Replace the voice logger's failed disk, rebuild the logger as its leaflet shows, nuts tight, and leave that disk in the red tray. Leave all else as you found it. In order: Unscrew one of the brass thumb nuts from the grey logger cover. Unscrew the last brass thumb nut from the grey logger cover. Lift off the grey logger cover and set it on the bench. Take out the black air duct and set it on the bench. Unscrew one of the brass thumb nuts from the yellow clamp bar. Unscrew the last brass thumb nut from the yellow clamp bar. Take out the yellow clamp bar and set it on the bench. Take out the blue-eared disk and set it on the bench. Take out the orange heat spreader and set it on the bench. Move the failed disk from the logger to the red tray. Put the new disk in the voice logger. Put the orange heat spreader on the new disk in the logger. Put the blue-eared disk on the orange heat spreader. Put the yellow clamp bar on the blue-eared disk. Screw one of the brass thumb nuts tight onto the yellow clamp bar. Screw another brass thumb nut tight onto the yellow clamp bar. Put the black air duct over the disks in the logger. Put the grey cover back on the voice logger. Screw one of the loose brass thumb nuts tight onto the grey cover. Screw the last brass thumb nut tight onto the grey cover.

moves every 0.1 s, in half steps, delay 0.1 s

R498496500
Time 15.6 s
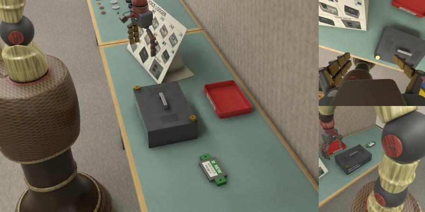C537 R475713625500600500555500417132e399574610

B499498500
B498492500
R498498498 B495483500
B492474500
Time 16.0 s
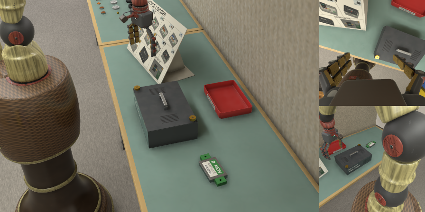C537 R475712624500600499555500417132e399574609

B490466500
B488458500
B486452500
B485448500
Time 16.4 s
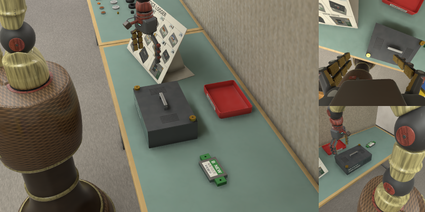C537 R480713609500600500555500417132e403574595

B484445500
B484443500
B483442500
B483443500
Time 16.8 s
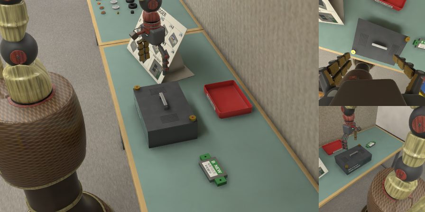C537 R487713586500600500555500417132e410574574

B484446500
B486450500
B487456500
B489462500
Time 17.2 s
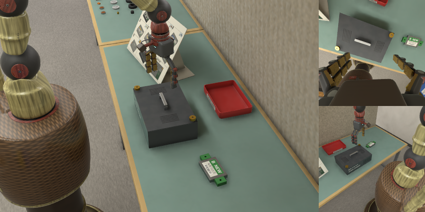C537 R494713564499600500555500417132e417574552

B491470500
B494478500
B496487500
hold
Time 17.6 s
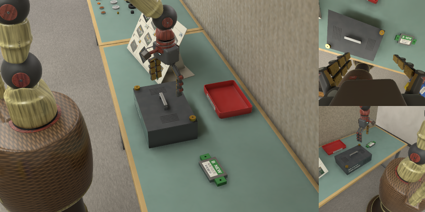C537 R498713553500600500555500417132e421574539

hold
hold
hold
hold
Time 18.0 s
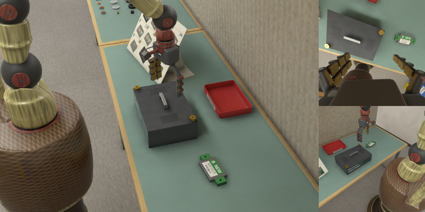C537 R497713553500600500555500417132e421574537

R514496498500534500460
R530498500500572500460
R540500502500600500460
R540502500500610500500
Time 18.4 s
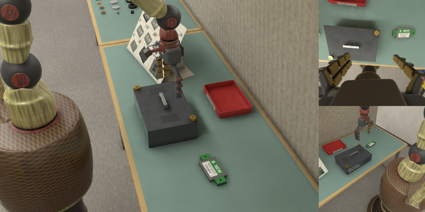C537 R502713553499600500525500403132e424575538

R536502499500614498500
R533504499500616498460
R529506498500616498460
R528510500502616500460
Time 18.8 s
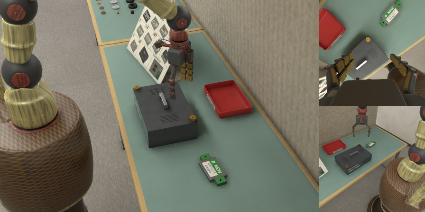C537 R510714553499600500446500416113e430578538

R526514500502616498460
R524518499500616500460
R522520501500614500460
R518524501500614500460
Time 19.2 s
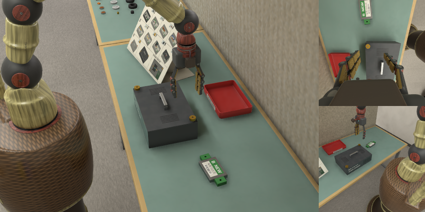C537 R516718553499600500401499483076e436581539

R514526500500616498465
R512530500498616498500
R508534501500614498500
R504540501500608500500
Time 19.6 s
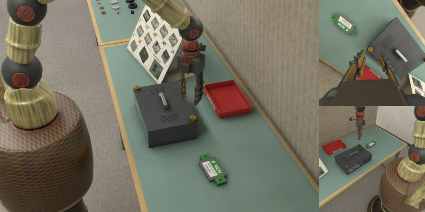C537 R519724553500600500421500561040e441585539

R502542500500580500500
R500542500500548500500
R498530502500520498500
R496516501500506498500
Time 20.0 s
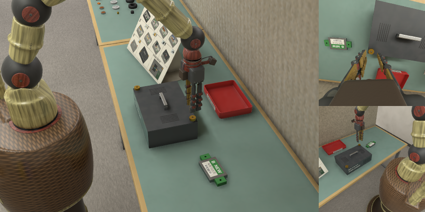C537 R520733553499600500460499592037e446590540

hold
R496498499
hold
hold
hold
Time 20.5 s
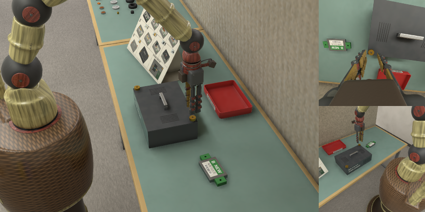C537 R520735553500600500461500592037e447591540

hold
R496494499
R496492499
hold
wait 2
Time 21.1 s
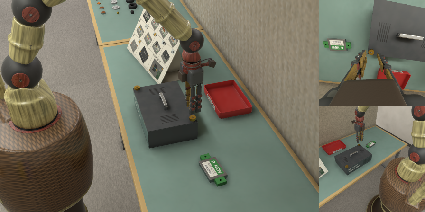C537 R520734553500600500461500592037e447591540

R500516500
R502536498
R500550498
R500544500
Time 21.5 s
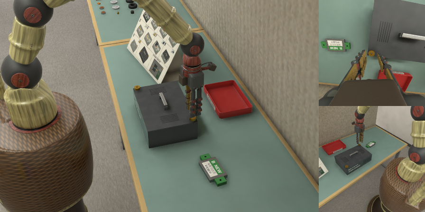C537 R520739553500600500460500592037e449593541

R496530499
R496514499500500498479
hold
hold
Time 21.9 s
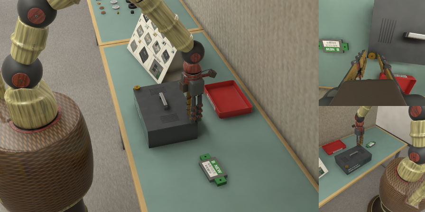C537 R521746553500600500460500592037e453597541

hold
hold
hold
R498498500
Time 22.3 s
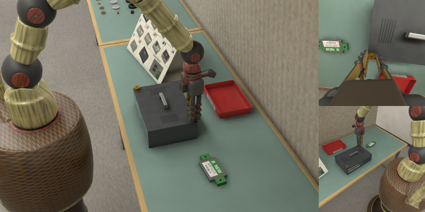C537 R520746553500600500461500592024e453597541

hold
hold
hold
R498498500498450500500
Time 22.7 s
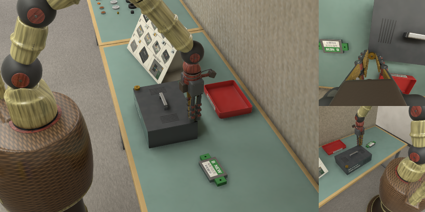C537 R520746553500600501461500592023e453597541

R500498500498400500500
R500498500498376500500
R500498500500374500500
R500498500500374498500
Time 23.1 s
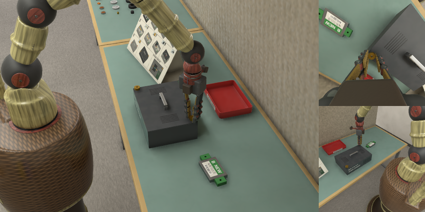C537 R521746553500600500412500548023e453597541

R500498502500374498500
R500498502500374498500
R498498502500374498500
R498498502500374498500
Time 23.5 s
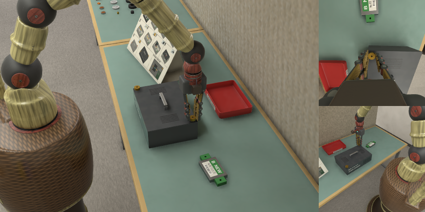C537 R521746552500600500408500462023e453597541

R498498502500374498500
R498498502500374498500
R498498502500374500500
R498498502500374500500
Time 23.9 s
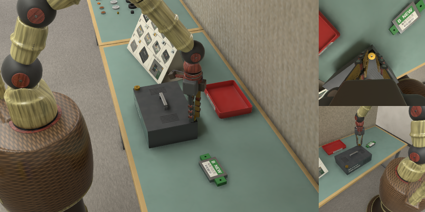C537 R521746552500600500472500404023e453597541

R496498501500374500500
R496498501500374500500
R496498501500374500500
R496498499500372500500
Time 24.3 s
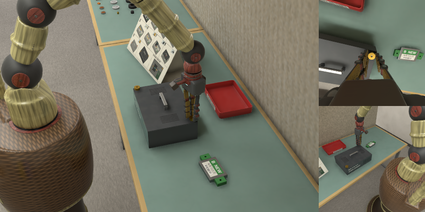C537 R521745553500600500557500418023e453597541

R496498499500372500500
R496498499500374500500
R496498499500374500500
R496498499500374500500
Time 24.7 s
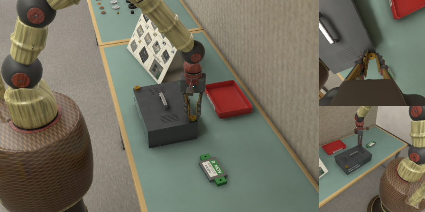C537 R521745553500600500600500494023e453597541

R496498499500374500500
R496498499498374498500
R498498498500374498500
R498498498500374500500
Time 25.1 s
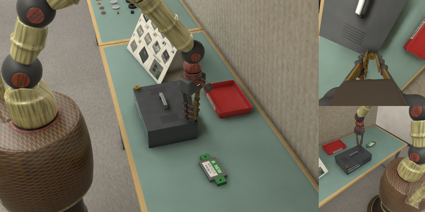C537 R521745553500600500567500574023e453597541

R498498498500382500510
R498498498498422498507
hold
hold
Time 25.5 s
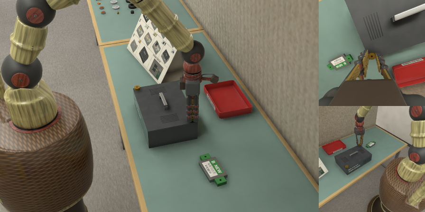C537 R521746553500600500506500600027e453597541

R500494502500508500500
R498494502500548500500
R498496502500594500500
R498496500500618500500
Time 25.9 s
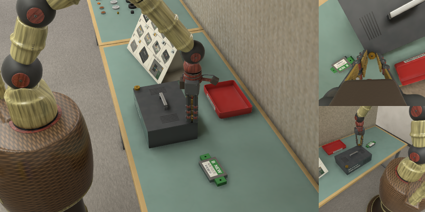C537 R521746553500600500527500596030e453597541

R498496500500622500500
R498496500500622500500
R498496502500624500500
R498496502500624500500
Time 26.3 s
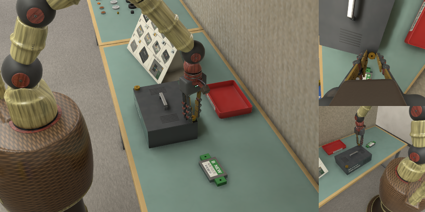C537 R521745553500600500591500542030e453597541

R496496499500622500500
R496498499500622500500
R498496500500622500500
R498496500500624500500
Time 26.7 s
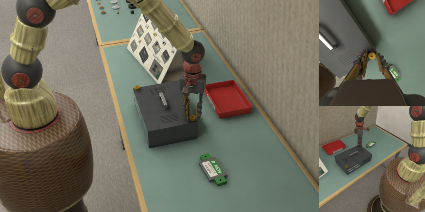C537 R521746553500600500590500457030e453597541

R498496500500624500500
R496498499500622500500
R498496502500622500500
R498496502500622500500
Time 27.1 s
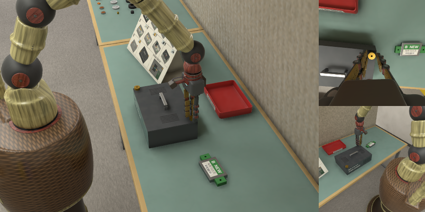C537 R521746552500600500525500403030e453598541

R498496502500622500500
R496496499500622500500
R498496500500624500500
R498496500500624500500
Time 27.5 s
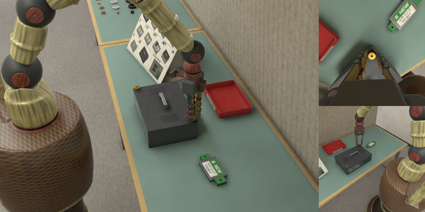C537 R521745553500600500442500418030e453598541

R498498500500624500500
R496496501500622500500
R496496501500622500500
R496496501500622498500
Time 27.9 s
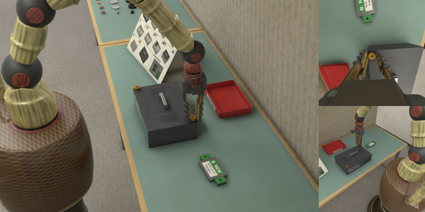C537 R521745553500600500400500492030e453598541

R498498500500616498490
R498496500500574500500
R498496500500530500500
hold
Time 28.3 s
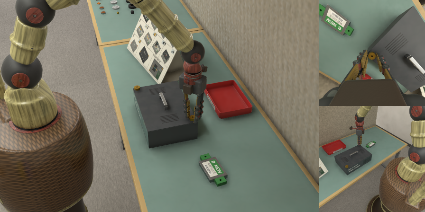C537 R521745553500600500416500554030e452598541

hold
hold
hold
hold
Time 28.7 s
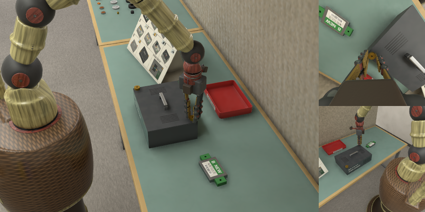C537 R521746553500600500416500555024e452598541

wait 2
R498496500500452500500
R498496500500402500500
R498496500500378500500
R498496500500378500500
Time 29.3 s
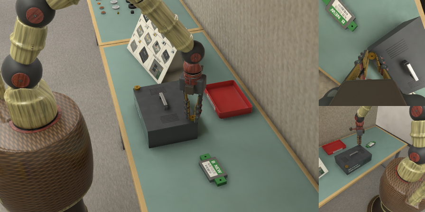C537 R521746553500600500403500525023e452598541

R498496500500378500500
R498496500500378498500
R498496500500376498500
R498496500500376500500
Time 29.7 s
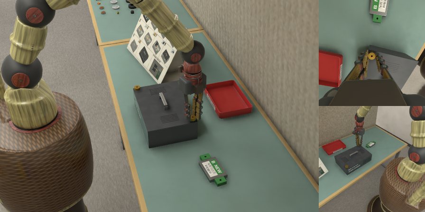C537 R521746553500600500418500443023e452598541

R498496500500378500500
R498496500500378500500
R498496500498376498500
R498496502498376498500
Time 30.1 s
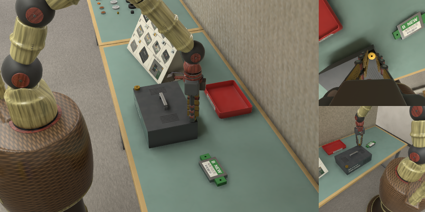C537 R521746553500600500491500400023e452598541

R498496502500378500500
R498496502500378500500
R498496502500376500500
R498496502500376498500
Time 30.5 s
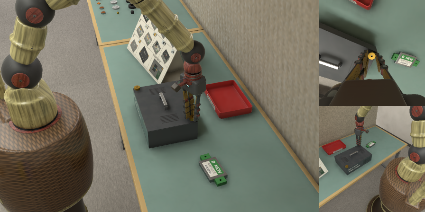C537 R521745553500600500571500429023e452598541

R498496502498378498500
R498496502498378498500
R498496500500376500500
R498496500500376500500
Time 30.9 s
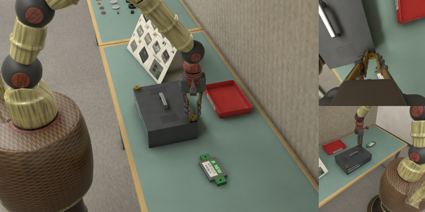C537 R521745553500600500600500509023e452598541

R496496499500378500500
R496496499500378498500
R496496499500378500500
R496496499500384500510
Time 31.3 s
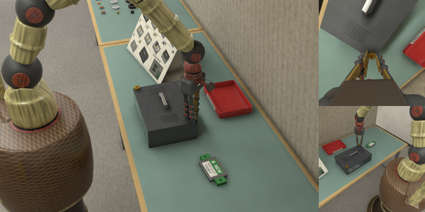C537 R521745553500600500557500582023e452598541

R496496499500424500507
hold
Re511496506
R498496500500500498500
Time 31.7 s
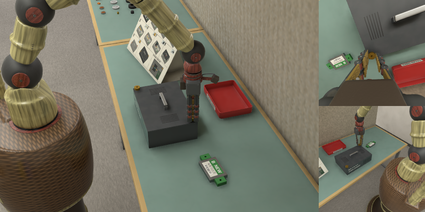C537 R521745553499600500506500600026e452598541

hold
R498496502500508500500
R498496502500548500500
R498496502500592500500
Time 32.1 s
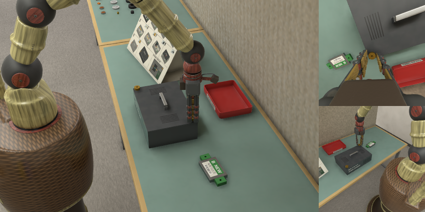C537 R521745552500600500507500600030e453597541

R498498500500616500500
R498496500500620500500
R498496500500620500500
R498496502500620500500
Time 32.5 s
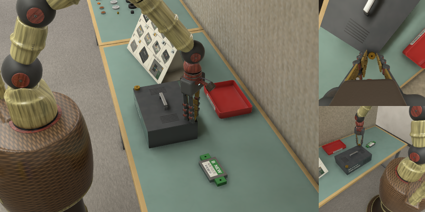C537 R521745553500600500572500570030e453597541

R498498502500620500500
R498496500500620500500
R496496499500622500500
R496496499500622500500
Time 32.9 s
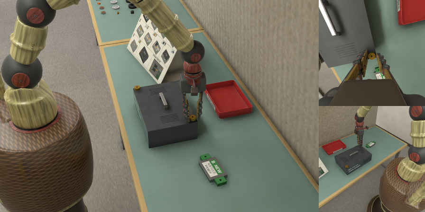C537 R521745553500600500600500492030e453597541

R496496499500620500500
R498496500500620500500
R498496502500620500500
R498496502500620500500
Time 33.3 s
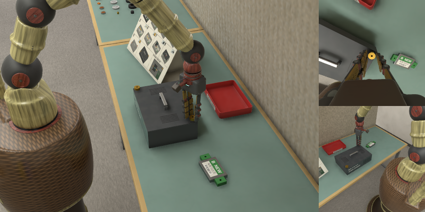C537 R521745552500600500559500419030e452597541

R498496502500620500500
R498496500502622500500
R498498500502622500500
R498496500500620500500
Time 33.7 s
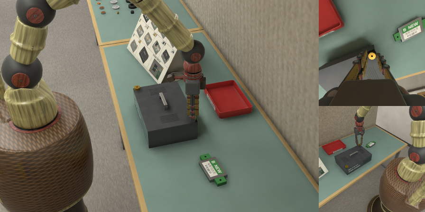C537 R521745553500600500477500403030e453597541

R496496499500620500500
R496496501500620500500
R496498499500620500500
R498496500500612500490
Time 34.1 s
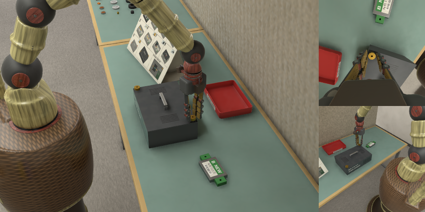C537 R521745553500600500411500454030e452597541

R498496500500574500500
hold
hold
hold
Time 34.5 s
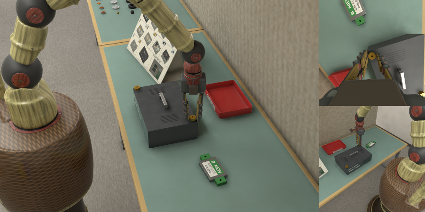C537 R521745552500600500400500506030e453597541

hold
hold
hold
hold
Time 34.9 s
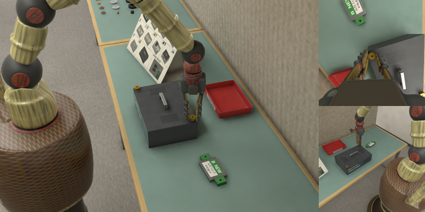C537 R521745553500600500400500505024e453597541

hold
R498496502500494498500
R498496502500454498500
R498496500500408500500
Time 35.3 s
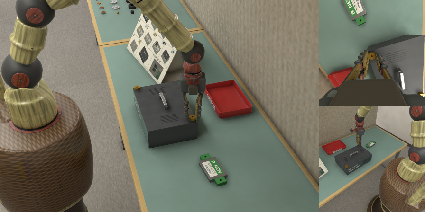C537 R521745553500600500400500501024e452597541

R498496500500384500500
R498496500500380500500
R498496500498380498500
R498496500500380498500
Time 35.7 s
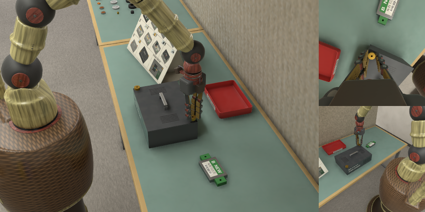C537 R521745553500600500430500429023e452597541

R498496502500380500500
R498496502500380500500
R498496502498378500500
R498496502498378498500
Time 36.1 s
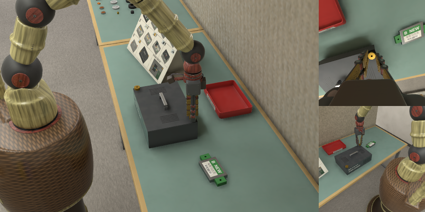C537 R521745552500600500508500400023e452597541

R498496502500380500500
R498496502500380500500
R498496502500380500500
R498496502500378500500
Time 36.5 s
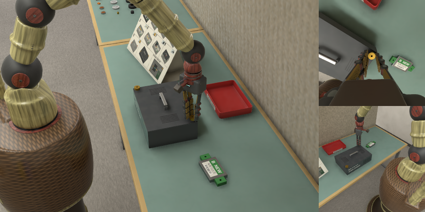C537 R521745553500600500581500441023e452598541

R498496502500378498500
R496496501500380498500
R496496499500380500500
R496496499500380500500
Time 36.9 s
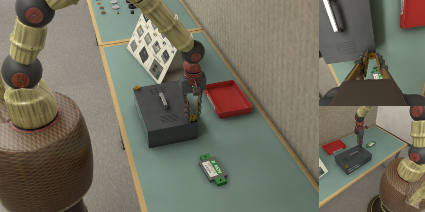C537 R521745553500600500598500522023e452597541

R496496499500380500500
R496496499500380498500
R496496499500378498500
R496496499500386500500
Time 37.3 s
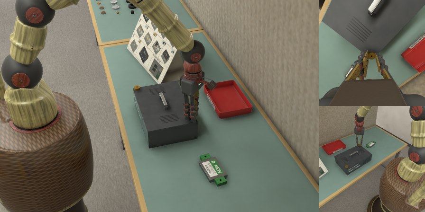C537 R521745553500600500547500588023e452597541

R498496500498426500500
hold
hold
R498496500500500500500
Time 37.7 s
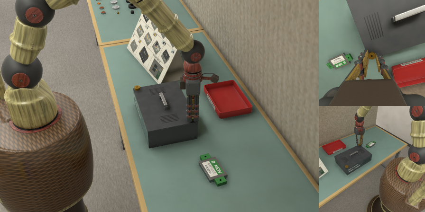C537 R521745553500600500506500600023e452597541

hold
hold
R498496500500500500510
R498496500500500500507
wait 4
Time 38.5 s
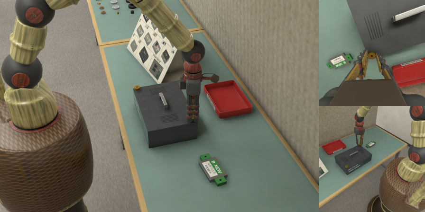C537 R521745553500600500506500600030e452598541

R496496499500508500500
R496496499500546500500
R496496499500588500500
R498498502500612500500
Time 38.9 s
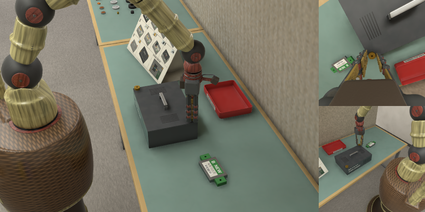C537 R521745552500600500526500596030e452597541

R498498502500618500500
R498498502500618500500
R498496500500618500500
R496496499500618500500
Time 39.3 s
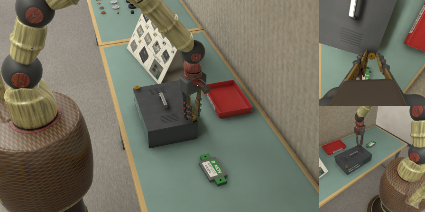C537 R521745553500600500589500546030e452598541

R496496499500618500500
R498496500500618500500
R498496500500618500500
R498496500500618500500
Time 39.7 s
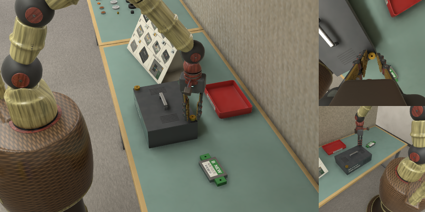C537 R521745553500600500593500464030e452597541

R498496502500618500500
R498496502500618500500
R496496501500618500500
R496498499500618500500
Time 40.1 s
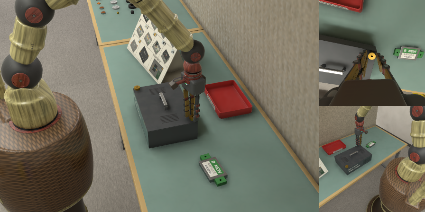C537 R521745553500600500536500407030e452597541

R498496500500618500500
R498496500500618500500
R498496500502618500500
R496498501502618500500
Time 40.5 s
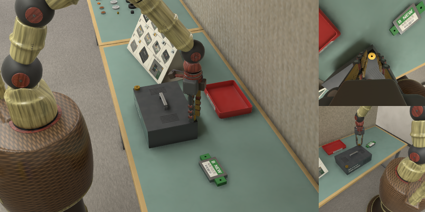C537 R521745553500600500454500411030e452598541

R498496500500610500490
R498496500500570500500
R498496502500528500500
Re511496506
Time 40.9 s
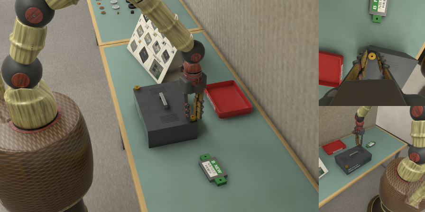C537 R521745553500600500411500455031e452598541

hold
hold
hold
hold
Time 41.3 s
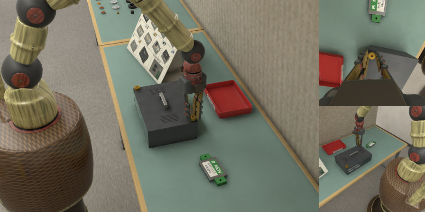C537 R521745553500600500411500455024e453597541

R498496500500492500500
R498496500500454500500
R498496500500412498500
R498496500500388498500
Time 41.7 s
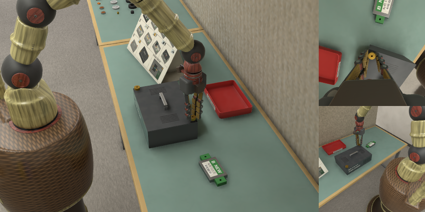C537 R521745553499600500422500437024e453597541

R498496500500382498500
R498496500500382500500
R498496500500382500500
R498496500500382500500
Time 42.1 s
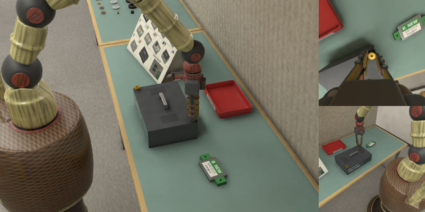C537 R521745553500600500494500400023e452597541

R498496500500382498500
R498496500500382498500
R498496500498382498500
R498496500498382500500
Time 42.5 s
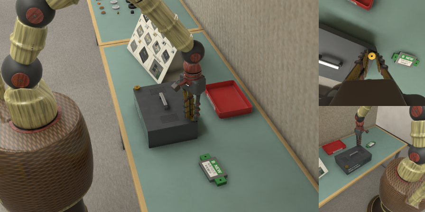C537 R521745553500600501570501428023e452597541

R498496500498382500500
R498496500500382500500
R498496500500382498500
R498496500500382498500
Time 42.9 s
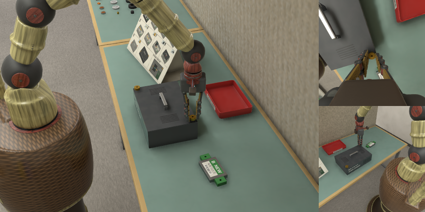C537 R521745553499600500600501504023e452597541

R498496500498382498500
R498496500498382498500
R498496500500382498500
R498494500500382500500
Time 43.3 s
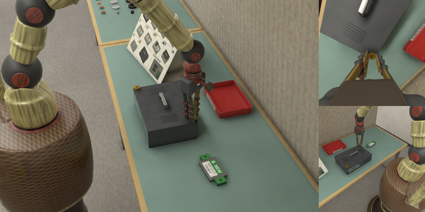C537 R521745553500600500564500577023e452597541

R498492500500390500500
R498494502500428500500
hold
Re509498505
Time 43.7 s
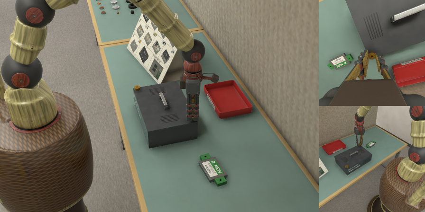C537 R521745553500600500506500600023e452597541

hold
hold
R498478500500506500500
R501462496500518500500
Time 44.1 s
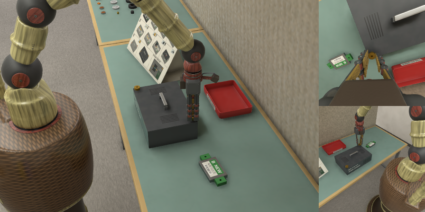C537 R521744553500600500506500600023e452597541

R515456482500554500500
R529468468500590500500
R540484461500610500500
R540498463500614500500
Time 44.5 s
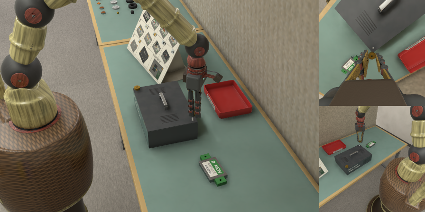C537 R525737548500600501550500587023e451594539

R531512468500616500500
R524522475498618500500
R517532482498618500500
R512536486498618498500
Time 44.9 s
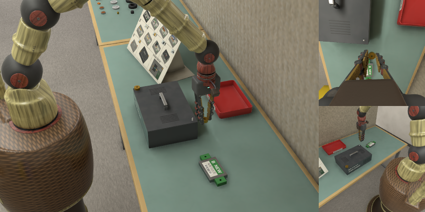C537 R532741542499600500598501522023e456598536

R508542489500618498500
R505542493500616498500
R503546496500616500500
R503546496500616500500
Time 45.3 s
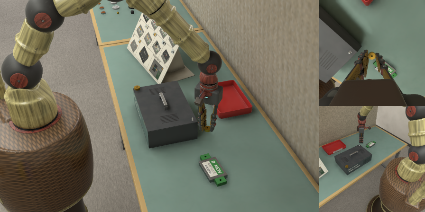C537 R534750540500600500582500443023e461604535

R498554498500616500500
R498556498500610498500
R496556499500580498500
R498548500500548498500
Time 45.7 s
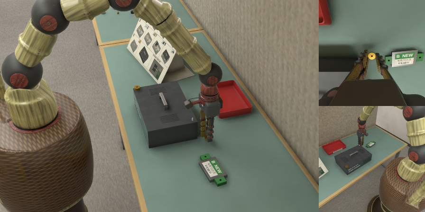C537 R535762539500600500517500402023e466612535

R496532499
R498514500500506498500
R498502502
R498500502500500500500
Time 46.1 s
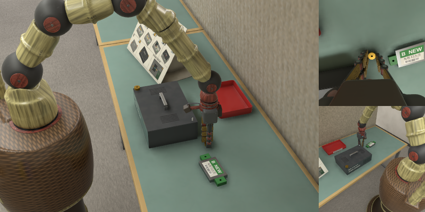C537 R535768539501600500504500400023e469617535

hold
hold
R498496500
hold
hold
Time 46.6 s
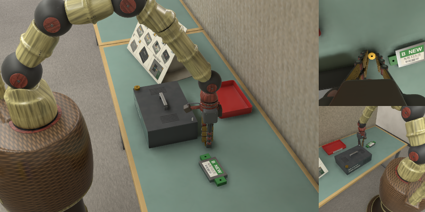C537 R535768539500600500504500400023e469617535

hold
R496496501500500500513
hold
hold
hold
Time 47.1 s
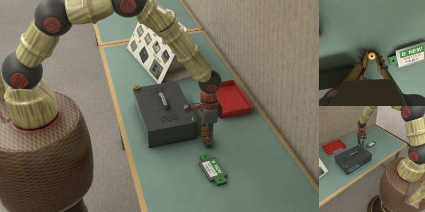C537 R535768539500600500504500400023e469617535

hold
hold
hold
R498482500
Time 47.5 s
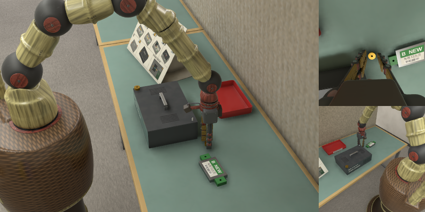C537 R535768539500600500504500400037e469617535

R498464500500502500500
R496430499500514500500
R494404503500530500500
R491378509500546500500
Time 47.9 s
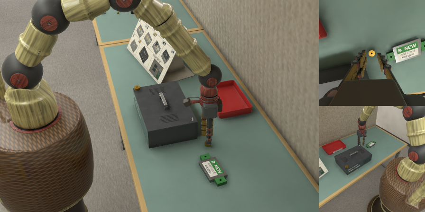C537 R534759539500600500497500400037e466613535

R484370516500556500500
R470376528500560500500
R455394544500562502500
R439428562500566502500
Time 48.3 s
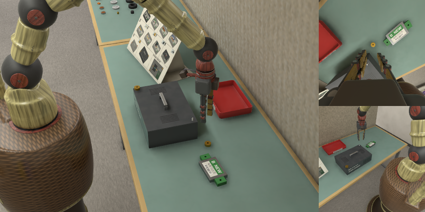C537 R530735543501600500460500408037e454597536

R425462576502568502500
R409488588502572502500
R404496594502578502500
R402498597502580502500
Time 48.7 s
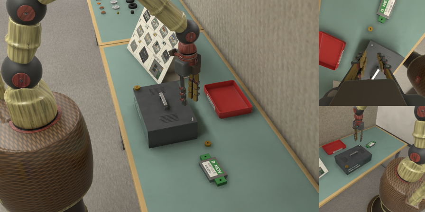C537 R515728559501600500421500439037e442587542

R402498597502580502500
R400500597502578500500
R400502597502578502500
R402502595502574502500
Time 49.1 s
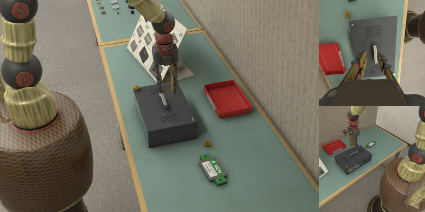C537 R495729579501600499400501490037e431583550

R402504595502570502500
R404508594502564500500
R407510590502558500500
R421514576504544503500
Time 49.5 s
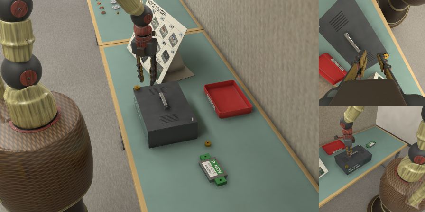C537 R476730599501600499408501538037e422581559

R440518556504532503500
R465526531504518503500
R486532510
R498528500502502500500
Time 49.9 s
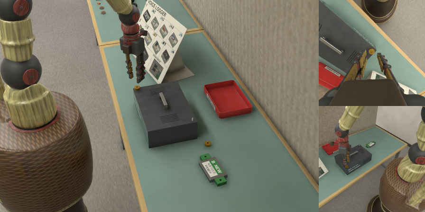C537 R465735610500600499417501556037e418582566

R500516498
R498504498
hold
hold
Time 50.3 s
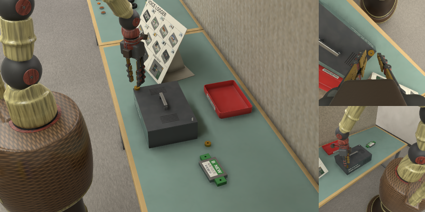C537 R465739610500600500417500556037e420585568

hold
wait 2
R501498496
R503498496
hold
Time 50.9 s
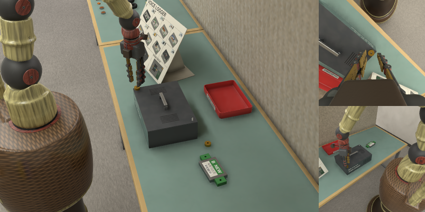C537 R465739609500600500417500556037e420585567

hold
hold
R501510496
R501524494
R501532494
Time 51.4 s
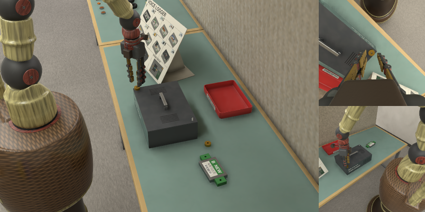C537 R466740609501600500417500556037e421585568

R503528496
R501518496500500500500
R499508496500500500479
R498500498
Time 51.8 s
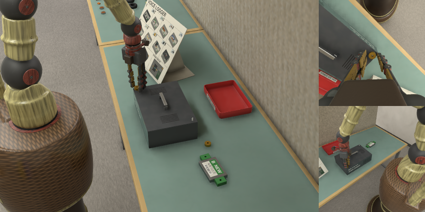C537 R466746609500600500417500556037e424589570

hold
hold
hold
hold
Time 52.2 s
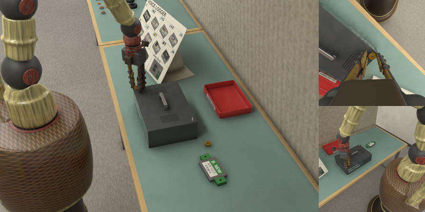C537 R466747609500600500417500556027e424589571

hold
hold
hold
hold
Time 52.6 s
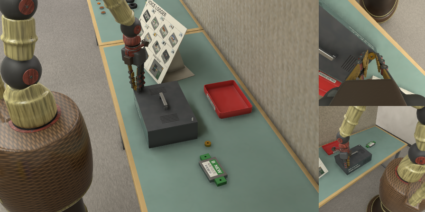C537 R465747609500600500417500556023e424589571

hold
hold
R503496496500450500500
R501496496500400500500
R501496496500374500500
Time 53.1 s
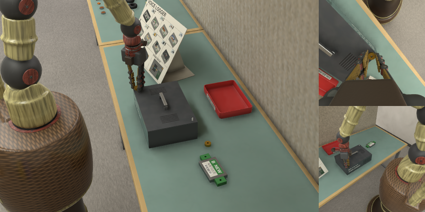C537 R465747609500600500407500537023e424589571

R501496496500374500500
R501496496500372500500
R503496496500372500500
R503496496500372500500
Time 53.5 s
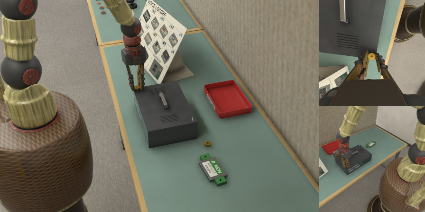C537 R465747609500600500413500451023e424589571

R502496498500372500500
R500496498500372500500
R500496498500372500500
R500496498500372500500
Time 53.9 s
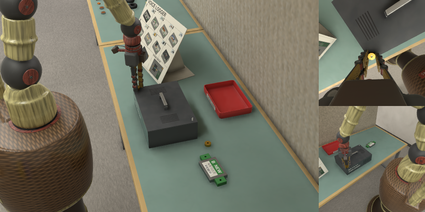C537 R466747609500600500485500401023e424589571

R500496498500374500500
R500496498500374500500
R500496498500374500500
R500496498500374500500
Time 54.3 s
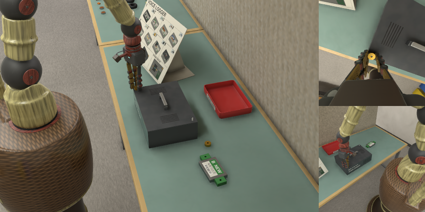C537 R466746609500600500568500426023e424589571

R498496498500374500500
R498496498500374500500
R498496498500374500500
R498496498500374500500
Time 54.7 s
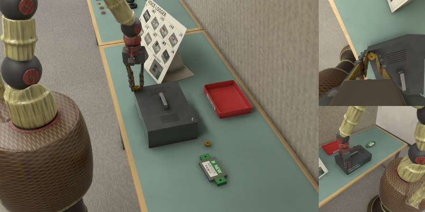C537 R466746609500600500600500507023e424589571

R498496498500374500500
R499496496500374500500
R499496496500374500500
R499496496500374500500
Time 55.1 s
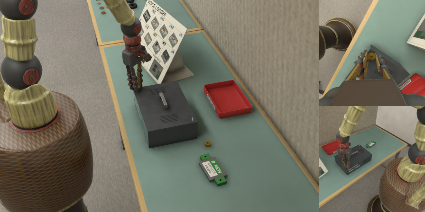C537 R466746609500600500557500582023e424589571

R499496496500372500500
R499496496500372500500
R499496496500382500510
R501496496500424500507
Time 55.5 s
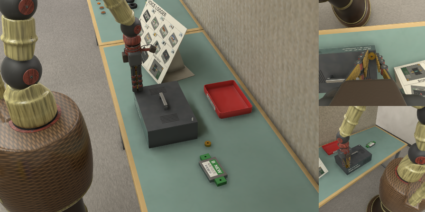C537 R466746609500600500472500596023e424589571

R501496496500470500500
hold
R501496496500500500500
hold
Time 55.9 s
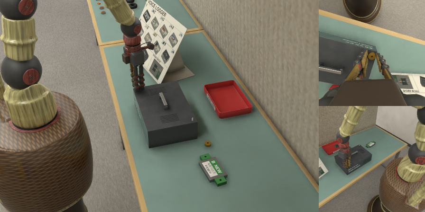C537 R466746609500600500450500587030e424589570

R498498498500508500500
R498498498500548500500
R498496498500594500500
R500496498500618500500
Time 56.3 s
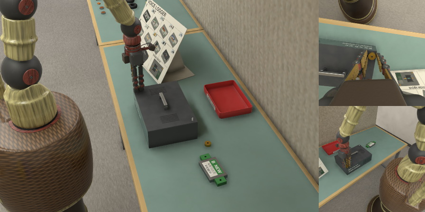C537 R466746609500600500470500595030e424589571

R500496498500622500500
R501498496500624500500
R499498496500624500500
R498496498500622500500
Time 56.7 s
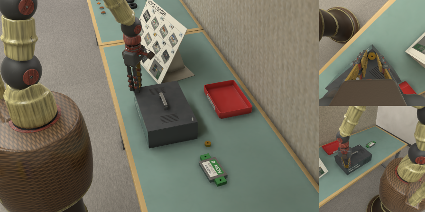C537 R466746609500600500554500584030e424589571

R500496498500622500500
R500496498500622500500
R500498498500624500500
R498498498500624500500
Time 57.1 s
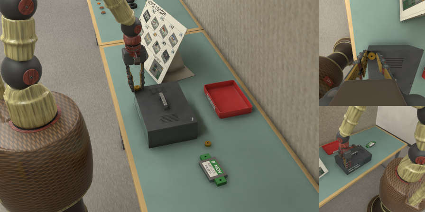C537 R466746609500600500599500513030e424589570

R498496498500622500500
R499496496500622500500
R501496496500622500500
R501498496500624500500
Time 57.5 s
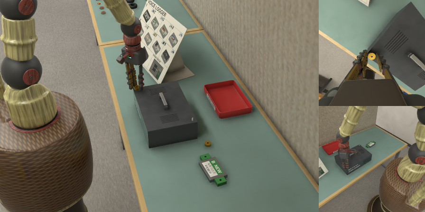C537 R466746609500600500574500433030e424589570

R500498498502624500500
R498496498502622500500
R498496498500622500500
R498496498500622500500
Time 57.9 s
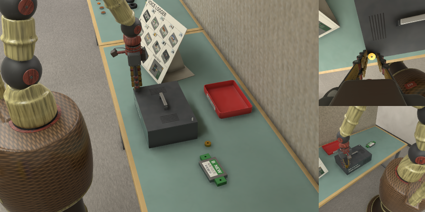C537 R466746609500600500496500400030e424589570

R498498498500624500500
R500496498500624500500
R500496498500622500500
R500496498500622500500
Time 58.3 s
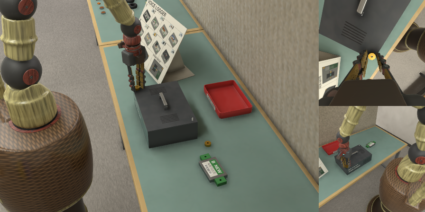C537 R466746609500600500421500439030e424589570

R499498496500614500490
R498498498502574500500
R498498498502530500500
hold
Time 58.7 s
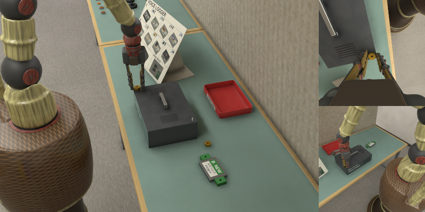C537 R466746609500600500400500500028e424589570

hold
hold
hold
hold
R501496496500452500500
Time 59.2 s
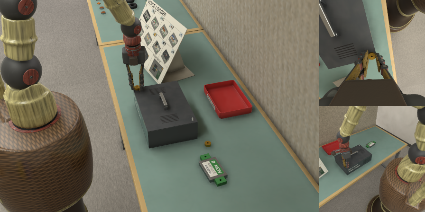C537 R466746609500600500400500500023e424589570

R501496496500404498500
R500496498500378498500
R500496498500376498500
R500496498500378500500
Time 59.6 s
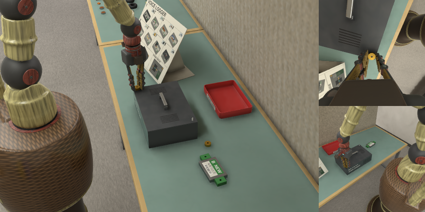C537 R466746609500600500420500440023e424589570

R500496498500378500500
R500496498500376500500
R500496498500376498500
R500496498500378498500
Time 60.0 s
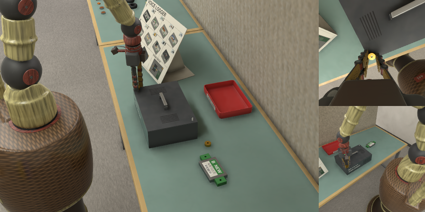C537 R466746609500600500495500400023e424589570

R500496498500378500500
R498496498500378500500
R498496498500376500500
R498496498500376500500
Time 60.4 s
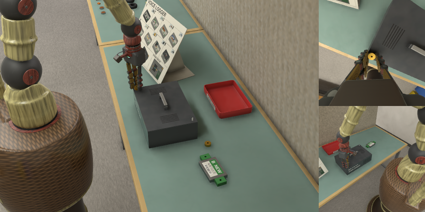C537 R466746609500600500573500432023e424589570

R498496498500378500500
R499496496500378500500
R499496496500376498500
R499496496500376498500
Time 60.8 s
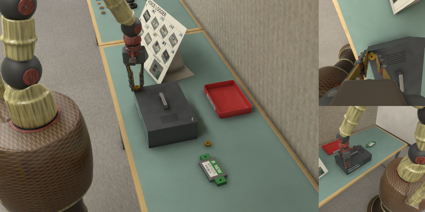C537 R466746609500600500599500512023e424589570

R499496496500378500500
R501496496500378500500
R501496496500376500500
R501496496500376498500
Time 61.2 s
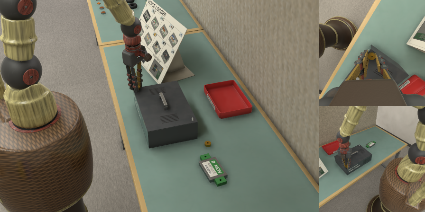C537 R466746609500600500555500584023e424589570

R501496496500378498500
R501496496500378498500
R501496496500384500510
R501496496500424500507
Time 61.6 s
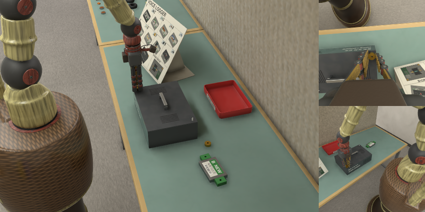C537 R466746609500600500471500596023e424589570

R501496496500470498500
hold
hold
hold
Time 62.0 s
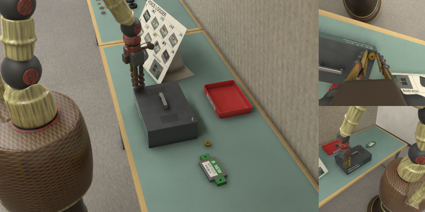C537 R466746609500600500450500587031e423589570

R500498500500508500500
R500496498500548500500
R498496498500592500500
R498496498500616500500
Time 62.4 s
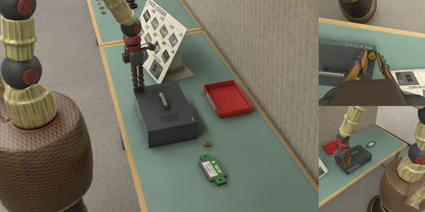C537 R466746609500600500470500595030e424589570

R498498498500620500500
R500498498502620500500
R501498496502620500500
R501496496500620500500
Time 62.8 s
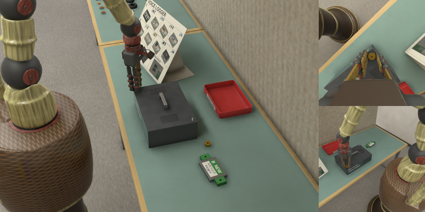C537 R466746609500600500552500586030e423589570

R498496498500620500500
R498496498500622500500
R498496498500622500500
R500496498500620500500
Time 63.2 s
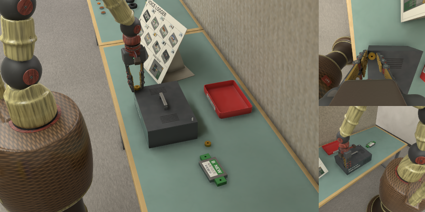C537 R466746609500600500599500516030e423589570

R500498498502620500500
R501498496502620500500
R499496496502620502500
R498496498500620502500
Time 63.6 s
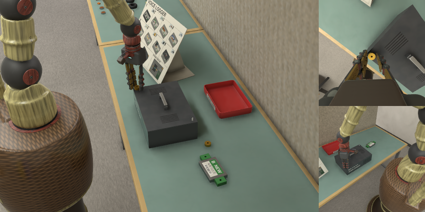C537 R466746609500600500577500437030e423589570

R500496498500622500500
R500498498500620500500
R498498498500620500500
R499498496500620500500
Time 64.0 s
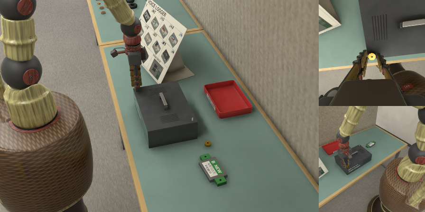C537 R466746609500600500503500400030e423589570

R498496498500622500500
R498496498502622500500
R500496498502612500490
R501496496500572500500
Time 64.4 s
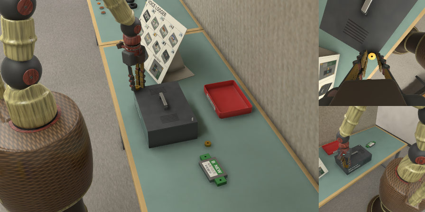C537 R466746609500600500426500433030e423589570

R500496498500530500500
R498498498
hold
hold
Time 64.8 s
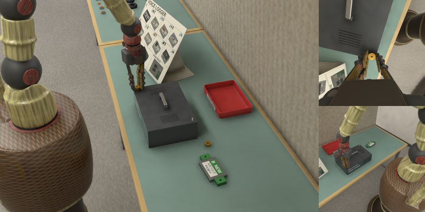C537 R466746609500600500413500451023e423589570

R500498498500490500500
R500498498500452500500
R500498498500408500500
R500498498500384500500
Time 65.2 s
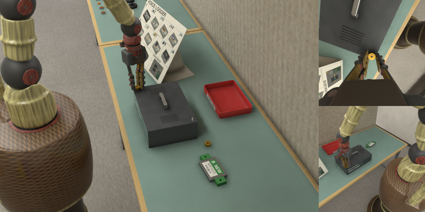C537 R466746609500600500426500433023e424589570

R500498498500380500500
R498498498500380500500
R498498498500380500500
R498498498500380500500
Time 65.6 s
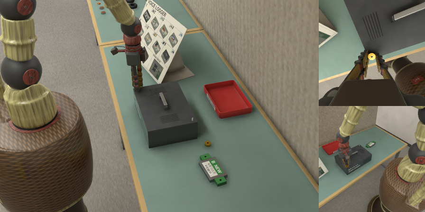C537 R466746609500600500501500400023e423589570

R498498498500380500500
R498498498500378500500
R499498496500378500500
R499498496500380500500
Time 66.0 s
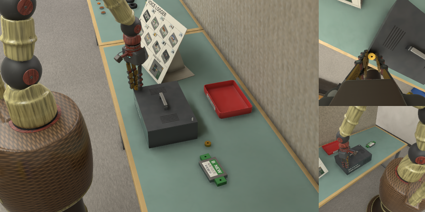C537 R466746609500600500577500436023e423589570

R499498496500380500500
R499498496500380500500
R499498496500378500500
R499498496500378500500
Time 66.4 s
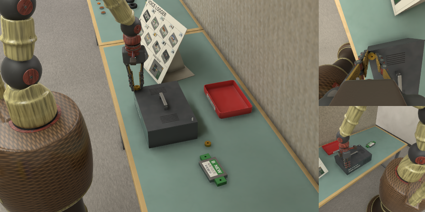C537 R466746609500600500599500515023e423589570

R499498496500380500500
R501498496500380500500
R501498496500380498500
R501498496500378498500
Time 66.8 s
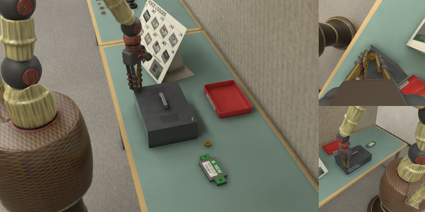C537 R466746609499600500553500585023e423589570

R501498496500378498500
R501498496500380500500
R501498496500388500500
R501498496500426498500
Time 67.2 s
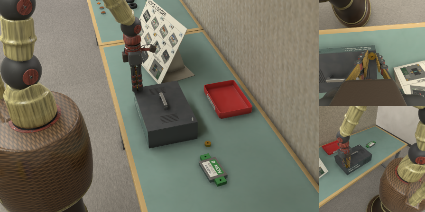C537 R465746609499600500471500596023e423589570

R501498496500470498500
hold
hold
R503498496500500500507
hold
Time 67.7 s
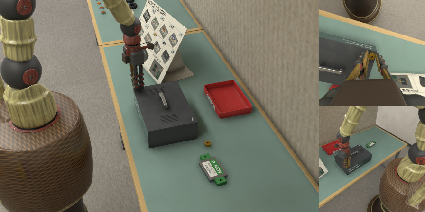C537 R465746609500600500450500587023e423589570

hold
hold
R500496498
hold
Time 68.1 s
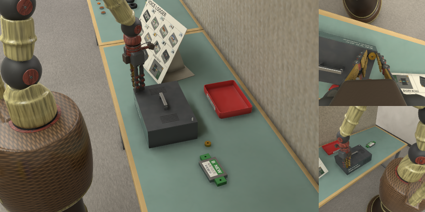C537 R466746609500600500450500587030e424590570

R498496500500508500500
R498496498500548500500
R498496498500590500500
R498496498500612500500
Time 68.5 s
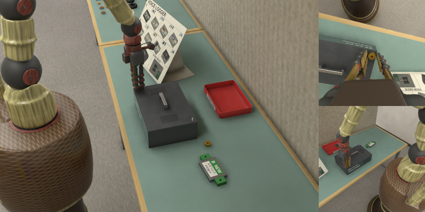C537 R466746609500600500461500592030e423589570

R500498498500616500500
R500498498500618500500
R501498496500618500500
R499496496500618500500
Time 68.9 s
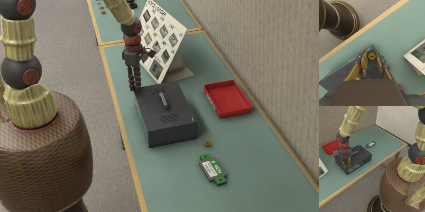C537 R466746609500600500540500592030e423589570

R498496498500618500500
R500496498500618500500
R500496498500618500500
R500498498500618500500
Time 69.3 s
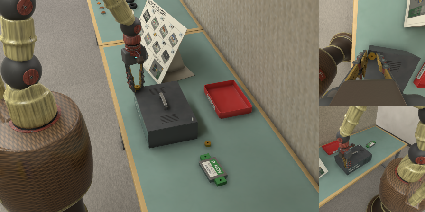C537 R466746609500600500595500531030e423589570

R498498498500618500500
R499498496502618500500
R499496496502618500500
R501496496500618500500
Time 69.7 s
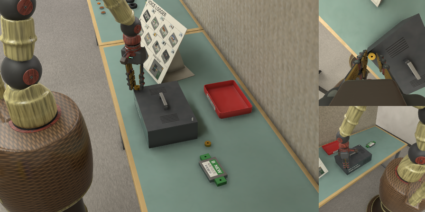C537 R466746609500600500587500450030e423589570

R500496498500618500500
R500496498500618500500
R498496498502618500500
R498496498502618500500
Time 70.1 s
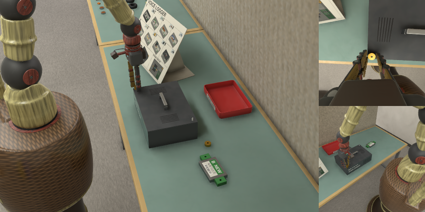C537 R466746609500600500521500402030e423589570

R498498498500610502490
R500498498500572502500
hold
hold
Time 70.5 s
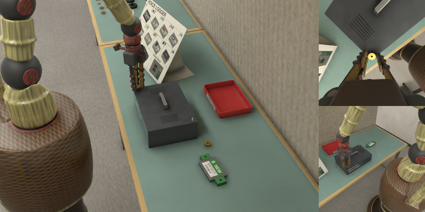C537 R466746609500600500451500413030e423590570

Re507496511
hold
R500496498500492498500
R500496498500454498500
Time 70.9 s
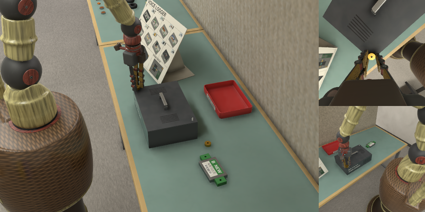C537 R466746609500600500450500414024e424589570

R500496498500410500500
R500496498500388500500
R500496498500384500500
R498496498500382500500
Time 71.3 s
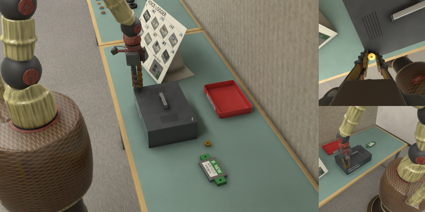C537 R466746609500600500499500400023e424589570

R498496498500382500500
R498496498500382500500
R498496498500382500500
R498496498500382500500
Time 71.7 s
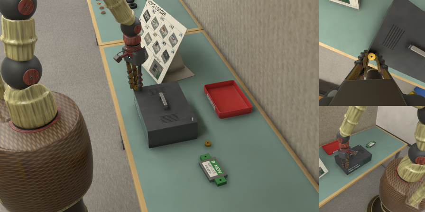C537 R466746609500600500574500432023e424589570

R498496498500382500500
R499496496500382500500
R499496496500382500500
R499496496500382500500
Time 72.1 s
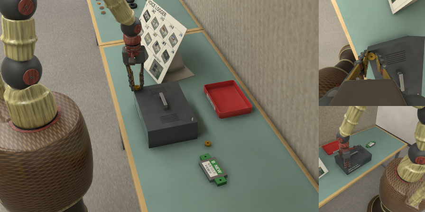C537 R466746609500600500600500509023e424589570

R499496496500382500500
R499496496500382498500
R499496496500382498500
R501496496500380498500
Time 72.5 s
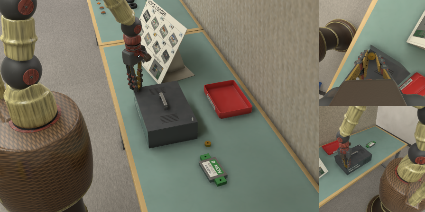C537 R466746609500600500560500580023e424589570

R501496496500382500500
R501494496498382500500
R501492496500390500500
R501492496500428498500
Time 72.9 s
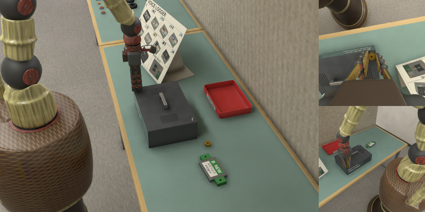C537 R466746609500600500480500598023e424589570

hold
hold
R500496498500500500500
hold
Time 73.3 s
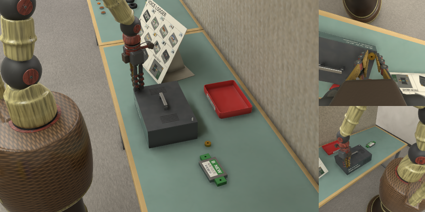C537 R465745609500600500450500587023e423589570

hold
R500480498
R500464502500504500500
R499458522500512500500
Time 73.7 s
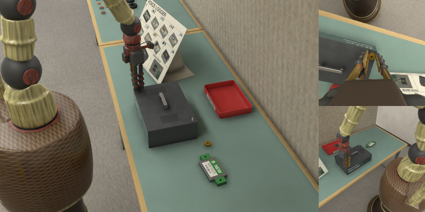C537 R466745609500600500450500587023e423588569

R493470548500522500500
R491496576500536500500
R489528589500548500500
R491570580502558500500
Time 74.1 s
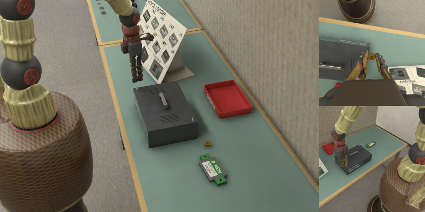C537 R465739618500600500464500593023e420587572

R492600555502560500500
R494606527504552501500
R497594510504540499500
R498568500504524499500
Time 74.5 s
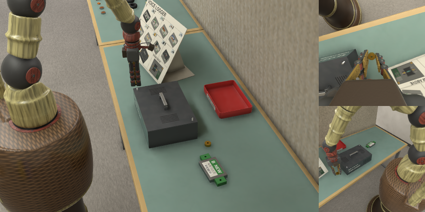C537 R464757631499600499503501600023e426601587

R499548496
R501526496
R499514496500500500500
hold
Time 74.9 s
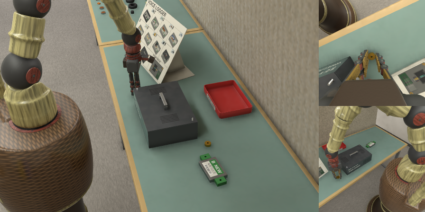C537 R463769632500600500513500599023e430609591

hold
R499500496500500500513
hold
hold
hold
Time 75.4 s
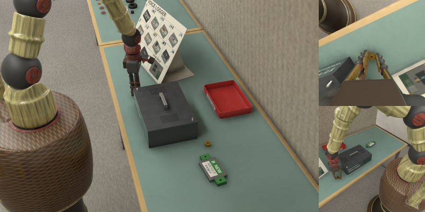C537 R463769632500600500513500599023e430609591

hold
R500496498
hold
hold
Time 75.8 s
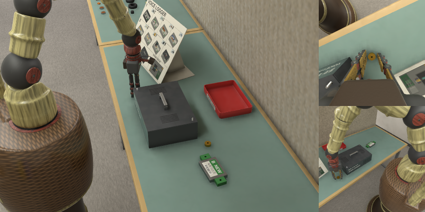C537 R463770632500600500513500599037e430610591

R500492498500500500491
R500476498500502500500
R500452498500506500500
R503418494502518500500
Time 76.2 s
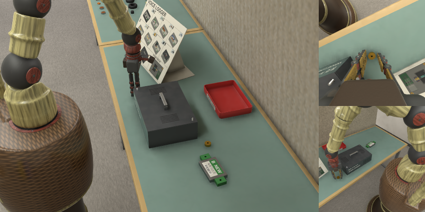C537 R463767632500600500514500599036e430609591

R506392485500532500500
R517374468500546500500
R527374449500556502500
R543388427500564502500
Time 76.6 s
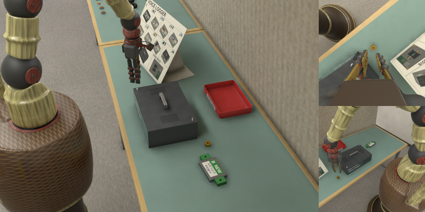C537 R465746628501600501538499592028e424595581

R555408409498568502500
R566434392498570502500
R569456382498570502500
R570478375498566502500
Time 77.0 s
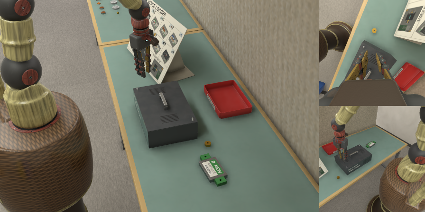C537 R477729609500600501577499564028e421583565

R570492377498562500500
R564510390496552499500
R551526408496540499500
R532542442498524500500
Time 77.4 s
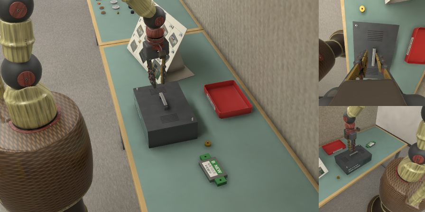C537 R490729586499600501596500529028e426582554

R514546474498512498500
R501536492
R498518498
hold
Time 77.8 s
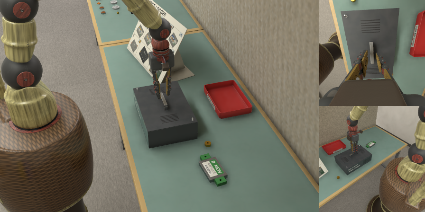C537 R493737581500600500598500521028e433586553

R496500497
hold
hold
hold
hold
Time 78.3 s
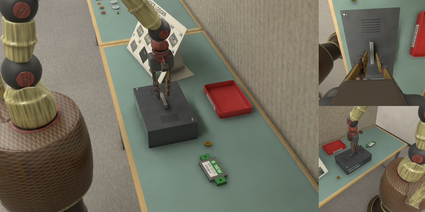C537 R493737581500600500598500521028e433587553

hold
R498498500
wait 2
R498496498
hold
R498504498
R498518498
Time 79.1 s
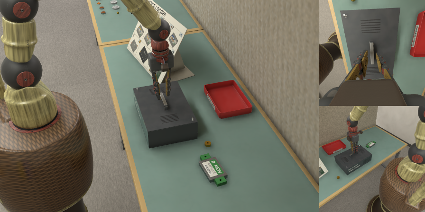C537 R493737581500600500598500521028e433587553

R498528498
R498530498
R500522498
R498514498
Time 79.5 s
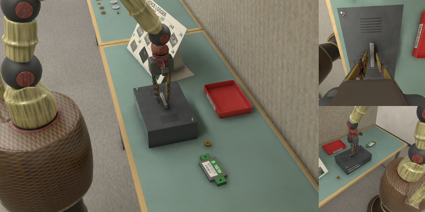C537 R493743581500600500598500521028e436590555

R498504498500500500472
hold
hold
hold
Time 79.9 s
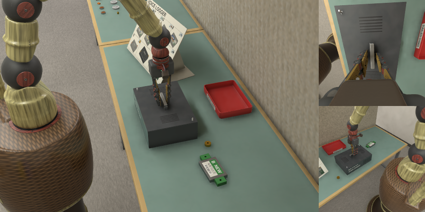C537 R493745581500600500598500521028e437591555

hold
hold
hold
hold
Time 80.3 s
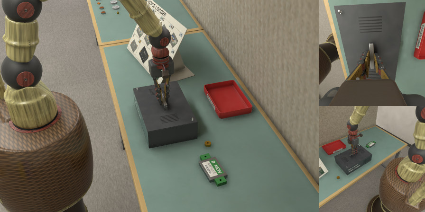C537 R493745581500600500598500521013e437591555

hold
hold
hold
hold
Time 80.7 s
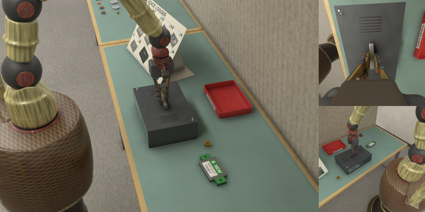C537 R493745581500600500598500521013e437591555

R498482500
R499464496
R500446484
R503444464
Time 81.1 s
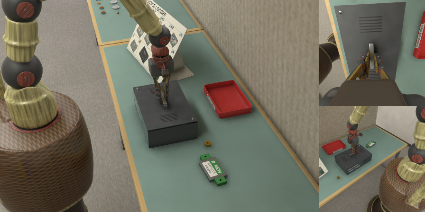C537 R493743581500600500598500521013e436589555

R506452426
R510468388
R513482364
R514492357
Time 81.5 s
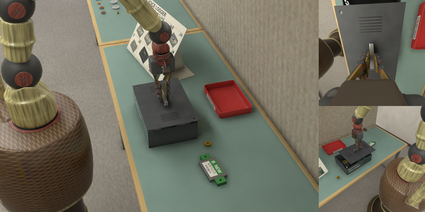C537 R494734567500600501598500522013e431584546

R514498357
R512498356
R512500356
R512500358
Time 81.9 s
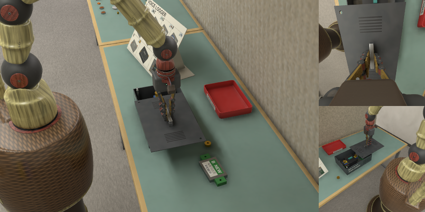C537 R497734538499600501598500522013e432583533

R512502358
R512504358
R512508358
R512512358
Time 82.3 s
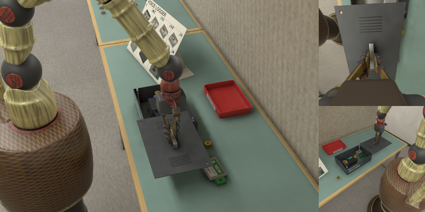C537 R499735509499600501598500522013e435585519

R510516358
R510518360
R511524362
R513532364
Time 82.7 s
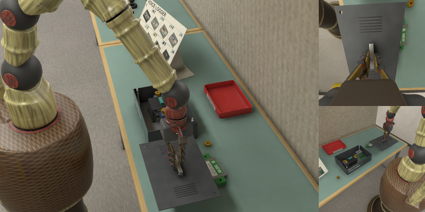C537 R502740480499600501598500522013e439590505

R510546368
R509560378
R505574404
R503580434
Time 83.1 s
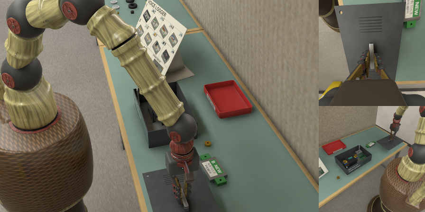C537 R504750454499600501598501522013e446602489

R500570468
R499552490
R500528502
R497512504
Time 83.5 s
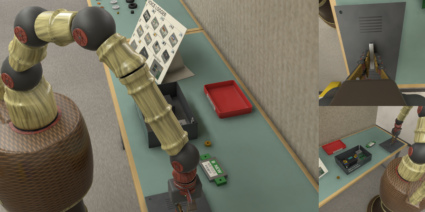C537 R505765444499600501598500521013e451613481

R498500500
hold
hold
hold
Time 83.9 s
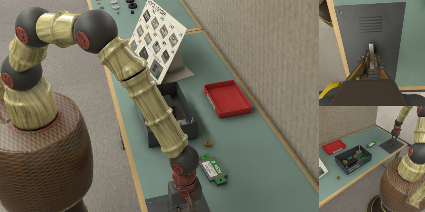C537 R505767445499600500598501521013e452615480

R498500502500500498515
hold
hold
hold
hold
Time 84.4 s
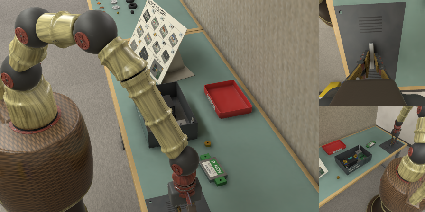C537 R505767445500600500598500521018e452615480

hold
R498492500
R498476500
R497452504
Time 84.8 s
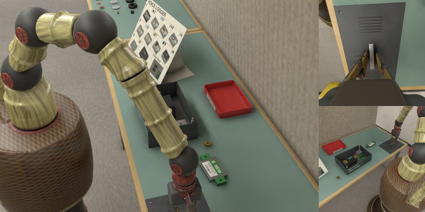C537 R505767445500600500598500521028e452615480

R495426522
R491410547
R490414583
R486428615
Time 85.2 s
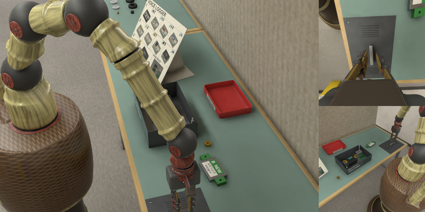C537 R505752451501600500598499521028e447605486

R483448635
R484460639
R484470641
R482474643
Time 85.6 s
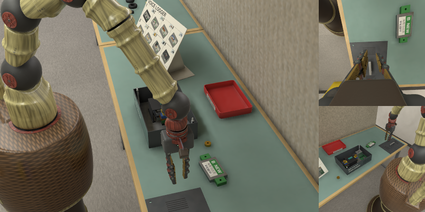C537 R502742478501600499598499521028e441593502

R482478645
R482482645
R484484645
R482488645
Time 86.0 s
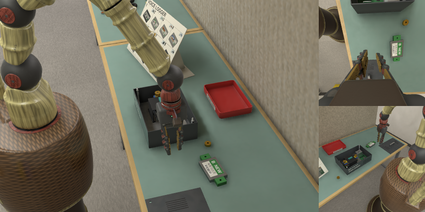C537 R499738507501600499598500521028e437587517

R481490647
R481492647
R481492647
R482494645
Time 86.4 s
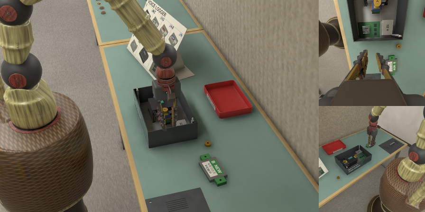C537 R496737536501600499598500521028e433584531

R481494647
R481496647
R481498647
R482502641
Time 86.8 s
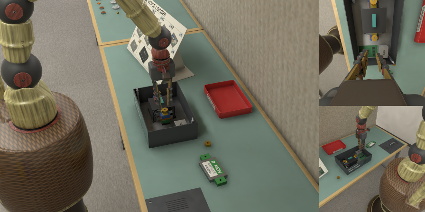C537 R493736566501600498598500521028e432584545

R485510623
R488518599
R492530559
R496536526
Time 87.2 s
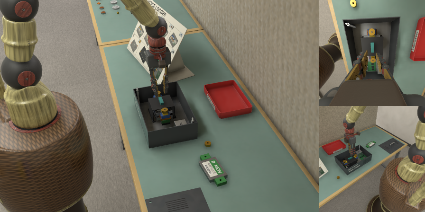C537 R491739589501600499598500521028e432588557

R498530502
R500516498
R500504498
hold
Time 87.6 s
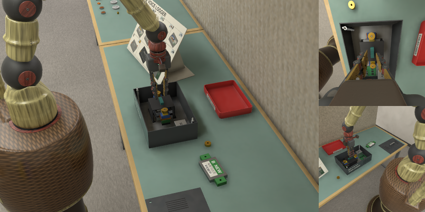C537 R491744591500600500598500521028e435591560

hold
hold
R502512500
R504526501500498500500
R502532500
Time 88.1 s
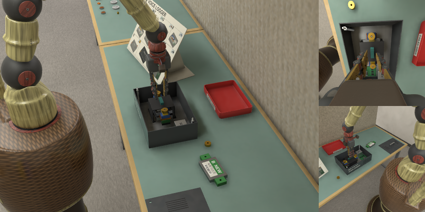C537 R491745591501600500598500521028e436592561

R500528500
R498518498
R496510497502500500479
R498500498
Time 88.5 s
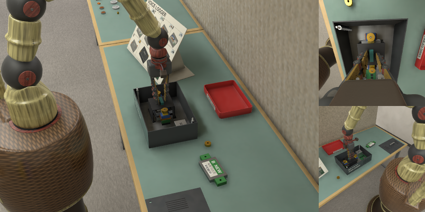C537 R491752591500600500598500522028e439596563

hold
hold
hold
hold
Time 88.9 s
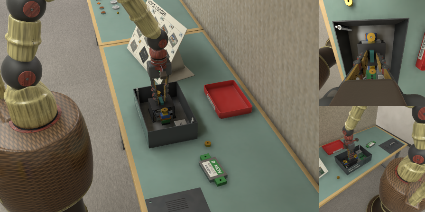C537 R491752591500600500598500522027e440596563

hold
hold
hold
hold
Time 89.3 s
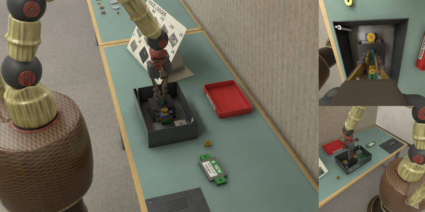C537 R491752591500600500598500522013e440596563

hold
hold
R500480498
R500464498
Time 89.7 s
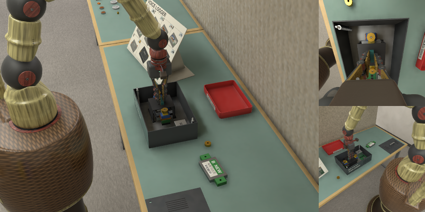C537 R491752591500600500598500522013e440596563

R500450498
R496450497
R498448498
R498448498
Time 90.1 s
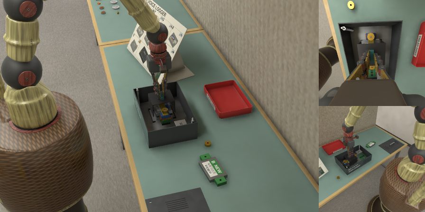C537 R491744591500600501598499522013e435591560

R506440497
R515434494
R544438486
R574452476
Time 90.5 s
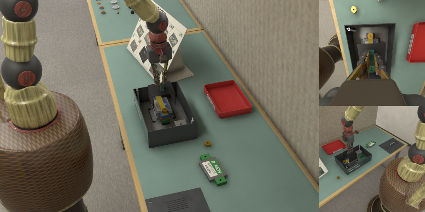C537 R492733591500600501597500522013e430586557

R604474464
R622490454
R625498447
R623496443
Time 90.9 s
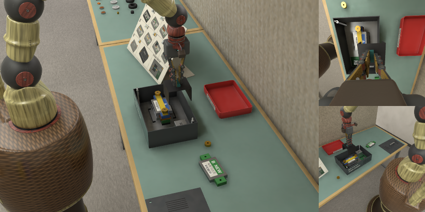C537 R512727585499600501598501522013e439589554

R618498436
R615502431
R611514429
R605528426
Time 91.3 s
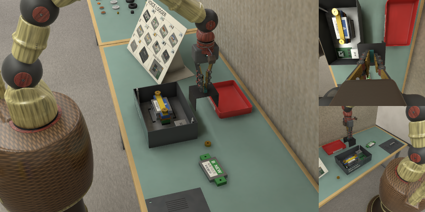C537 R536727572499600501598501522013e454598549

R595552429
R580570434
R553584453499502496500
R528584474
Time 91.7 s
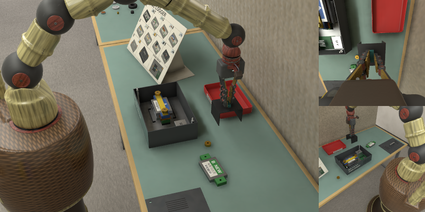C537 R557737558498600501597502522013e469613543

R507568491
R498548500
R497526504
R496516501
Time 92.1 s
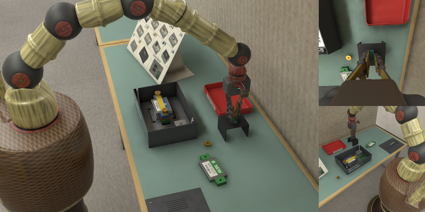C537 R561752554500600500598500521013e474623542

hold
R496500499500500500500
hold
R496500501
R498496500
hold
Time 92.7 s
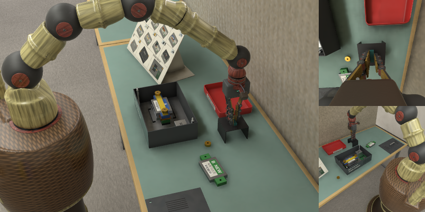C537 R561754554500600500598500521013e475625542

hold
R496496501
hold
R496496501500500500515
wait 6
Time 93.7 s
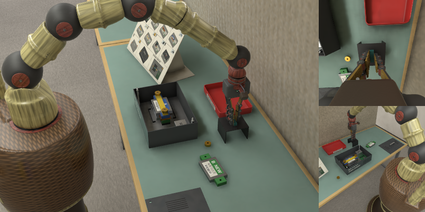C537 R561754554500600500598500521013e475624542

hold
hold
hold
R496490499500500500509
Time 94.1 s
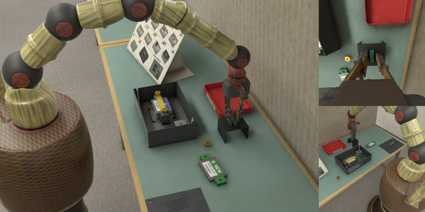C537 R561754554500600500598500521028e475625542

R496476501500502500500
R490458503500518500500
R473444508500554500500
R454442514500586500500
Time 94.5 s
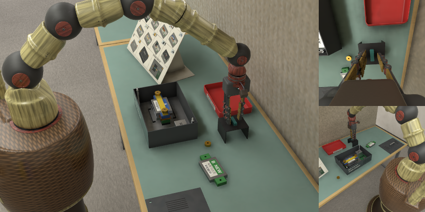C537 R561750554500600500599500517037e474622542

R441452520500604500500
R436466521500610500500
R435478519500612502500
R439484520502612502500
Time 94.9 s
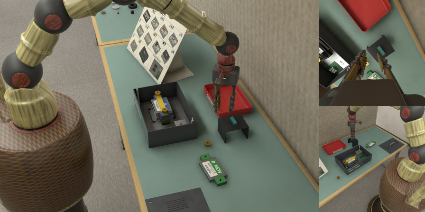C537 R550741558501600500587499451037e465610543

R441486518502612502500
R441488518502610502500
R441488518500610502500
R443490518500612502500
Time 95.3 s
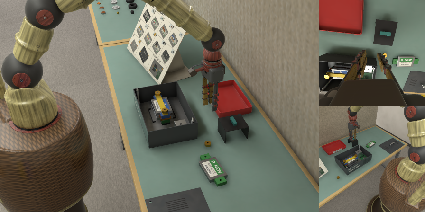C537 R538739561501600500526500404037e458603545

R443492516500612502500
R443494516502612500500
R443494518502610500500
R443494518502610502500
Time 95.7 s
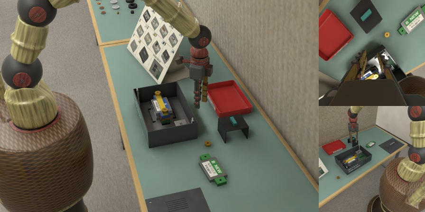C537 R527738565501600500450500414037e451597547

R443494516500612502500
R441498518500612502500
R439498520500610500500
R437496519502610500500
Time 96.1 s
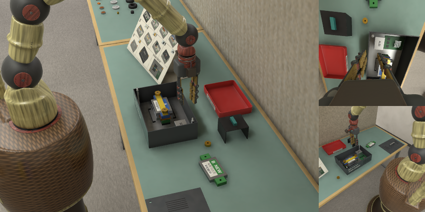C537 R515737569500600500403500475037e445593548

R433498519502610500500
R431502519502608500500
R430512521500602502500
R439520520500586502500
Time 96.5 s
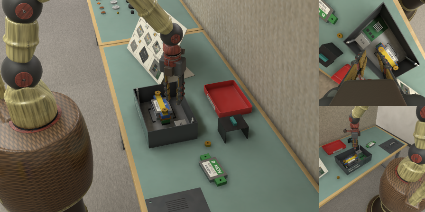C537 R502738573501600500413501550037e438589550

R464530513500554500500
R485532504502524500500
R496526497
R501512496
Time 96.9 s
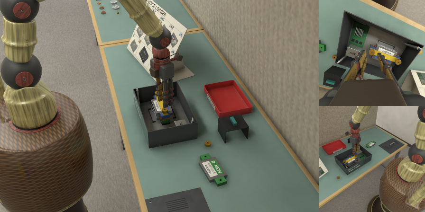C537 R494744576500600500442500581037e437590553

R500500498500500500500
hold
hold
hold
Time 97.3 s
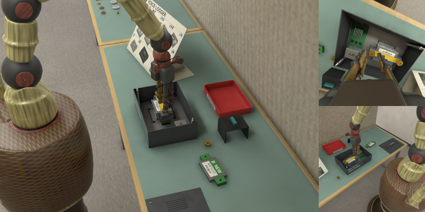C537 R494746576500600500442500581037e438591553

R498512500
R498526498
R498532498
R500526498
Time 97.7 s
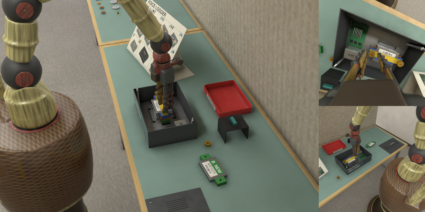C537 R494749576500600500442500581037e439593554

R498518500
R496508499500500498479
R498500500
hold
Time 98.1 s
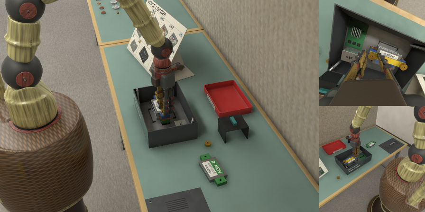C537 R494753576500600500442500581037e442596555

hold
hold
hold
hold
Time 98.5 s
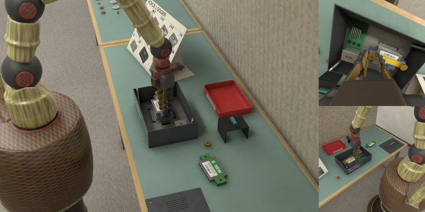C537 R494753576500600500442500581024e442596555

hold
R498496500500500500492
hold
hold
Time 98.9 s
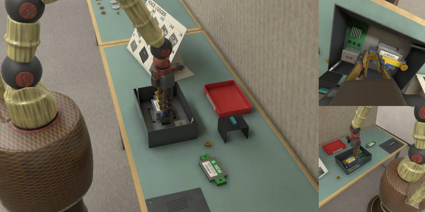C537 R494753576500600500442500581023e442596555

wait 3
R498496500500450500500
R500496500500400500500
R500496500500376500500
R500496500500374500500
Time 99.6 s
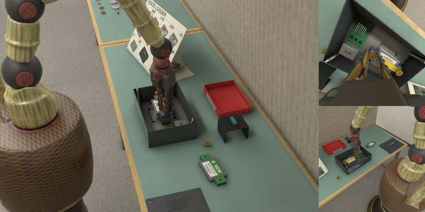C537 R494753576500600500418500558023e442596555

R500496500500374500500
R498496500500374500500
R498496500500374500500
R498496500500374500500
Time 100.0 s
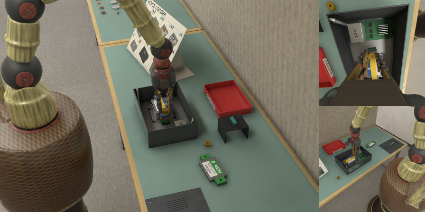C537 R494753576500600500404500473023e442596554

R498496500500374500500
R498496500500374500500
R498496500500374500500
R498496500500372498500
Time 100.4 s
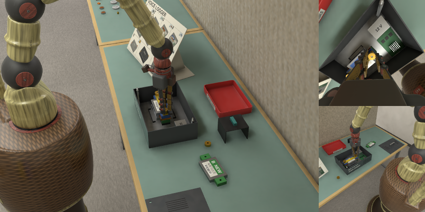C537 R494753576500600500461500408023e442596554

R498496500500372498500
R498496500500374498500
R498496498498374500500
R498496498498374500500
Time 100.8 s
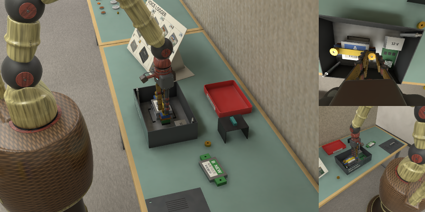C537 R494753576500600501548501412023e442596554

R498496498500374498500
R498496498500374498500
R498496498500372498500
R498496498498372498500
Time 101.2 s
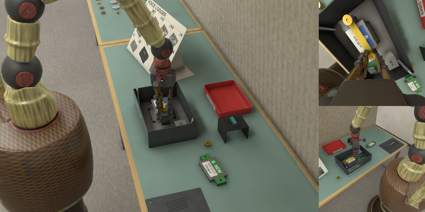C537 R494753576500600501598500482023e442596554

R498496498498374498500
R498496498500374498500
R498496498500374498500
R500496498500374498500
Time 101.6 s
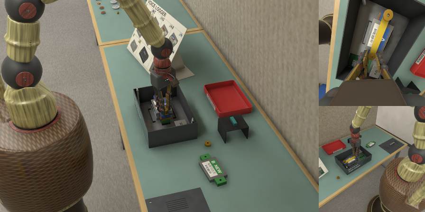C537 R494753576500600500575500566023e442596554

R500496498500374498500
R500496498500382498510
R500496498500424498507
R500496498500468498500
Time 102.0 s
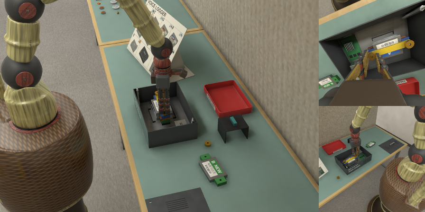C537 R494753576500600500497500600023e442596554

hold
hold
R496498499500502500500
R496498499500510500500
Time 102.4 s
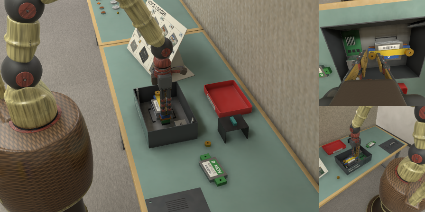C537 R494753576500600500483500599033e442596554

R498498500500548500500
R498496498500592500500
R498496498500618500500
R498496498500624500500
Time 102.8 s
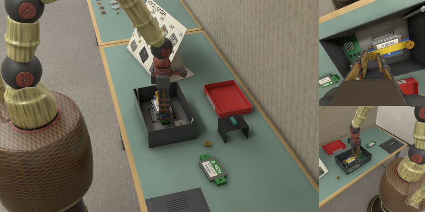C537 R494753576500600500516500599030e442596554

R498498500502624500500
R500498500502622500500
R500498498500622500500
R500496498500622500500
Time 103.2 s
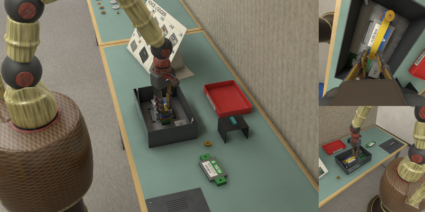C537 R494753576500600501586500551030e442596554

R498496500500622500500
R498496500500624500500
R498498500500624500500
R498498498500622500500
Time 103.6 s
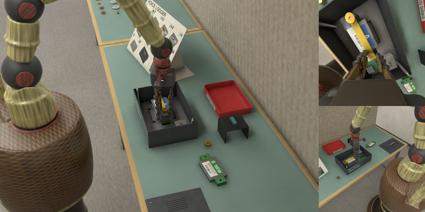C537 R494753576500600500594500467030e442596554

R498498498502622500500
R498496498502624500500
R498496500502624500500
R498496500500622500500
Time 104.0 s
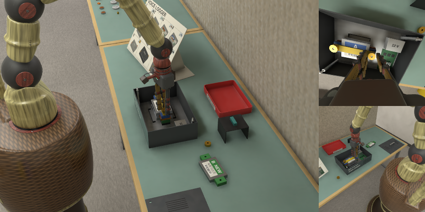C537 R494753576500600500535500406030e442596554

R498498500500622502500
R498498498500622500500
R500496498500622500500
R498496498502622500500
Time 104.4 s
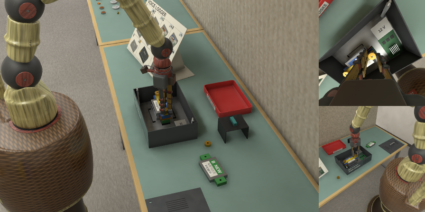C537 R494753576500600500451500413030e442596554

R498496500502624500500
R496498499500624500500
R498496500500622500500
R500498498500614500490
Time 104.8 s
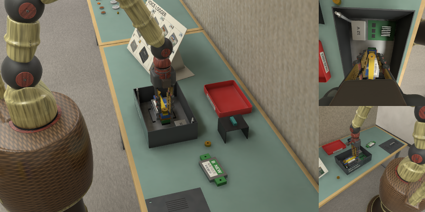C537 R494753576500600500402500481030e442596554

R500496498500574500500
R498496498500530500500
R498496500
hold
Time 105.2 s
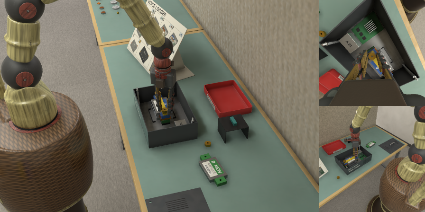C537 R494753576500600500406500535030e442596554

hold
hold
hold
R500498498500452500500
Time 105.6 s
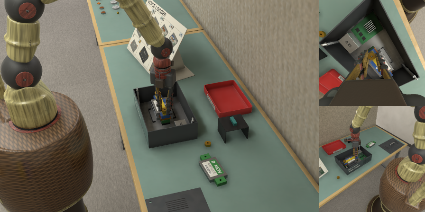C537 R494753576500600500406500535024e442596554

R500498498500404500500
R500498498500378498500
R500498500500376498500
R500498500500376500500
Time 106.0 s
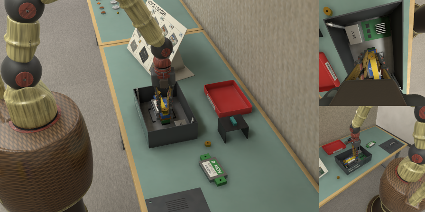C537 R494753576500600500401500483023e442596554

R500498500500376500500
R500498500500376500500
R500498500500376500500
R498498500500376500500
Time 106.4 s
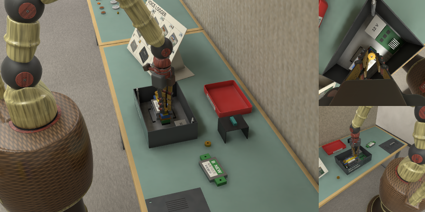C537 R494753576500600500450500414023e442596554

R498498500500376500500
R498498500500376500500
R498498500500376500500
R498498500500376500500
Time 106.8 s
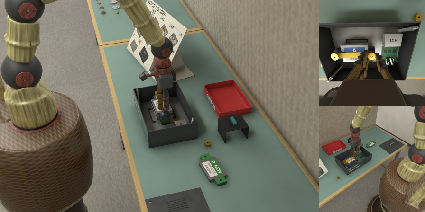C537 R494753576500600500534500406023e442596554

R498498500500378500500
R498498500500378500500
R498498500500376500500
R498498500500376500500
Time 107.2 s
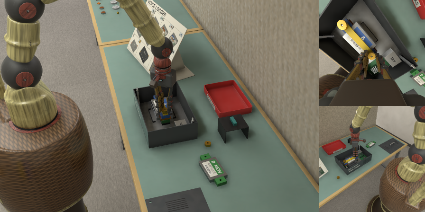C537 R494753576500600500594500466023e442596554

R498498498500378500500
R498498498500378500500
R498498498500376500500
R498498498500376500500
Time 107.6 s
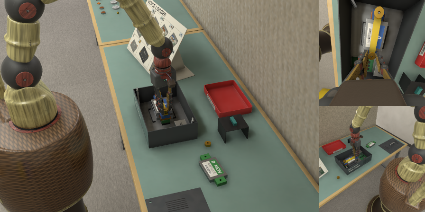C537 R494753576500600500587500550023e442596554

R498498498500378498500
R498498498500378498500
R498498498500384500510
R498498498500424500507
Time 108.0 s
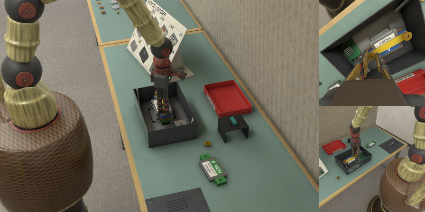C537 R494753576500600500517500599023e442596554

hold
hold
R500498498500500500500
hold
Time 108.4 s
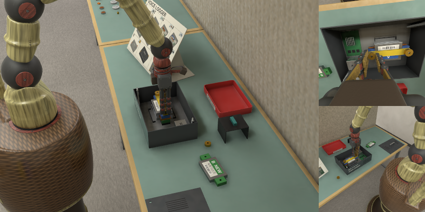C537 R494753576500600500484500599025e442596554

R500496498500508500500
R498496498500548500500
R498496500500592500500
R498496500500616500500
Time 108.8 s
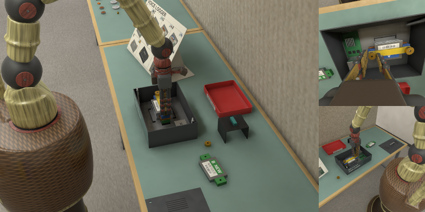C537 R494753576500600500496500600031e442596554

R498496500500620500500
R498496498500620500500
R498498498500620500500
R498498498500620500500
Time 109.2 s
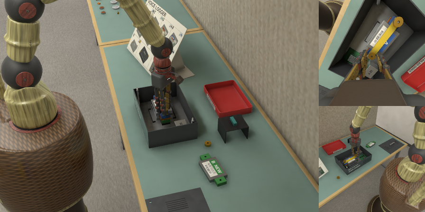C537 R494753576500600500571500570031e442596554

R498498500500620500500
R500496500500622500500
R500496500500622500500
R498496498500620500500
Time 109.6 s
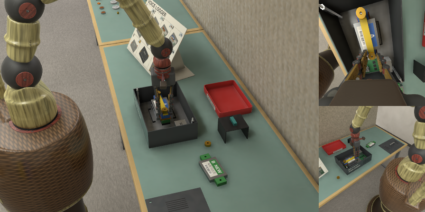C537 R494753576500600500600500492031e442596554

R498498498500620500500
R498498498500620500500
R498498500502620500500
R498496500502620500500
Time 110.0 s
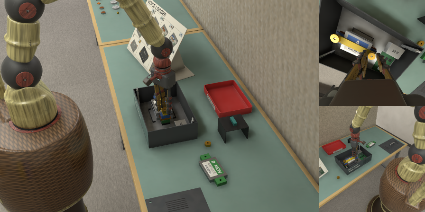C537 R494753576500600500559500419031e442596554

R498496498500622500500
R498496498500622500500
R498498500500620500500
R498496500500620500500
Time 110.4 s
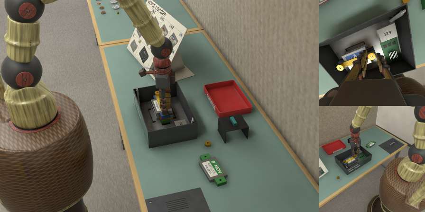C537 R494753576500600500477500403031e442596554

R500496500500620500500
R498496498502620500500
R498498498502612500490
R498498498500574500500
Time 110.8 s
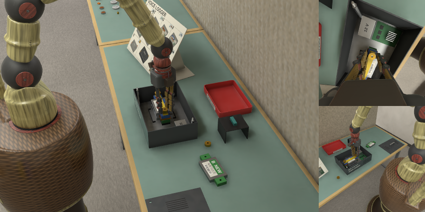C537 R494753576500600500412500453031e442596554

hold
hold
R498496500
hold
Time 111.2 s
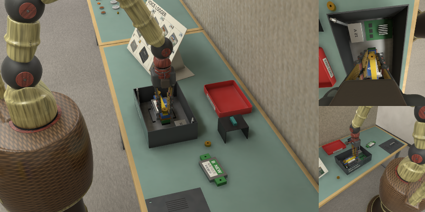C537 R494753576500600500401500484024e442596554

R500496500500492500500
R500496500500454500500
R500496500500410498500
R500496500502384498500
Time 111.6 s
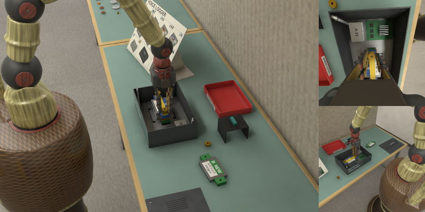C537 R494753576500600500404500472024e442596554

R500496500500378500500
R500496500500378500500
R500496500500380500500
R498496500500380500500
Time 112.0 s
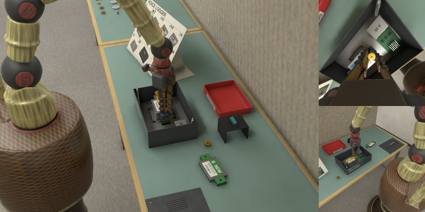C537 R494753576500600500457500410024e442596554

R498496500500380500500
R498496500500378500500
R498496500500378500500
R498496500500380500500
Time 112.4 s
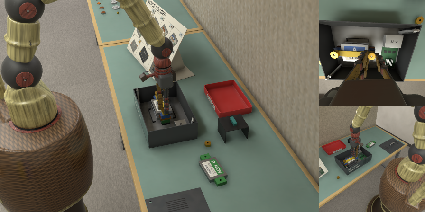C537 R494753576500600500540500408023e442596554

R498496500500380500500
R498496500500380500500
R498496500500378500500
R498496498500378500500
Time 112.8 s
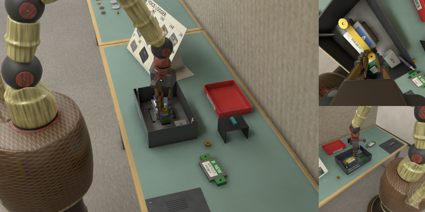C537 R494753576500600500595500470023e442596554

R498496498500380500500
R498496498500380500500
R498496498500380500500
R498496498500380498500
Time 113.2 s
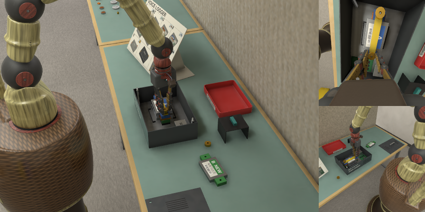C537 R494753576500600500585500552023e442596554

R498496498500380498500
R498496498500378498500
R498496498500386500500
R498496498500426500500
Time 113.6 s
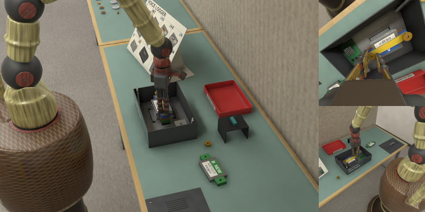C537 R494753576500600500516500599023e442596554

hold
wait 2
R500496498500500500510
R500496498500500500507
hold
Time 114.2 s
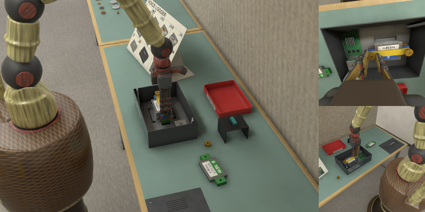C537 R494753576500600500484500599023e442596554

hold
hold
hold
R498498498500524500500
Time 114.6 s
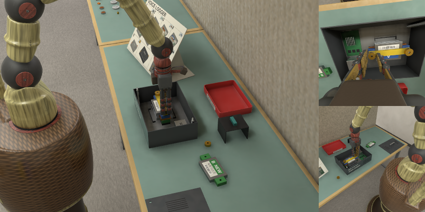C537 R494753576500600500484500599031e442596554

R498498498500568500500
R498496500500604500500
R498496500500616500500
R498496500500618500500
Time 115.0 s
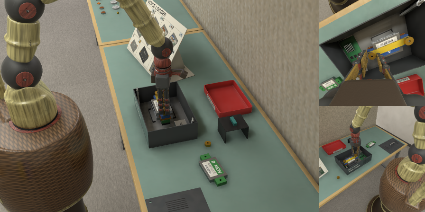C537 R494753576500600500525500597031e442596554

R498498498500618500500
R498498498500618500500
R498498498500618500500
R498496500500618500500
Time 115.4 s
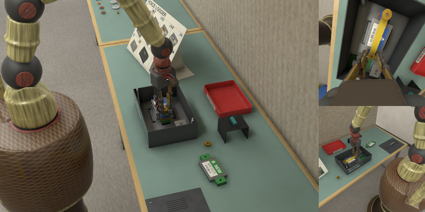C537 R494753576500600500589500546031e442596554

R498496500500618500500
R498496500500618500500
R498498498500618500500
R498498498502618500500
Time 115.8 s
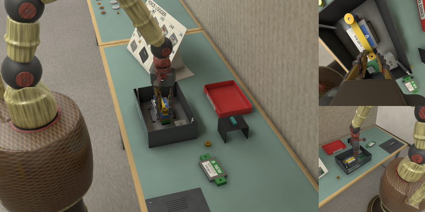C537 R494753576500600500594500465031e441596554

R498496498502618500500
R498496500500618500500
R500496500500618500500
R500498500500618500500
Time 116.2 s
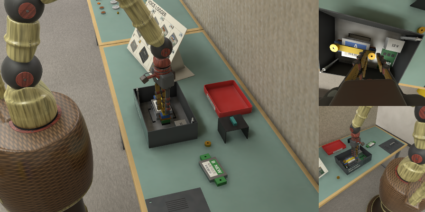C537 R494752576500600500537500407031e441595554

R498496498502618500500
R498496498502618500500
R498496498500618500500
R498498500500592500490
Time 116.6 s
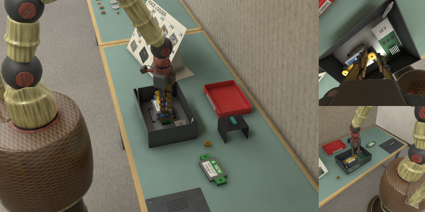C537 R494752576500600500455500411031e441595554

R498498500500548500500
hold
hold
hold
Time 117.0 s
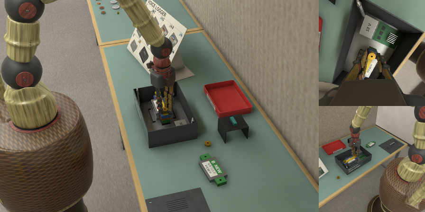C537 R494753576500600500423500437029e441596554

hold
R498496498500474500500
R498496498500430500500
R498496498500396500500
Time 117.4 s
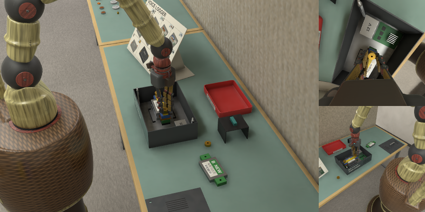C537 R494753576500600500426500432023e441595554

R498496500500384500500
R498496500500382500500
R498496498500382500500
R498496498500382500500
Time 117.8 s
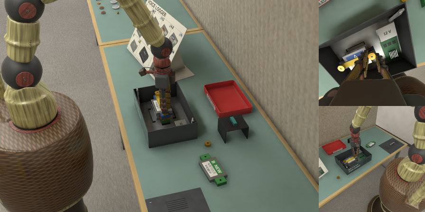C537 R494753576500600500495500400023e441595554

R498496498500382500500
R498496498500382500500
R498496498500382500500
R498496498500382498500
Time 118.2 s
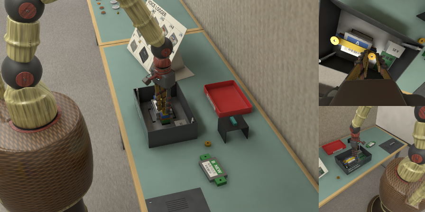C537 R494753576500600500571500429023e442596554

R498496498500382498500
R498496498498382500500
R498496500498382500500
R498496498500382500500
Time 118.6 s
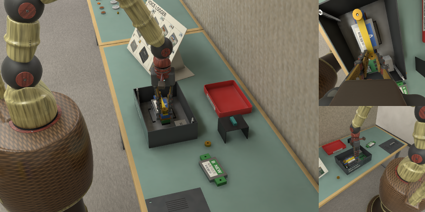C537 R494752576500600500600500505023e441596554

R498496498500382500500
R498496498500382498500
R498496498500382498500
R498496500500382500500
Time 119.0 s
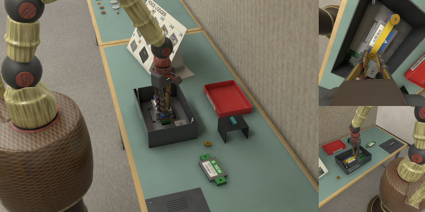C537 R494752576500600500563500578023e441595554

R500494500500382500500
R500494500500408500500
R498494498500452498500
hold
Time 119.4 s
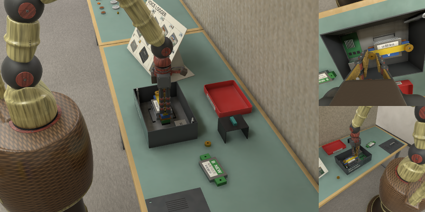C537 R494752576500600500490500600023e441595554

R498496498500498500500
hold
hold
R498480498500506500500
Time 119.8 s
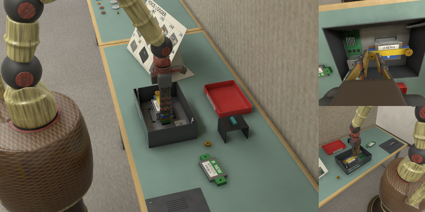C537 R494752576500600500483500599023e441595554

R499462494500514500500
R506450469500544500500
R513454439500576500500
R517466420500600500500
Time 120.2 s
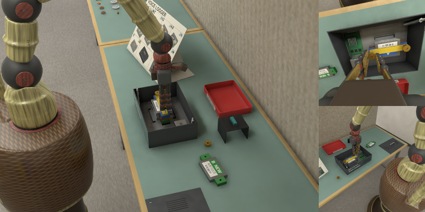C537 R495746574500600500497500600023e438592552

R520478416500610500500
R518488418500616500500
R517490420500616500500
R517492424498616500500
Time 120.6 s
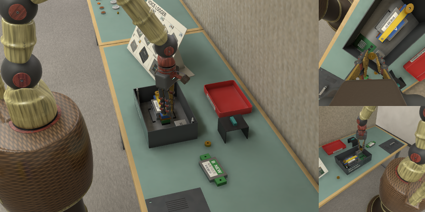C537 R499741557500600501566499575023e437589542

R514494427498616502500
R514498429498614502500
R516502430498614500500
R514516431498616500500
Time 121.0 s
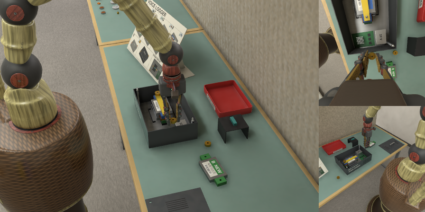C537 R502741542499600501600501502023e439589535

R511534437498616500500
R509554451500614500500
R507568463498614500500
R501580476498610500500
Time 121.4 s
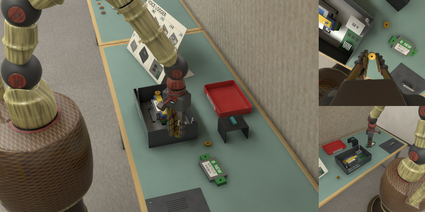C537 R505748529499600501570501428023e445593529

R498586486498600500500
R499572496498568498500
R496554499500534498500
R496530501500512498500
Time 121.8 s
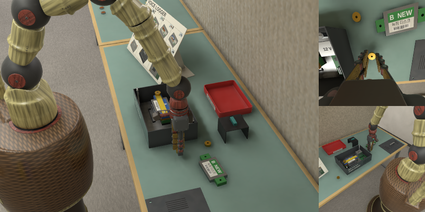C537 R506765525499600500510500400023e455605527

R496516501
hold
hold
R498502500500500500513
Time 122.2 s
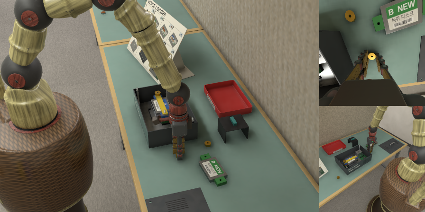C537 R506769525500600500504500400023e457608527

hold
hold
hold
R498496502
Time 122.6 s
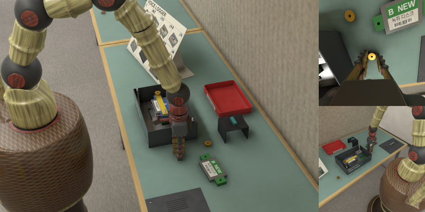C537 R506770525499600500504500400028e457608527

hold
R496492501
R498478500
R498456502500504500500
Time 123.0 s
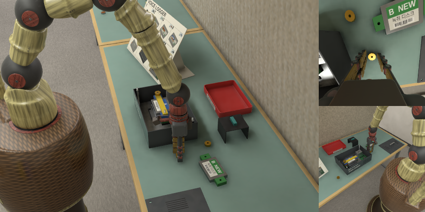C537 R506770525500600500504500400037e457608527

R499422506500522498500
R494398513500544500500
R492382531500564500500
R484384554500578502500
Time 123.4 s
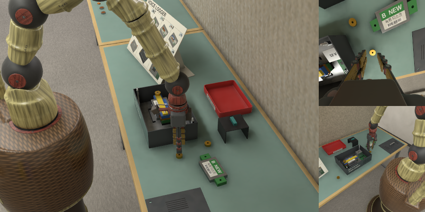C537 R506756526501600500489500401037e449598528

R480404586500590502500
R473432609502596502500
R469464623502598502500
R468484627502600500500
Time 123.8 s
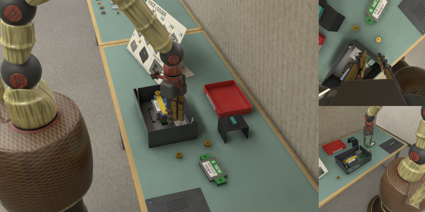C537 R502737542501600500434500424037e436587535

R468496627502600500500
R468498629502600500500
R466502630504598501500
R465504632504596501500
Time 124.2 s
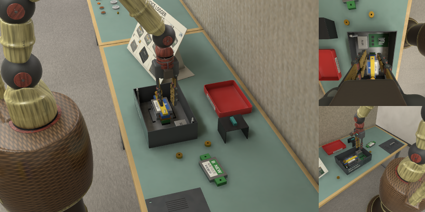C537 R496735568501600499401500485037e433586547

R466508630504590501500
R468510629502582500500
R473516609502564500500
R478522586504546501500
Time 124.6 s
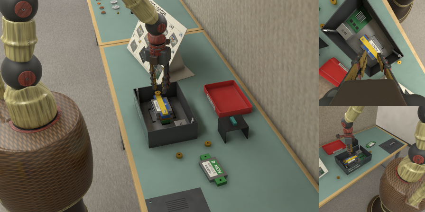C537 R490737594500600499412501547037e431588560

R485530548504528501500
R493534519504514501500
R498528502
R500518498
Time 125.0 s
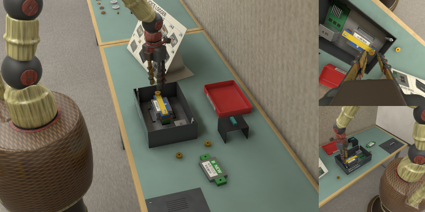C537 R487743606500600499425501566037e433593568

hold
R498500498500500500500
hold
hold
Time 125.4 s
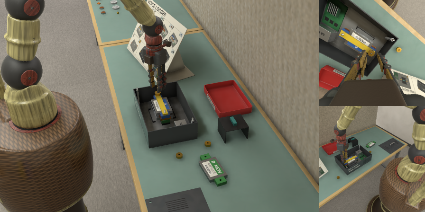C537 R487746607500600500425500566037e434594568

R501512496
R503526496
R501534496
R502528498
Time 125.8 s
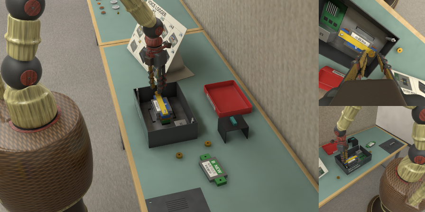C537 R487748606500600500425500566037e436596569

R499518496
R499508496500500500479
hold
hold
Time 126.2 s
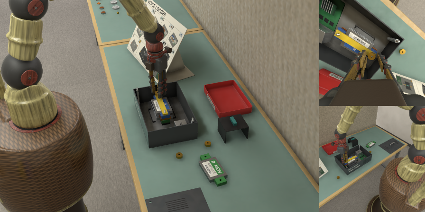C537 R487753606500600500425500566037e438599571

hold
hold
hold
hold
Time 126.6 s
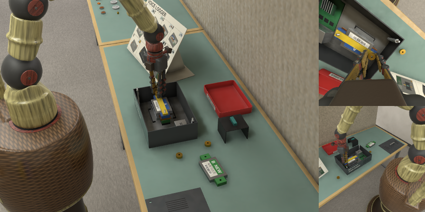C537 R487753606500600500425500566025e438599571

hold
hold
hold
hold
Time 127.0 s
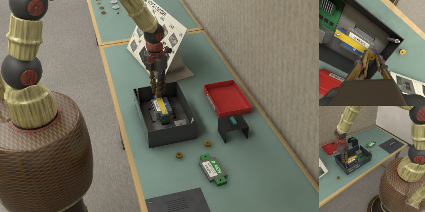C537 R487753606500600500425500566023e438599571

hold
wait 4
R502496498500450500500
R502496498500400498500
R502496498502376498500
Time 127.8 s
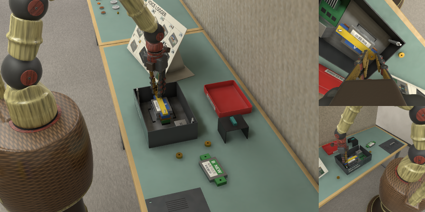C537 R488753606500600500412500548023e438599571

R502496498502374500500
R502496498500372500500
R502496498500372498500
R502496498500372498500
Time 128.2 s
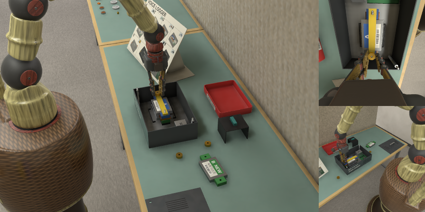C537 R488753606500600500408500462023e438599571

R500496498500374498500
R500496498500374498500
R500496498500372500500
R500496500500372500500
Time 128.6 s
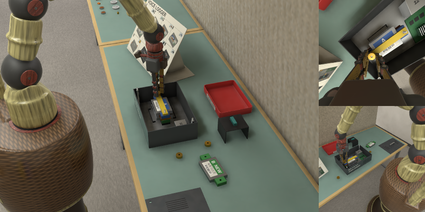C537 R488753606500600500472500404023e438599571

R500496500500374500500
R500496498500374500500
R500496498500374500500
R500496498500374500500
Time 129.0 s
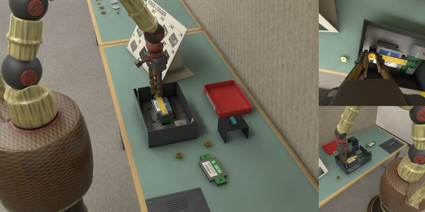C537 R488753606500600500558500418023e438599571

R498496498500374500500
R498496498500374500500
R498496498500374500500
R498496498500374500500
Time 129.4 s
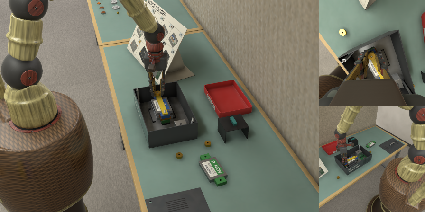C537 R488753606500600500600500494023e438599571

R498496498500374500500
R498496498500372500500
R499496496500372500500
R501496496500374498500
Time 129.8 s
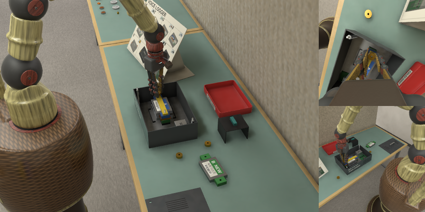C537 R488753607500600500567500575023e438599571

R501496496500374498500
R501496496500374500500
R501496496500382500510
R501496496500424500507
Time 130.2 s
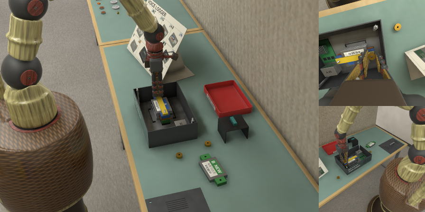C537 R488753607500600500484500599023e438599571

R501496496500468498500
hold
hold
hold
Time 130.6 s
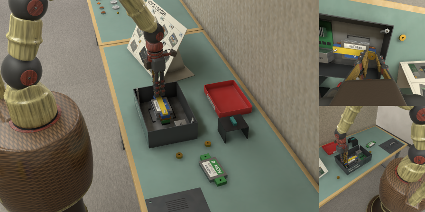C537 R488753606500600500461500592028e438599571

R500496498500510500500
R498496500500550500500
R498496498500594500500
R498498498502618500500
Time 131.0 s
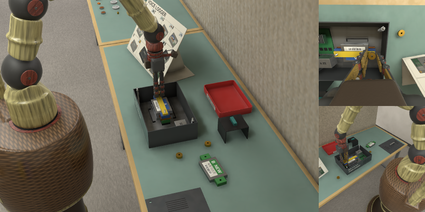C537 R488753607500600500483500599030e438599571

R500498498502622500500
R500496498500622500500
R500496498500622500500
R498496498500622500500
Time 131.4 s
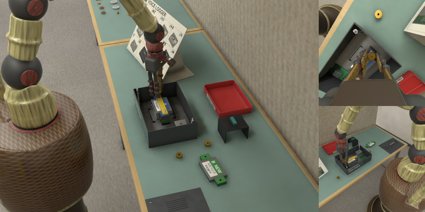C537 R488753607500600500564500577030e438599571

R499498496502624500500
R501496496502624500500
R501496496500624500500
R500496498500622502500
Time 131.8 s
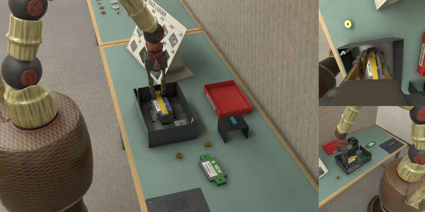C537 R488753606500600500600500500030e437599571

R498498500500622502500
R498498498500622500500
R498496498500622500500
R499496496502624500500
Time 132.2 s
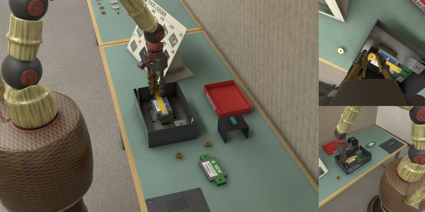C537 R488753606500600500565500424030e438599571

R501496496502624500500
R501498496500622500500
R500498498500622500500
R498496500500622500500
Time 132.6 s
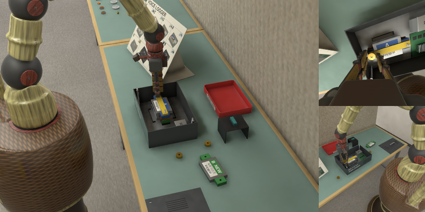C537 R488753606500600500483500401030e438599571

R498496498502624500500
R500496498502624500500
R501498496500622500500
R500496498500622500500
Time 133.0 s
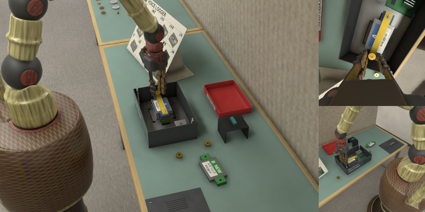C537 R488753606500600500414500450030e438599571

R498496498500614500490
R498496498502574500500
R498498498500530500500
hold
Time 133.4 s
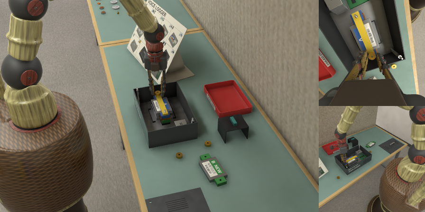C537 R488753606500600500401500512030e438599571

R500496498500500500500
R500496498
hold
hold
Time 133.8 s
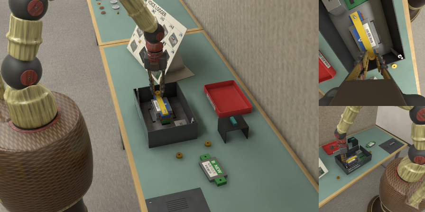C537 R488753606500600500401500513023e438599571

R500496498500452500500
R500496498500402498500
R502496498500378498500
R502496498500378500500
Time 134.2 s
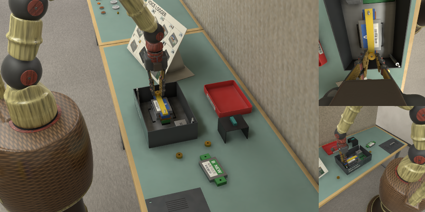C537 R488753606500600500405500470023e438599571

R502496498500378500500
R502496498500378500500
R500496498500376500500
R500496498500376500500
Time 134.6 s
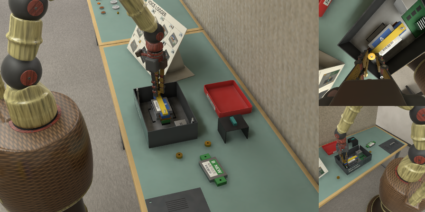C537 R488753606500600500461500408023e438599571

R500496498500378500500
R500496498500378500500
R500496498500376500500
R500496498500376500500
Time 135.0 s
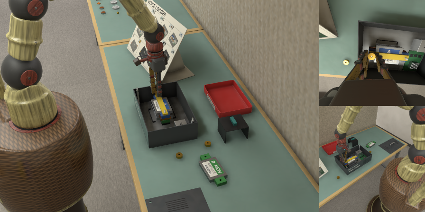C537 R488753606500600500546500411023e438599571

R500496498500378500500
R500496498500378500500
R498496498500378500500
R498496498500376500500
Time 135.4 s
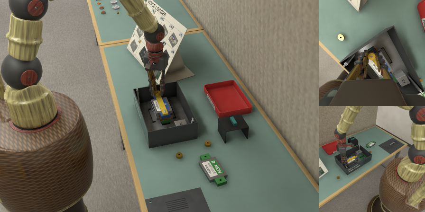C537 R488753606500600500598500478023e438599571

R498496498500376500500
R498496498500376500500
R498496498500378500500
R498496498500378500500
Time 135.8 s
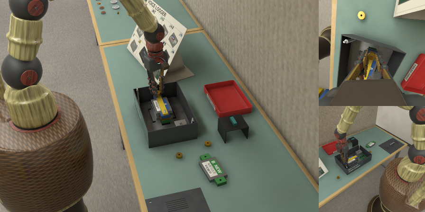C537 R488753607500600500579500561023e438599571

R499496496500378500500
R501496496500376500500
R501496496500376500500
R501496496500384500510
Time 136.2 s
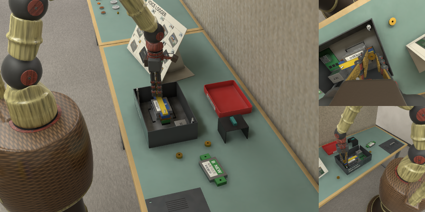C537 R488753607500600500505500600023e438599571

R501496496500426500507
R501496496500470500500
hold
hold
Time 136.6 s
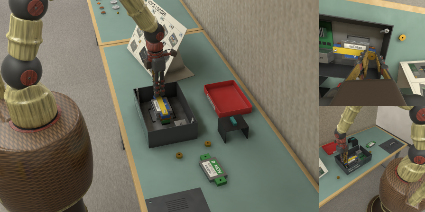C537 R488753606500600500461500592026e438599571

hold
R498496500500508500500
R498496498500548500500
R500496498500592500500
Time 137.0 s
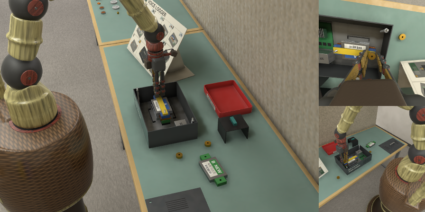C537 R488753607500600500466500594030e438599571

R501498496500616500500
R500498498500620500500
R498498498500620500500
R498496498500620500500
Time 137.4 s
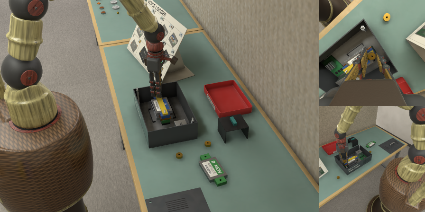C537 R488753606500600500544500590030e438599571

R498496498500622500500
R500496498500622500500
R500496498500620500500
R501498496500620500500
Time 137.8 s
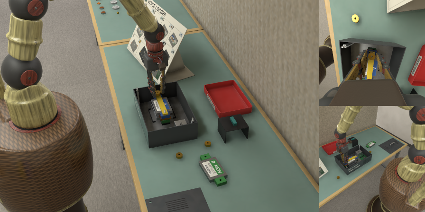C537 R488753607500600500597500525030e438599571

R499498496500620500500
R498498498500620500500
R498496498500620500500
R500496498500622500500
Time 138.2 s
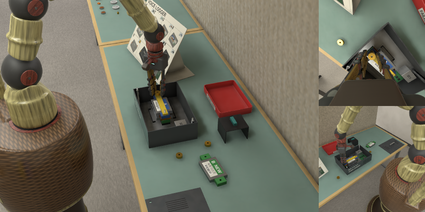C537 R488753606500600500583500444030e438599571

R500496498502622500500
R500496498502620500500
R499496496500620500500
R498496498500620500500
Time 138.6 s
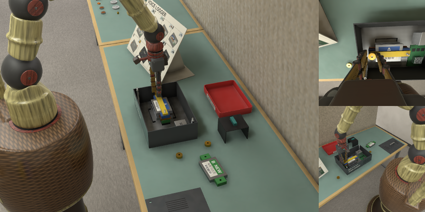C537 R488753606500600500511500401030e438599571

R498498498500620500500
R500498498500620500500
R500496498500620500500
R500496498502614500490
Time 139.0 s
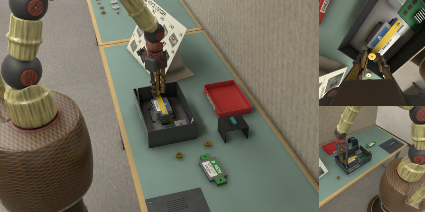C537 R488753606500600500433500426030e438599571

R498496498502574500500
R499498496500530500500
hold
hold
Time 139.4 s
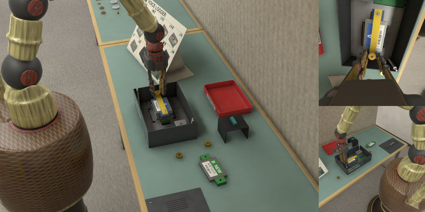C537 R488753606500600500408500462030e438599571

hold
hold
hold
R500496498502492500500
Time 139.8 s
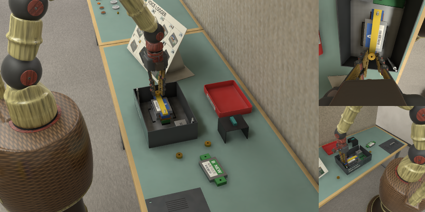C537 R488753606500600500408500462023e438599571

R500496498500452500500
R500496498500408498500
R500496500500384498500
R500496500502380500500
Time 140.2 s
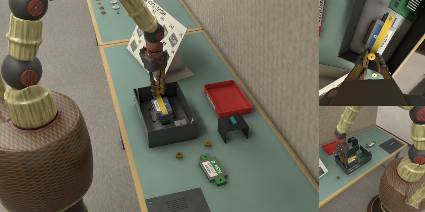C537 R488753606500600500432500427023e438599571

R500496500500380500500
R500496498500380500500
R500496498500380500500
R500496498500380500500
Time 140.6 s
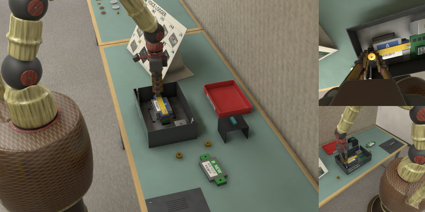C537 R488753606500600500510500401023e438599571

R500496498500378500500
R498496498500378500500
R498496498500380500500
R498496498500380500500
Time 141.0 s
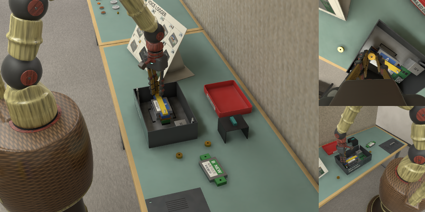C537 R488753606500600500582500443023e438599571

R498496498500380500500
R498496498500378500500
R498496498500378500500
R499496496500380500500
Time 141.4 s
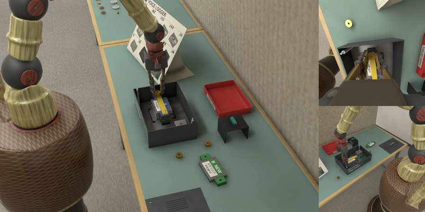C537 R488753607500600500597500525023e438599571

R499496496500380500500
R501496496500380500500
R501496496500378500500
R501496496500378500500
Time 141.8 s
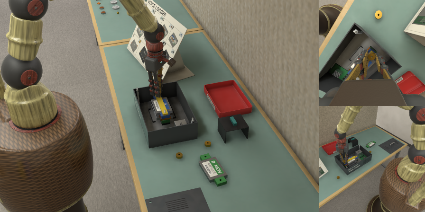C537 R488753607500600500545500589023e438599571

R501496496500380498500
R501496496500388498500
R501496496500426498500
R501496496500470500500
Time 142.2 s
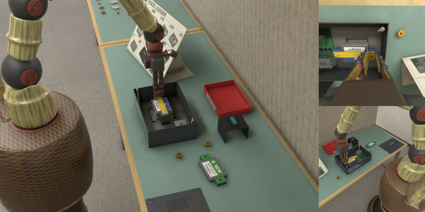C537 R488753607500600500467500594023e437599571

hold
hold
R503496496500500500510
R503496496500500500507
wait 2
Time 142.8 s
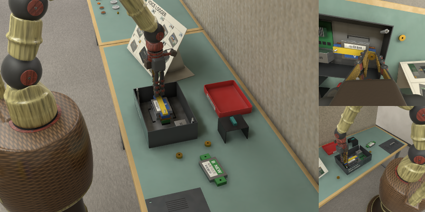C537 R488753607499600500461500592023e438599571

hold
hold
R498496500500508500500
R498496498500548500500
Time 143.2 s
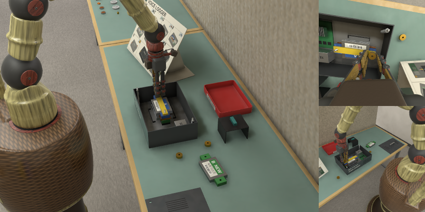C537 R488753606500600500461500592030e438599571

R498496498500590500500
R498496498500614500500
R498496498500618500500
R500498498500618500500
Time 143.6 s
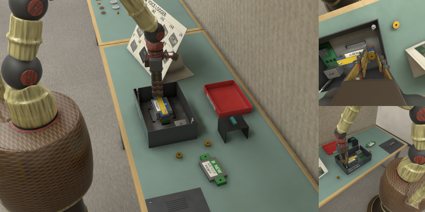C537 R488753606500600500512500599030e438599571

R501498496500618500500
R501496496500618500500
R498496498500618500500
R498496498500618500500
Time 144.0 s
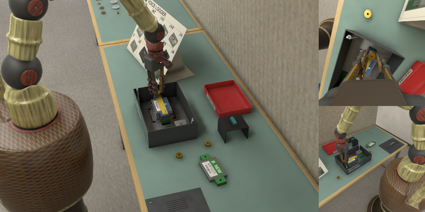C537 R488753606500600500582500557030e438599571

R498498498500618500500
R500498498500618500500
R500496498500618500500
R500496498500618500500
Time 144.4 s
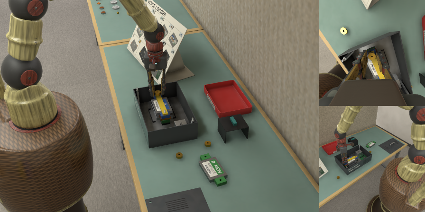C537 R488753606500600500597500477030e438599571

R498496498500616500500
R499498496502616500500
R499496496502618500500
R501496496500618500500
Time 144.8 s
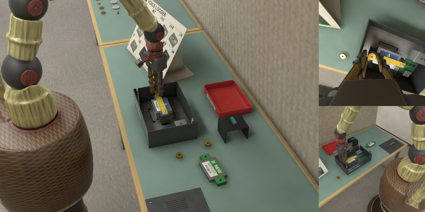C537 R488753607500600500549500413030e438599571

R500496498500618500500
R500498500500618500500
R498498498500610500490
R498496498500572500500
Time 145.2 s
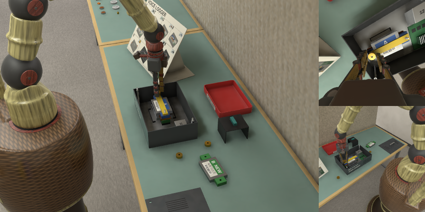C537 R488753606500600500467500406030e438599571

hold
hold
hold
hold
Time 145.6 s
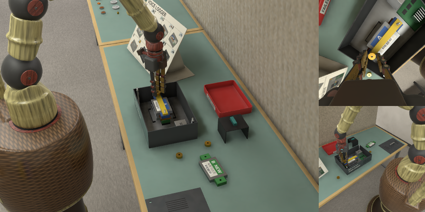C537 R488753606500600500439500420029e437599571

hold
hold
R502496498502494500500
R502496498502454500500
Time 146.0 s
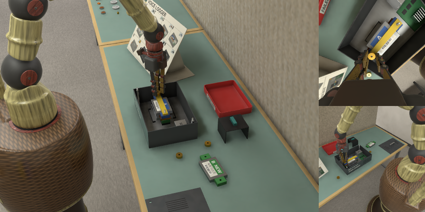C537 R488753606500600500440500420023e437599571

R502496498500410498500
R500496498500386498500
R500496498500382498500
R500496498500382500500
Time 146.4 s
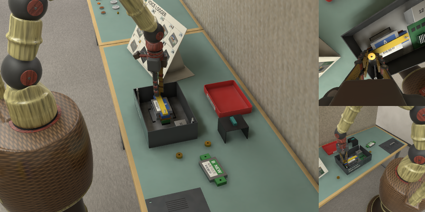C537 R488753606500600500486500401023e437599571

R500496500500382500500
R500496500500382500500
R500496500500382500500
R500496498500382500500
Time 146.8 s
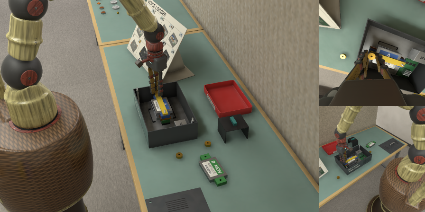C537 R488753606500600500564500423023e437599571

R500496498500382500500
R498496498500382500500
R498496498500382500500
R498496498500382500500
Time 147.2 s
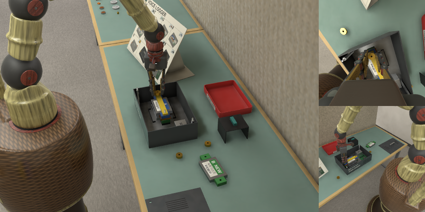C537 R488753606500600500600500497023e438599571

R498496498500382500500
R498496498500380500500
R498496498500382500500
R499496496500382500500
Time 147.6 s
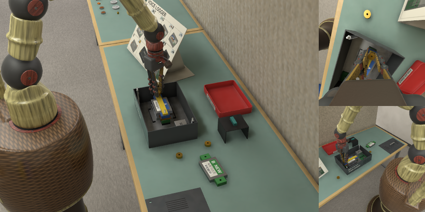C537 R488753607500600500569500572023e437599571

R499496496500382500500
R500496498502382500500
R500494498500390500500
R501494496500428500500
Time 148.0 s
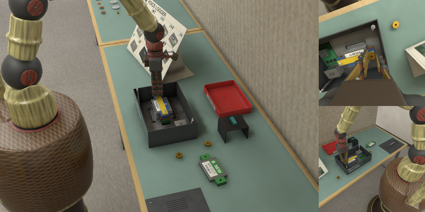C537 R488752607500600500492500600023e437599571

hold
hold
hold
R501478496
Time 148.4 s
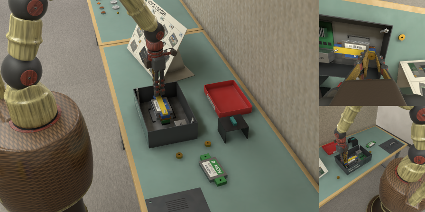C537 R488752607500600500462500592023e437598571

R501462490500504498500
R507452463500512498500
R512456429500524500500
R521464396500536502500
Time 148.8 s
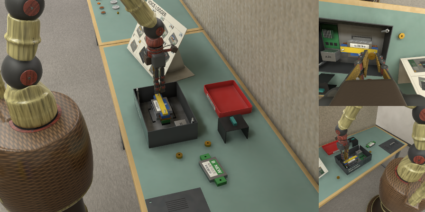C537 R489746602501600500467500594023e435594567

R526474370500548502500
R530484359500556502500
R530490357498562500500
R530494357498566500500
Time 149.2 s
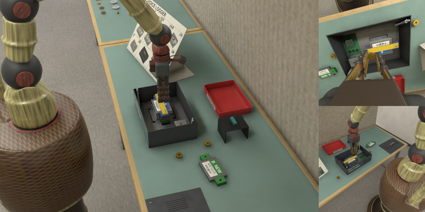C537 R494741576499600502501498600023e435589553

R530496357496568499500
R528500357496568499500
R528506359496568499500
R528516359498568500500
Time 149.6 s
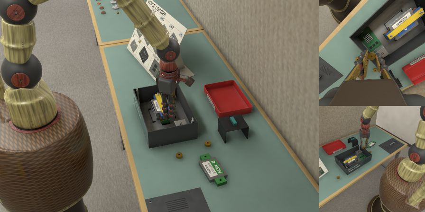C537 R500741547500600501547499588023e438588539

R530528361498566502500
R527548368498562502500
R523566382496556499500
R516584411496548497500
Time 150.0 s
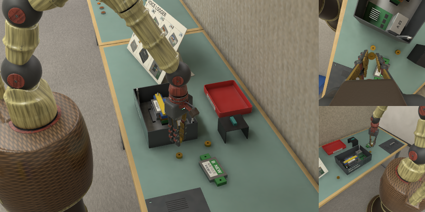C537 R506749520499600502581500559023e445593525

R510592445496538497500
R502580474498524500500
R499558494
R498534502498504498500
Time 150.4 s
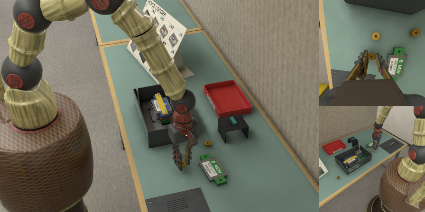C537 R508766509499600501592501539023e455606517

R496518501
R498504500
hold
hold
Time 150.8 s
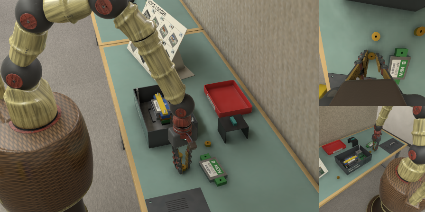C537 R508769509500600501592500538023e458609517

R498498500
hold
hold
hold
R498496500
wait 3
R498496502500500500513
hold
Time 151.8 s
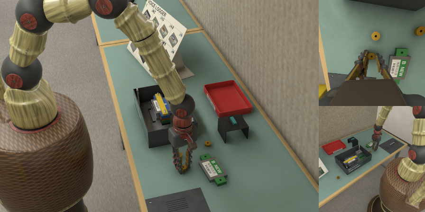C537 R508769509500600500592500538023e458609517

hold
hold
hold
hold
hold
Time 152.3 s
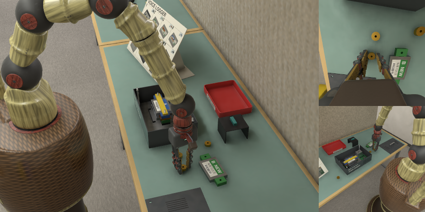C537 R508769509500600500592500538032e458609517

hold
R496492499
R496478499
R497456506
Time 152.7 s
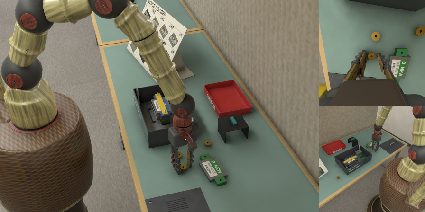C537 R508769509499600501592500538037e458609517

R495422520500502498500
R488400543500504500500
R482400574500506500500
R475416604500506502500
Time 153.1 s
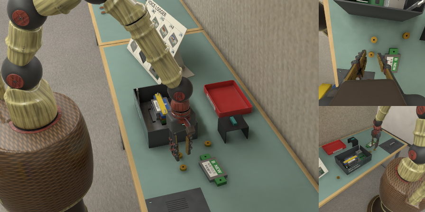C537 R507753515500600500593499536037e450599520

R472440625500508502500
R469456633502508502500
R469470637502508500500
R466478639502510500500
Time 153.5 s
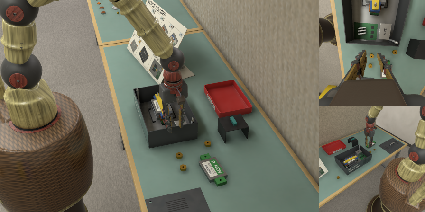C537 R502742540500600500595500532037e440589533

R466486641502510500500
R466492641502508502500
R466498641502506502500
R467504635504506501500
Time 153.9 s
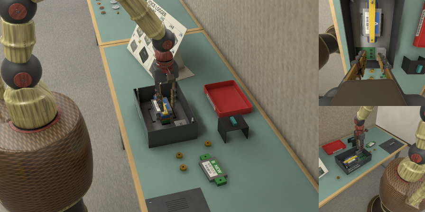C537 R496739568500600499597500526037e435588546

R472512615504506501500
R478520588
R487530549
R495534520504502501500
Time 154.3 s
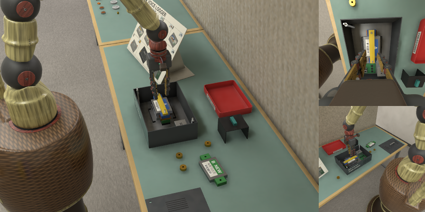C537 R491743590500600499597500522037e434590558

R498528502
R498516498
hold
hold
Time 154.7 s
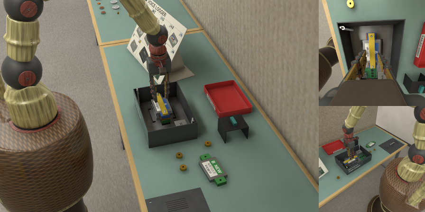C537 R491748591500600500598500522036e437594561

hold
R500512498
R500526498
R500532498
R500526500
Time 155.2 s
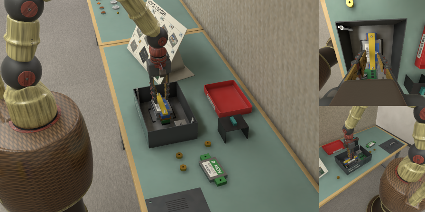C537 R491751591500600500598500522037e439596562

R498518498
R498510498500500500476
hold
R498498498
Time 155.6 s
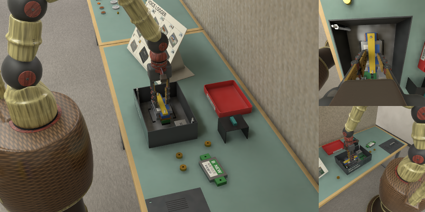C537 R491756591500600500598500522036e441599563

hold
hold
hold
hold
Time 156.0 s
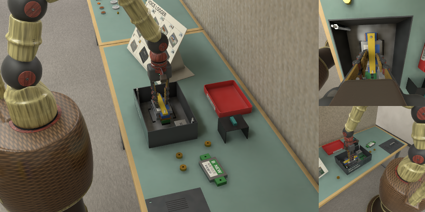C537 R491756591500600500598500522027e441599563

hold
hold
hold
hold
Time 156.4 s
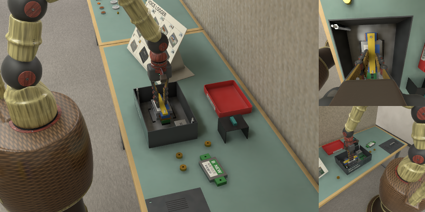C537 R491756591500600500598500522021e441599563

hold
R498480498
R498464498
R498448502
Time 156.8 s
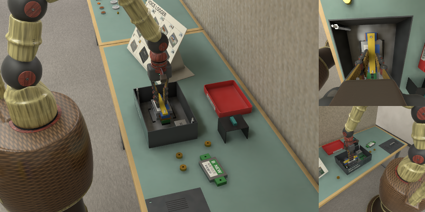C537 R491755591500600500598500522021e441598563

R490444511
R472444541
R453450572
R436462596
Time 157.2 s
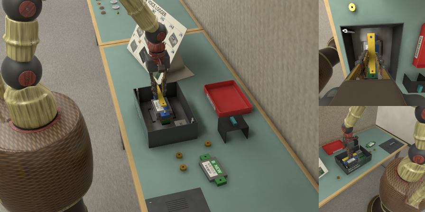C537 R489744594500600501598500522021e434592562

R428474609
R423486614
R423492616
R421500614
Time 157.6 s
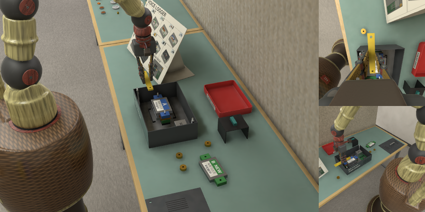C537 R475739616501600499598500522021e425590571

R424506612
R426520611
R428536607
R434560598
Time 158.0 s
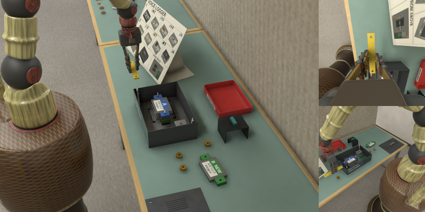C537 R460741640500600499598500522021e418593584

R444580583
R462594555
R478594529
R491576509
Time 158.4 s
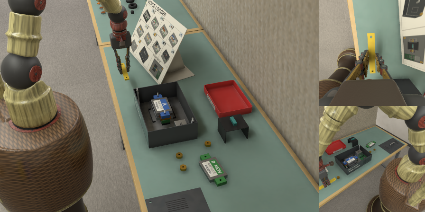C537 R449756657500600499598500522021e417606599

R496554499
R501530496
R501514496
R500504498
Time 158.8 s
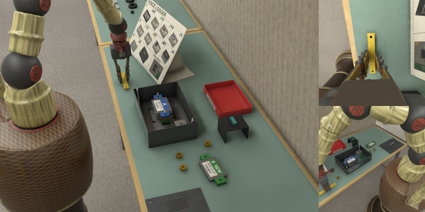C537 R447769659500600500598500522021e418614604

hold
hold
R498498498500500500514
hold
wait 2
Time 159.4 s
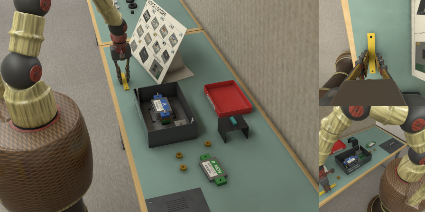C537 R447770659500600500598500522021e419615605

R500498498
hold
hold
hold
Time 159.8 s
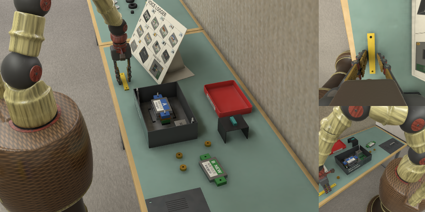C537 R447770659500600500598500522035e419615605

R499486496500500500540
R501466496500500500540
R505436493502500500540
R511408479502500500540
R525396455500500500540
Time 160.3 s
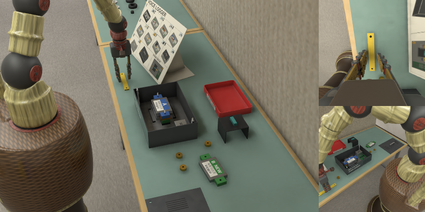C537 R448764659500600500598500522036e418611602

R544400431498500500540
R559418409498500500534
R567436394
R571456385
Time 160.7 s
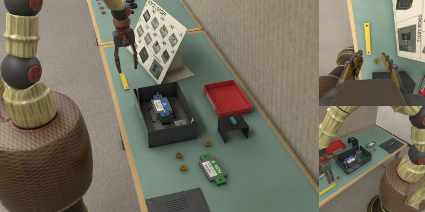C537 R456745646500600501598499522067e418596588

R573470381
R576480379
R576488379
R576496379
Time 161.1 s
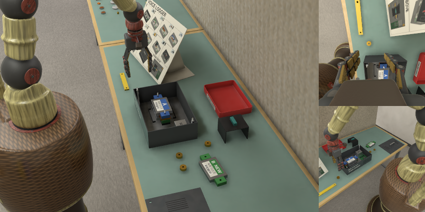C537 R470738623500600502598500522083e422589573

R576506377
R570520387
R560540405
R539554435
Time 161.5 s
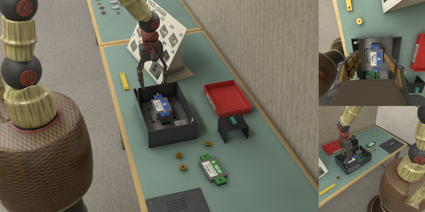C537 R485739600499600502598500522083e430589562

R519558464
R504548486
R498528498
R498512500
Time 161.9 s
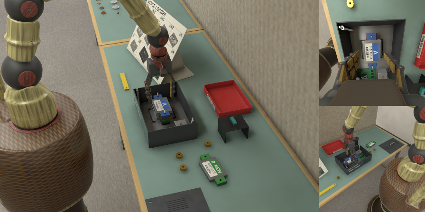C537 R491750591499600501598501522083e438595561

R498502498
hold
hold
hold
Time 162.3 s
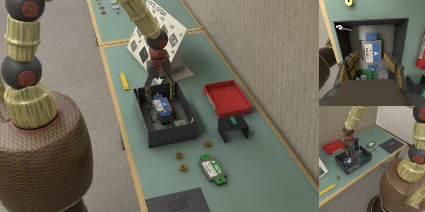C537 R491752591500600500598500522083e439596562

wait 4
R498512500
R500526500
R500532500
R500526498
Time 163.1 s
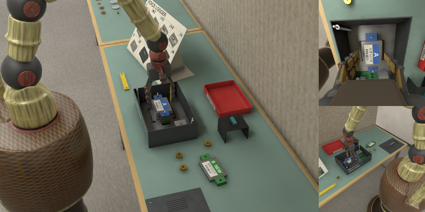C537 R491756591500600500598500522083e440598563

R498518498
R498510498500500500478
hold
hold
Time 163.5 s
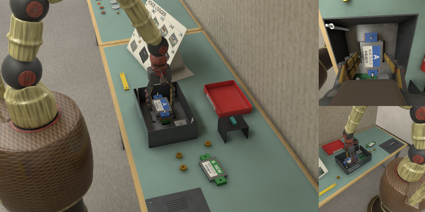C537 R491760591500600500598500522083e443601564

hold
hold
hold
hold
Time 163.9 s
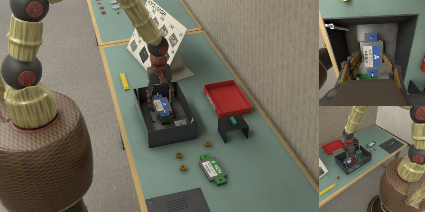C537 R491760591500600500598500522070e443601565

hold
hold
hold
hold
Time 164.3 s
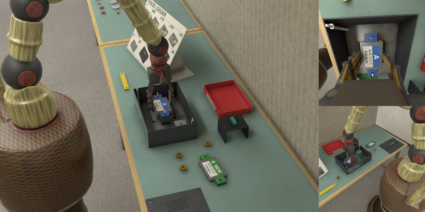C537 R491760591500600500598500522069e443601565

hold
R498480498
R498464498
R500450498
R498446498
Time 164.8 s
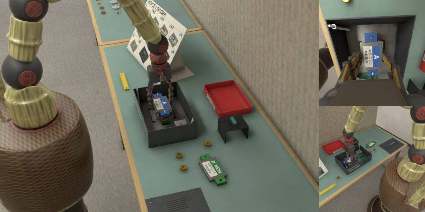C537 R491757591500600500598500522069e441599564

R505438495
R514434486
R538438461
R562450436
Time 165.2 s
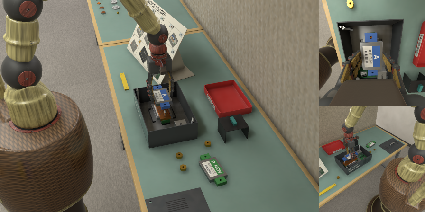C537 R492745590500600500598500522069e436593560

R585470415
R596488406
R598498403
R598498403
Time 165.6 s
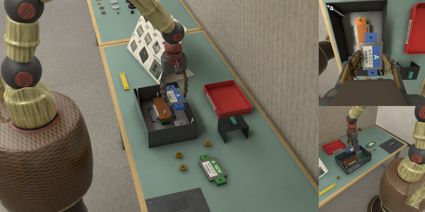C537 R507739575499600501598501522069e442592551

R597496401
R597496402
R597498402
R596500404
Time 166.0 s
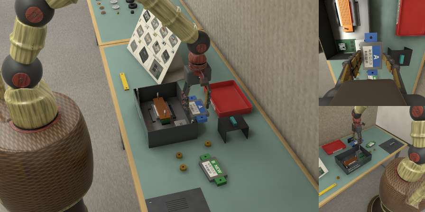C537 R528739555499600501598501522069e453598542

R596508404
R596514406
R594524406
R591536410
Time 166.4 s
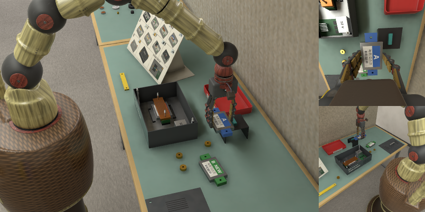C537 R548741535498600501598501522069e465608532

R584556417
R573574427
R550588448
R528588472
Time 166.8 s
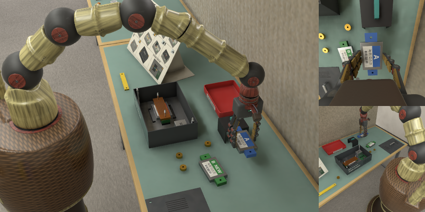C537 R566752518498600501598502522069e477627523

R510572489
R502548498
R498526502
R495514503
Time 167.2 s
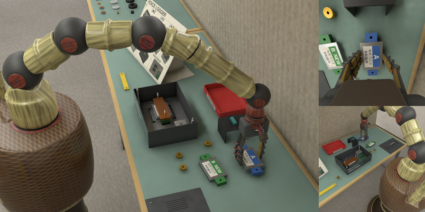C537 R570768514499600500598501522069e482640521

hold
R498498502
hold
hold
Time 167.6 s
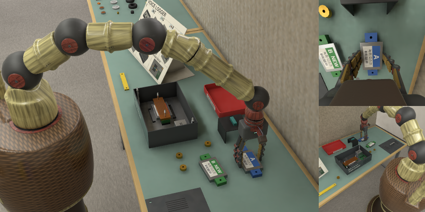C537 R570770514500600500598500522069e483641521

R498494502
hold
hold
R496494499
R496496499500500500514
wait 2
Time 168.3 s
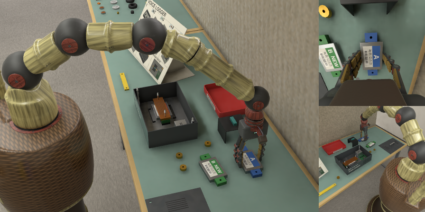C537 R570770514500600500598500522069e483641521

hold
hold
hold
R498490502500500500474
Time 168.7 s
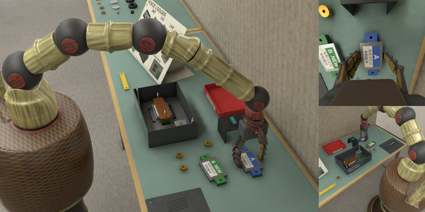C537 R570770514500600500598500522083e483642521

R498472502
R493446505
R482416516500500498500
R461402533
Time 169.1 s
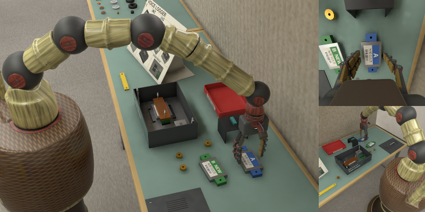C537 R569763514500600500598500522074e482638521

R440402556
R421418576
R409438588
R402454591
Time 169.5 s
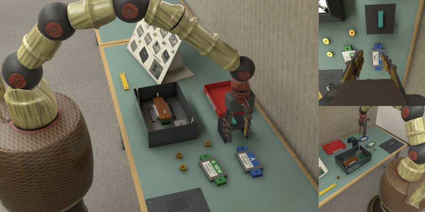C537 R557745527501600500598499522057e472618527

R400468595
R398474597
R395480598
R395484598
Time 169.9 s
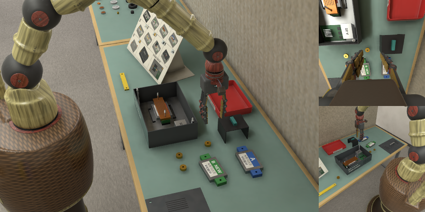C537 R537739546501600500598499522057e459603536

R397490599
R398494597
R398496597
R395502598
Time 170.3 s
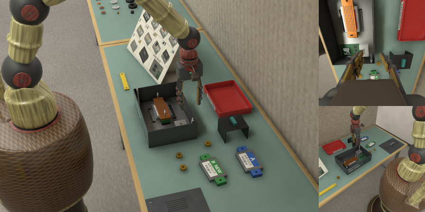C537 R516738566501600500598499522057e447594546

R397510599
R402526591
R416546577
R438558556
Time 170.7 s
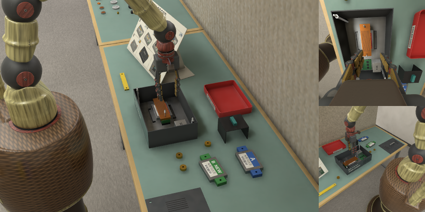C537 R497742585501600499598499522057e437591556

R466560530
R489550509
R498532498
R500514498
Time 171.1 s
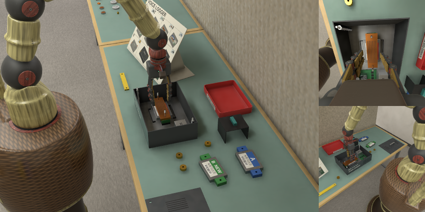C537 R491753591500600500598500522057e439597562

hold
hold
hold
R498512498
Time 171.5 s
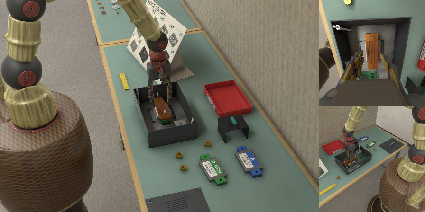C537 R491754591500600500598500522057e440598563

R500526498
R498532498
R500526498
R498518498
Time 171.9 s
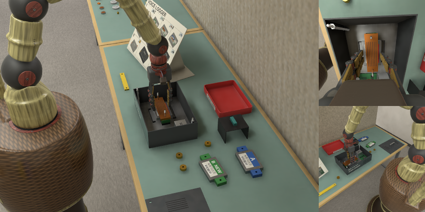C537 R491760591500600500598500522057e442601564

R498508498500500500478
R498502498
hold
hold
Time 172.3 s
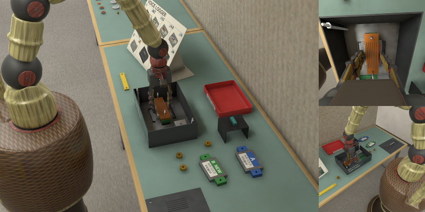C537 R491762591500600500598500522057e444603565

hold
hold
hold
hold
hold
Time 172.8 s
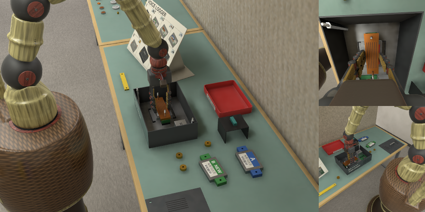C537 R491762591500600500598500522044e444603565

hold
hold
hold
hold
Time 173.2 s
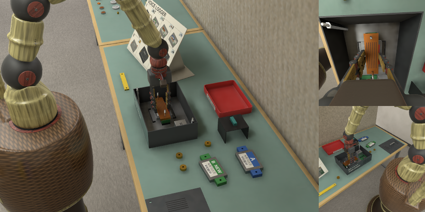C537 R491762591500600500598500522043e444603565

hold
R498480498
R498464498
R498450498
R498448498
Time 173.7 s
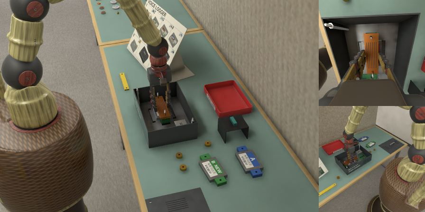C537 R491759591500600500598500522043e442601564

R498448498
R499446492
R497452467
R497458435
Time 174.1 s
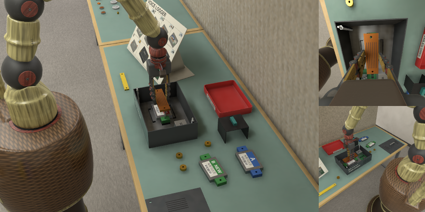C537 R491749591500600500598500522043e437595561

R494470398
R495474376
R493482366
R493486364
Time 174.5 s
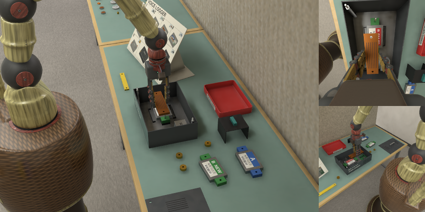C537 R489743573500600501598500522043e433588550

R493490364
R493492362
R491494361
R491496363
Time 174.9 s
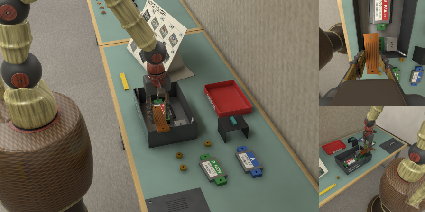C537 R488741545500600502598500522043e431585536

R491504376
R493518392
R494554416
R494588441
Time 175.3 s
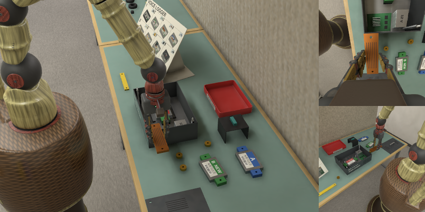C537 R486743520500600502598500522043e431585524

R497604467
R498596486
R497572495
R496550499
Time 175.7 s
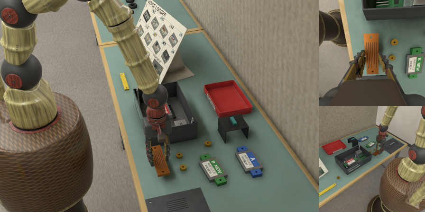C537 R486762511499600501598501522043e444598518

R496528499
R498514500
R500502500
hold
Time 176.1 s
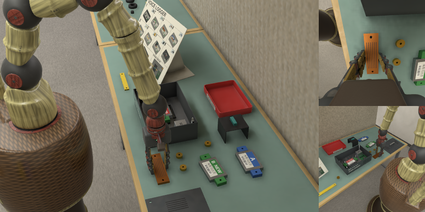C537 R486770511500600500598500522043e449603517

hold
R498496500
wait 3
R498496502500500500514
hold
hold
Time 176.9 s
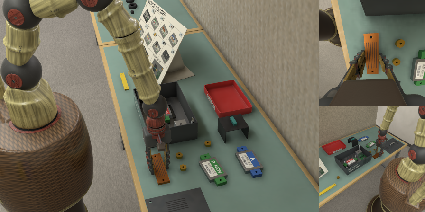C537 R486770511500600500598500522043e449603517

hold
R498498500
hold
R498490500500500500526
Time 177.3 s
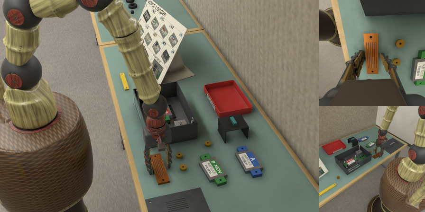C537 R486770511500600500598500522057e449603517

R498472502
R497446504
R498414514
R500394532
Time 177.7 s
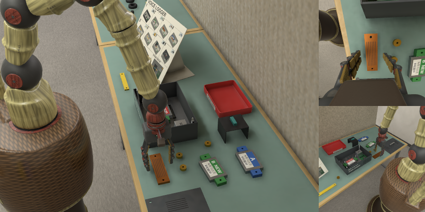C537 R486763511500600500598500522080e446600518

R501392565
R503412595
R505444622
R505474636
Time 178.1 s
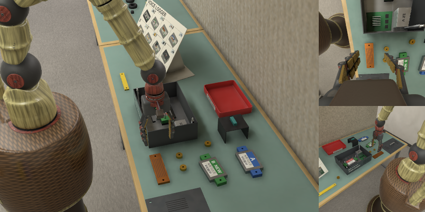C537 R487743526500600499598500521083e433586526

R506492642
R504500642
R504506642
R505510640
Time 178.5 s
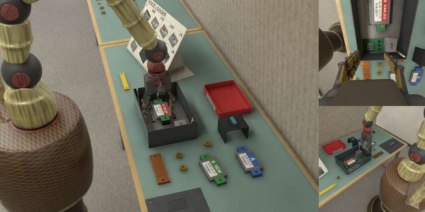C537 R489742554500600499598501521083e432586540

R505516640
R503526634
R502540617
R502550589
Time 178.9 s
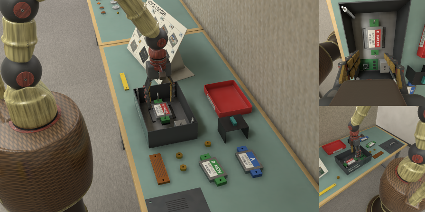C537 R490746582500600499598501521083e435591555

R499554548
R499548518
R498532500
R500514498
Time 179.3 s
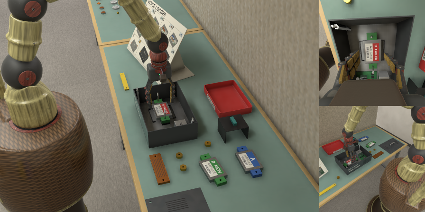C537 R491757591499600499598501522083e441599564

R498504498
hold
hold
R498512498
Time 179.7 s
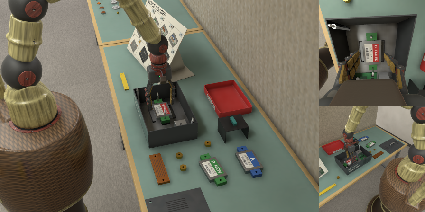C537 R491758591500600500598500522083e442600564

R498526498
R498534498
R500528500
R498518498
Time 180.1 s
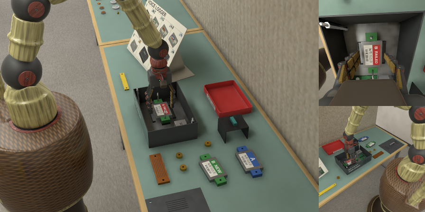C537 R491764591499600500598501522083e444604565

R500506498500500498478
R498500498
hold
hold
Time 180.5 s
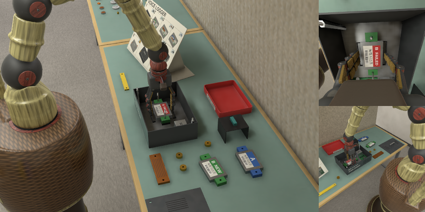C537 R491766591500600500598500522083e445606566

hold
hold
hold
R498498498
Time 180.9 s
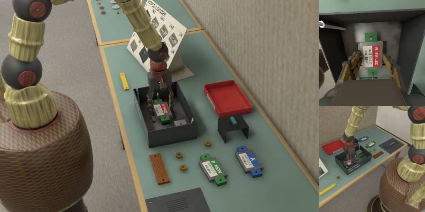C537 R491766591500600500598500522070e445606566

hold
hold
hold
hold
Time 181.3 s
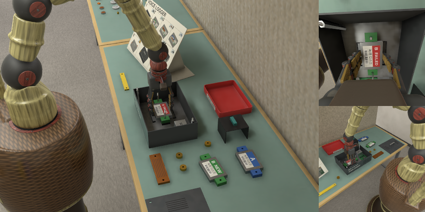C537 R491766591500600500598500522069e445606566

R498482498
R498466498
R498450498
R498446498
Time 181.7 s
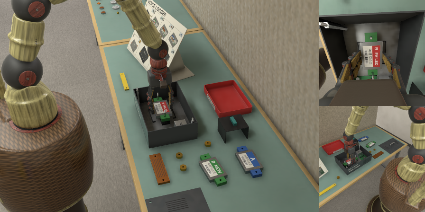C537 R491762591500600500598500522069e444604565

R498444498
R498446498
R502446500
R510446501
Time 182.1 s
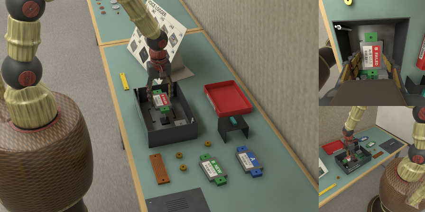C537 R491752591500600500598500522069e439597562

R539450510
R570460518
R604478525
R621492529
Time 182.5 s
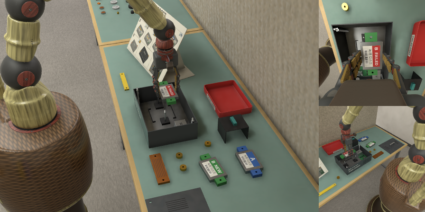C537 R500743594500600500598500522069e439594561

R629498530
R629496532
R627496530
R627500532
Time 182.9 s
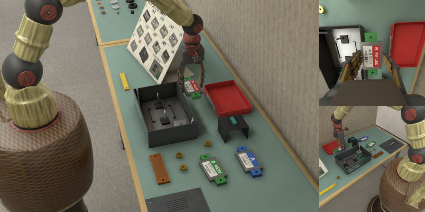C537 R527743600499600499598502522069e453605565

R627508532
R625518532
R609534527
R590548523
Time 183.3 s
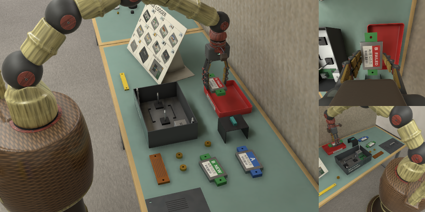C537 R553746607498600499598502522069e467624569

R555550514
R527540506
R508522503
R500508500
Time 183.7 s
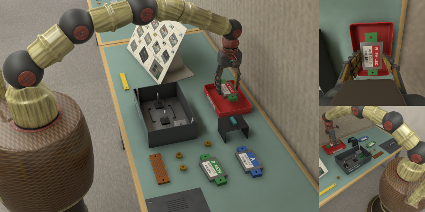C537 R564757610499600499598501522069e476642571

hold
R496500499
hold
hold
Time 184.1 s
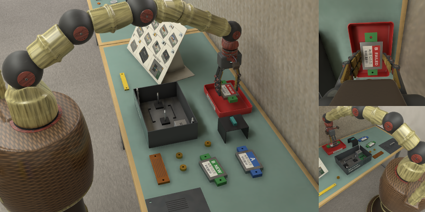C537 R564758610500600500598500522069e476644572

hold
hold
R496492499
R494492499
hold
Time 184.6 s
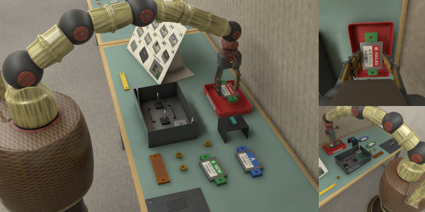C537 R564757610500600500598500522069e476644572

hold
hold
R498508498
R498522498
R496534499
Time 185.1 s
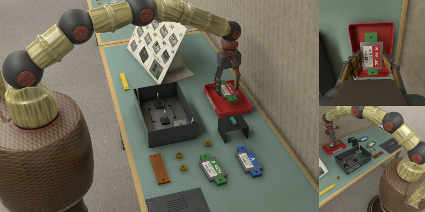C537 R564758610500600500598500522069e476644572

R498534500
R496530499
R496526497
R496514499
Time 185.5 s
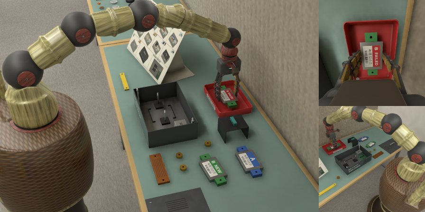C537 R564766610500600500598500522069e477649572

R498506500
R498500500
R496498497
hold
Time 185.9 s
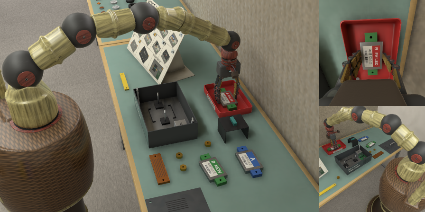C537 R564769610500600500598500522069e477651572

hold
R496494499
hold
hold
hold
R498496498500500500514
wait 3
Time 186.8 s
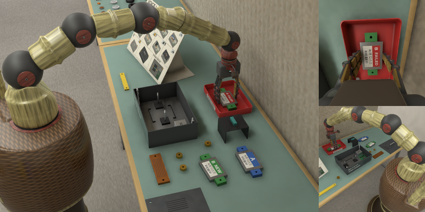C537 R564769610500600500598500522069e477651572

hold
hold
hold
hold
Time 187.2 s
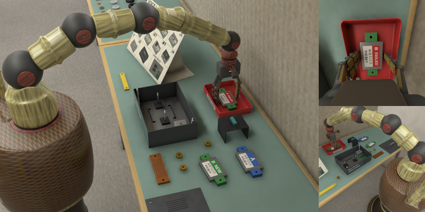C537 R564769610500600500598500522083e477651572

hold
R496482499
R496462499
R499432496
R496414487
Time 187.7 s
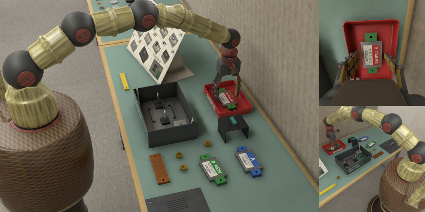C537 R564764610500600500598500522083e477649572

R492412454
R489424418500498500500
R486448383
R480466366500496502500
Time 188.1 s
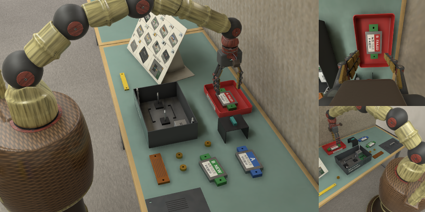C537 R563748599501600500597499522083e474633567

R475484359500496502500
R473490361500496502500
R469496362498496502500
R465496364498496502500
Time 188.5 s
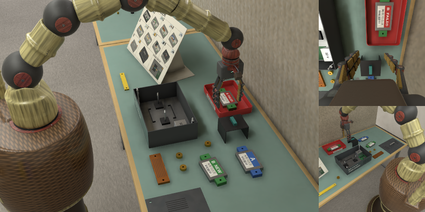C537 R558746570500600501597500525083e471621552

R461496363498496500500
R458496365498494500500
R454498366
R452500368498496502500
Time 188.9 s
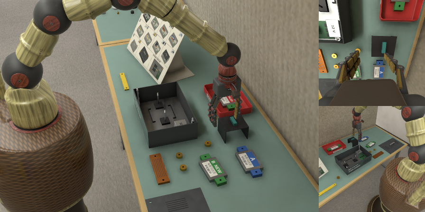C537 R550746542501600501596499529083e467613537

R450506370498496502500
R447512371
R449532388498498502500
R457550407498496500500
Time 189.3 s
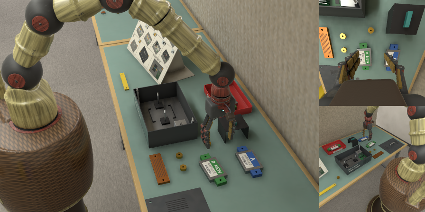C537 R540748516500600501595500531083e463608524

R470560443
R483558475
R496540497
R498522502
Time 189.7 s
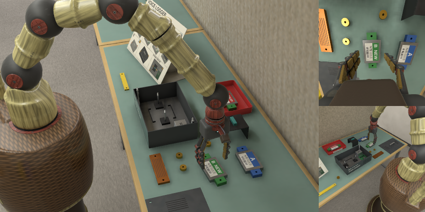C537 R535760505500600501595500532083e464613516

R498504502
hold
hold
hold
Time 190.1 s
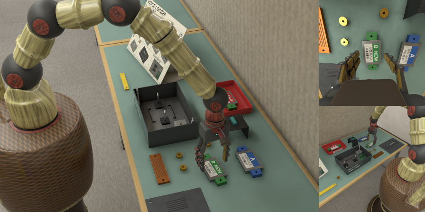C537 R535762505500600500595500532083e465615516

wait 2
R498498502
hold
R498496502
R500496502
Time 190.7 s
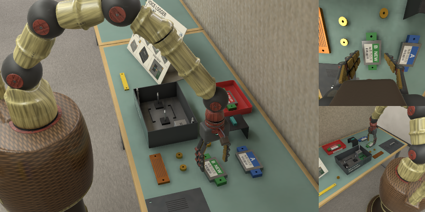C537 R535762506500600500595500532083e466615516

hold
hold
R498510502
R498524502500502500500
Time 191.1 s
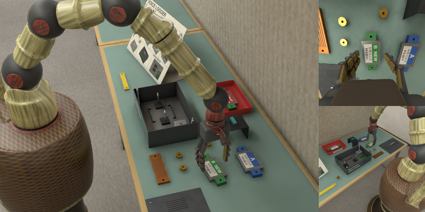C537 R535762506500600500595500532083e466615516

R496532501
R498526500
R498516500
R496508499500500500478
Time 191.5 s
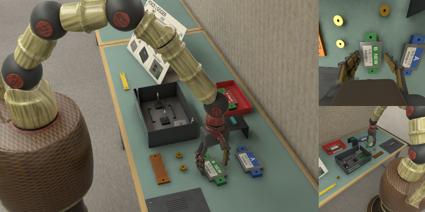C537 R535768506500600500595500531083e468619516

hold
hold
hold
hold
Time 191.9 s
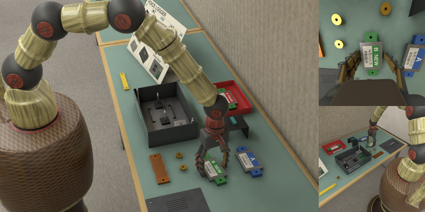C537 R535770506500600500595500531082e469620516

hold
hold
hold
hold
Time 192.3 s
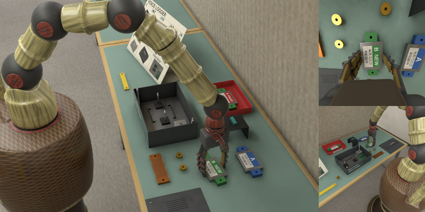C537 R535770506499600500595501531069e469620516

hold
hold
hold
R498478502
R495454503
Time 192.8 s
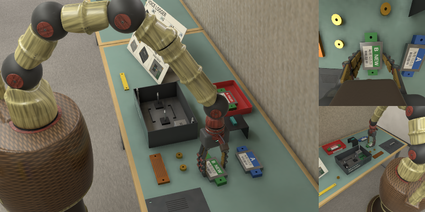C537 R535770506500600500595500531069e469620516

R492418513
R482394528500502500500
R472386553
R459396577500504500500
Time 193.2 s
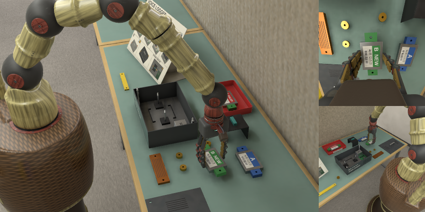C537 R534756509500600500595500531069e462610518

R448420600
R440440611502504502500
R433462618502504502500
R432474622502504502500
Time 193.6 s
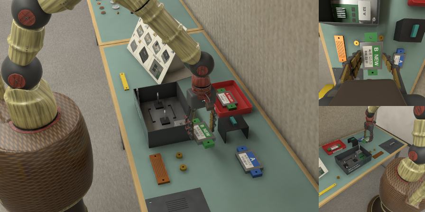C537 R524740527501600499596499529069e450596528

R432484624502504502500
R434490624502504502500
R432498626502504502500
R430502625502504500500
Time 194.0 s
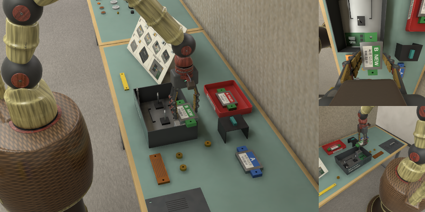C537 R512737552500600499597500525069e442590540

R430508623502504500500
R432512622502504500500
R438524612
R446536595504502503500
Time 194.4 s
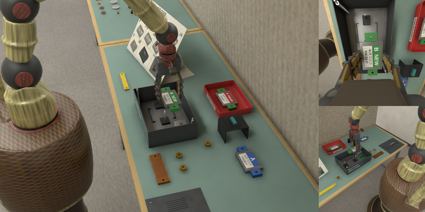C537 R498738577501600499597500523069e436589552

R465546562
R484544528
R495534505
R498516500
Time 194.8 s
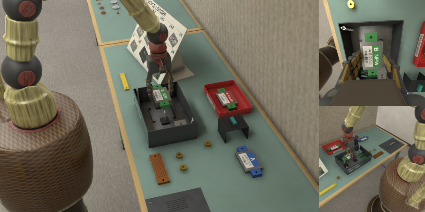C537 R491747591500600500598500522069e437594561

R498504498
hold
hold
hold
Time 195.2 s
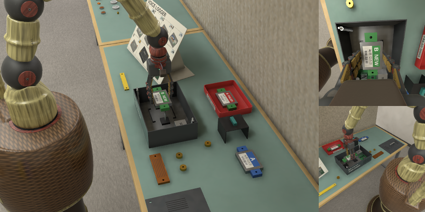C537 R491750592500600501598500522069e438595562

hold
hold
R499496496
hold
R501496496
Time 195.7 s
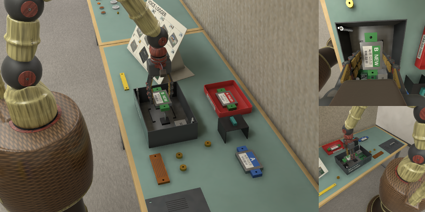C537 R491750591500600500598500522069e438595562

hold
hold
R498496498
R498500498498502498500
R498504498
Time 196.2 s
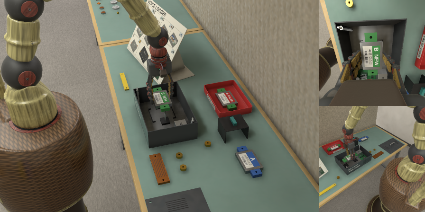C537 R491750591500600500598500522069e438596562

R498506498498500500500
R500504500
R500504498
R498506498
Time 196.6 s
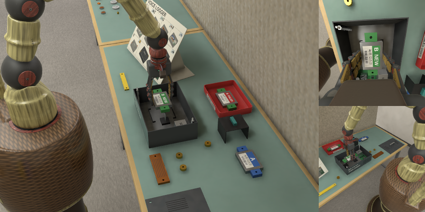C537 R491752591500600499598500521069e439597563

R498506498
R498506498
R498506498
R498504498
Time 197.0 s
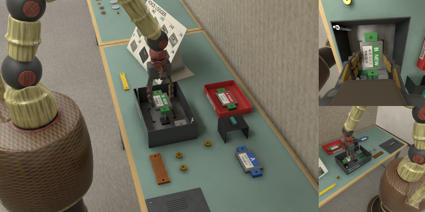C537 R491754591500600499598500521069e440598563

R500500498
R500498498
hold
hold
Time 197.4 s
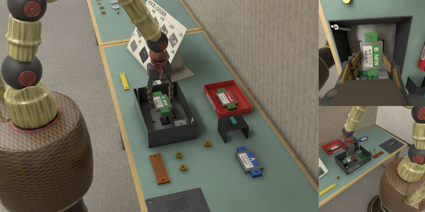C537 R491755591500600499598500521069e440599563

R498508498
R498522498
R498532498
R498532498
R498530498
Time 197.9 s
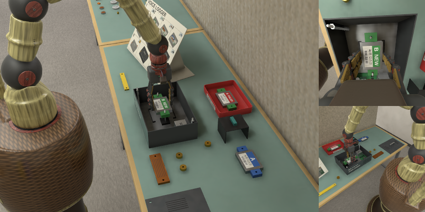C537 R491760591500600499598500521069e443602565

R498526498
R498516498
R500508498500500500514
hold
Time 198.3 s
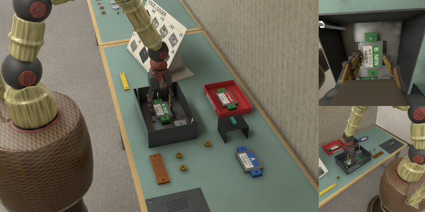C537 R491766591500600499598500521069e445606566

R498500498
hold
hold
hold
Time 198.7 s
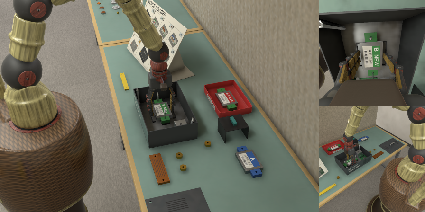C537 R491766591500600499598501521083e446606566

hold
hold
R500478498500500498474
R499452496
R498418486
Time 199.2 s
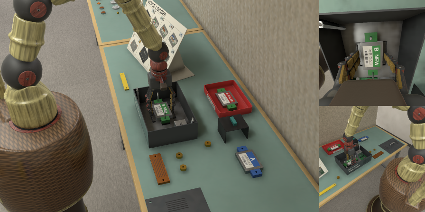C537 R491765591500600499598500521083e445605566

R497400465
R498404429500500502500
R495426394
R494456370
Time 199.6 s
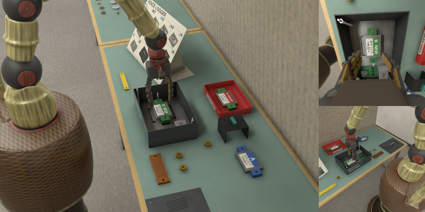C537 R490748584501600499598499521066e436593558

R493478360500500502500
R492494355
R492498354
R490500353
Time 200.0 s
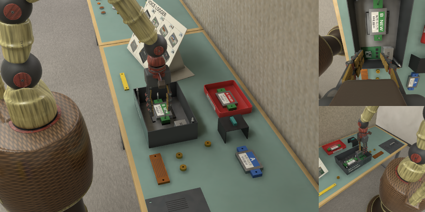C537 R489742557500600501598500522057e432586542

R488502353
R490512357
R489528363498500500500
R491556390
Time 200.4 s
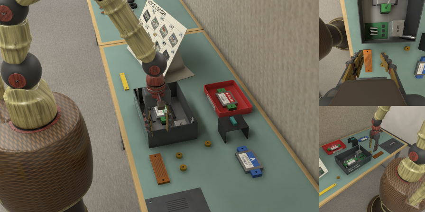C537 R487743528500600501598500522057e432585528

R493578420
R494580459
R494564483
R496538497
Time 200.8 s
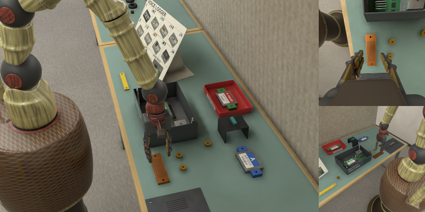C537 R486757511500600501598500522057e441594518

R494520499498500500500
R498504500
hold
hold
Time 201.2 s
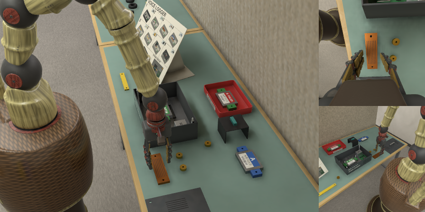C537 R486763511500600500598500522057e444598518

hold
hold
R496498501
R495498503
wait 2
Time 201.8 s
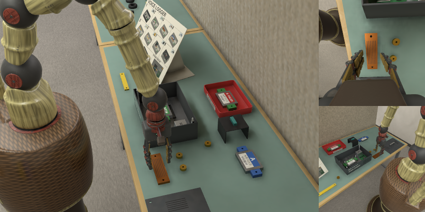C537 R486763511500600500598500522057e445598518

hold
R496510499
R494524501
R494532501
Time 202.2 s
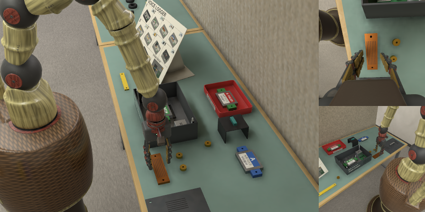C537 R486764511500600500598500522057e445599518

R498526502
R498516502
R498508502500500498478
hold
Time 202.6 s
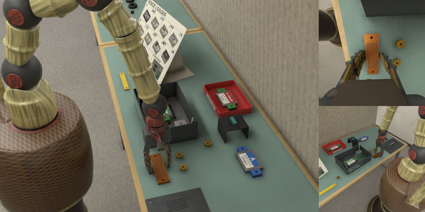C537 R486770511499600500598500522057e449603517

hold
hold
hold
hold
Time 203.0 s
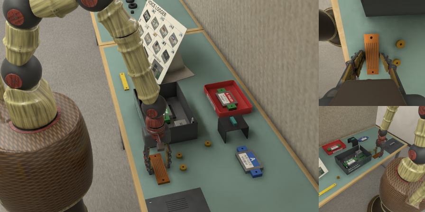C537 R486770511500600500598500522055e449604517

hold
hold
hold
hold
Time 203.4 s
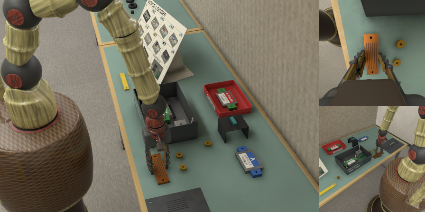C537 R486770511500600500598500522043e449604517

hold
hold
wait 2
R498478500
R498456500
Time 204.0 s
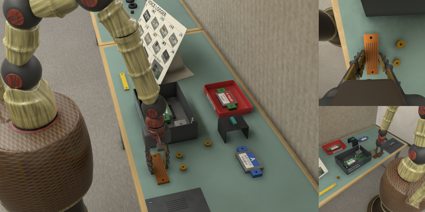C537 R486770511500600500598500522043e449603517

R499422504
R496400512
R500386528
R502392547
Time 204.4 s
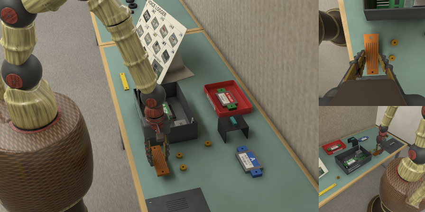C537 R486757512501600500598499522043e440594519

R504424571
R505458594
R506486616
R506494630
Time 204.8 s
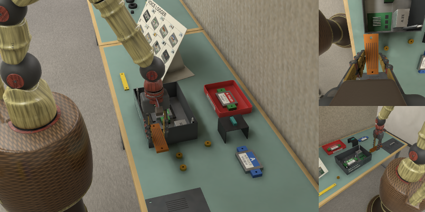C537 R486741525500600499598500522043e430584527

R503498636
R503498636
R503502636
R505504638504500501500
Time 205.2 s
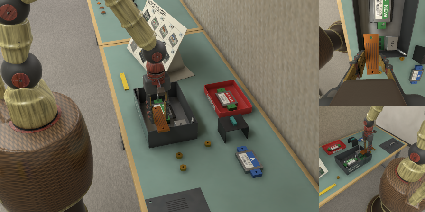C537 R488741552500600499598500522043e431585540

R505506636
R506508630
R505514612
R502520589
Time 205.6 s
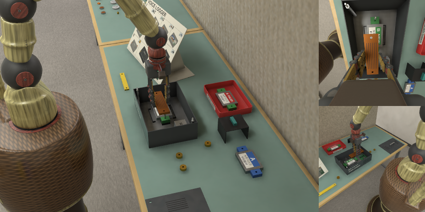C537 R490743579500600499598500522043e434589554

R500526555
R499528524
R497522504
R500512498
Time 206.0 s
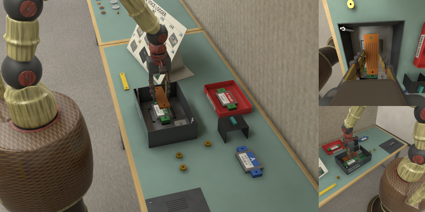C537 R491748592500600500598500522043e437594562

R500504498
hold
hold
hold
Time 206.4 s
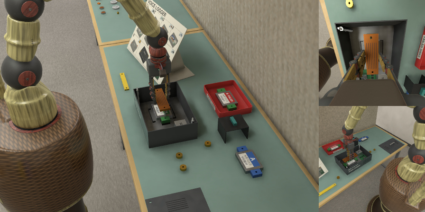C537 R491750592500600500598500522043e438596562

hold
hold
R501494496
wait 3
R498498498
R498500498
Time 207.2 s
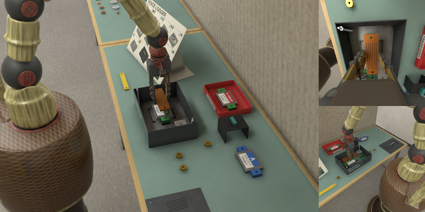C537 R491750592500600500598500522043e438595562

R498504498498500500500
R500506498
R498506498
R498506498
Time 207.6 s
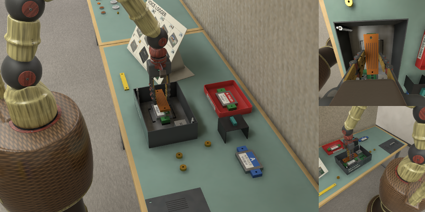C537 R491752592500600499598500522043e439596563

R498506498
R498506498
R498506498
R500506498
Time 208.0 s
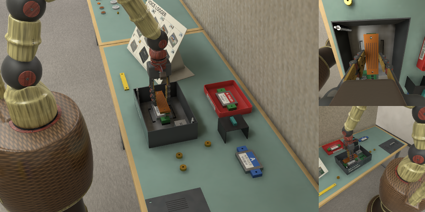C537 R491754591500600499598500522043e440598563

R500506498
hold
hold
hold
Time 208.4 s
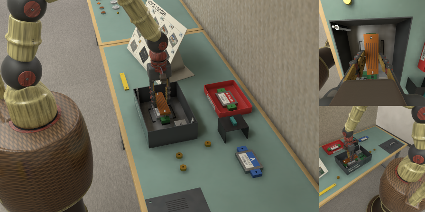C537 R491755591500600499598500522043e441599564

hold
R498508498
R498520498
R498528500
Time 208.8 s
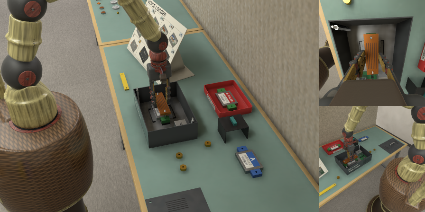C537 R491756592500600499598500522043e441599564

R498524500
R498516498
R499508496500500500514
hold
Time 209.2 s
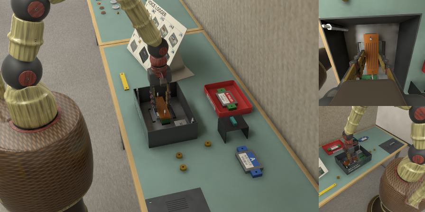C537 R491762592500600499598500522043e444603566

R498498498
hold
hold
hold
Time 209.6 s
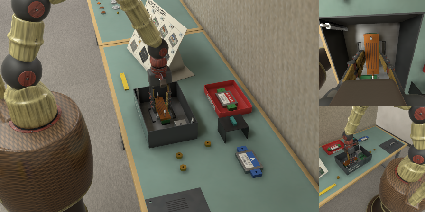C537 R491762592500600499598500522053e444603566

hold
hold
R500478498500500500526
R503454496
R512422486
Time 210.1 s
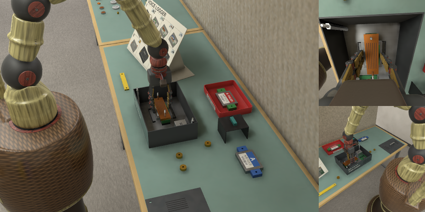C537 R491761592500600499598501522057e443603565

R527404469
R554406445
R577426424
R594452408
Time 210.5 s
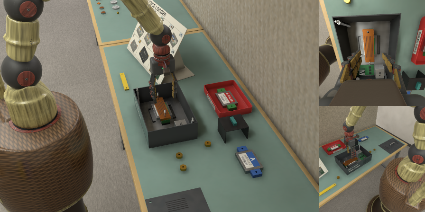C537 R496744586500600499598500522077e438593558

R600474403500500500500
R599490399
R601496399
R599498397
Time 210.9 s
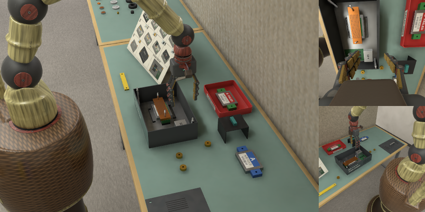C537 R516738567499600500598501522083e446594547

R599502399
R599506399
R599510401
R599514401
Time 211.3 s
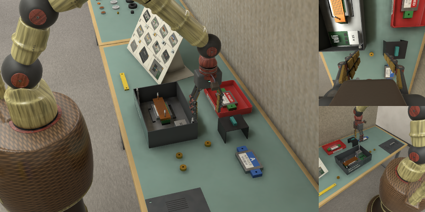C537 R536739547499600500598501522083e457601538

R598520403
R597530402
R592540406
R578558420
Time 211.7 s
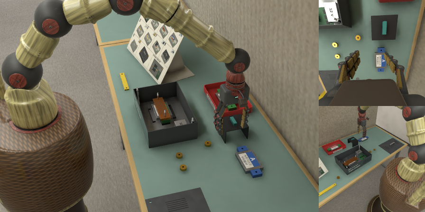C537 R557743527499600500598501522083e470615528

R561572438
R533574464
R512560486
R498536498
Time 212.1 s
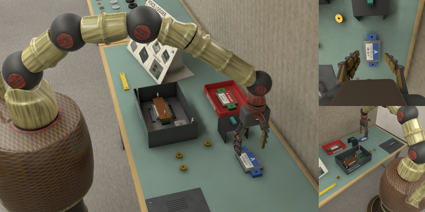C537 R570757514498600500598502522083e480633521

R498516500
R498504500500500498500
hold
hold
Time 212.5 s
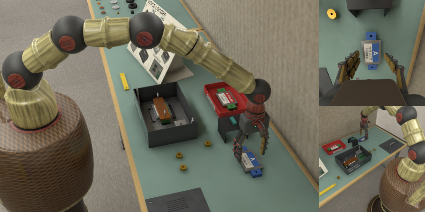C537 R570762513500600500598500522083e481637521

hold
R496496501
hold
R495496503
R495494503
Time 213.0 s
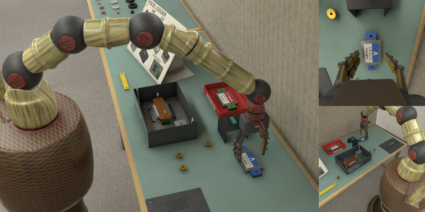C537 R570763513500600500598500522083e481637521

hold
R496496501
hold
hold
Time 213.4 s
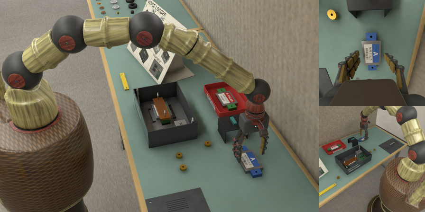C537 R570763514500600500598500522083e481636521

R496508499
R496522499
R496530499
R498524500
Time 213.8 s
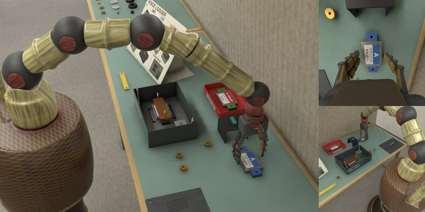C537 R570766514500600500598500522083e482638521

R498514500
R496508501500500500478
hold
hold
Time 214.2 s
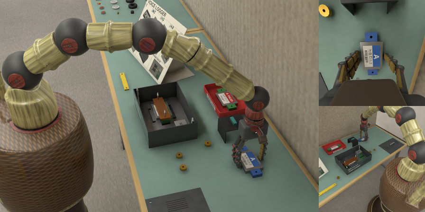C537 R570770514499600500598500522083e483641521

hold
hold
hold
hold
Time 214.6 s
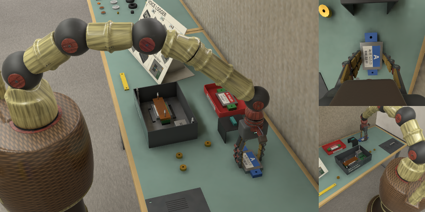C537 R570770514500600500598500522070e483641521

hold
hold
hold
hold
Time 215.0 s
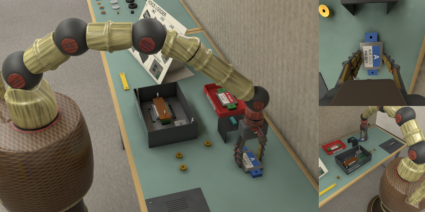C537 R570770514500600500598500522069e483641521

hold
R496476499
R494454503
R488418510
R472396524
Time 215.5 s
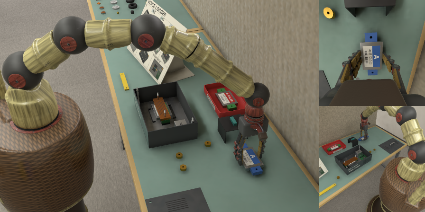C537 R569765514500600500598500522069e482638521

R453388544
R435398564
R418420579
R409438588
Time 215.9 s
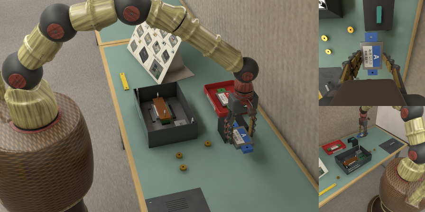C537 R559745524501600500598499522069e473619526

R402458593
R400470597
R398480597
R397486599
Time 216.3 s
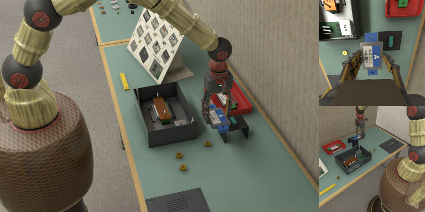C537 R540737543501600500598500522069e460603535

R399492599
R397496599
R397500599
R397502599
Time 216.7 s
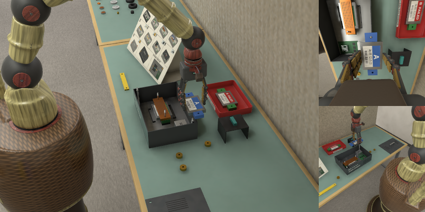C537 R520737563500600499598500522069e448595544

R398508597
R400514595
R407524588
R421534576
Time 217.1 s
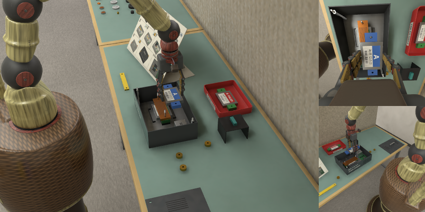C537 R499739583500600499598500522069e438591554

R449542547
R475544523
R493532505
R498516500
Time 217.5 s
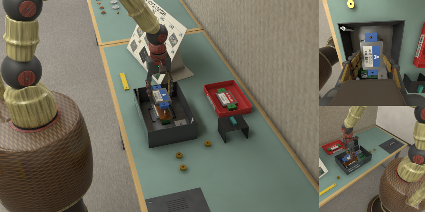C537 R490748592500600499598500522069e437594561

hold
hold
R498496498
hold
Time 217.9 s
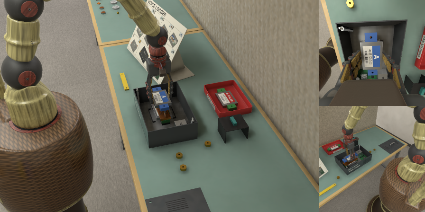C537 R490750592500600500598500522069e438595562

hold
hold
R501496496
R503496494
hold
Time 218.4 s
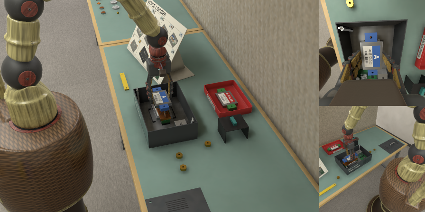C537 R491750592500600500598500522069e438595562

hold
hold
hold
R498500500
R498504498498502500500
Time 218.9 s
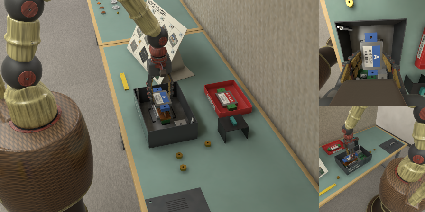C537 R491750591500600500598500522069e438595562

R498506498
R498506498
R498506498
R498506498
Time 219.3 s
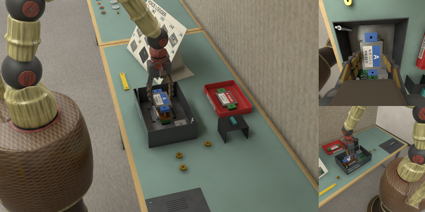C537 R491752591500600499598501521069e439597563

R500506498
R500506498
R500506498
R498502498
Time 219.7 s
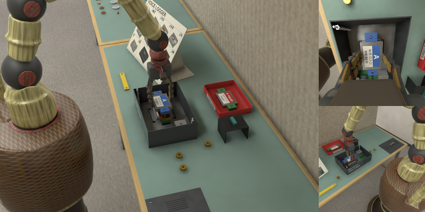C537 R491754591500600499598501521069e440598563

R498500498
hold
hold
R498508498
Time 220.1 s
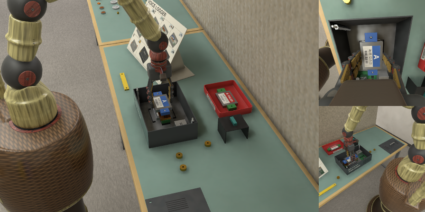C537 R491755591500600499598500521069e440599564

R498522498
R498522500
R500514500500500500514
R498504498
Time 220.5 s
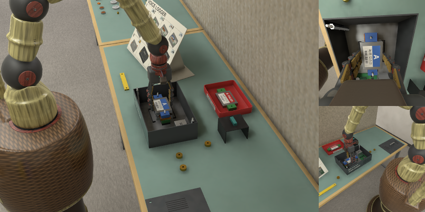C537 R491759591500600499598501521069e442601565

hold
hold
hold
hold
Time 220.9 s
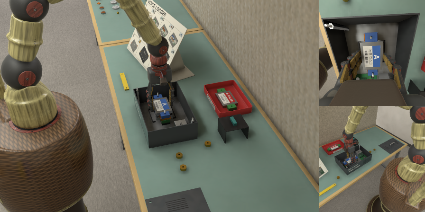C537 R491760591500600499598501521076e443602565

hold
hold
hold
R500496498
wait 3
R498478498500500500460
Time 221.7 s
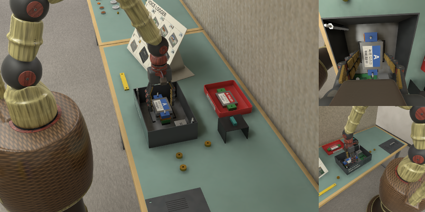C537 R491760591500600499598500521083e443602565

R498454502500500500460
R492422513502500498460
R480406527
R462410557
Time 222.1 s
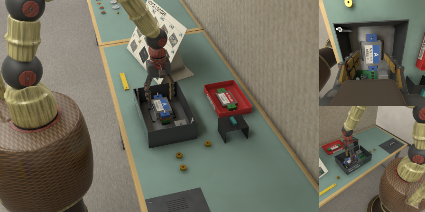C537 R490750593501600500598499521082e438597563

R442432585500500502460
R428462607500500502462
R425482617
R421498618
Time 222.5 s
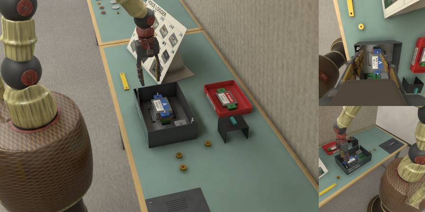C537 R478737611501600499598499521051e426589567

R421504616
R423510614
R423520614
R424532612
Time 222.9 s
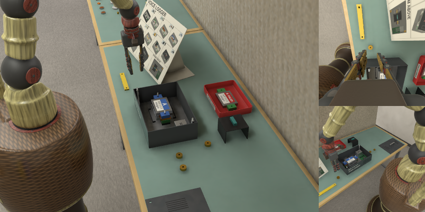C537 R463739635501600499598499521035e420591579

R426546607
R439566588
R454580566504500503500
R473578535
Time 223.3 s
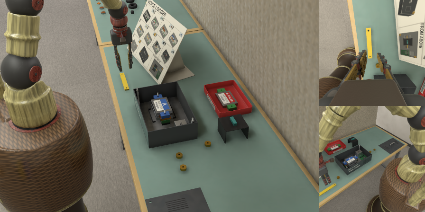C537 R450750656501600498598499521035e416600594

R488562510
R498538498
R501520496
hold
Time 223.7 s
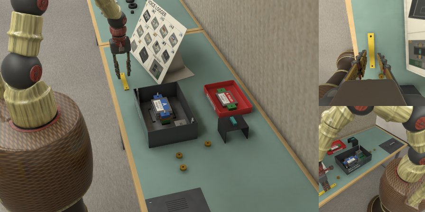C537 R448762659500600500598500521035e417610602

hold
R498498498
R498498498
R498500498
R498510498
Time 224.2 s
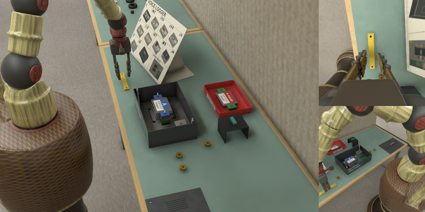C537 R448763659500600500598500521035e417610602

R496524497
R497530495
R498528498
R500516498
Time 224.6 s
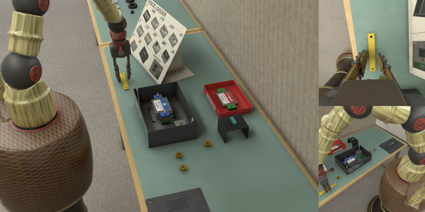C537 R447767659500600500598500521035e418613604

R499508496500498500478
hold
hold
R500496498
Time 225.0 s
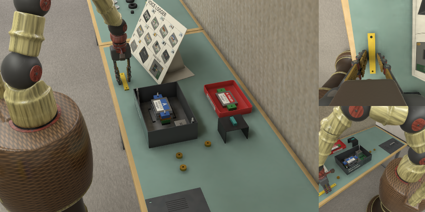C537 R447770659500600500598500522035e418615605

hold
hold
hold
hold
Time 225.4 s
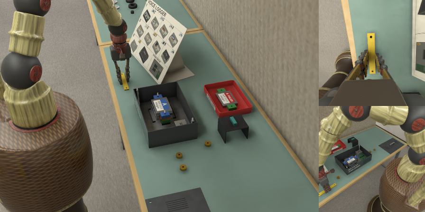C537 R447770659500600500598500522022e419615605

hold
hold
hold
hold
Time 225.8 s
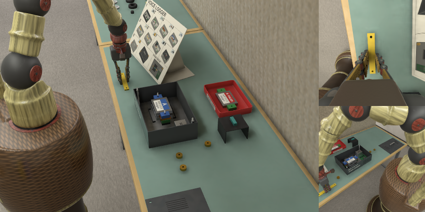C537 R447770659500600500598500522021e419615605

R500478498
R501454496
R508420489
R514400472
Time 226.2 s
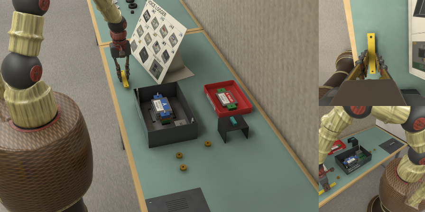C537 R447765659500600500598500522021e418613603

R531392450
R547400426
R562422406
R570446393
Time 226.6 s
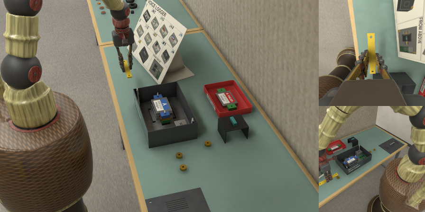C537 R454745647500600501598500522021e417598591

R573468385
R575482383
R575492381
R577498382
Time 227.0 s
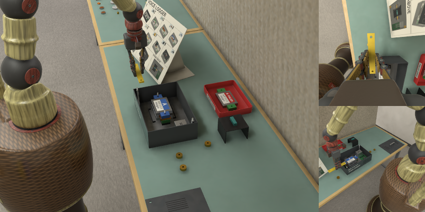C537 R469739625499600501598500522021e422591576

R575504381
R573510383
R566520392
R557530407
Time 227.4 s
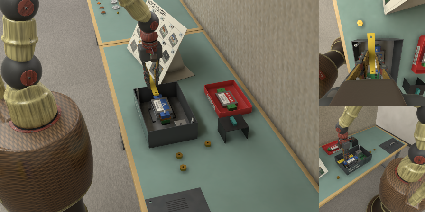C537 R484741602499600501598501522021e429590565

R537540439
R516542470
R503532490
R500516498
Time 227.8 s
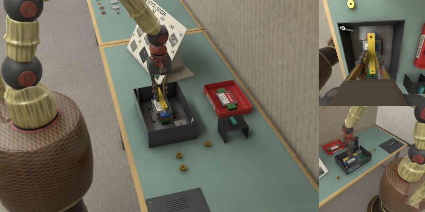C537 R491749591499600500598501522021e437594561

R498504498
hold
hold
hold
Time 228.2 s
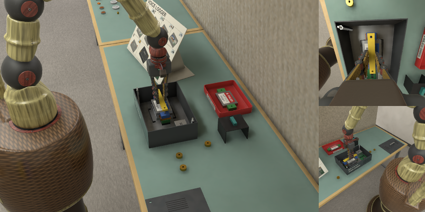C537 R491750591500600500598500522021e438596562

R500498498500502500500
R500502498
R498506498
R498508498
R498508500
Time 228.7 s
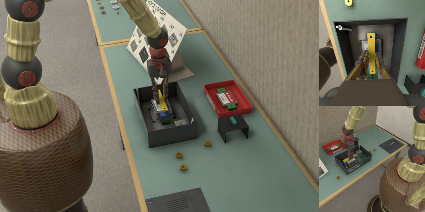C537 R491751591500600500598500521021e439596562

R498508498
R498508498
R500508498
R500508498
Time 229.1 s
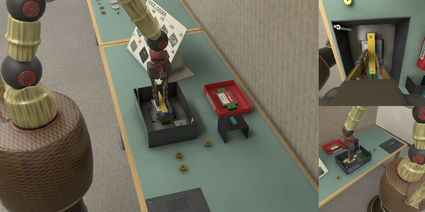C537 R491754591500600500598500521021e440598563

R500508498
R498506498
R498502498
hold
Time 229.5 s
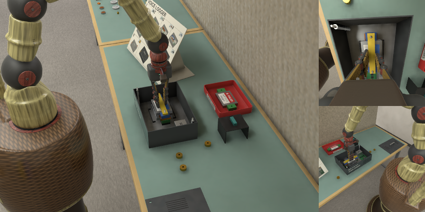C537 R491756591500600500598500521021e441599563

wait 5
R498496498500500500514
hold
hold
hold
hold
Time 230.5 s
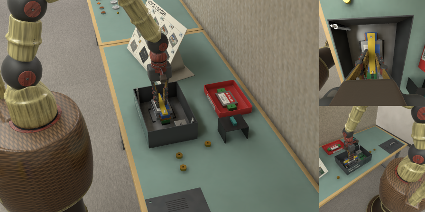C537 R491756591500600500598500521022e441599563

hold
R500498498
hold
R500490498
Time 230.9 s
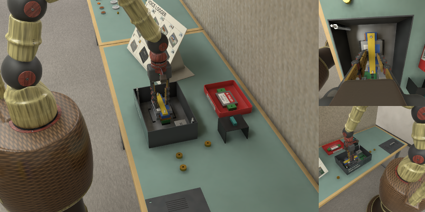C537 R491756591500600500598500521035e441599563

R498472498
R502454486500498500500
R508438455500494500500
R517436420500488500500
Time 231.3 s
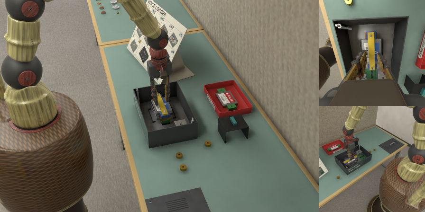C537 R491750589500600500597500522035e439596562

R525446390502486500500
R528464373500484500500
R531478365498482500500
R531486365498480500500
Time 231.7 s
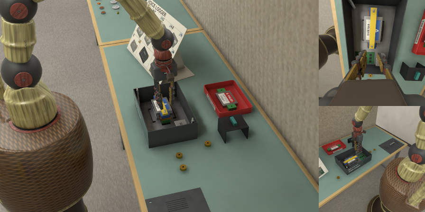C537 R496741567500600501595500532035e436589549

R531492365498480500500
R529504367498480500500
R528524373498482500500
R524548388496484499500
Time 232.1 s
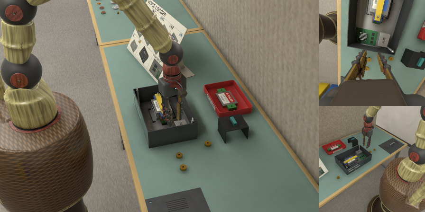C537 R502741540500600501589500545035e438588535

R517574420496486499500
R509586453496488499500
R501578482
R499554496
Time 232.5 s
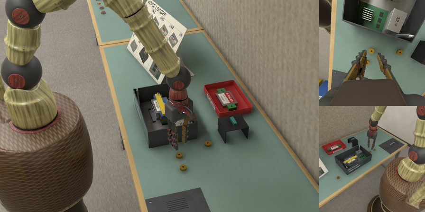C537 R506756525499600501585501553035e448597527

R496530501
R496512501
R498502500
hold
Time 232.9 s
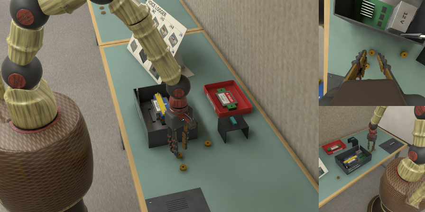C537 R506762525500600500585500553035e453603527

R498498500
hold
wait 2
R495496503
hold
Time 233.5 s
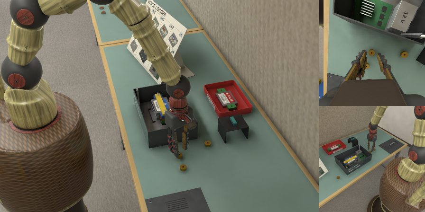C537 R506762525500600500585500553035e453603527

hold
hold
R496510501
R494522503
R494530503
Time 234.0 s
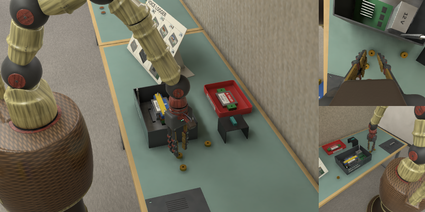C537 R506763525500600500585500553035e453603527

R496526501
R496518499
R498508500500500498485
hold
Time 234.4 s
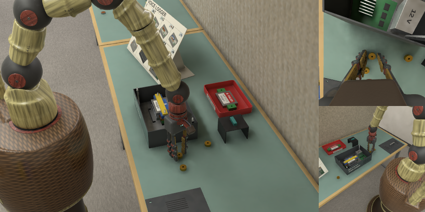C537 R505769526499600500585501553035e456607527

R498498502
hold
hold
R498496500
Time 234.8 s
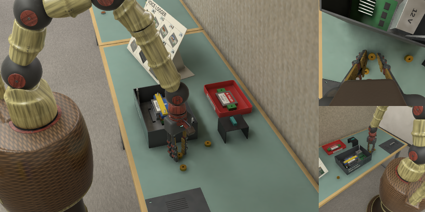C537 R505769526500600500585500553031e456608527

hold
hold
hold
hold
R498476502500496500500
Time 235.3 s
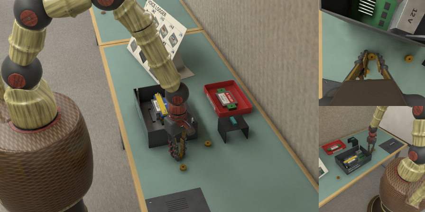C537 R505769526500600500585500553024e456608527

R498450502500488500500
R497414508500474500500
R492392517500458500500
R488384541500446500500
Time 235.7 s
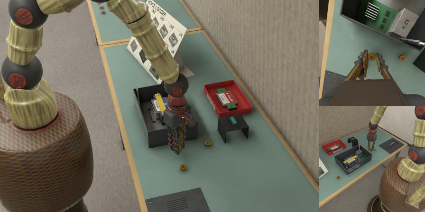C537 R505758527501600500577500564024e451601527

R482396568500436502500
R476432600500430502500
R471468623500426502500
R467496637500426502500
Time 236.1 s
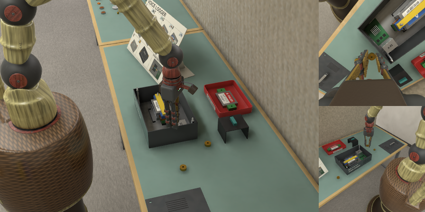C537 R501740542501600499541500591024e438588534

R467504637502428502500
R466514627504438501500
R471522609504450501500
R480532572504468501500
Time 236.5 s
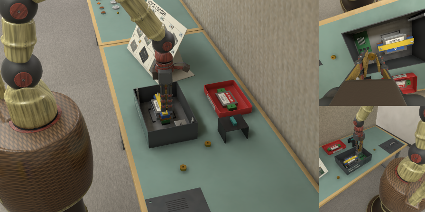C537 R495742569500600499496501600024e436589547

R489536535502482500500
R495530509
R498516502
R498506500
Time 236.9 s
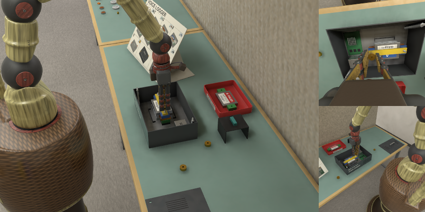C537 R494749576500600500484500599024e439593553

hold
hold
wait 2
R500496498
R501496496
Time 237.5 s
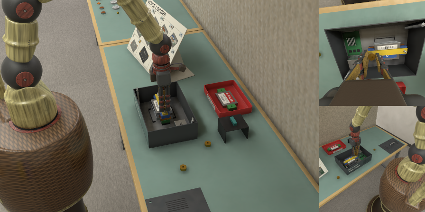C537 R494750576500600500484500599024e439594554

hold
hold
hold
R498500498
R498504498
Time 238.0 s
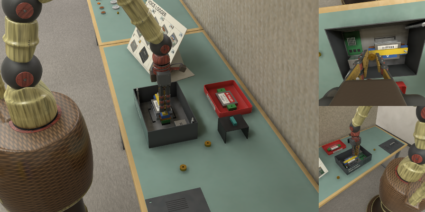C537 R494750576500600500484500599024e439594554

R498506498
R500506500
R498508500
R498508500
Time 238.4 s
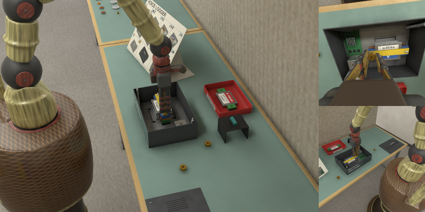C537 R494751576500600500484500599024e440595554

R498506498
hold
hold
R498498498500550500500
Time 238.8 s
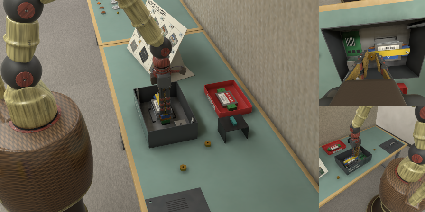C537 R494753576500600500484500599023e441596554

R500500500500600500500
R500500500500624500500
R500500500500626500500
R500500500502626500500
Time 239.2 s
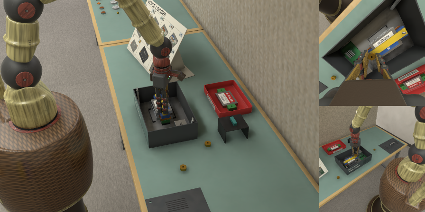C537 R494753576500600500548500588023e441596554

R500500500502626500500
R502500498500626500500
R502500498500628500500
R502500498500626500500
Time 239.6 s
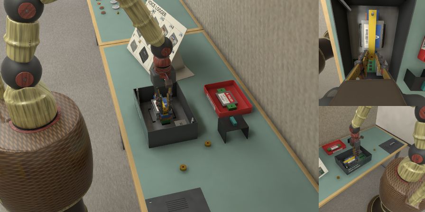C537 R494753576500600499599500517023e441596555

R502500498500626500500
R501500496500626500500
R501500496502628498500
R501500496502628498500
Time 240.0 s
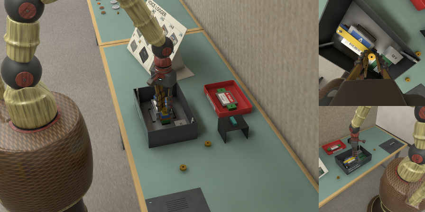C537 R495753576499600499575500434023e442596555

R501500496500626500500
R501500496500626500500
R499500496500626500500
R499500496500626498500
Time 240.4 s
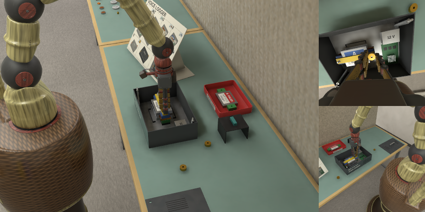C537 R495753576499600500495500400023e442596554

R499500496500626498500
R499500496500628500500
R499500496500628500500
R498500498500626500500
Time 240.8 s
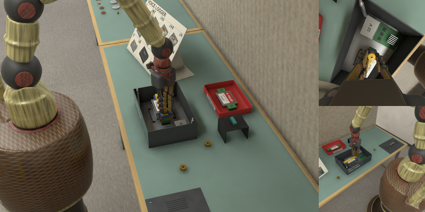C537 R494753575499600500418499442023e442596554

R496498497500626498500
R496498497500626498500
R496498497500626500500
R498498500500626500500
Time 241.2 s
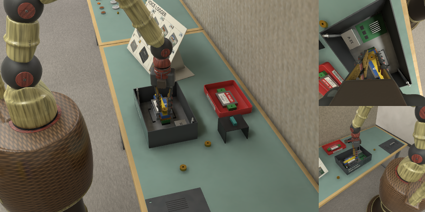C537 R494753575500600500404500527023e441596554

R498500500500618500510
R498500498500578500507
R498498498500524500500
R500498498500458500500
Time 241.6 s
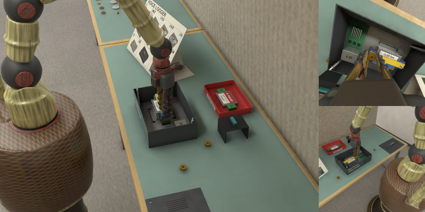C537 R494753575500600500442500581026e441596554

R502496500500408500500
R502496500500384500500
R500496500500380500500
R498496500500380500500
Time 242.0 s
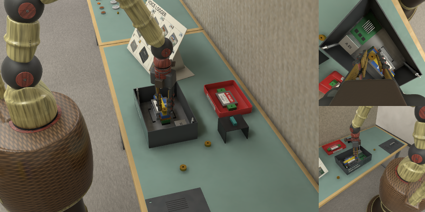C537 R494753576500600500405500531031e442596554

R498496498500378500500
R498496498500378500500
R498498498500380500500
R498498500500380500500
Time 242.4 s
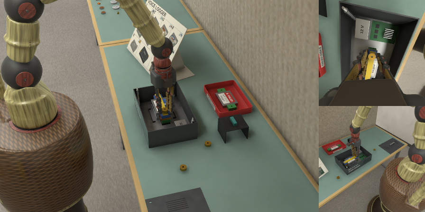C537 R494753576500600500414500448031e442596554

R498498500500380500500
R498496500500380500500
R498496498500380500500
R498496498500380500500
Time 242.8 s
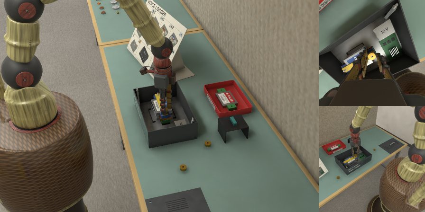C537 R494753576500600500482500402031e442596554

R498498498500378500500
R500498500500378500500
R500498500500380500500
R498496500500380500500
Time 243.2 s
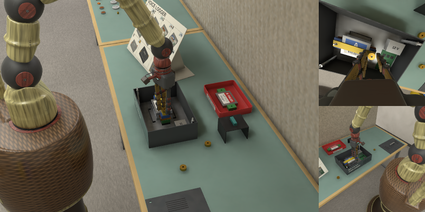C537 R494753576500600500563500423031e442596554

R498496498500380500500
R498496498500380498500
R498498498500380500500
R498498500500380500500
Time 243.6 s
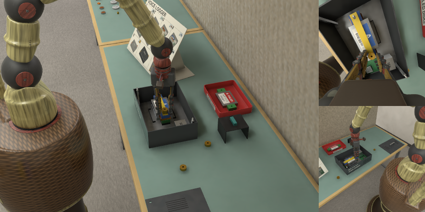C537 R494753576500600500600500497031e441596554

R500498500500386500490
R498496500500426500500
R498496498500470500500
hold
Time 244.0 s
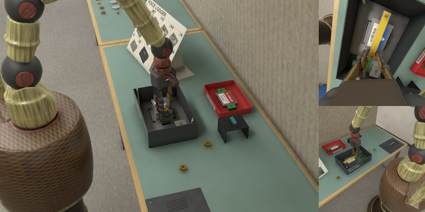C537 R494753576500600500582500557031e442596554

hold
hold
hold
hold
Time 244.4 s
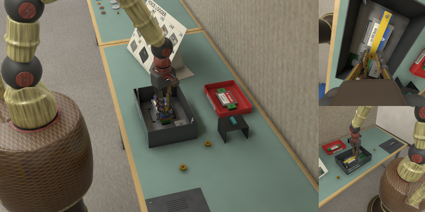C537 R494753576500600500581500558024e442596554

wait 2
R498498498500548500500
R498498498500596500500
R498498498500620500500
R498498498500620500500
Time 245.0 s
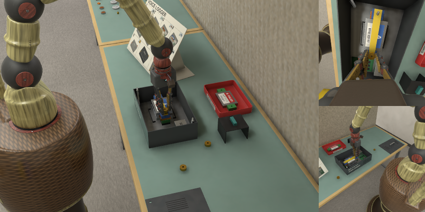C537 R494753576500600500596500529024e442596554

R498498500500620500500
R498498500500620500500
R498498500502620500500
R498498500502620500500
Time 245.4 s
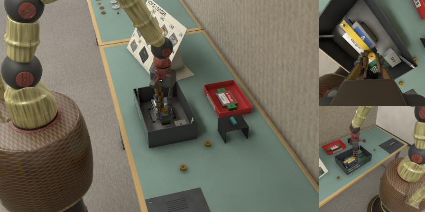C537 R494753576500600499585500447024e442596554

R498498500500622500500
R500498500500622500500
R500498500500620500500
R500498500500620498500
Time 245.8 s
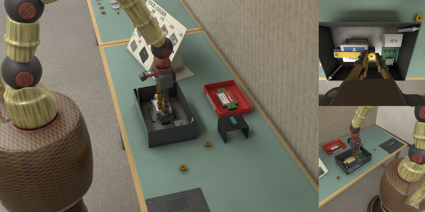C537 R494753576499600500515500401024e442596554

R500498500500620498500
R500498498500622498500
R500498498502622500500
R500498498502620498500
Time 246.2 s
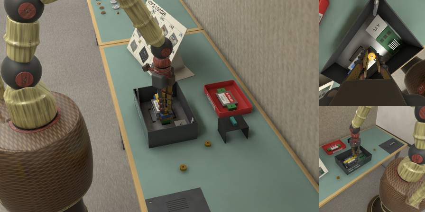C537 R494753576500600499436499424024e442596555

R500498498500620498500
R500498498500620500500
R500498498500622500500
R500498498500622500500
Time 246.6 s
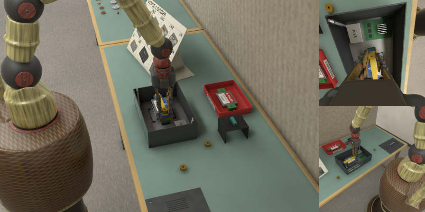C537 R494753576500600500400500498023e442596554

R500498498500620500500
R500498498500612500510
R500498498500572500507
R501496496500530500500
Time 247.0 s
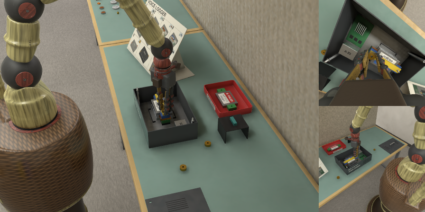C537 R494753576500600500432500574023e442596554

hold
hold
R498498498
R498498500500492500500
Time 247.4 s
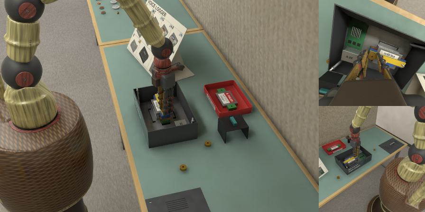C537 R495753576500600500443500582032e442596554

R498498500500452500500
R498496500500408498500
R498496498500384498500
R498496498500380500500
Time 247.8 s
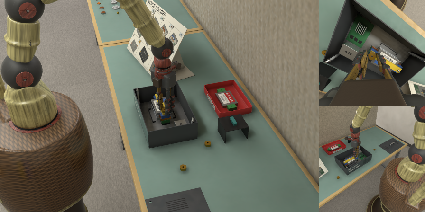C537 R495753576500600500420500560031e442596554

R498498498500380500500
R498498500500378500500
R498498500500378500500
R498496498500380500500
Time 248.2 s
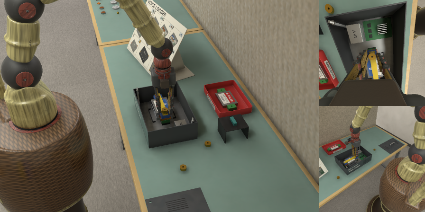C537 R494753576500600500402500478031e442596554

R498496498500380500500
R498496498500380500500
R498498500500380500500
R498498500500380500500
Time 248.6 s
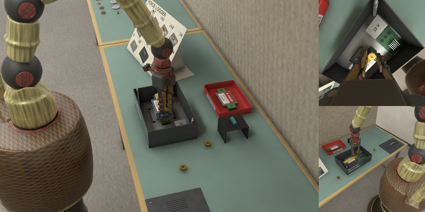C537 R494753576500600500452500412031e442596554

R498498498500380500500
R498496498500378498500
R498496498500378498500
R498496500500380500500
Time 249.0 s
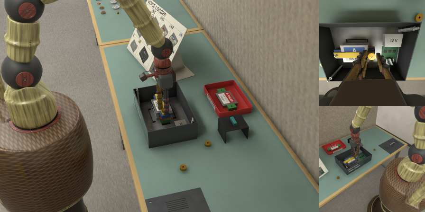C537 R494753576500600500535500406031e442596554

R498498500500380500500
R500498500500380500500
R498498498500380500500
R498496498500380500500
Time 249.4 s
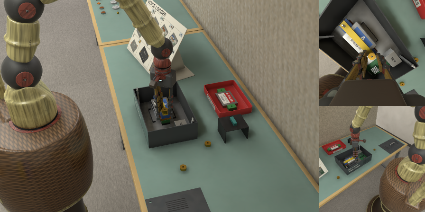C537 R494753576500600500594500465031e442596554

R498496498500380498500
R498496498500386498490
R498498500500426500500
R498498500500470500500
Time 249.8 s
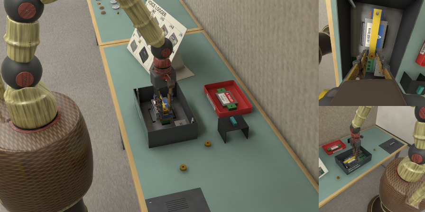C537 R494753576500600500588500547031e441596554

hold
hold
hold
hold
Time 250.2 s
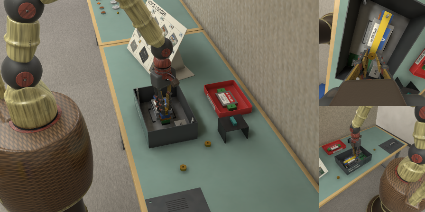C537 R494753576500600500581500558024e442596554

hold
R498496498500508500500
R498496498500548500500
R498496498500592500500
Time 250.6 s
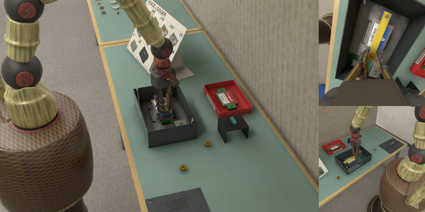C537 R494753576500600500583500556024e441596554

R498496498500616500500
R498496498500620500500
R498496500500620500500
R498496500500620500500
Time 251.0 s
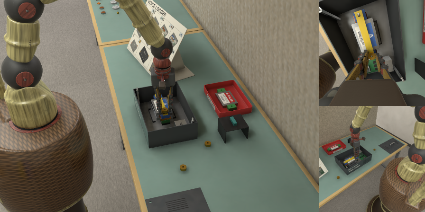C537 R494753576500600500599500487024e441596554

R498496500500620500500
R498496500502622500500
R498496500502622500500
R500496500502620500500
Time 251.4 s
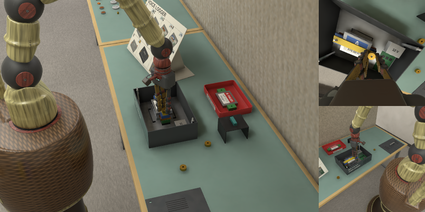C537 R494753576500600500555500417024e441596554

R500496500500620500500
R500496500500620500500
R500496500500622498500
R500496498500622498500
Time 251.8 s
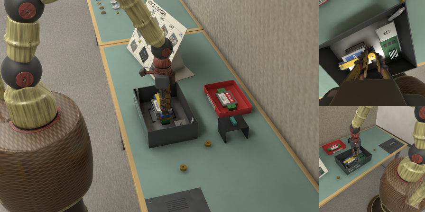C537 R494753576499600500473499404024e442596554

R500496498500620498500
R500496498502620500500
R500496498502620498500
R500496498500622498500
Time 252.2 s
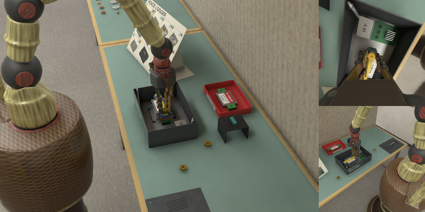C537 R494753576499600500410499457023e442596554

R500496498498620500500
R500496498500620500500
R500496498500620500500
R500496498500614498507
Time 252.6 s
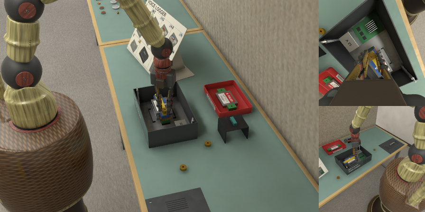C537 R494753576500600500408500540023e442596554

R500496498500574500500
R501496496500530500500
hold
R498498498
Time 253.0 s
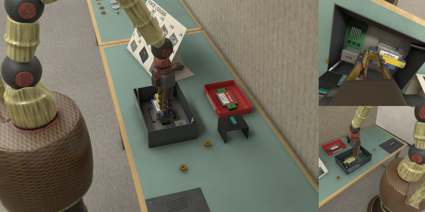C537 R494753576500600500443500582027e442596554

hold
hold
hold
R498496498500452500500
R498496498500404500500
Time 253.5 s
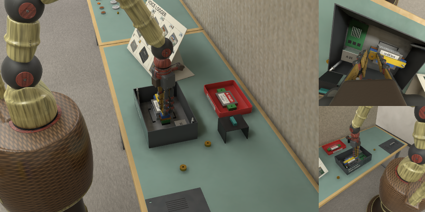C537 R494753576500600500442500582031e442596554

R498498500500380500500
R498498500500380500500
R498498500500380500500
R498496498500380500500
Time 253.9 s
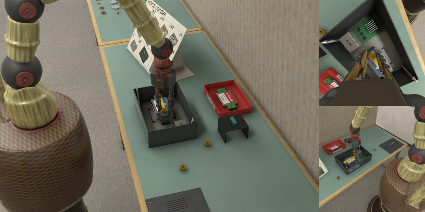C537 R494753576500600500402500521031e442596555

R498496498500380500500
R498496498500380500500
R498498498500380500500
R498498498500378500500
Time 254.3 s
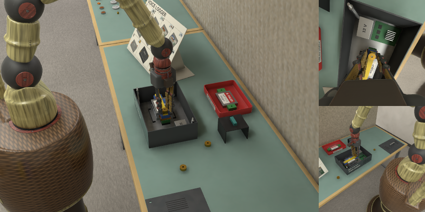C537 R494753576500600500420500440031e442596554

R498498500500378500500
R498496500500380500500
R498496500500380500500
R500496498500380500500
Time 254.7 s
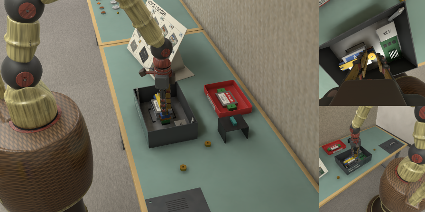C537 R494753576500600500493500400031e442596554

R500498498500380500500
R500498498500380500500
R498496500500380500500
R498496500500378500500
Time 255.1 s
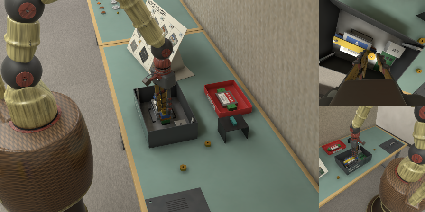C537 R494753576500600500571500429031e442596554

R498496500500378500500
R498498498500380500500
R498496498500380498500
R498498498500388498482
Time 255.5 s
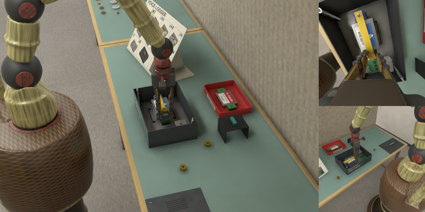C537 R494753576500600500600500507031e442596554

R498496500500426500500
hold
hold
R498498498
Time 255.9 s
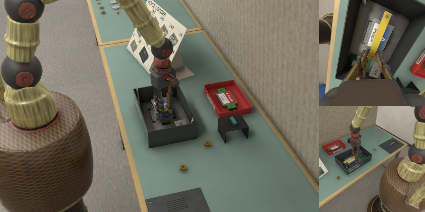C537 R494753576500600500582500558031e442596554

hold
hold
hold
hold
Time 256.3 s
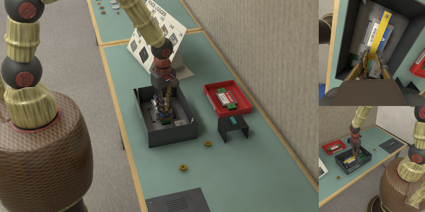C537 R494753576500600500582500558024e442596554

hold
R498496498500508500500
R498498498500546500500
R498498498500590500500
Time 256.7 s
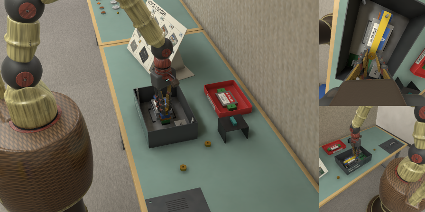C537 R494753576500600500583500556023e442596554

R498498498500614500500
R498496498500618500500
R498498498500618500500
R498498500500620500500
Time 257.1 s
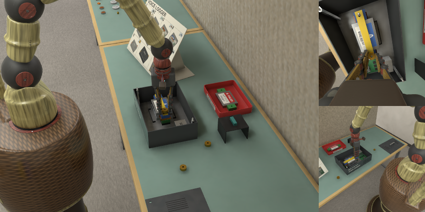C537 R494753576500600500599500488023e442596554

R498498500500620500500
R498498500500620500500
R498498500500620500500
R498496500500620500500
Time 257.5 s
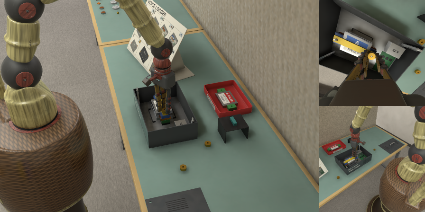C537 R494753576500600500557500418023e442596554

R500498500500618500500
R500498500500618500500
R500498500500620500500
R500498500500620500500
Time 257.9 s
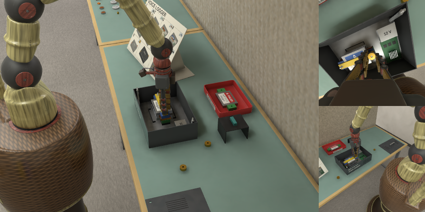C537 R494753576500600500476500403023e442596554

R500498498500620500500
R500496498500620500500
R500498498500620500500
R500498498500616498500
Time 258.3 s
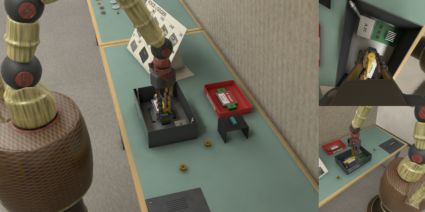C537 R494753576500600500411499454023e442596554

R500496498500594498500
R500496498500570500500
R500496498500548500500
R500496498500534498500
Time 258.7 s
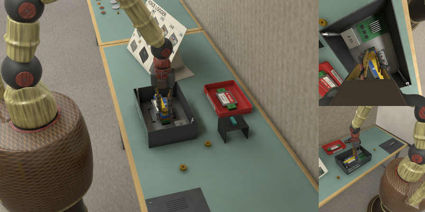C537 R494753576500600500402500520023e442596554

R500496498500520498500
hold
hold
R500496498500500500510
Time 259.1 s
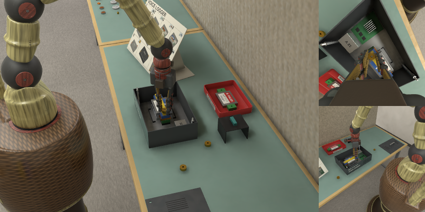C537 R494753576500600500406500535023e442596554

hold
hold
hold
hold
R498498498
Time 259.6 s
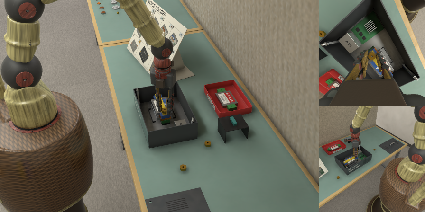C537 R494753576500600500406500535031e442596554

R498494498500500500504
R498478498500498500500
R499458494500494500500
R504446470500474498500
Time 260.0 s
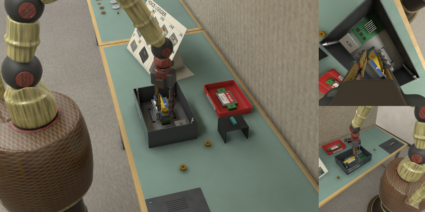C537 R494752576500600500406500534037e441595554

R512444441500452500500
R519460410500428500500
R523478390500410500500
R523492382498400502500
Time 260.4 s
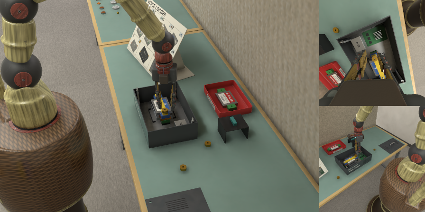C537 R497742565500600500400500504037e437589546

R524498384498398500500
R522504390498396500500
R521506392498396500500
R521510392498398500500
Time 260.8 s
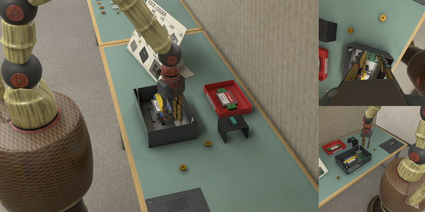C537 R501742542500600501422501437037e439589535

R522520390498398500500
R519534392496400497500
R520552402496408497500
R513566423498424500500
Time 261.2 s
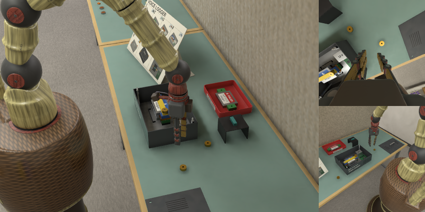C537 R506746520500600501483501401037e444593524

R506568456498452500500
R502556484496476497500
R498532500
R498514502498498498500
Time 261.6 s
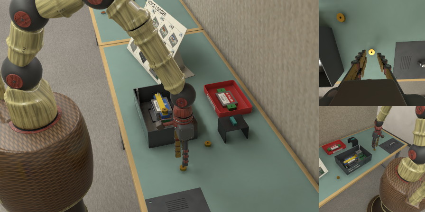C537 R508760509499600501521501402037e453602517

hold
hold
hold
hold
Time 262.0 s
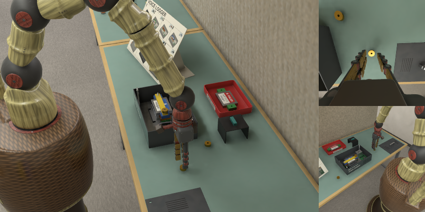C537 R508762509500600500522500402037e454604517

hold
hold
R495496503
hold
hold
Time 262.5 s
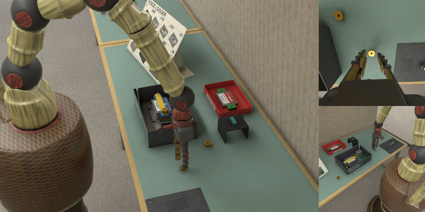C537 R508762509500600500522500402037e454604517

hold
R496510501
R495524503
R494530503
R496526501
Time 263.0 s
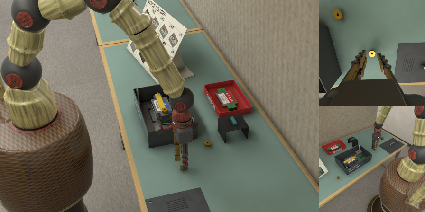C537 R508764509500600500522500402037e455606517

R498516500
R498508500500500500484
hold
R498498502
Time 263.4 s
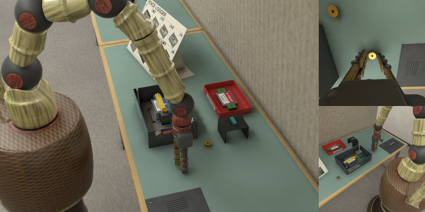C537 R508769509500600500522500402037e457609517

hold
hold
hold
hold
hold
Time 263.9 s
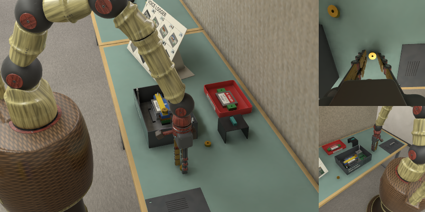C537 R508769510499600500522500402036e457609517

hold
hold
hold
hold
R498476502500494498500
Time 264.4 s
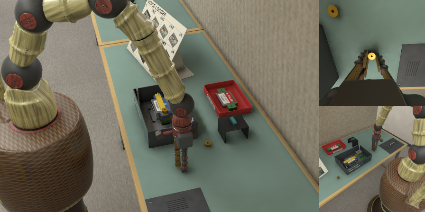C537 R508769510499600500522500402023e457609517

R497454504500484498500
R496422518500460500500
R489404537500436500500
R485402567500414500500
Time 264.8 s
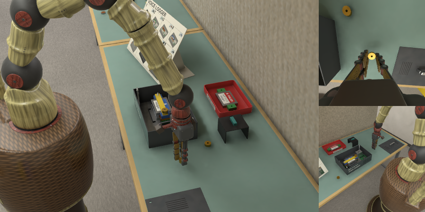C537 R507759512500600500540500408023e453603519

R477416592500400502500
R477436608498390502500
R476454614500388502500
R474472613500388502500
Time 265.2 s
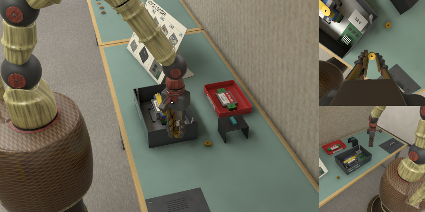C537 R504743531500600499590499457023e442591529

R473482609502388502500
R475488610502388500500
R475492610502388500500
R474496612502388500500
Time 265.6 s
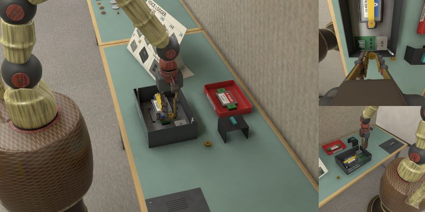C537 R499740553500600499594500533023e437588539

R474498613502388500500
R474500615502388500500
R473502619502388500500
R472504625502390500500
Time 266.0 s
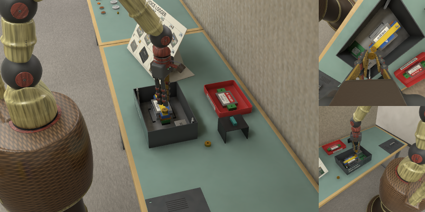C537 R494740576501600499542501591023e434588550

R472508627502394500500
R472516615502412502500
R476522596502432502500
R486530559502458500500
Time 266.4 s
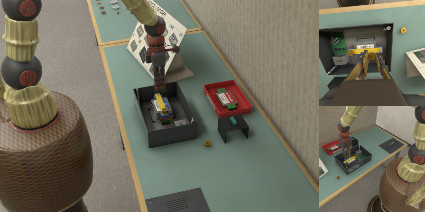C537 R489743601500600499476501597023e433592563

R494534527504478501500
R497526506504492501500
R498516498
hold
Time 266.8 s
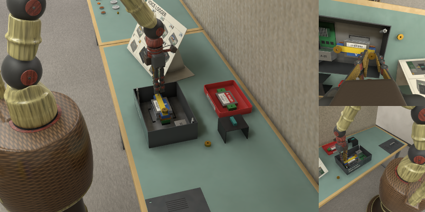C537 R488749607500600500462500592023e436596569

hold
hold
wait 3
R501496494
hold
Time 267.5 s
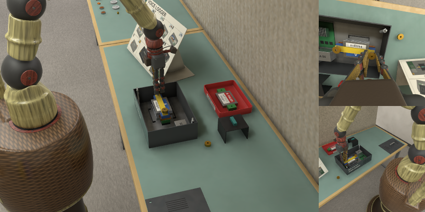C537 R488749607500600500462500592023e436597570

R501498494
R501498496
hold
hold
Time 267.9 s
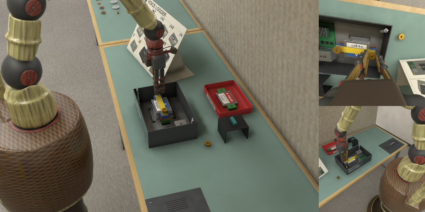C537 R488750606500600500462500592023e436597569

hold
R498502500
R498506500
R498508500
R498506498
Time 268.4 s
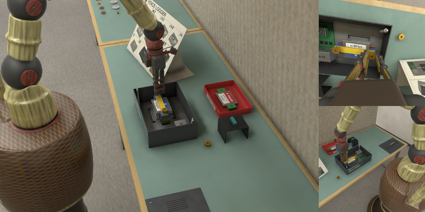C537 R488751606500600500462500592023e436597570

R498508498
R501504496
R501502496
R501498496
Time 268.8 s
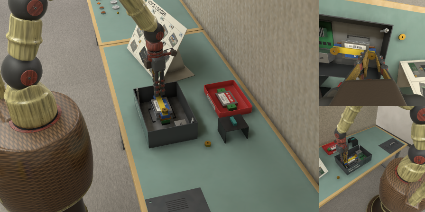C537 R488753607500600500462500592023e437599570

hold
hold
R501498496500550500500
R501498496500600500500
R501498496500626500500
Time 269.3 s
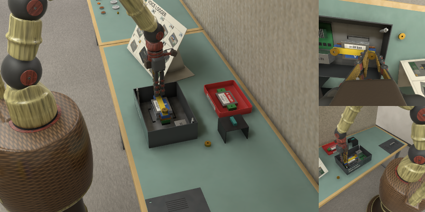C537 R488753607500600500473500596023e437599571

R501498496500628500500
R501498496500628500500
R501498496500628500500
R501498496500628500500
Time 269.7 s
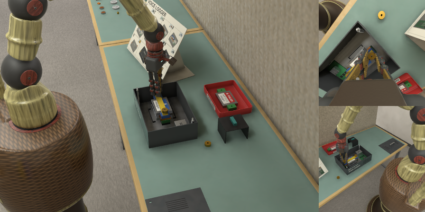C537 R488753606500600500557500582023e437599571

R501498496500628500500
R501498496500628500500
R500498498500628500500
R500498498500628500500
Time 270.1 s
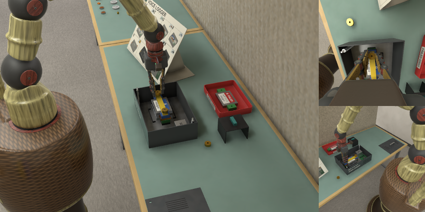C537 R488753606500600500600500506023e438599571

R500498498500626500500
R500498498500626500500
R500498498500628500500
R500498498500628500500
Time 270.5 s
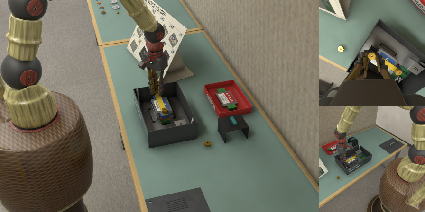C537 R488753606499600499568500427023e438599571

R500498498500628500500
R500498498500628498500
R500498498500628498500
R500498498500628500500
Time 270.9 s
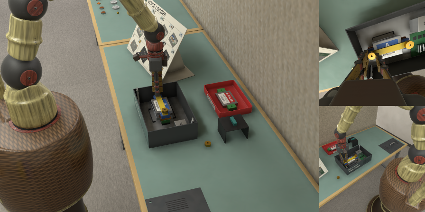C537 R487753606499600500485500401023e438599571

R503498496502628500500
R503498496502626500500
R501498496500626498500
R501498496500626500500
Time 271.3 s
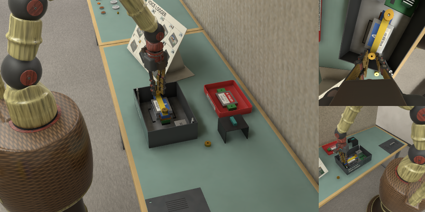C537 R488753607499600501413500451023e438599570

R501498496500626500500
R501498496500626500500
R501498496500618500507
R501498496498576500500
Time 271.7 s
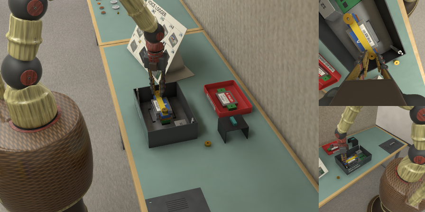C537 R488753607500600501407500537023e438599570

R501498496498524500500
R501498496498458500500
R501498496500408500500
R498496498500384500500
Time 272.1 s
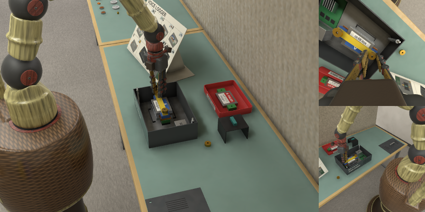C537 R488753606500600500418500557030e438599571

R498496498500380500500
R498496498500378500500
R500496498500378500500
R500496498500380500500
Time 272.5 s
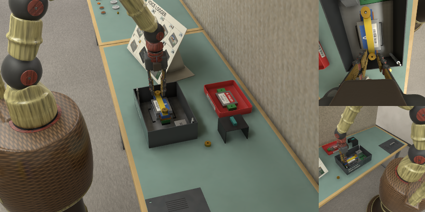C537 R488753606500600500403500477030e438599571

R498496498500380500500
R498496498500380500500
R498496498500380500500
R500496498500380500500
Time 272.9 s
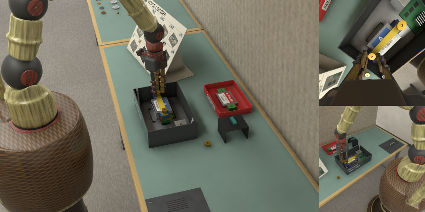C537 R488753606500600500454500411030e437599571

R501496496500378500500
R501498496500378500500
R500498498500380500500
R498498498500380500500
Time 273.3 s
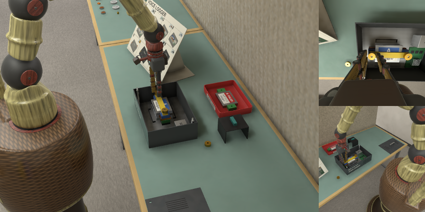C537 R488753606500600500537500407030e437599571

R498496498500380500500
R498496498500380500500
R500496498500380500500
R500496498500380500500
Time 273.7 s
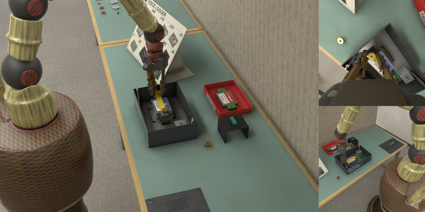C537 R488753606500600500594500467030e438599571

R501496496500380500500
R500496498500378500500
R498498498500386500490
R498498498500426500500
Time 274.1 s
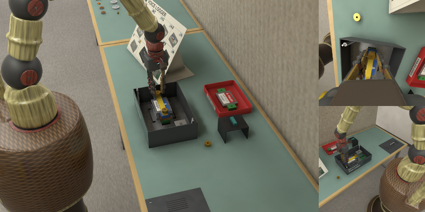C537 R488753606500600500587500550030e438599571

hold
hold
hold
hold
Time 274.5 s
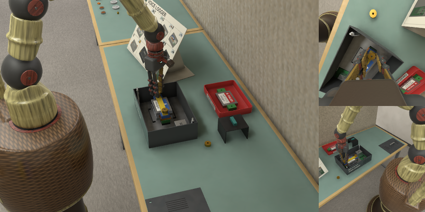C537 R488753606500600500566501575025e438599571

hold
hold
R500496498500548498500
R500496498500594498500
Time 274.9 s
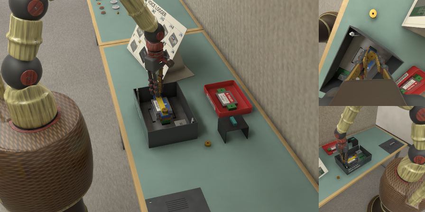C537 R488753606500600500568501573023e438599571

R500496498502618500500
R500496498502620500500
R500496498502622500500
R500496498500622500500
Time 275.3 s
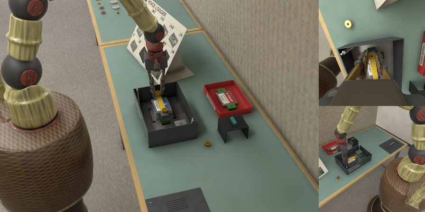C537 R488753606500600500600500500023e438599571

R500496498500620500500
R500496498500620500500
R500496498502622500500
R502496498500622498500
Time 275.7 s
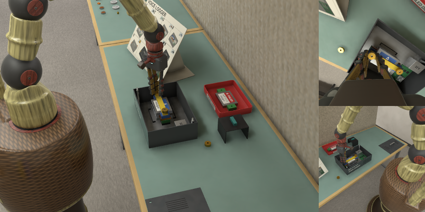C537 R488753606500600500565500424023e438599571

R502496498500620498500
R502496498500620500500
R502496498502620500500
R503496496502622498500
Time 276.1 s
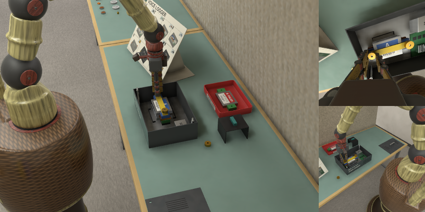C537 R487753606499600499485499401023e438599571

R503496496500622498500
R503496496500620498500
R503496496500620500500
R503496496500620500500
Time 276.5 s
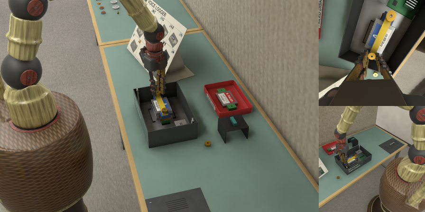C537 R488753607500600500416500446023e438599571

R501496496500620498500
R501496496500620498500
R501498496500622500500
R501498496500614500507
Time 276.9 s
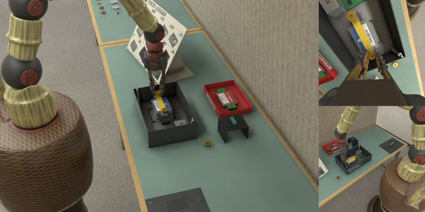C537 R488753607500600500404500528023e438599571

R501496496500574500500
hold
hold
R499498496
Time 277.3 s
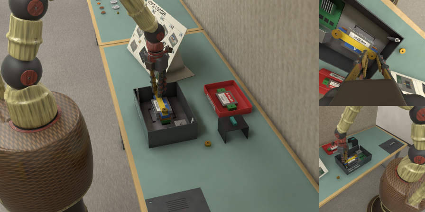C537 R488753606500600500425500566030e438599570

hold
R498498498500492500500
R498496498500452500500
R498496498500410500500
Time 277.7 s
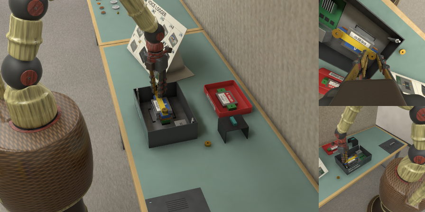C537 R488753606500600500422500562030e438599571

R500496498500386498500
R500498498500380498500
R498498498500378500500
R498496498500378500500
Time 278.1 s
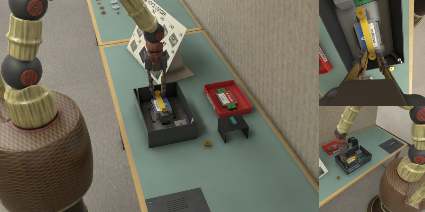C537 R488753606500600500401500487030e437599571

R500496498500380500500
R501496496500380500500
R501498496500380500500
R500496498500380500500
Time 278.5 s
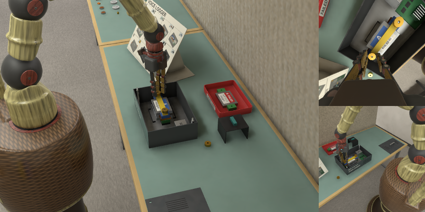C537 R488753606500600500445500417030e438599571

R498496498500380500500
R498496498500380500500
R499498496500380500500
R500498498500378500500
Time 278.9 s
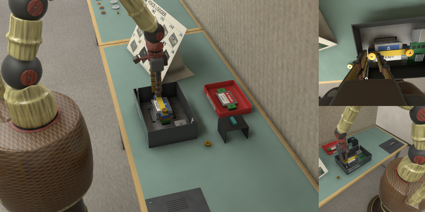C537 R488753606500600500526500404030e438599571

R500498498500378500500
R500496498500380500500
R499496496500380500500
R498496498500380498500
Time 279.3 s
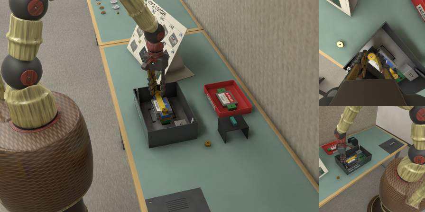C537 R488753606500600500590500457030e438599571

R498496498500380498500
R498496498500380500500
R500498498500380500500
R500498498500386500490
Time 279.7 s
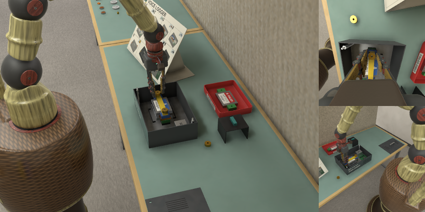C537 R488753606500600500592500540030e437599571

R500496498500426500500
hold
R499496496500496500500
R499498496
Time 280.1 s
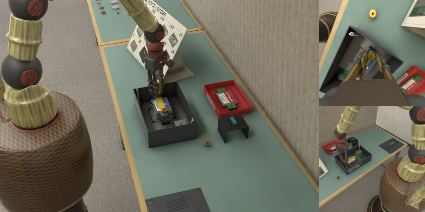C537 R488753606500600500566500575030e438599571

hold
hold
hold
R500498498500508500500
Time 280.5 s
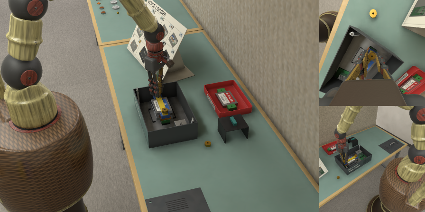C537 R488753606500600500566500575023e438599571

R500498498500548500500
R500498498502592500500
R500498498502616500500
R500498498500620500500
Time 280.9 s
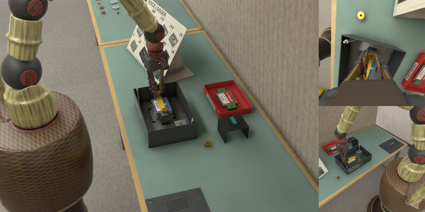C537 R488753606500600500591500541023e438599571

R500498498500620500500
R500498498500620500500
R500498498500620500500
R500498498500620500500
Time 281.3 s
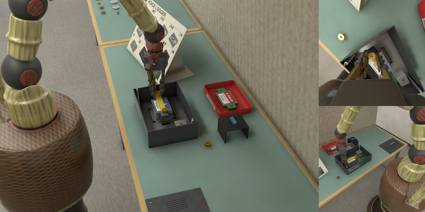C537 R488753606500600500591500458023e438599571

R502498498500620500500
R502498498500620498500
R502498498500622498500
R502498498500622498500
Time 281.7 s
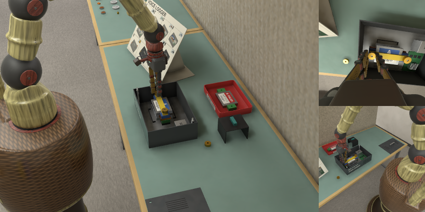C537 R487753606500600500528500404023e438599571

R503498496500620500500
R503498496500620500500
R503498496500620498500
R503498496500622498500
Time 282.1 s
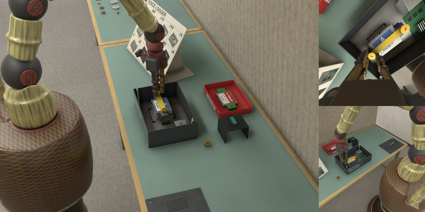C537 R488753607499600500446499416023e438599571

R503498496500622498500
R501498496500620500500
R501498496500620500500
R501498496500620500500
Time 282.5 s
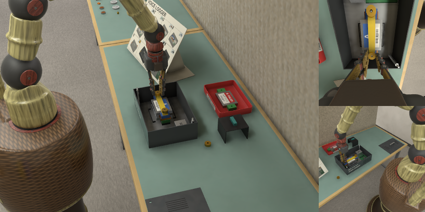C537 R488753607499600500401499486023e438599571

R501498496500620500500
R501498496500612500507
R501498496500574500500
hold
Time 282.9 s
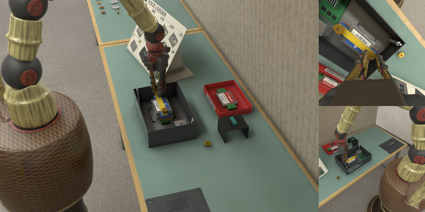C537 R488753607500600500421499562023e438599571

hold
R501498496498500500500
R499496496
hold
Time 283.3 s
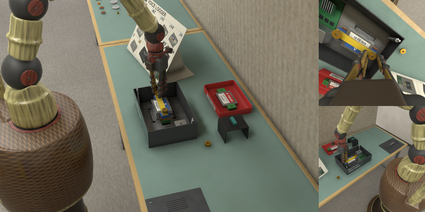C537 R488753606500600500425500567030e438599571

hold
hold
hold
R500498498502452500500
R500498498502404500500
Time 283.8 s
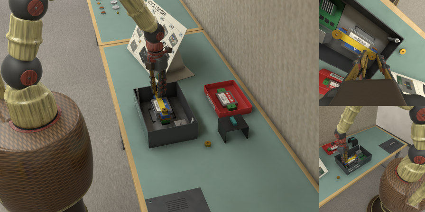C537 R488753606500600499425500566030e438599571

R500496498500380500500
R498496498500380498500
R498496498500380500500
R499498496500380500500
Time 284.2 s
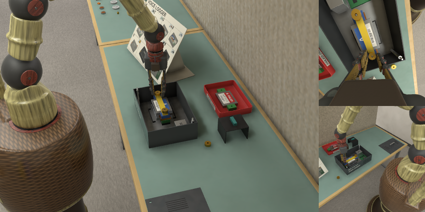C537 R488753606500600500400500498030e438599571

R500496498500380500500
R500498498500380500500
R500496498500378500500
R501496496500378500500
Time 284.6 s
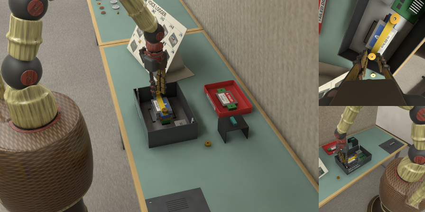C537 R488753606500600500436500423030e438599571

R499496496500380500500
R498498498500380500500
R498498498500380500500
R500496498500380500500
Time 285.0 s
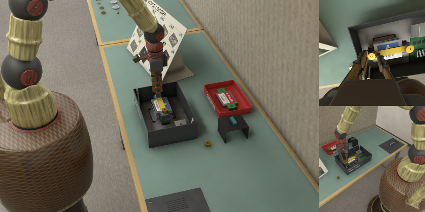C537 R488753606500600500516500401030e438599571

R500496498500380500500
R500496498500380500500
R498498498500380500500
R500496498500378500500
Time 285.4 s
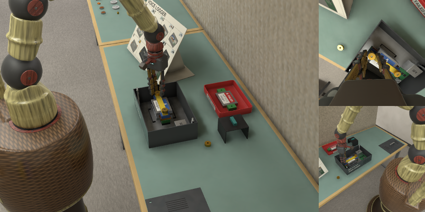C537 R488753606500600500585500447030e438599571

R500496498500378500500
R500496498500380500500
R499498496500380500500
R499498496500388500482
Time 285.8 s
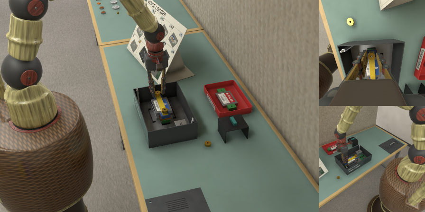C537 R488753606500600500595500530030e438599571

R498498498500426500500
R498496498
hold
hold
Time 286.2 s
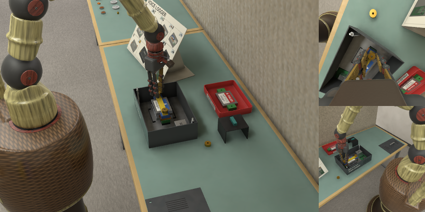C537 R488753606500600499566501575027e438599571

hold
hold
hold
R500496498502508500500
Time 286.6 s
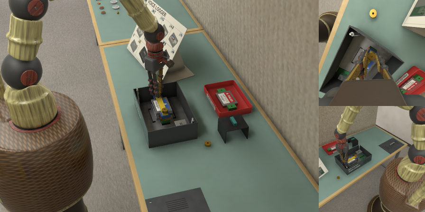C537 R488753606500600499566501575023e438599571

R500496498502546500500
R500496498500590500500
R500496498500614498500
R500496498500620498500
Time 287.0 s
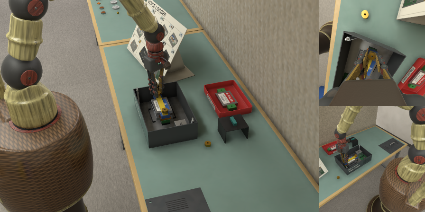C537 R488753606500600500586501551023e438599571

R500496498500620500500
R500496498500620500500
R500496498500618500500
R500496498500618500500
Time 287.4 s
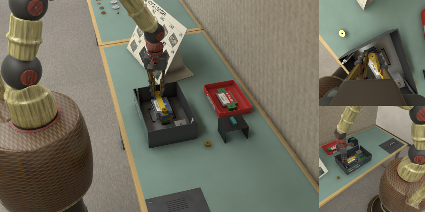C537 R488753606500600500595500469023e438599571

R500496498500620500500
R500496498500620500500
R500496498500620500500
R502496498500620500500
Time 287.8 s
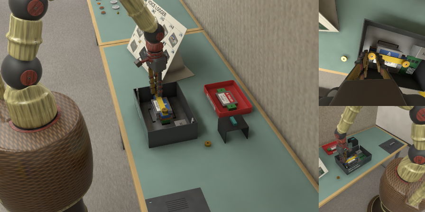C537 R488753606500600500540500408023e438599571

R503496496500620500500
R503496496500620500500
R501496496500620500500
R501496496500618500500
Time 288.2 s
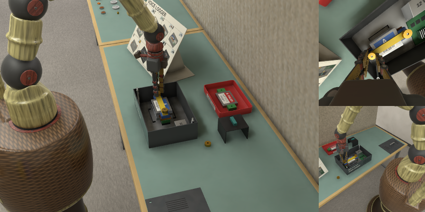C537 R488753606500600500457500410023e438599571

R501496496500618500500
R501496496500616500500
R501496496500596500500
R501496496500570500500
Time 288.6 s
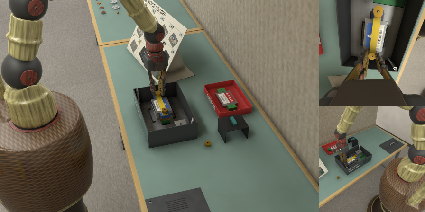C537 R488753607500600500404500471023e438599571

R501496496500548500500
R501496496500534500500
R501496496500520500500
hold
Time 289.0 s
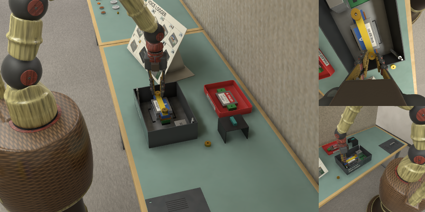C537 R488753607500600500400500510023e438599571

hold
R501496496500500500510
hold
hold
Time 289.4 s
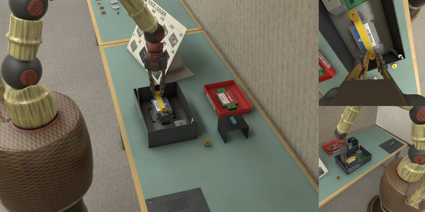C537 R488753607500600500401500513023e438599571

hold
hold
hold
R498494498500500500495
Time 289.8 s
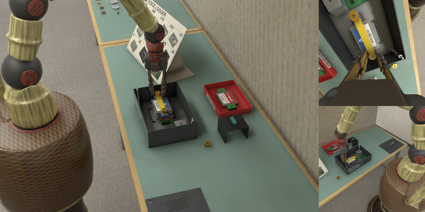C537 R488753606500600500401500513033e438599571

R498478498500496500500
R505458495500490500500
R527444478500464500500
R550444459500434500500
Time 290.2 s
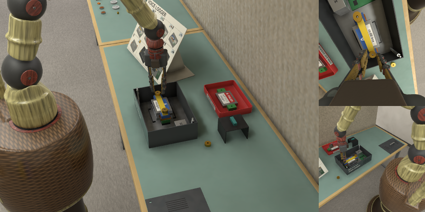C537 R489748606500600500400500508029e436597569

R572454446500410500500
R583468439500396500500
R583480439498390500500
R579484442498388500500
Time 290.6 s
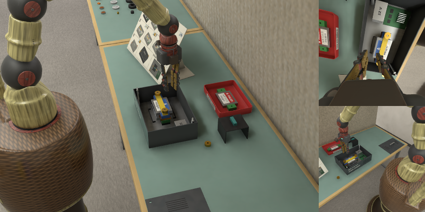C537 R504740595500600501416500446028e439594562

R575488444498386498500
R573490444500384498500
R573492444500384498500
R574492446498384498500
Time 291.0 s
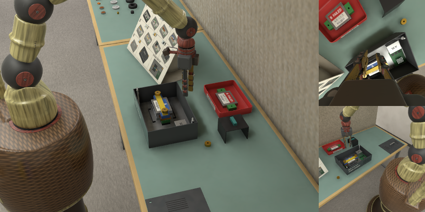C537 R519738584500600501481501402028e447597556

R572496446498382498500
R574494446498382498500
R575496444498384498500
R579496442498384498500
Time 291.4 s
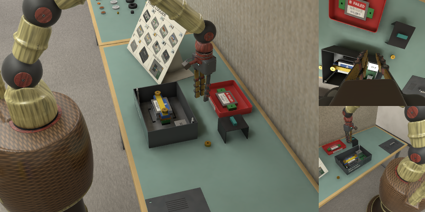C537 R535738572499600500560501420028e455602551

R583500439500384498500
R588502436500386498500
R581508439498398498500
R572514448498416498500
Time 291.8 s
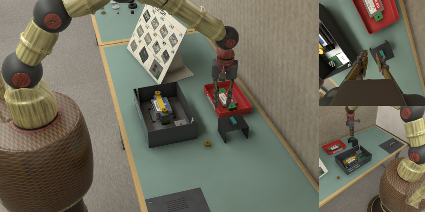C537 R553738560499600501599501488028e465610545

R545524466498446498500
R520532485500474498500
R500528498500490498500
R496516501
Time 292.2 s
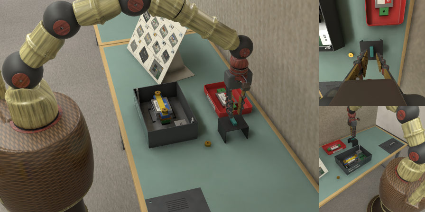C537 R562744553499600500598501521028e473619541

R498504502
hold
hold
hold
hold
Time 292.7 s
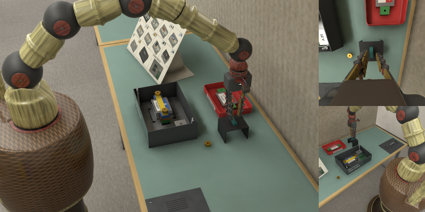C537 R562746553500600500598500522028e473621542

hold
R494496503
hold
R494494503
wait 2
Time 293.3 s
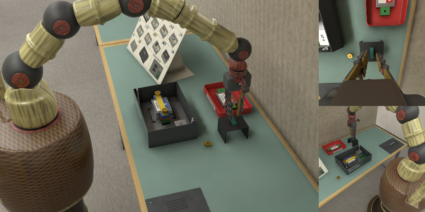C537 R561746554500600500598500522028e473620542

hold
R498512500
R496524499
R496530499
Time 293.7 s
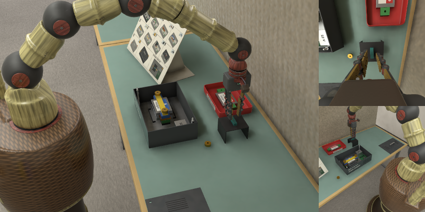C537 R561746554500600500598500522028e473621542

R498524502
R496516501
R496508501500500498480
hold
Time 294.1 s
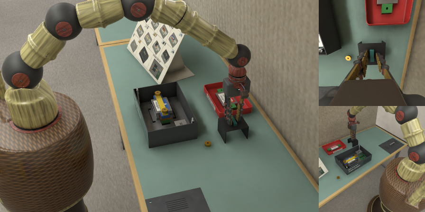C537 R561753554499600500598501522028e475624542

hold
R498496500
hold
hold
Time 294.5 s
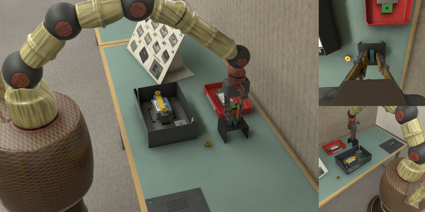C537 R561753554500600500598500522027e475624542

hold
hold
hold
hold
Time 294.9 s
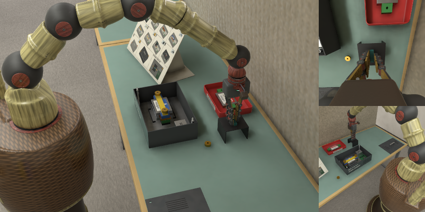C537 R561753554500600500598500522013e475624542

hold
hold
R496476501
R494454503
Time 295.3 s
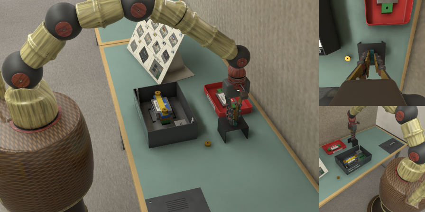C537 R561753554500600500598500522013e475624542

R486424512
R469406522
R446402543502500500500
R421416560
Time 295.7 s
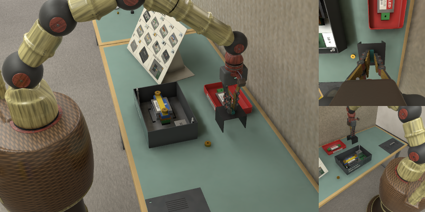C537 R557738557501600501598499522013e469615543

R403440569502500500500
R393458572502500500500
R385476571504500501500
R380486566
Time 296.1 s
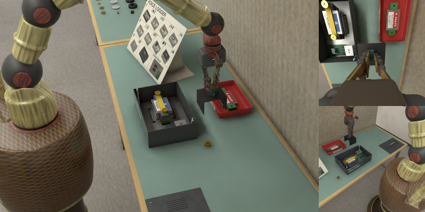C537 R538727571502600502598497522013e455599547

R376494561504502501500
R373496557
R370498550504500501500
R373500545
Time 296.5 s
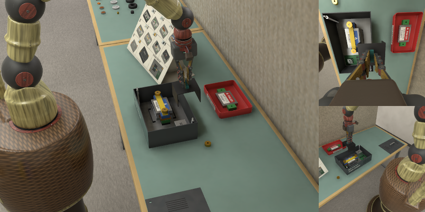C537 R513726584504600504598496521013e439589551

R386514535504500503500
R408532525
R444548512
R473558504502500502500
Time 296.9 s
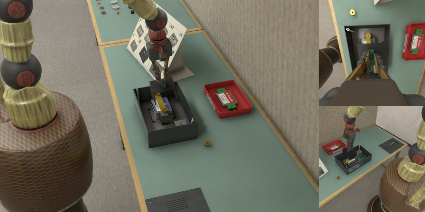C537 R492731591504600505598495521013e428584554

R492558499
R496554497
R499546496
R497540495
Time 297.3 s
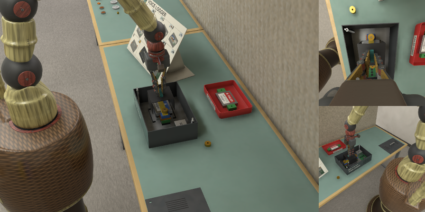C537 R490743591502600506598496521013e432589557

R498526498
R500512500
R500502500
hold
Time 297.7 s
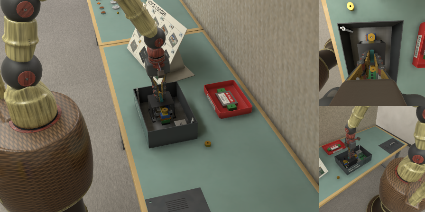C537 R490748591503600506598496521013e436593559

hold
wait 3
R501498494
hold
R501498496
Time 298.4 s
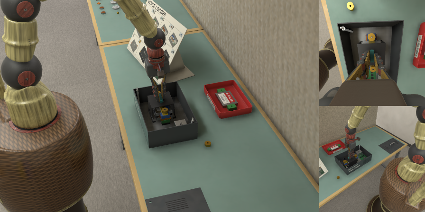C537 R490748591503600506598496521013e436593559

hold
hold
R498500498
R498504498
R498506498
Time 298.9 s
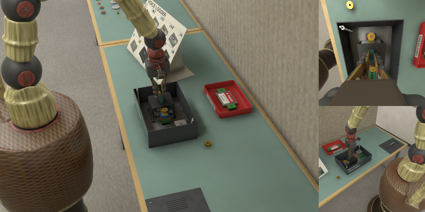C537 R490749590503600506598496521013e436593559

R498504498
R497500495
R495496491
R495496493498500498500
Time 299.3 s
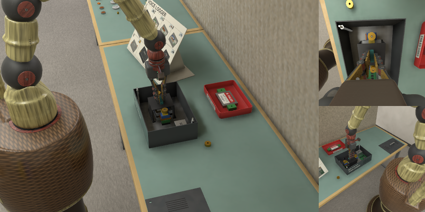C537 R490750590503600506598496521013e437594559

R496498499494500497500
R495500505492500499500
R497500506492500501500
R499500504495500503500
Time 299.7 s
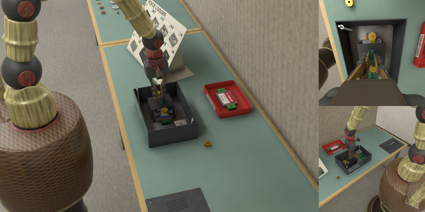C537 R490751591505600502598495522013e436594560

R500500500499500506500
R502500498499500506500
R502500498499500506500
hold
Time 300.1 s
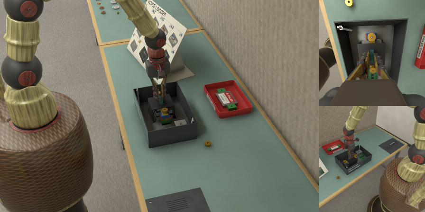C537 R490751591501600501598498522013e437595562

hold
hold
R498498498
R498502498500500502515
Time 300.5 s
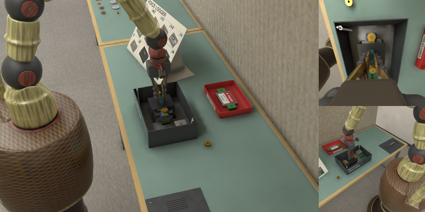C537 R491751591501600500598499522013e438596562

hold
R498500498
hold
hold
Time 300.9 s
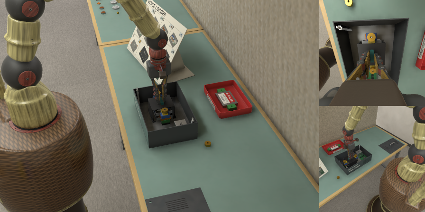C537 R491752591500600500598500522013e439596562

hold
hold
hold
hold
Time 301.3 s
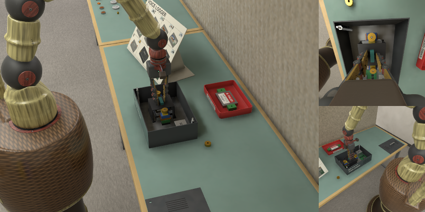C537 R490752591500600500598500522028e439596562

hold
R498480498
R499464494
R504456472
R504462442
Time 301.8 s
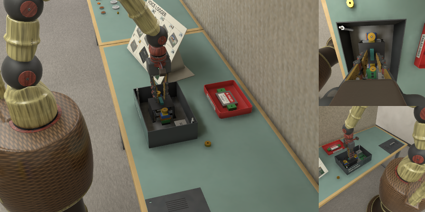C537 R491748591500600500598500522028e437594561

R509472404
R513478377
R515486361
R516490357
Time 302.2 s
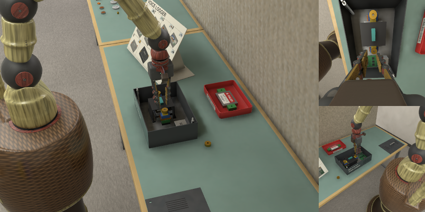C537 R493743571500600501598500522028e435589551

R514496357
R514496359
R512498358
R512498356
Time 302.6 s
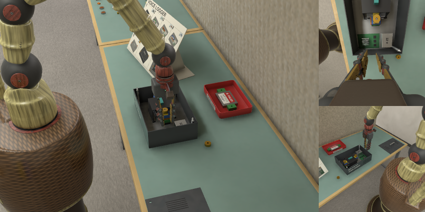C537 R496742542500600502598500522028e436587536

R514500357
R514500357
R514502359
R512504358
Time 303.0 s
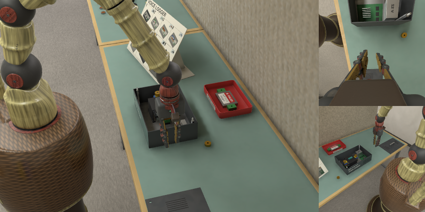C537 R499742512500600502598500522028e438588522

R512504358
R514506359
R514508359
R512512360
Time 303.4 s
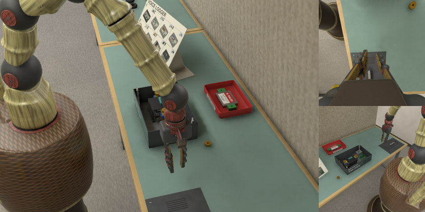C537 R501744484500600502598500522028e441592507

R514516361
R513522363
R511532376
R508540400496500499500
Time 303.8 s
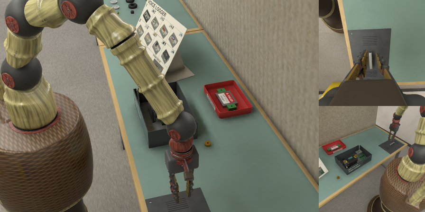C537 R504748455500600502598500522028e444600492

R505546438
R502544474
R499534496
R498518502
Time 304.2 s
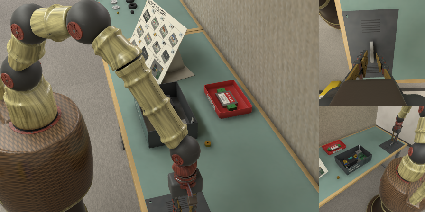C537 R505758444499600501598500522028e448609483

hold
hold
hold
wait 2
R497496504
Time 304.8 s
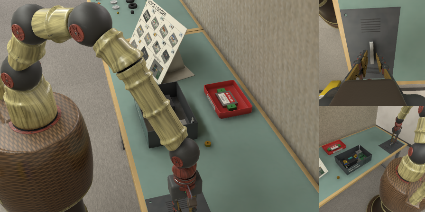C537 R505759444500600500598500522028e449611482

hold
hold
hold
R498510502
R495522503
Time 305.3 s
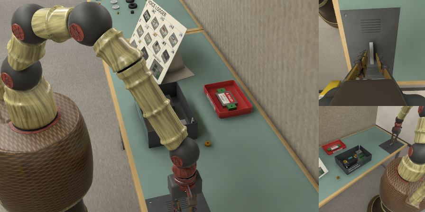C537 R505759445500600500598500522028e449610482

R495530503
R498528502
R498520500
R496510499500500498472
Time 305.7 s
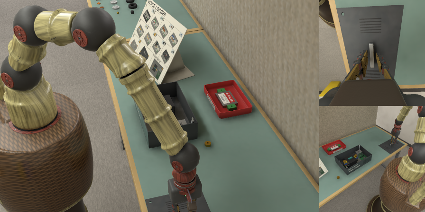C537 R505765445499600500598500522028e451614481

hold
R496498501500500500500
R498496502
hold
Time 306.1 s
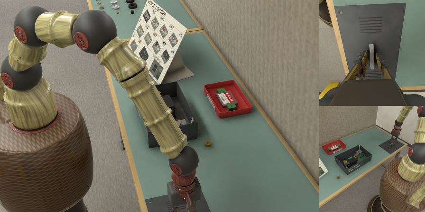C537 R505767445500600500598500522028e451615481

hold
hold
hold
hold
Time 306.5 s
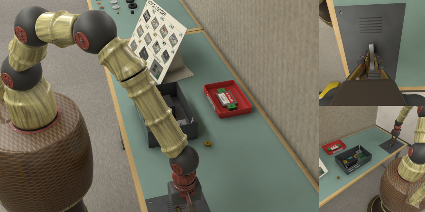C537 R505767445500600500598500522013e452615481

hold
hold
hold
R498474502
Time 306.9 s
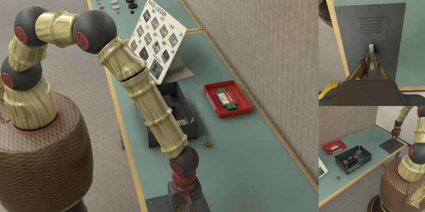C537 R505767445500600500598500522013e452615481

R497450508
R498416528
R494396558
R491400592
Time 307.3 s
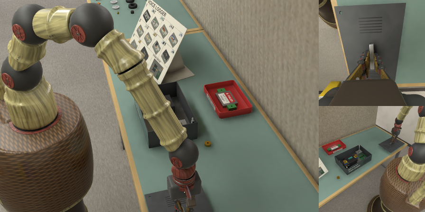C537 R505759447500600500598500522013e449609484

R488416615
R486436631
R487448636
R486458639
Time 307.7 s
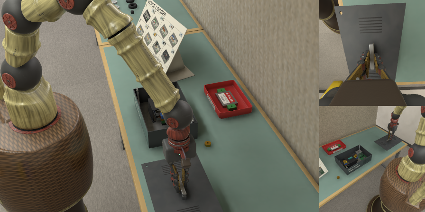C537 R503743469500600499598500521013e441594499

R484464641
R484470643
R484476645
R486480645
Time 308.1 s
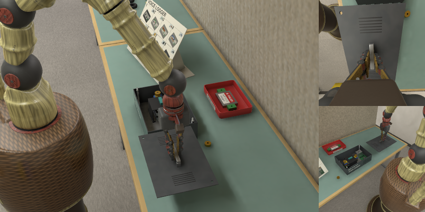C537 R500736498500600499598500521013e435587515

R486482645
R486484645
R485486647
R485488647
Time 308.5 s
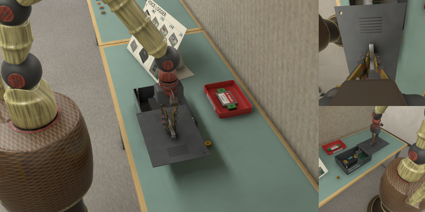C537 R498734527500600499598500521013e432584528

R485490647
R485492647
R486496643
R486502631
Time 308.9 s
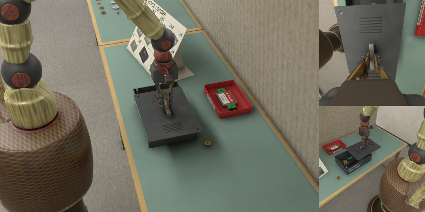C537 R495733557500600499598500521013e430583542

R486510611
R492520574
R497528538
R500524512
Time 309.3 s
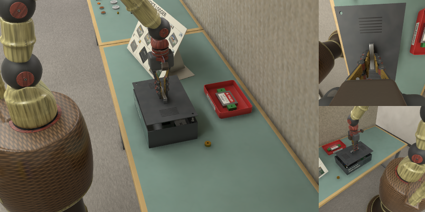C537 R493736580500600499598500521013e432586553

R500512500
R501502496
R498496498
hold
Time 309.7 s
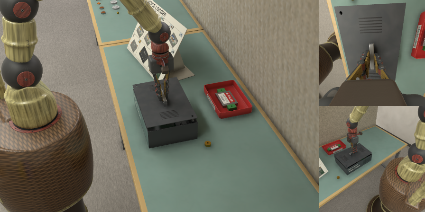C537 R493740581500600500598500522013e434589554

hold
hold
hold
R501494496
hold
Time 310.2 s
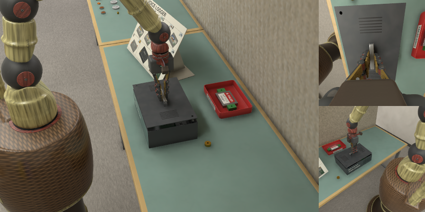C537 R493741582500600500598500522013e434589554

R499494496
hold
hold
hold
R498496500
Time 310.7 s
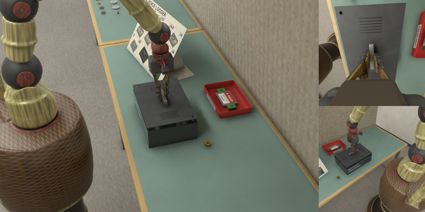C537 R493741581500600500598500522013e434589554

R498500500
R498504498
R498506498
R498506498
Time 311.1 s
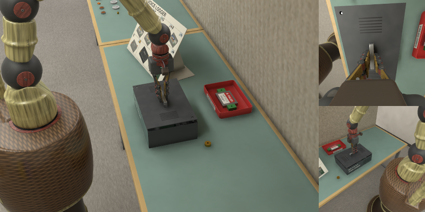C537 R493742581500600500598500522013e435590554

R498504498
R498504498
R498504498
R498504500
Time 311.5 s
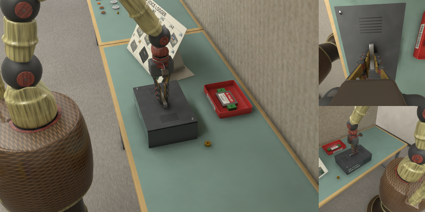C537 R493744581500600500598500522013e436591555

hold
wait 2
R498498498500500500515
hold
hold
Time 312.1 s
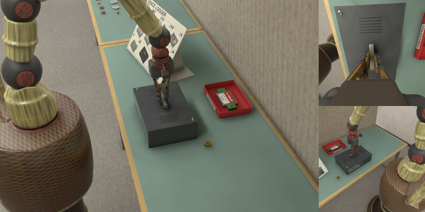C537 R493745581500600500598500522013e437592555

hold
hold
hold
hold
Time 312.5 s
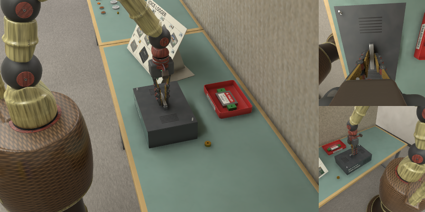C537 R493745581500600500598500522022e437592555

hold
R498486498
R500468498
R495454505500496498509
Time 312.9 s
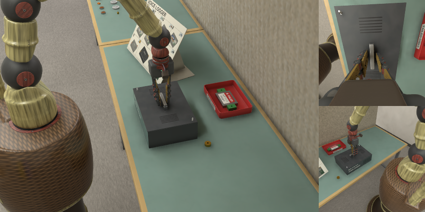C537 R493745581500600500598500522028e436591555

R487450518500490500500
R472456542500476500500
R457466575500462500500
R439480601500446500500
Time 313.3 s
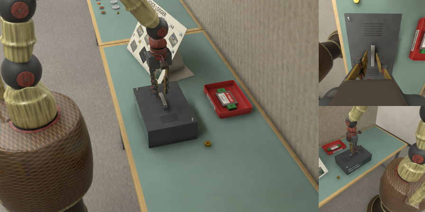C537 R490736585500600500596500529028e430586555

R432488614500436502500
R429496615502428502500
R431508616502424500500
R434530610502424500500
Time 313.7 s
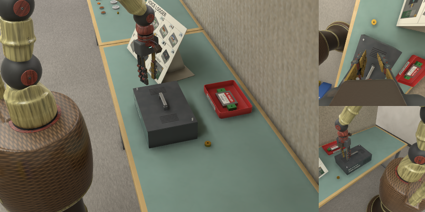C537 R478733607500600499575500566037e423586565

R439556601502426502500
R453580578502434502500
R469598550502444500500
R483594524504460501500
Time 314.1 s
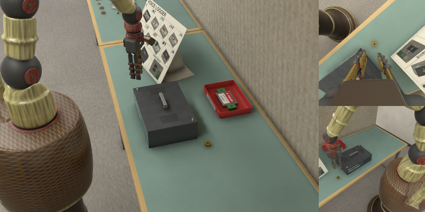C537 R466744628500600498532501595037e422593579

R491574505504478501500
R498546498504490501500
R499526496
R500510498
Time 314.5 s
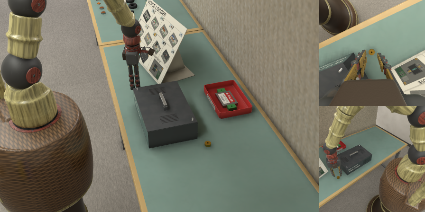C537 R463760632500600499513501599037e427603587

hold
hold
hold
R501510496
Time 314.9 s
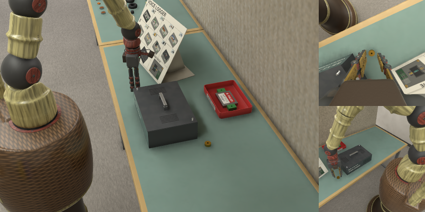C537 R463762632500600500513500599037e427605588

R499524496
R499532496
R500528498
R499520496
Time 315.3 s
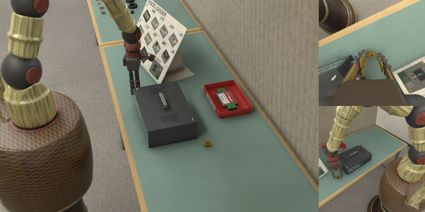C537 R464767632500600500513500599037e429608589

R498508498500500498483
R498500498
hold
hold
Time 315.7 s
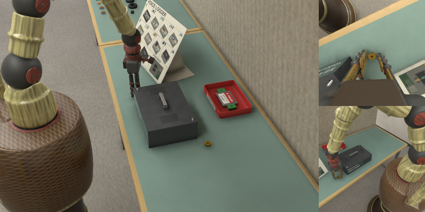C537 R463769631500600500513500599037e429610591

hold
hold
hold
hold
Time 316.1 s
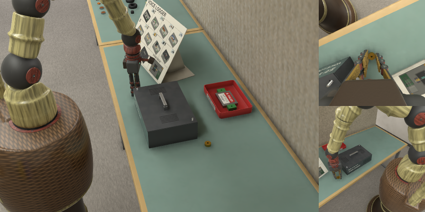C537 R463769631500600500513500599024e429610591

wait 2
R500480498500498500500
R500458498500494500500
R501426496500482500500
R500404488500468500500
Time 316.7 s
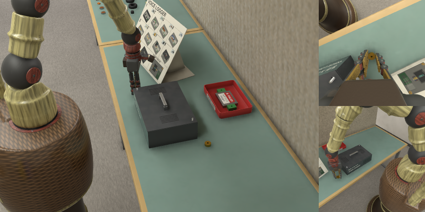C537 R464766632501600500511500599023e428607589

R503384476500456500500
R503380462500448502500
R507400438498446502500
R507428420498450502500
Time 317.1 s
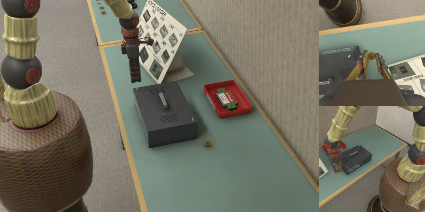C537 R464745627501600501483499599023e421593578

R508470414498460500500
R507500424498468500500
R503526448498480500500
R503532478500490500500
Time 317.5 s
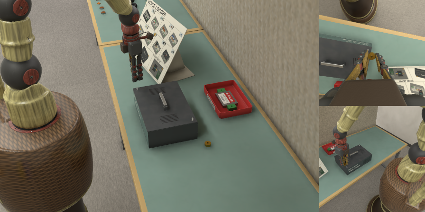C537 R465737612500600501454500589023e419585567

R499528492
R499514496
R499502496
R499496496500500500500
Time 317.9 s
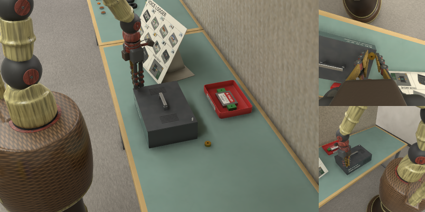C537 R466743609500600500451500587023e421588568

hold
hold
R500498498
R500502498
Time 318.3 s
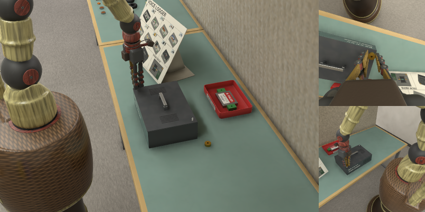C537 R465743609500600500450500587023e421588568

R500504498
R498506498
R498506498
R499508496
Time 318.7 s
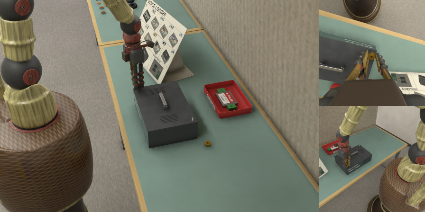C537 R466744609500600500451500587023e422589569

R501508496
hold
R500498498
hold
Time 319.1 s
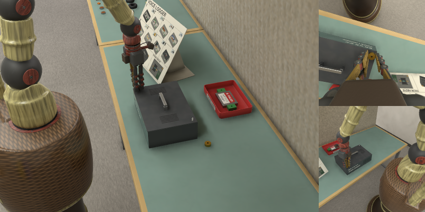C537 R465746609500600500450500587023e423590569

hold
R500498498500550500500
R500498498500600500500
R500498498500624500500
R500498498500624500500
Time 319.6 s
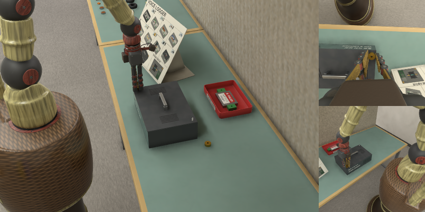C537 R466746609500600500482500598023e423590570

R500498498500626500500
R500498498500626500500
R500498498500626500500
R500498498500626500500
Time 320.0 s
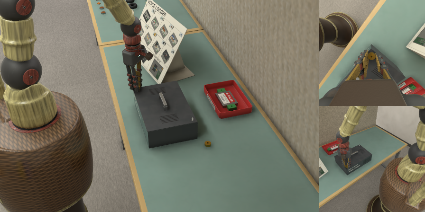C537 R466746609500600499565500576023e423590570

R500498498500628500500
R500498498500628500500
R500498498502626500500
R500498498502626500500
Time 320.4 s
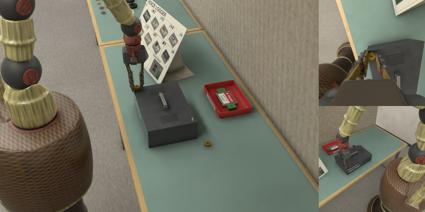C537 R466746609500600499600500496023e423590570

R500498498500626500500
R500498498500626500500
R500498498502626500500
R500498498502628498500
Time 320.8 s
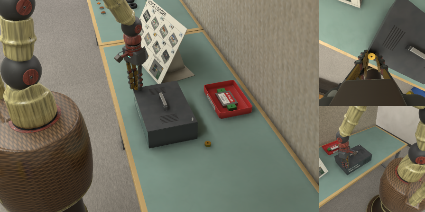C537 R466746609499600499560500420023e423590570

R500498498500628498500
R500498498500626500500
R500498498502626500500
R500498498502626500500
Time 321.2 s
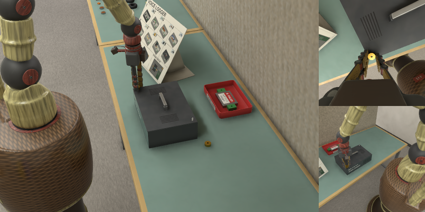C537 R466746609499600500475500403023e423590570

R500498498500626498500
R500498498500626500500
R500498498500626500500
R500498498500628500500
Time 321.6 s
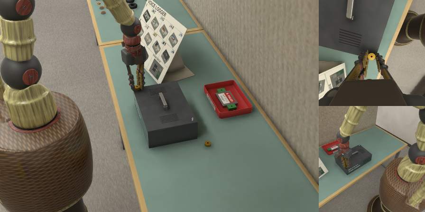C537 R465746609500600500409500459023e423590570

R500498498500626498500
R500498498500618498510
R500498498500576500507
R500498498500524500500
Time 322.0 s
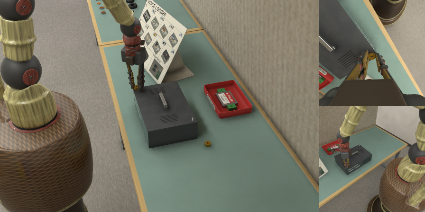C537 R465746609500600500410500544023e423590570

R500498498500458500500
R501498496500408500500
R501496496500384500500
R500496498500380500500
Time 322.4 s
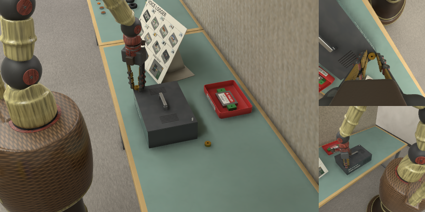C537 R466746609500600500404500528030e423590570

R498496498500380500500
R498496498500380500500
R501496496500378500500
R500496498500378500500
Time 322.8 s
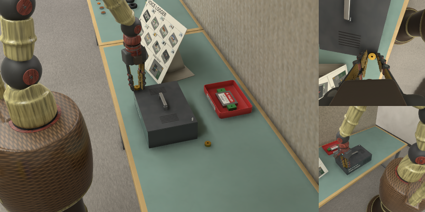C537 R466746609500600500416500446030e423590570

R500496498500380500500
R498496498500380500500
R499496496500380500500
R499496496500380500500
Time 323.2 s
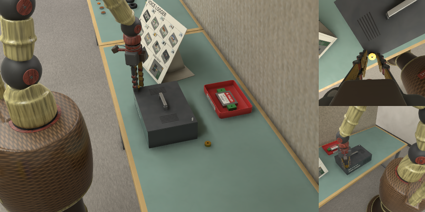C537 R466746609500600500486500401030e423590570

R500496498500380500500
R500498498500380500500
R500498498500380500500
R498498498500378500500
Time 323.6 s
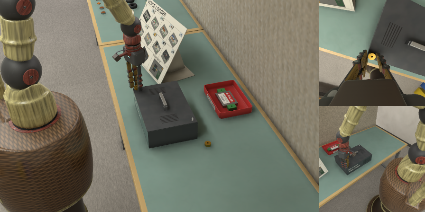C537 R466746609500600500566500424030e423590570

R498496498500378500500
R499496496500380500500
R501496496500380500500
R500498498500380500500
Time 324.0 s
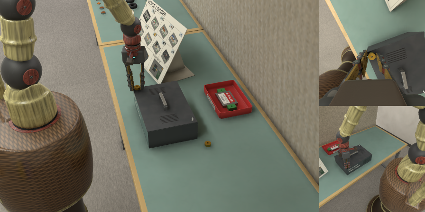C537 R466746609500600500600500500030e423590570

R500498498500380500500
R498496498500388500490
R498496498500426500500
hold
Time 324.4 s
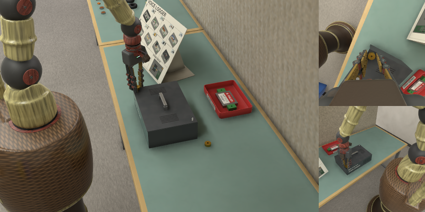C537 R466746609500600500567500574030e423590570

hold
R500496498502500500500
hold
hold
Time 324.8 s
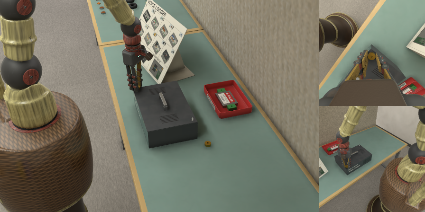C537 R466746609500600500556500583024e423590570

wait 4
R501496496
hold
hold
R501496496500548500500
R501496496500594500500
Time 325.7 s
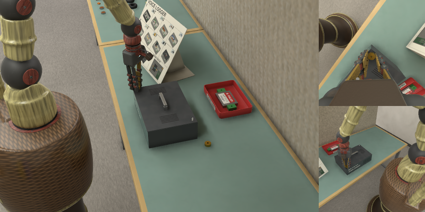C537 R466746609500600500556500583023e423590570

R501496496500620500500
R501496496500622500500
R501496496500622500500
R501496496500622500500
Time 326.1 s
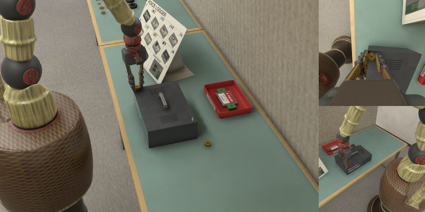C537 R466746609500600500597500523023e423590570

R501496496500620500500
R500496498500620500500
R500496498500622500500
R500496498500622500500
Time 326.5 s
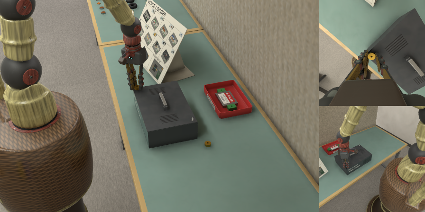C537 R466746609500600500581500442023e423590570

R500496498500620500500
R500496498502620500500
R500496498502622500500
R500496498500622500500
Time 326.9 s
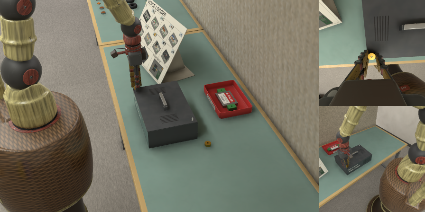C537 R466746609500600500509500400023e423590570

R500496498500620500500
R502496498500620498500
R502496498500622498500
R502496498500622498500
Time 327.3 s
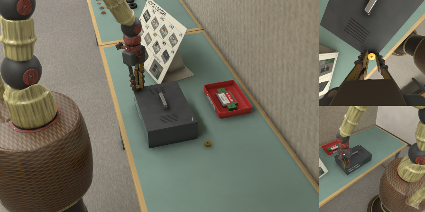C537 R466746609500600500430499428023e423590570

R502496498502620498500
R502496498502620498500
R502496498500620500500
R502496498500614500510
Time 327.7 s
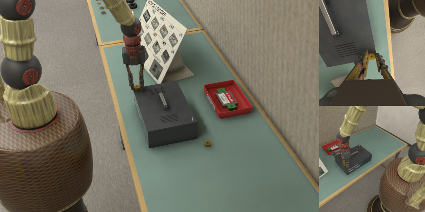C537 R465746609500600500400500506023e423590570

R502496498500574498507
R503496496500530498500
hold
hold
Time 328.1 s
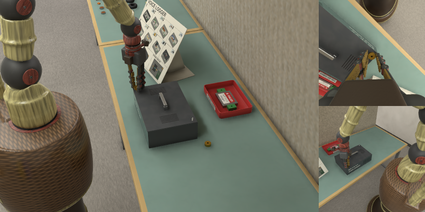C537 R466746609500600500418500557028e423590570

hold
R498496498500492500500
R498496498500452500500
R500496498500408500500
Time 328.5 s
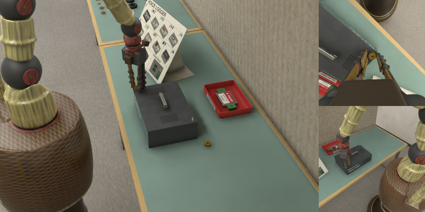C537 R466746609500600500417500555031e423590570

R498498498500384500500
R498498498500380500500
R498498498500380500500
R501496496500380500500
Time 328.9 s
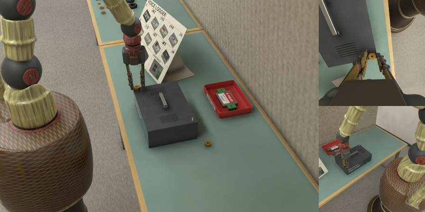C537 R466746609500600500401500486030e423590570

R501496496500380500500
R501496496500378500500
R498496498500378500500
R498496498500380500500
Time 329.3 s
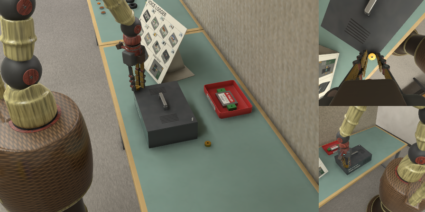C537 R466746609500600500446500416030e423590570

R500498498500380500500
R500498498500380500500
R500498498500380500500
R498496498500380500500
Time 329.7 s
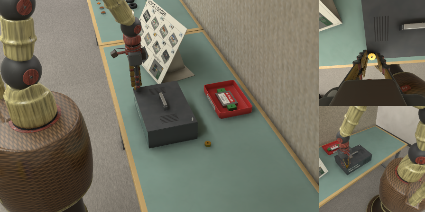C537 R466746609500600500528500404030e423590570

R499496496500380500500
R499496496500378500500
R500496498500378500500
R500498498500380500500
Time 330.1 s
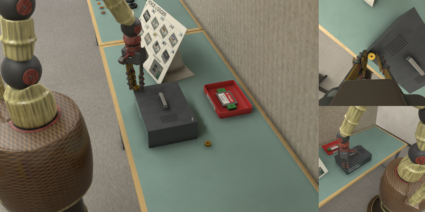C537 R466746609500600500591500459030e423590570

R500498498500380500500
R498498498500380500500
R498496498500380498500
R498496498500388498490
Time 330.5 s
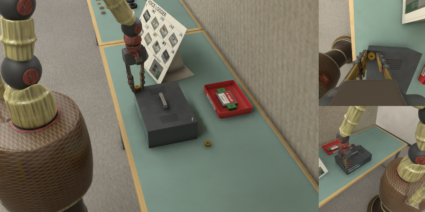C537 R466746609499600500591501542031e424590570

R501496496500426500500
hold
hold
hold
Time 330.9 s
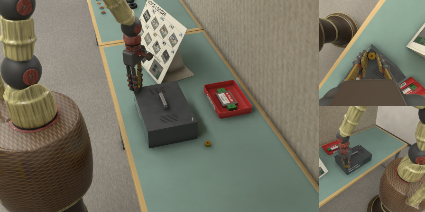C537 R466746609500600500556500583031e423590570

hold
hold
hold
R498496498500506500500
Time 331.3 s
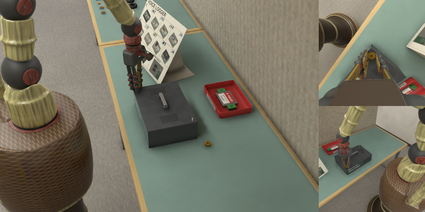C537 R466746609500600500557500582024e423590570

R498496498500546500500
R498496498502592500500
R498496498502616500500
R500496498500620500500
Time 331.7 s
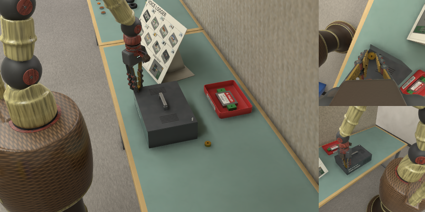C537 R466746609500600500579500561024e423590570

R500496498500620500500
R500496498500620500500
R500496498502620500500
R500496498502622500500
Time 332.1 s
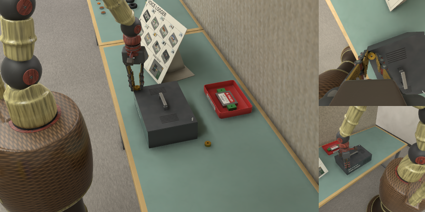C537 R466746609500600499598500480023e423590570

R500496498502622500500
R500496500500620500500
R502496500500620500500
R502496498502620500500
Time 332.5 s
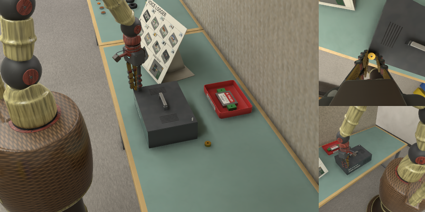C537 R466746609500600499549500413023e423590570

R502496498502622498500
R502496498500622498500
R502496498500620498500
R502496498500620498500
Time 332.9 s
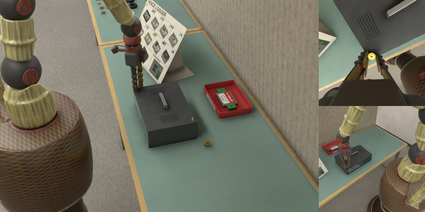C537 R465746609499600500466499406023e424590570

R502496498500620498500
R502496498500622498500
R503496496500622498500
R503496496500620498500
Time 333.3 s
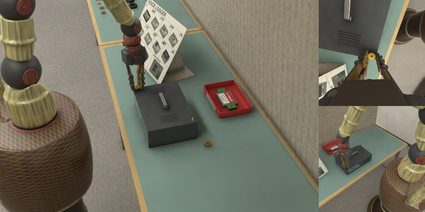C537 R465746609500600500407499464023e423590570

R503496496500620498500
R503496496500614498507
R503496496500574498500
hold
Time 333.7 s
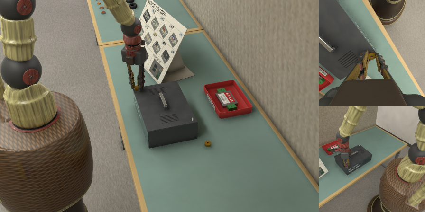C537 R466746609500600500411500545023e423590570

R503496496500504500500
hold
hold
hold
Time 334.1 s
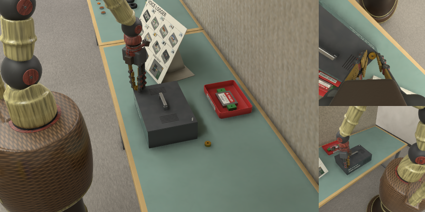C537 R466746609499600500418500557031e424590570

hold
hold
hold
R499498496500452498500
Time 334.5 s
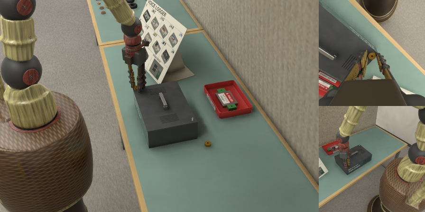C537 R466746609500600500417500556031e424590570

R499498496500406498500
R498496498500382500500
R500496498500380502500
R500496498500378500500
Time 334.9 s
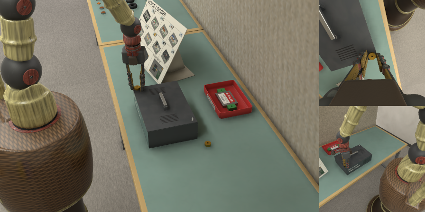C537 R466746609500600500400500496031e423590570

R501498496500380500500
R499496496500380500500
R499496496500380500500
R498496498500378500500
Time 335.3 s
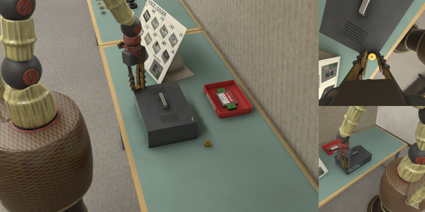C537 R466746609500600500437500422031e423590570

R498498498500380500500
R500498498500380500500
R500498498500380500500
R500496498500378500500
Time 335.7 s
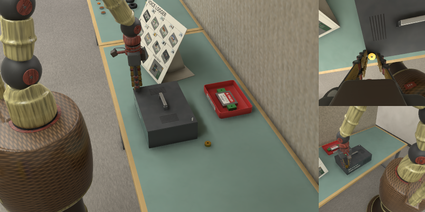C537 R466746609500600500518500402031e423590570

R498496498500380500500
R499496496500380500500
R499498496500380500500
R500498498500378500500
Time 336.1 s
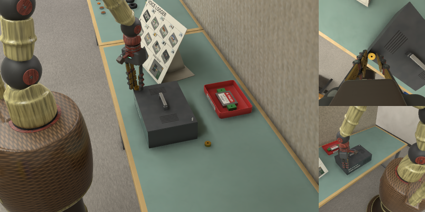C537 R466746609500600500586500449031e423590570

R500496498500380500500
R500496498500380500500
R500496498500380498500
R500498498500378498500
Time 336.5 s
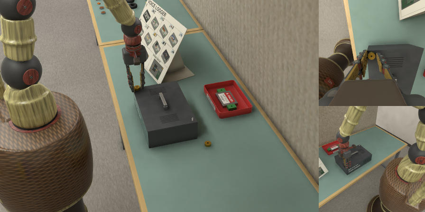C537 R466746609500600500595501532031e423590570

R498496498500386500482
R498496498500428500500
R500496498500472500500
hold
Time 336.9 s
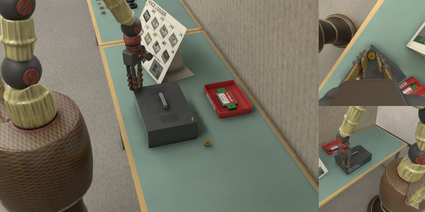C537 R466746609500600500557500582029e423590570

hold
hold
hold
hold
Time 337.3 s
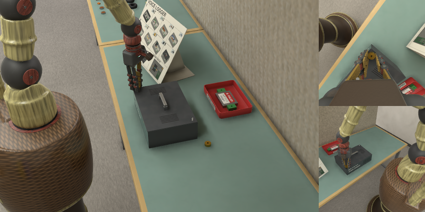C537 R466746609500600500556500583023e423590570

R498498498502508500500
R498498498502546500500
R498498498500590500500
R498498498500614500500
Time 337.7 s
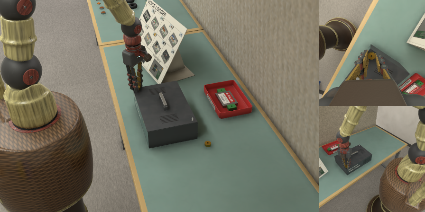C537 R466746609500600500573500569023e423590570

R498498498500620500500
R500498498502620500500
R500498498502618500500
R500498498500618500500
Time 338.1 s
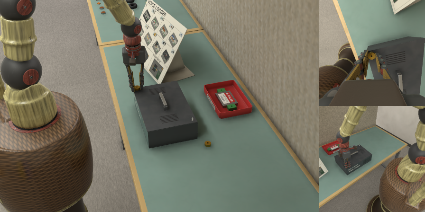C537 R466746609500600500600500492023e423590570

R500498500500620500500
R500498500500620500500
R500498500502620498500
R502498500502620498500
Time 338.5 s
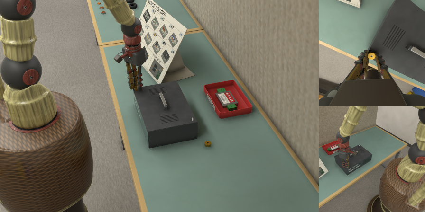C537 R466746609499600499560500420023e424590570

R502498498500620498500
R502498498500620500500
R502498498500620500500
R502498498500618500500
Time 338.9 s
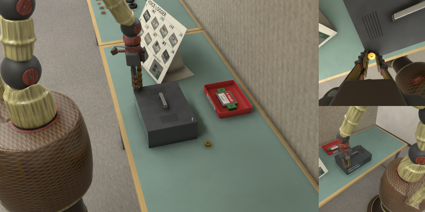C537 R465746609499600500479500402023e424590570

R502498498500618498500
R502498498500620498500
R503498496500616498500
R503498496500594500500
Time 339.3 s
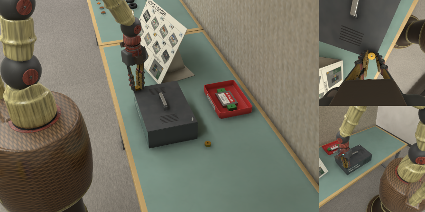C537 R465746609500600500413500451023e423590570

R503498496500570500500
R503496496500548498500
R503496496500534498500
R503496496500518498500
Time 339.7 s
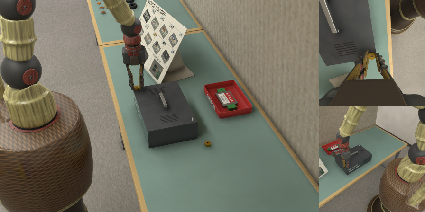C537 R465746609500600500400500494023e424590570

hold
hold
R500496498500500500500
hold
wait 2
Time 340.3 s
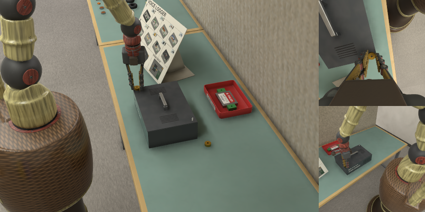C537 R465746609500600500400500500023e423590570

R500496498500500500510
hold
hold
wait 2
R499498496
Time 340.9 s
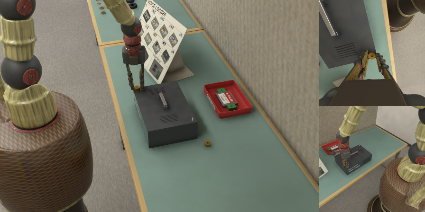C537 R466746609500600500400500500030e423590570

R499496496500500500504
R501482496
R503462494500498498500
R521446477500490498500
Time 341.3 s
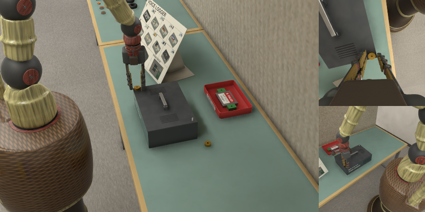C537 R466746609499600500400499500037e423589570

R541442451500478500500
R571450427500464502500
R589462410500454502500
R601474399500446500500
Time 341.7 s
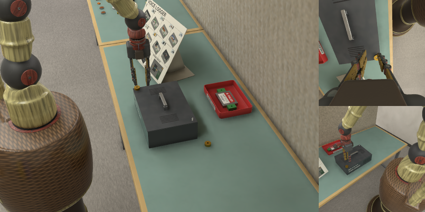C537 R474735601500600500401500485037e422584561

R604480395498440498500
R602486395498436498500
R602490395498432498500
R602494393498432500500
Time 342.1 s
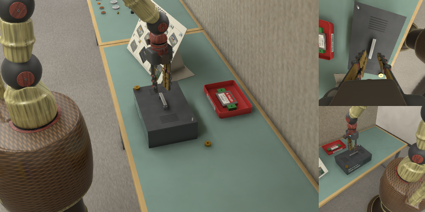C537 R494731580500600501415500447037e430584551

R602496393496432497500
R602504395498432498500
R599514397498434498500
R594538404498438498500
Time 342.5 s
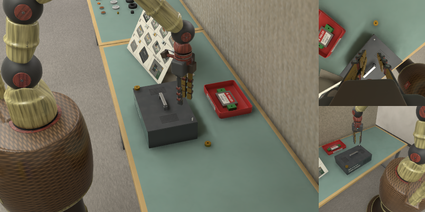C537 R515731559499600501450501414037e442589542

R583566415496440497500
R562596436496446497500
R538612459498456498500
R515602482498470498500
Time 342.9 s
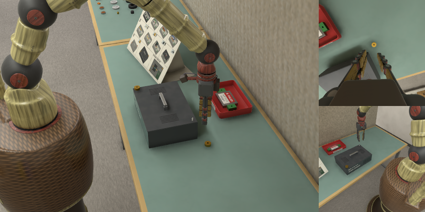C537 R533743541499600501489500401037e457602535

R503578494499482496500
R498546500
R496524501
R498506502
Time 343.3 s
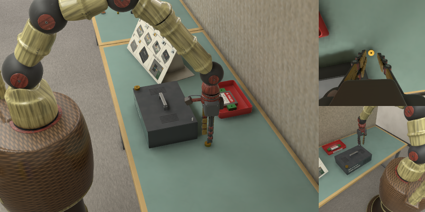C537 R535760539499600500504500400037e465613534

hold
R498498502
hold
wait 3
R495496503
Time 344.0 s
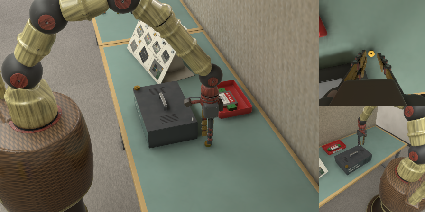C537 R535762539500600500504500400037e466614535

hold
hold
hold
R496510501
R494524503
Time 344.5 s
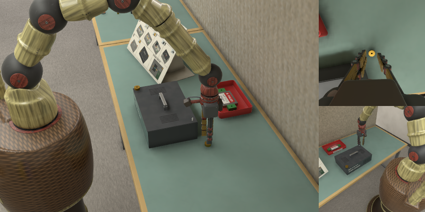C537 R535762539500600500504500400037e466614535

R494530503
R498526502
R496518501
R496510501500500500484
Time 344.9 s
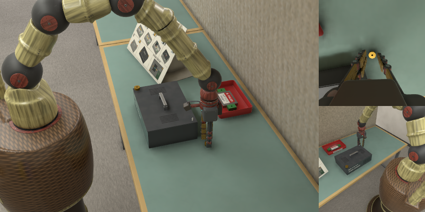C537 R535767540500600500504500400037e468617535

hold
hold
hold
hold
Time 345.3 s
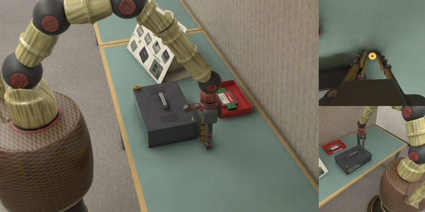C537 R534769540500600500504500400036e468618535

hold
hold
hold
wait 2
R498476500500486500500
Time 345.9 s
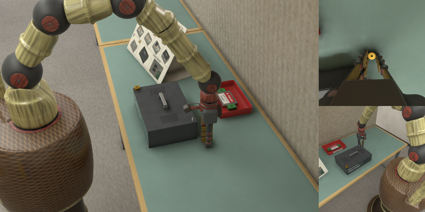C537 R534769540500600500504500400023e468618535

R498456500500466500500
R498434500500434498500
R494430501500406500500
R495428503500392500500
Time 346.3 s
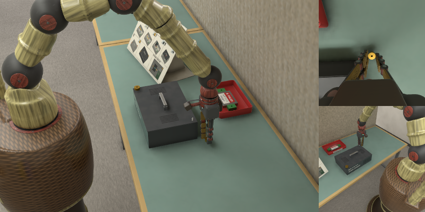C537 R534762540500600500528500404023e465614535

R495434505500388500500
R495440505500388500500
R495442505498388500500
R489444507498388500500
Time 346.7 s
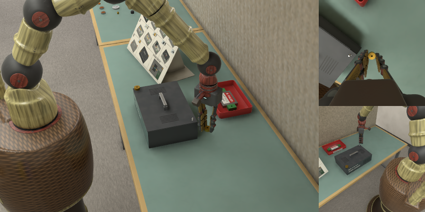C537 R534749541500600500587500451023e460605535

R489444509500388500500
R484446512500388502500
R481450518498388500500
R472462526498388500500
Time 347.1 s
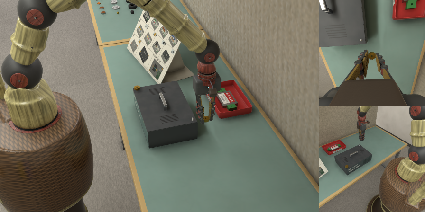C537 R532738542500600500596500528023e454598535

R463476535500388500500
R456498540500390502500
R458514541500396500500
R468534528500418500500
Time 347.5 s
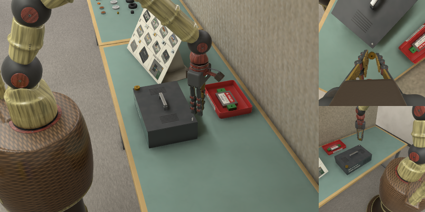C537 R525734549501600500547500588023e449594538

R482542514500446500500
R494532503500474500500
R496516501
R498502500
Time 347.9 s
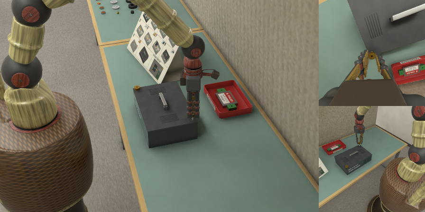C537 R521742553500600499506501600023e450596541

hold
hold
hold
R498498502
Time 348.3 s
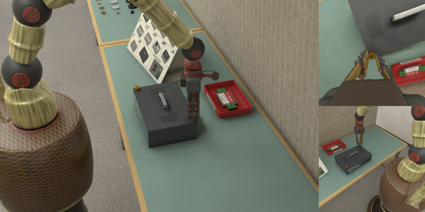C537 R521742553501600500506500600023e450597541

R496502501
R496504501
R496506499
R498506500
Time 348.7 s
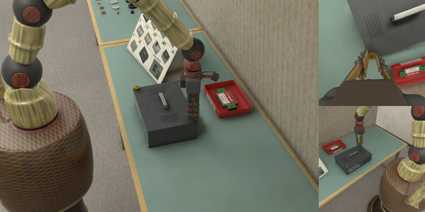C537 R521744553501600500506500600023e451597541

R498508500
R498506502
R498502502
hold
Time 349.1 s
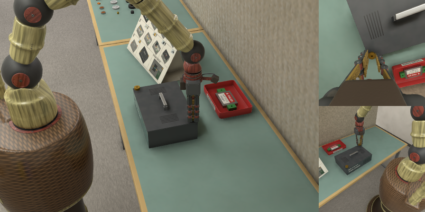C537 R521746553500600500506500600023e452598541

hold
R498498500502550500500
R498498500502600500500
R498498500500624500500
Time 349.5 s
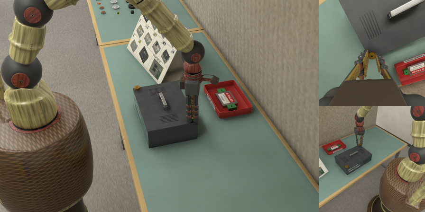C537 R521746553500600500528500596023e452599541

R498498500500626500500
R498498500500628500500
R498498502500628500500
R498498502500626500500
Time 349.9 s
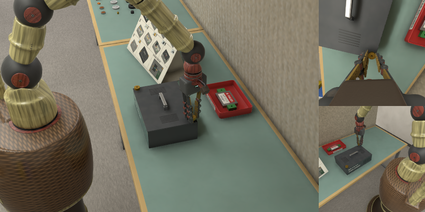C537 R521746552500600500592500539023e452599541

R498498502500626500500
R498498502500628500500
R498498502500628500500
R498498502500626498500
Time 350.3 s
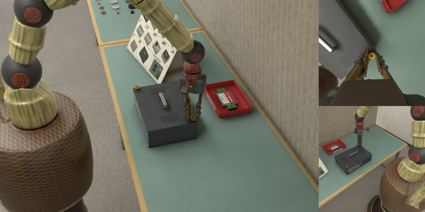C537 R521746552499600499588500452023e452599541

R498498502500626498500
R500498502500626500500
R500498502502628500500
R500498502500628498500
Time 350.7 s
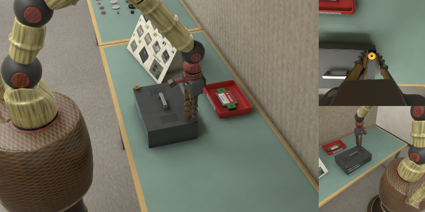C537 R520746553499600499518500402023e452599541

R500498502500628498500
R500498502500626498500
R500498502502626498500
R500498502500626498500
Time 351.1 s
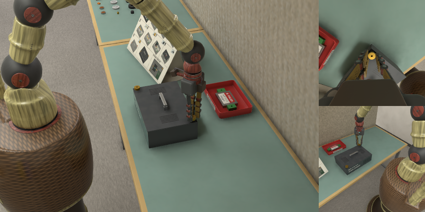C537 R521746553499600500434499425023e452599541

R500498502500628500500
R500498500500626500500
R500498500502626498500
R500498500500626498500
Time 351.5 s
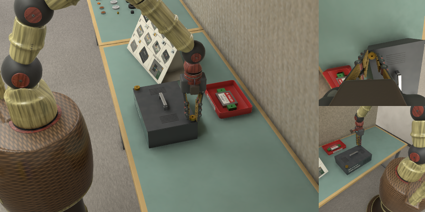C537 R521746553499600500400499504023e452599541

R500498500500628498500
R500498500500626500500
R500498500500618500507
R500498500500576500500
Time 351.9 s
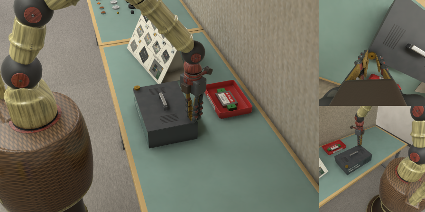C537 R521746553500600500441499581023e452599541

R498498500500524498500
R498498500500458498500
R494496499500408500500
R496494499498384500500
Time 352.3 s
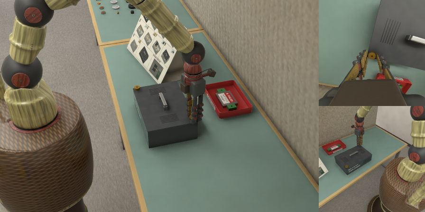C537 R521746553500600500443500582030e452599541

R496496499498380500500
R496496501500380500500
R496496501500380500500
R498496500500380500500
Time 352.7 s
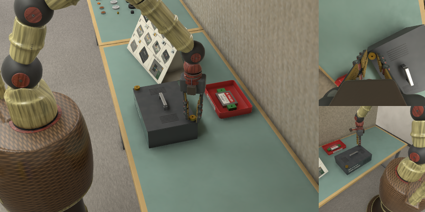C537 R521746553500600500401500511030e452599541

R498498500500378500500
R498498500500378500500
R498496500500380500500
R496496499500380500500
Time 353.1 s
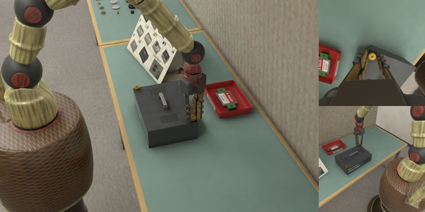C537 R521746553500600500427500432030e452599541

R498496500500380500500
R496496501500380500500
R498496502500380500500
R498496500500378500500
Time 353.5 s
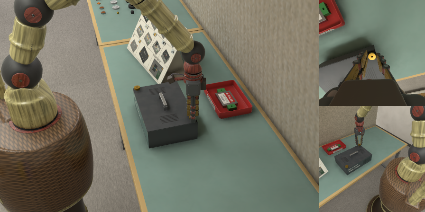C537 R521746553500600500503500400030e452599541

R498496500500378500500
R498496500500380498500
R498498502500380498500
R496498499500380500500
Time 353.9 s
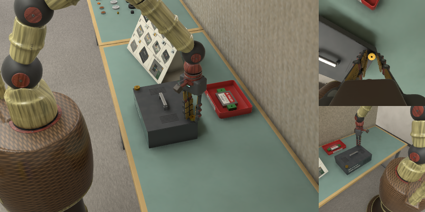C537 R521746553500600500578500437030e452599541

R496496499498380500500
R498496500500380498500
R498496502500386498490
R498496502500426500500
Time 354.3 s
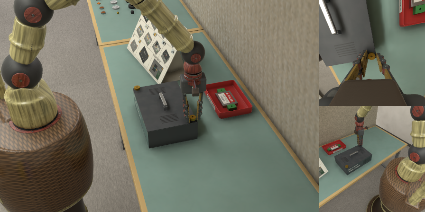C537 R521746553500600500599500517030e452599541

hold
R498496500500496500500
hold
hold
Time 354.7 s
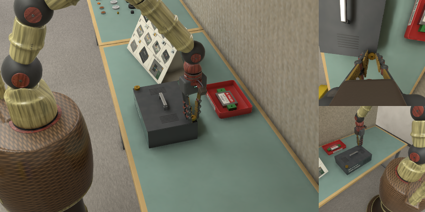C537 R521746553499600500592501539024e452599541

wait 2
R500496500500548498500
R500496500500596498500
R500496500500620500500
R500496500500622500500
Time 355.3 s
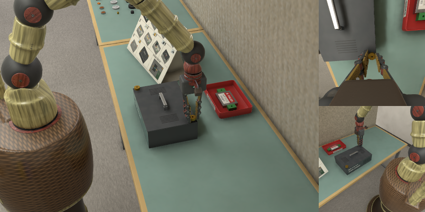C537 R521746553500600500600500508023e452599541

R498496500500622500500
R498496500500622500500
R498496500500622500500
R498496500500622500500
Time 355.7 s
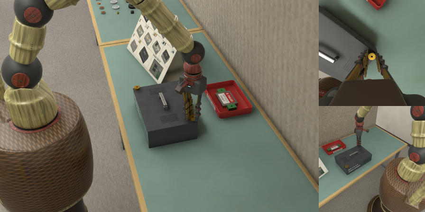C537 R521746553500600500571500430023e452599541

R498496500500620500500
R498496502500620500500
R498496502500620500500
R498496502500622500500
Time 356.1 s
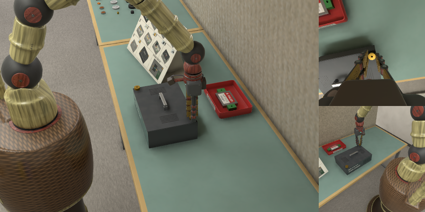C537 R521746553500600500494500400023e452599541

R498496502500622500500
R498496502500620500500
R498496502500620500500
R498496502500620500500
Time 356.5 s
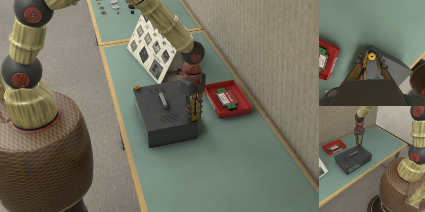C537 R521746553500600500420500439023e452599541

R498496502500620500500
R498496502500622500500
R500496502500622500500
R500496502500620500500
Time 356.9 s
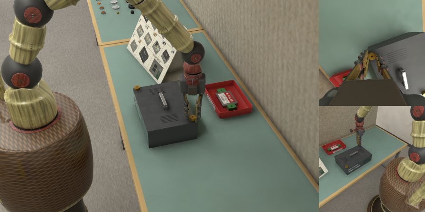C537 R521746553500600500402500520023e452599541

R500496502500620500500
R500496502500614498510
R500496502500574498507
hold
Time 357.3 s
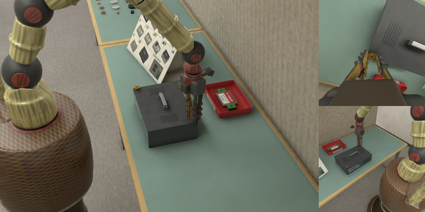C537 R521746553500600500450500587023e452599541

hold
R498498502500500500500
R496498499
R496496499500492500500
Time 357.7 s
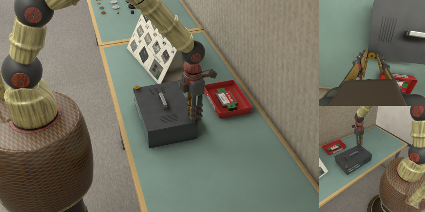C537 R521746553500600500461500592031e452599541

R496496499500452500500
R496496499500408500500
R498496500500384500500
R498496502500380500500
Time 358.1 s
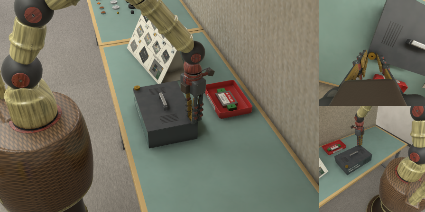C537 R521746553500600500434500575031e452599541

R498498502500380500500
R496498499500380500500
R498496500500380500500
R498496500500380500500
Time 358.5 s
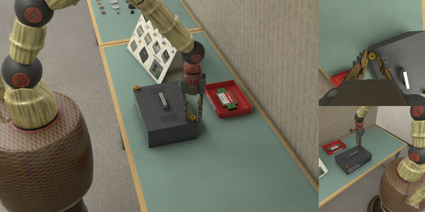C537 R521746553500600500400500500031e452599541

R498496500500378500500
R496496499500378500500
R496496499500380500500
R498496502500380500500
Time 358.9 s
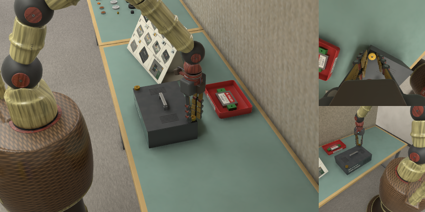C537 R521746553500600500435500424031e452599541

R498496502500380500500
R498496502500380500500
R498498500500380500500
R498498500500380500500
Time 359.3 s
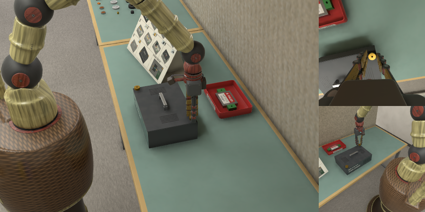C537 R521746553500600500514500401031e452599541

R498496500500378500500
R498496500500378498500
R496496499500380498500
R496496499500380500500
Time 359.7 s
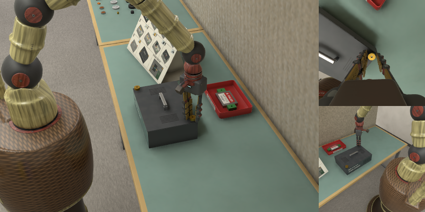C537 R521746553500600500584500446031e452599541

R498496502498380500500
R498496502500388500490
R498498502500426500500
R498496500
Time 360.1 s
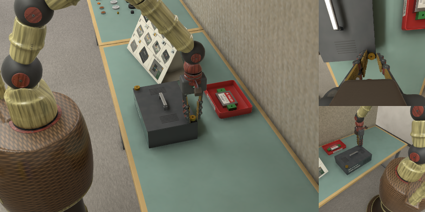C537 R521746553500600500597500526031e452599541

hold
hold
R500496500500500498500
R500496500500508498500
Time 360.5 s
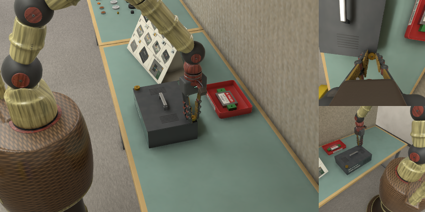C537 R521746553499600500592501539024e452599541

R500496500500548498500
R500496500500592500500
R500496502500616500500
R498496502500622500500
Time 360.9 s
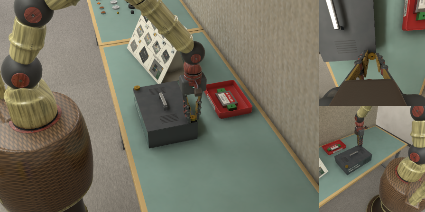C537 R521746553499600500600501508023e452599541

R498496500500622498500
R498496500500622498500
R498496500500620500500
R498496500500620500500
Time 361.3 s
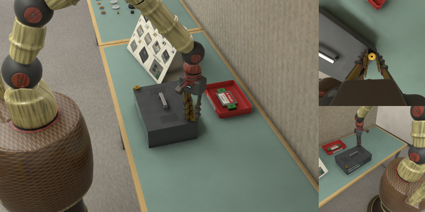C537 R521746553500600500571500430023e452599541

R498496502500620500500
R498496502500622500500
R498496502500622500500
R498496502500620500500
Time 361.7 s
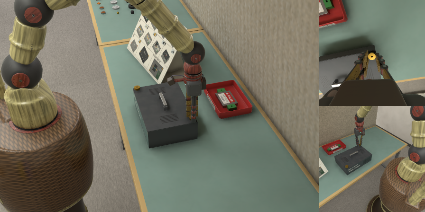C537 R521746553500600500494500400023e452599541

R498496502500620500500
R498496502500620500500
R498496502500620500500
R498496502500622500500
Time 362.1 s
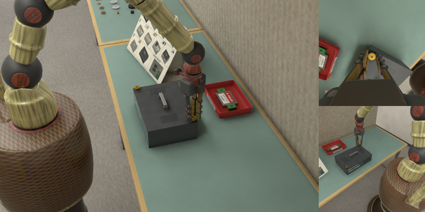C537 R521746553500600500421500439023e452599541

R498496502500622500500
R498496502500620500500
R498496502500620500500
R500496502500620500500
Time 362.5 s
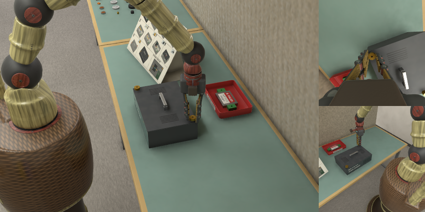C537 R521746553500600500402500520023e452599541

R500496502500620500500
R500496502500614500510
R500496502500574498507
R500496502500530498500
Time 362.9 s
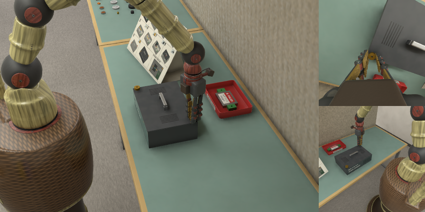C537 R521747553499600500450500586023e452599541

hold
hold
hold
hold
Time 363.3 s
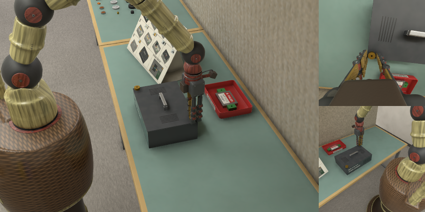C537 R521746553500600500462500592031e452599541

hold
R496496499
hold
R496496499
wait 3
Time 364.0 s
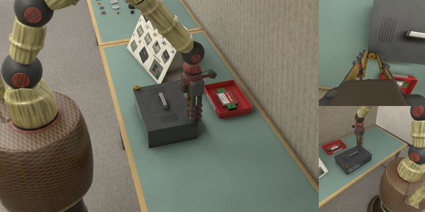C537 R521746553500600500461500592031e452599541

R498496500500452500500
R498496500500404500500
R496496499500382500500
R496498499500380500500
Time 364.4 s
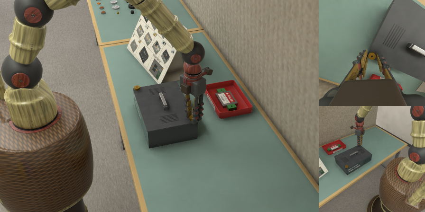C537 R521746553500600500427500568031e452599541

R496498499500380500500
R498496500500380500500
R498496502500380500500
R498496502500378498500
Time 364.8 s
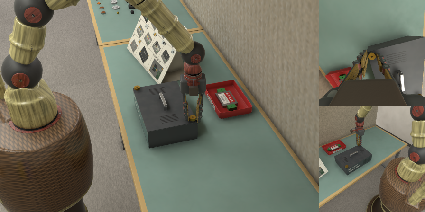C537 R521746552500600500401500490031e452599541

R498496500500378498500
R498496500500380500500
R498496500498380500500
R498498500498380500500
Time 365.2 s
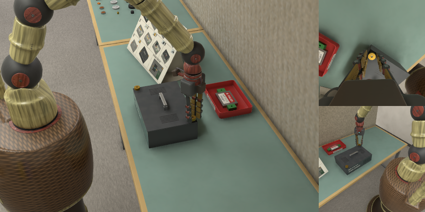C537 R521746553500600500443500418031e452599541

R496496501500380500500
R496496501500380500500
R498496500500378500500
R498496500500378500500
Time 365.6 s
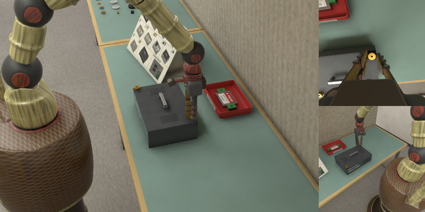C537 R521746553500600500524500403031e452599541

R498496500500380500500
R498496500500380498500
R496498499500380498500
R496496501500380500500
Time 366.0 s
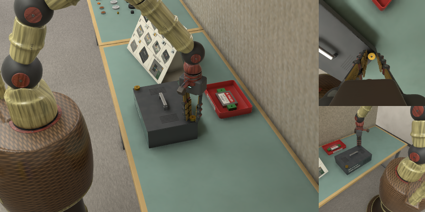C537 R521746552500600500589500455031e452599541

R498496502500380500500
R500496502500386500482
R498498500500426500500
hold
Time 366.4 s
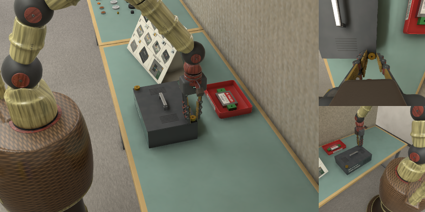C537 R521746553499600500594500534031e452599541

R496496499500496498500
hold
hold
hold
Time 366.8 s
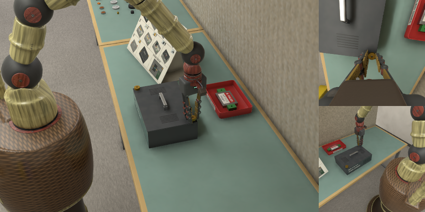C537 R521746553500600500592500539023e452599541

hold
R498496500500508500500
R498496500500548500500
R498496500500590500500
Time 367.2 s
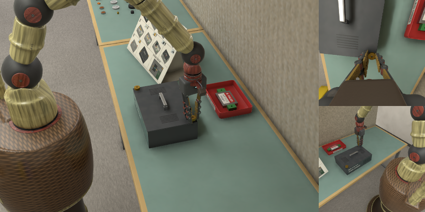C537 R521747553500600500594500534023e452599541

R498496500500614500500
R498496500500618500500
R498496500500620500500
R498496500500620500500
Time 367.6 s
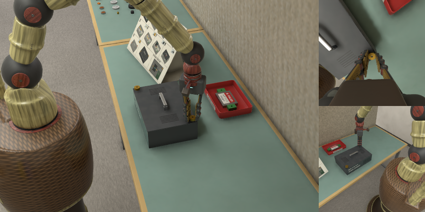C537 R521747553500600500590500457023e452599541

R498496500500620500500
R498496500500618500500
R498496500500618500500
R498496500502620500500
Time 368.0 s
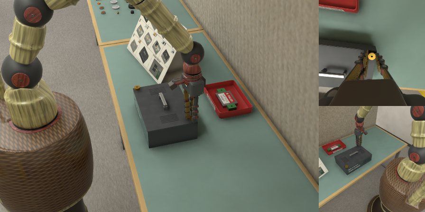C537 R521747553500600500528500404023e452599541

R498496500502620500500
R498496500502620500500
R498496500502620500500
R498496500500620500500
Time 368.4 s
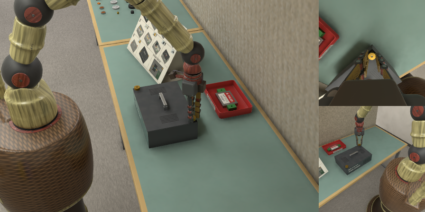C537 R521747553500600500446500416023e452599541

R498496500500620500500
R498496500500618500500
R498496500500618500500
R498496500500616500500
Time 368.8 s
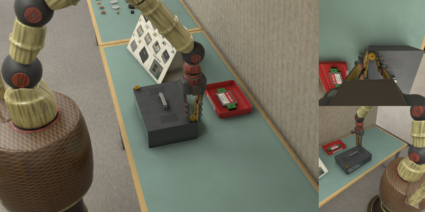C537 R521747553500600500401500485023e452599541

R498496500500596500500
R498496500500570500500
R498496500500548500500
R498496500500534500500
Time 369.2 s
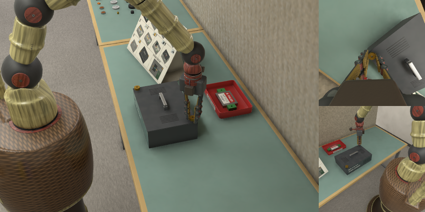C537 R521747553500600500410500544023e452599541

R498496500500520500500
hold
hold
R498496500500502500510
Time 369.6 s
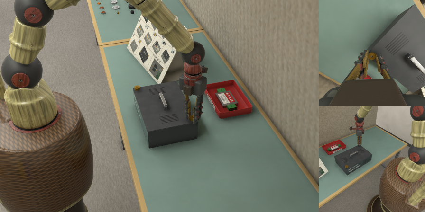C537 R521747553500600500416500554023e452599541

hold
hold
hold
hold
hold
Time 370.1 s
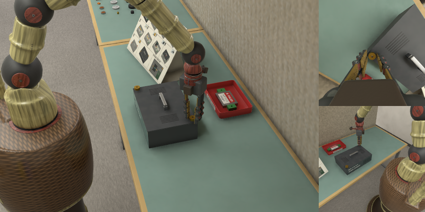C537 R521747553500600500416500554033e452599541

R496492499500500498537
R496474499
R496450499
R491414491
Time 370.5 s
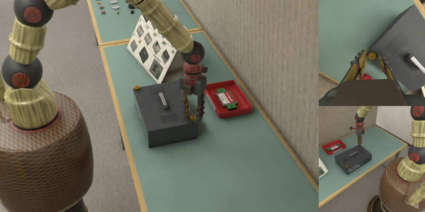C537 R521745552500600500416500554043e451598541

R481390477
R463386448
R442402421500500502500
R431432403
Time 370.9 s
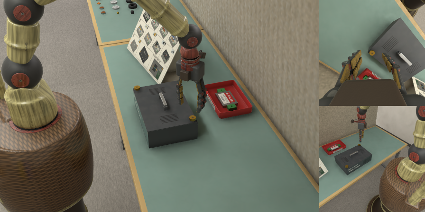C537 R517726548501600500416501554070e439586537

R427460399
R439484415
R456494439
R472498466
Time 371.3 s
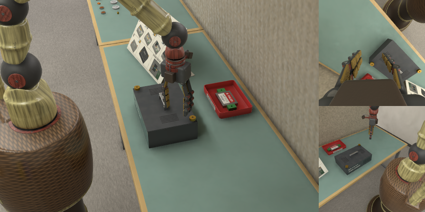C537 R504716529501600501416500555070e425578528

R484498482
hold
hold
hold
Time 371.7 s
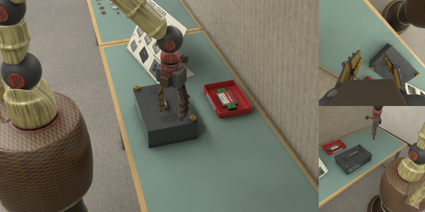C537 R501716524500600501416500554070e423577527

hold
hold
hold
hold
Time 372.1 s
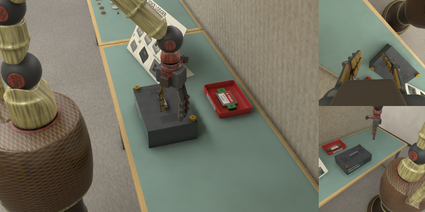C537 R500717524500600500416500554070e423577527

hold
hold
hold
hold
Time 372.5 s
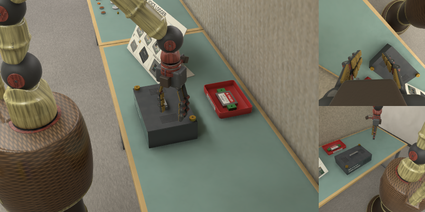C537 R500717524500600500416500554070e423577527

done
